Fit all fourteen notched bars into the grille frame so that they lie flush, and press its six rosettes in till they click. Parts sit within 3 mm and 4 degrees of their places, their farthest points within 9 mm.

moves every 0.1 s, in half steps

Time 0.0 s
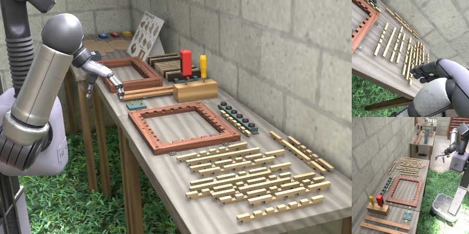C522 R444617585500600500600500496081t513490603i518589604m503590605r489590602e436557513

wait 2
Ri501500500r500491501
Rm501500500r500464495
Ri502500500m502500500r502446473
Rr502455456
Rr502478459
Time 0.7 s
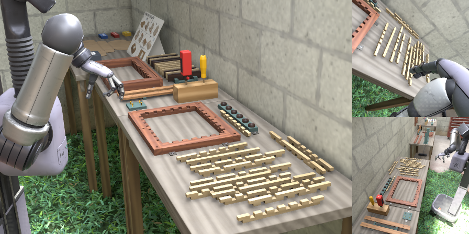C522 R444617585500600500600500496081t513490603i519589604m505590605r491537579e436557513

Rr501496477
hold
Rr500500497
R502500501
R505498503503498499500
R511496509507496497500
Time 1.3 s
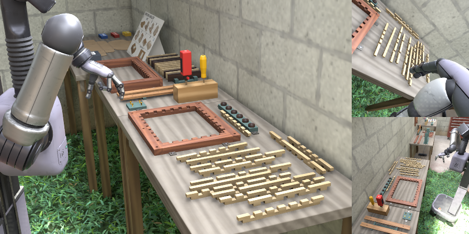C522 R444617585500600500600500496081t513489603i520589604m505590605r491533555e437557513

R520494517512494496500
R530490524516492494500
R540486530521488492500e508502484
R547480534525484490500e508502479
R554476539530480486500e511504476
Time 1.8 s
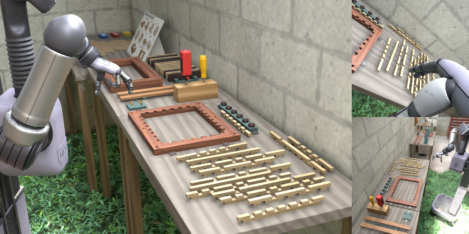C522 R451615591504599513600495503081t513489603i520589604m505590605r491533555e438558511

R559470542532476483500e514506471
R565464543534472479500e516508467
R568458543534468476500e518510464
R567454540535462475500e520512461
R566452535533458471500e521514456
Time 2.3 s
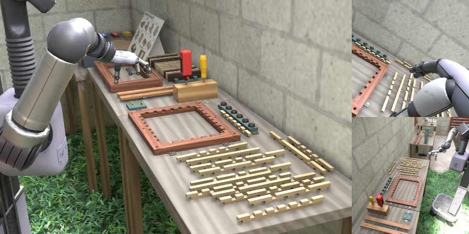C522 R465607601513591539595478521081t513489603i520589604m505590605r491533555e442560504

R561454527530452467500e520516453
R552458519527448465500e521520452
R542466508521444463500e522524447
R533480497515440462500e522526447
R522496483507436459500e521530445
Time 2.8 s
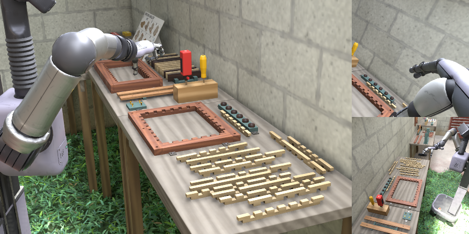C522 R476598605515578561571449548081t513489603i520589604m505590605r491533555e446564493

R511518467499432461500e520532442
R500544451489428462500e520536439
R492572431480426464500e515538439
R483598411472424466500e512542439
R479624387462422471500e508544439
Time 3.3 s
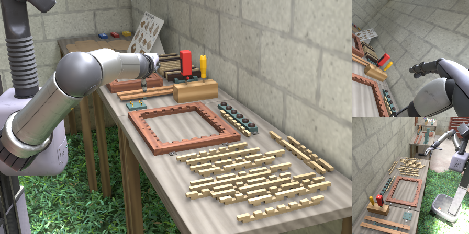C522 R477606596505579561526440575081t513489603i520589604m505590605r491533555e450572480

R477646360451422476500e505544439
R479662331441426484500e501546439
R488672298435432494500e496546438
R502672262432442507500e489546439
R519656238436460519500e480538442
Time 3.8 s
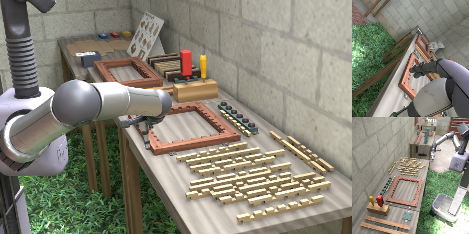C522 R473643554490597521468477592081t513489603i520589604m505590605r491533555e450583466

R534624240451486528500e474530448
R544588263471514531500e470518457
R548558286487536527500e469508466
R546538300497548519500e468502472
R538526302500552512500e467500474
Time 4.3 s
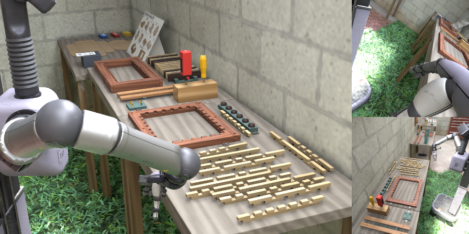C522 R482664503470595503479490597081t513489603i520589604m505590605r491533555e444587456

R524518302501552506500e467500474
R507512301500550500500e466500476
R491506305499548494500e466502476
R478498311496546491500e465502478
R465492319496544488500e466504479
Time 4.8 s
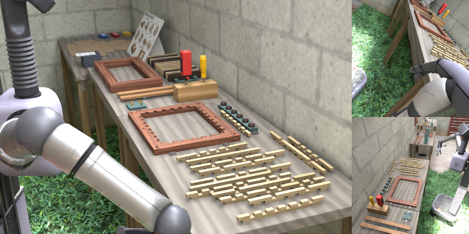C522 R483667464471595515513488599081t513489603i520589604m505590605r491533555e436588450

R454486329492540486500e465504480
R445482340491534485500e467504481
R439478353489530484500e467504484
R438474366486526484500e472504485
R437472379485524486500e471504489
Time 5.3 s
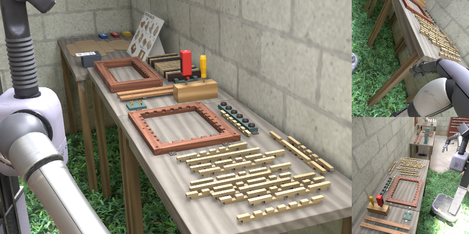C522 R472665429485597517538490592081t513489603i520589604m505590605r491533555e429589446

R437470394484520488500e474504488
R437470408484516488500e476504489
R442470420486512489500e479506492
R446474432486510491500e484506492
R453476444488508493500e485506493
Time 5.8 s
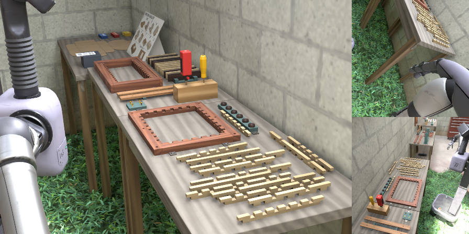C522 R458659405496600507550496587081t513489603i520589604m505590605r491533555e424590444

R458478454489506495500e487506494
R465482466490504496500e488506493
R473486476492502497500e490504496
R482488484e493506496
R489492491e498506499
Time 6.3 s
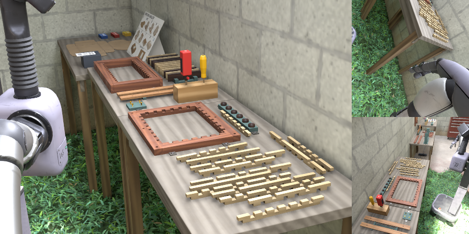C522 R450655397500600501552499585081t513489603i520589604m505590605r491533555e421591443

R495496497498500499500
hold
R501498503
hold
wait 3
R500498504
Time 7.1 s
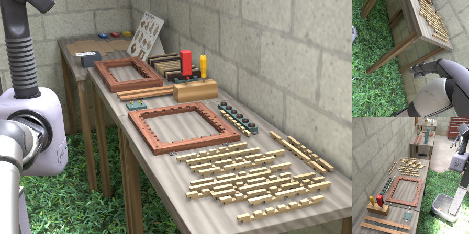C522 R450655396500600500552500585081t513489603i520589604m505590605r491533555e421591443

hold
R500496504
hold
hold
hold
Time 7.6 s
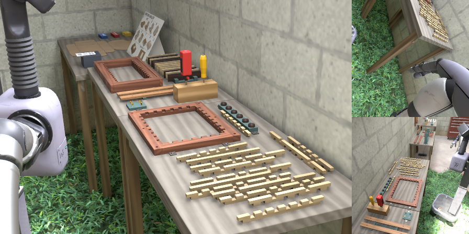C522 R450654396500600500552500585081t513489603i520589604m505590605r491533555e421590443

R501524503t500505501i500492501m500494500
R501550503499502502500t500512501i500485501m500488500
R499566502m500488500
R499562502t500513500i500489500m500488500
R501540503t500512500i500489500m500488500
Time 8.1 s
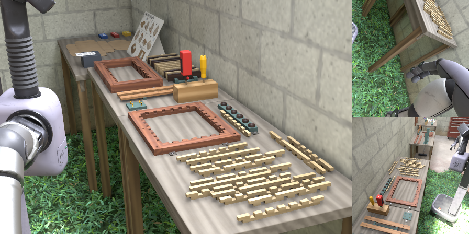C522 R450665396499600500553500585058t513504604i520572605m505575605r491533555e421594441

R500520504t500513500i500488500m500488500
Rt500513500i500488500m500488500
Rt500511500i500495500m500489500
R499498502t500503500i500495500m500495500
Rt500503500i500498500m500496500
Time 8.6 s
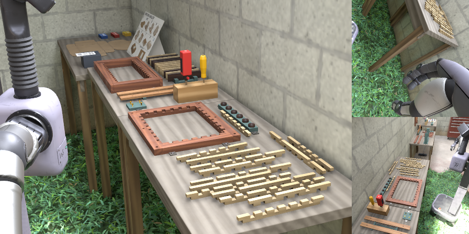C522 R450667396500600500553500585030t513518605i520560606m505560605r491533555e421596441

Ri500497499m500498499 B501500502
Rt501512497i499493498m500493498r500501499 B502501509
Rt500502500i500499500m500499500r500501500 B505502519
Rt501509498i500496500m500496499r500500499 B508504530
Rt499496501i501504501m500503501r500500501 B511505540
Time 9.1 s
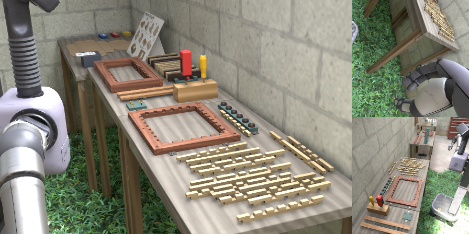C522 R462667402500600500547500588018t513525603i520555605m505555604r491534555e429596443

B513507549
B515508557
Ri500501500 B516509564
B518509570
B519510575
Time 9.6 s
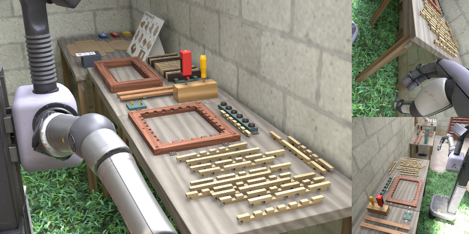C522 R503667428500600500525500597025t512521604i520558605m505558605r491534556e459596459

B520510578
B520511579
B520511579
B520511577
B519510574
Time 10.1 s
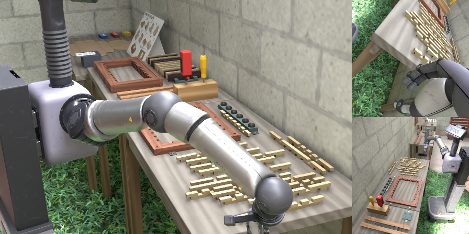C522 R543667473500600500495500600025t512521604i520558605m505558605r491534556e491596490

B518509570
B516509564
B515508557
B513506549
B510505540
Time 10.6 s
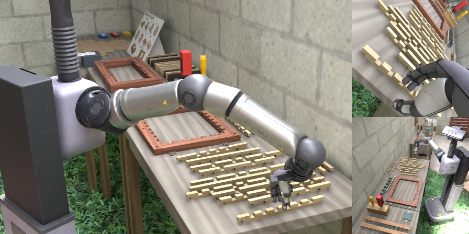C522 R563667513500600499473501596025t512521604i520558605m505558605r491534556e510596520

B507504530
B505502520
hold
hold
hold
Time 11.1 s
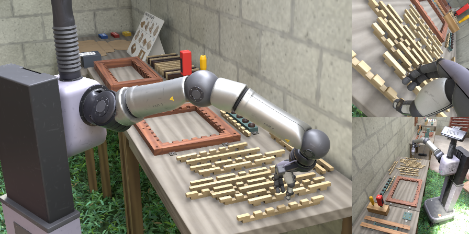C522 R566667522500600500469500595025t512521604i520558605m505558605r491534556e514596529

hold
hold
hold
hold
R496498514500498500500
R496498526500496500500
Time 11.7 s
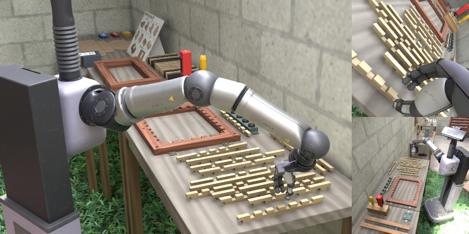C522 R566667522500600500469500595025t512521604i520558605m505558605r491534556e514595529

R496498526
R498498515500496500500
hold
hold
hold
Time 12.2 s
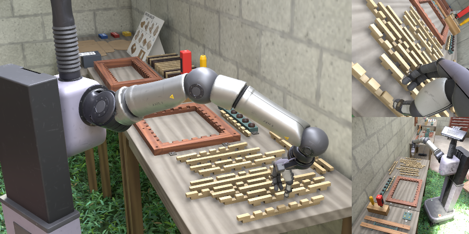C522 R566667525500600500466500594025t512521604i520558605m505558605r491534556e514594530

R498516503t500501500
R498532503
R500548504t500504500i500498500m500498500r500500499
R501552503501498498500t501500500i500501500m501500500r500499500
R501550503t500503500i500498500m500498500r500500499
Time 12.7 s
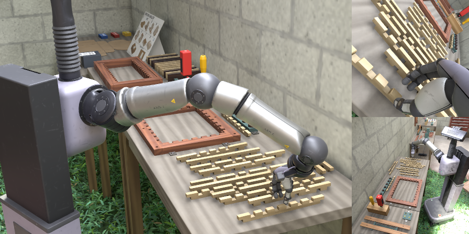C522 R566673526500600500466500594023t513523604i520557605m505558605r491534555e515598529

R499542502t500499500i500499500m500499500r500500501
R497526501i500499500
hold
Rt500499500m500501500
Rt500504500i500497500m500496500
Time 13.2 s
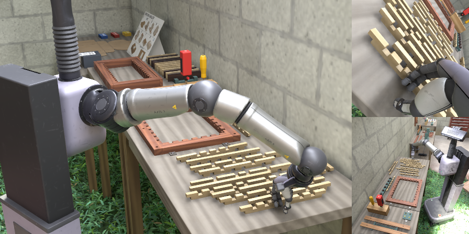C522 R566679526500600500465500594022t513522604i520556605m505557605r491534556e516602528

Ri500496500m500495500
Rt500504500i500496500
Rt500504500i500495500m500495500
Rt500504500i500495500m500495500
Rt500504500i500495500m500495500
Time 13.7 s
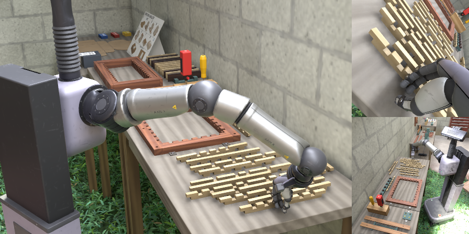C522 R566680526500600500466500594010t513528604i520550605m505550605r491534556e516602528

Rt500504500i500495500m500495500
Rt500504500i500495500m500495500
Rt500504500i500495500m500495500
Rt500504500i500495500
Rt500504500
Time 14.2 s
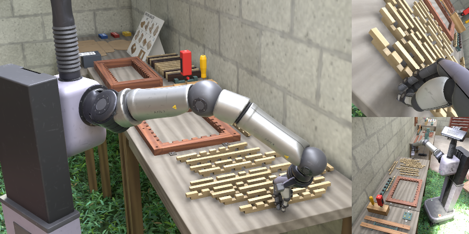C522 R566680526500600500466500594000t513533604i520544606m505543605r491534556e516602528

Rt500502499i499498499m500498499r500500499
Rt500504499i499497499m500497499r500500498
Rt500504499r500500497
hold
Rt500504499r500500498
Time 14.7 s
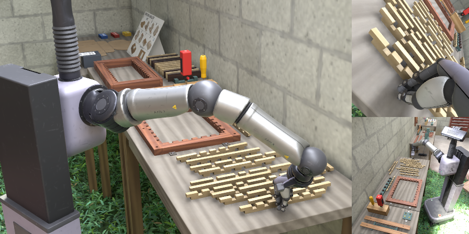C522 R566680526500600500466500594000t513534605i520542605m506541605r491534553e516602528

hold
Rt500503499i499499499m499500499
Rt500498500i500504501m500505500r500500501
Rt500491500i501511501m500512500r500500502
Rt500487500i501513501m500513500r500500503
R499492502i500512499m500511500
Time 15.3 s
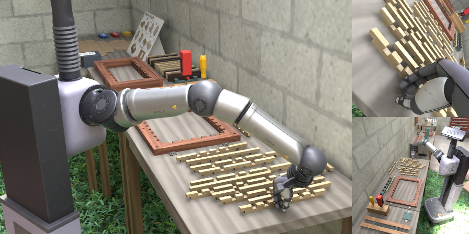C522 R566680526500600500466500594010t513528605i521550606m505551605r491534554e516602528

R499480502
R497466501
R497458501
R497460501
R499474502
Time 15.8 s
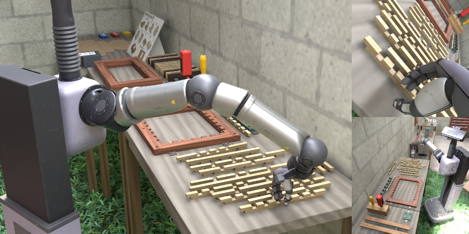C522 R566673526500600500466500594023t513522605i520557605m505557605r491534555e515598529

hold
hold
hold
hold
R499488509504500500500i500499500
R504478519510502504500t500502500i500501500
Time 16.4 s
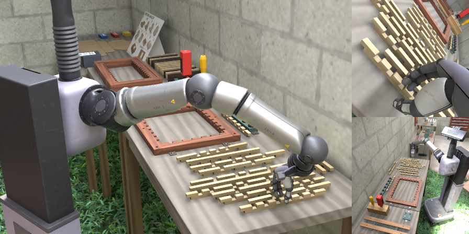C522 R566671527500600502466499594023t513522605i520557605m505557605r491534555e515597529

R513482536519504507500t500501500i500498500m500499500
R518494547527506510500
R515510543523504508500
R510520530516504505500
R504516517
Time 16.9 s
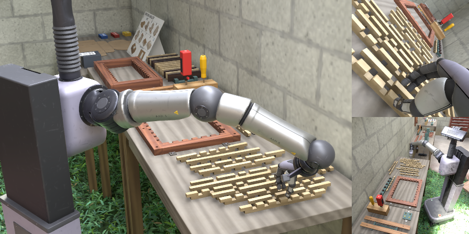C522 R569672535495599516469483594021t513523605i520555605m505556605r491534555e517605528

hold
hold
R497500501
hold
R497500501
R498512503
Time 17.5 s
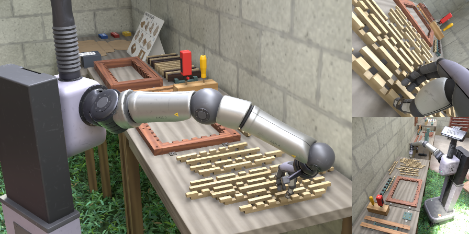C522 R570673535495598517469483594021t513523605i520555605m505556605r491534555e517607528

R498524503
R499532502
R497532501
R497520501
hold
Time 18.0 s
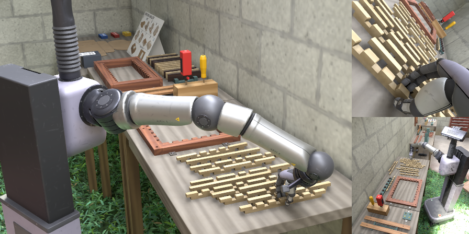C522 R570679535495598516469483594021t513523605i520555605m505556605r491534555e518611528

hold
Rt500504500i500496500m500496500
Rt500505500m500495500
Rt500505500i500496500m500495500
Rt500505500i500495500m500495500
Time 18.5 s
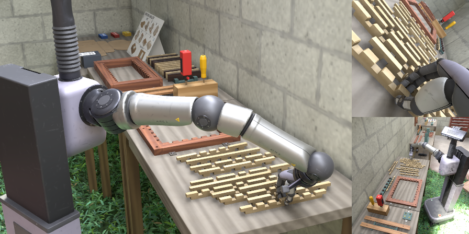C522 R570679535495598517469483594012t513527605i520551605m505551605r491534555e518612528

Rt500505500i500495500m500495500
Rt499500500i500495500m500499500
Rt500504498i499499499m500498499
Rt500505498r500500498
Rt501508498i499498499m500497499
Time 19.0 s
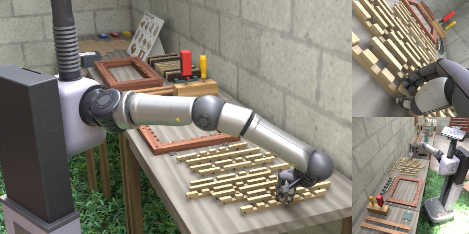C522 R570679535495598516469483594010t513528604i520550605m506550605r491534555e518612528

Rr500500497
Rt500506499
hold
hold
R496476502
R496452507
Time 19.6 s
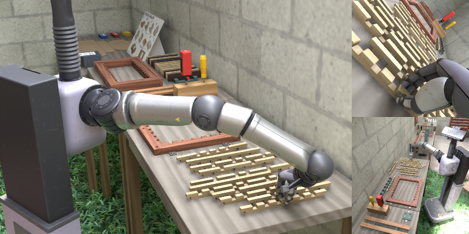C522 R570678535495598517469483594009t513528605i520549606m506550606r491534552e518611528

R485432531e488422511
R471428557
R455444585498500499500
R446466603
R440484614498500499500
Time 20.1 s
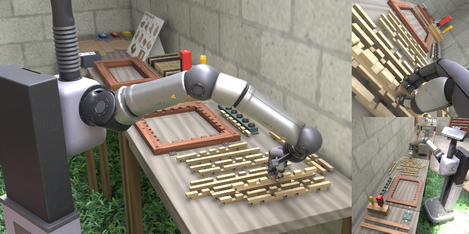C522 R564666548495599516469483594009t513528605i520549606m506549606r491534552e513591533

R440494618497500501500
R438498620e477440544
R439498622498500499500e480450547
R439498622
R439498622498498499500
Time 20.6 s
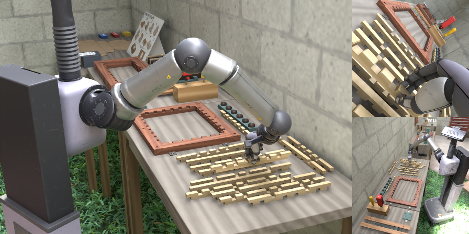C522 R552666572496599514469485594009t513528605i520549606m506549606r491534552e508577542

R440498621
R440498621498500499500
R440498621e489478547
R440498621498500499500e490480553
R440498621e494486555
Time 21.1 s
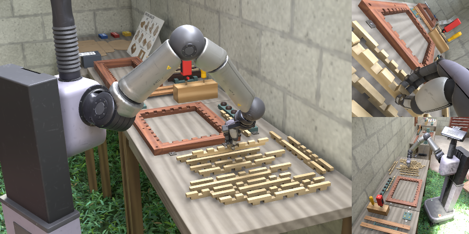C522 R538666600497599513469487594009t513528605i520549606m506549606r491534552e505571552

R440498621e494490555
R440498621498500499500
R440498621
R440498621
R440498621498500499500
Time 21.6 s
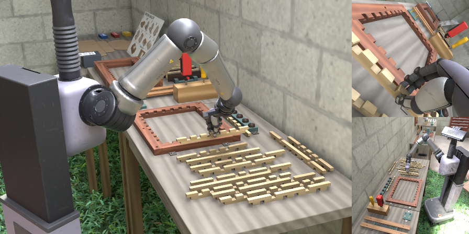C522 R526666627497599511468489594009t513528605i520549606m506549606r491534552e503570565

R440498621e485504576
R440498621e479506582
R438498620t501506498r500501499
R440498621499500497500
R440498621
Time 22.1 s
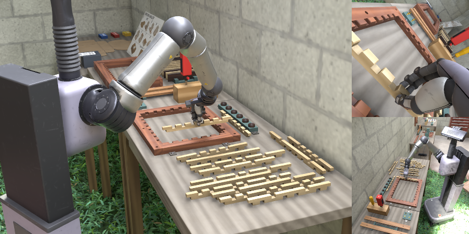C522 R513666653498599510468490594009t513528605i520549606m506549606r491535552e499572583

R440498621
R438498620498498499500e448526590
R441500619e439530592
R441502619e436538590
R442508615500500500500
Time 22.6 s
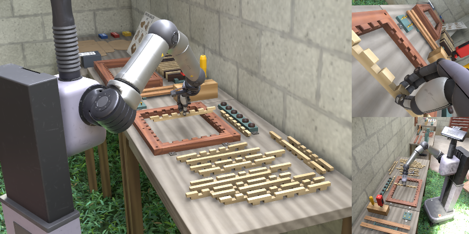C522 R502666676499600508467492594009t513528605i520549606m506549606r491535551e487578603

R453518589
R468528558
R485524528501500498500
hold
hold
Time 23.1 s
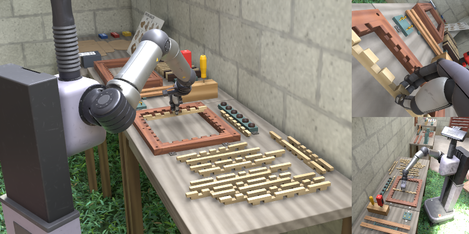C522 R494671692499600508467492594009t513528605i520549606m506549606r491535551e482586612

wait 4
R499498497
hold
R499498497
hold
hold
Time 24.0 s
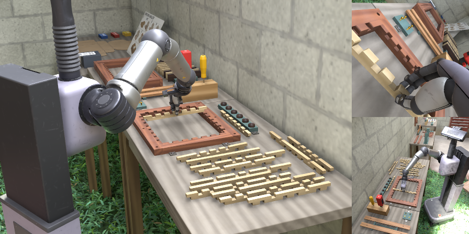C522 R494671691499600508467492594009t513528605i520549606m506549606r491535551e482585612

R503504499507500504500
R504508500512500507500
R504510498512500507500
R501508498
R498506499
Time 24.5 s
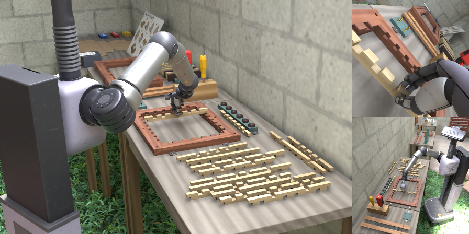C522 R495672692495599513468486594009t513528605i520549606m506549606r491535551e488587609

R496508500
R497512501
R498514499
hold
R500504500
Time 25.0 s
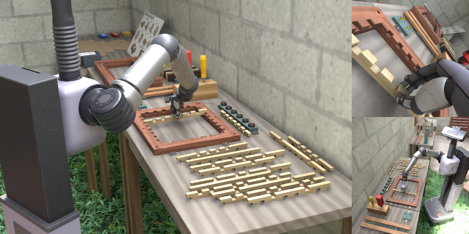C522 R495675692495599514468485593009t513528605i520549606m506549606r491535551e489589610

hold
hold
hold
R497502498498500499500t501511497i499495498m499494497
R492504497t502519494i499491497m499490496r500500499
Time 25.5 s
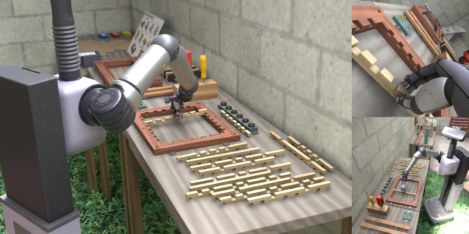C522 R495675692495599514468485593009t513528605i520549605m506549606r491535551e489589610

R492508497497500498500t503525490i498488496m499487494r500500498
R492510497
R494514498496500500500i497488495r500501498
R496518500496500500500r500501498
R497518501m498487493
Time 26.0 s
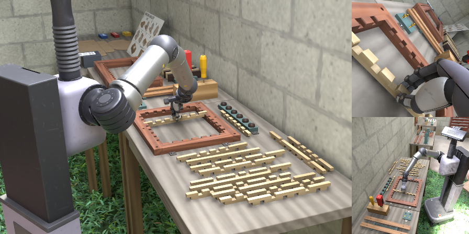C522 R494677691496599512468488594007t513529605i519548605m506548605r491536548e488590611

R499522502
R499522502
hold
hold
Rt502524489m498489494r500500499
hold
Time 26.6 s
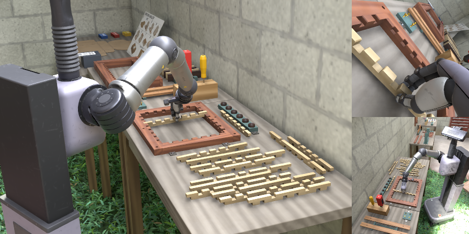C522 R494678691497599511468488594006t513529605i519548605m505548605r491536548e488591612

hold
R499510502
R498504503
hold
hold
hold
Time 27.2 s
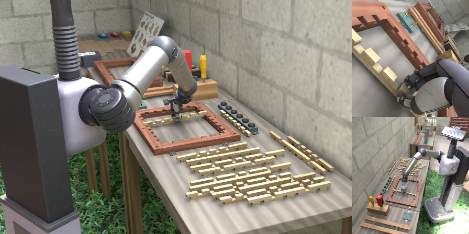C522 R494678691496599511467489594007t513529604i519548605m503548605r491536547e487591612

R500500500t501513496i500494498m501494498
R498498499t501500500i500499500m500499500
R498498499t500498500i500501500m500501500
R498494499t500497500i499503500m499503500
R499478497t500497500i500504500m499504500
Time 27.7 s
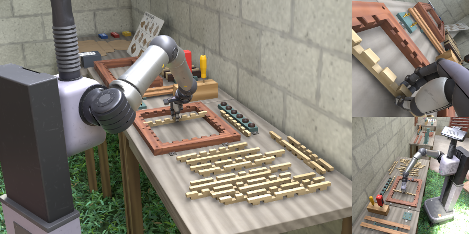C522 R494678691496599511467489594012t513526605i519550605m503550605r491536547e488590611

R503462499498500499500t500496500i500505500m500505500r500499502
R519464500489500495500m501504500r500499504
R535476501475500491500t500498499i501503500m502503500r500499505
R547488501467500489500t500500499r500499505
R546494503465500488500t500501500r500499504e472540532
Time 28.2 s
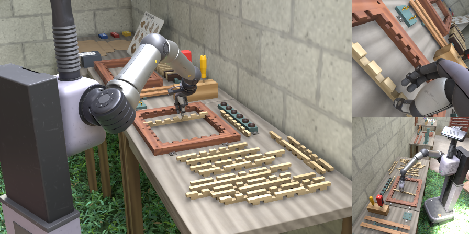C522 R501672691501600497467503594020t513523604i520555605m505555605r491534553e481589615

R531498500475500491500r500499503e494532517
R515502498m501500500r500500502e506520506
R506506499e509510501
R500512500r500500501e510510499
R499516502e510510499
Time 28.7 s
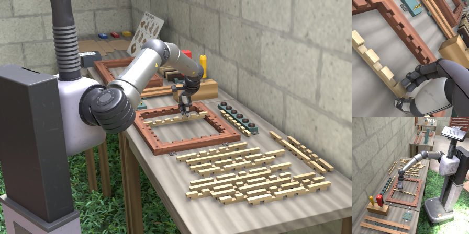C522 R504673691504599489468512594019t513523605i520555605m506554605r491534555e481594617

R497520501e512512500
R498524499m500502501e512514500
R498528499m500504502e512516500
R499526497m500505504e509514501
Rm500507505e506512502
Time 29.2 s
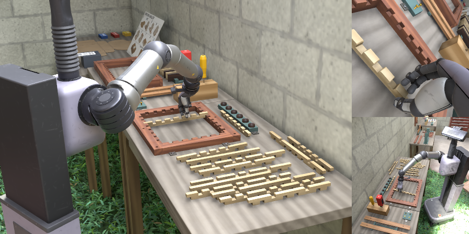C522 R503675692505599490468511594017t513523605i520555605m505550601r491534555e483596616

Rm500509507
Rm500510507
Rm500512508
R502518494m500513508
R503502492m500515509
R504486493m501516508
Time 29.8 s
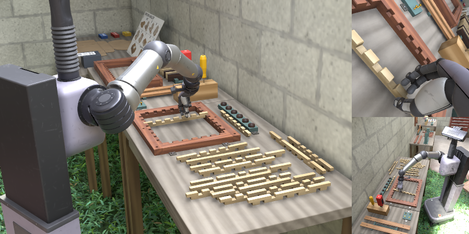C522 R503674692505599490468511594018t513523605i520555605m505551603r491534555e483595616

R516486501502502504500m501516507
R529492511508504505500
R539498520516506505500m500496498
R542504520518506505500m500490496
R532518513514504504500m500490496
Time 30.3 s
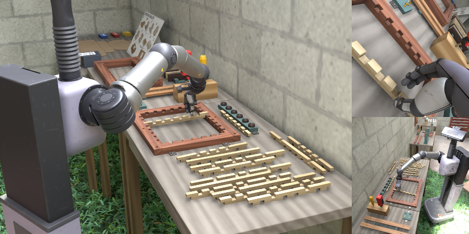C522 R510673694501600496470504595022t513523605i520555605m506561608r491534555e487598615

R517528506508502503500
R503524502
hold
hold
Rt500504500i500495500m500495500
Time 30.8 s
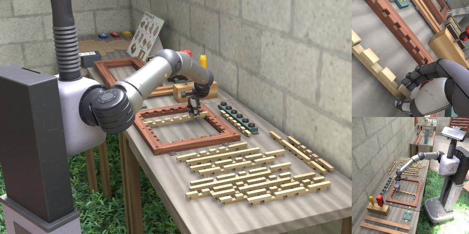C522 R512677695500600500471500596020t513523605i520555605m506556606r491534555e490602614

Rt500505500m500494500
Rt500505500i500494500m500494500
Rt500505500i500494500m500494500
Rt500500499i500494500m500494500
Rt500503499i500498499m500498499
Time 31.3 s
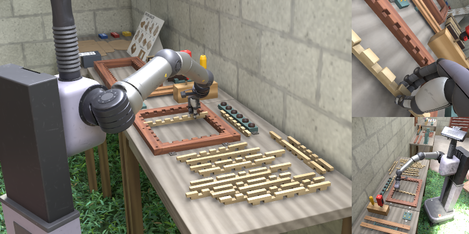C522 R512677695500600500471500596010t513527605i520549606m506549607r491534555e490602615

Rt501510497i499496498m499496497r500500499
Rt502517494i498495497m499495496r500500497
Rt502519494i498494498m499494497
Rm500493497
Rt501516495i499493498r500500498
Ri499492497r500500498
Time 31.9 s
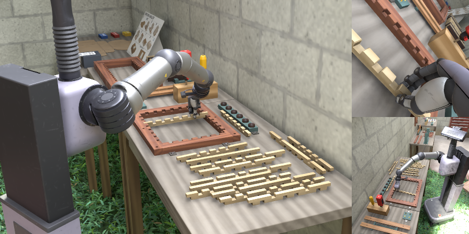C522 R512677695500600500471500596007t513529605i520549606m506548605r491534552e490602614

Rr500500498
hold
Rt501516494r500500498
hold
hold
R496498500r500501498
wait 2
R494498506
R494498510t502516494r500501499
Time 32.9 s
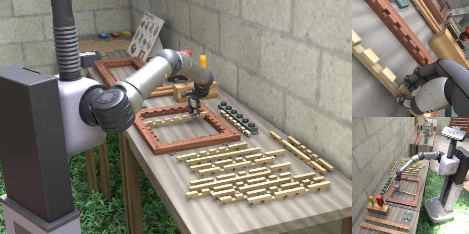C522 R512677695500600500471500596007t513528604i520548605m506548605r491535548e490602615

R491498514
R491498514
hold
hold
hold
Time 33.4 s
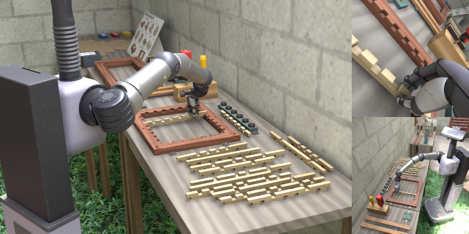C522 R511677698500600500471500596007t512528604i520548605m506548606r491536547e489604616

hold
R498498499
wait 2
R499500497
R499504497
R499508497
R498508499
R497508498
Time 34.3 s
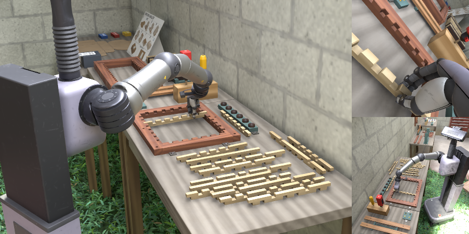C522 R511677698500600500471500596007t512529604i520548605m506548606r491536547e489605616

hold
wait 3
Rt502508498i499497499m499496498
R496498500t501500500i500499500m500499500
Rt500498500i500501500m500501500
R497496501t500497500i500503500m500503500
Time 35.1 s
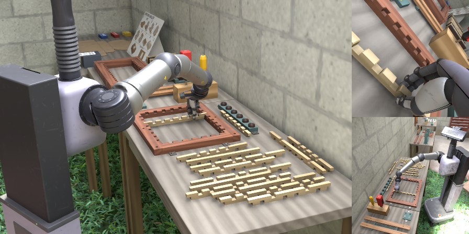C522 R511679698500600500471500596009t512528605i520549606m506549606r491536547e489605616

R498480499t500497500i500504500m500504500
R497464498t500495500i500506500m500506500r500499502
R484464488494498498500t500497500r500499504
R468474475486496496500m499503499r500498506
R460488465483494494500t501500500r500499505
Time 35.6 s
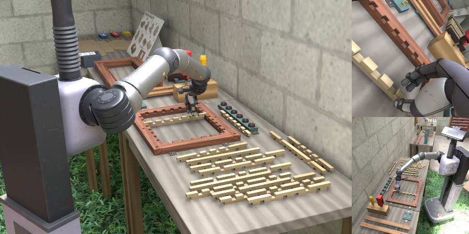C522 R510674696500600498470502595020t512523605i520555605m506555606r491535549e487600615

R460494465483496494500r500499505
R473500476489496495500r500500503
R485502486
R496508495
R498510499
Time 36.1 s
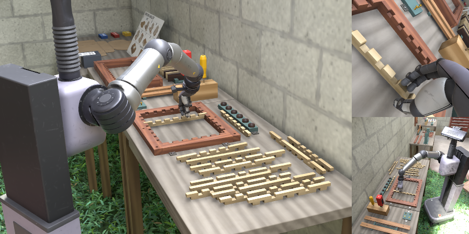C522 R504674691504599489467512594021t513523605i520556605m505556605r491534555e483594615

R497512501
R497514501
R497516501
R497518501
R498518499m500500501
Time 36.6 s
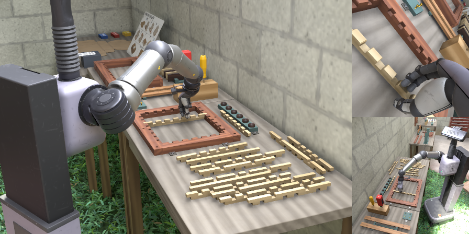C522 R503675691504599490468511594019t513523605i520553604m505555605r491534555e484595616

Ri500503501
Ri501504501
Ri501505502
Ri501506502m501502501
Ri501507502
Rm501503502e511508498
R499518497496500500500i501508502e525510490
Ri501508502e538514484
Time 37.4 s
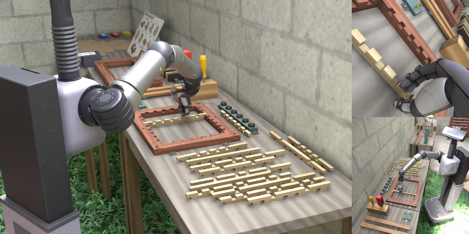C522 R503675692504599490468511594019t513523605i520553604m506555605r491534555e485596615

Ri501509502e543518480
Rm500503502e543520480
Ri501510502e543524480
Re541528481
Ri501511502m500504502e539532480
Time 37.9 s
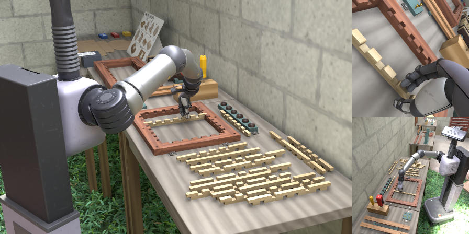C522 R503675691505599490468511594019t513523605i520553605m505555605r491534555e494598610

Re538536481
Ri501512502e536538480
Re534542484
Ri502512502e531546484
Ri502512502e530550483
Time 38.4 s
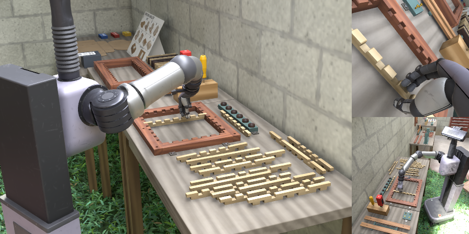C522 R503675691504599490467511594020t513523605i520554605m505556605r491534555e502605606

Ri502513502e527554484
R498510499e520542487
R499496497e513520491
R502482497497502501500i502512502e508500491
R504466498498506499500
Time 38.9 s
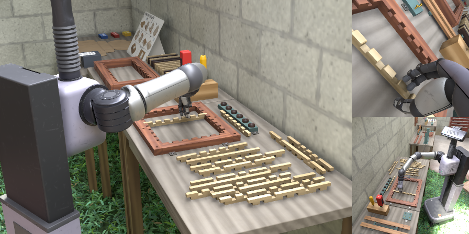C522 R504674691504599489468512594027t513523605i521566607m505558607r491534555e506611603

R514460497501514498500i500497500m500499499
R525470490505528496500i499491499m500497499
R538486489507538497500i498490499m500497499
R544496487509544496500
R545498488509546496500i499497499
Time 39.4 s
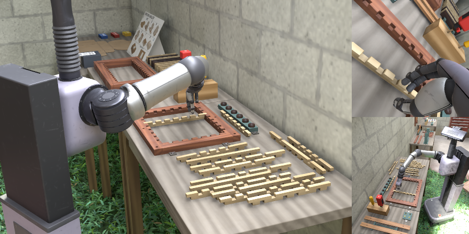C522 R510669690504600491488509599021t513523605i520557606m505556606r491534555e508604599

R545498488510548495500
R545498488509548494500
R544498490508546495500e489468498
R544498490508546495500
R544500490509546496500
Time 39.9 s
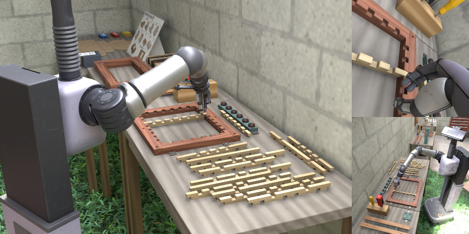C522 R521669687505600497526502596021t513523605i520556605m505556606r491534555e506596597

R547498489510548495500
R545498488510548495500
R545496488509548494500
R545498488508548495500e471484520
R544498490508546495500e474492522
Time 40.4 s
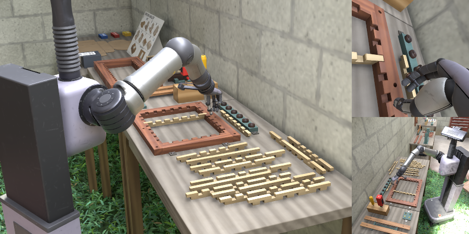C522 R532669685508600501558494581021t513523605i520556605m505556606r491534555e500590601

R544498490510546495500e477498521
R543498492510546495500
R541498491510548495500
R537498490508548495500
R534500491508548495500
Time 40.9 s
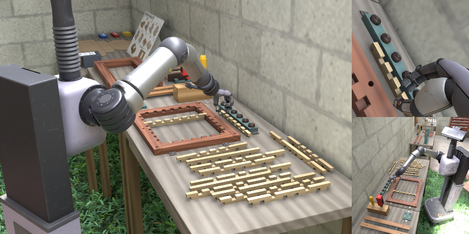C522 R541669683512599504583487555021t513523605i520556605m505556606r491534555e495591606

R530502493509546494500
R526502493509546494500
R528508494508538495500
R531518491
R529522492
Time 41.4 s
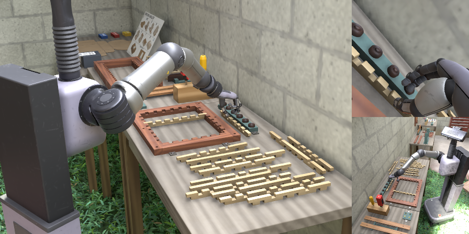C522 R548672682516598505594483530021t513523605i520556605m505556606r491534555e493596610

hold
R507504497
hold
hold
R499512497
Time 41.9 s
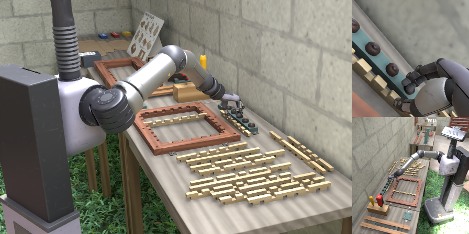C522 R550673681517598505594483530021t513523605i520556605m505556606r491534555e494598610

R499524494
R499534494
R498532496
R498522499
R498510499
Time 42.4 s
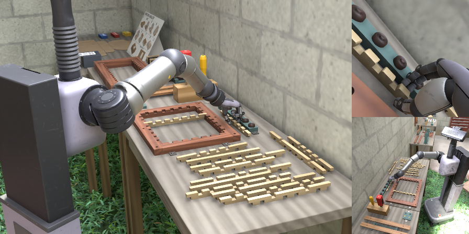C522 R550679681517598506594482530020t513523605i519555605m505554605r491534555e494601612

Rm500501500
Rt500504500i500497500m500496500
Rt500505500i500496500m500496500
Rt500505500i500496500m500496500
Rt500505500i500496500m500496500
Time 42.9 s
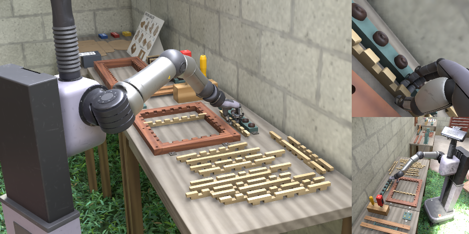C522 R550680681517598505594482530012t513527605i520552605m505550605r491534555e494602612

Rt500503500i500496500m500496500
Rt500499500i500495500m500501500
Rt500502499i500498500m500499499
Rt500507498m500498499r500500499
Ri500500499r500500498
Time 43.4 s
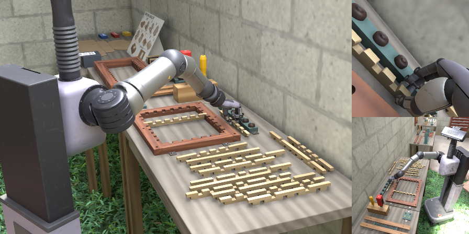C522 R550680681517598505594483530010t513528605i520550606m506550605r491534555e494602612

hold
Rt500505499r500500498
Ri500498499m500497499r500501498
hold
hold
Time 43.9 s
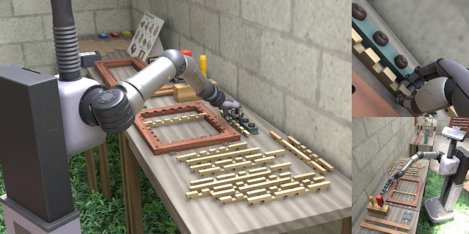C522 R550680681517598505594483530009t513528605i520550605m506550605r491534552e494602612

R498474499
R496448500e504468486
R483430494500494500500e499442478
R465430488498486499500e495430473
R458448488497474501500e492432471
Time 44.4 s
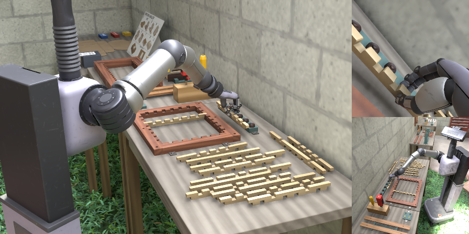C522 R548670680517598506593482533009t513528605i520550605m506550605r491535552e493593609

R460468489497464501500e498444470
R463484488496458502500
R463490488496454502500
R459494486496452502500t501505499
R456496487496452502500
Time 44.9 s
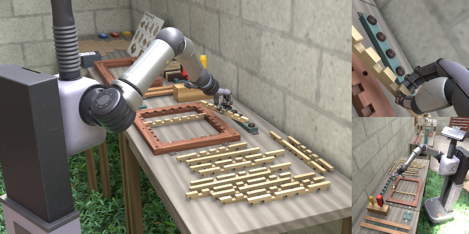C522 R539666677513599508576485563009t513528605i520550605m506550605r491535552e493583602

R453498484496454502500
R453498484497454501500
R451498483497454501500
R450498485496454502500
R450498485496454502500
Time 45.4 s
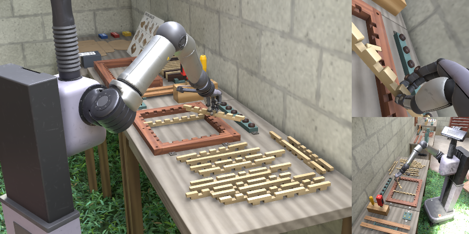C522 R529666674509599510550487586009t513528605i520550605m506549605r491535552e494577596

R450500485496454502500
R450498485496452502500
R450498485496452502500
R451498483497454501500
R452500486497454501500
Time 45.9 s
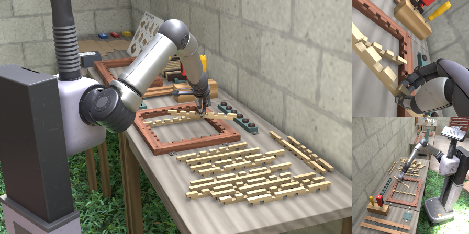C522 R518666671505599509517490598009t513528605i520550605m506549605r491535552e496575591

R455498486497454501500
R456500487496454502500
R460502489496454502500
R463502491496454502500
R464504489496454502500
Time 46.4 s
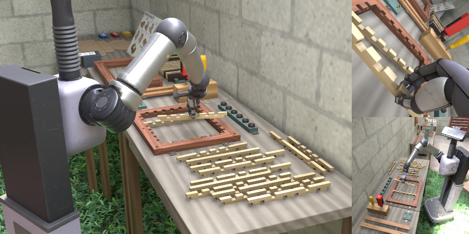C522 R510666668501600508486492599009t513528605i520550605m506549605r491535552e495574592

R464508489497460501500e501508506
R466520490497472501500e511512502
R468530491
R478526493
hold
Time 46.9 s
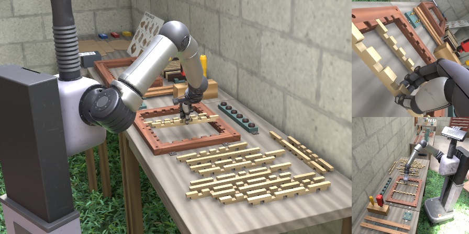C522 R504671666499600506467494594009t513528605i520550605m506549605r491535552e497576593

hold
hold
hold
R497504501504498498500
R497510501508496495500
R497510501
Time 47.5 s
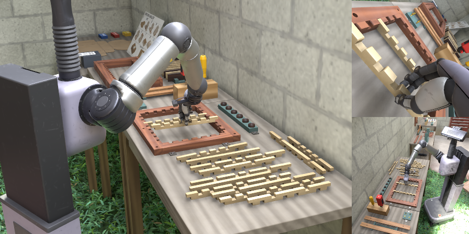C522 R503672666500600508466492594009t513528605i520550605m506549605r491535552e499578592

R498508499
R498508499
R496508500
R497510501
R497512501
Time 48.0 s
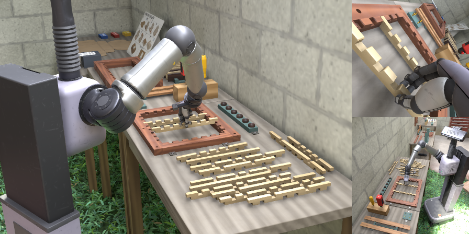C522 R503674666501600510465491593009t513528605i520550605m506549605r491535552e501580591

R498510499
hold
hold
hold
R496502500t501507498i499498500m499496498
R494504498t502514495i499494498m499492496r500500499
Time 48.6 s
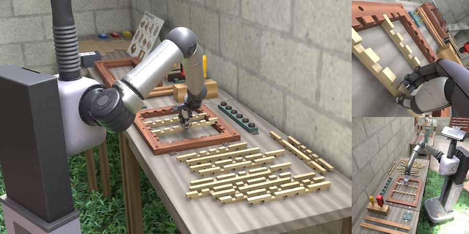C522 R503676666501600510465491593009t513528605i520550605m506549605r491535552e502581591

R491508499t503522491i498490497m499489494r500500498
R492508497t503524489i498489496m499488494
R494512498m499488494r500500498
R498514499502500501500t503523490r500501498
R500514500
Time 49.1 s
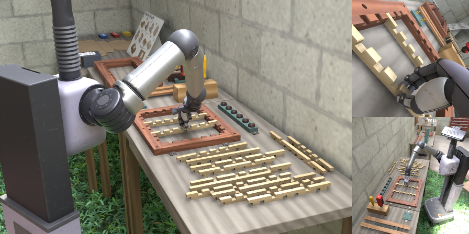C522 R502678666501600510465491593007t513530604i520549605m505549605r491535549e503583591

R501512498r500501498
R501508498
R500508500
R500508500
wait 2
R498502499t501512496i499495498m499493497
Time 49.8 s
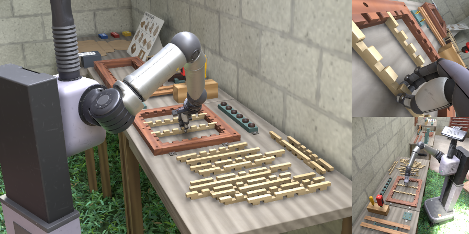C522 R503679666500599511465490593007t513530604i520549605m506549605r491536547e505584590

R497496501t501500500i500499500m500499500
Rt500498500i500501500m500501500
R497494501t500497500i500503500m500503500
R498476499t500497500i500504500m500504500
R501454491t500496500i500505500m500505500r500499502
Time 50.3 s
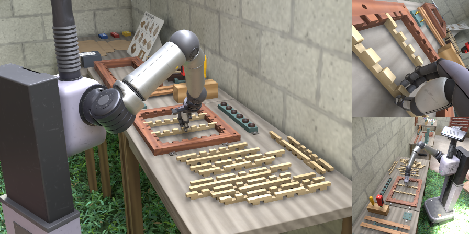C522 R503678666500599510465490593013t513526605i520552605m505552605r491536547e504583591

R512446463i500503500r500499504e488454459
R524452428m500502500r500498505
R535468399497502501500t499499500r500499505
R541482384t499500500r500499504
R540494381496502500500r500500503e511476415
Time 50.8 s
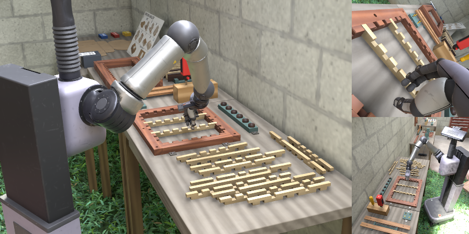C522 R509669648500600510466491594019t513523605i520555605m505555605r492534554e503574577

R540498381496500500500r500500502e507482417
R542500382496500500500e503484421
R542498382494500501500e497484427
R540498381e491482440
R540500381496500500500t500501500e483478456
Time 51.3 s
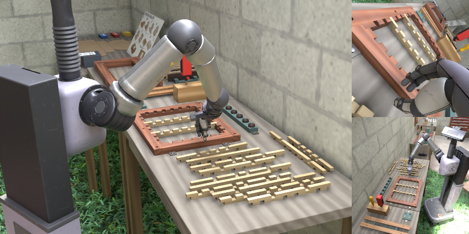C522 R519669622500600507467493594019t512523605i520555605m505555605r492534555e504570560

R540500381496502500500i500499500m500499500e477476476
R542500382494502498500i501500500e477478492
R544498381i500499500e480482502
R544498381494500498500t500501500e486488510
R544498381496500500500e495496516
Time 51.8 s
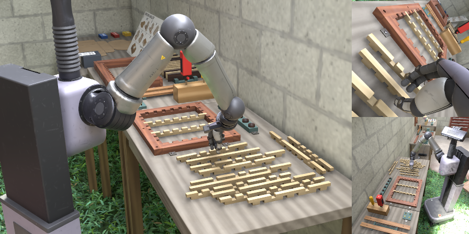C522 R528669596501600504467496594017t513525605i520554605m505554605r492534555e500566557

R544498381494502501500e502504515
R542498382494502501500e511510516
R542498382t500501500e518516502
R541500384496500500500i500499500m500499500e524520484
R539504390496500500500e528526482
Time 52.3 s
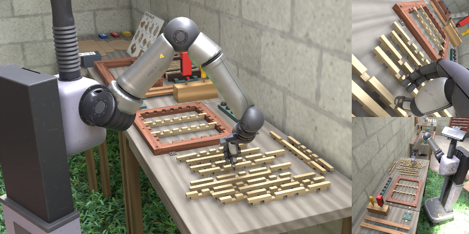C522 R538669570500600502468498595016t513526605i520554605m505554605r492534555e502568557

R531512410e529530492
R521518440496500500500t500499500
R510516469
hold
hold
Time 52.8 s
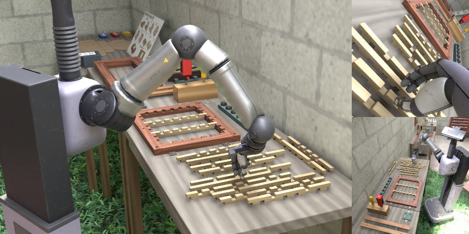C522 R542672559500600500468500595016t513525605i520553605m505553605r492534555e507573556

hold
hold
hold
hold
R500498504
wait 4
R497514501
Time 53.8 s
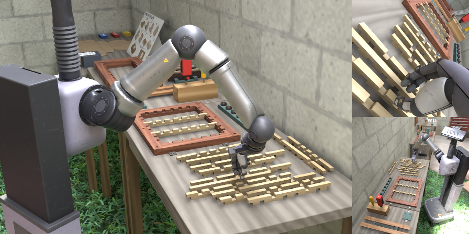C522 R542672560500600500468500595016t513525605i520553605m505553605r492534555e507573556

R496528500500502500500
R497536501
R497534501
R497522501
hold
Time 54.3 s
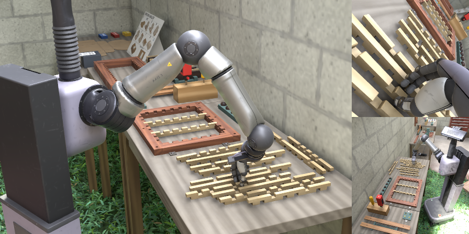C522 R542678560500600500469500595015t513525605i520553605m505552604r492534555e510576555

hold
Rt500505500i500497500m500499501
Ri500496500m500498501
Rt500505500i500496500
Rt500500499i500495500m500503501
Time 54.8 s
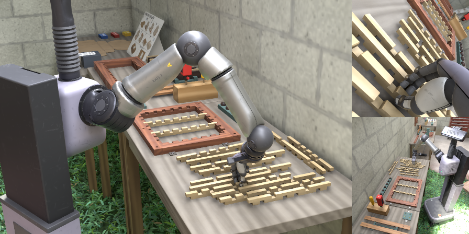C522 R542678560500600500469500595010t513527605i520550605m505549604r492534555e510577555

Rt500500499i500495500
Rt500505499i500499500m500501501
Rt500508498m500500501r500500499
Rr500500498
Rt501506499i499499499
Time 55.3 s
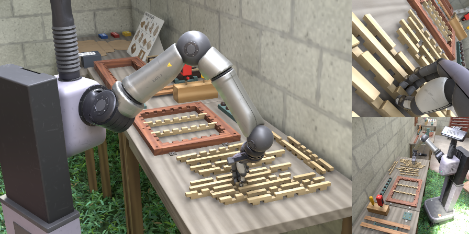C522 R542678560500600500469500595009t512528604i520549606m505549605r492534554e510577555

Ri499498499r500500498
hold
hold
R497500505
R494500510t500504499r500501499
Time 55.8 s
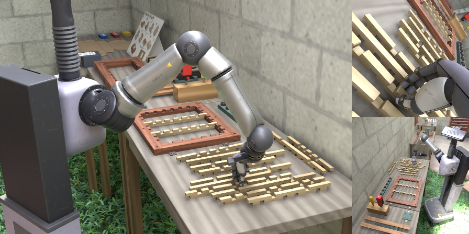C522 R542678560500600500469500595009t513527605i520549605m505548605r492534552e510577555

R495498511t500501500i500499500r500500499
Rt500499500i500501500m500501500r500500501
Rt500498500i500502500m500503500r500499501
Rt500497500i500504500m500504500
R497500501i500503500
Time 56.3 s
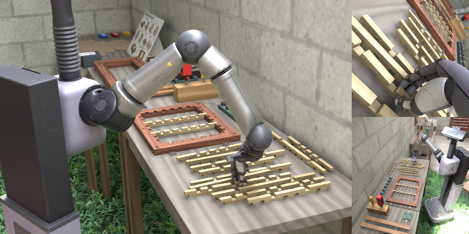C522 R541678561500600500469500595013t513525605i520551606m505550604r492534553e509576556

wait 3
Rm500501500
hold
R499502502
R499506502t500507499i500495500m500498501r500500503
Rt500508499i500494500m500497501
Ri500494500
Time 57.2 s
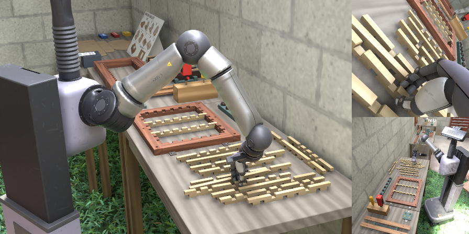C522 R541678561500600500469500595012t513526605i520551606m505551604r492533554e510576556

Rt500501500i500498500
Rt500505499i500497499m500501500r500500499
Rt500506498r500500498
Rr500500497
hold
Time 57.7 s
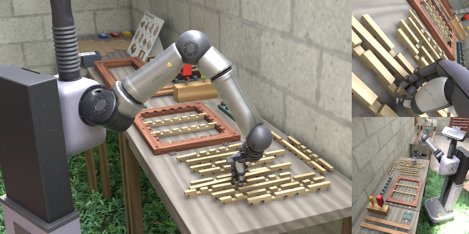C522 R541678561500600501469500595009t513528605i520549606m505549604r491534554e510576556

hold
Rt501505499r500501499
hold
Re504506509
Re506508525
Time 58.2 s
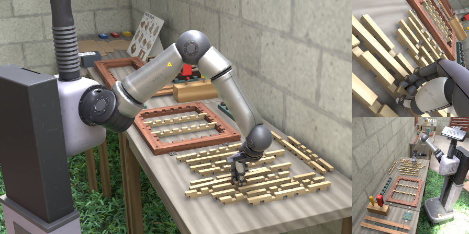C522 R541678561500600501469499595009t513528605i520549606m505550604r491534552e510577556

R500502500e507510538
R500484500e499498535
R498460503
R493438522500504500500
R488428545501510498500
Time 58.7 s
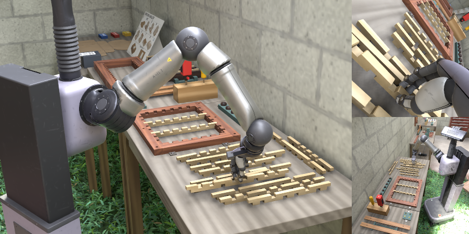C522 R541675561500600500469500595009t513528605i521549606m505551605r491534552e508574563

R486442571501522498500
R484464592500534500500
R481482609500542500500
R479492619500546500500e449472551
R477496625501546498500
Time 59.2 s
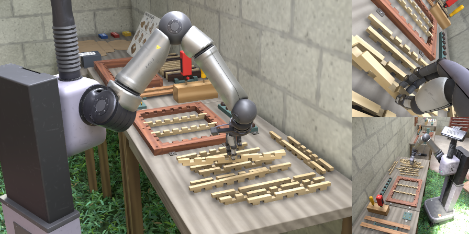C522 R538666579501600500490500600009t513528605i521549606m505551605r491534552e497566573

R476498627501546498500m500498500r500500499
R476498627501544498500
R476498627501544498500
R475498629503544499500
R475498629503546499500e444500555
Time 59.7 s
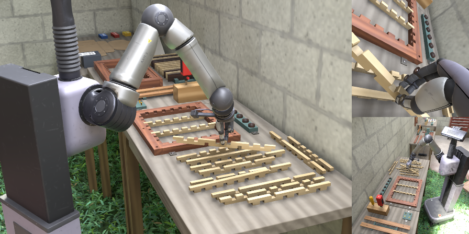C522 R533666609502600500527500596009t513528605i521549606m505550605r491534551e484563586

R475498629501546498500e448502548
R476498627501546498500e448508548
R476498627501544498500e460510541
R476498627503544499500e463516543
R475498629503544499500e467522545
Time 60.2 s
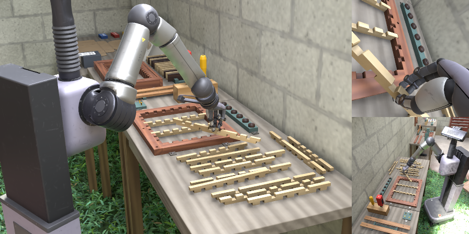C522 R528666637502600500558499581009t513528605i521549606m505550605r491534551e474564596

R475498629501546498500
R475498629501546498500
R475498629501546498500t502504499m500498499e497540546
R476500627501544498500e513548544
R479500624501544498500e527558543
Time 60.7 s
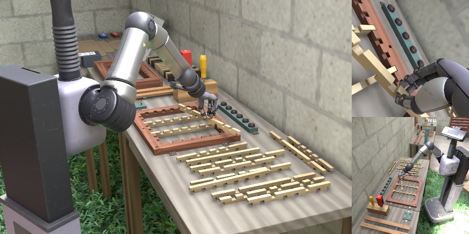C522 R523666665503600499582498557009t513528605i521549606m505550605r491534551e472572606

R482500611502544497500e533566542
R484504596502542497500e529572540
R488512571501530498500e526568533
R491522548e524558525
R496520526e516536512
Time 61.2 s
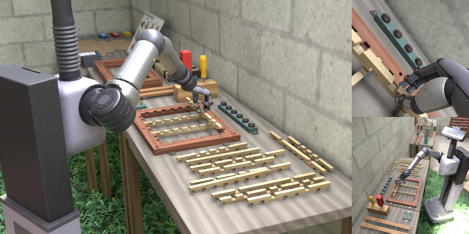C522 R520668685503600499594497534009t513528605i521549606m505550605r491534551e479587614

Re508518505
hold
hold
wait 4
R499498497
hold
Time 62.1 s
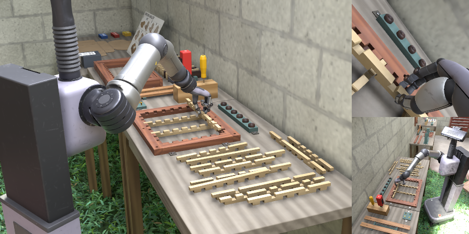C522 R520670686503600499594497534009t513528605i521549606m505550605r491534551e480589615

hold
hold
R498504496500502496500
R496510495499504494500e497506505
R496512495497504493500e502510504
R498510496498502496500e509510501
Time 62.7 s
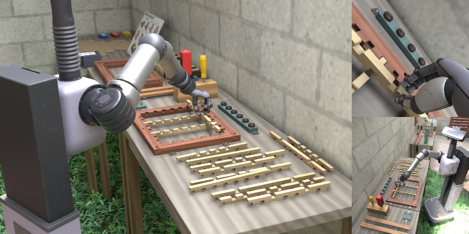C522 R520671686506600498595495532009t513528605i521549606m505550605r491534551e479590615

R498508499e510508499
R498508499e511506498
R498508499e513508499
R498508499e511508498
hold
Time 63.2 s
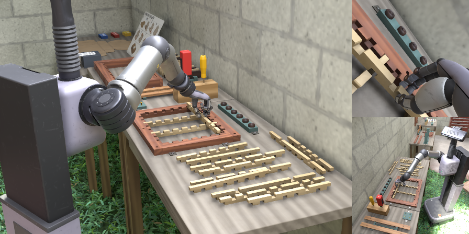C522 R520673685507600498595494532009t514528605i521549606m505550605r491534551e482591615

hold
Rt499504499i499497499
hold
hold
R499502502502500501500t500506498i499496498
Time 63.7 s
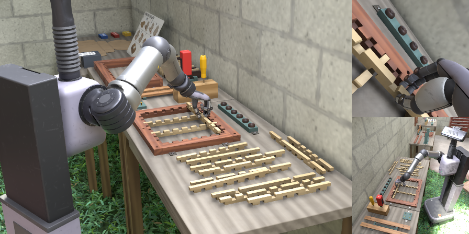C522 R520674685507600498595494532009t513528605i520549606m505550605r491534551e482592615

R498504503503500502500t501513495i498493497m500495497
R498508503504500500500t502521491i498489495m500491495r500501499
R498510503t503523490i498488495m499490494r500500498
R496514502m499491495r500500498
R497516501499500497500m499491496r500501498
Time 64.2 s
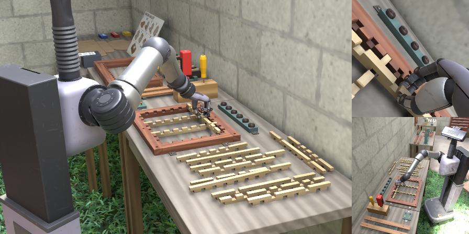C522 R520675686506600500595494532007t513529604i520548605m505549604r492535550e482592615

R500520500r500501498
R500522500497500498500
R500524500
R500528500
hold
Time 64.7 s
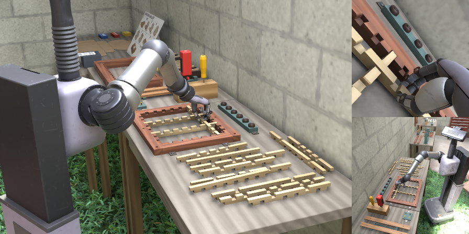C522 R519678686507600499595493532007t513530604i520548605m505549604r491536548e481595617

R501510498
hold
hold
R498502499t501511496i499494498m500495498
R498496499500500500500t500501500i500499500m500499500e509498496
Rt500498500i500501500m500501500
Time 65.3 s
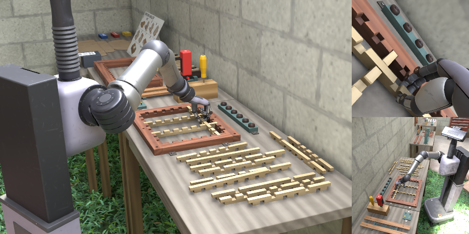C522 R520679686508600499595493532007t513529604i520549605m505549604r491536548e482595616

R498492499t500497500i500503500m500503500
R500472496t500497500i500504500m500504500e509484489
R502450489501498498500t500497500i500504500m500504500e511464479
R513446461500490500500i500504500m500502500r500499502
R523456430500478500500i500502500r500499504
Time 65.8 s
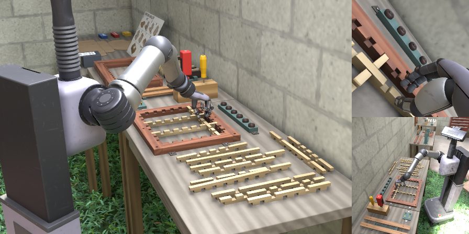C522 R521672684508600499594493534017t513525604i520554605m505554604r492535548e484590613

R533472400499466502500t500499500m500501501r500498505
R537484381499460502500r500499505e527420416
R539494371498456503500r500499504e530430412
R540498366498456503500e539444404
R540500366496456502500e556460389
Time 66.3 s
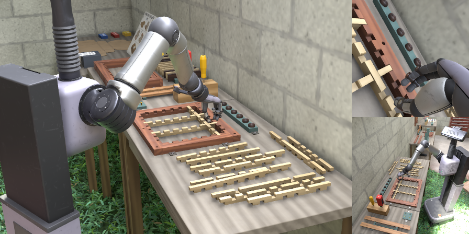C522 R529669660507600501580493559019t513524604i520555605m505555605r492533555e490573595

R537502367496458502500
R538502368496458502500
R540500369498456503500i499499500m500499500
R540500369499456502500
R539500371499456502500
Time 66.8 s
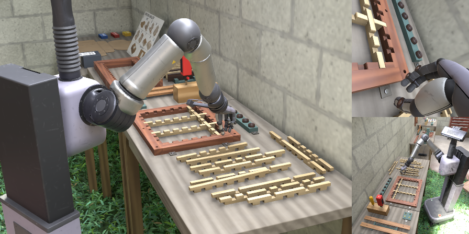C522 R538669634505600501560496580018t513524604i520554605m505555605r492533555e504571564

R537502370497456501500
R539500371496456502500e494500420
R539500371496456502500e487494449
R541498372499458502500e489492476
R542498373499458502500t500501500e494494498
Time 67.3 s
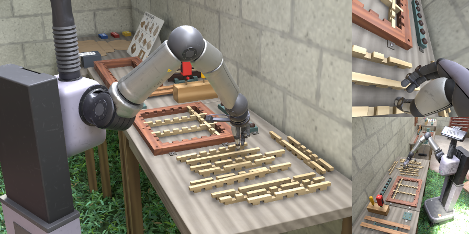C522 R547669605503600501531498595018t513524604i519554605m505554605r492533555e504571546

R544498371497458501500e505502515
R542498370497456501500e514512526
R542498370497456501500t500499500e527524529
R541498372498456503500t500501500e536538525
R540498374498456503500t500499500e541550502
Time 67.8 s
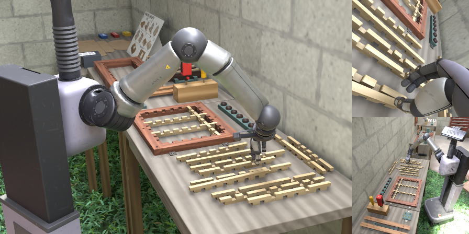C522 R558669574502600501496499600017t513524604i519554605m505554605r492533555e508574550

R537502381498454503500t500505499i500497499m500497499e542562486
R532504393497456501500t500499500i501500500m500499500e542566486
R525514416497470501500t500505499i500498499m500497499
R516520441t500499501i500501501m500501501
R508516469i500501500m500501500
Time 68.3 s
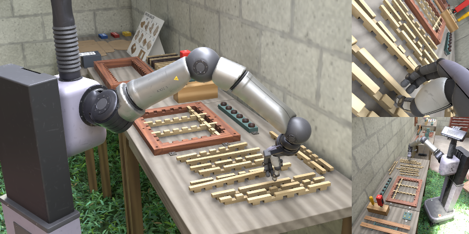C522 R565671553500600500469500595012t513527604i520552605m505552605r492533555e515587548

R501508487500498500500
hold
hold
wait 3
R498498503
hold
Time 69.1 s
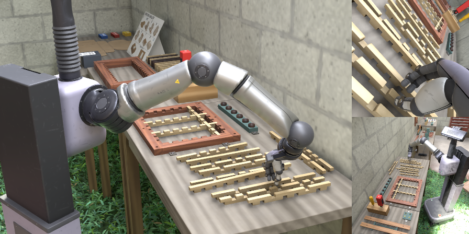C522 R565673551500600500469500595016t513525605i520554605m505553605r492533555e516588547

hold
hold
hold
R497512501
R497524501
R497532501
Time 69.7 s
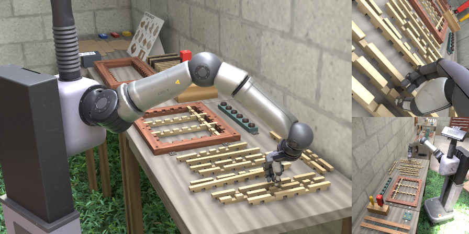C522 R565674551500600500469500595016t513525605i520554605m505553605r492533555e517589547

R498530499
R497520501
hold
hold
Rt500505500i500497501m500497501
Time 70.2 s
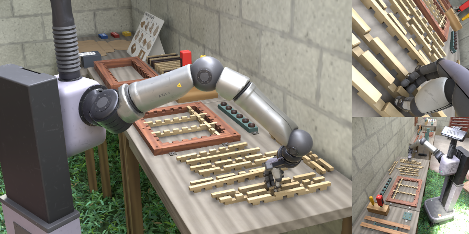C522 R565678551500600501469499595015t513525605i520554605m505552605r492533555e518592547

Rt500506500i500496501m500497501
Rt500506500i500495500m500496501
Rt500501499i500493499m500501500
Rt500503499i500497499m500499499
Rt500507498m500498499r500501499
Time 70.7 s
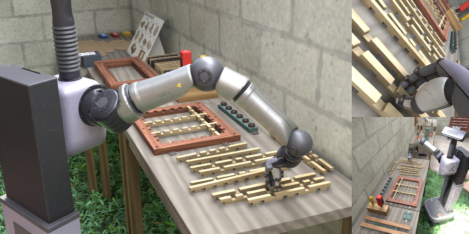C522 R565678551500600501469499595010t513527605i520549606m505550605r492533555e518592546

Rr500501498
hold
Ri499497499r500500498
hold
hold
Re498500492
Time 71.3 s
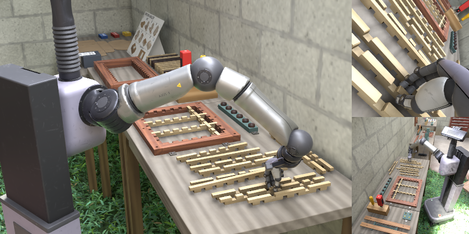C522 R565678551500600501469499595009t512529605i520550606m505550605r492534552e518592546

Re496500481
Re495500471
R499486502
R499462502e487478487
R489440517497506501500
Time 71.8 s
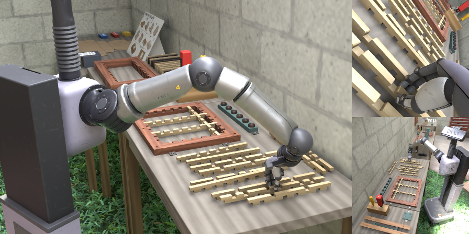C522 R565676551500600501469499595009t512529605i520550606m505550605r492534552e516590543

R471430538497512501500
R452440564496522500500
R437460585494532498500e444412543
R428480599493538500500e441420548
R421492606493542500500e441430548
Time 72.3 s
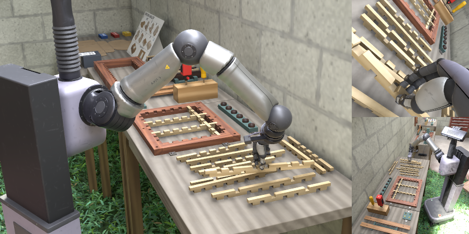C522 R555666565500600497486503599009t512529605i520550606m505550605r492534552e506573550

R419496610492542502500e442438551
R418498611492542502500e442446551
R418498611493540500500e443454549
R419500610493540500500e444462547
R419498610493540500500t502506498r500500499e445468546
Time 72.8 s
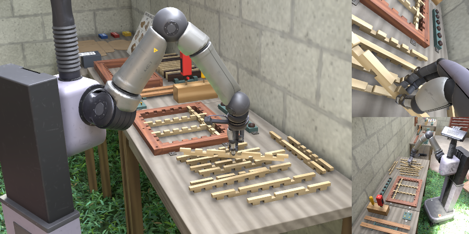C522 R538666589498600491517509598009t512529605i520550606m505550605r492534552e494561561

R419498610493542500500e448474545
R419498610493542500500e454480539
R419500610494540501500
R422502597496536500500e518506469
R432502585499532497500e560528427
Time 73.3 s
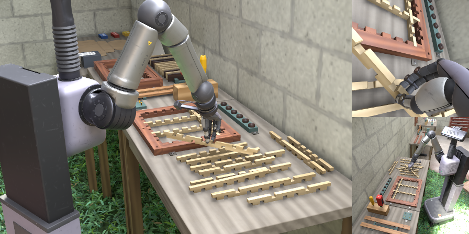C522 R520666612494599487546514588009t513529605i520550606m505550605r492534551e486557568

R444496573503528495500e574538431
R448492574506530494500e554534482
R439494589507534493500e528524539
R428496603507538493500e500514585
R421498611507540493500e476508613
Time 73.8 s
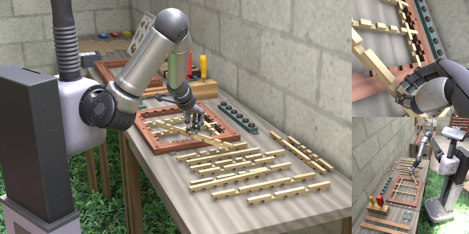C522 R507666630496599491566510574009t513529605i520550606m505550605r492534551e495563567

R418498611507540493500e458508623
R417498608507540493500e445514621
R417498608507540493500t500506499m500497499e435522618
R417500608507540493500e432530611
R419502605507540493500e431538605
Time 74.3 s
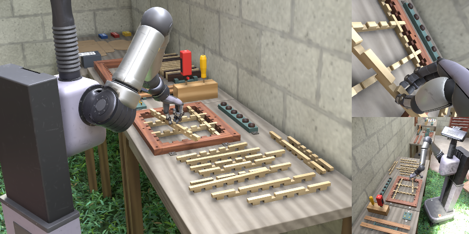C522 R490666654500600496586502551009t513529605i520550606m505550605r492534551e484567593

R425504597506542494500e433544595
R434510581506536494500e440548580
R451522559e463546559
R470526536e487540539
R487518518
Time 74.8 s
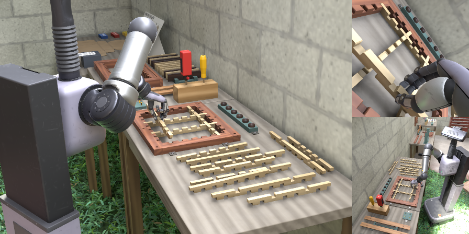C522 R478669671503600499595498531009t513529605i520550606m505550605r492534551e473576609

hold
hold
hold
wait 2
R501500498
R502500497
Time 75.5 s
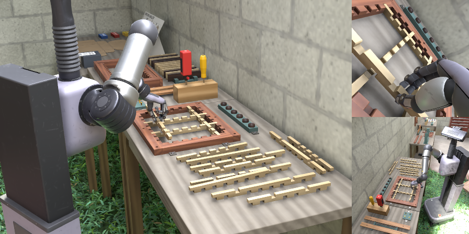C522 R477670671503600499595498531009t513529605i520550606m505550605r492534551e473578610

hold
R499498497
hold
hold
R498502499497498501500
R497504501494496498500e511512505
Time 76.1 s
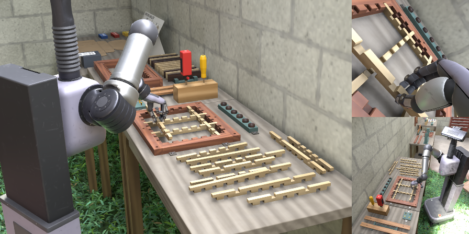C522 R477670671503600498595498532009t513529605i520550606m505550605r492534551e473577610

R497506501
R497504501e519514503
R498504499
R498504499
R498508499
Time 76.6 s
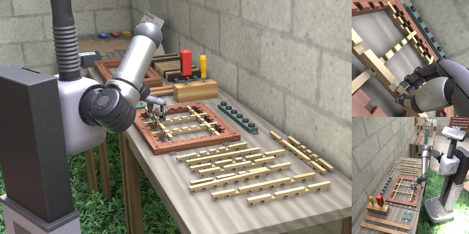C522 R477672671503600497594498533009t513529605i520550606m505550605r492534551e476580611

R498508499
R498508499
R498508499
hold
hold
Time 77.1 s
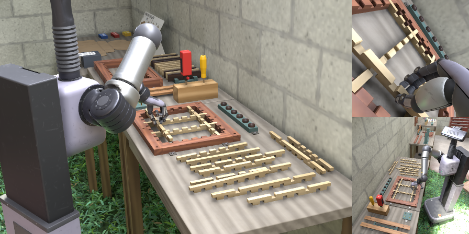C522 R477673671503600497594498533009t513529605i520550606m505550605r492534551e476581611

hold
R499502502502500501500t500508497m500496498
R498504503503500502500t501515494i499493498m500493496
R498508503t502523490i498489496m499489494r500501499
R498512503t503525489i498488495m499488494r500501498
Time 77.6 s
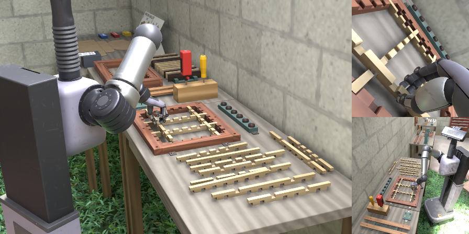C522 R477674671503600498594498533007t512530604i520549606m505549605r492535551e476581611

R498514503
R497516501498500499500r500501498
R498518499499500497500r500501498e501516510
R497520498499500494500e504520512
R497524498e509524513
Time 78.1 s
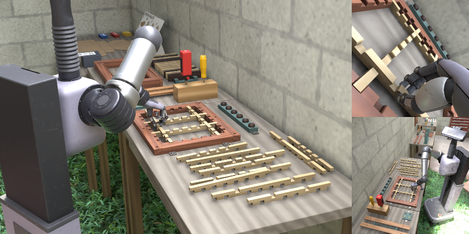C522 R477677671505600498594496533007t513530604i520549605m505549605r492536548e476583613

R498524499e510524511
Re507516507
hold
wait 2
R498504499t501513496i499494498m500494498
R498496499t501500500i500499500m500499500
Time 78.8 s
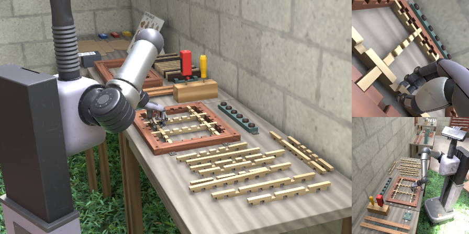C522 R477678671506600498594495533007t513530604i520549605m505549605r492536548e477585614

R498496499t500498500i500501500m500501500
R498492499t500497500i500503500m500503500
R498474503t500497500i500504500m500504500
R499454509500498500500t500495500i500505500m500505500r500499502
R500458512500486500500i500503500m500503500r500499504
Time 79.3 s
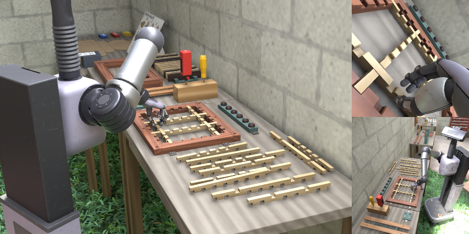C522 R476674672505600498594496533016t513526605i521554606m505554605r492536548e477583612

R501474510497470501500r500499504e519486481
R502488508496458502500t500499500r500499505
R502494508495454504500i499500500r500499504
R500496507495454504500
R500498507495454504500
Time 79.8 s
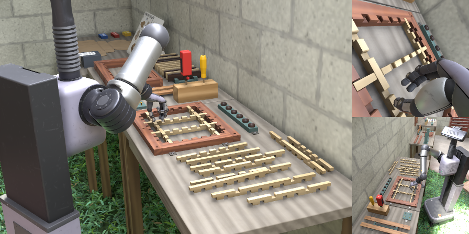C522 R477671674504600496582499558020t513523605i520555605m505555605r492534555e482580608

R499498509495454504500r500500501
R501496510497452505500
R499498509497452505500e534504479
R501498510495452504500e536508480
R501498510496454502500e534512484
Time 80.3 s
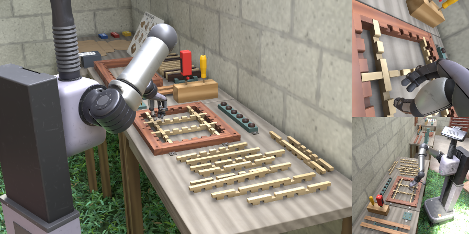C522 R477670676503600494556504583020t513523605i520555605m505555605r492534555e489581604

R500498512496454502500
R500498512497454505500
R500498512495454504500
R500498512495454504500
R500498512495452504500
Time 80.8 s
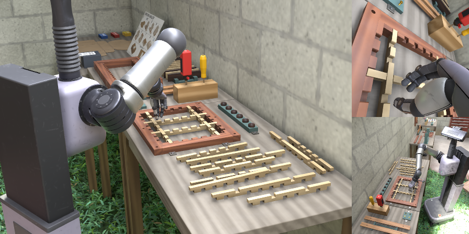C522 R477670679503600491524508597020t513523605i520555605m505555605r492534556e495584601

R500498512497452505500
R501498513498452503500
R500500512496452502500
R501500510496454502500
R501500510495456504500
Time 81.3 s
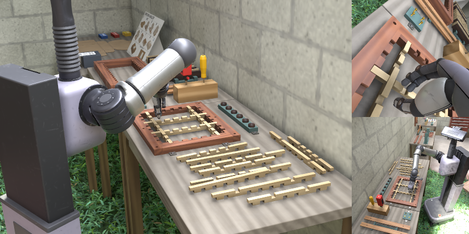C522 R477670681503599489489511599020t513523605i520555605m505555605r492534556e502592599

R501498510496460502500
R500498507496470502500
R498498503499480502500
hold
hold
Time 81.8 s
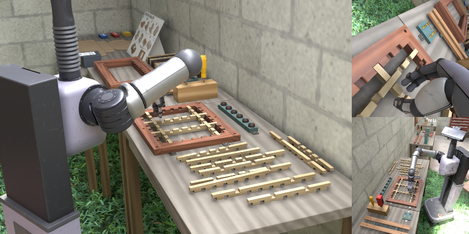C522 R478670683503599488468512594020t513523605i520555605m505555605r492534556e506599599

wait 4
R497500501
hold
hold
hold
R498508499e503512502
R500518500
R500518500
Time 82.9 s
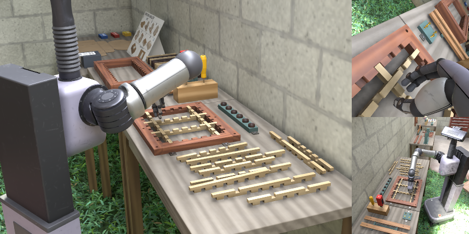C522 R478672683504599488468512594020t513523605i520555605m505555605r492534556e506601600

R499512502
R497510501
R497512501
R496516502
R497518505
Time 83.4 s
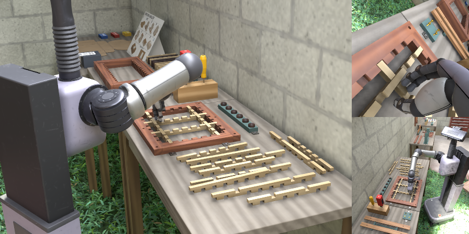C522 R478675683503599488468512594020t513523605i520555605m505555605r492534556e506602601

R497518505
R497524505
R497528508i501504501m500502501
R496532510i501506502
Ri502509503m500505503
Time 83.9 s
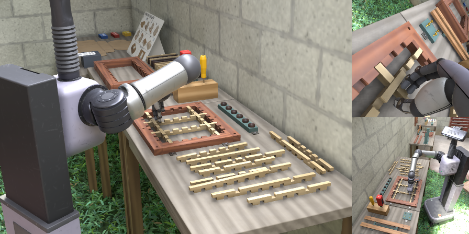C522 R477676685503599490468511594014t513523605i519548603m505550603r492534556e505604602

Ri502512504m501508504
R500528500i502515504m501510504
Ri503517505m501511505
Ri503519505m501513505
R501524498i503521505m501514505
R504504490i503523505m501515506
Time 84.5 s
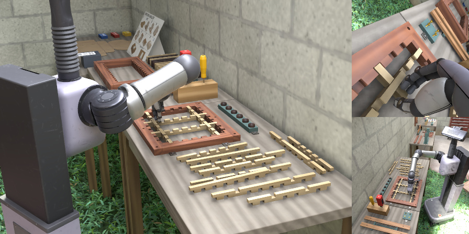C522 R477676685503599490468510594014t513523605i519548603m505551603r492534556e505604603

R506484483i503524505m501516506
R512468481i503523503m501514505
R520454480498502499500i501507500m500501500
R539458468501512498500i499493499m499492497e524476458
R564476455501526498500i498487499m499491497
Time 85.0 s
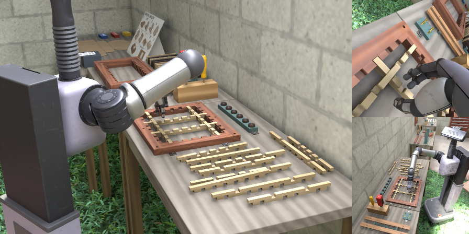C522 R481670681504599489470512595030t513523605i521568607m506562607r492534556e508599597

R589492442501538498500i499488499
R603498435504542498500i499492499m500497499
R609498429504544498500e529472421
R610498427504544498500e527480420
R610498427502544497500
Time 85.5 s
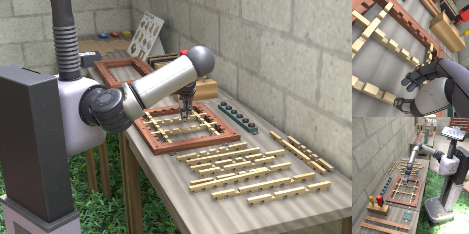C522 R505669666501600490503510599020t513523605i520556606m505556605r492534556e514593581

R610500427502544497500
R610500427501544498500
R610498427503544499500e515500427
R611498429504542498500e514506429
R611498429504542498500e512510432
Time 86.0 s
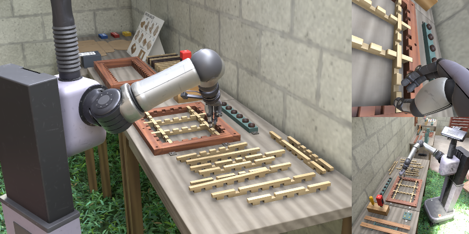C522 R530669650499600493535507593020t513523605i520555606m505556605r492534556e518591565

R613500427502544497500e509510442
R610498427502544497500e505510447
R610498427502544497500e504510453
R611498429502544497500e503512457
R611498429502544497500e504514464
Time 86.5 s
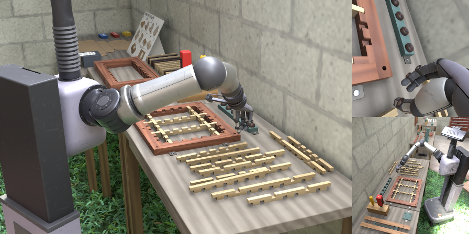C522 R554669635499600495564504577020t513523605i520555606m505556605r492534556e519594554

R610498427502544497500
R610498427504544498500
R610498427504544498500
R611498429504544498500
R609498429502544497500e507522500
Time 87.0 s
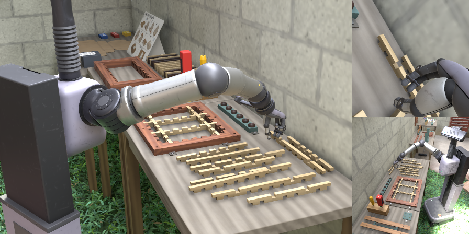C522 R577669620499600498584502554020t513523605i520555606m505556605r492534556e520597549

R600500435502544497500
R589502442502542497500
R568510456501530498500
R548516469
R526516481
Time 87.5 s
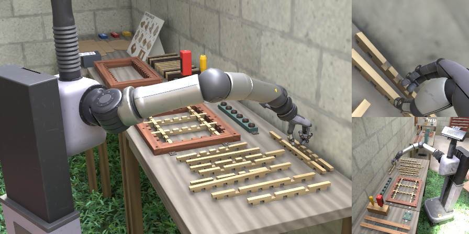C522 R596671608499600499595501530020t513523605i520555606m505556605r492534556e522601552

hold
hold
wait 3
R496496502
hold
hold
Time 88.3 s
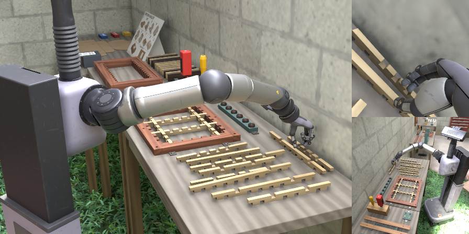C522 R597672608500600499595500530020t513523605i520555606m505556605r492534556e522602553

hold
R498514499501500498500t500501500i500499500
R499528497m500499500
R499538497
R498534499
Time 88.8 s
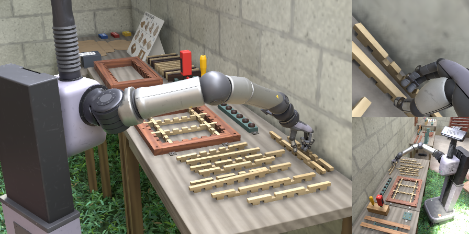C522 R597676608500600500595500531019t513524605i520555606m505555605r492534556e522604553

R498524499
hold
hold
Rt500505500i500494500m500497501
Rm500496501
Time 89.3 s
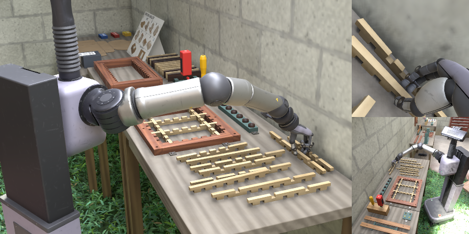C522 R597678608501600500595499530017t513525605i520554606m505554605r492534556e523605554

Rt500505500i500493500m500495500
Rt500506500i500493500m500494500
Rt500503499i500497499m500499499
Rt501508498i499496498m500498499r500500499
Rt501512495i499495497m500497498r500500497
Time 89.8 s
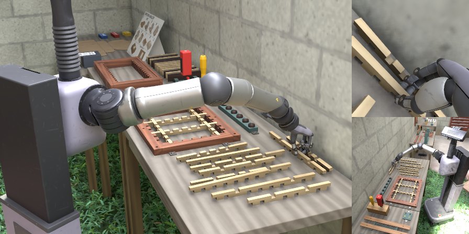C522 R597678608501600500595499530009t513527605i520548606m505549605r492534555e523605554

Rt501514495m500496498
Ri499494498
R497502501t501512496r500500498
Rr500500498
hold
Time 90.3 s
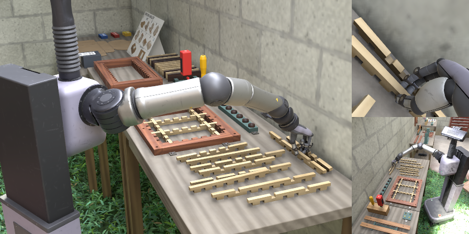C522 R597678607501600500595499530008t513529604i521548606m506549605r492534551e523605554

Rr500500498
hold
R496502500
R488500497r500501498
R478500493
R472500492
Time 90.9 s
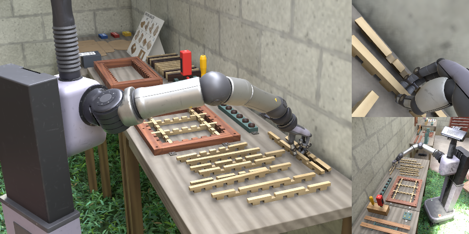C522 R595679607501600500595499530008t513529604i521549606m506549605r492535548e522604553

R470500491
R475500494i498493497r500501499
hold
hold
hold
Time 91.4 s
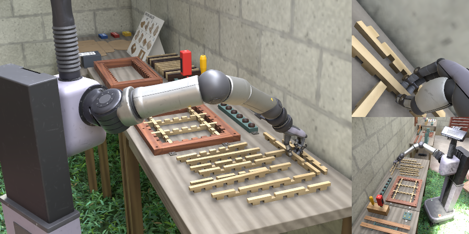C522 R591679606500600500595500530008t513529604i520548605m506549605r492536547e522602550

hold
R494498498
R490498496t502509498i499495499m499497499e500504486
Rt501503499i500498499m500499499e498504485
R494500498t500499500i500501500m500501500
Rt500498500i500502500m500502500
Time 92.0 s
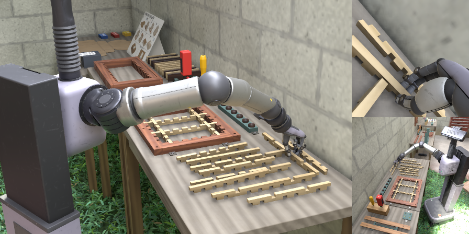C522 R590679605500600500595500531009t513528604i520549606m506550605r492536547e522602548

Rt500497500i500503500m500503500
Rt500496500i500504500m500504500
Ri500504500
R497496501t500498500r500499504
Ri500502500m500501500r500498505
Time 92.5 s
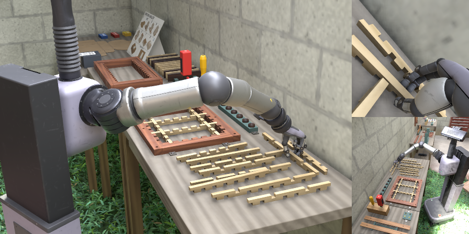C522 R590679605500600500595500530018t512524605i520554606m506554605r492536547e522602548

Rm500501500r500498506
Rr500499504
Rr500500503
R497496501r500500502
R499480502
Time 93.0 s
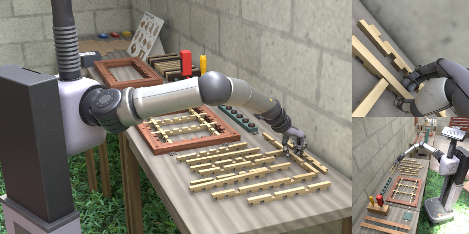C522 R590679605500600500595500530019t512523605i520555606m506555605r492534555e521602548

R503466502501500498500t500498500i500502500m500502500
R522468507504500493500
R541480510506500487500t500497500i500503500m500503500
R549490512505502484500
R545496512504502486500
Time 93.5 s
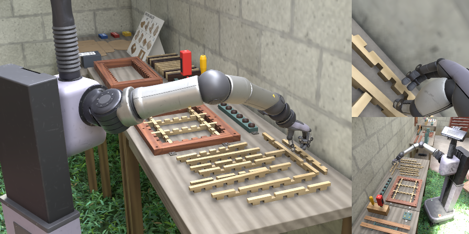C522 R596674607506600503595494530025t512521605i520558606m506558605r492534555e522602550

R527498510
R511498505
R502498501499500497500
hold
hold
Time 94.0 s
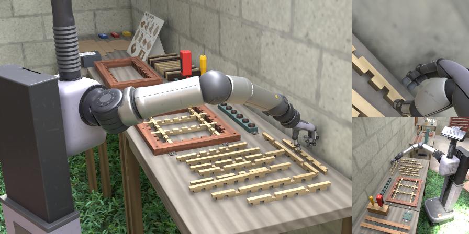C522 R600674608510599503595490529026t512520605i520558606m506559605r492534555e522603553

hold
R500512500t500499500
R502526501
R502536501
R499534502
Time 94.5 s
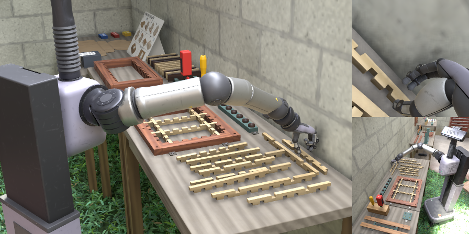C522 R601677608510599503595489530026t512520605i520558606m506559605r492534555e523605555

R497522501
hold
hold
Rt500505500i500495500m500496500
R498500499i500494500m500495500
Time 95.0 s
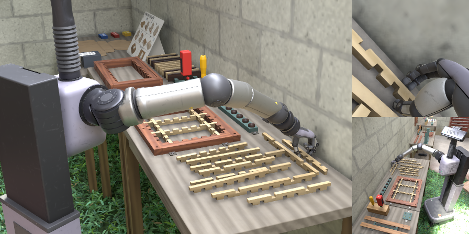C522 R601681608510599503595489529026t512520604i520558606m506558605r492534555e523606556

Rt500505500i500494500
Rt500505500i500493500m500495500
Rt501500500i500498500m500495500
Rt500502499i499497499m500499500
Rt501507498i499496498m499499499r500500499
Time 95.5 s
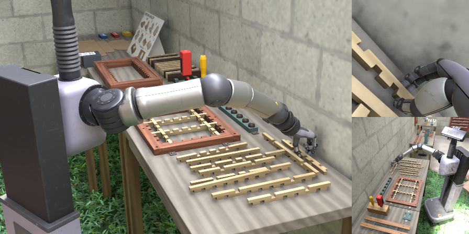C522 R601681608510599503595489529018t513522605i520552606m506553606r492534555e523606556

Rt501512497i499494498m499497498r500500497
Rt501512497
hold
Rr500500498
Rr500500498
Rr500500498
hold
R497496501r500500498
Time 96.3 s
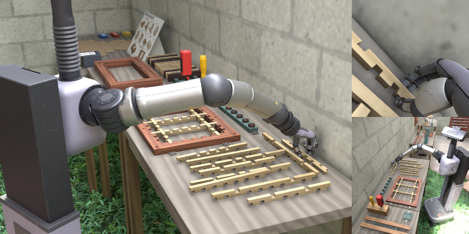C522 R601681608510599503595489529016t512524604i520552606m505553605r492534550e523606556

R497476501
R497452498
R492428483500496500500m500496498r500501498
R484420466500492500500e487474430
R479436451500480500500
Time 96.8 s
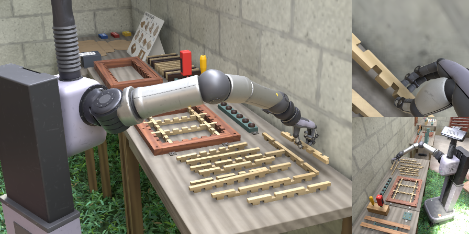C522 R599669604510599503594489532016t512524604i520552606m505553605r492535547e522602550

R477458447500468500500
R474478441499458502500r500501499
R471488434499454502500
R468494428497454501500
R467498425498454499500
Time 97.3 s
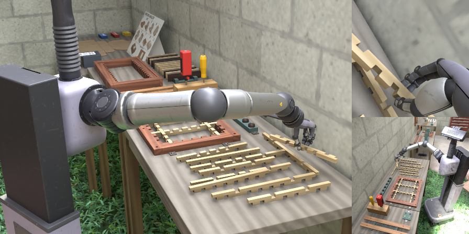C522 R594665590508600505580490559016t512524604i520552606m505553605r492536546e517606529

R465500424498454499500
R465500424499454502500
R465498424499454502500
R467498425497454501500
R467498422498454499500
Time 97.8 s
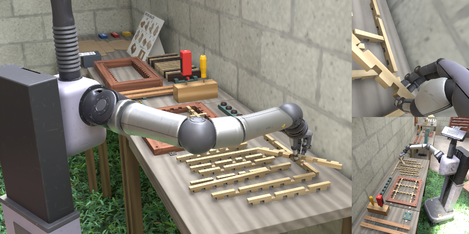C522 R587666573506600507556491583016t512524604i520552606m505553605r492536546e510621514

R467498422497454501500
R467500422497454501500
R468498423497454501500
R468498423497454501500
R468498423497454501500
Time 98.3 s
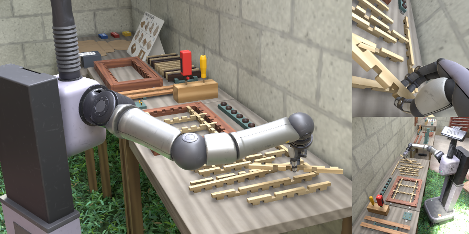C522 R580666556503600507524492597016t512524604i520552606m505553605r492536546e505629510

R467500422497454501500
R467498422497454501500
R467500425499456502500
R468500428497456501500
R472506432497456501500
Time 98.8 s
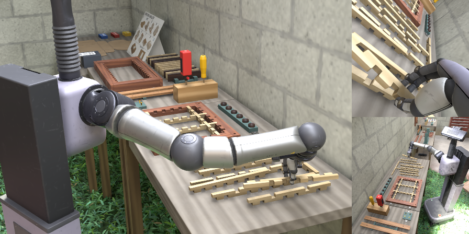C522 R573666539500600507491493599016t512524604i520552606m505553605r492536546e505629509

R475512439497456501500
R476526445497464501500
R477540450497472501500
R482550465
R490550479
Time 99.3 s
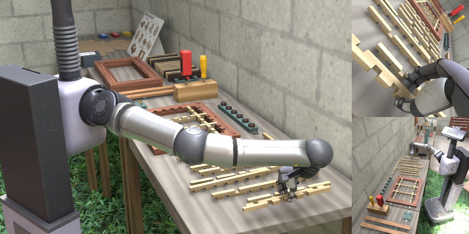C522 R569674528499600506469494595016t512524604i520552606m505553605r492536546e507626511

R495534492
R497516498
hold
R496500502
hold
hold
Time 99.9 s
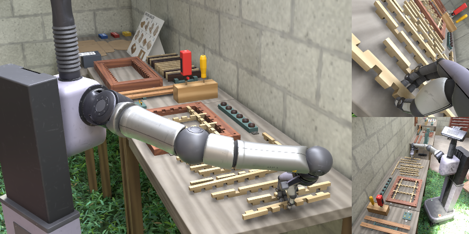C522 R569677528499600505469494595016t512524604i520552606m505553605r492536546e507626512

R496504502
R496510502t500510497i498493498m500497499r500501500
R495516504
R497516505t500508498i499495498
Rt501503500i500499500m500499500r500499500
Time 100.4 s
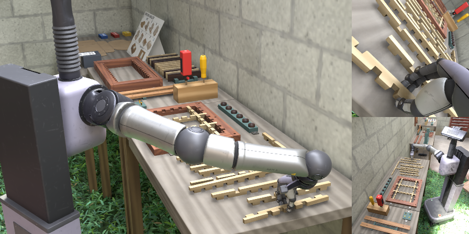C522 R569680528498600505469494595016t511524604i520552605m505553605r492537546e507626512

Rt501499500i501501500m500501500r500499500
Rt501498500i501503500m500502500
R497498501t501497500i500504500m500503500
Rt501496500i500505500m500504500
Ri500506500m500504500r500499504
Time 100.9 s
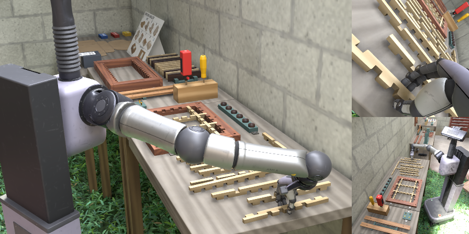C522 R569681528499600505469494595025t512520605i520557606m505557605r492536546e508626512

Rt500498500i500504500m500503500
Rm500502500r500499504
Rr500499505
Rr500499505
hold
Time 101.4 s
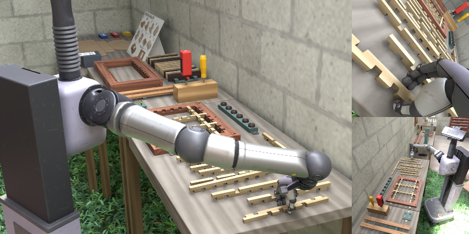C522 R569681528499600505469494595029t512518604i520560606m505559605r492534554e508626512

R496496502
R496484502
R496470502
R497462501
R497462501
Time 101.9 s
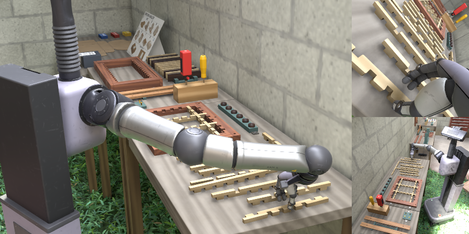C522 R569676528499600505469494595029t512518604i520560606m505559605r492534555e507626511

R497472501
hold
hold
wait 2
Rt504502500i500503500m500501500
Rt524514498i501519499m500511503r500499506
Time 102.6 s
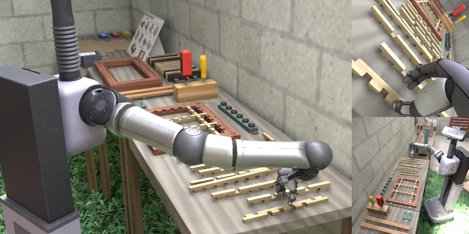C522 R569674528499600505469494595029t514519605i520561606m505560605r492533555e507626511

Rt541530488i502538493m500534502r499507528
Rt540546474i502553479m499550494r496541545
Rt519553463i501542478m498553482r494579528
Rt497544467r495579503
Rt489526479i500508492
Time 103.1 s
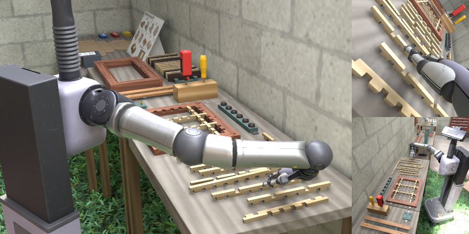C522 R569674528499600505469494595028t556580567i523618584m504622593r486609593e507626511

Rt492509493i499499501m500503497
Rt497496504i494481515m499483510r500497502
Rt495483511i491454524m499444513r502459514
Rt485471511i494432519m501419486r505425497
Rt475463502i498438506m502432464r506426466
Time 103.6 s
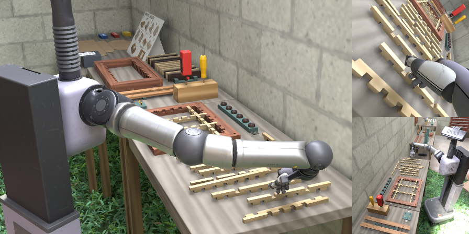C522 R569674528499600505469494595000t540566575i514567608m503555596r490560597e507626511

Rt476467495i500462498m503465462r504456459
Rt482477494
Rt492489496m500498494r500498491
Rt496496498i500498500m500500496r500499495
R498502503498496499500t498498499m500501496r500500496
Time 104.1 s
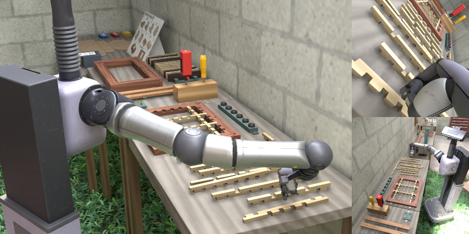C522 R569674528499600505469494595000t519538568i514541605m505536564r492533558e507626511

R498510506494492498500
R500516507490490496500m500500499r500501498
R498518506491492499500
R498520503494494498500
R499520502
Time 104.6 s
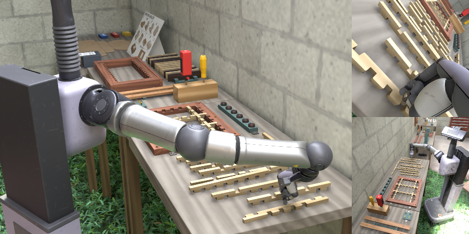C522 R569678529500600500463500593000t518537568i514540605m505536563r492534555e508624512

R499516502
hold
R495506504
R495504508
R493504512
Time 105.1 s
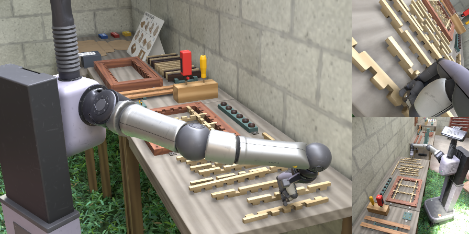C522 R569679529500600500463500593000t518537568i515537603m505536563r492534555e508624512

R491502514
R491502514
R493504515i499505502
R494508513i499505502
R493510512i499504501
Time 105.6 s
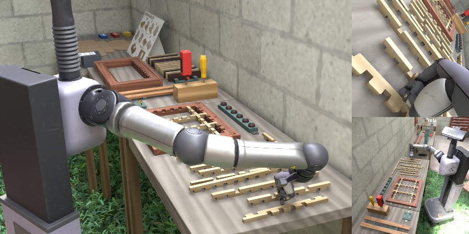C522 R568680532500600500463500593000t518537568i514541605m505536563r492534555e507626511

R494508510i500501500
R494506510i500499500
R494504510i500501500
R493500512i500501500
R494486513
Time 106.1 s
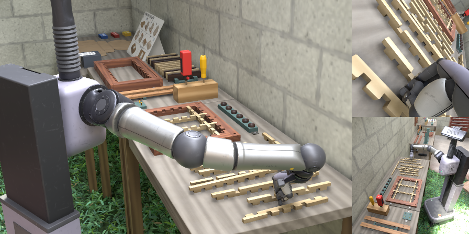C522 R567681534500600500463500593000t518537568i515540604m505536563r492534555e506628510

R495466508
R497454505
R496450502
R497460501
R497476501
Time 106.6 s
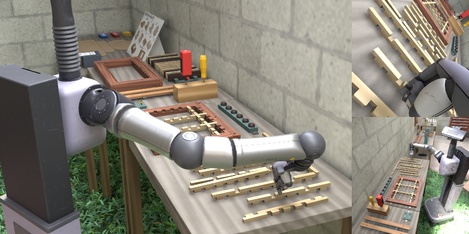C522 R567673535500600500463500593000t518537568i515540604m505536563r492534555e505628509

hold
hold
hold
R505510489
R508520477
R511526471
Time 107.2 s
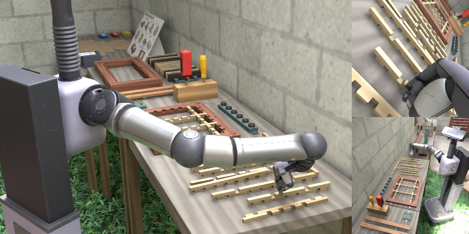C522 R567674533500600500463500593000t518537568i515540604m505536563r492534555e506627510

R508526477
R505524484
R502520494
R499512502
R495504508
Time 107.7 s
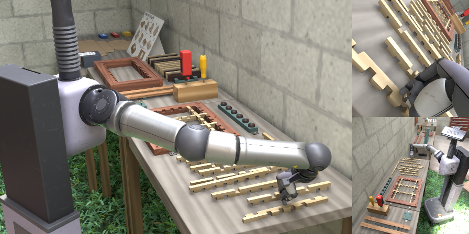C522 R569678530500600500463500593000t518537568i515540604m505536563r492534555e508624512

R494502510i499503501
R493504512i499503501
R493504512
R494504510i499503501
R495502508i500499500
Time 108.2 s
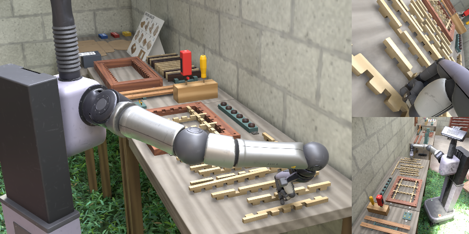C522 R568679532500600500463500593000t518537568i514542605m505536563r492534555e507626511

hold
Ri500497499
Ri500499500
hold
R497496501
R498488499
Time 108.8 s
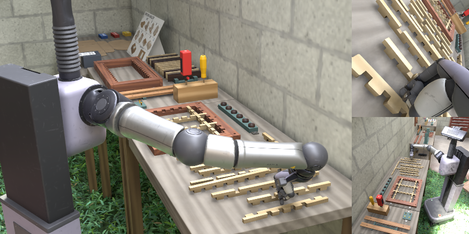C522 R568680532500600500463500593000t518537568i514541605m505536563r492534555e506626511

R499482497
R502484489
R505490482
R505500484
R501508491
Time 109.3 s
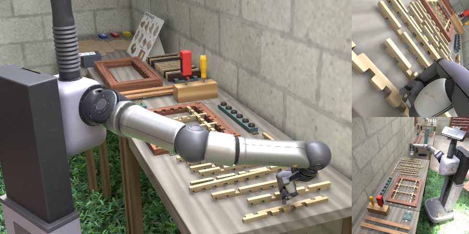C522 R569678529500600500463500593000t518537568i514541605m505536563r492534555e508625512

R498512499
R497510501
R497508501
hold
hold
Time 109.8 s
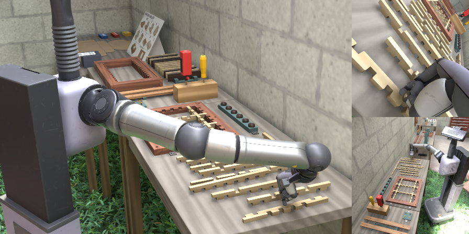C522 R569679530500600500463500593000t518537568i515539604m505536563r492534555e508624512

hold
R497506501
R495506504
R496506507
R495506508i500503501
hold
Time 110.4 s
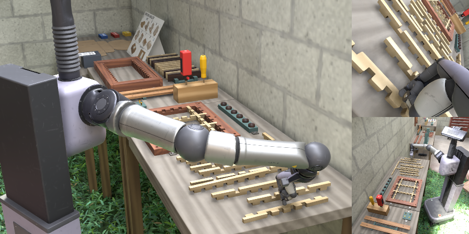C522 R569679531500600500463500593000t518537568i515537603m505536563r492534555e508624512

Ri499505502
hold
Ri499503501
hold
hold
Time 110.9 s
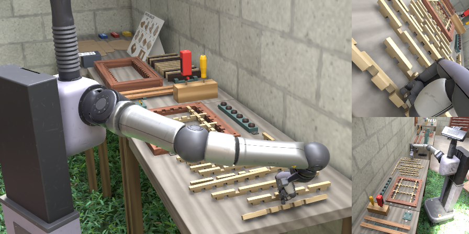C522 R569679531500600500463500593000t518537568i514541605m505536563r492534555e508625512

R496504502
R495506504
R496506507
R496504507
R496506507i499500500
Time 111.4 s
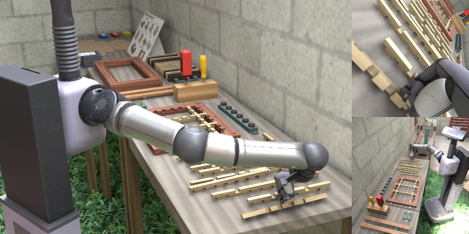C522 R568679532500600500463500593000t518537568i514542605m505536563r492534555e507626511

R496506507i500499500
R496504507
R494500506i500498499
R494500506
Ri500499500
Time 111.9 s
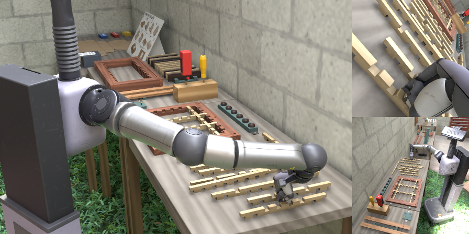C522 R568681533500600500463500593000t518537568i514540604m505536563r492534555e506626511

Ri500499500
hold
Ri500499500
R498494503
R497478505i500501500
R496462507i500501500
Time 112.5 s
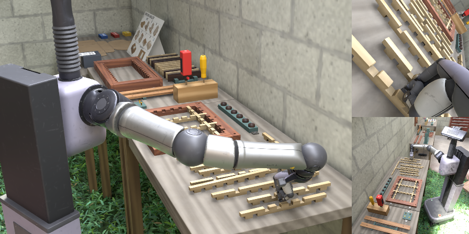C522 R568680533500600500463500593000t518537568i515539604m505536563r492534555e506627510

R498450499
R502448489
R503460488i500501501
hold
hold
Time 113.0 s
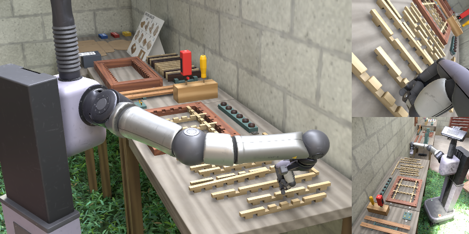C522 R568671532500600500463500593000t518537568i515539604m505536563r492534555e506626510

Ri500501500
hold
Ri499501501
Rt499500506i499508502m500500503
Rt498493524i500523504m499504519
Rt496473536i501534503m499519535
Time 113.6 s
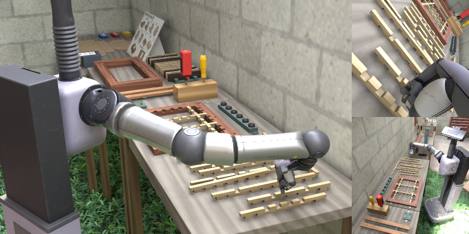C522 R568671532500600500463500593000t517537575i514546606m505536568r492534555e506626510

Rt496457530i505541499m500546538
Rt497460515i504531497m501545525
Rt498473501i504518497m501531510
Ri502508498m501517500
hold
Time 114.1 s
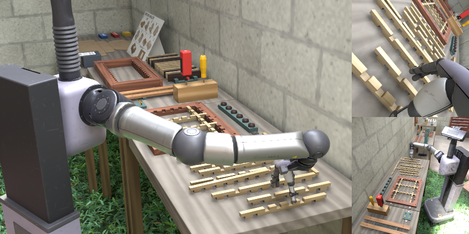C522 R568671532500600500463500593080t513493604i519587605m505583606r492534555e506626510

hold
R499492497500504500500t500506501i501496501m500498500
R500490493500508500500t500515501i501487501m500488500
R500502493500508500500t500515501i500487501
R499518494t500512500i500489500m500489500
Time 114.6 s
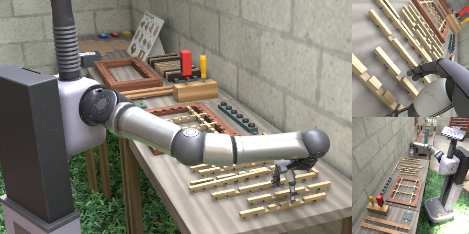C522 R568670531500600500466500594064t513502605i520577606m505579606r492534555e506626510

R499520497t500511500i500491500m500488500
Rt500513500i500490500m500488500
Rt500513500i500490500m500488500
R496498502t500504500i500489500m500489500
Rt500503500i500494500m500494500
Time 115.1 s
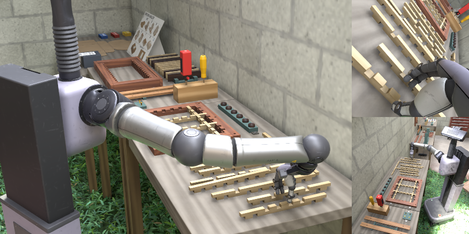C522 R569673530500600500467500594033t513518605i520563606m505563606r492534555e506626510

Rt500500499i500498499m500499499
R499500502t500505499i500498499m500499499r500500499
R497512501t500501500m500499500r500499500
R497524501498502499500t500502500i500497500m500497500r500500499e500512500
R497532501r500500498
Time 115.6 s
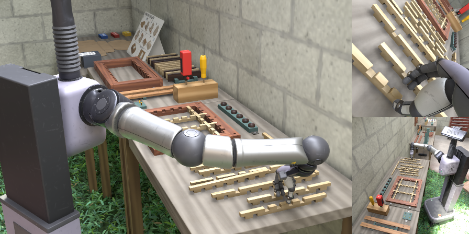C522 R568675530500600500467500594027t513520604i520558605m505559605r492534555e506627510

R499532502t500502500m500498500r500500501
R499522502t500503500r500500501
R499510502t500501500
Rt500503500i500498500m500498500
Ri500497500m500497500
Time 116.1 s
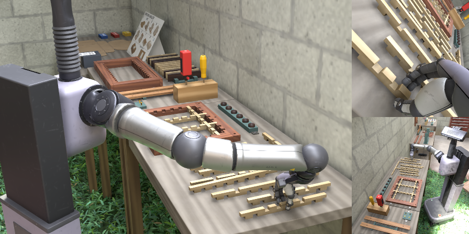C522 R569680530500600499468501595023t513522604i520557605m505557605r492534555e506628510

Rt500504500i500496500m500495500
Rt500504500i500496500m500495500
Ri500496500m500495500
Rt500503500i500496500m500495500
Rt500504500i500496500m500495500
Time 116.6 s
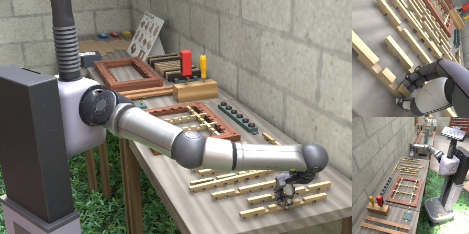C522 R569680530500600499468501595012t513527604i520551605m505550605r492534555e506628510

Ri500495500m500495500
Rt500499500i500495500m500500499
Rt500503499i500499500m500498499
Rt500506498r500500498
Rt500507498i499500499m500497499
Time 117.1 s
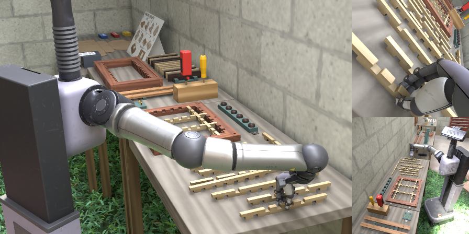C522 R569679530500600499468501595010t513527605i520548606m505549605r492534555e506628510

Rr500500497
Rt500505499i499498499
hold
hold
R497474501
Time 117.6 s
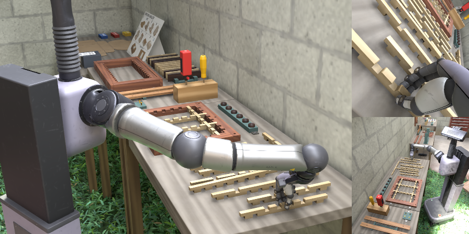C522 R569679530500600499468501595009t513527604i520549605m506549605r492534552e506628510

R494452506
R485430528
R471426553
R459442580
R449464600500500500500
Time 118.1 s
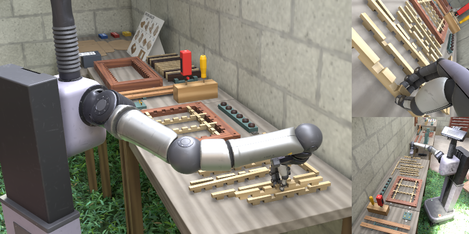C522 R565667537500600499468501595009t513527604i520549605m506549605r492534552e503631507

R443484613
R442494617503500499500
R441498619e492516497
R441500619e499508502
R440500621e507500507
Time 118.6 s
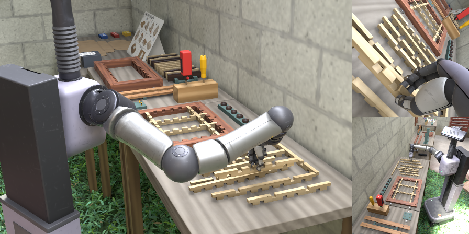C522 R553665562501600500468501595009t513527605i520549605m506549605r492534552e500635506

R440500621
R440500621
R440500618
R440500618
R441500619
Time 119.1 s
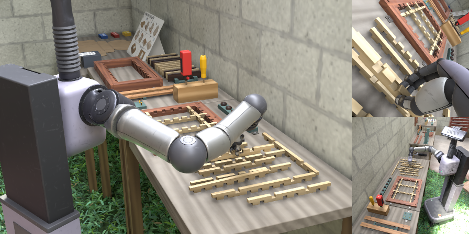C522 R541665585501600500468501595009t513527605i520549605m506549605r492534552e504629509

R441502619
R441502619
R441502619
R441500619503500499500
R442500617
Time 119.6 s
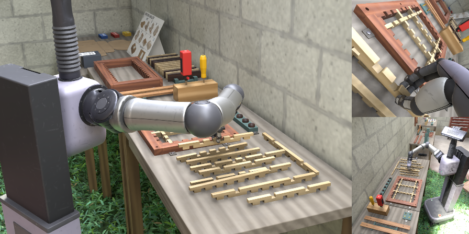C522 R527665613501600500467500595009t513527605i520549605m506549605r492534552e515610522

R442500617
R443502620
R443502620
R444506618
R447512611
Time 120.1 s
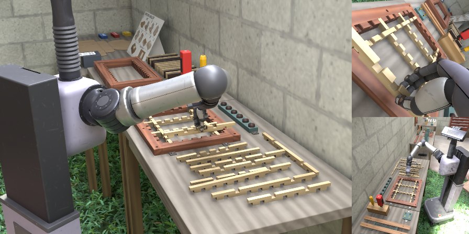C522 R515666638501600500467500594009t513527605i520549605m506549605r492534552e520596548

R458524585
R473532554
R488526526
R496514510
hold
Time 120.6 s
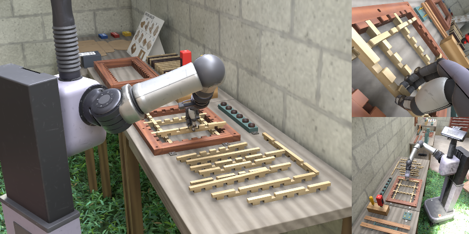C522 R509671650501600501468500595009t513527605i520549605m506549605r492534552e519594562

hold
hold
R497504501500498500500
R497508501500496500500
R497510501
R497508501
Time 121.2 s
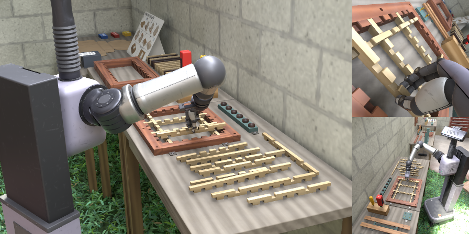C522 R509673650501600501466499594009t513527605i520549605m506549605r492534552e520595562

R497508501
R497508501
R497508501
R497508501
hold
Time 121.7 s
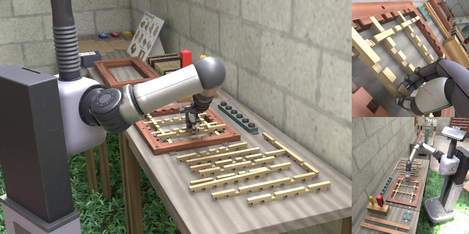C522 R509674650501600501466499594009t513527604i519549605m506548605r492534552e520596563

hold
hold
hold
R496504500499500502500t501510497i500496499m499494498r500501499
R494506498498500503500t502518494i499492498m499490496
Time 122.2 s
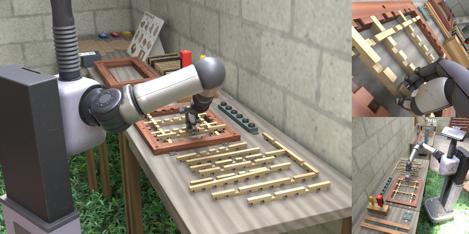C522 R509675650500600501466499594009t512527604i520549605m505548605r492534552e520596563

R494510498500500504500t503524490i498489496m499488494r500500498
R494512498503500502500m499488494r500500498
R497514498508500503500t504524490
R498516499509500501500m499488494r500501498
R498518499507500500500r500501498
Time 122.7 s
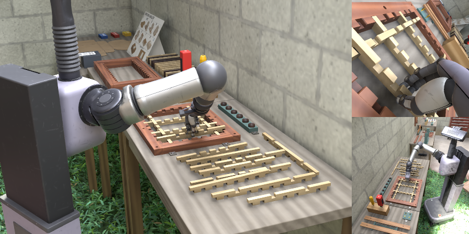C522 R509677649498600504466496594007t512529604i519548605m504547605r492535549e521599562

R500520500506500499500
R500522500
R500524500502500501500
hold
hold
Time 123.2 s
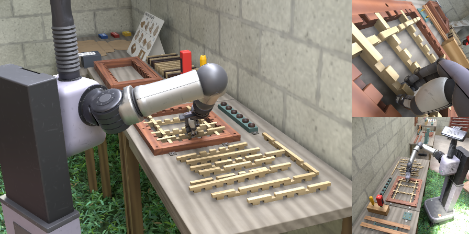C522 R509680649499600507466493594007t513529604i519548605m505547605r492535548e522601561

R500504500
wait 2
R499500502t501518493i499492497m500491495r500501499
Rt500506498i500497499m500497498r500500499
Rt500499500i500501500m500501500r500499500
R499496502t500498500i500502500m499502500r500499501
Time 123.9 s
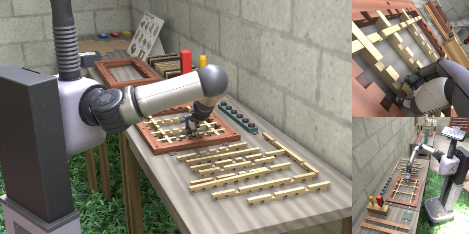C522 R509680649498600507466493594009t513527604i520549605m505548605r492536547e522601561

R498476499t500497500i500503500m500503500r500500501e499496490
R502452494t500496500i500504500m500504500
R515440465498498499500t500496500i500505500m500506500r500499503
R533442433497498498500t500498500r500499505
R548460405494496498500m500503500r500498505
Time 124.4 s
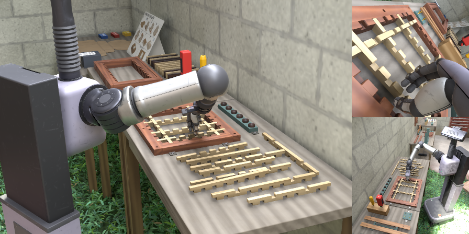C522 R512672644499600506465494594019t513523604i519554605m505555605r492534550e521599553

R554480392492496497500t499500500r500499505
R556496389491496499500r500500503
R554504392491496499500
R542516415
R527524442494498498500
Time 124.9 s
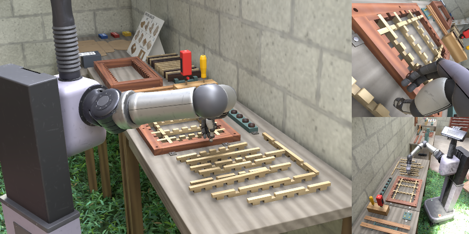C522 R524670621500600501463498593020t512523605i519555605m505556605r492534555e518606531

R514520471
R506510490498500499500
hold
R500500500
hold
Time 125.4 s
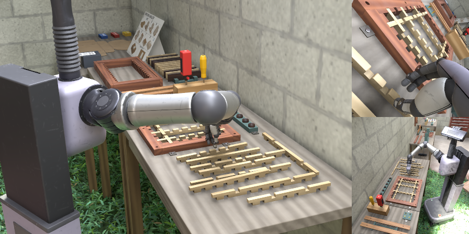C522 R526673617500600500463500593020t512523605i519555605m505556605r492534555e517608529

R497502501
R497512501
R499526502
R500534500
R500532500
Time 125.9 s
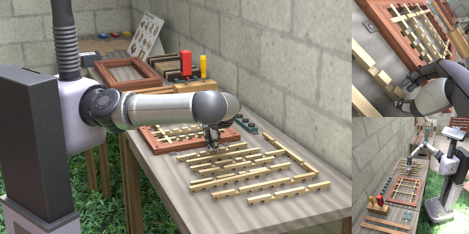C522 R526677617500600500463500593020t512523605i519555605m505556605r492534555e518608530

R497522501
R497510501
hold
Rt500505500i500496500m500496500
Ri500495500m500495500
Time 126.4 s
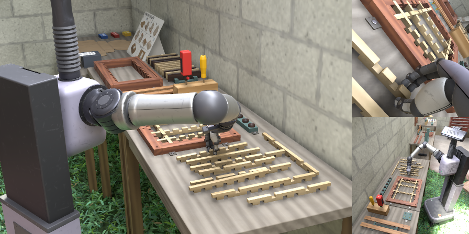C522 R526680617500600500463500593017t512525605i519554606m505554605r492534555e518609530

Rt500505500i500495500
Rt500505500i500494500m500495500
Rt500505500i500494500m501495500
Rt500500499i500499500m501495500
Rt501505499i500498499m500499499
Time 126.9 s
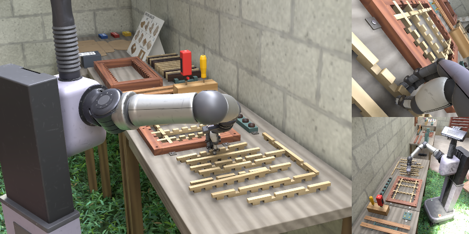C522 R526679617500600500463500593010t512526605i520549606m506549606r492534555e518609530

Rt501506498r500500498
Rt501508499i500497499m499499499
Rt500506498r500500497
Ri499496499m500497499
hold
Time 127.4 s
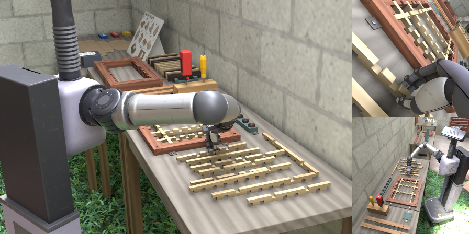C522 R526680617500600500463500593009t513528605i520549606m505550606r492534552e518609530

hold
R499476502
R497452505e495496490
R487430527e500486504
R476426553500502500500e506468532
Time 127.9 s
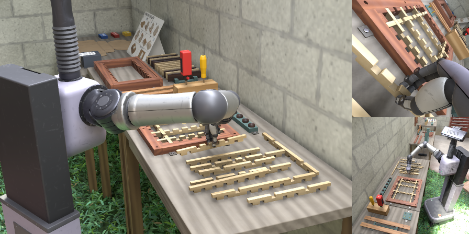C522 R525671620500600500463500593009t512528604i520549606m505549605r492534552e518608530

R464444584
R457466605500504500500
R452486617
R450494620501504498500
R450498620
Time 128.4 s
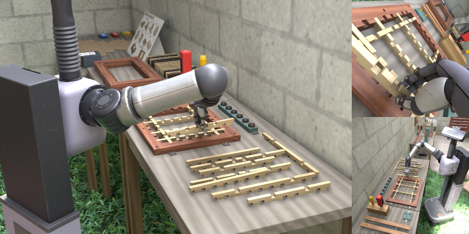C522 R516666643501600500465500594009t512528604i520549606m505549605r492534552e520597550

R450500620503504499500
R447500621t502506499r500501499e487490617
R448498619503504499500e479496615
R448498619
R450498620503504499500
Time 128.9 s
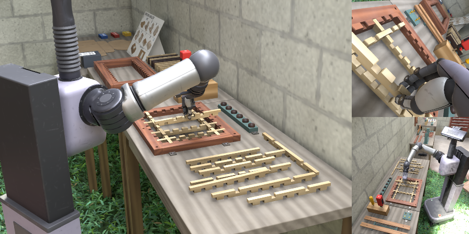C522 R505666669501600501467500594009t513528605i520549606m505549605r492535551e517594576

R447498621
R448500619
R448498619503502499500
R450500620503504499500
R450504617503504499500
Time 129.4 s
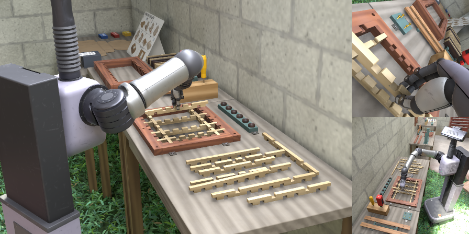C522 R494666695500600501469499595009t513528605i520549606m505549605r492535551e506599600

R454510610
R465522582
R478532550501502498500
R489526521
hold
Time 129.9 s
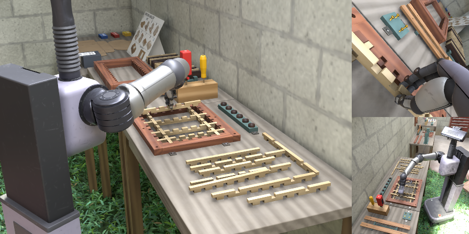C522 R489671709501600502470499595009t513528605i520549606m505549605r492535551e493610614

hold
R498498499503500499500
hold
hold
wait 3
R501498498
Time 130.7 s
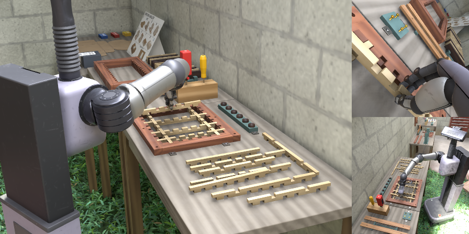C522 R488671709501600503470498595009t513528605i520549606m505549605r492535551e493610614

hold
hold
Rt500506499i500497499
hold
hold
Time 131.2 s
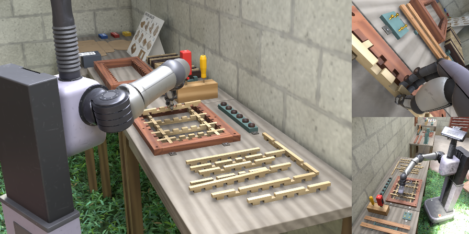C522 R489671709501600503470498595009t513528605i520549606m505549605r492535551e493611614

R498502499496498502500
R498506499495496504500
R498508499495496504500
R498508499
R498506499
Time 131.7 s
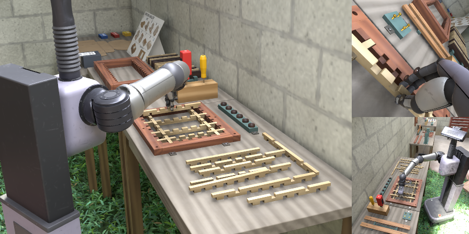C522 R489673709499600500469499595009t513528605i520549606m505549605r492535551e492613615

R497508498
R498508499
R498508499
hold
R498506499
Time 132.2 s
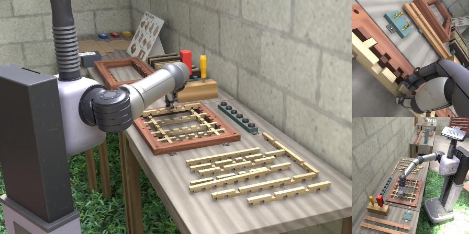C522 R489674709499600500469499595009t513528605i520549606m505549605r492535551e492614616

hold
hold
hold
R498496499500504500500
R498490499500506500500
R500488500
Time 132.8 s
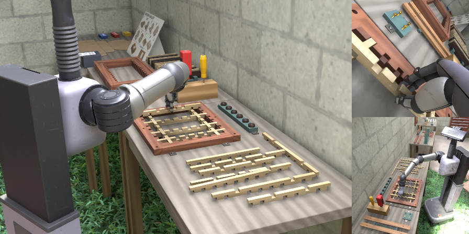C522 R489674709499600500471499596009t513528605i520549606m505549605r492535551e492613615

hold
R498492499
hold
hold
hold
R498500499498500499500
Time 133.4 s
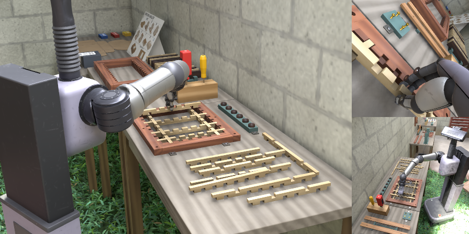C522 R489673709499600500471499596009t513528605i520549606m505549605r492535551e492612615

hold
R498502499t502506498m500498499
R500504500
R498506499
R498508499
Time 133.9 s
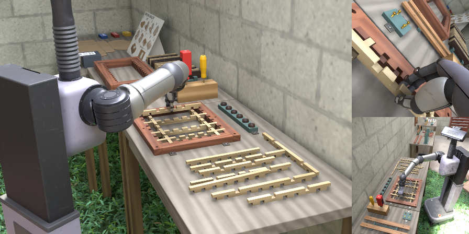C522 R489674709499600499471500596009t514528605i520549606m505549605r492535551e492613616

R498508499
R498508499
hold
hold
hold
hold
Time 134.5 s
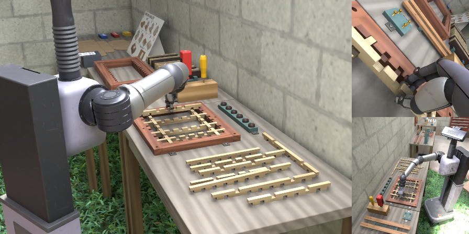C522 R489675709499600500471500596009t514528605i520549606m505549605r492535551e492614616

R498496499503496499500
R498490499504494500500
R498488499504494500500
hold
R498494499t499506499
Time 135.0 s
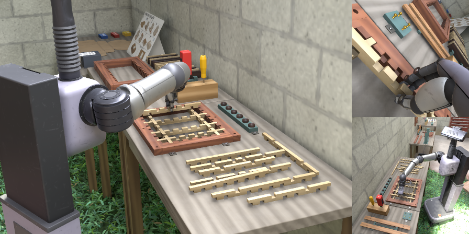C522 R489674709499600502468498595009t514528605i520549606m505549605r492535551e493614615

hold
hold
hold
R498496499497504501500
R497496501496506500500
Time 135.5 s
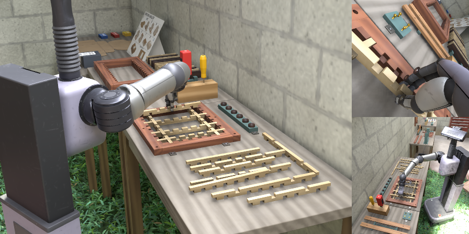C522 R489674709499600501469498595009t513528605i520549606m505550605r492535551e493613615

R497498501496506500500
hold
R498502499
R498504499
R498506499
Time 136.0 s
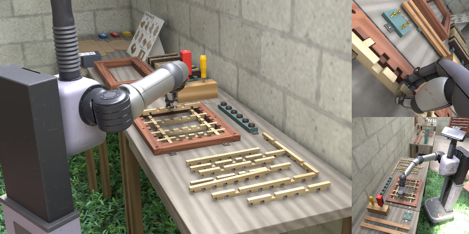C522 R489674709499600499471500596009t513528605i520549606m505550605r492535551e491613616

R498508499
R498508499
R498508499
hold
R498504499
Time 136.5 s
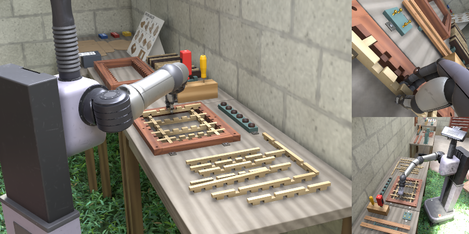C522 R489676709499600500471500596009t513528605i520549606m505550605r492535551e491615616

hold
hold
hold
R495502497499500502500t502512496i499494498m500496499
R493504496498500503500t502520492i498490496m499492497
R492508497t503526488i497487495m499489495r500500498
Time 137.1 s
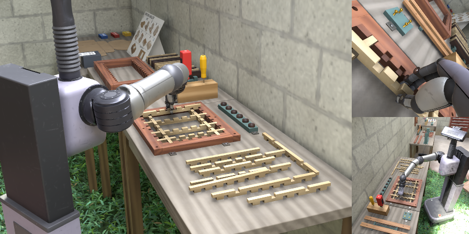C522 R489676709498600499471500596007t513530605i521549606m505549605r492535551e491615616

R494512498
R496514500502500501500t504524489
R498516499503500499500i497486494r500501498
R498516499502500497500
R498516499
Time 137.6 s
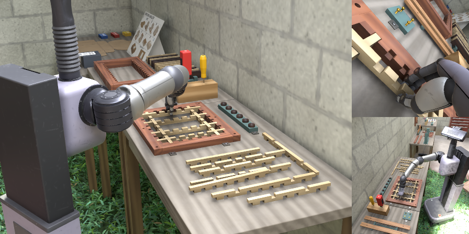C522 R488679709498600500472499596007t513530604i520548606m505549605r492536548e492616616

R499510502
R498506499
hold
hold
hold
R499504502
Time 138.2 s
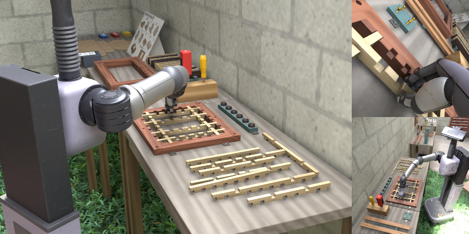C522 R488679709499600500472499596006t513530604i520548606m505549605r492536548e492616616

hold
hold
hold
R498500499t503519492i498490496m499492496r500500499
R498496499t501507498i500497499m500497499r500500499
Rt500499500i500501500m500501500r500500501
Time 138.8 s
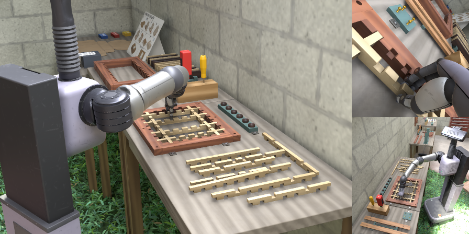C522 R488679709499600500471499596007t512529604i519549606m505549605r492536547e492616616

R498494499t500498500i500502500m500502500r500500501
R498478499t500497500i500503500m500504500
R497460498t500496500i500504500m500505500e508480495
R484458488493498496500t500495500i500505500m500506500r500499503
R471468475487496494500t500497500m500503500r500499504
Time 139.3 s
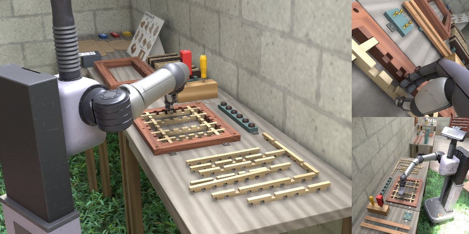C522 R488675709499600500472500596016t512525605i520553606m505553606r492536548e493613615

R460482465482494491500r500499505
R457492463481492493500r500499504
R468498472487494494500r500499503
R484502485r500499502
R494508494
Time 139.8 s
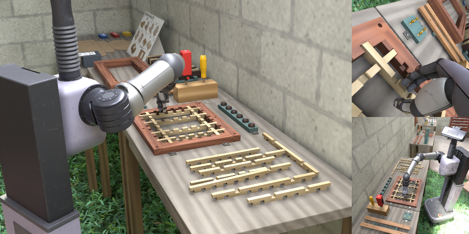C522 R481673702504599489468512594021t512523605i520556606m505556606r492534554e492605614

R498512499r500500501
R497516501
R499514502
R499518502
R500520500
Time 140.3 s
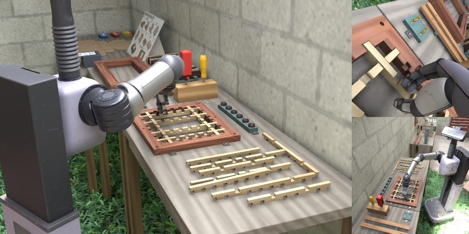C522 R481675702504599489468512594019t512523605i520554605m505555605r492534555e491607615

hold
Ri501503500
R501518498496500500500i501504501m501503501
hold
Ri501505501
Ri501506502
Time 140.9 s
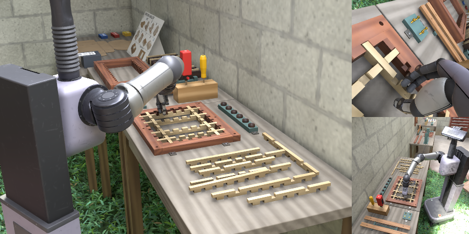C522 R481675702504599489468511594018t512523605i520553604m506554604r492534555e491608615

R499518497m500504502
R500520496i500506502m500505502
R502522494i500507502
R503524492
R503526492i500507502m500505502
R503528492i501507502
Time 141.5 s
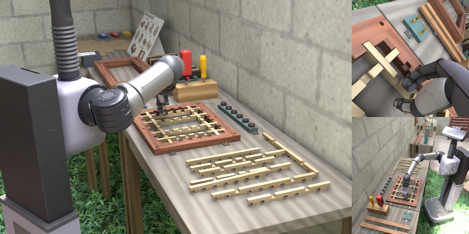C522 R481675702503599490468510594020t512523605i520555605m505556605r492534555e491607615

hold
Rm501504502
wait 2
Ri501507502
R502530494
R503532492m500503502
hold
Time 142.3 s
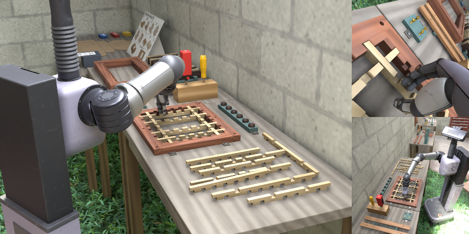C522 R481675702503600491468510594021t512523605i520556605m506556605r492534555e492607614

Ri500506502
Rm500502502
R502534494
hold
Rm500501502
Rm500501501
hold
R503536492
Ri501506501
R503538492m500501501
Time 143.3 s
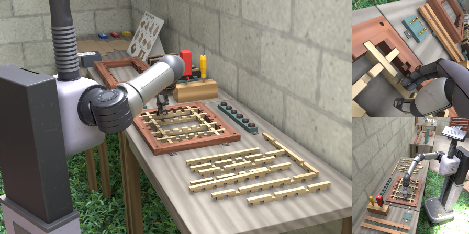C522 R481675701503600491468509594021t512523605i520556605m505557605r492534555e492607614

Rm500500501
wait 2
R504538490
R502540489m500500501
hold
R503540488m500499501
hold
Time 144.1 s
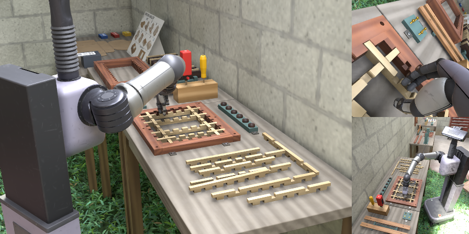C522 R481675701503600492468509594022t512523605i520556605m505557605r492534555e493606614

hold
Ri501504502m500498501
hold
Rm500497501
R503538492i501504501
R499518497
R499494502i501503501m500498500
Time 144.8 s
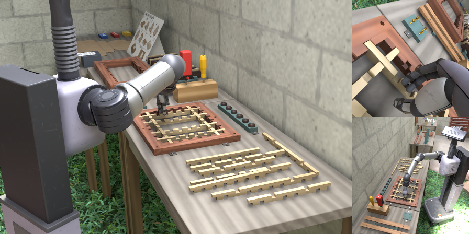C522 R481675701503600491468509594021t512523605i520557606m505554606r492534555e493606614

R501474498m500500499
R509460486i500501500m500501499
R528462452501500498500i499498499e542456456
R548476417503500499500i499497499
R565490394i500497499m500501500
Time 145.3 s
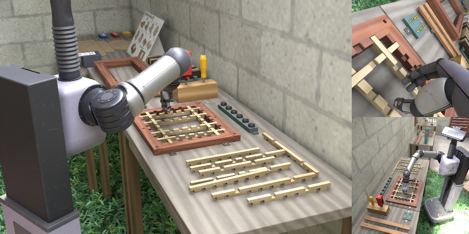C522 R487669692504599489468511594021t512523605i520557606m505555605r492534555e498599608

R569496387503500502500
R567498386503500502500
R567500386503500502500
R567500386
R567500386502500501500e549498385
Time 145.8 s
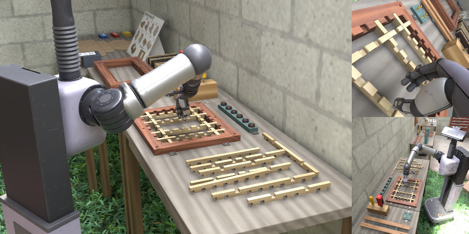C522 R503669668503600492468508594020t512523605i520556605m505556605r492534555e512592585

R566498388502500501500e544508381
R566498388503500502500
R568498389
R568500389503502502500
R568500389
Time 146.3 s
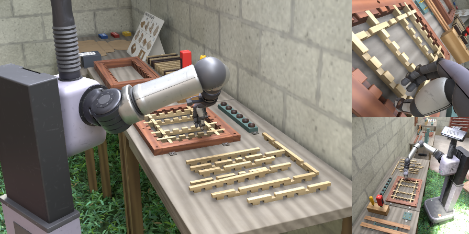C522 R518669643501600495469505595020t512523605i520555605m505556605r492534555e520595559

R566500388502500501500
R566498388503500499500
R566498388
R568498389503500502500
R568500389503500502500
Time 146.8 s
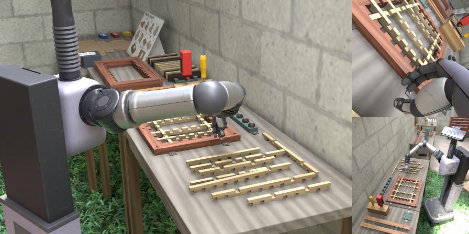C522 R533668619501600498469502595020t512523605i520555605m505556605r492534555e518604534

R568502389
R564506396502500501500
R550514418
R534522443
R518520471
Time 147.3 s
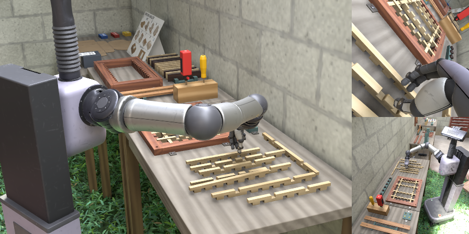C522 R545671600500600500469500595020t512523605i520555605m505556605r492534555e514614520

hold
hold
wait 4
R498498503
hold
hold
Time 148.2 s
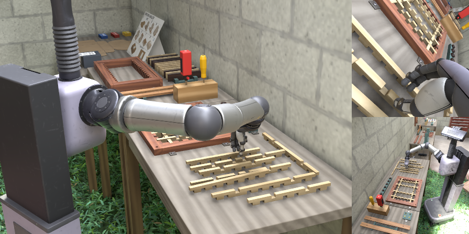C522 R546672600500600499469501595020t512523605i520555605m505556605r492534555e514614520

hold
R498514503503502499500
R498530503
R498540503
R499538502
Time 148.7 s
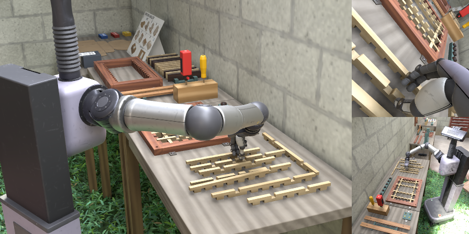C522 R546677600500600500470500595020t512523605i520555605m505556605r492534555e514615520

R499526502
hold
hold
Rt500505500i500496500m500496500
Ri500495500m500495500
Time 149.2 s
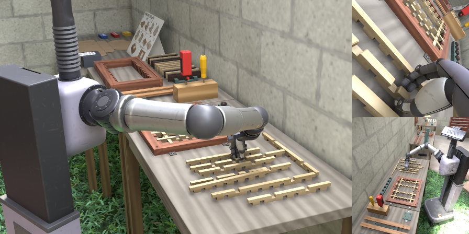C522 R546680600500600500470500595019t512523605i520555605m505555605r492534555e514614521

Rt500505500i499495500m500495500
Rt500505500i499495500m500495500
Rt500505500i500495500m500495500
Rt500501500m500499500
Rt501505498i500498499m500498498r500500499
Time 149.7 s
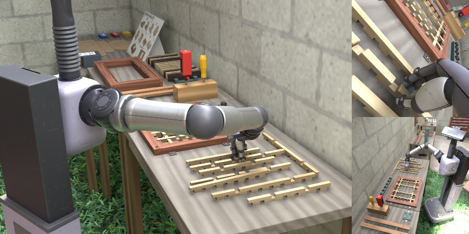C522 R546679600500600500470500595010t512527605i521549606m505550606r492534555e514614521

Ri499499499r500500498
hold
Rr500500498
hold
hold
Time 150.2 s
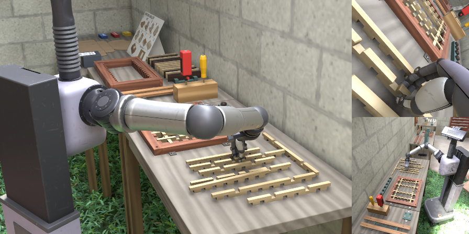C522 R546680600500600500470500595009t513528604i520550606m506550605r492534553e514614521

R499474502m500498500r500501499
R495450504
R487430518500506500500
R476430534500512500500
R467446548500526500500
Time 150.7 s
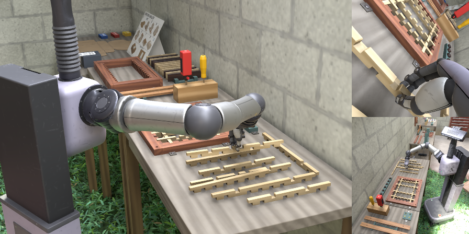C522 R544670603500600501472500596009t513528604i520550606m506550606r492535552e514614520

R462466556500536500500e502496504
R457482565500542500500
R452492572501546498500
R449494577501546498500
R445496579503546499500
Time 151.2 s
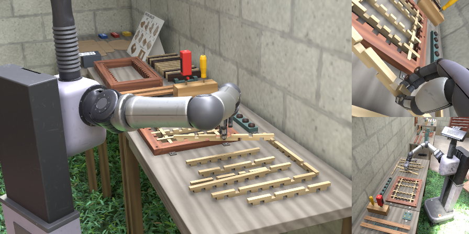C522 R534666618501600500506500600009t513528604i520550606m506550606r492535552e515609524

R445498579502546501500
R445498579502548501500e516436579
R445498579502548501500e513440591
R444498581503548499500e511450599
R446498582503546499500
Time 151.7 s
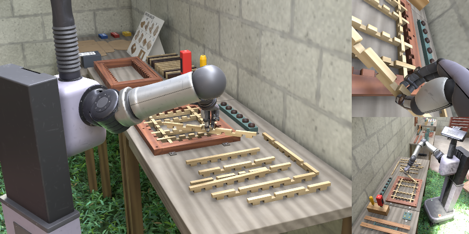C522 R524666634501600499536500593009t513528604i520550606m506550606r492535552e518596541

R446498582503546499500
R447498580503548499500
R447498580503548499500
R445496579503548499500
R445496579503546499500
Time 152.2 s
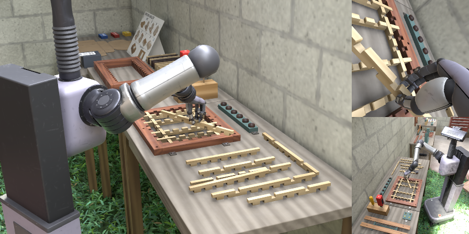C522 R511665653502600500569499573009t513528604i520550606m506550606r492535552e516589568

R445498579503546499500e461496622
R445498579501546498500t499504499r500500499e454502618
R447500576501546498500e448510612
R451500571501546498500e444516604
R455504564501544498500
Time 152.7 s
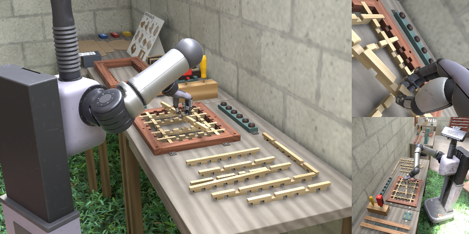C522 R500666669503600500589498545009t512528604i520550606m506550606r492535551e506590593

R459510557501540498500
R467522545501526498500
R475530532
R487526518
R494512506502500501500
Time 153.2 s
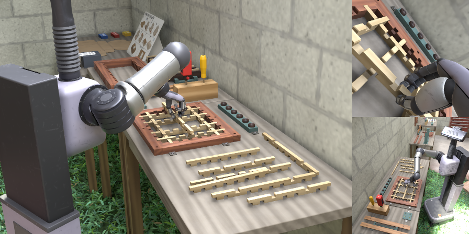C522 R495670677503600499595497531009t512528604i520550606m506550606r492535551e497595606

Rt501504499
hold
hold
hold
hold
hold
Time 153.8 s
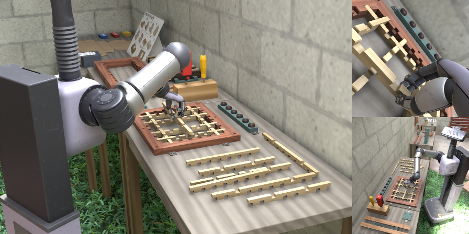C522 R495671677503600500595497531009t512528604i520550606m506550606r492535551e497595606

R499500497
hold
hold
R498498499
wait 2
R495504497499500494500
R493510496500500493500
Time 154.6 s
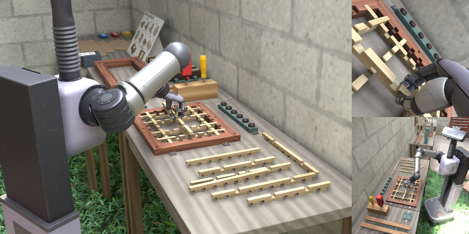C522 R495671677503600500595497531009t512528604i520550606m506550606r492535551e497595606

R493512496500500493500
R497510498
R498508499
R498508499
R498508499
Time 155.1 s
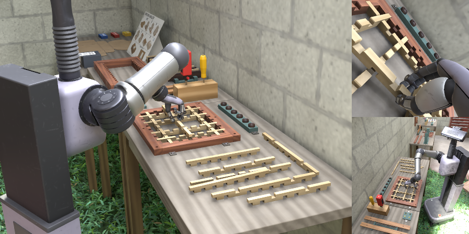C522 R494673677506600500595494531009t512528604i520550606m506550606r492535551e496596608

R498508499m499497498
hold
hold
hold
R498502503502500501500t501506499i500497499m500497499
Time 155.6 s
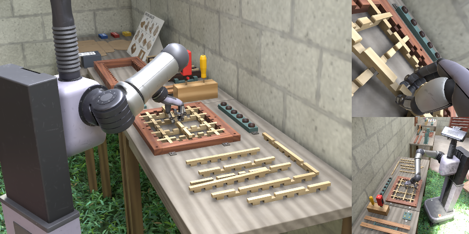C522 R494675677506600500595494531009t512528604i520550605m505550605r492535551e496596608

R497504505503500502500t501513496i499493498m500494498
R497508505t502521492i498489496m500490496r500500499e506512502
R497510505501500503500t503523490i498488495m500489495r500500498
R499514502498500503500t504523490m499489495
R500516500497500505500r500500498
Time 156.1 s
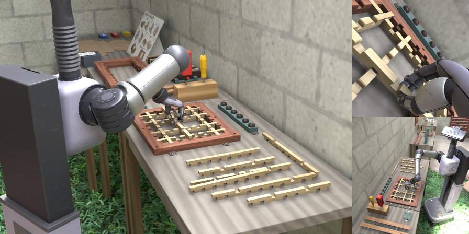C522 R494676677505600501595495531007t512530604i520548605m506549605r492535549e497598608

R498514499r500501498
R499512497496500502500
R498514499
R498514499498500499500
hold
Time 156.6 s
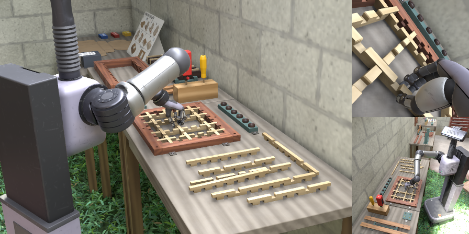C522 R494679677503600499595497531007t512530604i520548605m504549605r492536548e497600609

hold
hold
R498500499t501512496i498494498m500494497
R498496499t500499500i500499500m500499500
Rt500498500i500501500m500501500
R498492499t500498500i501503500m500503500
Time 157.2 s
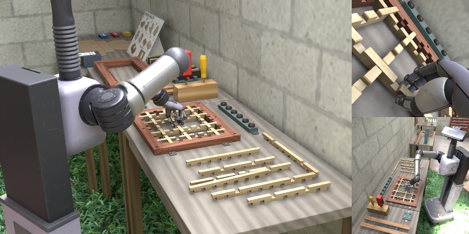C522 R494679677503600499595497531010t512527604i521550605m504550605r492536547e497599609

R498474499t500497500i500504500m500504500
R502454494t500496500i500505500m500505500r500499502
R518446476500492500500m501503500r500499504
R535452456500482500500m501502500r500499504e544462438
R552466436499470502500i499501500r500499505e560466413
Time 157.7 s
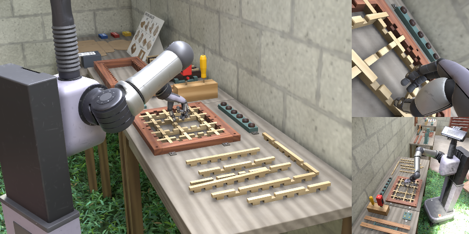C522 R498670673504600499593497537019t512524604i521555605m505555605r492535551e500594603

R561480423499462502500r500499504e567474398
R568490415497458501500e567480384
R569496409499456502500r500500502e561488373
R570498407499454502500e555498364
R572500406499454502500e545506358
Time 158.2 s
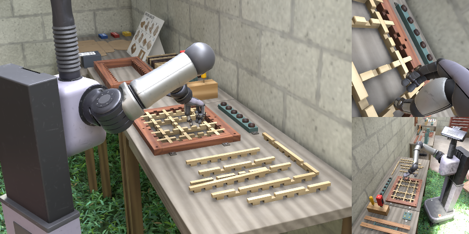C522 R513669654503600499576498565020t512523604i520555605m505555605r492534555e514590578

R570500407499456502500e534514356
R572500408499456502500e523522356
R572498408500456500500
R573498407500454500500
R572498408500454500500
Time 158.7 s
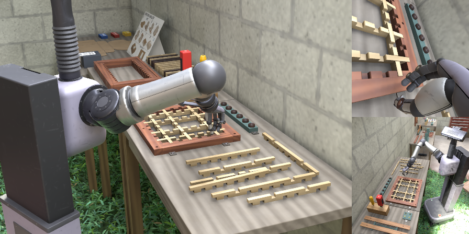C522 R528669635502600500553499585020t512523604i520555605m505555605r492534555e519594547

R574498409499454502500e486546387
R574498409497456501500e484560398
R574498409498454499500
R572500408498454499500
R572498408500452500500
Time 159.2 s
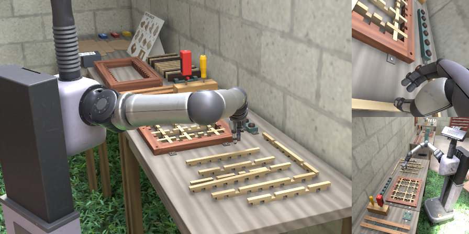C522 R546669613501600500520500598020t512523604i520555605m505555605r492534555e515607525

R572498408499452502500
R572498408499452502500
R573498411500454500500
R572498413500454500500
R564500422498454499500
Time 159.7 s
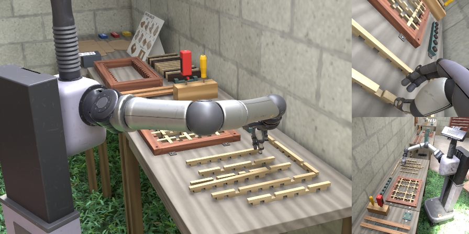C522 R563669593500600500485500599020t512523604i520555605m505555605r492534555e514612522

R554502433498458499500
R541510450500470500500
R530518464
R516516479
R506508490
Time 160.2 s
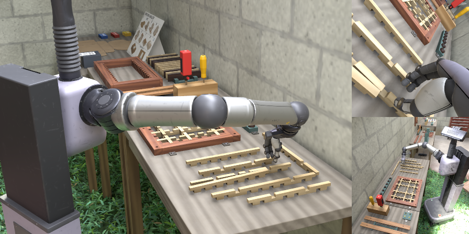C522 R570672584499600500469500595020t512523604i520555605m505555605r492534555e518611528

hold
hold
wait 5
R499514502
R502528501501500498500
R503538499
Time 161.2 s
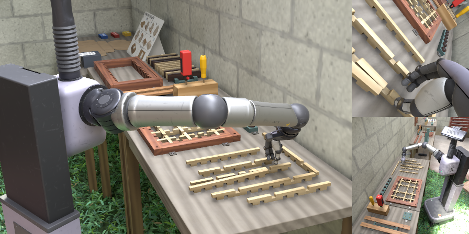C522 R571674584500600500469500595020t512523604i520555605m505555605r492534555e518611529

R502534501
R500524500
hold
hold
Rt500504500i500496500m500496500
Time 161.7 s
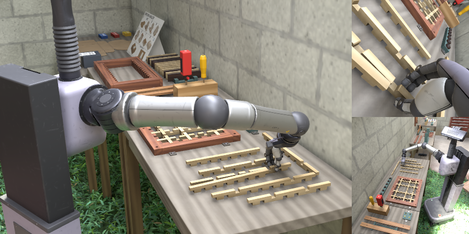C522 R571679584500600500469500595020t512523604i520555605m505555605r492534555e519612530

Rt500505500i500495500m500495500
Ri500495500m500495500
Rt500504500i500494500m500495500
Rt500504500i500495500m500495500
Rt500499500m500499500
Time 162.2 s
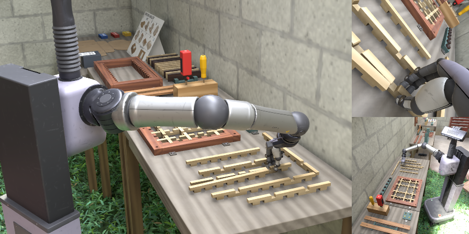C522 R571679584500600500469500595010t512527605i520549606m505549606r492534555e519612530

Rt501505499i500498499m500498499
Rt501511496i499496498m500497497r500500498
Rt502515495i499495498m500495497
Rr500500497
Rt501513496i499493498m500493498
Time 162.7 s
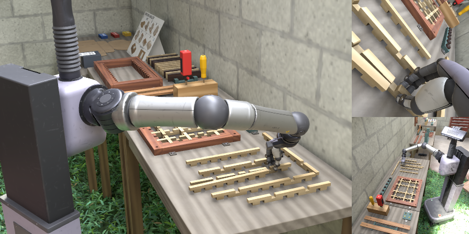C522 R571679584500600500469500595008t513529604i520549606m505549605r492534553e519612530

Rr500500498
Rr500500498
hold
R498498503m499494497r500500498
R496498510498502499500
R493498515498504499500r500500498
R491498518500504500500
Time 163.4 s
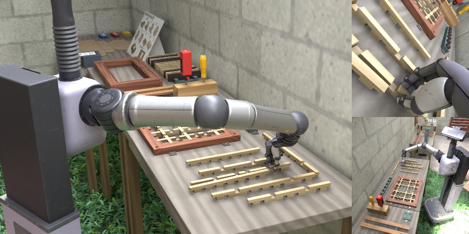C522 R571679585501600500470500595008t512529604i520548606m506549605r492534550e519612531

R491498518500504500500
R493498515r500501499
hold
hold
Rt503513496r500501499
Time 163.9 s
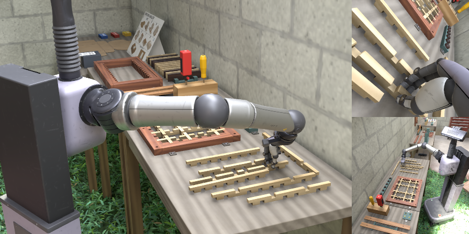C522 R570679588500600500472501596008t512529604i520548606m506549605r492535548e519612531

hold
hold
R497498501500506500500
R497498501500510500500
hold
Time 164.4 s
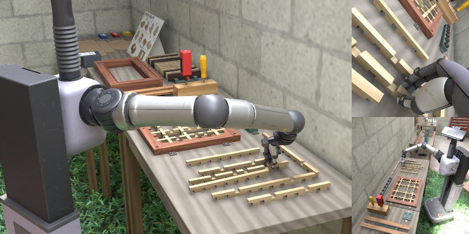C522 R570679588500600500474500597008t513529604i520548606m506549605r492536547e518612530

Rt502510497i499495498m499495498
Rt500503499i500498499m500498499
R499498502t500499500i500501500m500501500
Rt500498500i500502500m500502500
Rt500497500i500504500m500504500
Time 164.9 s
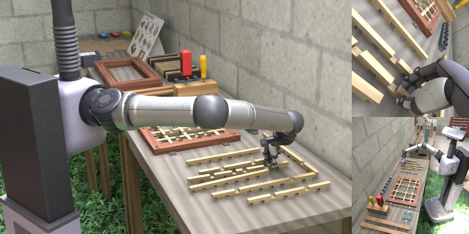C522 R570679588500600500476500597011t512527605i520550606m505550606r492536547e518612530

Rt500497500i500504500m500504500
Ri500505500r500500501
Rt500499500i500503500r500499504
Rr500498505
Rr500498505
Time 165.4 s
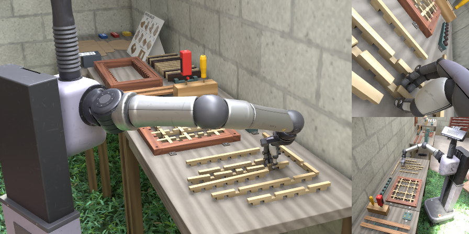C522 R570679588500600500476500597018t512524605i520555606m505554606r492535550e518612530

R497494501t500501500i499499500r500499504
R496474500r500500503
R488452497
R453444484500498500500
R414454472500494500500m500499500r500500501
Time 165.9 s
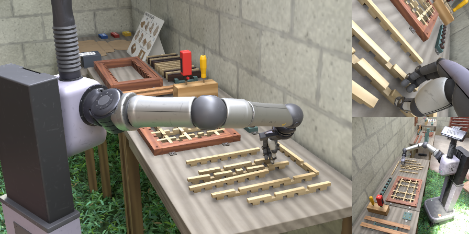C522 R568673587500600500476501597017t512525605i520554606m505554606r492534555e516611525

R385472465500490500500
R379492466500490500500e426620411
R403510474500492500500e438602442
R433520479e453564463
R463518488
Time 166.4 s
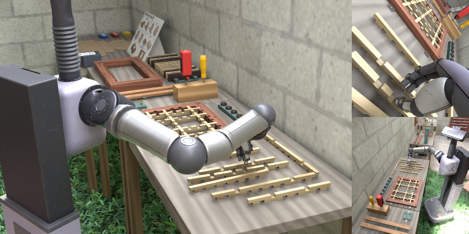C522 R547671580501600500470500595016t512525605i520554606m505553606r492534555e503632508

hold
hold
hold
hold
R498512503500504500500
R497526505500506500500
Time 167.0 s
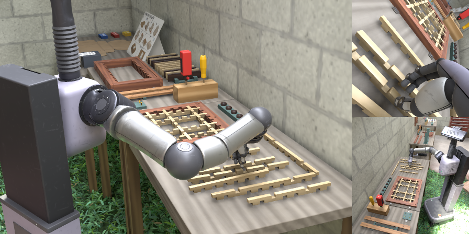C522 R544673579500600500470500596016t512525605i520554606m505553606r492534555e501634507

R497534505500506500500
R498532503
R499522502
hold
hold
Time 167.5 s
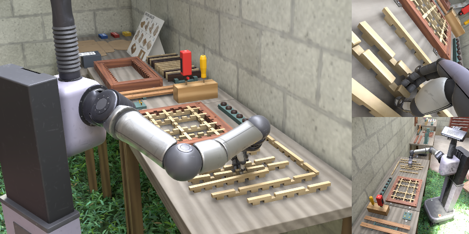C522 R544679580500600500473500596016t512525605i520554606m505553606r492534555e500634506

Rt500505500i500495500m500495500
Ri500494500m500494500
Rt500505500i500494500m500494500
Rt500501500i500493500m500499500
Rt501505498i500498499m500498498
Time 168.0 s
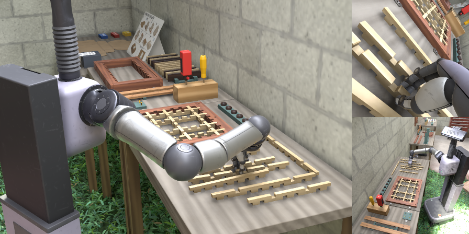C522 R544679580500600500473500596010t512527605i520549606m506549606r492534555e501634506

Rt501506498m500498498r500500498
hold
Rr500500497
Ri499497499
hold
hold
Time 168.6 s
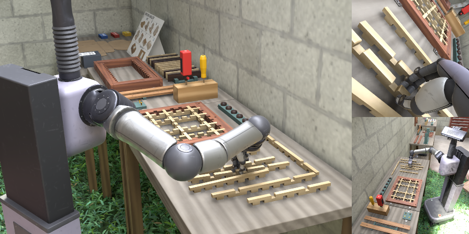C522 R544679580500600500473500596009t513528605i520549606m506549605r492534552e500634506

R499476502
R497452505r500501499
R491434522500506500500
R480430542500512500500
R473446561500524500500
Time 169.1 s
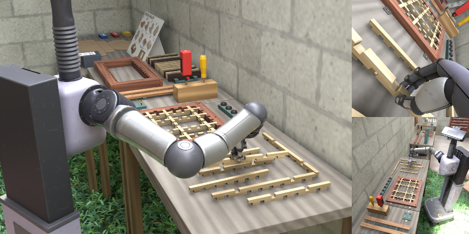C522 R542669584500600500477500597009t513528605i520549606m506549605r492535551e501633507

R470466573500534500500
R464484586500542500500
R461494596500544500500
R457498601500544500500
R456498603501544498500
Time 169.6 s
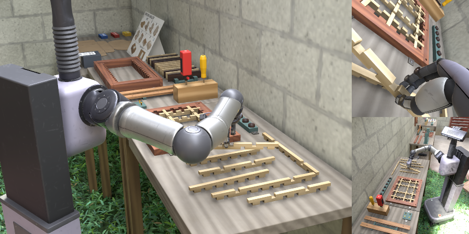C522 R535666603500600499508501600009t513528605i520549606m506549605r492535551e507625511

R455498604501544498500
R455500604501546498500
R455500604501546498500
R455500604502546501500
R455498604502544501500
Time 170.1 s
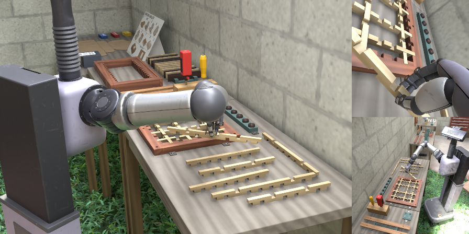C522 R525666625501600498540501591009t513528605i520549606m506549605r492535551e517606529

R455498604502544501500
R455498604503546499500
R455498604503546499500
R455498604503546499500
R455498604501546498500
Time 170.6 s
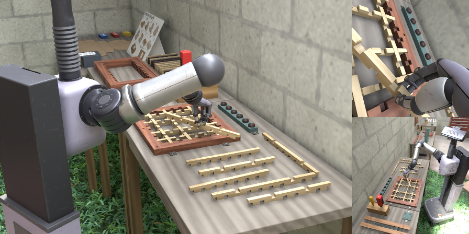C522 R516666648501600498568501573009t513528605i520549606m506549605r492535551e519593560

R455498604501546498500
R455500604501544498500e458500637
R456500600501544498500e452510628
R456500595501544498500e445518621
R460502586501542498500
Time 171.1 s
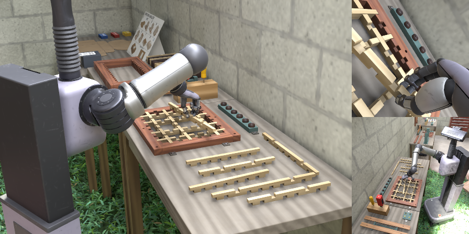C522 R507666670501600498589500546009t513528605i520549606m506549605r492535551e510593590

R465508575500538500500
R475520555500524500500
R481530538
R490524520
hold
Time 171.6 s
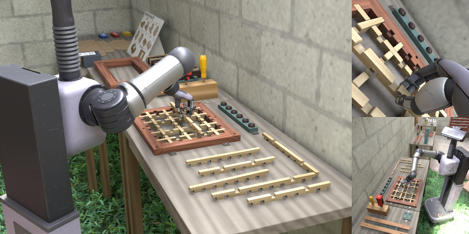C522 R503671680501600498594500533009t513528605i520549606m506549605r492535551e501598605

hold
hold
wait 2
R499498497
Rt499505499m500498500
hold
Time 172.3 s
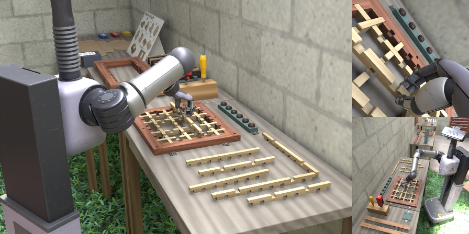C522 R503671680501600498594500533009t512528605i520549606m506549606r492535551e501599605

hold
hold
R497502501498508496500
R499504502493512493500
R497506501493512493500
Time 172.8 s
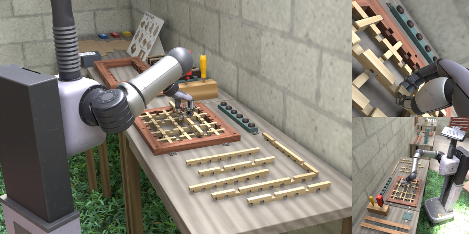C522 R503672680503600496596499529009t512528605i520549606m506550606r492535551e499599606

R497504501
hold
Rt501505499m499497499
hold
hold
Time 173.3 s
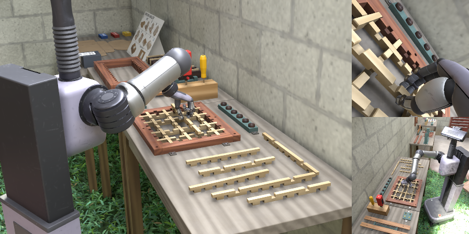C522 R503672680504600494596498527009t512528605i520549606m505549606r492535551e498600608

R497500501
R497504501501502498500
R498508499
R498508499
R498508499
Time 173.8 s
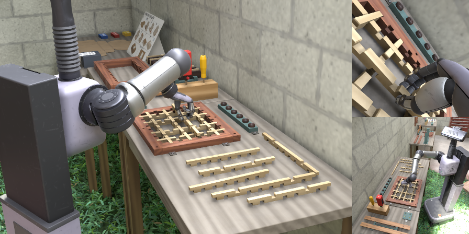C522 R503673680505600495596497527009t512528605i520549606m505549606r492535551e498600608

R498508499
R498508499
hold
hold
hold
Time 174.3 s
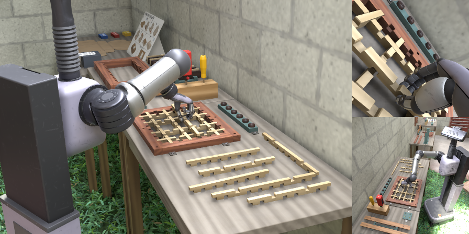C522 R503674680505600495596497527009t512528605i520549605m505549606r492535551e497601609

R501496498498496503500
R501490498497492508500
R501488498
R500488500500496504500e510502492
R498492499
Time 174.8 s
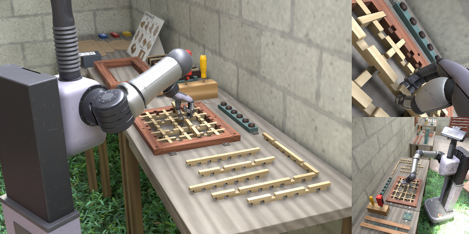C522 R503673680501600494595501530009t513528605i520549606m505549606r492535551e499600607

hold
hold
hold
R498498499494496498500
R497496501489492498500
R497498501
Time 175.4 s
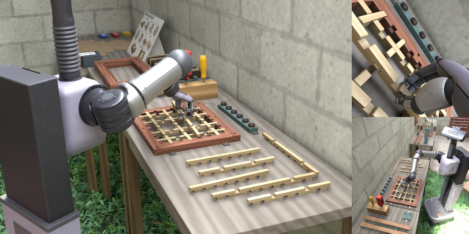C522 R503673680502600491595501532009t513528605i520549606m505549606r492535551e499601607

R498498499496496500500
R498500499
hold
hold
R498496499495496497500
R497496501491492492500
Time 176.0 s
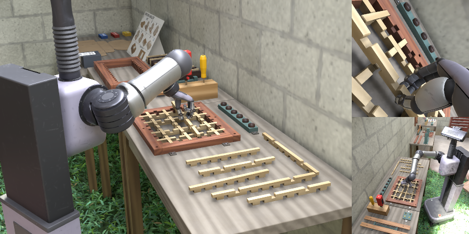C522 R503673680502599488594502534009t513528605i520549606m505549606r492535551e498601608

hold
hold
R499500497
hold
hold
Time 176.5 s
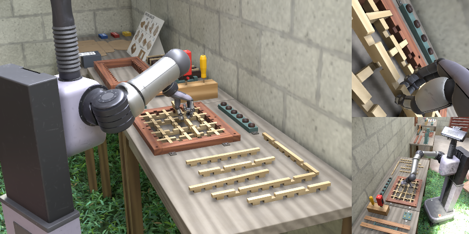C522 R503673680506599485593500537009t513528605i520549606m505549606r492535551e497601609

R498498499
hold
R498498499498500499500
R498496499496496495500
R496496500494492491500
hold
R497498498496496495500
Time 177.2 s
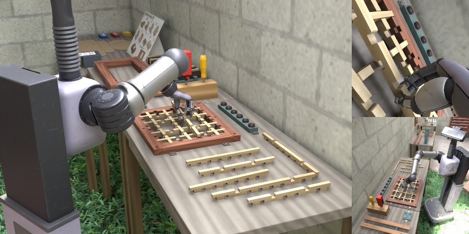C522 R503672680510598482592498540009t513528605i520549606m505549606r492535551e496600610

hold
hold
hold
R498498499496496495500
R497498501491494492500
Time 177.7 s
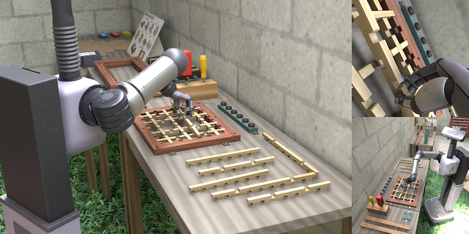C522 R503672680512597481591497541009t513528605i520549606m505549606r492535551e495600610

R497498501491494492500
Rt498505498i500498499m500499499
hold
hold
hold
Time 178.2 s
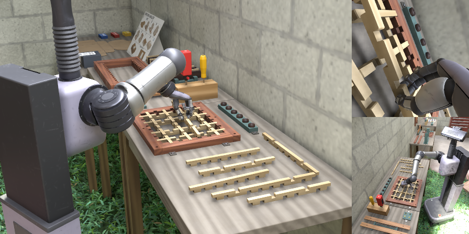C522 R503672680515596478590496543009t513528604i520550606m505549606r492535551e494601612

hold
R497498498495496492500
R496498500491492487500
R496500500491494487500
R497500498495496492500
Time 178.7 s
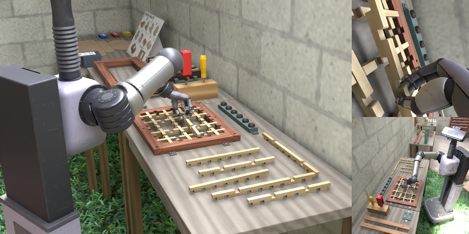C522 R503673680521594474588492546009t512528604i520550606m505549606r492535551e492601613

hold
hold
hold
R498498499498496492500
R497496498495494485500
R497498498494494487500
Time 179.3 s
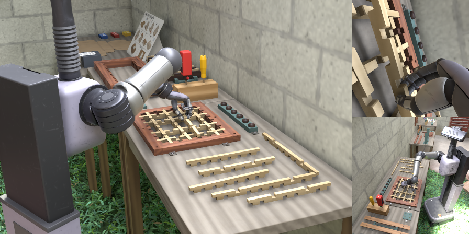C522 R503673680526593474587489548009t513528604i520551606m505549606r492535551e490600614

hold
R498500499
hold
hold
hold
R498498499496496491500e496508507
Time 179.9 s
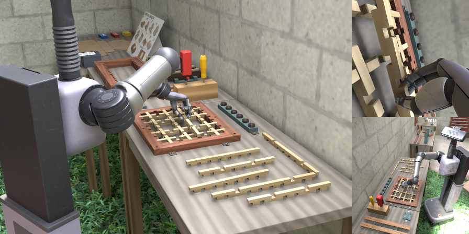C522 R503673680529591472586487550010t513528604i520551606m505549606r492535551e489601615

R497498498492494486500
R497498498494494487500
hold
R498500499
hold
hold
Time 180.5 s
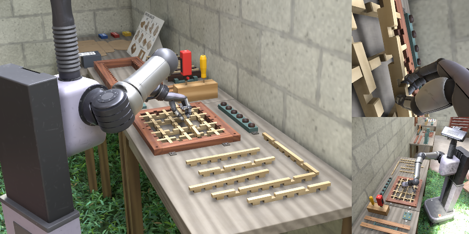C522 R503673680536588471583483552010t513528604i520551606m505549606r492535551e488602616

hold
R499498497508506510500
R500496496518512521500
R502498494525516528500i499495499m500498499
R502500494527516529500
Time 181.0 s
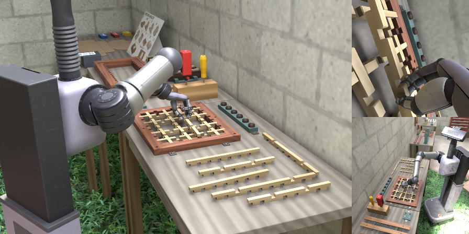C522 R502673679524595478588488545009t512528604i520550606m505549606r492535551e491600613

R500502493527516529500
R503502492530516528500e545502467
R503502492531518526500
R504504493529516525500
R500502496520512517500
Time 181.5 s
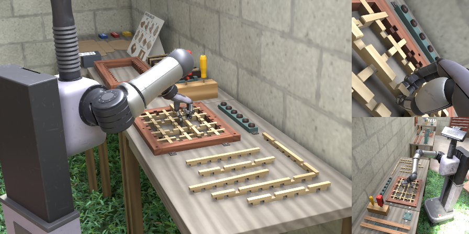C522 R502674679502600497595499533009t512528604i520549606m505549605r492535551e500600606

hold
hold
hold
hold
R501498498
R503498499500498500500
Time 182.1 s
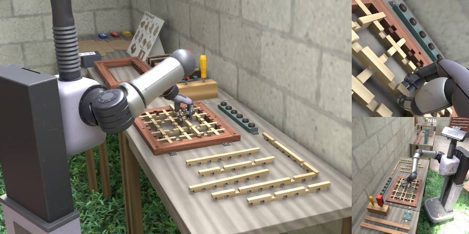C522 R502674679500600500595500531009t511528604i520549606m505549605r492535551e501600605

R504498500
R504498500
hold
hold
Rt501505499
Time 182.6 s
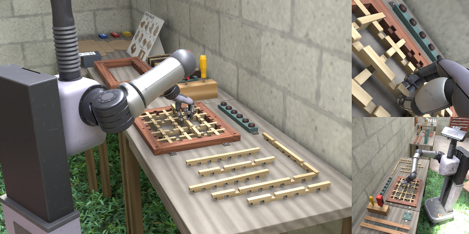C522 R503674679500600500595500532009t511528604i520549606m505549605r492535551e502600605

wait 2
R496500500
hold
R496502500
R496504500
hold
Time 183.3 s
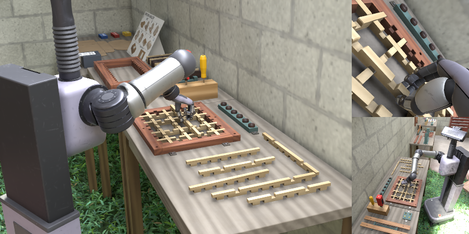C522 R503675679500600499595500532009t512528604i520549606m505549605r492535551e501600605

hold
hold
R498498499504500493500t501507498m500497499
R498498499506498490500t502514495i499493497m500493497
R498502499506498490500t503522491i498489495m499490495r500500498
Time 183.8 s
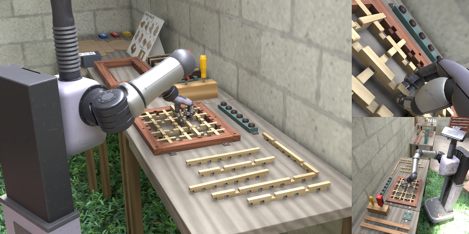C522 R503675679504600502595496532008t512529604i520549605m506549605r492535551e501600605

R500506500t503524490i498488495m499489495
Ri498488495
Rr500500498
hold
Rr500501498
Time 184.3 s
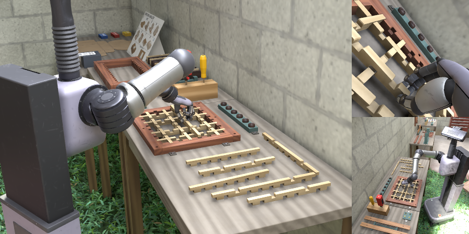C522 R503675679505600503594494532007t512529604i520548605m505548605r492535548e501600605

hold
hold
R498502499502498494500
R498500499503498488500
R498502499503498488500
R498506499
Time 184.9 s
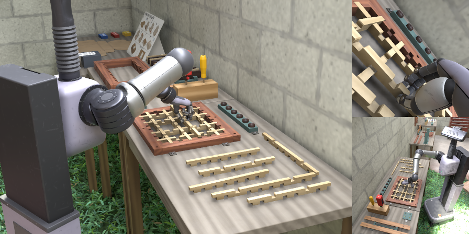C522 R503675679510599504594489533007t512529604i520548605m505548605r492536547e500599606

hold
R500506500
hold
hold
hold
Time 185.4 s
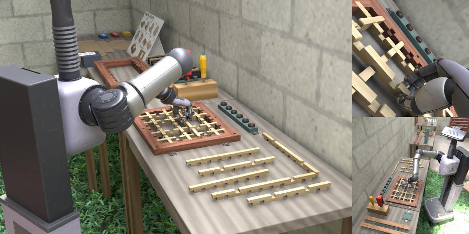C522 R503676679511599505594488533007t512529604i520549605m505548605r492536547e500600606

R500500500t501512496i499493498m500494498
R498496499t499500500i500499500m500499500
Rt500498500i500501500m500501500
R498494496t500497500i500503500m500503500
R499480490t500497499i500504499m500504499
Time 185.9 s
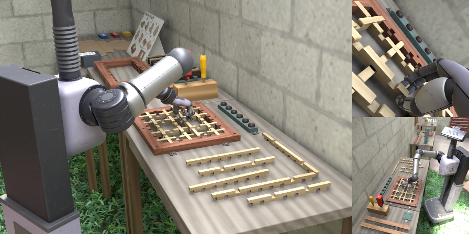C522 R503676679511599505594488533012t512526604i521551606m505551606r492536547e500599606

R504466479499500502500t500496500i500505500m500506500r500499502
R514470448497502505500t500497500m500505500r500499504e533472452
R528482414497504508500m500503500r500498505e550474428
R537494386495506511500r500499505e562476406
R541498375495506511500r500499504e560476394
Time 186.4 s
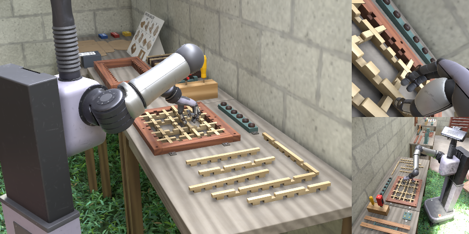C522 R508671663506600503595493531020t512523604i520555606m505556605r492534553e507594595

R539500378494504513500e552482391
R533504391495504511500i499500500r500500502e543490399
R521518426
R510530461
R502528489
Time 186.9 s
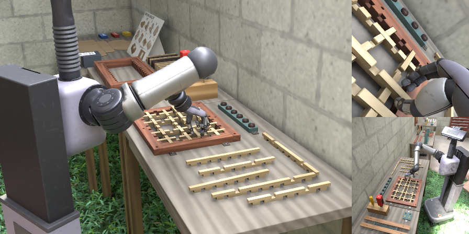C522 R514675645500600500596500530020t512523604i520555606m505556605r492534555e516592577

hold
hold
Rt500503501i500495500m500497501
Rt500504501i500494500m500496501
R497504501499500502500t500504500i500494499
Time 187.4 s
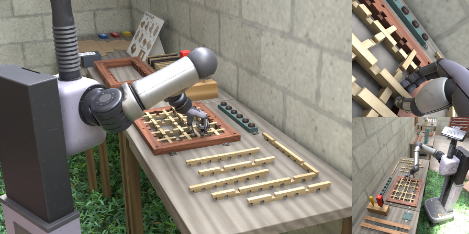C522 R514675646501600500596499529015t512525605i520551606m505553605r492534556e516593578

R496504500t500506500i500494500m500495500
Rt500501500i500494500m500495500
Ri500497500m500495500
Rt500502499i500498499m501500500
Rt501510497i499495498m500500499r500500499
Rt502516495i499493497m500497498r500500498
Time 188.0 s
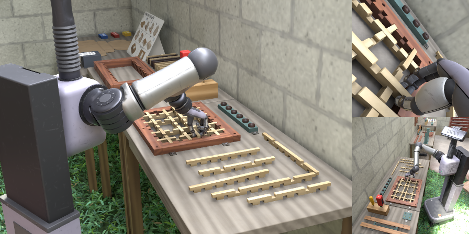C522 R514676645500600500596500529009t512527605i520548606m505549604r492534555e516593578

Rt502519494i498490497m499495498r500500497
Ri498490496
Rm500494498r500500498
Rr500500498
Rr500500498
hold
Rr500500498
hold
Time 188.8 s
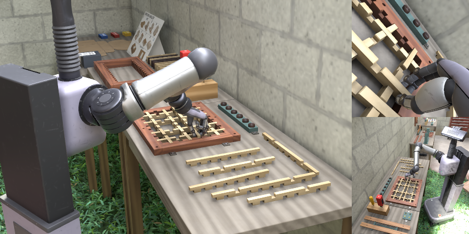C522 R514676645500600500596500529007t512529605i521548606m506548604r492534550e516593578

R501500503
R503500502r500501498
R505500503
hold
hold
Rr499501499
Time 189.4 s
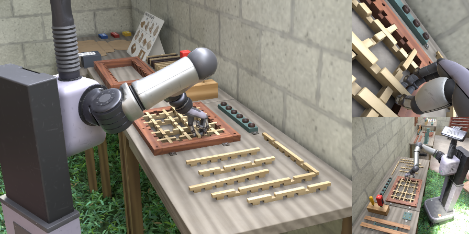C522 R514676646500600500596500529007t512528605i520547605m506548604r492535547e516593578

hold
hold
R503500502
R505500503
hold
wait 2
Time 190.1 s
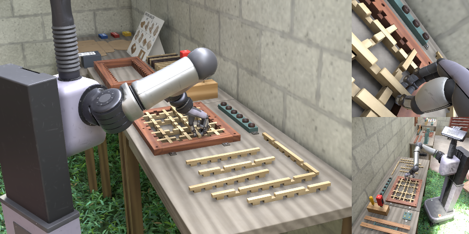C522 R515676646500600500596500529007t512528605i520547605m506547604r491536547e516593578

R503502502i498491497m499497499r500501500
hold
R503502502
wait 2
R503504502
R503506502
R503510502t503519493
R503514502
R503516502
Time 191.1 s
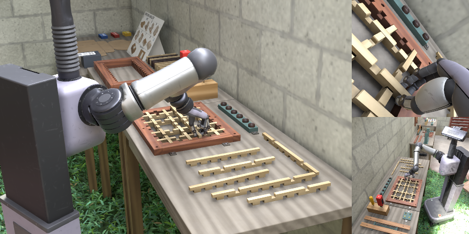C522 R515676646500600500596500529007t512527605i520546606m505546603r491537547e516594578

R502520501500500500500
Rm500499501
hold
Rt502519493m500497500
hold
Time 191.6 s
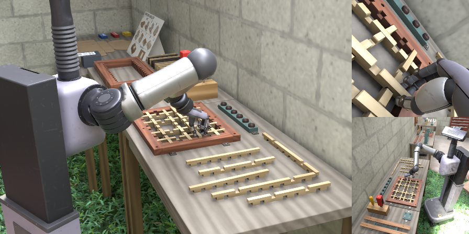C522 R515676646501600500596499529007t512526605i520546605m505546602r491537547e516594578

hold
R500508500t501510498i499496499m500499501
R497498501500500500500t500501500i500501500m500500501
Rt500499500i500502500m500502500
R497494501t500498500i500503500m500503500
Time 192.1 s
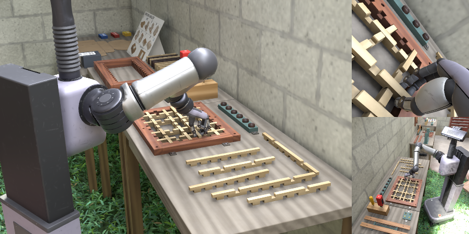C522 R515676646501600500596499529010t511524605i520547605m505546602r491537547e516593578

R498480503t500497500i500504500m500505501
R494466510t501496500i500508500m500507502r500499502
R481468538500498504500t501498499m500506502r500499504
R466480568498498506500t501500499m500504502r500499504e481504552
R453492593496498510500t501502499r500499505e472516577
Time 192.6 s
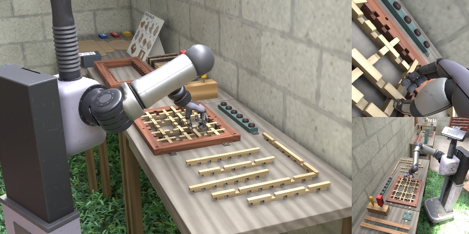C522 R512671653498600500595502530021t512522605i520555605m505554604r491535551e514592581

R447498606495496511500m501501501e464522586
R445498610495496511500r501499504e458526589
R445498605497496512500
R453498589498496511500
R463500569
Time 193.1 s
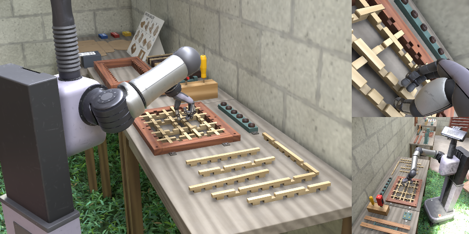C522 R501671675490599496594511532020t513523604i520555605m506555605r492534555e505597600

R478502543500498504500
R488504519
R495508504
R498510499
R499514497
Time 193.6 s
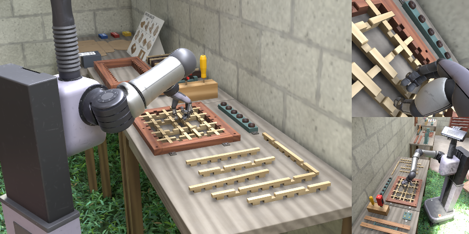C522 R499673679488599496594512533020t513523604i520555605m506555605r492534555e502599604

R498516499
R498520499
R500520500
R502516501
R500520500
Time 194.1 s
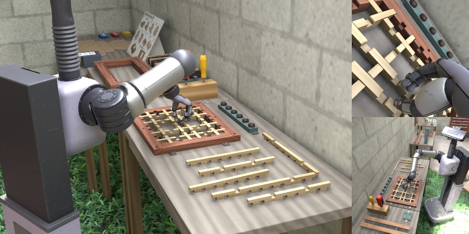C522 R499675679489599497594512533018t513523604i520553604m506554604r492534555e502600605

R498520499i500503501m500501501
Ri500505501
Ri500506502m500503502
Ri501507502
Rm500504502
Ri501508502
R501520498m500505502
R503524499i501509503
R506526502i502510503m500505503
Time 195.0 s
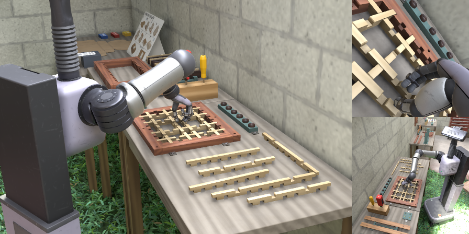C522 R499675679489599497594511533017t513523604i519552604m505554604r492534555e501601605

R507526500i502511503m500506503
Ri502513503e506520502
R504526500i502514503m500508503
Ri502516503m500509503
Ri503517503m501510504
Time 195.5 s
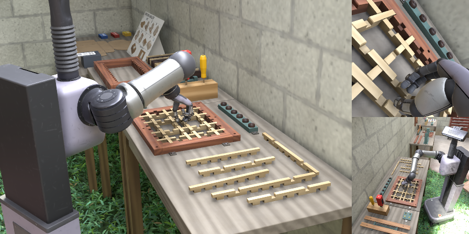C522 R500675680489599497594511533016t513523604i519550604m505552604r492534555e502602605

Ri503518503
R503524499i503519503m501511504
R498508496i503520503m501512504
R495490497i503520503
R511484502i503519503m500511504
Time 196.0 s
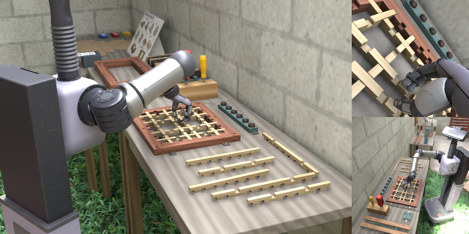C522 R499674679489599497594511533023t513523604i520558606m506558606r492534555e502601605

R531484510
R558488520i499494500m500501501
R577494525i498486498m500493498
R578500526i498486498m500491497
R566500523e503530507
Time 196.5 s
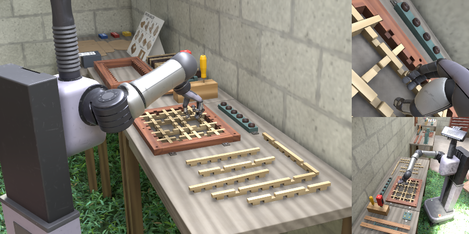C522 R511673683488599496594513533023t513523604i520559606m506559607r492534555e502603605

R541502514e501522506
R517502506
R504508500
R500512500
R500516500
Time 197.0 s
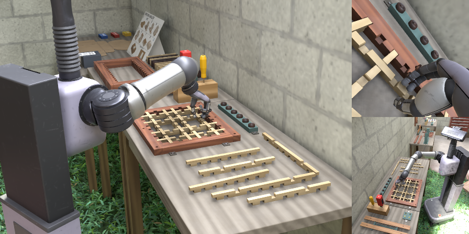C522 R517674685488599496594513533020t513523604i520556605m505556605r492534555e502606606

R502516501
R503520502
R505526503
R508530503
R508534503i501505502m500504501
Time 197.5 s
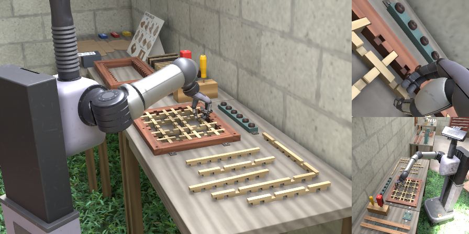C522 R518675686489599497594511533015t513523604i519550603m505552603r492534555e502607607

R506534502m500506502
Ri501510503m500507503
Ri502513504m500509504
R498530499496500502500i502515505m501510505
Ri502517505m501512505
R497526498i502519505m501513505
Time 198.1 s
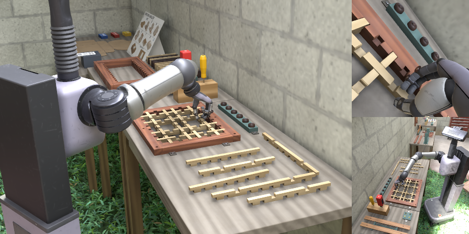C522 R519676686490599498594510533014t513523604i519548603m505551603r492534555e502608607

R490508496i503520504m501513505
R481490493i503521504m501513505
R471484489i503520503m501512504
R457484485i500503500m501509503e506480490
R435490475i499490499m500505502
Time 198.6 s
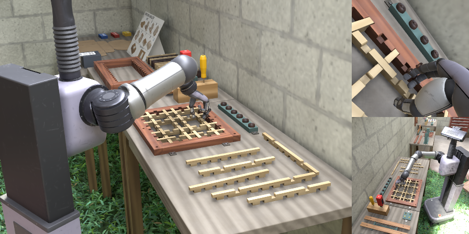C522 R515674685489599496594512533031t513523604i522568607m506564608r492534555e502604605

R419494470i498488498m500496499
R423498472i499491499m499491498
R436500478m499491497
R459502486
R478504493
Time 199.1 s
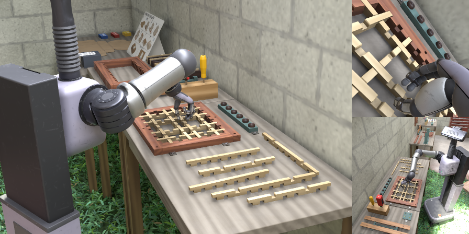C522 R500673680489599496594512533021t513523604i520556606m505556606r492534555e502600604

R494510498
R500514500
R503518502
R504522500e503516502
R508528503i500502500e505524503
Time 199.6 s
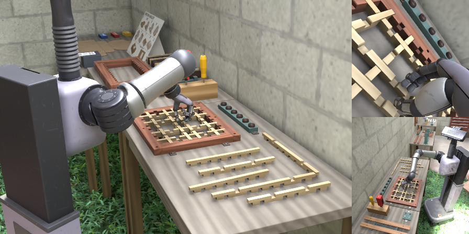C522 R500675680489599497594512533019t513523604i520553605m505555605r492534555e502601605

R510532504m501501501
Ri501506501m501503501
R504528500i501509503m501506503
Ri502511504m501508504
Ri502513505m501510505
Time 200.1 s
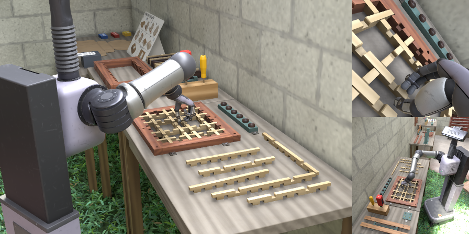C522 R502676680490599497594511533013t513523604i519548602m505550602r492534555e502602605

Ri502515505m501511505
Ri502517505m501512505
R501528498i502518504m501513505
R497518498i503519504m501514505
R492498495i503520504m501514505
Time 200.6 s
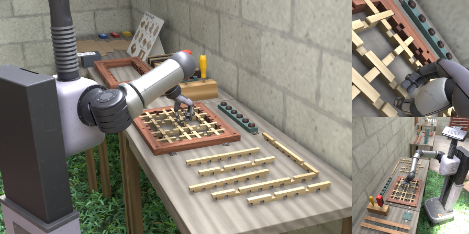C522 R501675680490599497594511533016t513523604i519550604m505552604r492534555e502602605

R492484495498500499500t500498500i503523503m501516504
R504480500502500494500i502520502m500514503
R521478508505500484500i499499499m500505500
R538484515510500473500i498489499m499494498
R552492519514500464500i499487498m499491497
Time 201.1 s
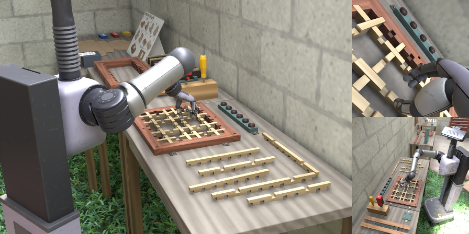C522 R505672681500600500594500533030t513521604i520563606m505563607r492534555e501599605

R560500521515500457500i499492499m500492498e486504515
R563502521515500457500m500496499e487512518
R555504518514500459500e485514519
R545510514511500467500e488520519
R527522510507500478500
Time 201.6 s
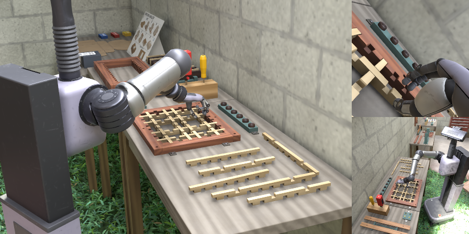C522 R518673686528595510590470531024t513521604i520558605m505558605r492534555e498601608

R516526505
R511520505
R512508503
R516502505
R514500504
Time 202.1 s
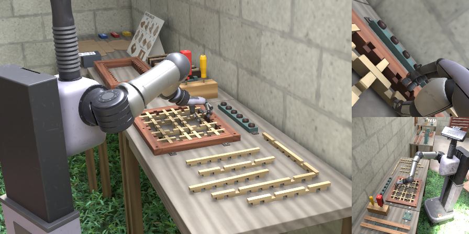C522 R521676687531595511589468531027t513518605i520558605m505558605r492534555e497604610

hold
Rt500504500
R504500500t500506500
Rt501507500
Rt501509499
R507500500
R515498502t501510498
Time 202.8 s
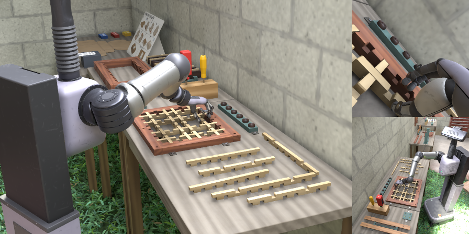C522 R522676687530595511589468531029t512516605i520558605m505558605r492534555e497604610

R523498505t501511498
R526498507t501513498
R526498507t501516498
Rt502520497
Rt502524496
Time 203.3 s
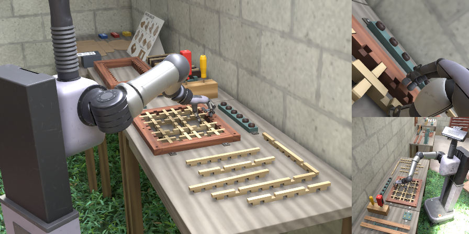C522 R524676688530595511589468532037t511509605i520558605m505558605r492534555e497605610

R519502503t503527495
Rt503529495
Rt503531494
Rt504533493
Rt504535492
Rt504537490
Rt505538489
R522500502t505539488
R527496505t505539488
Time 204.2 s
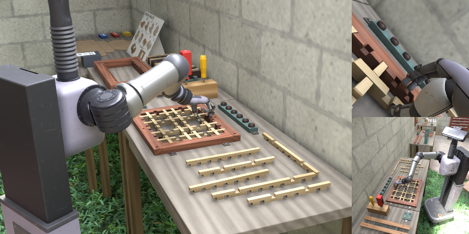C522 R523676688529595510589469532034t511512605i520558605m505558605r492534555e497605610

R533492507
R540490508
R541490510
R540492508
Rt506543487
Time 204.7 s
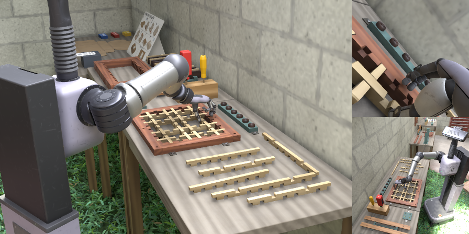C522 R524675689529595510590469532039t511506605i520558605m505558605r492534555e497606610

hold
R533494504
hold
R527496503t506546487
R511500498
R495504492
R481504488t505544486
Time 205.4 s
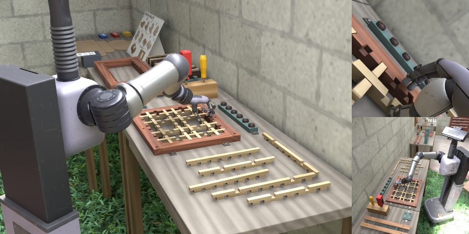C522 R523676688529595510590469532033t512512605i520558605m505558605r492534555e497605610

R479500489e501494498
R484492492502502497500t504532487
R492484495t501511498i500499500
R500478496t500502501i500496499m500497499r500500499
R504476498499502502500t499490504i500498500m500498500r499500500
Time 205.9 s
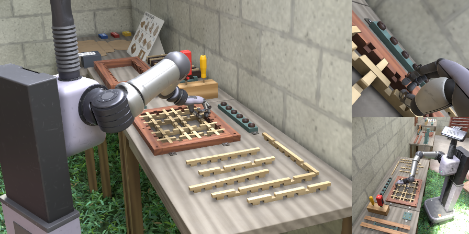C522 R519675686531594511589467531009t514536601i520557605m505557605r492534555e497603609

R497480498497500512500
R494486498493500522500r500500501
R494492498490500531500
R494498498486500536500
R494500498487500539500t500499500
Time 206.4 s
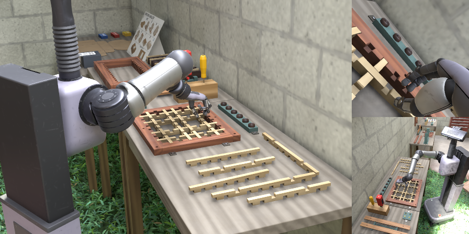C522 R518673686515599505593484532020t513524605i520556605m505556605r492534556e500601607

R494502498487500539500
R495502497488500537500
R495502497490498531500
R497502498493500519500
R497504501496500510500
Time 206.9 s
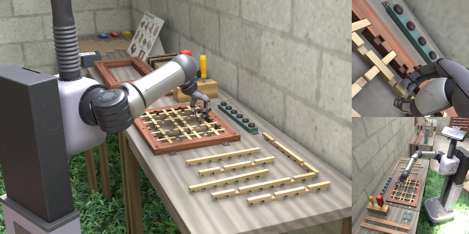C522 R517673685490599497594511533020t513523605i520556605m505556605r492534556e502604606

R497510501
R500516500
R503520499
R504522500
R504528500
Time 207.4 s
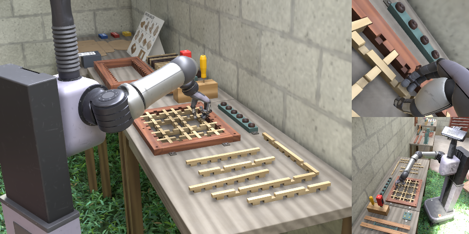C522 R517675686489599497594512532018t513523605i519553604m505554604r492534556e502606606

R506534502i501503501
R507540500i501505502m500503502e502528504
R507542500i501508503
R504542500i502511504m500507504
Ri502513504m501509504
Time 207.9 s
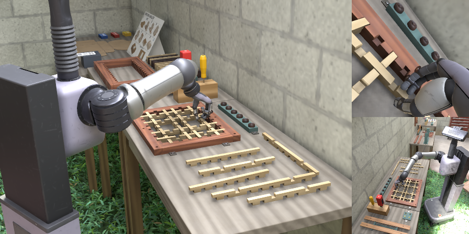C522 R519676686490599498594510532012t513523605i519546602m505548602r492534556e502608607

R499540497i502516505m501512505
Ri503519505m501514505
Ri503521505m501515506
R496530495i503522505m501517506
R489504495i503524505m501517506
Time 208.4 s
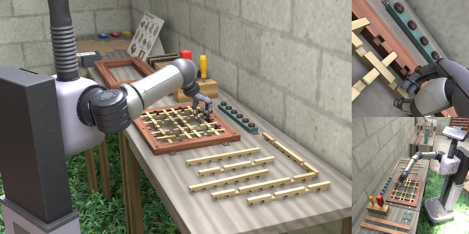C522 R518676686490599498594511533015t513523605i519550603m505552603r492534556e502608607

R481484488i503524505m501518506
R479478477496500502500i503522503
R472478458496500500500i501507501e520466468
R454482431494500498500i499489499m500499500
R439488409492498497500i498485498m499490497
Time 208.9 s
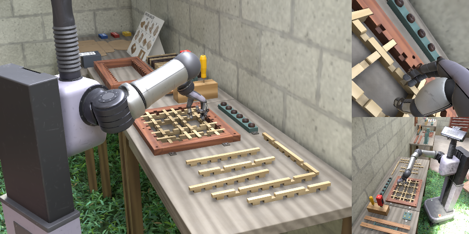C522 R512672677489599494594512532030t513523605i521565607m506566608r492534556e505601602

R434494399492498497500i498488498m499489497
R431500395490500496500e518458452
R430500394490500496500m500496499e516466456
R430500394490500496500i500499500
R431498395489498498500
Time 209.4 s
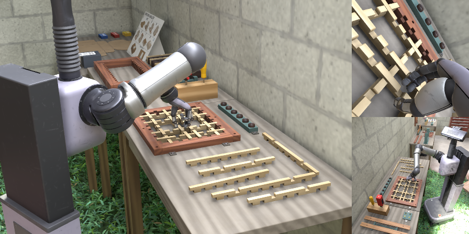C522 R497672655492599488594512533020t513523605i520556606m505556605r492534556e508592592

R436500403489500498500
R448500417491500499500e501482479
R462502440494500498500e501490487
R478502467e502498494
R490506486
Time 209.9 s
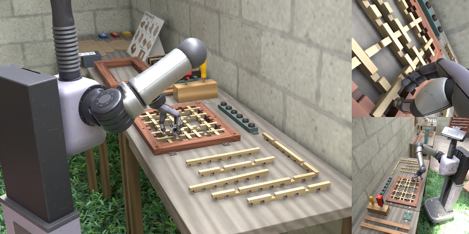C522 R489672640493598484594512532020t513523605i520556606m505555605r492534556e509588587

R497510498
R497514501
R499514502
R499514502
R500514500
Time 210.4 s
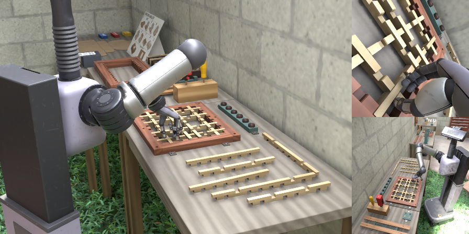C522 R489675641493598484594512532019t513523605i519554605m505555605r492534556e509589588

R498518499
hold
Ri501503501
hold
Ri502504501
Ri502505502
R494510498
R494498498i501506502
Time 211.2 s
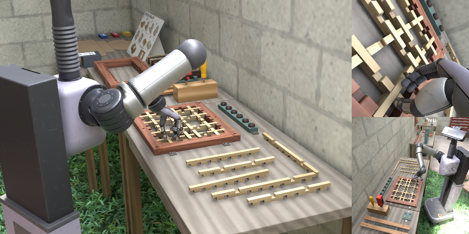C522 R489675640494599485594511532019t513523605i520553605m505555605r492534556e509589589

R494488506i501506502
R501486522501500503500i501506501
R507484545505500503500i501503501e499508509
R511490569510500504500i500498499
R515496588511502505500i499496499
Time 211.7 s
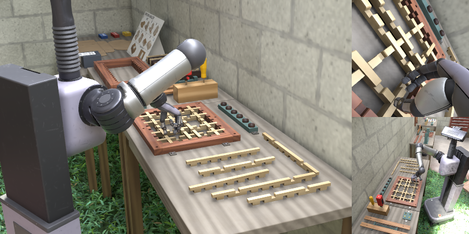C522 R490673647492599486594512532022t513523605i521559606m505555605r492534556e508590590

R515500600514502504500
R516500598514502504500
R512500581512500503500
R510500559511500502500e493522522
R504502531
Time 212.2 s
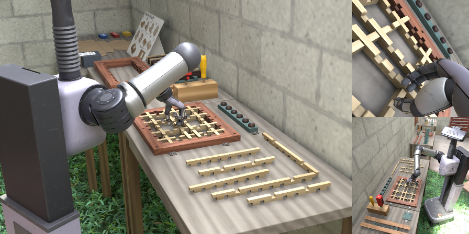C522 R493673665489599494594512532020t513523605i520556605m505555605r492534556e505594598

R501504513
R499510502
R500514500
R500516500
R500514500
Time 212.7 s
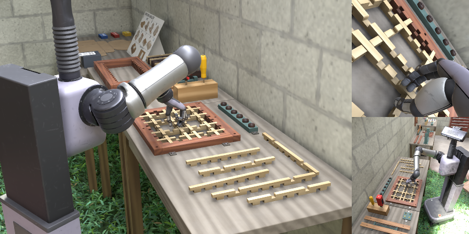C522 R493675668489599496594512533019t513523605i520555605m505555605r492534556e505596599

R498518499
R498520499m500501500
Ri500502501m500502501
Ri501503501
Ri501504502m500504502
Ri501505502
Rm501505502
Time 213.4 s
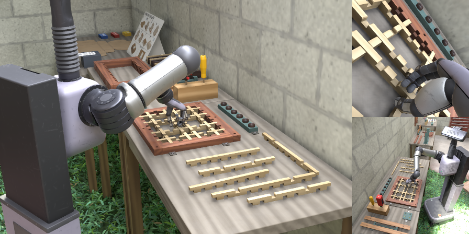C522 R494675668490599498594510533018t513523605i519553604m505553605r492534556e505596599

R497514498i501506502
R494500498i501506502m501505502
R500488500i501507502m500505502
R516484505
R533484511
R544488513i500498499m500498499
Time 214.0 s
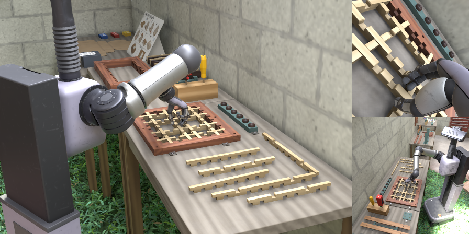C522 R496673669489599496594512533024t513523605i520560607m505559606r492534556e505595598

R544496513i500496499
R528502508m500497499e509512496
R511506505
R502508501
R500512500
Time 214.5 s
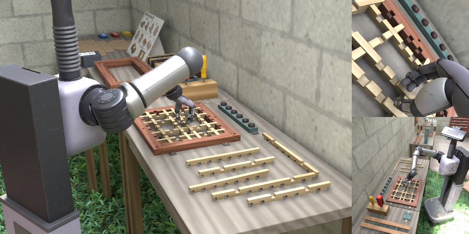C522 R502674671489599496594512533020t513523605i520556606m505556605r492534556e506597598

R500516500
R500516500
R498518499
R498520499i500501500m500501500
hold
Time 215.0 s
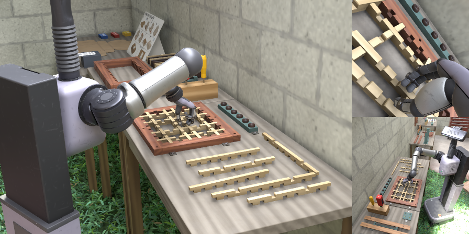C522 R503675671490599497594511533018t513523605i520554605m505554605r492534556e506598598

Ri500503501
Rm500503501
Ri500504502
Rm500504502
R495512497i500505502
R495500497m500504502
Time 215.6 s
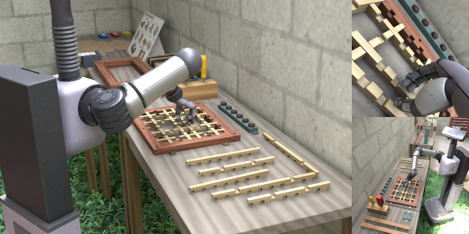C522 R502675671490599497594510533019t513523605i520554605m505555605r492534556e506598598

R494484494i500505502
R501468487i500505502
R514460471499496502500i500502501m500501500e518476460
R530468445500482500500i500498499m500498499e538480429
R544484419503468499500i500497499e553486398
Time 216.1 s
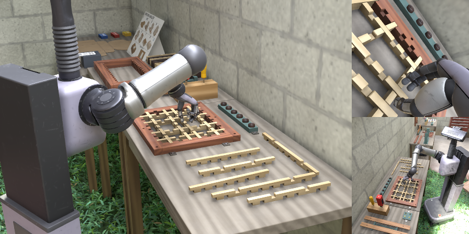C522 R505670665489599496592512538022t513523605i520557606m505557606r492534556e509594592

R559494400503460499500i500497499e555490372
R564498387503458499500e550500357
R565498382503458499500e542510344
R565498382504458498500e530522337
R565500382504458498500e515534334
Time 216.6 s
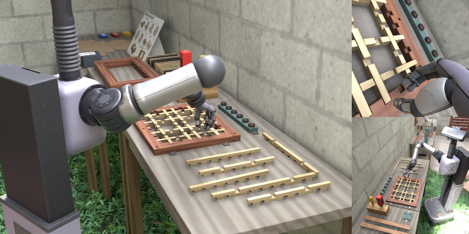C522 R520669640492600496575509565020t513523605i520556606m505556605r492534556e520594561

R565500382502458497500e499548336
R565500382501458498500e485562337
R565500382501458498500
R565500382503458499500
R567500384504458498500
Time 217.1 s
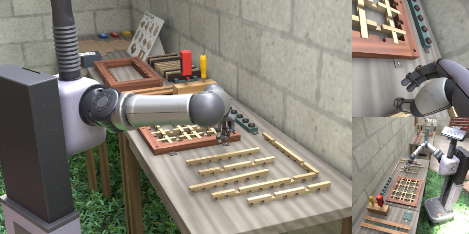C522 R535669615494600496552507585020t513523605i520555606m505556605r492534556e516608526

R566502385504456498500
R566502385502456497500
R567502384501456498500
R567500384502456497500
R567500384502456497500
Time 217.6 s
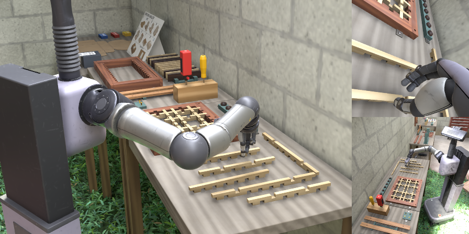C522 R550669589497600497522503597020t513523605i520555606m505556605r492534556e505628509

R567500384502456497500
R567498384502456497500
R567498384502456497500
R567498384502456497500
R566500388501456498500
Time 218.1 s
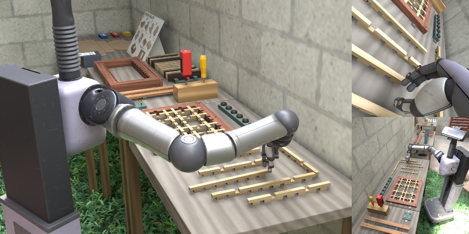C522 R565670563499600499490501599020t513523605i520555606m505556605r492534556e504630509

R562502395501456498500
R553504408502460497500
R542510430
R530514453500488496500
R515512476
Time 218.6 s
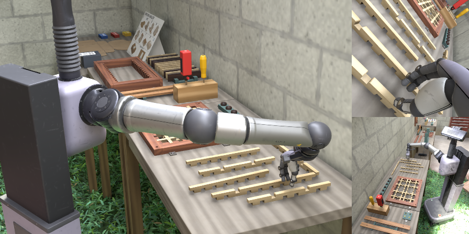C522 R575672547500600501469499595020t513523605i520555606m505556605r492534556e513616518

hold
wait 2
R497498501
hold
R497502501
R497514501
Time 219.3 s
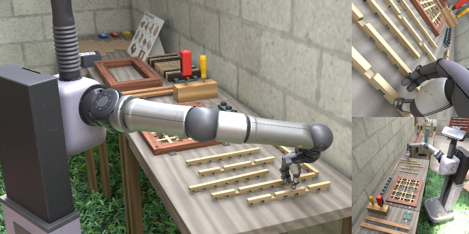C522 R576673546500600500469500595020t513523605i520555606m505556605r492534556e514616520

R499524502
R499530502
R497526501
R497516501
hold
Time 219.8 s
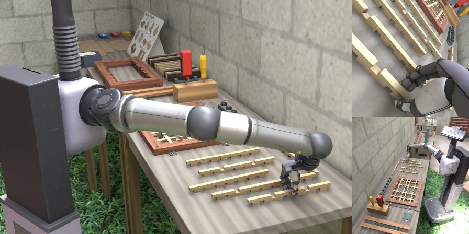C522 R576679546500600500469500595020t513523605i520555606m505556605r492534556e515616522

hold
Rt500505500i500494500m500495500
hold
Rt500505500i500494500m500495500
Rt500505500i500493500m500495500
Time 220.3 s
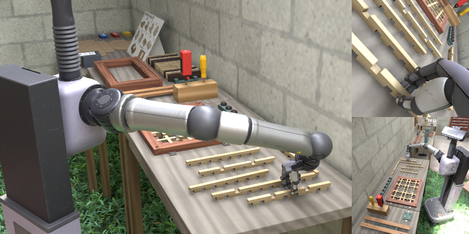C522 R576679546500600500469500595011t513527605i520550606m505551605r492534556e515616522

Rt500501500i500496500m500495500
Ri500499499m500495500
Rt500506498i499496498m500499499r500500499
Rr500500498
hold
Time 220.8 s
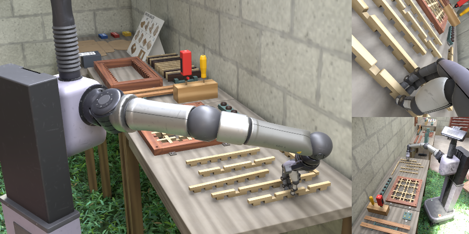C522 R576679546500600500469500595009t512527605i520548606m505549605r492534554e515616522

Rr500500498
Rt501505499m500498499r500500498
hold
hold
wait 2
R495498504
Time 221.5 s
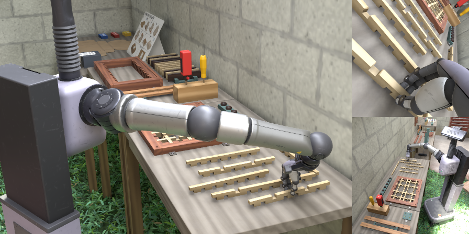C522 R576679546500600500469500595009t512527605i520548606m505549605r492534552e515616522

hold
hold
hold
R497474501
R494452506
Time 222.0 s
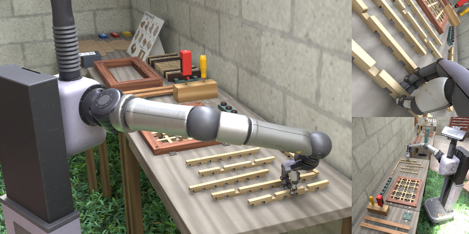C522 R576678547500600500469500595009t512527605i520548606m505549605r492534552e514616521

R480432528499500502500
R466430554
R452446583500502500500
R443468601
R437486611
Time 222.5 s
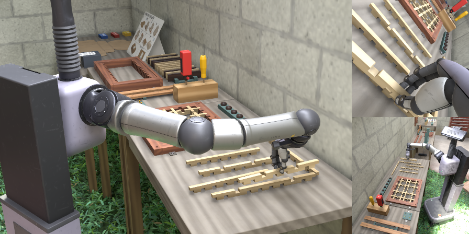C522 R570666556499600500469500595009t512527605i520548606m505549605r492534552e509622513

R434494615
R432496615501502498500
R433498614
R433500614
R433500614
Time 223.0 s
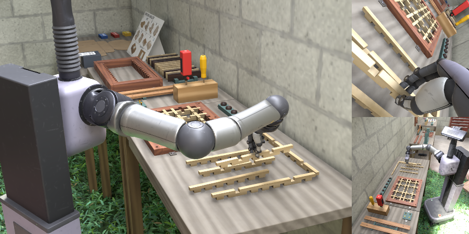C522 R556665581501600500470501596009t512527605i520548606m505549605r492534552e509622513

R432500615
R432502615t502506498i500498499r500500499
R434500615500502500500
R433502614
R434502615
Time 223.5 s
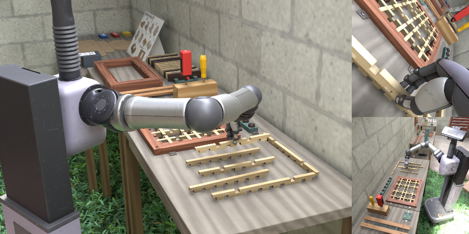C522 R541665608501600499471501596009t513528604i520549606m505549605r492534551e515608523

R434502615502502501500
R434500615
R432502615
R433500616
R433502616500502500500
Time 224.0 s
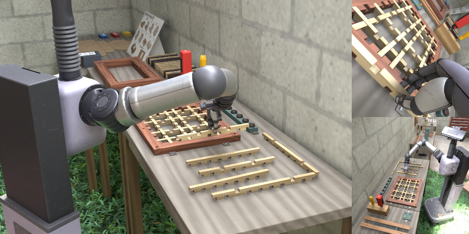C522 R528665630501600500472501596009t513528604i521549606m505549605r492534551e519595544

R434500615501502498500e497470614
R433500614
R433500614
R433498614
R432500615502502501500
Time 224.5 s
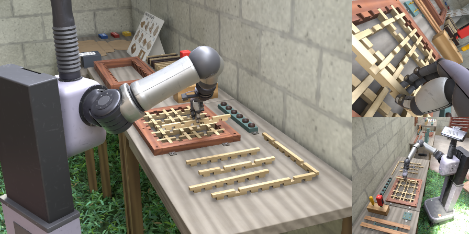C522 R514666655501600500473501596009t513528604i521549606m505549605r492534551e516589569

R433500614
R434502612501502498500
R437506607
R450518582
R467526552
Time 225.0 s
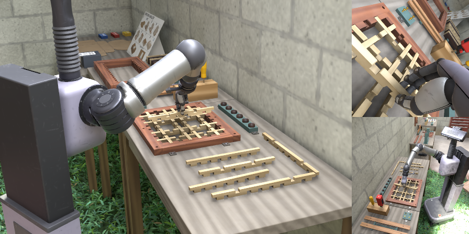C522 R500666679502600499474501596009t513528604i521549606m505549605r492534551e507590592

R484522525
hold
hold
hold
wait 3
R499498497t500505499i499496499
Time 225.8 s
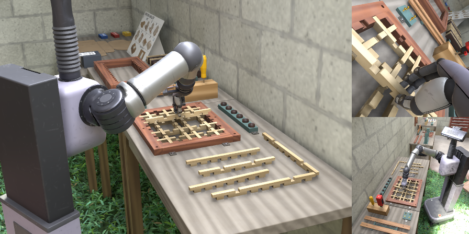C522 R497670684502600500474500596009t513528604i521549606m505549605r492534551e506593596

hold
hold
hold
hold
R498502499501498506500
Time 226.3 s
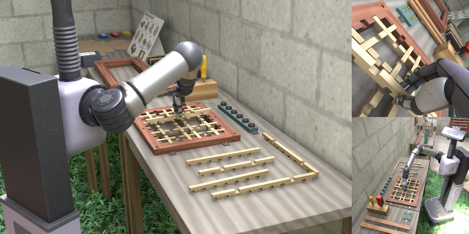C522 R497670684502600500474500596009t513528605i520548606m505549605r492534551e506592596

R500506500504494509500
R503508499
R503506499
R498504499502500501500
R496504500
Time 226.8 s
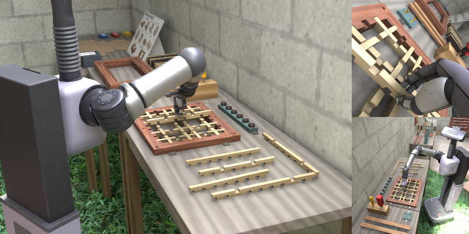C522 R498672684497600502471498596009t513528605i520548606m505549605r492534551e509597594

R497506498
R498508499
R498508499
R497506501
hold
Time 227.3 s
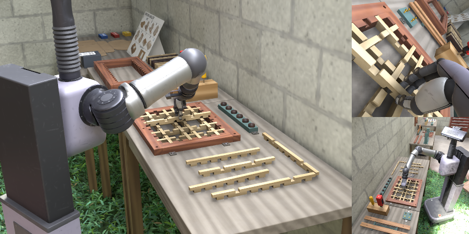C522 R498673684497600502472497596009t513528605i520548606m505549605r492534551e509597595

hold
hold
R498504499502500501500t501508498i499496499m500497498
R497506498t502515495i499493498m499493497
R495508497503500502500t503523491i498489496m499490495r500501499
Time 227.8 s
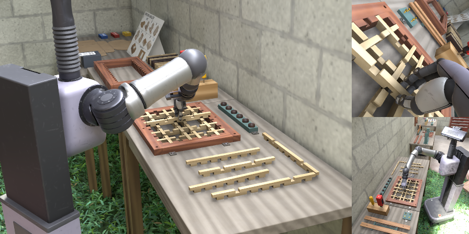C522 R498674684497600503472496596008t513528604i520548606m505549605r492534551e509598594

R494510498t503525489i497487495m499489494r500500498
R492510497r500500498
Rm500489495r500500498
Rt504524490r500501498
hold
hold
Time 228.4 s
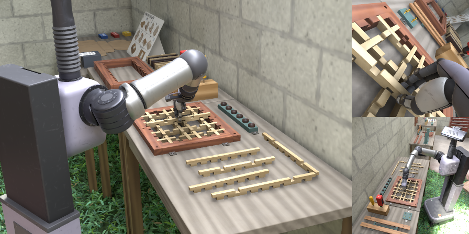C522 R497675683496600504472495596007t512529604i519548606m506549605r492535548e509598594

R497500501t502513496i499493498m499494498
R497498501t500501500i500500501m499500500r500499501
R497496501t500499500i500502500m500501500
R498496499t500498500i500503500m500503500
R498484499t500497499i500504499m500504499
R499472497498500499500t501495499i500507499m500506499r500500502
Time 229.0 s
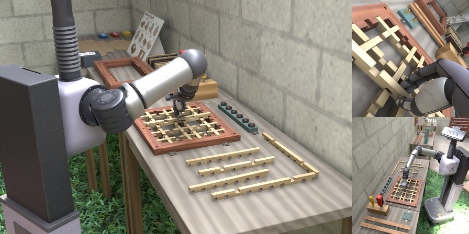C522 R497673683496600504472495596014t511526604i519551606m505552605r492534549e509598594

R502472494492498495500t501496500i500505499m500504500r500500504
R503480488482496491500t501498501r500499505
R502490485477494488500
R502494485477492488500r500500503
R500500488484494492500
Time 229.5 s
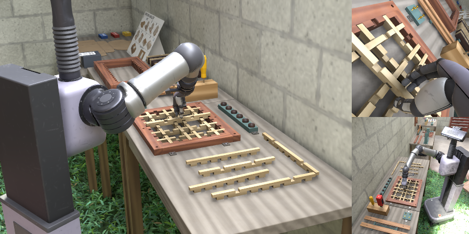C522 R498670680503600491468510594020t512523605i519556605m505556605r492534554e506593596

R500502493
R499510497
R498516499
R494514498
R490512494i501500500
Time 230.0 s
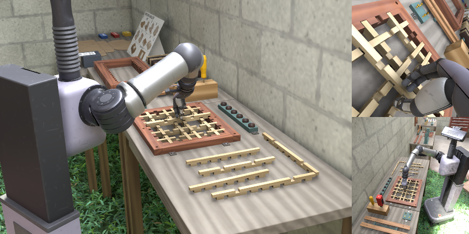C522 R498672680504599489468512594019t512523605i519554605m505555605r492534555e506594597

R490514494i501501501e506506499
R495516497i501502501m500501501
R501518503
R504518505
R502518504
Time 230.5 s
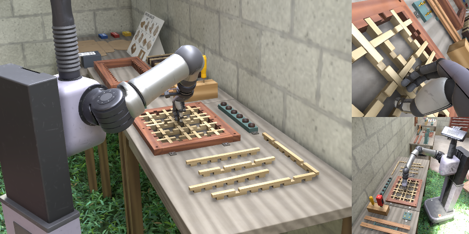C522 R498675680504599489468512594019t512523605i520554605m505555605r492534555e506595597

R501520503
R501518503i500503501
R502518501
Ri500506502m500503501
Rm500504501
Ri500508502
R504514498m500505502
R504502498i501509502
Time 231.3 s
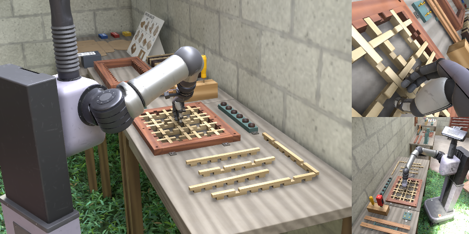C522 R497675680504599490468511594018t512523605i519552604m505554604r492534555e506597598

R506488494i501510502
R507472488i501509502m501504502
R512460477
R525462445i500497500m500499500
R542478411503500502500i500495499m500497499
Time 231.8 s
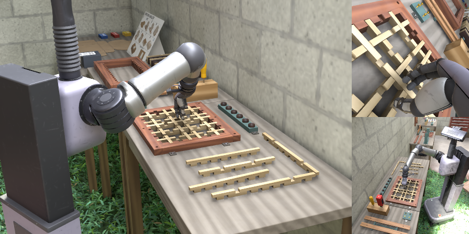C522 R500670676504599489468512594025t512523605i520561606m506559606r492534555e508592593

R553492387i500494499
R558498378506500502500m500498499
R558498378
R557498380504500500500
R558498378503500502500e525522367
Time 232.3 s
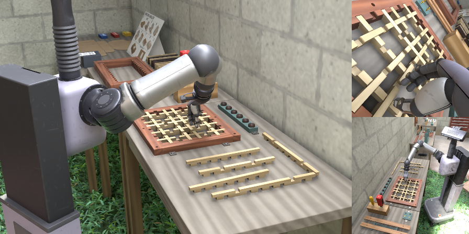C522 R513669651503600492468508594020t512523605i520555605m506556605r492534555e517589567

R558498378503502502500e517532364
R558498378503502502500
R557498380503500502500
R557500380
R557500380503500502500
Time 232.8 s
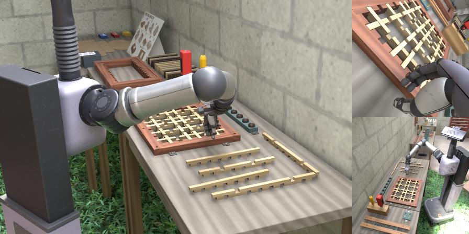C522 R527669624501600496468504595020t512523605i520555605m506556605r492534555e518598538

R558500378
R559498381504500500500
R558500383504500500500
R554504388503500502500e458620424
R543516409
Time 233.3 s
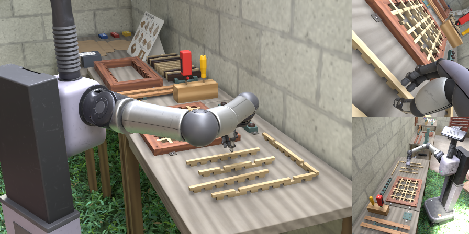C522 R539669599500600500468500595020t512523605i520555605m506556605r492534555e510619515

R533522433
R518516464
hold
hold
R500500500
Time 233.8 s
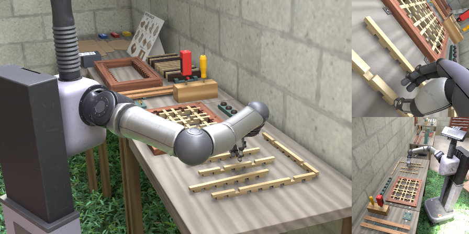C522 R544672590500600500468500595020t512523605i520555605m506556605r492534555e507627512

hold
hold
hold
R499498502
R500498504
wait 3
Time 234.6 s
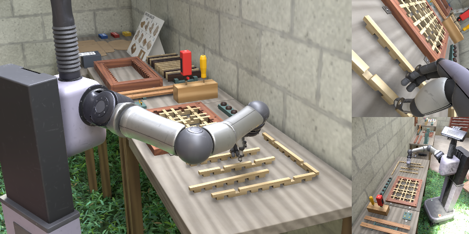C522 R544672590500600500468500595020t512523605i520555605m506556605r492534555e508626512

R498512499
R497526498
R497536498
R498534499
R498522499
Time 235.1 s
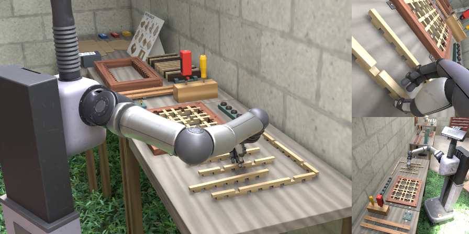C522 R544678590500600500468500595020t512523605i520555605m506556605r492534555e507626512

hold
hold
R499500502t500506500i500495500m500496500
Rm500495500
Rt500507500i499494500m500495500
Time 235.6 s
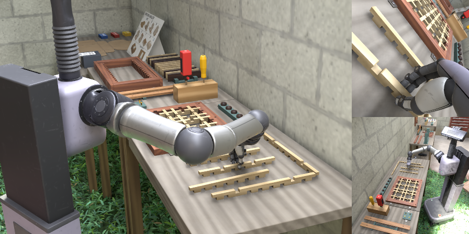C522 R544679590500600500468500595012t512527605i520551605m506552605r492534555e508626512

Rt500507500i499494500m500495500
Rt500502499i500496500m500495500
Rt501505498i500498499m500499499
Rt501506498m500499499r500500499
Rt501507498r500500498
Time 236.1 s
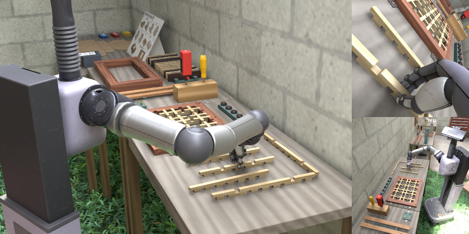C522 R544679590500600500468500595009t513528605i520550606m506550605r492534555e508626512

Ri499498499
Ri499497499r500500498
hold
hold
R499472502
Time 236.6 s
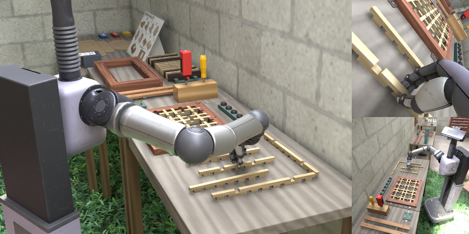C522 R544679590500600500468500595009t513529605i520550606m506551606r492534552e508626512

R496448507
R482430531
R465430563
R452448595501500498500
R444470611
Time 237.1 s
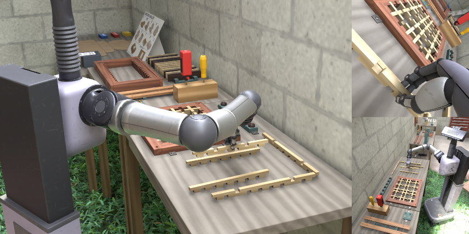C522 R538666601501600500468500595009t513529605i520550606m506551606r492534552e510619515

R438490620
R436498623502502501500m499497498r500500499
R435500625
R435500625
R435502625504500500500
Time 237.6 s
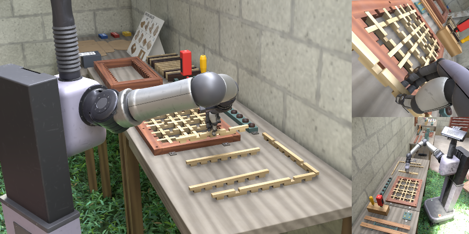C522 R525665627500600500469500595009t513529605i520550606m505550605r492534552e518599535

R435502625
R435500625
R434500624
R434500624e488484623
R436500623503500499500
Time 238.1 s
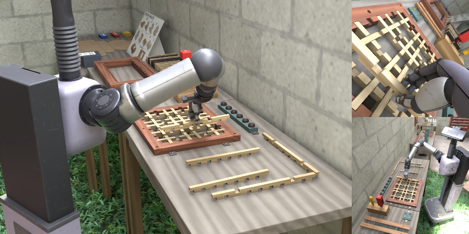C522 R511666654500600501469499595009t513529605i520550606m505550605r492534551e518590563

R436502623
R439506615
R451518589
R467528560t499505499m500498500
R484524530
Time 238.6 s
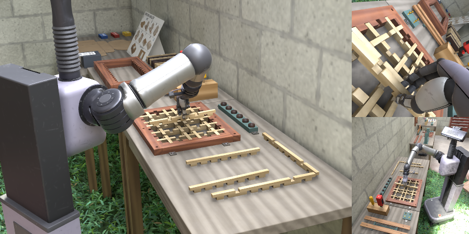C522 R501669674500600502469498595009t512529605i520550605m505551605r492534551e512592585

hold
R496502502
hold
hold
hold
hold
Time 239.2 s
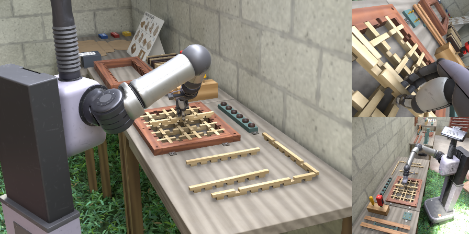C522 R500670675500600502469498595009t511529605i520550605m505551606r492534551e512593587

hold
R498498499
Rt501505498
hold
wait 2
R497504498503504499500
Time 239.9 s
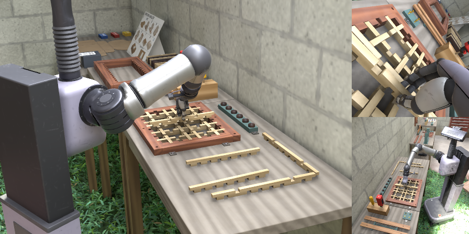C522 R500670675500600502469498595009t512529604i520550605m505551606r492534551e512593586

R497508498504508500500
R497508498
R497504501
R497504501
R497506501
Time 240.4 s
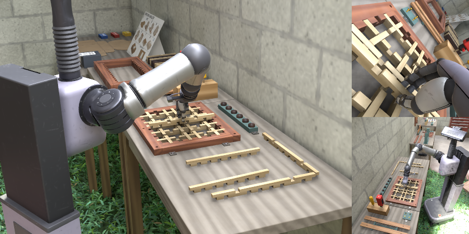C522 R500672675500600504472496596009t512529604i520550605m505551606r492534551e511592587

R498506499
R498508499
R498506499
R497506501
hold
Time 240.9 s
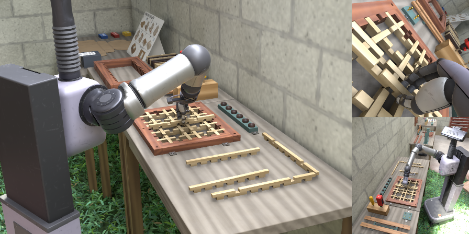C522 R500673675500600504472496596009t512529604i520550605m505551606r492534551e511593587

hold
hold
R497502498t502507499i499496499m500496498
R497504498502500501500t503514496i499493498m500492496
R494506498t504522491i498489496m499489494r500501498
R494508498t504524489i498488495m499488494r500500498
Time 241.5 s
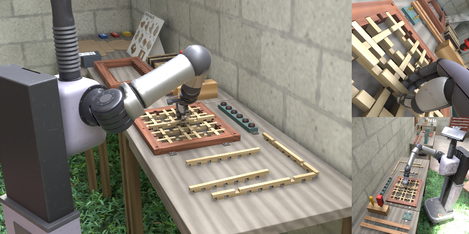C522 R500674674500600505472495596007t512530605i520549605m505550605r492534551e512593587

R492508497r500500498
R492506497t504523490r500500498
hold
hold
Rr499501499
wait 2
R496500500500500500500t502512496i499494498m500494497
R497498501t500501500i500499500m500499500r501499500
Rt500498500i500502500m500501500
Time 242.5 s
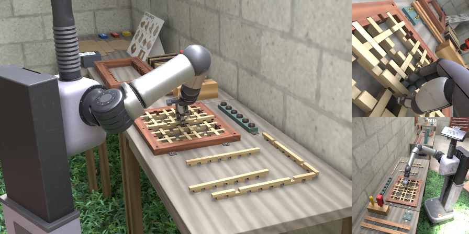C522 R500675674499600505472495596008t511529604i520549605m505550605r491535548e512593587

R498496499t500498500i500503500m500503500
R498482499t500497500i500504500m500504500
R499470497t501495500i500505500m500505500r500500502
R502468494492498497500i500503500r500499504
R504478490482494495500m501501500r500500506
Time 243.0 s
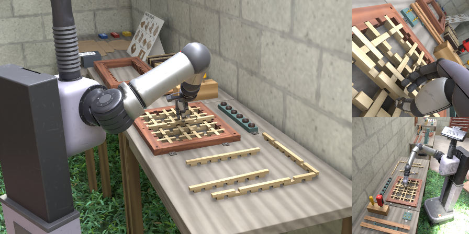C522 R500671673500600503472497596020t512524605i520555605m505556605r492534550e511591586

R505488489474492493500t501499500r500499505
R506494487474492493500r500500504
R504498490482494495500
R502502494490498496500
R499512497
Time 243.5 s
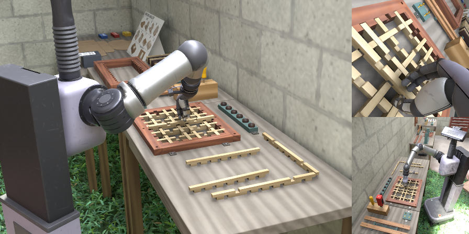C522 R501670671504599489468512594020t512523605i520555605m505555605r492534555e509590589

R498518499
R491516499
R489512495i500502500
R489514495i501503501
R496514500m500501501
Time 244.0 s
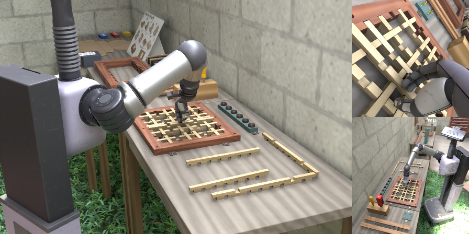C522 R500673671504599489468512594019t512523605i519554605m505555605r492534555e509590590

R501516503
R503522502i501503501
R505526503
R503524502m500501500
R502518501i500504501
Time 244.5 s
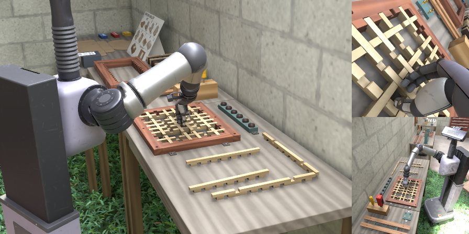C522 R500675671504599490468511594018t512523605i520552604m505554605r492534555e509592591

hold
Ri500506502m500503501
Ri500507502
Ri500508502m500504502
hold
R503520502i500509503m500505502
R501522506i501510503
R500524507
R502526508i501512503m500506502
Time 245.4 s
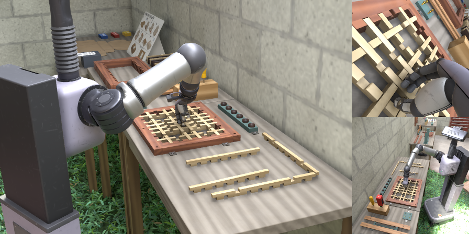C522 R500675672504599490468511594017t512523605i519551604m505554604r492534555e509593591

Ri501514503
Ri501516503m501507503
Ri501518503m501508503
Ri502519503m501509503
Ri502520503
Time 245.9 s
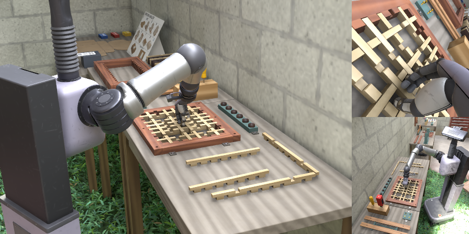C522 R500675672504599490468510594016t512523605i519550604m505553604r492534555e509593592

Ri502520503m501509504
R501526503i502520503m500509504
R501528503
R500530504i502519502
Ri502520502
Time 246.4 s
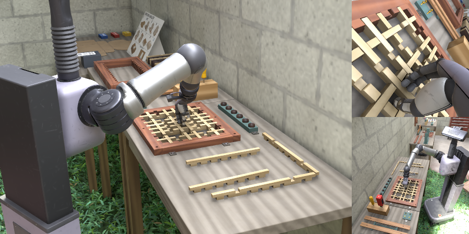C522 R500675672504599491468510594019t512523605i519553605m505555605r492534555e509593592

hold
R500530504i503521502
Ri503522503m500510504
hold
Ri503523503
R501528503i503524502
R503510495m501511503
R506490487i504525501
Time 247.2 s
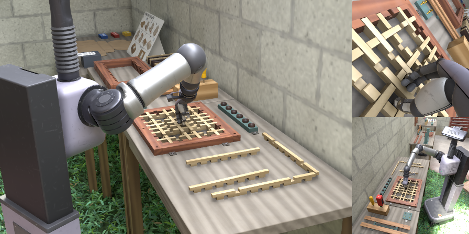C522 R500675672504599490468510594025t512523605i521564607m505557606r492534555e509593592

R509472482
R512458474i502504499m500507502
R524462447500500500500i499493500m499498500e521480440
R539478416502500501500i497483500m499492498
R550494394503500502500i497483499m500492497
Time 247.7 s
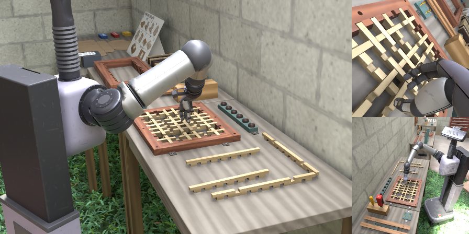C522 R506669662504599490468511594027t512523605i521565607m505560607r492534555e512589582

R556500386i498487499m500494498
R556500386503500502500
R556498386
R556498386502500501500
R556500386502500501500
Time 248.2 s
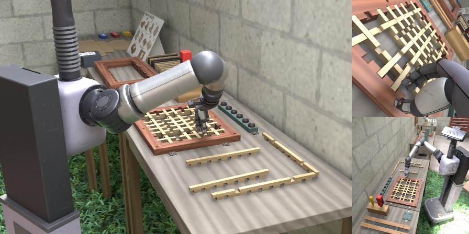C522 R518669639503600492468508594020t512523605i520556606m505556605r492534555e518590556

R556500386503500499500
R556500386503500499500e493552377
R554500388502500501500
R554500388502500501500
R557500387502500501500
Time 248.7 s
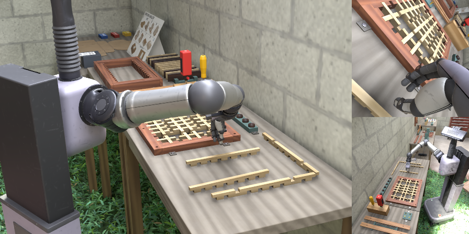C522 R532669612502600495468505595020t512523605i520555606m505556605r492534555e516601529

R556500389502500501500
R556500389502500501500e461632416
R554502388502500501500e459628438
R558502385502502501500
R559500381
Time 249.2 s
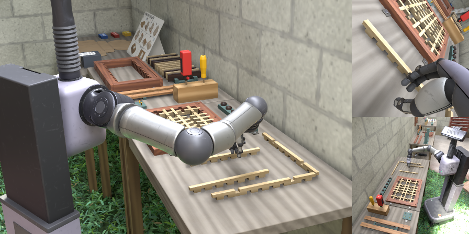C522 R543669590501600498468502595020t512523605i520555606m505556605r492534555e507627512

R560498382502502501500
R559498384
R558500385502500501500
R555504390
R545512415
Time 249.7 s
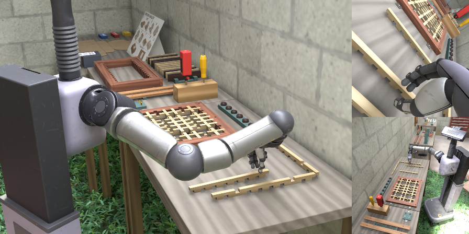C522 R557670563500600501468499595020t512523605i520555606m505556605r492534555e502635508

R530516441
R516512470
hold
R501500498500502500500
hold
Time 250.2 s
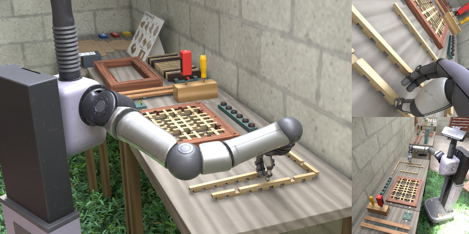C522 R560672558500600500469500595020t512523605i520555606m505556605r492534555e502635508

hold
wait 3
R500498504
hold
hold
hold
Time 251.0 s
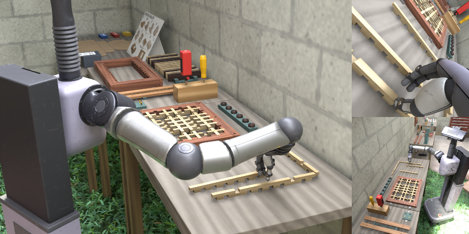C522 R560672558500600500469500595020t512523605i520555606m505556605r492534555e502634508

R498514499
R498526499e499510502
R498536499e499512502
R500532500e499510502
R498522499
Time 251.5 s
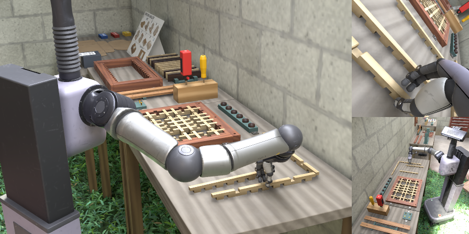C522 R560678558500600500469500595020t512523605i520555606m505556605r492534555e502636508

R497510501
hold
Rt500504500i500495500m500495500
Ri500494500
Rt500505500i500494500m500494500
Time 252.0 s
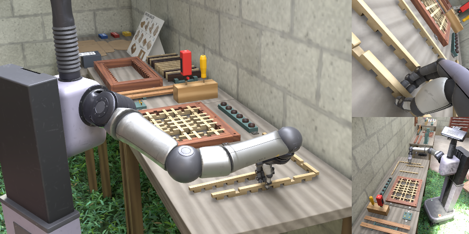C522 R560679557500600500469500595014t512526605i520552606m505552606r492534555e502636508

Rt500505500i500494500m500494500
Rt500505500i500494500m500494500
Rt500503499i500498499m500498499
Rt501505498i500498498r500500499
Rr500500498
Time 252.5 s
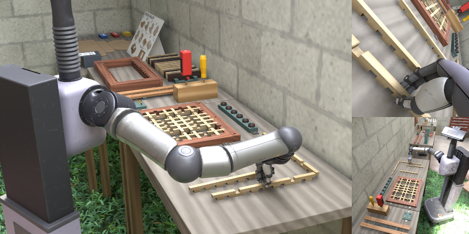C522 R560679557500600500469500595009t513527605i520549605m506549606r492534555e502636508

hold
R499498502r500500498
hold
hold
R499474502
R497448505
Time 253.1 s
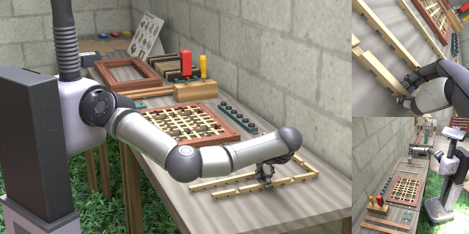C522 R560678557500600500469500595009t513528604i521549605m506550606r492534552e502636508

R488432526498506499500r500501499
R480432551498514499500
R469448580500526500500
R461468599500536500500
R454486613500544500500e496508500
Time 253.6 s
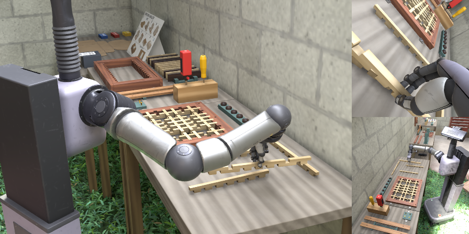C522 R555666569500600499482501598009t513528604i521549605m506550606r492535552e502635508

R451494623500546500500e502498501
R450498627503546499500e514482509
R449500629503546499500e525460513
R449498629503546499500
R449498629501546498500
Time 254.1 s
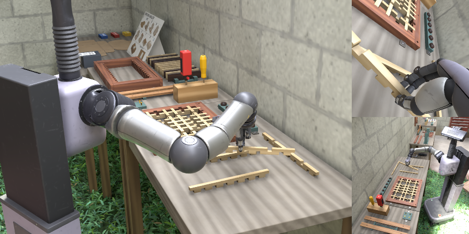C522 R545666596500600499517501599009t513528604i521549605m506550606r492535552e505629510

R449498629501546498500
R449500629501546498500
R449500629503546499500
R449500629502546501500
R449500629502546501500
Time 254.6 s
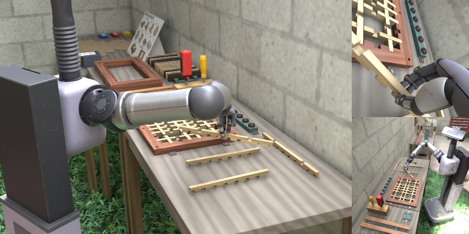C522 R535665623501600499549501587009t513528604i521549605m506550606r492535552e517602531

R449500629501546498500
R448500631501546498500e503452667
R448498631503546499500
R446498629503546499500
R448498628503546499500
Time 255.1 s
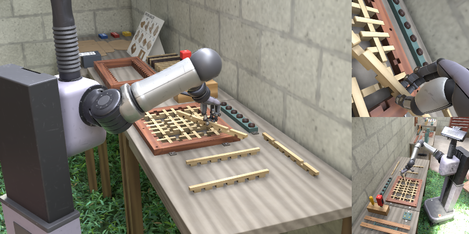C522 R524666651500600498576501565009t513528604i521549605m506550606r492535552e517590568

R447498625501546498500
R448498623501546498500e440520647
R452502614501544498500e437532633
R457508598501542498500e436538613
R467520571501528498500e449540584
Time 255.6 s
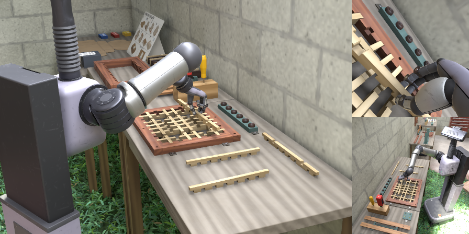C522 R514666677500600498593500536009t513528604i521549605m506550606r492535552e504594599

R477528547i499498500m500497499e466536554
R489522524
R495512508
hold
hold
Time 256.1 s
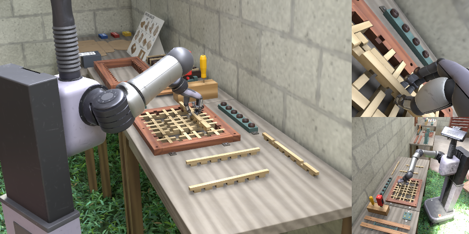C522 R511670683501600499595500530009t513528604i520549606m506549606r492535552e500599606

R498498499
hold
hold
hold
R499496497
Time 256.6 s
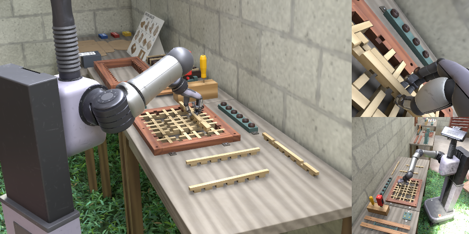C522 R511670683501600499595500530009t513528604i520549606m506549606r492535552e500599606

hold
hold
hold
hold
R498504499503498499500
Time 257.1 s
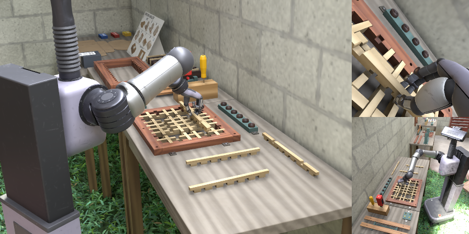C522 R511670683501600499595500531009t513528604i520549606m506549606r492535552e500599606

R498508499507496497500
R497510498507496497500
R498506499
R498504499
R497504501
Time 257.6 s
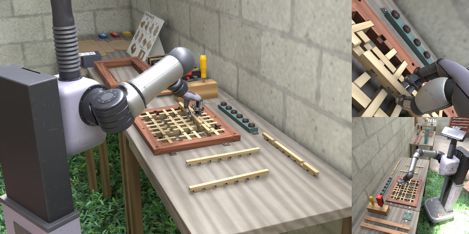C522 R511672683502600502595497532009t513528604i520549606m506549606r492535552e500599605

R498506499
R498508499
R498506499
R497506501
hold
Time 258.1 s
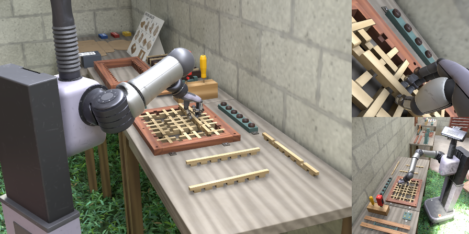C522 R511674683502600502595497532009t513528604i520549606m506549606r492535552e500599605

hold
hold
R497502501t501506498i499496498m499497498
R497504501t501513496i499493498m499494497
R496506502t502521492i498489496m499490495r499500498
R495506504501500498500t503524490i498488495m499489494
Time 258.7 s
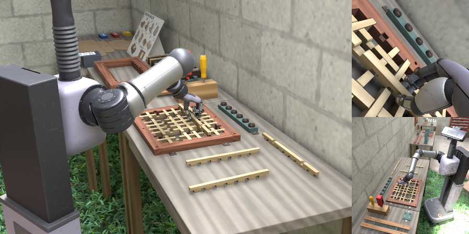C522 R511674683502600502595497532007t513529604i520548606m505548605r492535551e500600606

R497506505r500500498
R497506505r500501498
Rr500501498
hold
hold
R497500501t502512496i499494498m500495498
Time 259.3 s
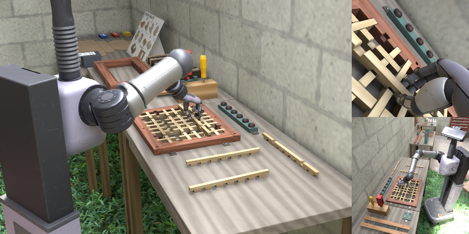C522 R511675683503600502595497532007t512529604i520548605m504548604r491536548e500600606

R497498498t500499500i500499500m500499500r500500501
R498496499t500498500i500501500m500501500
R498494499t500497500i500503500m500503500
R498484499t500497500i500504500m500504500
R497472498t500496500i500506500m500505500r500499501
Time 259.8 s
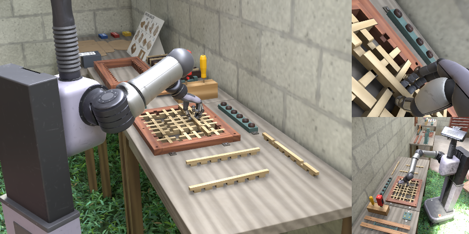C522 R511674683503600502595497532013t512526604i520551605m504551605r491536549e500599606

R492470497497500508500t500497500m501504500r500499504
R487476494493500515500r500498505
R484484492492500521500t501500500r500499504
R482492491491500522500r500499503
R485498493492500516500
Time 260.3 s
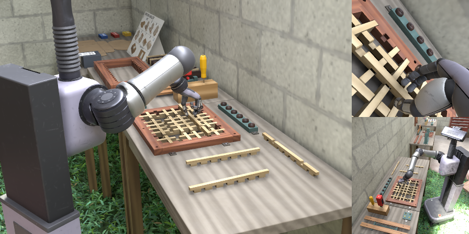C522 R508670682492600498594508532020t512523604i520556606m505555605r491534554e501598604

R490504496
R496512500r500500501
R497518501
R497516505
R496512507
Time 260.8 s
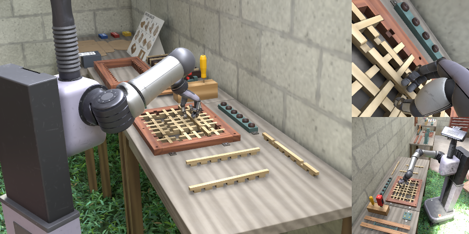C522 R507672682489599496594512532020t513523604i520555605m505555605r491534555e501599605

R496510507e500516507
R496512502
R499516497
R502516494
R503520492
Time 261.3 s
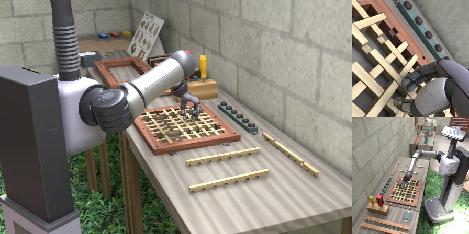C522 R507675682489599496594512532019t513523604i520555605m505555605r491534555e501602606

R502520497
R502520497499500502500
hold
Ri500504501m501502501
hold
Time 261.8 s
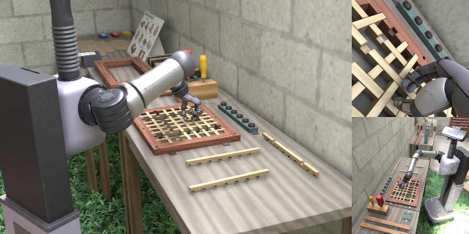C522 R508675682489599497594511532017t513523604i520552604m505554604r491534555e501602606

Ri500506502
Rm500503502
R500520496i499507502m500504502
R504522498i499507502
R507524497i500508502m500504502
R508526498i500509503m500505503
Rm501506503
Ri501512503m501508503
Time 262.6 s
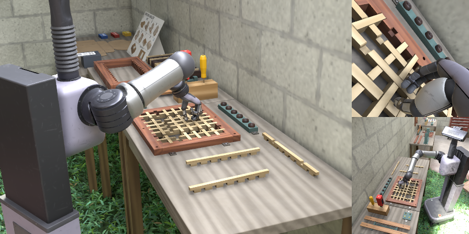C522 R508675683489599498594511532016t513523604i519551604m505552604r491534555e501602606

Ri501513503
Ri502515503m501509503
Rm501510503
Ri502516503m501511504
R507526497i502517503
R508528498i502518503m500511504
R510530499i502518503m500512504
Ri502519503
Ri503520503m500513504
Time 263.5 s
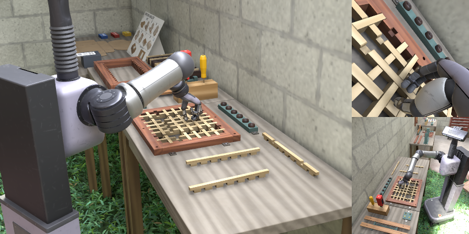C522 R508675683489599498594511533016t513523604i519551604m505553604r491534555e501603606

Ri503521503
Ri503522503m501514504
Ri504523503m501514505
Ri504524503m501515505
R508528498i504525503
R502510497m501516504
R497490493i504526502m500516504
R502474489i504524501
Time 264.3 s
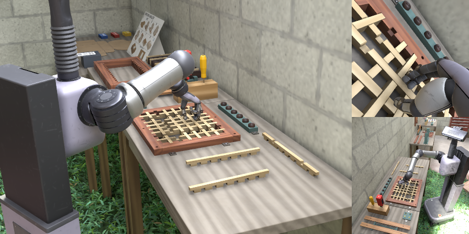C522 R508674682489599496594512532032t513523604i522570608m506564608r491534555e501601605

R511464483499500502500i502511499m500508502
R536464461501500498500i499491499m500495499e531476455
R564476436i497482499m500488497e545480436
R586492420500500496500i497483499m500488497e555488421
R595498413i498489499
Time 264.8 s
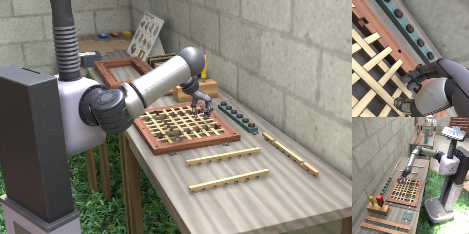C522 R520669671490599497594510532023t513523604i520559606m506558606r491534555e508596595

R595500413500500496500m500497499
R593498412500500496500
R593498412500500496500e536498414
R595498413502500497500e533506410
R595500413502500497500e528510414
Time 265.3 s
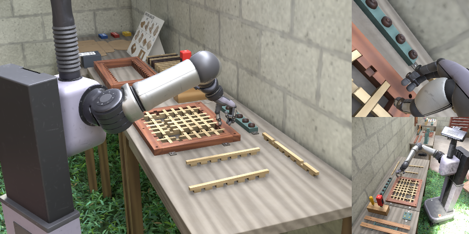C522 R539669654493600498594508532020t513523604i520556606m506556605r491534555e517595576

R595500413500500496500e522510417
R593500412500500496500e517512421
R593498412502502494500e513514423
R595498413e510518428
R595498413500500496500
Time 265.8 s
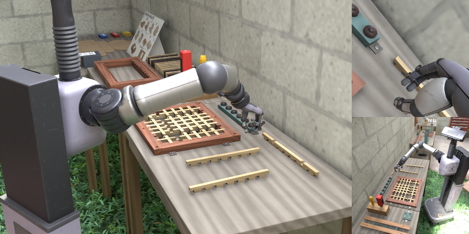C522 R562669633496600499595504532020t513523604i520556606m506556605r491534555e521598559

R595500413500500496500
R595500413500500496500
R592500414502502494500
R589504419
R569512435e503526473
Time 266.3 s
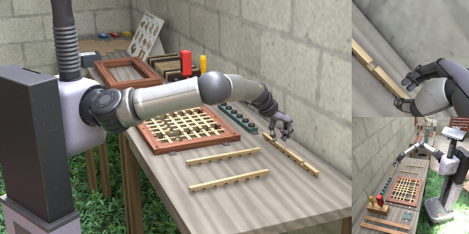C522 R583670615499600500595501532020t513523604i520556606m506556605r491534555e521602548

R547520456
R524516477501500498500
hold
hold
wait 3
R496498502
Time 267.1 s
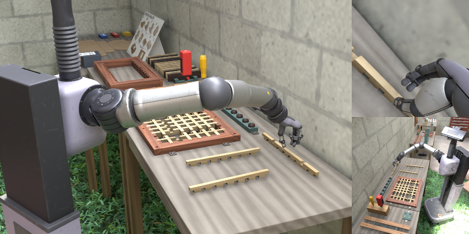C522 R588672611500600500595500532020t513523604i520556606m506556605r491534555e522605546

hold
R496498502
hold
hold
R499512502498498499500
R501524503
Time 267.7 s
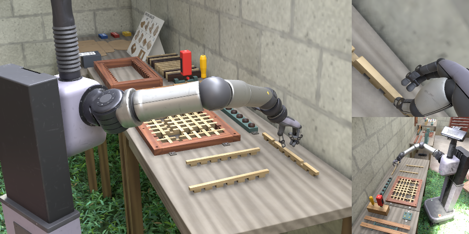C522 R588673611500600500595500532020t513523604i520556606m506556605r491534555e522605546

R501532503
R499532502
R499520502
R497510501
hold
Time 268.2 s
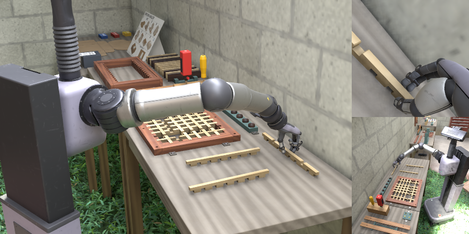C522 R588679611500600500595500532020t513523604i520556606m506556605r491534555e523607548

Rt500503500i500495500m500495500
Ri500494500
Rt500503500i500494500m500495500
Rt500504500i500493499m500494499
Ri500493500m500494500
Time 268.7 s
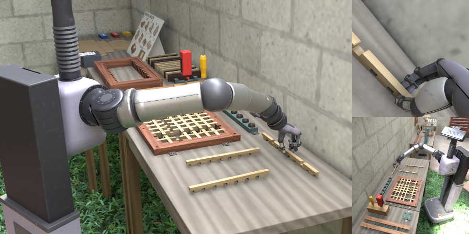C522 R588679611500600500595500532011t513527604i520550606m506550605r491534555e523607548

Rt499500500i500498500m500495500
Rt500503499i499498499m499500499
Rt500505498m499500498r500500498
Rt501507499i499497499m500499499
Rr500500497
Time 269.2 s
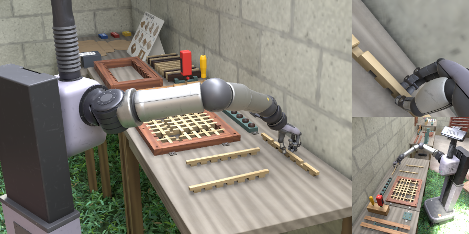C522 R588679611500600500595500532009t513527604i520548606m505549605r491534554e523607548

Ri500496499m500497500
hold
hold
R498474499
R493448503
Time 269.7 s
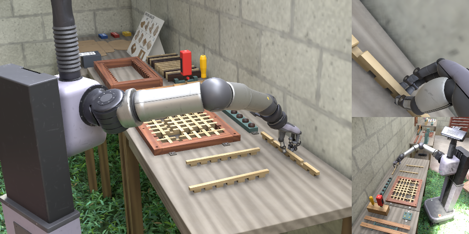C522 R588677611500600500595500532009t513527605i520547606m505548606r491534552e522607548

R468428520
R438428539r500501499
R408448555e492470495
R392472566498502499500e495476508
R384490571
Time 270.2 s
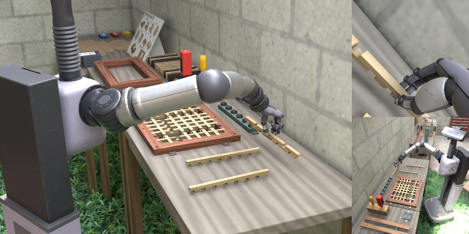C522 R572666621500600499595500532009t513527605i520547606m505548606r491535551e521600547

R381496572
R381498572
R381498572
R380498573e493478564
R380500573e490482572
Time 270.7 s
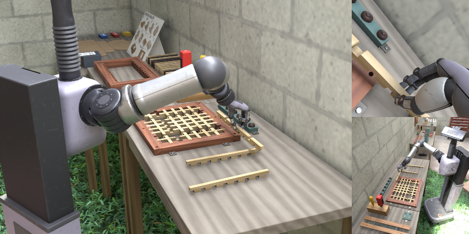C522 R547666637501600499595500531009t513527605i520547606m505548606r491535551e520594557

R380500573e487486580
R381500572500502500500e481484585
R380498571e476484591
R380500571e469488594
R381498572e462490597
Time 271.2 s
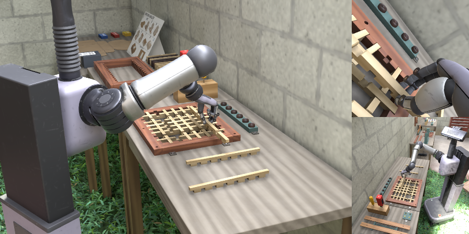C522 R521666652501600499595500531009t513527605i520547606m505548606r491535551e515591576

R380500573e455494597
R380498573499500502500e450500598
R380500573e443506597
R382502570e438512594
R387508566500500500500e435516587
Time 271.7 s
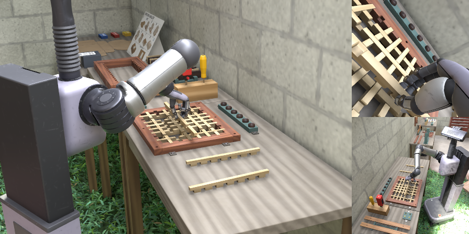C522 R496667668500600498595500530009t513527605i520547606m505548606r491535551e504591597

R410520552e446522570
R440528535e462524549
R470524517
hold
hold
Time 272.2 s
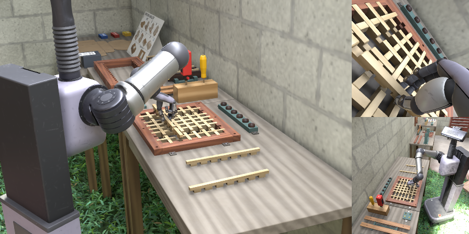C522 R486671674500600498595500530009t513527605i520547606m505548606r491535551e496595607

hold
R498498499
hold
R499498497
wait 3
R500502500496502500500
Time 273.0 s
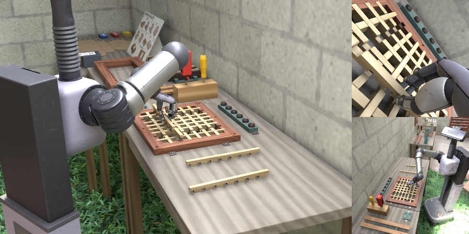C522 R486671674500600498595500530009t513527605i520547606m505548606r491535551e496595607

R502504501496504500500
R502504501496504500500
R502504501
R500504500
R498504499
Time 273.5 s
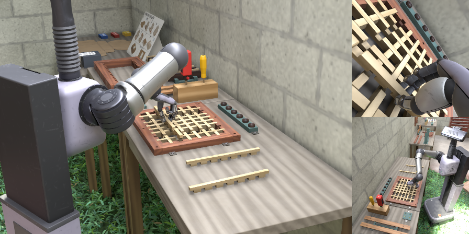C522 R486672674500600496596501528009t513527605i520547606m505548606r491535551e496596608

R498506499
R498508499
hold
R499504502
R499504502
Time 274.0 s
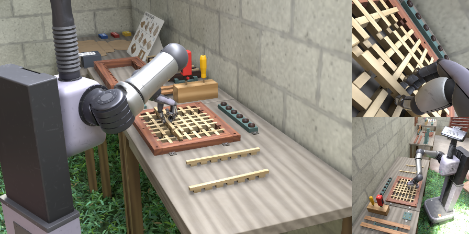C522 R486673674500600496596501528009t513527605i520547606m505548606r491535551e496596608

hold
R498502499
hold
hold
R497502501499500497500t501509497m500497498
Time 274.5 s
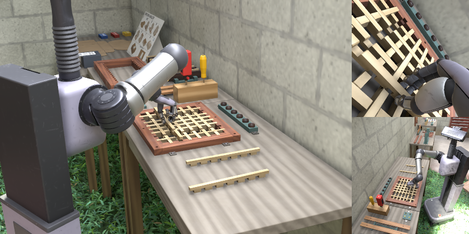C522 R486674674500600496596501528009t513527605i520547606m505548606r491535551e495596608

R497506501502500494500t502516494i498493497m500493496
R496508502503500492500t503524490i497489495m499490494r500500498
R497508505t503525489i497487495m499488494
R497508505
R498508506501500498500r500501498
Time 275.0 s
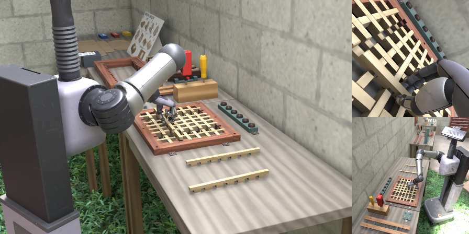C522 R486675674504600497596497528006t512528604i520547606m506548605r491535549e494597610

hold
hold
hold
R497504505499500497500t504524490r500501499
R497504505500500496500
hold
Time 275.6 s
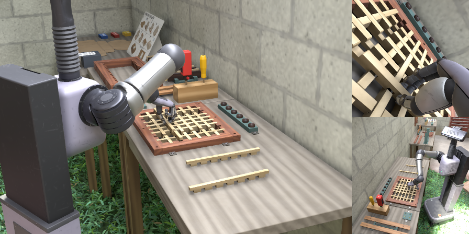C522 R486675675506600497596495528006t512528604i520547606m506547605r491536547e493597611

R497502505
R497502505501500498500
hold
hold
hold
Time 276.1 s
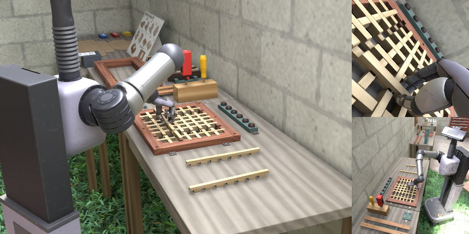C522 R486675675507600498596494528007t512528604i520547606m506547605r491537547e493597611

R499500502t502513496i499494498m499494498
R500498500498500499500t499500500i500499500m500499500
R499496497t500498500i500501500m500501500
R499494497t500498500i500503500m500503500
R497482498t500497499i500504499m500504499
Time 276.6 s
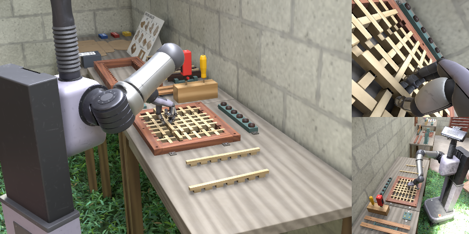C522 R486675675507600497596494528011t512525605i520548606m506549606r491537547e493597611

R497470498t500495499i499508499m500506499r500499502e505490492
R492470495501498510500t500497500m500505500r500499504
R488480493499496521500t501499500i500505500r500499504
R484490492498494529500i500501500r500499505
R484496492496492528500m499501500r500499504
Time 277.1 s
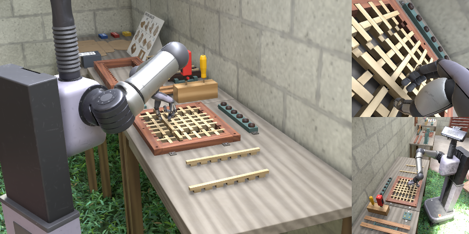C522 R483670674495600496595506530021t513523604i520556605m506555605r491535552e496595607

R487500494499494521500
R492504495r500499502
R495510497
R497516498
R495514504
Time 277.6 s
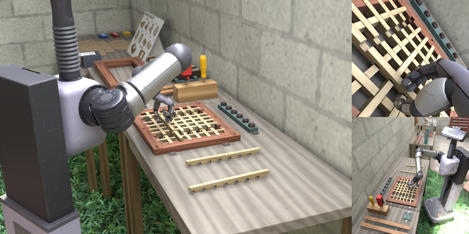C522 R482672673489599496594512532020t513523604i520555605m505556605r491534555e499596605

R495510508
R493512507
R495514504
R498520499i501502501
R503520495
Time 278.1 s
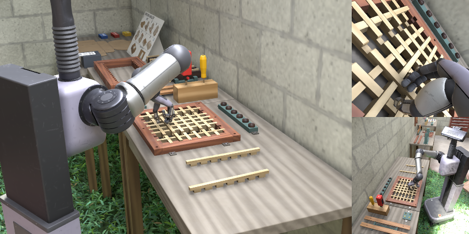C522 R482674674489599496594512532020t513523604i520555605m505556605r491534555e498597607

R504522493
R505520496
Ri500503501
hold
R500518496i500506502m501502502
Rm501503502
Ri500507502
Ri500508502m500504502
R498520496i500509502m500505502
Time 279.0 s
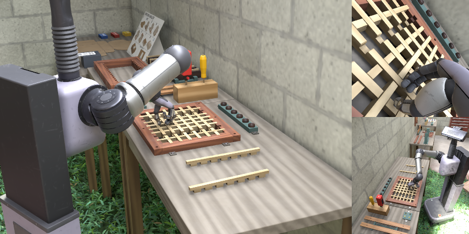C522 R482675673490599497594510532018t513523604i519552604m506553604r491534555e498597607

R496522495i501509503
R494526494i501510503m500505503e503520507
R493526496i501510503m500505503
R493528496m500505503
Ri501510502
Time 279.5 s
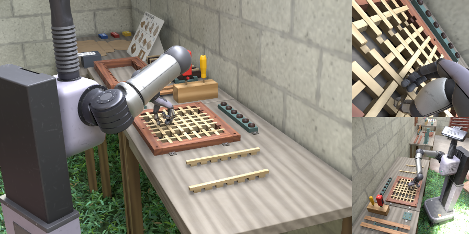C522 R482675673491600498594510532020t513523604i519554605m505555605r491534555e498598607

hold
Ri502510502
Ri502510502
Rm500504502
R496530495i502511501
R496532495
R496534495
Ri502510502
hold
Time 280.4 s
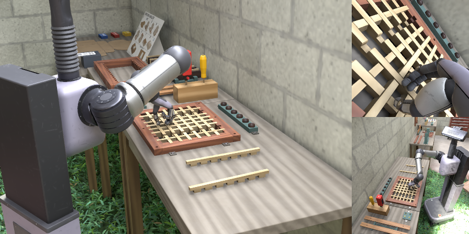C522 R482675673491600498594509532021t513523604i520555605m506557604r491534555e498598607

R495534497
hold
Ri502510503m499502504
hold
hold
hold
Ri503511502
R493538496i503512502
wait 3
R492540495i503512501m499502502
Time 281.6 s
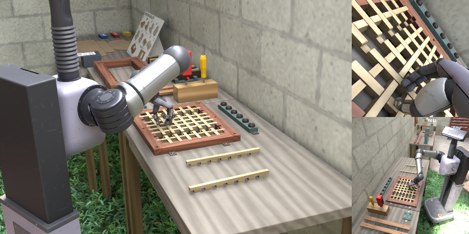C522 R482675673492600498594508532020t513523604i520555606m505556606r491534555e498598607

R488540493
R485540493
R484540492
Rm499500503
hold
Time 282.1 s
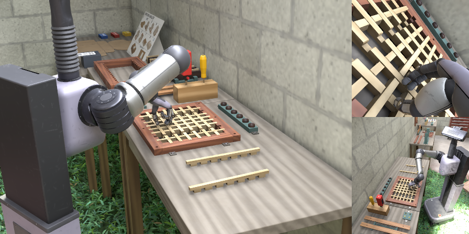C522 R481675673492600499594508532024t513523604i520558605m505559605r491534555e497598607

Ri503508501m499497502
Ri503507501
Rm499496502
R490536496i502506501
R500516500i502505502m499496502
R509492501m500496502
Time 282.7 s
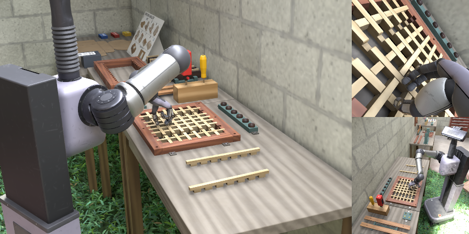C522 R481675673492600497594509532022t513523604i521558606m505557606r491534555e497597607

R514474497496498507500i501504502m500496502
R517462485498492503500i500503501
R527464453502480501500i499496499m500500499e545472441
R539478420503466499500i498494498m500501498e564474410
R548492398503458499500i498494498m500502498e574480386
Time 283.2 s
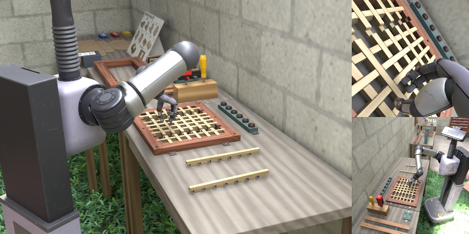C522 R487669664491599496589510545021t513523604i521558606m505554606r491534555e504593598

R551498390503454499500e570484371
R551498390503452499500e563492360
R549498389501452498500e553504349
R549498389501454498500
R551500390501454498500
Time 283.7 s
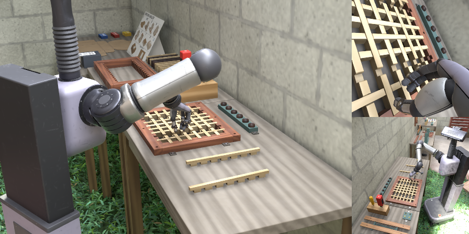C522 R499669640493600495568508573021t513523604i520556605m505555605r491534555e518591567

R551500390503454499500
R551500390503454499500
R551498390503454499500
R550498392504452498500
R549500393504452498500
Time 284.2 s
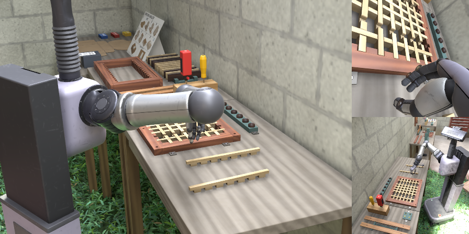C522 R511668616496600496539505592021t513523604i520556605m505555605r491534555e516606526

R547502395502452497500e415678366
R547502395501450498500e406664405
R551502390501450498500
R552500388501452498500
R553500387501452498500
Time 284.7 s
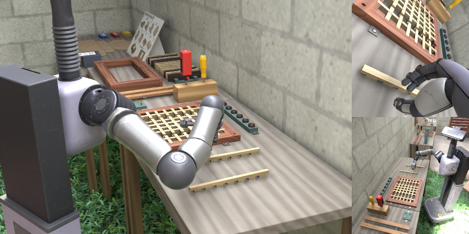C522 R522669593499600498503502600021t513523604i520556605m505555605r491534555e497639505

R553500389501452498500
R554500392501452498500e469528490
R548500402501452498500
R542502415501456498500
R533512433501468498500
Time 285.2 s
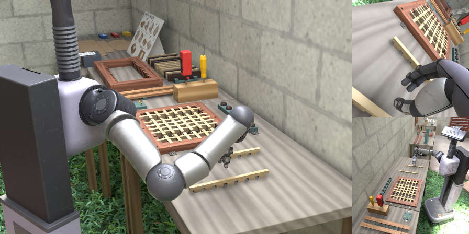C522 R532669572500600500469500595021t513523604i520556605m505555605r491534555e490645502

R525518449
R515516469
hold
hold
R499500502
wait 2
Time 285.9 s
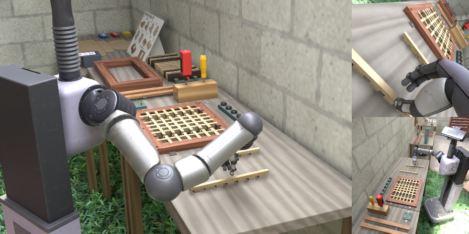C522 R535672566501600500465500594021t513523604i520556605m505555605r491534555e489646502

hold
hold
R500500504
hold
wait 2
R502514501499500502500
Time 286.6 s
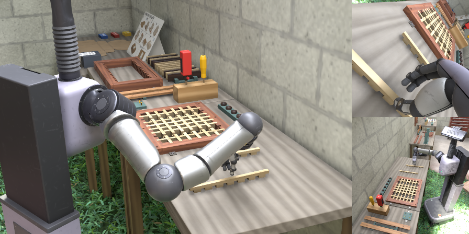C522 R535672567501600500465500594021t513523604i520556605m505555605r491534555e489645502

R503528502
R503538502
R501536503e496510502
R499524502
R499512502
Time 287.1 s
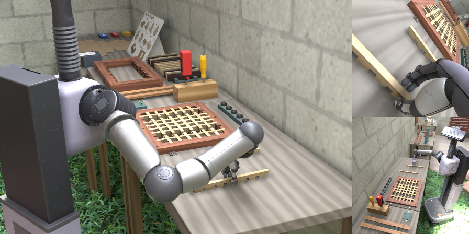C522 R535678567500600500465500594021t513523604i520556605m505555605r491534555e489646502

hold
Rt500502500i500496500m500496500
Rt500503500m500495500
Ri500495500m500495500
Rt500503501i500495500m500495500
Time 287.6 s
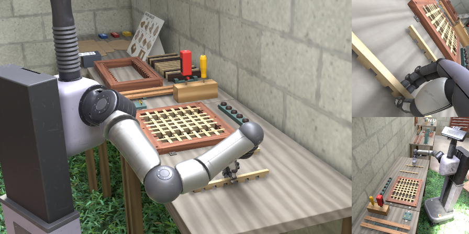C522 R535679567500600500465500594013t513525604i520551605m505551605r491534555e489647502

Rt500503501i500495500m500495500
Rt500504500i500495500m500495500
Rt500501500i500495500m500499500
Rt500505499i500499500m500498499
Rt500507498i500499499r500500499
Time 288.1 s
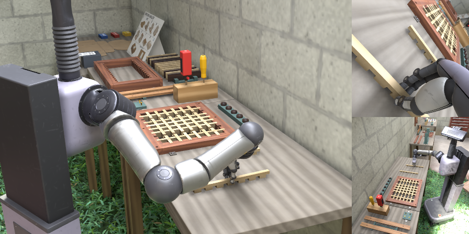C522 R535679567500600500465500594010t513526605i520547606m505548606r491534555e489647502

Rr500500498
hold
Rt500505499i499498499m500497499r500500498
hold
hold
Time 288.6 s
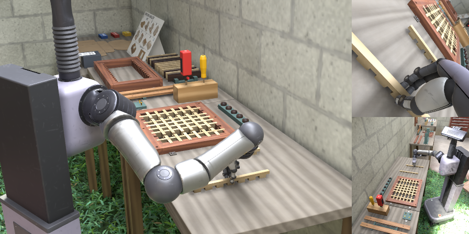C522 R535679567500600500465500594009t513527605i520548605m505548606r491534553e489647502

R499474502
R497448508r500501499
R489430536
R478430569
R467450600e548464521
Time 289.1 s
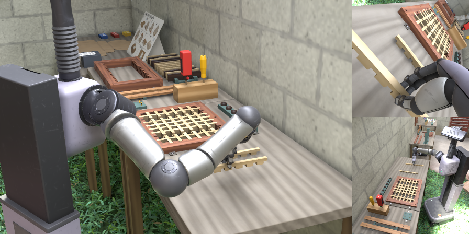C522 R533668574500600500465500594009t513527605i520548605m505548606r491535552e492643503

R460472619e555456525
R458490630502502501500
R456496633
R456500633503502499500
R457500631
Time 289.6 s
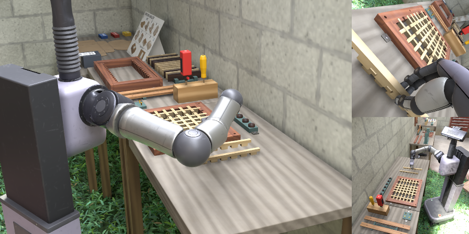C522 R524666601500600500466500594009t513527605i520548605m505548606r491535552e506627511

R457502631503502499500
R457502631
R457502631503504499500
R456500633
R456500633
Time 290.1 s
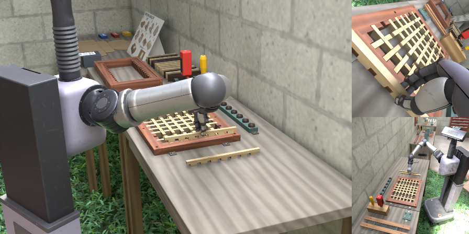C522 R516666629500600500467500595009t513527605i520548605m505548606r491535552e518599536

R455502635
R455504635e504474640
R456508629503502499500e497488628
R465520601e494502603
R476528568e494508572
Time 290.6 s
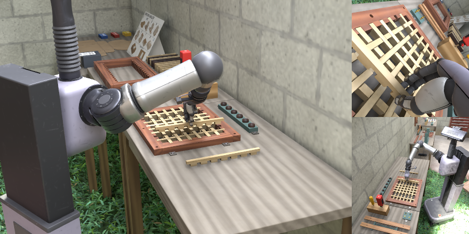C522 R507668655500600500468500595009t513527605i520548605m505548606r491535552e518593565

R488524535
R494512513503500499500
hold
hold
hold
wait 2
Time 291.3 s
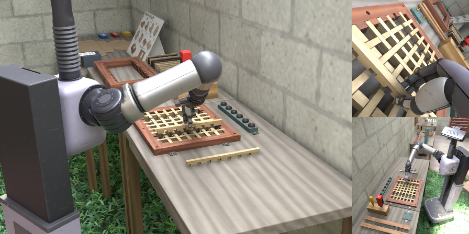C522 R506671658500600502468498595009t513527605i520548605m505548606r491535552e518594570

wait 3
R497500501500498500500t501505499m500496498
R494504501499496497500
R496506502
R497508501
R497508501
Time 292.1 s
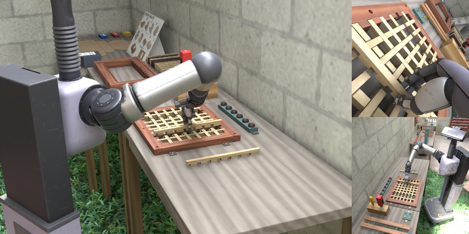C522 R506672658501600502467499594009t514527605i520548605m506547605r491535552e518594570

R498508499
R497506501
R497504501
hold
hold
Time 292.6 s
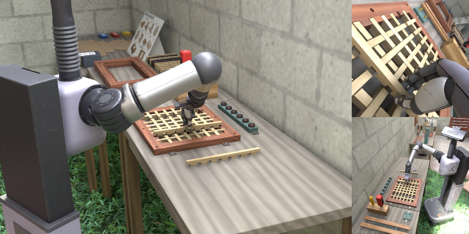C522 R506673658501600502467499594009t514527605i520548605m506547605r491535552e518595571

R499496502497496498500
R499490502495492497500
R499488502495492497500
R499488502
hold
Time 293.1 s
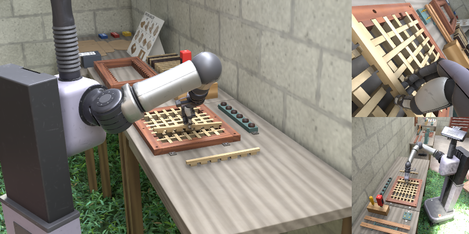C522 R506672658503600499463502593009t514526605i520548605m506547605r491535552e518595571

hold
Rt499505498i500498500m500498499
hold
hold
R496498500
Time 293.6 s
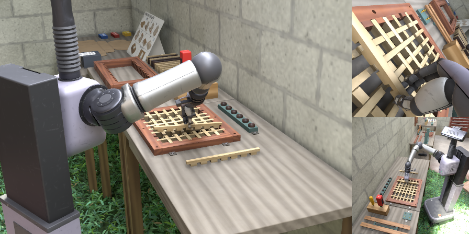C522 R506672658503600499463502593009t514527605i520549606m506547605r491535552e518595571

hold
R496498500502500497500
R496498500502500494500
R494496498504500490500
R494496498504500490500
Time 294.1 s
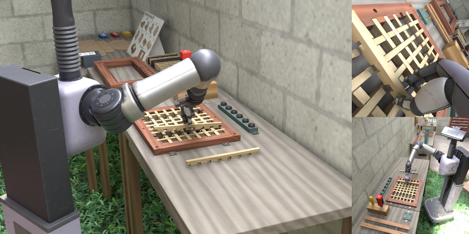C522 R506671658507600501463502593009t513526604i520548606m506547605r491535552e517593572

R496496500
hold
hold
R497502501499500502500
R497506501497500505500
R499508502496500510500
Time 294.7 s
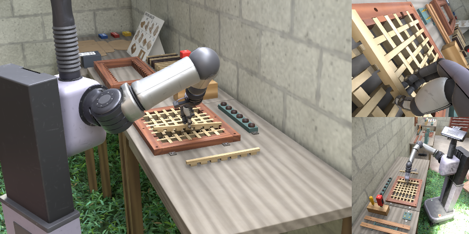C522 R506672658507600501463502593009t513526604i520548606m506547605r491535552e517592572

R499508502496500510500
R498506499
hold
hold
hold
hold
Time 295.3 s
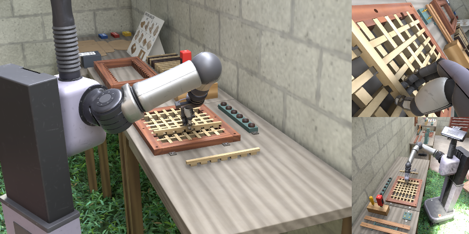C522 R506673658503600499463502593009t513526604i520549606m506547605r491535552e518595572

Rt500507499i500496499
Rt500512497i499494498m499495498r500500499
R497498501501500498500t501519494i498491496m499492496r500500498
R497498501502500494500t501519493i498490496
R496496500503500492500t502520493i498490496m499491496r500501498
R497492501503500492500r500501498
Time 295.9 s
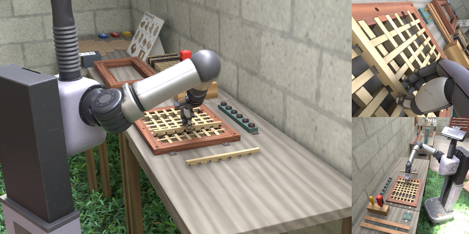C522 R506673658506600500463502593007t513528605i520548606m505547605r491535549e517593572

R497490501
R497490501r500501498
hold
R497494501
hold
hold
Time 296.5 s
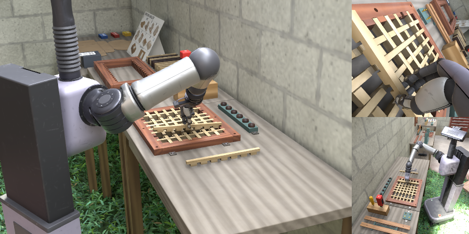C522 R506672658507600501463502593007t513528605i520548606m504547605r491536547e517592572

hold
R498502499499500502500
R498506499498500503500
R498510499498500506500
R498510499497500508500
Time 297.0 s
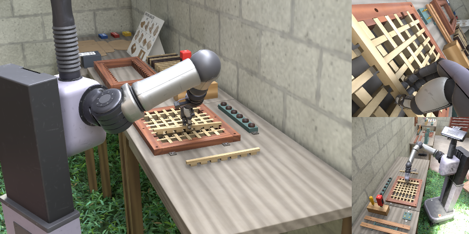C522 R506673658505600500463502593007t513528605i520548606m504547605r491536547e517593572

R498508499
hold
hold
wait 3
R497502501
hold
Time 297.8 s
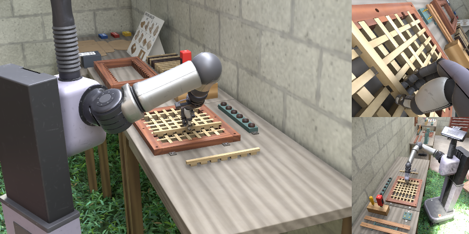C522 R506674658503600499463502593007t513528605i520548606m504547605r491536547e518595572

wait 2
Rt500510497i499494498m500496498
Rt501500500i500499500m500499500
R498498499t500498500i500502500m500502500
R498496499t500498500i500503500m500503500
R502484501t500497500i500504500m500504500
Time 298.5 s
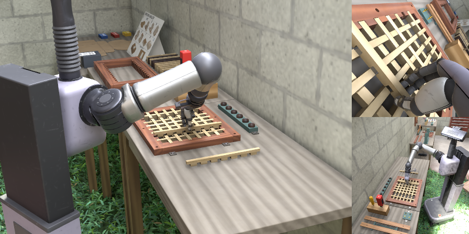C522 R506674658503600499463502593012t513525605i520550606m505549605r491536547e518595572

R511472505t500495500i500506500m500507500r500499502
R539472513502504501500t500497500r500499504
R567484521501506503500t500499500r500499504
R593494528501510503500m501501500r500499505
R603498532501510503500r500499504
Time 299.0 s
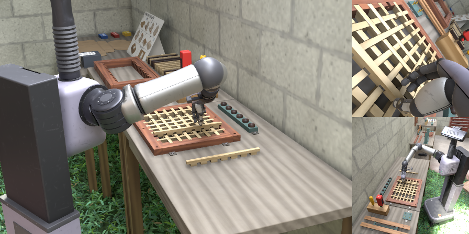C522 R518670661501600499467501594021t513522605i520556606m505555606r491535552e519599571

R595502529501510503500r500499504
R579510524501508503500
R550520515
R523528508
R505522503
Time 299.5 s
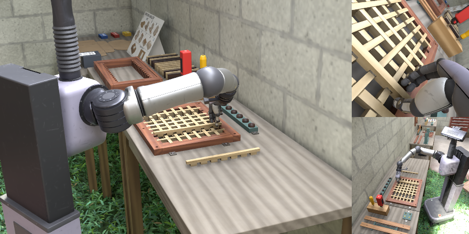C522 R531673665499600500470500596021t513522605i520556606m506555606r491534555e520607577

hold
hold
Rt500506500i500494500m500495500
Rt500507500i500493500m500494500
Rt500507500i500493500m500494500
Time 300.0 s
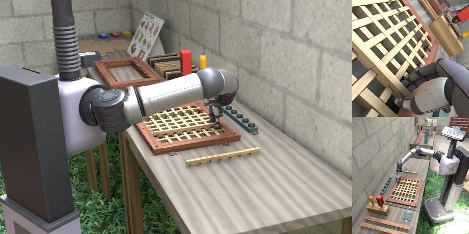C522 R531675666500600500471500596012t513527605i520551606m506551606r491534555e520608577

Rt500507499i500493499m500494499
Rt500501499i500494499m500494499
Rt500508497i499496498m500497498
Rt501514495i498494497m499495497r500500498
Rt502520493i498493497m499494497
Ri498492497m499494497r500500498
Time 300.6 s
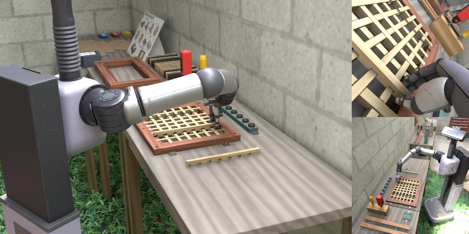C522 R531675665500600500471500596007t513529605i520548605m505549605r491534554e520608577

Rr500500498
Rt502517494m500493496r500500498
Rr500500498
hold
Rr500500498
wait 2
Rr500501498
R497496501
hold
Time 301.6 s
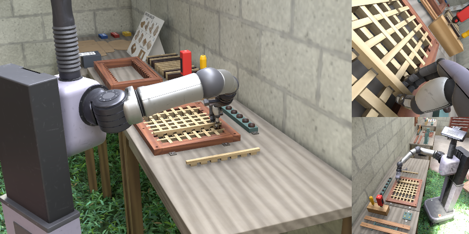C522 R531675666500600500471500596007t513529605i520549605m506549605r491535549e520607577

hold
Rr500501499
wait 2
R496498502
R495498504501500498500
hold
R495498504
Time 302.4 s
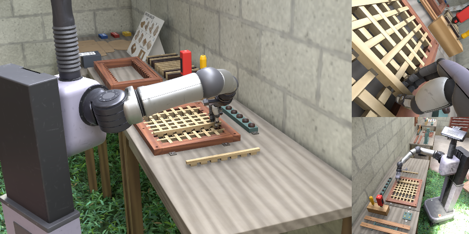C522 R531674666500600500471500596007t513529605i520548605m506549605r491536547e520607577

R496498502
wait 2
Rt502513496i499493498m499494498
Rt500504499i500498499m500498499
Rt500499500i500501500m500501500
R496494500t500498500i500502500m500502500
R494478498t500497500i500503500m500503500
R489462495t500496500i500504500m500504500
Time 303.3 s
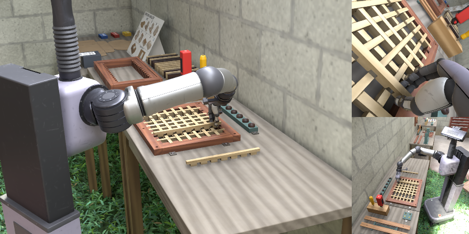C522 R531673666500600500471500596013t512526605i520551606m506552605r491536547e520607577

R461464483495498497500i500505500m500504500r500499503e499468478
R430478468490496496500r500498505
R404492453486496496500m499502500r500498506
R393496449486496496500
R402498452486496496500r500500503
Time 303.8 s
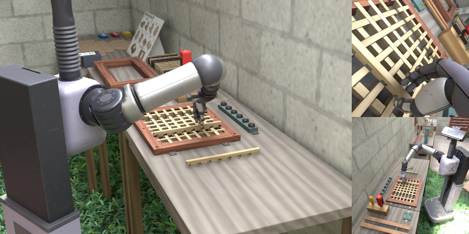C522 R515669658503600493468508595020t512523605i520555606m505555605r491534553e519597572

R422500462489498498500r500500502
R451502476
R476504489496500500500
R492508497
R497512501
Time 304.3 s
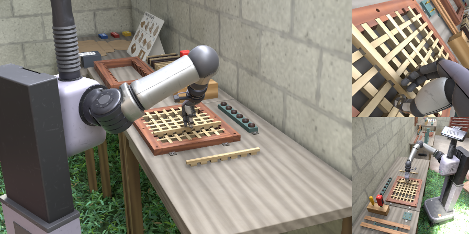C522 R507670654504599489468512594020t512523605i520555606m505556605r491534555e516590572

R497514501
R497516501
R498520499
R498522499i500501500
R498522499
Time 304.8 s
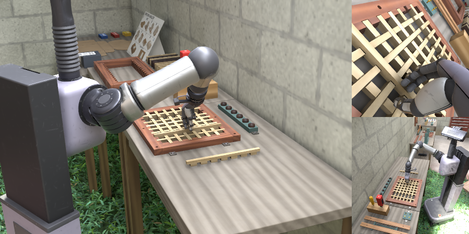C522 R506673654504599489468512594019t512523605i520554605m505555605r491534555e516591573

R500524500
R499522502i500502500
R498520503i500503501
R499518502i500504501
Ri500505502
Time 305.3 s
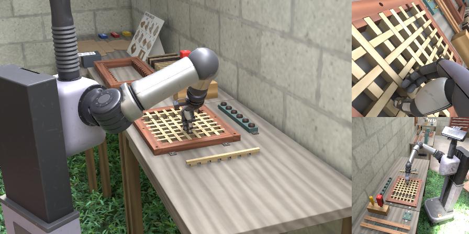C522 R506675655504599490468511594017t512523605i519551604m505553604r491534555e517592574

Ri500507502m501504502
Ri501508502
Ri501509503m501505503
R501514498i501510503
R502502497i501511503m500506503
R503488495
R506472490i501511502m500506502
R512460481500500500500
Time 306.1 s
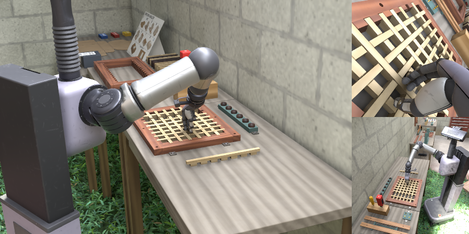C522 R507674654504599489468512594024t512523605i520561607m505558607r491534555e517592572

R528464449504500500500i500497499m500499499e514500426
R547478414506500502500i500494499m500496499e520518390
R562492390508500503500i500493499
R568498382508500503500m500498499
R567500384508502503500
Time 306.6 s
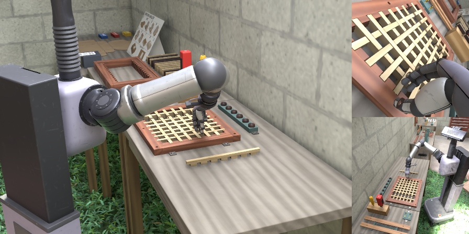C522 R518669636503600493468507594021t512523605i520556606m505556606r491534555e520595550

R565500382508502503500
R564500384508502503500
R562504388508500503500
R549514411505500503500
R534520439
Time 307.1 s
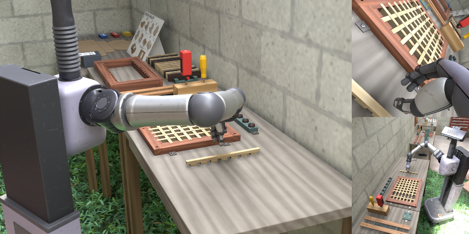C522 R530669614501600500469501595021t512523605i520556606m505556605r491534555e515609524

R518518469
hold
hold
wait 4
R499498502
R501498503
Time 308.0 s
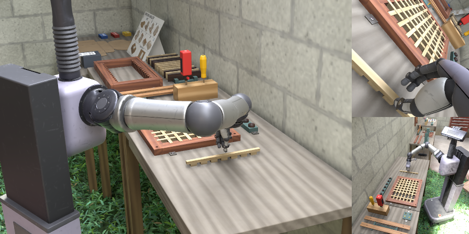C522 R534672608500600500469500595021t512523605i520556606m505556605r491534555e514612521

hold
hold
hold
R498514499
R498528499
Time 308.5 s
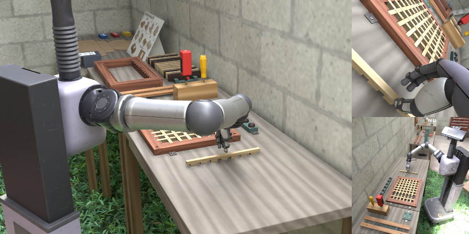C522 R534673608500600500469500595021t512523605i520556606m505556605r491534555e514612522

R498536499
R500534500
R500522500
hold
R497502501
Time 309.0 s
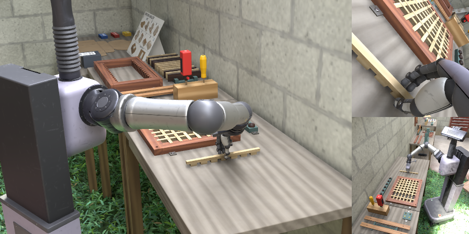C522 R534679608500600500469500595021t512523605i520556606m505556605r491534555e515612523

Rt500505500i500495500m500496500
Rt500506500i500494500m500495500
Rt500506500i499494500m500495500
Rt500506500i499493500m500495500
Rt500503500m500495500
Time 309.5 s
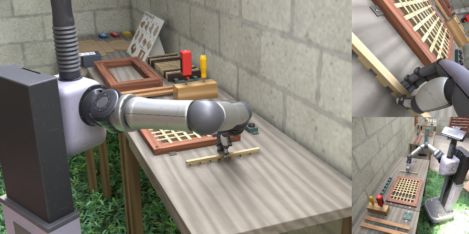C522 R534679608500600500469500595010t512528605i520549606m505550606r491534555e515612523

Rt500503499i500497499m500499500
Rt501507498i500497498m500499499r500500499
Rr500500498
hold
Rr500500498
hold
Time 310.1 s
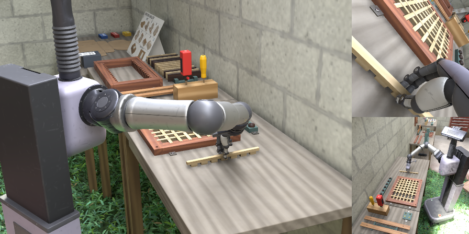C522 R534679608500600500469500595009t512529605i521549606m506550605r491534553e515612523

hold
R499476502
R497452505
R486432529
R471428557e511468528
R457446586e521448561
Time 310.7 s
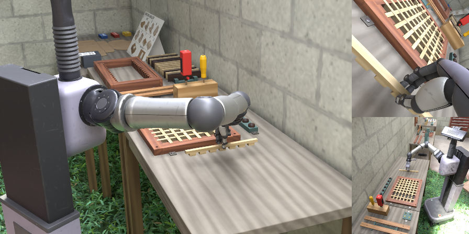C522 R533669612500600500469500595009t512529605i521549606m506551605r491534552e515609524

R449470607500502500500
R445488617
R443496620
R443498620503502499500
R443498620
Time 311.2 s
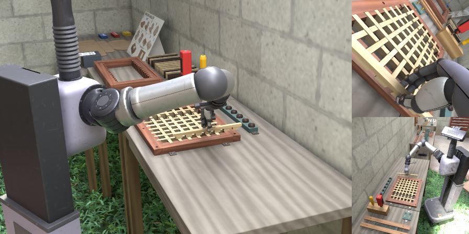C522 R521666636500600499470501595009t512529605i521549606m506551605r491534552e520597546

R443498620
R442498622
R443500620501502498500
R443498620e473494618
R441498619e468504615
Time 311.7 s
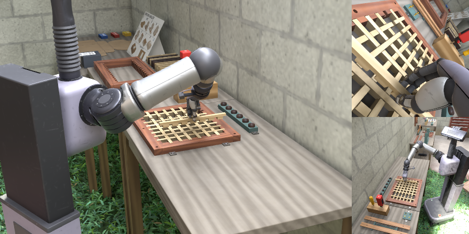C522 R509666662501600500471500596009t512529605i521549606m506551605r491534552e516591573

R441498619e463514611
R441498619500502500500e456518607
R441500619
R442502617
R447508611503502499500
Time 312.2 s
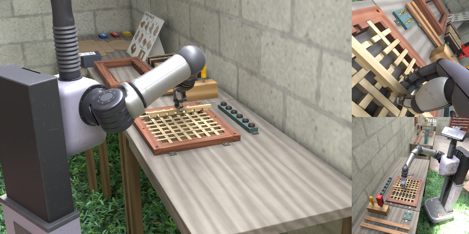C522 R497666688501600499472501596009t512529605i521549606m506551605r491534552e506596597

R458518585
R472526556t502506498i499496499m500497499r500501499
R486522526
hold
hold
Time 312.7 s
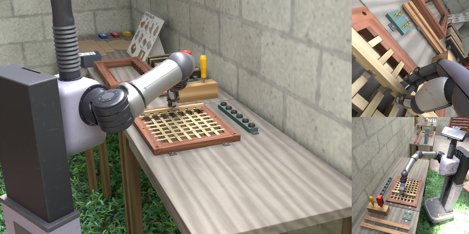C522 R491670701501600500473500596009t513529605i521549606m506550605r491535551e499603608

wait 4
R499498497
hold
R499498497
hold
hold
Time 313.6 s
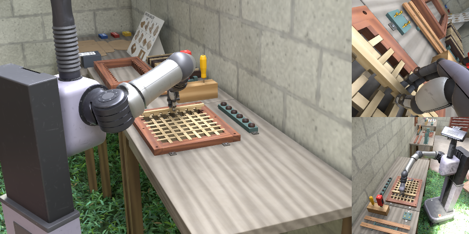C522 R491670700501600501472500596009t513528605i521549606m506550605r491535551e499603608

R498504499502498501500
R499508497503496502500
R501510498
R501508498
R498508499
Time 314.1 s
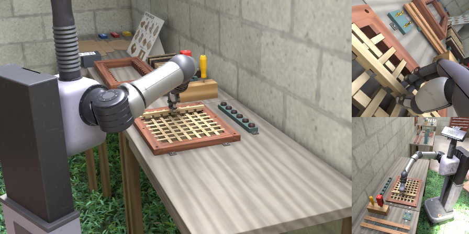C522 R492672700500600502471498596009t513528605i521549606m506550605r491535551e500605607

R497508498
R497508498
hold
R498502499
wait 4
R498500499
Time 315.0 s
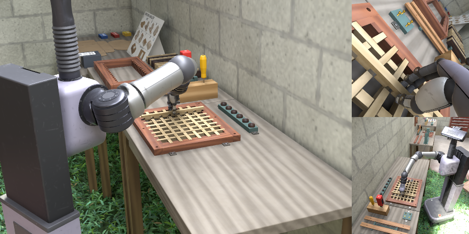C522 R492673700500600502471498596009t513529605i521549606m506550605r491535551e500606607

hold
hold
R498504499t501511497i498494498m499495498
R497506498t502519493i498490496m499492496r500500499
R497508498502500501500t503525489i497487495m499488494r500500498
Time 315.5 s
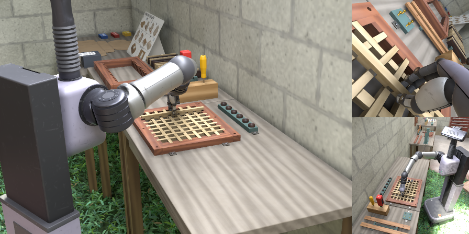C522 R491674700500600502471498596007t513530605i520549606m505550605r491535551e500606608

R497508498
R495508497r500501498
R492506497i497486495r500501498
hold
R496500500
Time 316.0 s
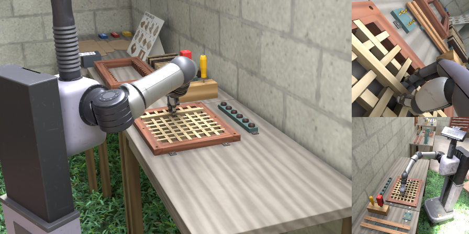C522 R491676700499600503471497596007t512530604i519549606m506549605r491536548e501606607

hold
hold
R498498499t502512496i499493498m499494498
R498500499t500501500i501500500m500499500
Rt500498500i500501500m500501500
R498496499t500498500i500503500m500503500
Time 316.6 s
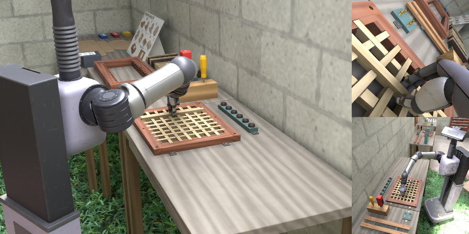C522 R491676700499600503471497596010t512528605i520550606m506550605r491536548e501606607

R499482494497500498500t500497499i499504499m500504499
R500468493492498497500t501495499i500507499m500506499r500499502
R504470486483496494500t501495500i500505499m500505500r500499504
R505480482475494491500i501502500m500502501r500498505
R504492486477494492500t500499500r500499505
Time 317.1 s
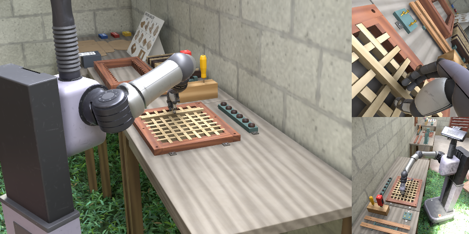C522 R492671697502600494469506595021t513523604i519556605m506557605r491535551e499603608

R501500491m499499500
R499508497r500500502
R498512499
R498514499r500500501
R497514501
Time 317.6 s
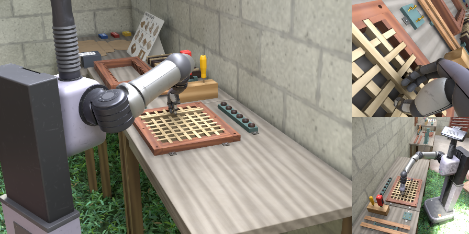C522 R492673696504599488468512594020t513523604i520555605m505556605r491534555e497604610

R498518499
R497520501
R497522501
R499520502
Ri500503501
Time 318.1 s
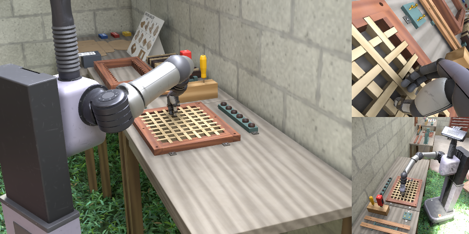C522 R492675697504599489468511594018t513523604i519552604m505555604r491534555e497606610

R501518498i501504501
Ri501506501m501502501
hold
Ri501507502m501503502
R500514496i501508502
R500502496i501508503
R500488496i501509503
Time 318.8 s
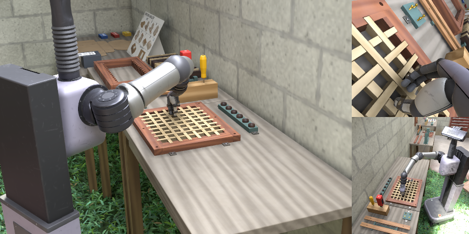C522 R492675697504599489468511594019t513523604i520553604m506555605r491534555e497606610

R499478497m500503502
R497472501500500500500m500501500
R494468501503500499500i500498499m499499499
R494470501i499495498
R497480501i499495499
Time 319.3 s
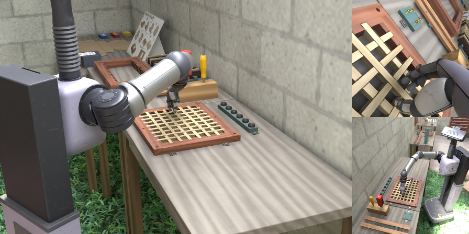C522 R492670697504599489468511594022t513523604i520558606m505556605r491534555e497603609

Rm500499500
Ri500499500
hold
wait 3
Rt500497501i500505501m500497498
Rt500487502i498516502m499487488
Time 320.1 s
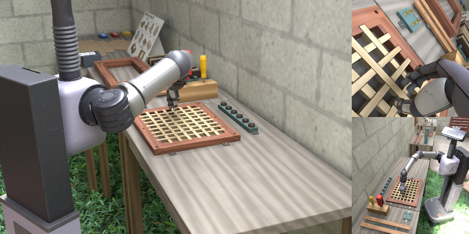C522 R492669697504599490468511594020t513523604i520556605m505555605r491534555e497602609

Rt500475501i498526501m499481472
Rt500471499i495527498m500485463
Rt500477497i495519496m501494470
Ri495509497m501500485
Rm501500494
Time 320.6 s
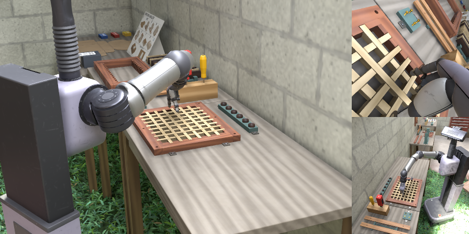C522 R492669697504599490468511594058t512491604i514587605m505537564r491534555e497602609

Rm500500498
hold
R508498495500504500500t500501500i500499500
R524498489502510501500
R549498479503518499500t500506502i500498501e527494472
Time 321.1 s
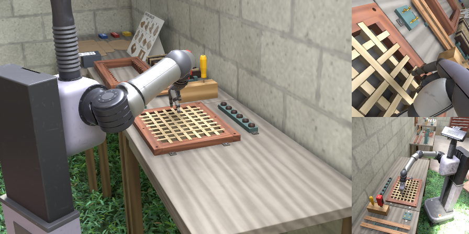C522 R493669697504599490470511595060t512490603i513587604m505537563r491534555e498602609

R575500467503526499500t500503501i500498501e534488462
R597500459504534500500t500506502i500493502e538484455
R610500454506538499500t500512502i500486503m500500498r500500499e536482454
R614500451506540499500t500505499i500495499m501500500r500500501e534484453
R614500451506540499500t500502498i500498497m500500501r500500501e530488457
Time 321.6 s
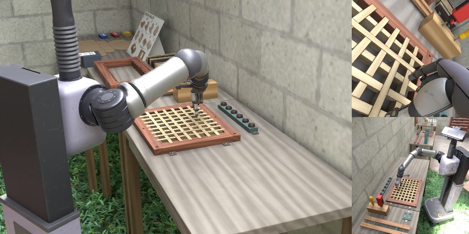C522 R516669687502600493496507600043t513501605i513577606m506537562r491534555e506599600

R614498451506542499500t500499495i500501494m500500501r500500501e527492461
R614500451506542499500t500502493i500498493
R614500451506542499500t500503494i500497494
R613498453504540498500t500504494i500496494
R614498454504540498500t500505493i500496494
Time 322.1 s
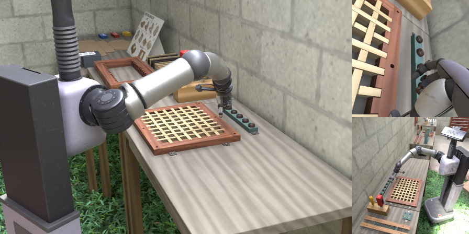C522 R542669677500600496527503596039t513504597i513573597m505537563r491534556e511598592

R613500453504540500500t500506494i500496494
R606502456504540500500t500505495i500496496
R594504460506540499500t500504497i500496498
R575512467504532498500t500502500i500498500r500500499
R553522477t500507499i500494498m500500498r500500498
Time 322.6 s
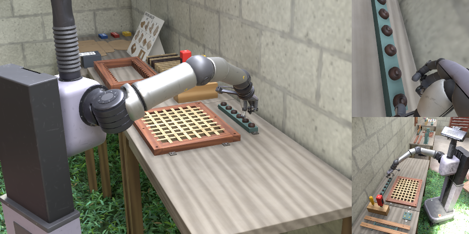C522 R563671669500600500553500585029t513511591i513567592m505537563r491534556e513601589

R530522486t500502500i500498500m500500499r500500499
R514516492t501507498i501493498m500500498r500500499
R504504498t500499500i500501501m500500501r500500501
hold
hold
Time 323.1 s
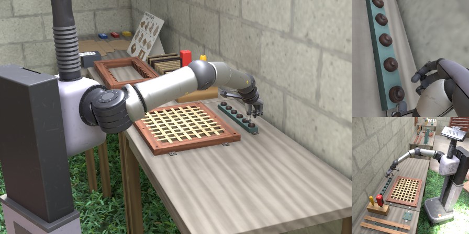C522 R566674667500600500554500584025t513513591i513565592m505537562r491534555e514605589

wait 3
R494494501
hold
hold
R496498502
hold
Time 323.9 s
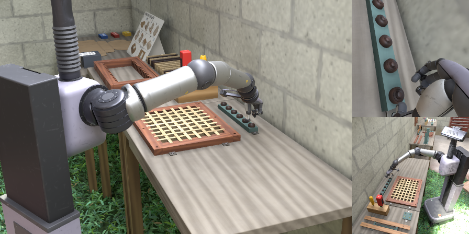C522 R566673668500600500554500584026t513513591i513565592m505537562r491534555e514605589

R497498501
R497500501
R497510498
R497522498
R498530499
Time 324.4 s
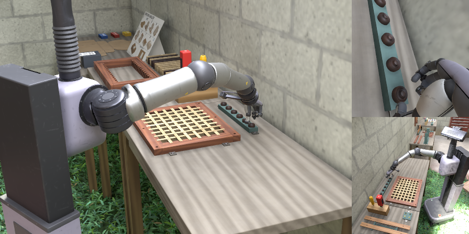C522 R566675668500600500554500584026t513513591i513565592m505537562r491534555e514606590

R498530499
R497522501
hold
hold
Rt501504500i501496500
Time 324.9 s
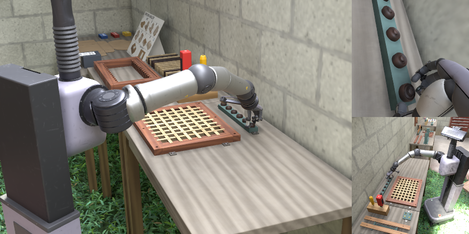C522 R566680668500600500554500584026t513513591i513565592m505537562r491534555e514608591

Rt501505500i501495500
hold
Ri500495500
Ri500495500
Rt500501500i500495500
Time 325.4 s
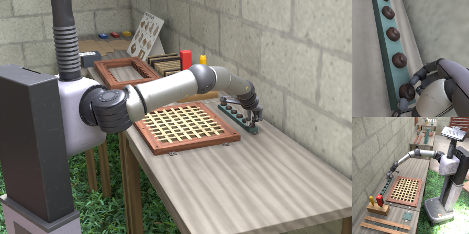C522 R566680668500600500554500584017t514518591i514558592m505537562r491534555e514608591

Rt500503500i500495500
Rt501504500i501495500
Rt501504500i501495500
Rt500501500i500499500
Rt499502498i500497498m500500499r500500499
Rt500504498i501495497m500500497r500500497
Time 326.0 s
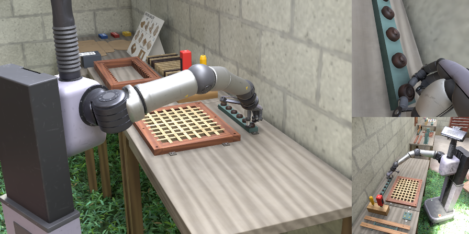C522 R566680668500600500554500584012t514521591i515554592m505537562r491534555e514608591

Rt500506498i501494497
Rm500500497
Rt500503499i501495498m500500497r500500498
Rt500501499i501497499r500500498
Ri501497498m500500497r500500498
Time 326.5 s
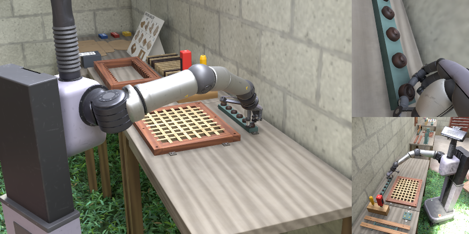C522 R566680668500600500554500584012t514522591i515554592m505537557r491534552e514608591

Rr500501498
R498496499
R498484499
R498468499
R496450500
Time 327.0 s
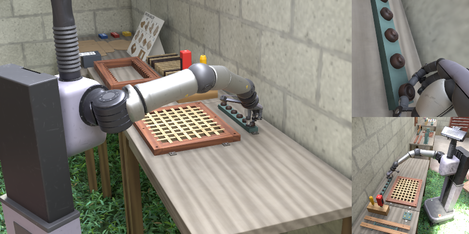C522 R566678667500600500554500584012t514521591i515555592m505537556r491535550e514607590

R496438500
R496440500
R497450501500502500500
R497470501
hold
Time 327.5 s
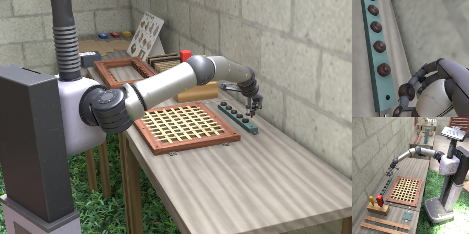C522 R566667667500600500554500584012t514521591i515555592m505537556r491535550e514601589

R497494501
hold
hold
B500502499
B502507496
B504515491
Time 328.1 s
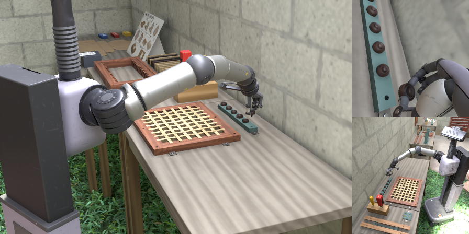C522 R566667667500600500555500583012t514521591i515555592m505537556r491535550e513601589

B506524486
B508532481
B510540477
B512546474
B514551470
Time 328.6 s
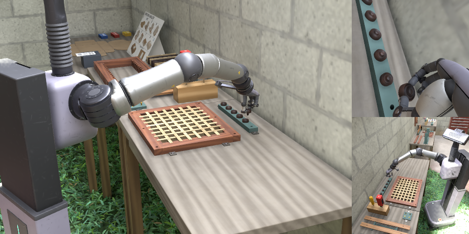C522 R562667672500600500561500579012t514521591i515555592m505537556r491535550e504601598

B515556467
B516560465
R497498501 B517564463
B519566461
B519567460
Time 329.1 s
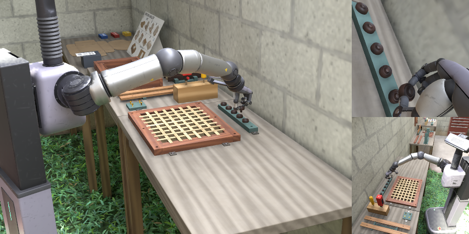C522 R557667681500600500571500570012t514521591i515555592m505537556r491535550e489601615

B519567460
B518567461
B518565462
B517562463
B516558466
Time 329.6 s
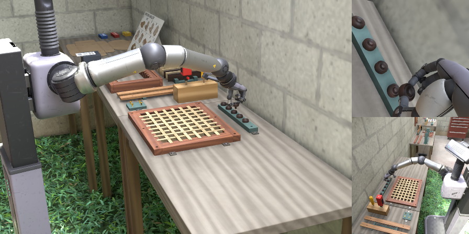C522 R553667690500600500580500560012t514521591i515555592m505537556r491535550e476601635

B514554469
B513549471
B511542475
B509535479
B507528483
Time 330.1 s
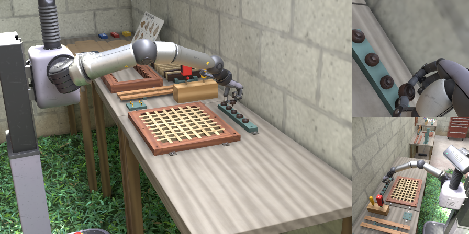C522 R551667698500600500587500550012t514521591i515555592m505537556r491535550e469601651

B505521488
B503513493
hold
hold
B500500500
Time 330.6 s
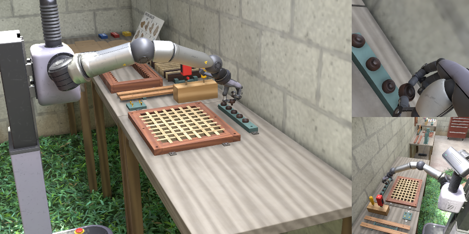C522 R551667700500600500588500548012t514521591i515555592m505537556r491535550e468601655

hold
Re504514486
Re505522477
Re505526473
Re504528474
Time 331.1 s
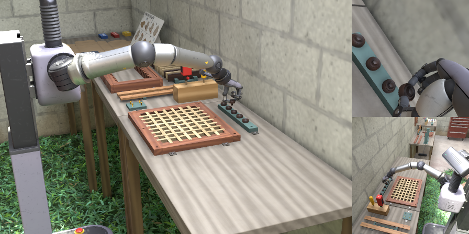C522 R551667699500600500588500548012t514521591i515555592m505537556r491535550e468604652

Re507530478
Re505534477
R497498501e503530481
R488498490e500520467
R474498477
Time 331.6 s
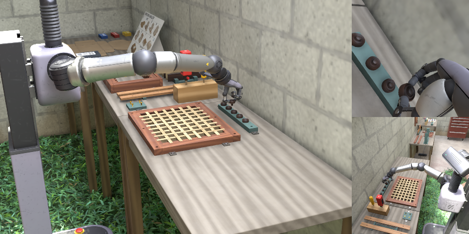C522 R550667699500600500588500548012t514521591i515555592m505537556r491535550e469610647

R454496452
R436494433
R419498415
R410498410500502500500t501502499i500496499e446478380
R407500408e437492382
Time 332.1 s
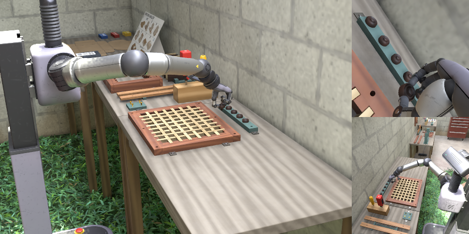C522 R538667684501600500588499548012t514521591i515555592m505537556r491535550e462604625

R407498408t500503498i500495498m500501499r500501499e427510383
R408498406t500503498i501494497m500501498r500501498
R408498406t500504498i501493497
R410500407
R409500409501502503500m500500499r500500499
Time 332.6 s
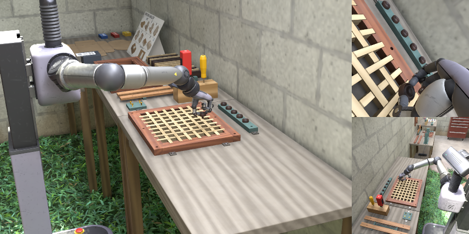C522 R518666664501600500588499547012t515522591i514555592m505538554r491536548e444609601

R410500407
R410500407
R411500406
R409500405
R409500405e372592485
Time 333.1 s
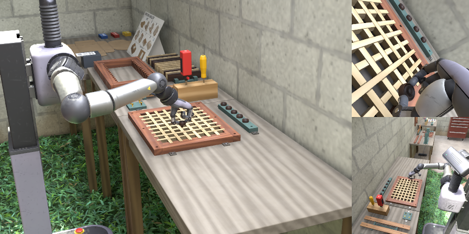C522 R499666643501600501589499546012t515522591i514555592m505538553r491536547e418630588

R409502405
R412508407
R416516409498502503500
R435528431
R458538454
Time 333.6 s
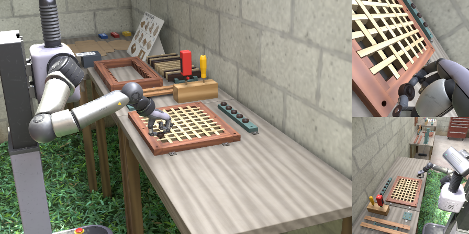C522 R481669624500600501589499545012t515522591i514555592m505538553r491536547e393644589

R480532480t499503498
Rt499501499i501496498
R498506499m500500501r500500501
Rt499500499m500500502
Rr500499502
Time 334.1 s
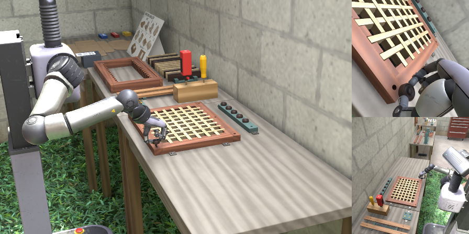C522 R478673621500600500589500545012t515521591i515554592m505538554r491536548e388645590

R501500503m500499502
hold
R500500504
R500500507
R501502513e503506502
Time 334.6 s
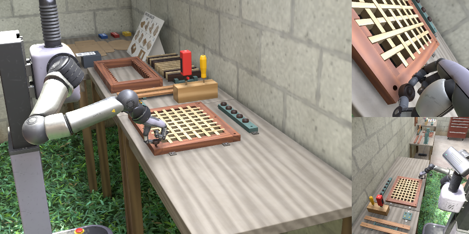C522 R478673621499600500589500545012t514521591i515554591m505537556r491535549e389645590

R502502515
R502502515
R502502515
R501506513
R500508507
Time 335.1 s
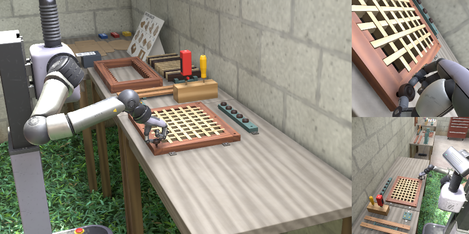C522 R478674624499600500589500545012t514521591i515554591m505537556r491535549e390645590

R500512504
R501512503
R501514503
R501510503
R499506502
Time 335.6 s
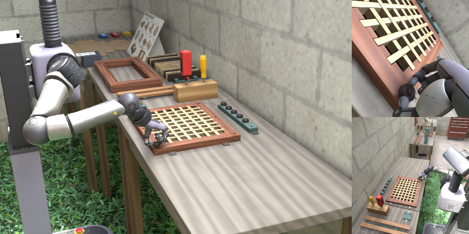C522 R478677624499600500589500545012t514521591i515554591m505537556r491535549e389646591

hold
hold
hold
hold
R502500501
hold
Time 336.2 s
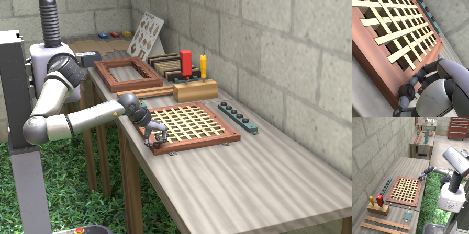C522 R478677624499600500589500545012t514521591i515554591m505537556r491535549e389646591

R503502502
hold
hold
hold
Ri500497499r500500501
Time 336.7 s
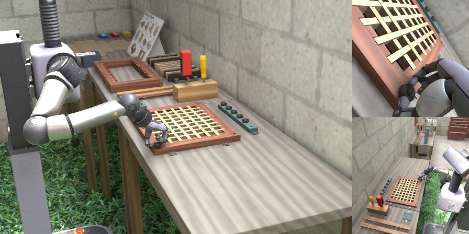C522 R479678624499600500589500545012t514521591i515554591m505537556r491535549e389646591

Ri500499500
Rt500499500i500501500r500500499
Rt500498500i500502500r500500499
Rt500496501i500503500
Rt500496500i500504500
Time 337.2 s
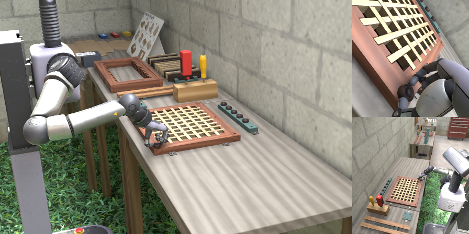C522 R479678624500600500589500545015t514519591i515556592m505537556r491535549e389646591

R499498502t499494500i499508500m500500502r500500502
Rt499497500m500500504r500499504
Rm500500505r500499505
Rm500500504r500499504
Rm500500503r500500503
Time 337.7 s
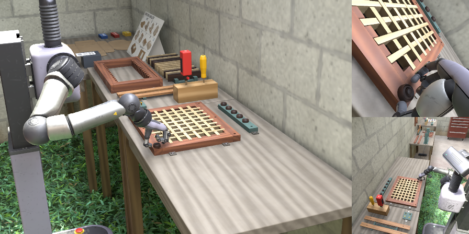C522 R479677624500600500589500545023t513514591i514564592m505536560r492534554e389646591

hold
hold
R496492500
R490482496
R480480490498500499500
R469484485
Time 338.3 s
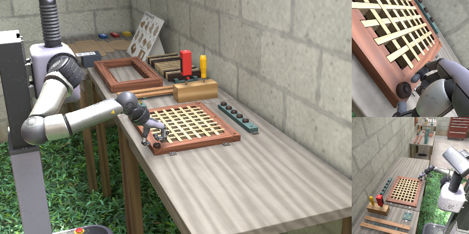C522 R476675623500600500589500545023t513514591i514564592m505536562r491534555e388646591

R471492486
R482500491
R494506498
R499508502e497510505
R501510503e498510503
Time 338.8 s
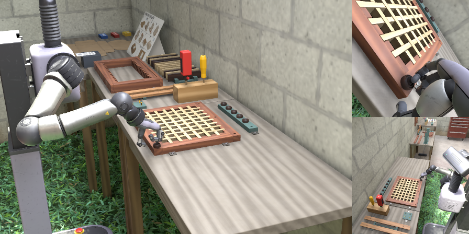C522 R473675621500600500589500545023t513514591i514563591m505536562r491534555e383647592

R501512503
R502512501500500500500i499501501
Ri499502501
Ri499503502
hold
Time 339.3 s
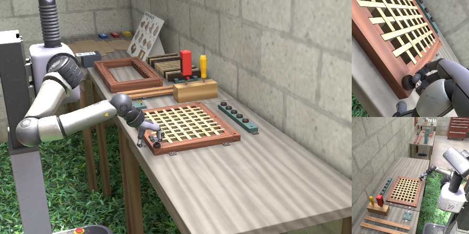C522 R473676622501600500589499545023t513514591i514562589m505536562r491534555e383648593

Ri499503503
Ri499504503
R502510501i499504504
R502514501
Ri498505504
R502514501
Ri498506504
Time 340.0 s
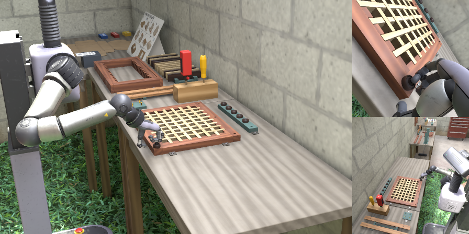C522 R473676622502600501589498545023t513514591i514562590m505536562r491534555e383648593

Ri498507505
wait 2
R502500501i498508505
R505478503
R529464518498504503500i498509504
R561460541499510502500i499506501
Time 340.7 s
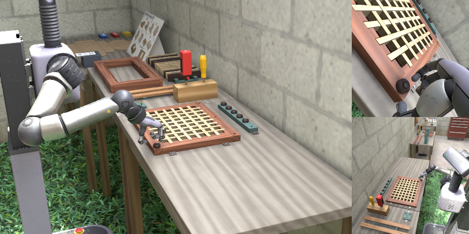C522 R475673622501600500589499545026t513514591i512569595m505536562r491534555e385647592

R587468560499514502500i501497497
R603482570500518500500i501494497e628448477
R609492574500518500500e636438487
R609498574499520497500
R609498574499520497500i500499499
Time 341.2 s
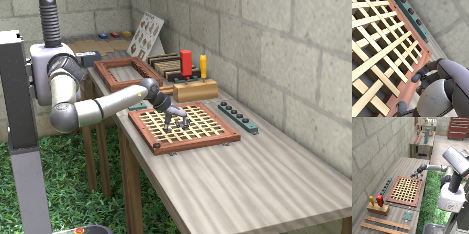C522 R498670638500600500595500532024t513514591i513565592m505536562r491534555e412634587

R609498574499520497500
R609498574501518498500
R609498574500518500500
R609498574500518500500
R609498574501520498500
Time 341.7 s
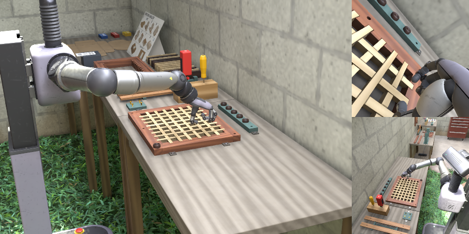C522 R522669653499600499598501519024t513515591i513564591m505536562r491534555e441610599

R608500576501520498500
R608500576501518498500e593472615
R610498577499518497500e584492622
R610498577499518497500e575508628
R608500576501520498500e568528635
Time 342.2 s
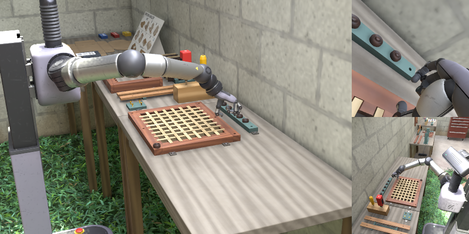C522 R544669667500600499600500506024t513514591i513564591m505536562r491534555e461604624

R605504574501522498500
R586514562501518498500
R561524546
R533524526
R515514510
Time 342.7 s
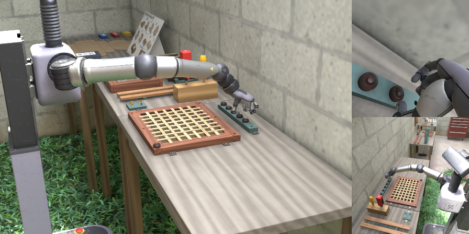C522 R561673680500600500600500495024t513514591i513564591m505536562r491534555e470614650

hold
hold
hold
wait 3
R496498500
hold
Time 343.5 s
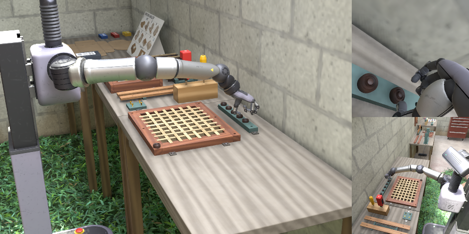C522 R562673680500600500600500495024t513514591i513564591m505536562r491534555e470615651

hold
hold
R497498501
R497510501
R498522499
R498530499
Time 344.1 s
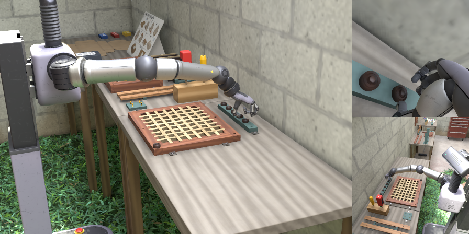C522 R561676679500600500600500495024t513514591i513564591m505536562r491534555e470616651

R497530501
hold
R497508501
hold
Rt501503499i501496500
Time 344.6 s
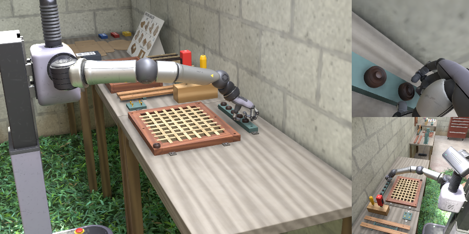C522 R561679679500600500600500495024t513515591i513564591m505536562r491534555e470618652

Rt501504499i501495500
hold
Ri500495500
Rt500502500i500495500
Rt500502500i500495500
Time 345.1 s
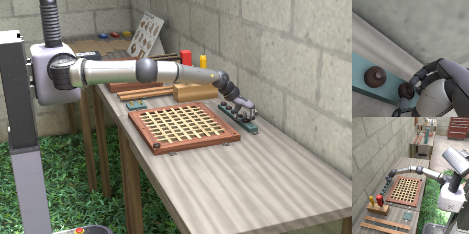C522 R561679679500600500600500495015t514519590i514557591m505536562r491534555e470618652

Rt500503500i500495500
Rt501503500i501495500
Rt501504500i500501500
Rt500501500i500499499
Rt500501499i501497498
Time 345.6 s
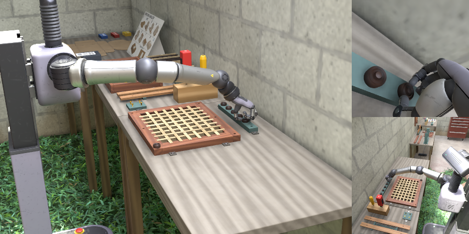C522 R561679679500600500600500495011t514522590i514555592m505536562r491534555e470618652

Rt500503499i501493498m500500498r500500497
Rt500505498i501493497m500500497
hold
Rt500506498i501492497m500500497r500500498
Rm500500497r500500498
Rr500500498
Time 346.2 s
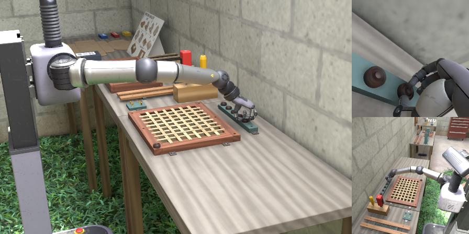C522 R561679679500600500600500495011t514522591i514554592m505537558r491534551e470618652

hold
R499496502m500500497r500500498
R499474502
R495450497
R484432469m500501498r500501498
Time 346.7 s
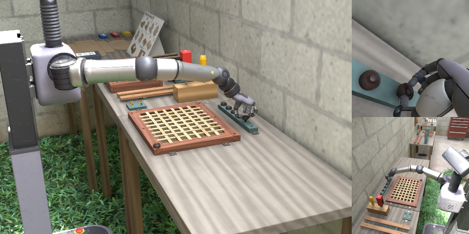C522 R561674679500600500600500495011t514522591i514554592m505537554r492534549e470616651

R469432437
R455450403e471450382
R446474388
R444496382r500501499
R446510390502500501500
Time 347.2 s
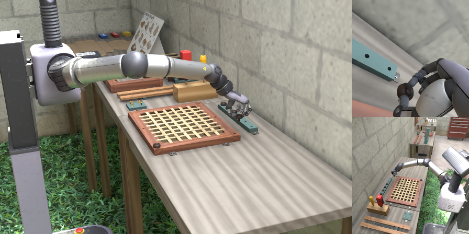C522 R553667660501600500600499495011t514522591i514554592m505538553r491535547e463606628

R460526418
R473536450
R486528477
hold
hold
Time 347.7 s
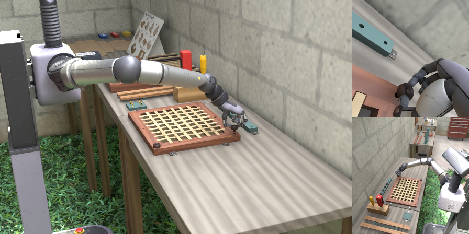C522 R548673648500600500600500495011t514522591i514554592m505538553r491536547e459607618

hold
R499500502
R500502500
R500504500
R498506499
R498510499
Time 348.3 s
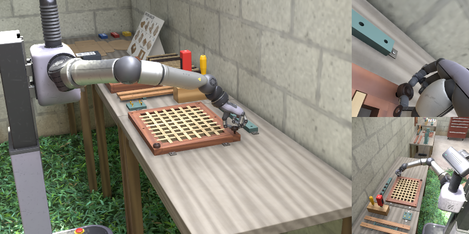C522 R548674648500600500600500495011t514522591i514554592m505538553r491536547e459607619

R497512501
R499512502
R499512502
hold
hold
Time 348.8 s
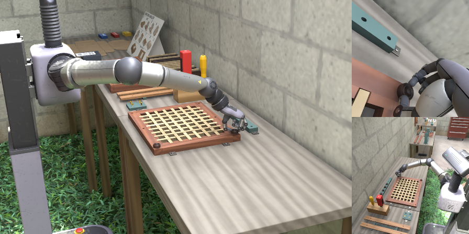C522 R548677648500600500600500495011t514522591i514554592m505538553r491536547e459608619

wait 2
Rt500503499i501496499
Rt501500500i500499500
Rt500498500i500502500
Rt500497500i500503499
Rt499495501i499504500
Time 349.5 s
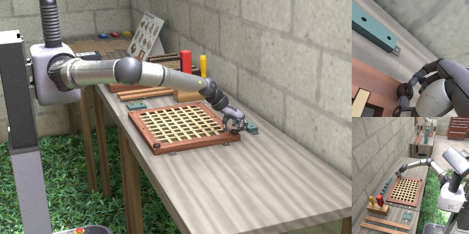C522 R548677648500600500600500495014t515521591i514556592m505538553r491536547e459608619

Rt499492501i499509500m500499502r500499502
Rt499495500m500500505r500498505
Rt499497499m500500505r500498506
Ri500502499m500500505r500499505
Rt500500499i500500499m500500505r500500504
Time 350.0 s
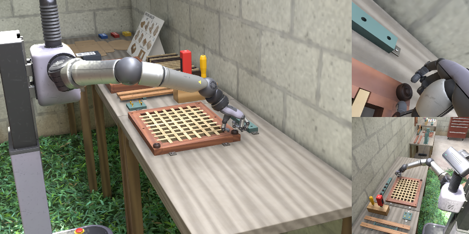C522 R548677648500600500600500495024t513514591i513564592m505537557r492534552e459608619

Rm500499504r500500503
hold
R493494503m500500501
R486486503
R476482504
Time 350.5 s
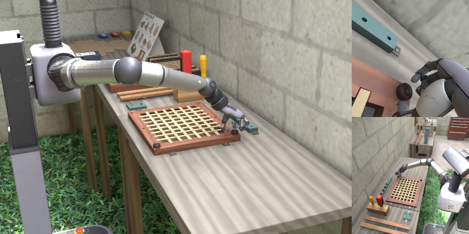C522 R548676648500600500600500495024t514514590i513564591m505536562r492534555e459608618

R466484502e480494471
R466492502e482500472
R477498502
R490504501
R497510501
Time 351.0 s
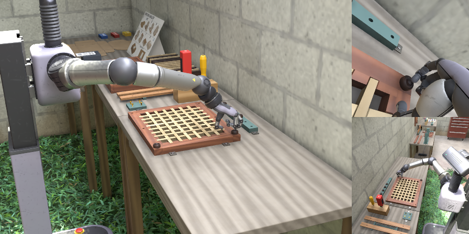C522 R542675648500600500600500495024t514514590i513564591m505537562r492534555e456607614

R499516502
R499518502
R499518502499500502500
Ri500501502
hold
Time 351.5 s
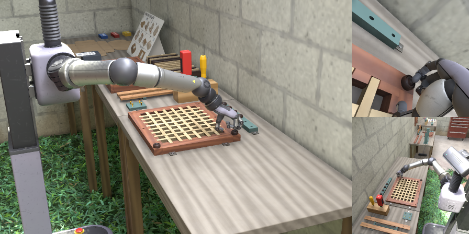C522 R543676648501600500600499495023t514514590i514563589m505537562r492534555e456608615

Ri499501503
R496514502i499502504
hold
R498500503i499503505
R498478506
R507464526498494503500
R519460557499482502500
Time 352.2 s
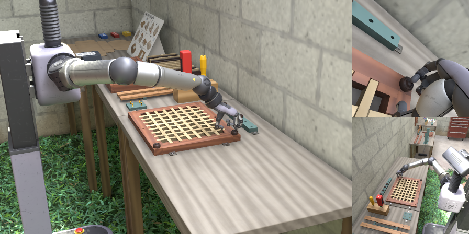C522 R543674649500600500600500495025t513514590i513566594m505537562r492534555e456606615

R529468589500470500500i500499498
R535482612500460500500
R540492624500456500500
R544496629500456500500i500499499e545534593
R541500626501456498500
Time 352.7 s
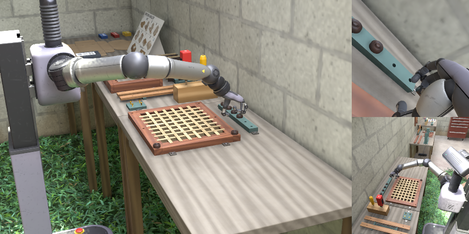C522 R551669672500600499597501523024t514514590i513564592m505537562r492534555e465607631

R538504616501454498500
R530512595501462498500
R520522569500476500500
R511524542
hold
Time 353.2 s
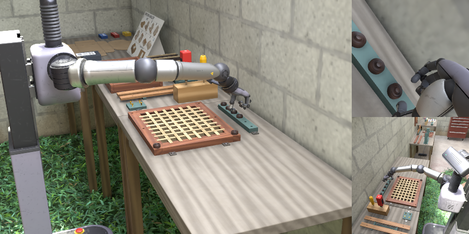C522 R557673691499600500589501545024t514514590i513564592m505537562r492534555e470617650

R500504507
hold
hold
R500510500
R499522502501500498500
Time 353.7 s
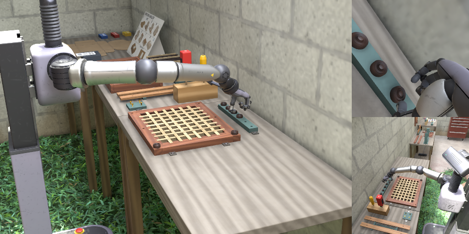C522 R557675692499600500589501545024t514514590i513564592m505537562r492534555e470618651

R499530502
R497528501
R497520501
hold
hold
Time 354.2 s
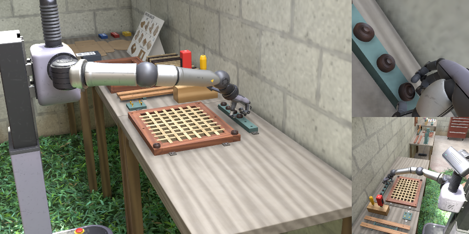C522 R558680692500600500589500545024t514514590i513564592m505537562r492534555e470621652

Rt500504500i500496500
Ri501495500
Ri501495500
Rt501503500i501495500
Rt500502500i500495500
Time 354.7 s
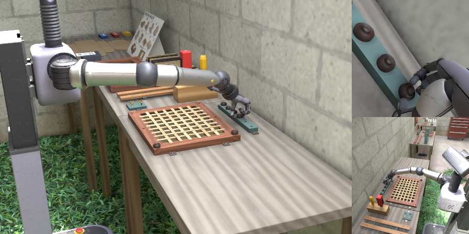C522 R558680692500600500589500545017t514518590i514558592m505537562r492534555e470621652

Rt500503500i500495500
Rt500503500i500495500
Rt501503500i501495500
Rt500500499i500499499
Rt500502499i501497498m500500499r500500499
Rt500505498i501494497m500500497r500500497
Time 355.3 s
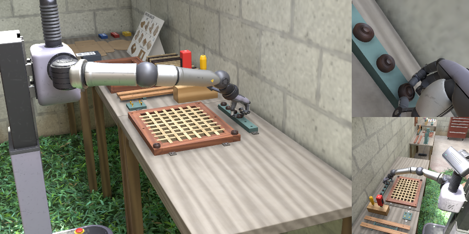C522 R558680692500600500589500545012t514521590i515554592m505537562r492534555e470621652

Ri501494497
Rt500506498i501492497m500500497
Rm500500497r500500498
Rr500500498
Rm500500497r500500498
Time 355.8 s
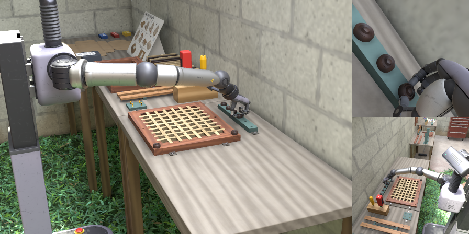C522 R558680692500600500589500545012t514522591i514554592m505537557r492534551e470621652

hold
Rm500500498r500501498
R497494501m500500498
R499474502
R494450501m500501498r500501498
R474432496498494499500
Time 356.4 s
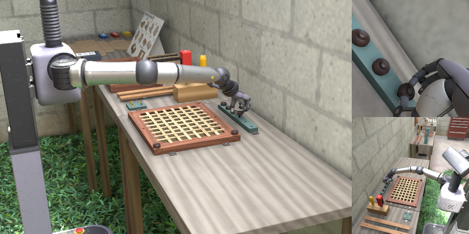C522 R557675692500600500589500546012t514522591i514554592m505537553r492535548e470619651

R445432486498486499500
R413448476500474500500e472446383
R392470472502466501500e462466374
R377486470502460501500e453482376
R372494471500458500500e444494382
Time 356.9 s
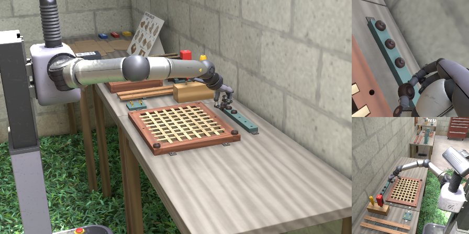C522 R541667687501600500579499561012t514522591i514554592m505538553r492536547e464609628

R367496470499458502500
R367498470499458502500
R368498469499458502500
R368500469499458502500
R369498467501458503500
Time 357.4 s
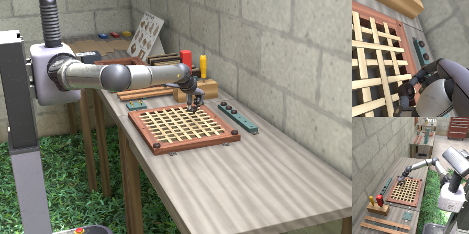C522 R513667680501600500557500582012t514522591i514554592m505538553r492536547e450610607

R369498467501456503500
R369500467501456503500
R368500469500458500500
R371502468500458500500
R373502469499458502500
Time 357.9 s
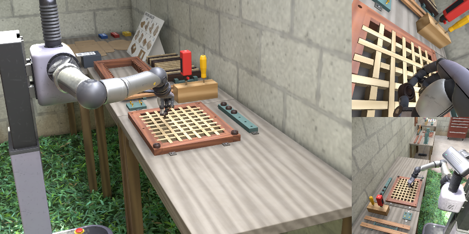C522 R482667672501600500526499597012t514522591i514554592m505538553r492536547e433618593

R383508471499458502500
R397516475499462502500
R426530482499474502500
R453538489
R477530495
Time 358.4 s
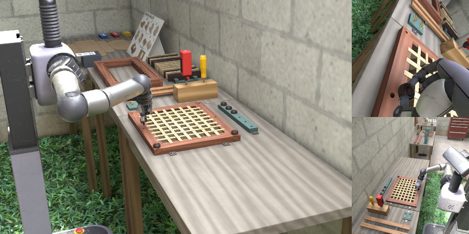C522 R465671667500600500506500600012t514522591i514554592m505538553r492536547e419626587

R491516499e496496500
hold
hold
hold
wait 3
R502500501
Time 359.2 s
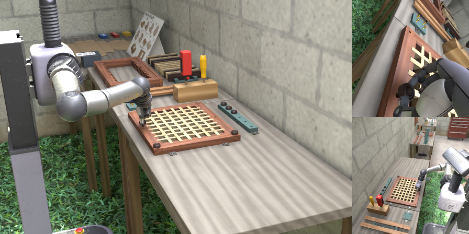C522 R463673667500600500506500600012t514522591i514554592m505538553r492536547e418625587

R503500502
hold
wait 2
R499500502
R500502504
R500506504
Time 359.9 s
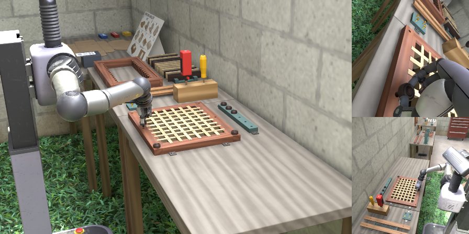C522 R464674667500600500506500600012t514522591i514554592m505538553r492536547e418625587

R500510504
R499512502
R499512502
R499514502
R499514502
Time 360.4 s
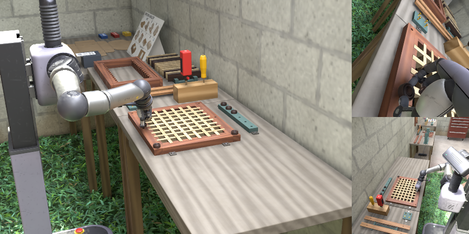C522 R464676667500600500506500600012t514522591i514554592m505538553r492536547e419625587

hold
hold
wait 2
Rt500503499i501496498
R501500503t500499500i500499500
Rt500498500i500502500
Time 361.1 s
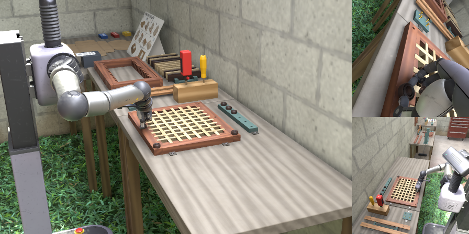C522 R464677667500600500506500600012t514522591i515554592m505538553r492536547e419625587

Rt500497500i500503500
Rt499496500i499505500
Rt499492500i499509499m500499502r500499502
Rt499495499m500499505r500499504
Rm500498506r500499504
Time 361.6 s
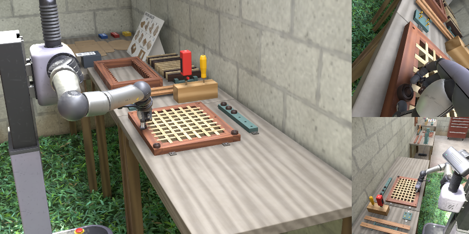C522 R464677667500600500506500600022t513515591i514561592m505537554r492535548e419625587

Rm500499506r500499505
Rt500501500m500500505r500499505
hold
Ri500499500
R499494497
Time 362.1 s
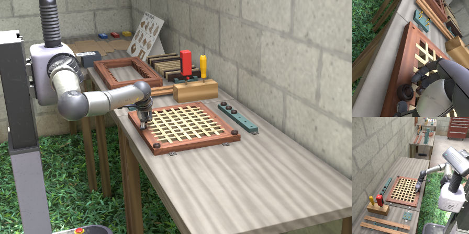C522 R464677667500600500506500600024t513515590i513564591m505536562r492534555e419625587

R498484492
R497478482
R498482470
R498492470
R498498480
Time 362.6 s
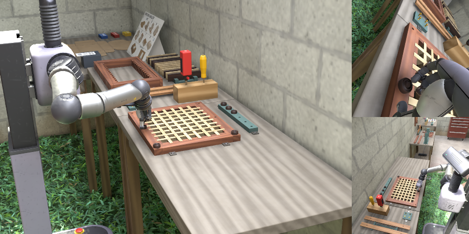C522 R464675663500600500506500600023t513515590i513564591m505536562r492534555e414627586

R500504493
R501512498
R502516501
R501518503
R499520502i500501501
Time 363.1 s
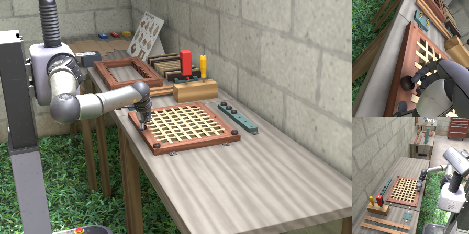C522 R464676662500600500506500600023t513515590i514563589m505536562r492534555e413627586

hold
Ri499502503
Ri499503504
Ri499503505
Ri499504506
R500500500497500501500
R502480501i498505506
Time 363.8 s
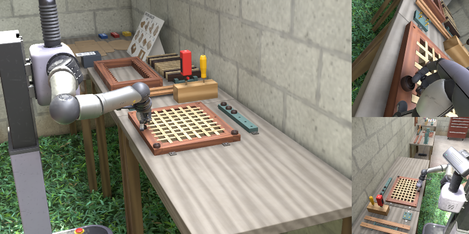C522 R464676662500600501506499600022t513515590i514563590m505536562r492534555e413627586

R520466510497504501500
R549462524497514501500
R577468539498526499500i500498498
R598482550500534500500i501497497
R610492555500538500500
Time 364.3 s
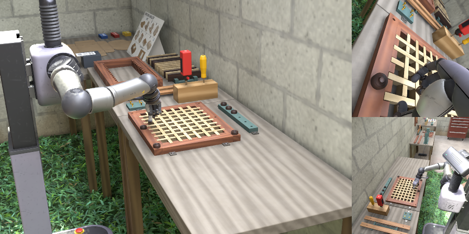C522 R475670667500600500518500598024t513515590i513565593m505536562r492534555e424623589

R616496557500540500500
R616498557499540497500
R616498557501540498500
R616500557501540498500
R616500557501540498500
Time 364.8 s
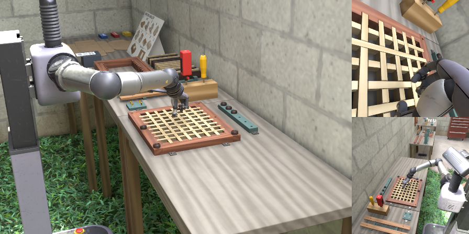C522 R500670679499600500546500589023t513515590i513564592m505536562r492534555e445613601

R616500557499540497500e575476580
R616498557499538497500e572486588
R616498557499538497500
R617498558501540498500
R616500557501540498500
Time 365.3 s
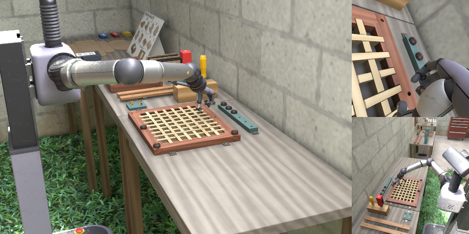C522 R523670690500600500567500574023t513515590i513564592m505536562r492534555e461608621

R617500555501540498500
R612502552499540497500
R604502549499540497500
R583510541498534499500
R559522530
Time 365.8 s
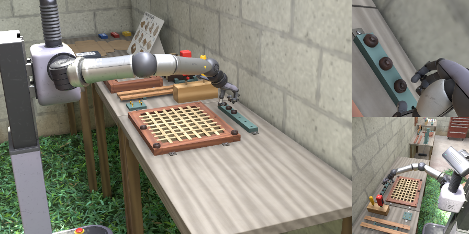C522 R549670702500600500587500549023t513515590i513564592m505536562r492534555e469611648

R536524518
hold
hold
hold
R497500501
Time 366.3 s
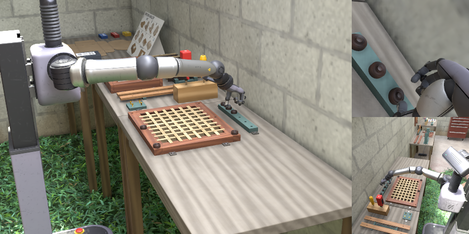C522 R554674705500600500589500546023t513515590i513564592m505536562r492534555e470616656

hold
hold
hold
R494496501
hold
hold
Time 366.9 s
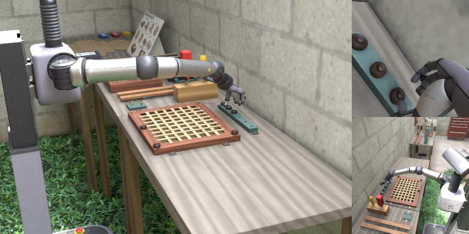C522 R553674705500600500589500546023t513515590i513564592m505536562r492534555e470616656

hold
R498510499
R497522498501502498500
R497530498
R498528499
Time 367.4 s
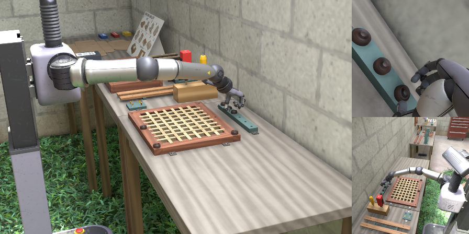C522 R553678704500600500589500545023t513515590i513564592m505536562r492534555e470617655

R497520501500500500500
hold
hold
Rt501502500i501496500
Rt501503500i501495500
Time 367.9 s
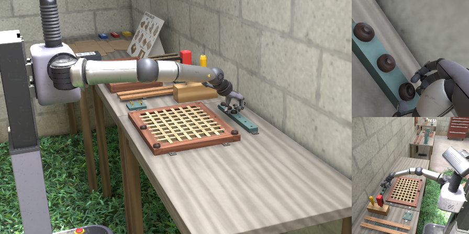C522 R553680704500600500589500545022t513515590i514562592m505536562r492534555e470619656

Rt501503500
Rt500503500i500495500
Ri500495500
Rt500503500i500495500
Rt501503500i501495500
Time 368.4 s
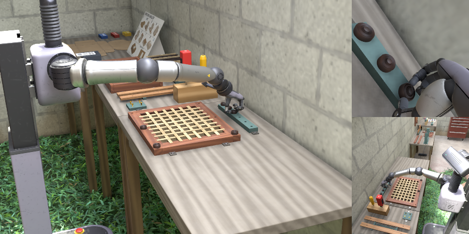C522 R553680704500600500589500545014t514520591i514555592m505536562r492534555e470619656

Rt501504500i501495500
Ri500500499
Rt500500499i500498499
Rt500502499i501495498m500500499r500500499
Rt500504498i501493497m500500497r500500497
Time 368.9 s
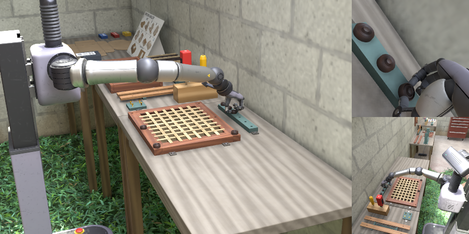C522 R553680704500600500589500545012t514521590i515554592m505536562r492534555e470619656

Rt500505498i501493497
Rt500505498m500500497
Rm500500497r500500498
Rr500500498
Rm500500497r500500498
hold
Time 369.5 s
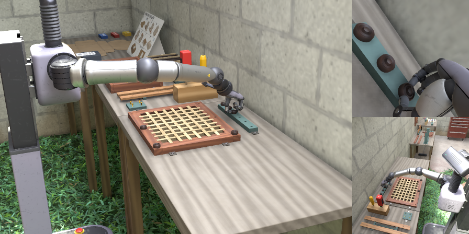C522 R553680704500600500589500545011t514522591i514555592m506537556r492534551e470619656

R499494502m500500498r500500498
R499480502m500500498e500500493
R496458500e500482486
R482438491m500501498r500501498e497460460
R465426478
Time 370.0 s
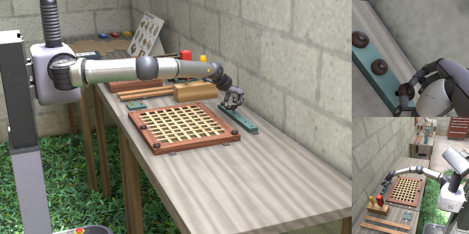C522 R552673703500600500589500545012t514522591i514555592m506537553r492534548e470616653

R439440461
R420466447
R412496444r500501499
R417516448e468478409
R438530463e479500437
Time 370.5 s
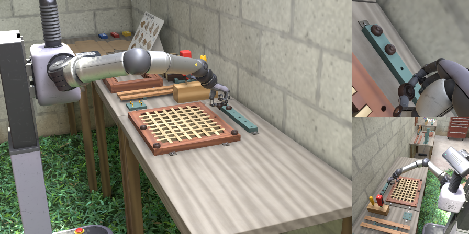C522 R536669692501600500589499545012t514522591i514555592m506538553r492535547e465604632

R462536481
R483528494
hold
hold
hold
hold
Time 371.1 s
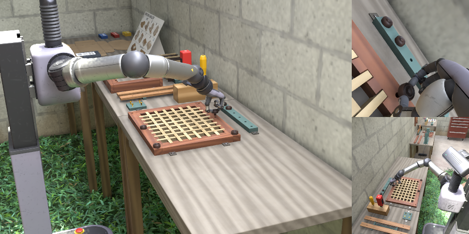C522 R533673691500600500589500545012t514522591i514555592m506538553r492535547e463605628

R499498502
R499500502
R500504500
R500508500
R498510499
R497512501
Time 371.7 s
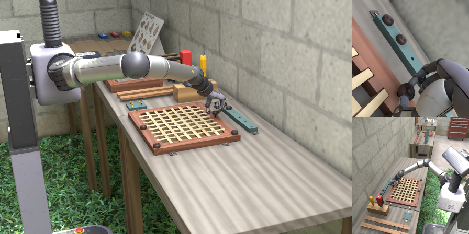C522 R533675690500600500589500545012t514522591i514555592m506538553r492535547e464606628

R497512501
R498512503
hold
hold
R497500501
hold
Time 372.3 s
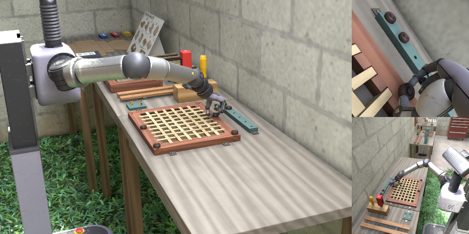C522 R533677691500600500589500545012t514522591i514555592m506538553r492535547e464607629

hold
Rt500502499i501496499
R499498502t499500500i500499500
Rt500498500i500502500
R497496501t500496500i500503499
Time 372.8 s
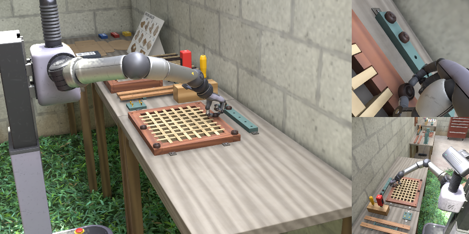C522 R533677691500600500589500545013t514521591i514556592m506538553r492535547e464607629

R492486497t500495501i500504500
R485478493t499493500i499508500m500499502r500499502
R474478488t499496500i499507500m500500505r500499504
R467486484m500500506r500498505
R473494490t500500499m500500505r500499505
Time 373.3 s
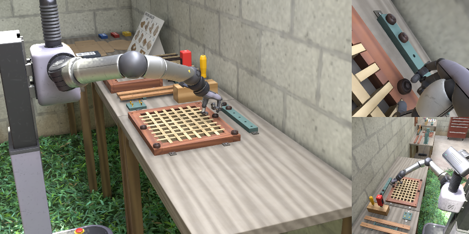C522 R529674688500600500589500545024t513514591i514564592m506537558r492534551e462605625

R484500495m500500505r500500505
R493506500
R499510502
R500512500m500500501r500500501
R500512500
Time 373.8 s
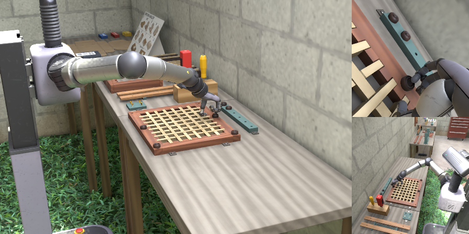C522 R529675688501600500589499545023t514515590i514564591m506537562r492534555e461605624

R497514501
R497518501
hold
hold
hold
R499492502i499502503
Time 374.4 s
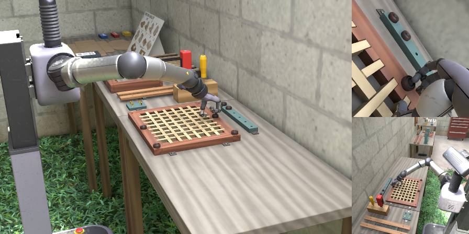C522 R529676688501600501589498545023t514515590i514563590m506537562r492534555e462605624

R503472507
R524460534i499502503
R545458567i500500501e528498568
R563472592i500499499
R570488603
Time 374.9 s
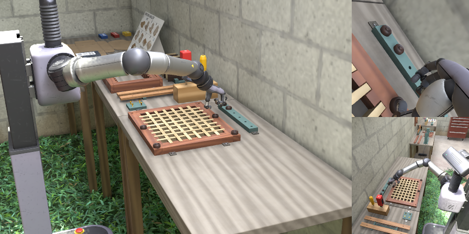C522 R534670695500600500589500545024t514515590i513565593m506537562r492534555e465604634

R571498604
R567504597
R549516576
R532524551
R514520526
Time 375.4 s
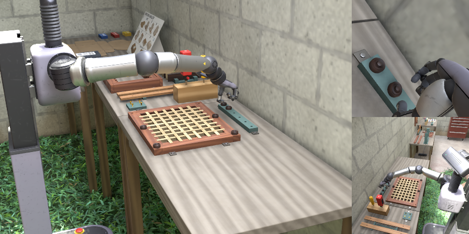C522 R548672715499600500589501545024t514515590i513564592m506537562r492534555e470613659

hold
hold
hold
hold
R499510502
R499522502
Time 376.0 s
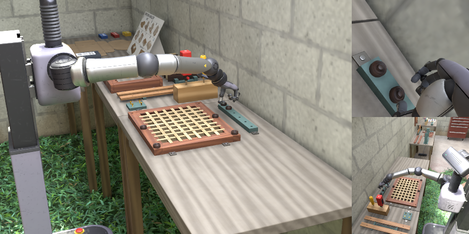C522 R549674716500600500589500545024t514515590i513564592m506537562r492534555e470615661

R499530502
R498530499
R497520501
hold
R497502501
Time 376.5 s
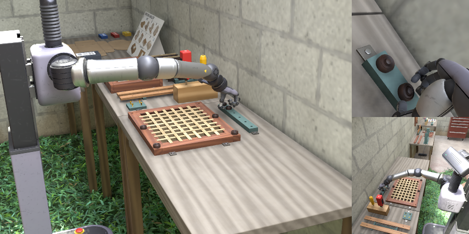C522 R549680716500600500589500545024t514515590i513564592m505537562r492534555e470618662

Rt500503500i500496500
Rt501504500i501495500
Ri501495500
Rt500503500i501495500
Ri501495500
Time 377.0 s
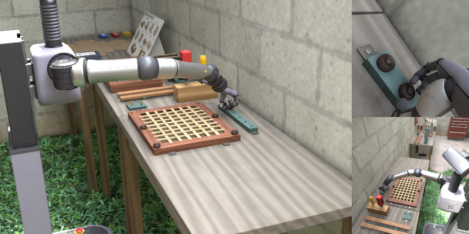C522 R549680716500600500589500545017t514518590i514559592m506537562r492534555e470618662

Rt500502500i500495500
Rt500503500i500495500
Rt500503500i500495500
Ri500500499
Rt500501499i500498498
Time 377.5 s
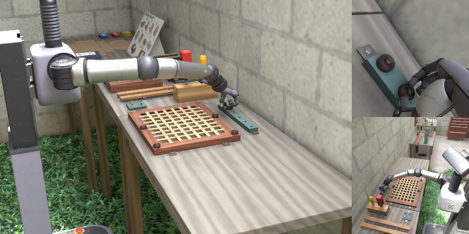C522 R549680716500600500589500545012t514521591i514554592m506537562r492534555e470618662

Rt501503498i501495497m500500498r500500498
Rt500505498i501493497m500500497
Rt500505498r500500497
Rt500505498i501492497m500500497
Rm500500497r500500498
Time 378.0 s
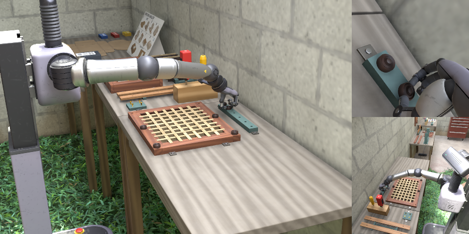C522 R549680716500600500589500545012t514522591i514555592m506537558r492534552e470618662

Rr500500498
hold
Rm500500498r500500498
R497494501
R499474502m500500498r500501498
R494450501m500500498r500501498
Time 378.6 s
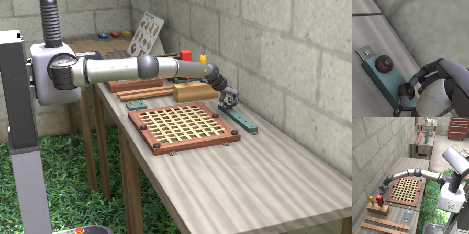C522 R549678716500600500589500545012t515522591i514555592m506537555r492535549e470618662

R469432500500506500500e500448460
R438430496500514500500e495422440
R406446495500526500500m500501499r500501499e485408434
R385468491500536500500e479408444
R369488490500540500500e476420456
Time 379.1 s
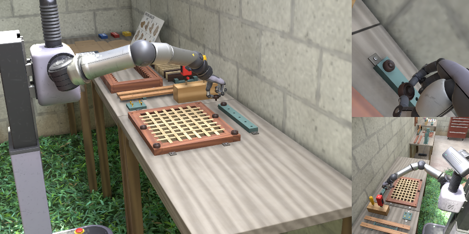C522 R533667715500600500595500530012t515522591i514555592m506538553r492536547e468602651

R364496490500542500500e475432468
R362500491500542500500e477444481
R362500491500542500500e479454492
R362500491499540502500e483460501
R363498492499540502500e484464511
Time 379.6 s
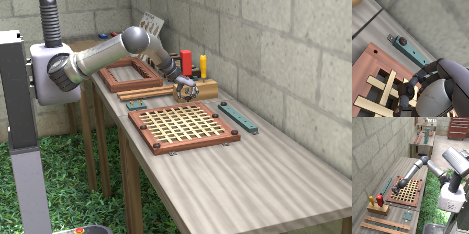C522 R504667713501600500600499500012t515522591i514555592m506538553r492536547e463589647

R362498493499540502500e486468522
R361500492499542502500e488472530
R361500492499542502500e489476540
R362500491499542502500e490478546
R362502491499542502500e490482557
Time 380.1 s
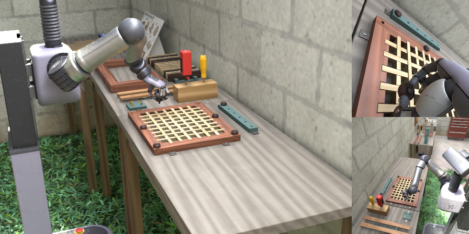C522 R475666711501600501595500470012t515522591i514555592m506538553r492536547e460583653

R363502492497542501500e492488566
R372508492497540501500
R387516495499536502500
R418530495499526502500
R446540496
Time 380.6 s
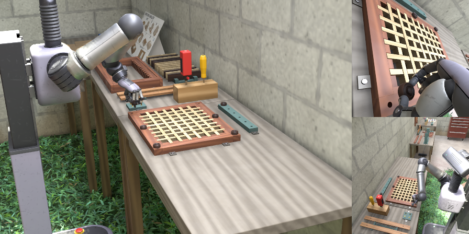C522 R451670709501600500585499447012t515522591i514555592m506538553r492536547e458582667

R472532499
hold
hold
hold
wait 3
R502500501
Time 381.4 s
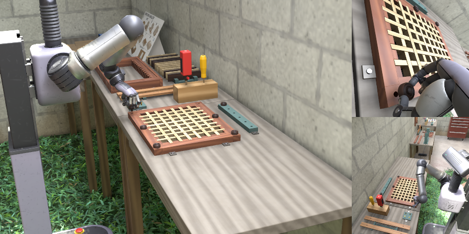C522 R449673709500600500584500446012t515522591i514555592m506538553r492536547e458584671

hold
hold
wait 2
R499502502
R498506503e505510503
R498510503t499505497
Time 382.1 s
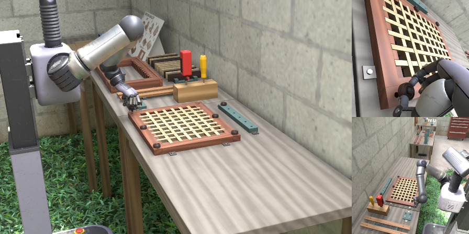C522 R449674709500600500584500446012t515522591i514555592m506538553r492536547e458584672

R499512502
R500514500
R498514499
R497512501
R497508501
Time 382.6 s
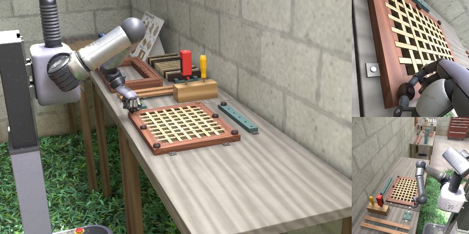C522 R449677709500600500584500446012t514522591i514555592m506538553r492536547e459586673

R499504502
hold
hold
hold
Rt500503499i501496499
Rt501500500i500499500
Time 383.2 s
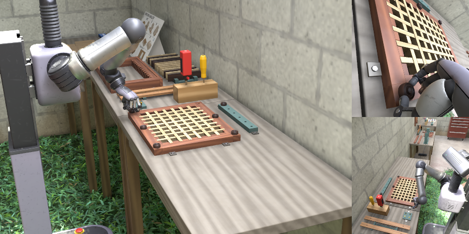C522 R449677709500600500584500446012t514522591i514555592m506538553r492536547e459587673

Rt500498500i500502500
Rt500497500i500503500
Rt499495500i499504499
Rt499493500i499508499m500499502r500499502
Rt499495500m500499505r500499504
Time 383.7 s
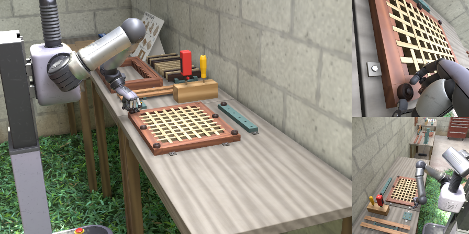C522 R449677709500600500584500446021t513516591i514561592m506537554r492535548e459587673

Rm500498506r500498505
Rm500499506r500499505
Rm500500505r500499504
Rr500500503
hold
R496494502r500500501
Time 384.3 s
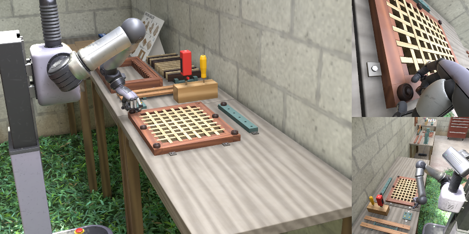C522 R449677709500600500584500446024t513514591i513564591m506537562r492534555e459587673

R491484506
R481480512
R472484518
R472492518
R481498512
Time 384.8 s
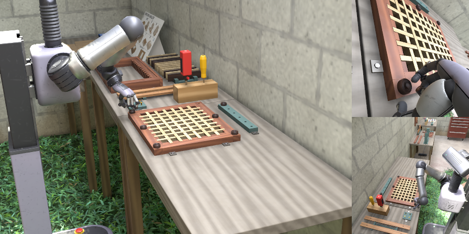C522 R446675711501600500584500446024t513514591i513564591m506537562r492534555e457585676

R492504505
R497512501
R500516500e508518505
R499518502e508516505
R499518502
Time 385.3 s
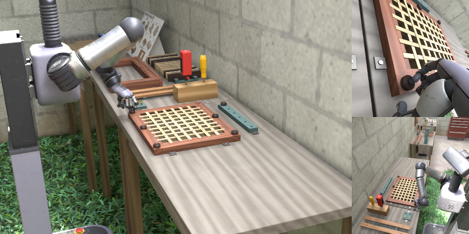C522 R444676712501600500584499446024t513514591i514564590m506537562r492534555e458587678

R499516502i500500502
hold
Ri499500505
hold
hold
R501490503i499501506
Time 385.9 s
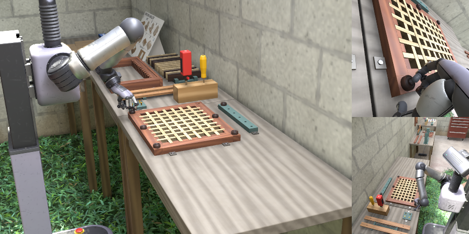C522 R445676712502600500584498445023t513514591i514564589m506537562r492534555e458587678

R508470505501498506500
R537462509500488504500
R571462512501478503500i500500499e507482440
R601476516500470500500i500499497e513492435
R619488518500464500500e516502437
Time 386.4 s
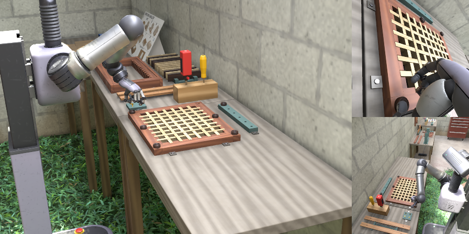C522 R452671713500600500588500452024t513514591i513564594m506537562r492534555e459584669

R626494521500462500500e515508443
R628496522500460500500e514512448
R628498522501460498500e513516456
R628500522501460498500e514520464
R628500522501462498500e514524471
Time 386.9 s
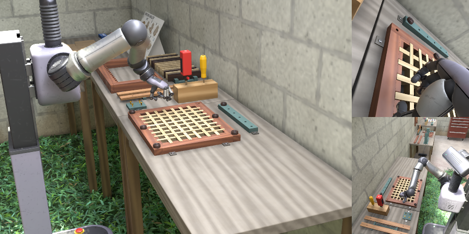C522 R482670719499600500598501482024t513514591i513564592m506537562r492534555e462586658

R628500522501462498500e514528478
R628498522501460498500e514532485
R628498522501460498500e516536494
R628500522501460498500e517540503
R627500524501462498500e519548512
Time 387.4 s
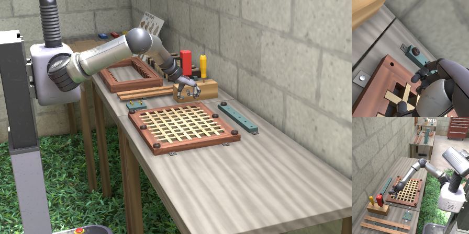C522 R511670723499600499599501511024t513514591i513564592m506537562r492534555e465593655

R627500524501462498500e519556522
R626500525501460498500e519568533
R620502524500460500500
R608506521501460498500
R581516518503472499500
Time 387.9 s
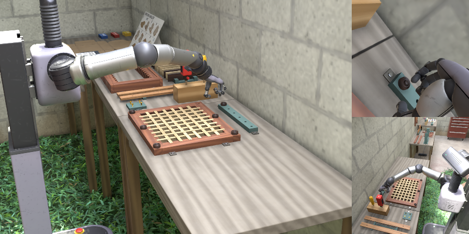C522 R535670727499600499593501537024t513514591i513564592m506537562r492534555e469608663

R554524513
R527520510
R508510505
hold
hold
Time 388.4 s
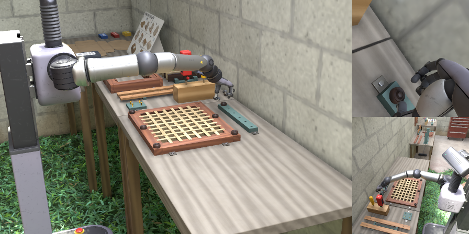C522 R545674729500600500589500546024t513514591i513564592m506537562r492534555e468616670

hold
hold
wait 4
R497510501
R498522499
R498530499
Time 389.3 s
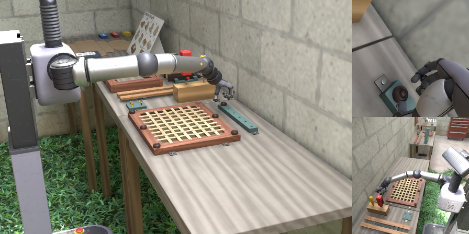C522 R545676729500600500589500545024t513514591i513564592m506537562r492534555e468617670

R498528499
R496520500
hold
R497500501
Rt501504500i501496500
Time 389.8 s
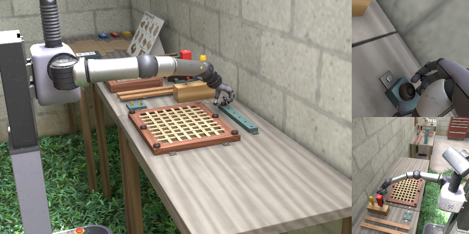C522 R545680729500600500589500545024t513514591i513564592m506537562r492534555e468619671

Rt501505500i501495500
Ri501495500
Ri500495500
Ri500495500
Rt500502500i500495500
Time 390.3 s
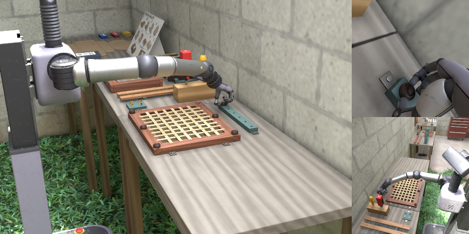C522 R545680729500600500589500545015t514519591i514556592m506537562r492534555e468619671

Rt501503500i501495500
Rt500504500i500499500
hold
Rt500501499i501497498
Rt500503498i501494497m500500498r500500498
Rt500505497i501492496m500500497
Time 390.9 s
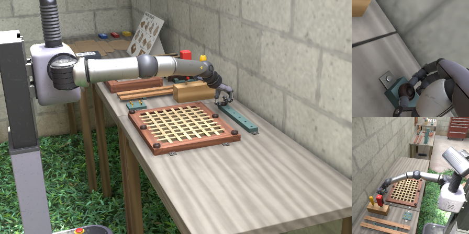C522 R545680729500600500589500545012t514521591i515554592m506537562r492534555e468619671

Ri501493497r500500497
Rm500500497
Rm500500497r500500498
Rr500500498
hold
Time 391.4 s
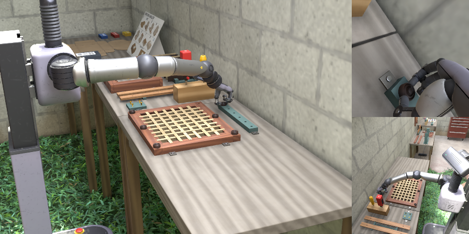C522 R545680729500600500589500545011t514522591i515555592m506537557r492534551e468619671

Rm500500497r500500498
R497494501
R497478501r500501498
R494456501
R476436504m500501499r500501498
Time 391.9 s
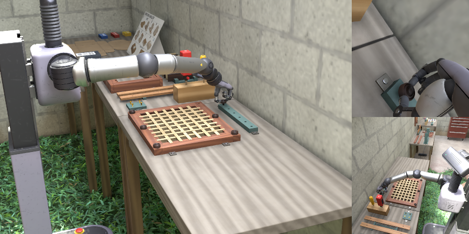C522 R545677729500600500589500545011t514522591i515555592m506537554r492535549e468617670

R451430509e502434459
R419444515e498426447
R399468517e494432449
R389494518m500500499r500501499e491442461
R394514518e491456477
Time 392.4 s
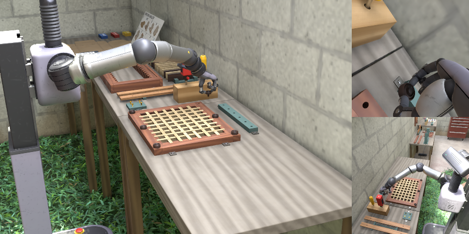C522 R527668732500600500589500545012t514522591i515555592m506538553r492535547e468602660

R422530515e494476491
R453536511e500500500
R478530505e502508504
hold
hold
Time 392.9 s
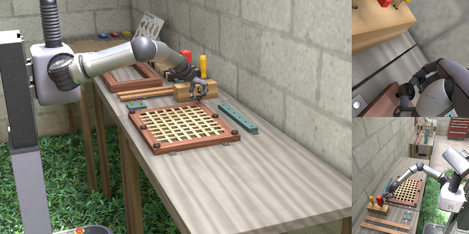C522 R519673733500600500589500545012t514522591i515555592m506538552r492536547e467600659

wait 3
R500500500
R501504498
R499508497
R498510499
R497512501
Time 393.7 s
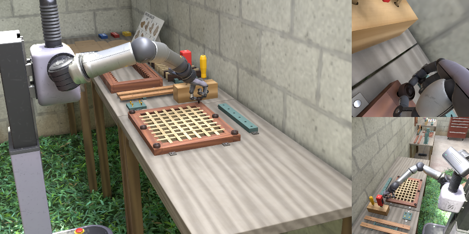C522 R519675733500600500589500545012t514522591i515555592m506538552r492536547e468601660

R497512501
R499512502
hold
hold
R497500501
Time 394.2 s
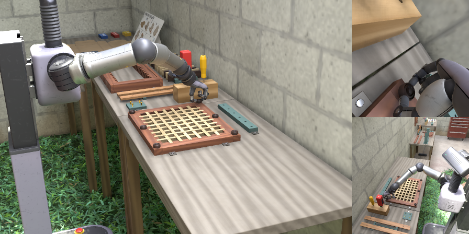C522 R519677733500600500589500545012t514522591i515555592m506538552r492536547e468602660

hold
hold
Rt500502499i500496499
Rt500500499i500499500
Rt500498500i500502500
R497496501t500497501i500503500
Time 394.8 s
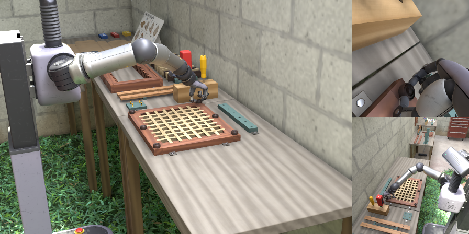C522 R519677733500600500589500545013t514522590i514555592m506538552r492536547e468602660

R492486497t500495500i500504499
R485478493t499493500i499508500m500499502r500499502
R475478487t499495500m500499506r500499504
R467486484i499505500m500499507r500500505
R473496487m500499506r500499505
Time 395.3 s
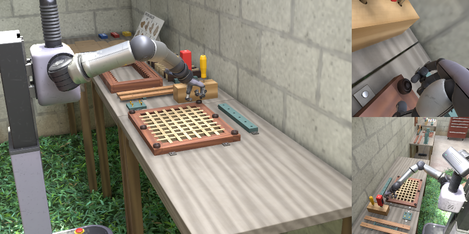C522 R515674731500600500589500545024t513514591i513564592m506536558r492535551e467599657

R485500493m500500504r500499504
R494506498m500500503r500499504
R497510501
R497512501
R499512502
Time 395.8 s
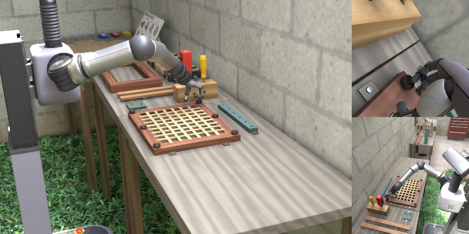C522 R514675730500600500589500545024t513514591i513564591m506536562r492534555e467599656

R499516502t500500499
R499518502
R497518501
hold
Ri499501503
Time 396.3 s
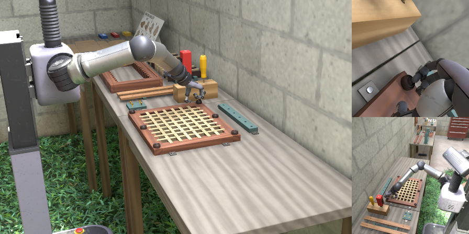C522 R514676730501600501589499545023t513514590i514563589m506536562r492534555e467599657

hold
Ri499502504
R494510501t500498501i499504504
R496490502i499505504
R497462501499500502500t500496501i499509504e496486488
R499424502t500495501i499510503e490470482
R500392500501500498500t499497500i500504499e484456476
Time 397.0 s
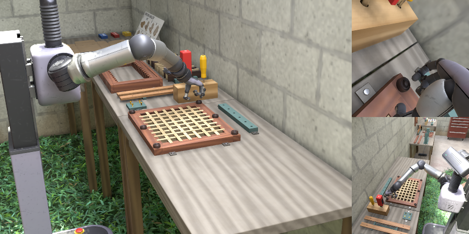C522 R514671731500600501589499545031t513511591i513571594m506536562r492534555e466597655

R497394501t500496502i500501500e484458480
R497416501t500497502
R497452501
R500476500
hold
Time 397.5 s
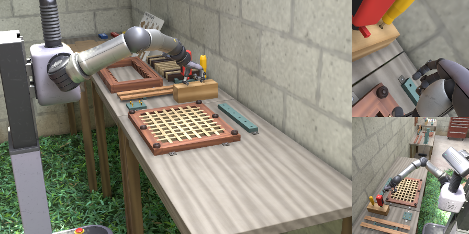C522 R514655730501600501589499545035t513507593i513572594m506536562r492534555e464590652

hold
hold
hold
hold
hold
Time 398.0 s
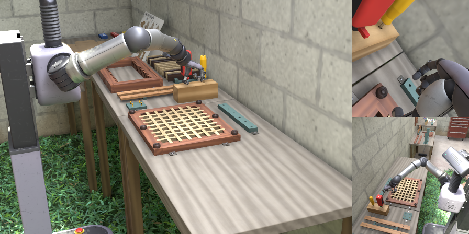C522 R514655730501600501589499545035t513507593i513572594m506536562r492534555e464590652

hold
hold
hold
hold
hold
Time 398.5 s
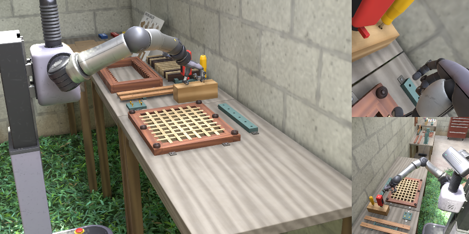C522 R514655730501600501589499545035t513507593i513572594m506536562r492534555e464590652

done
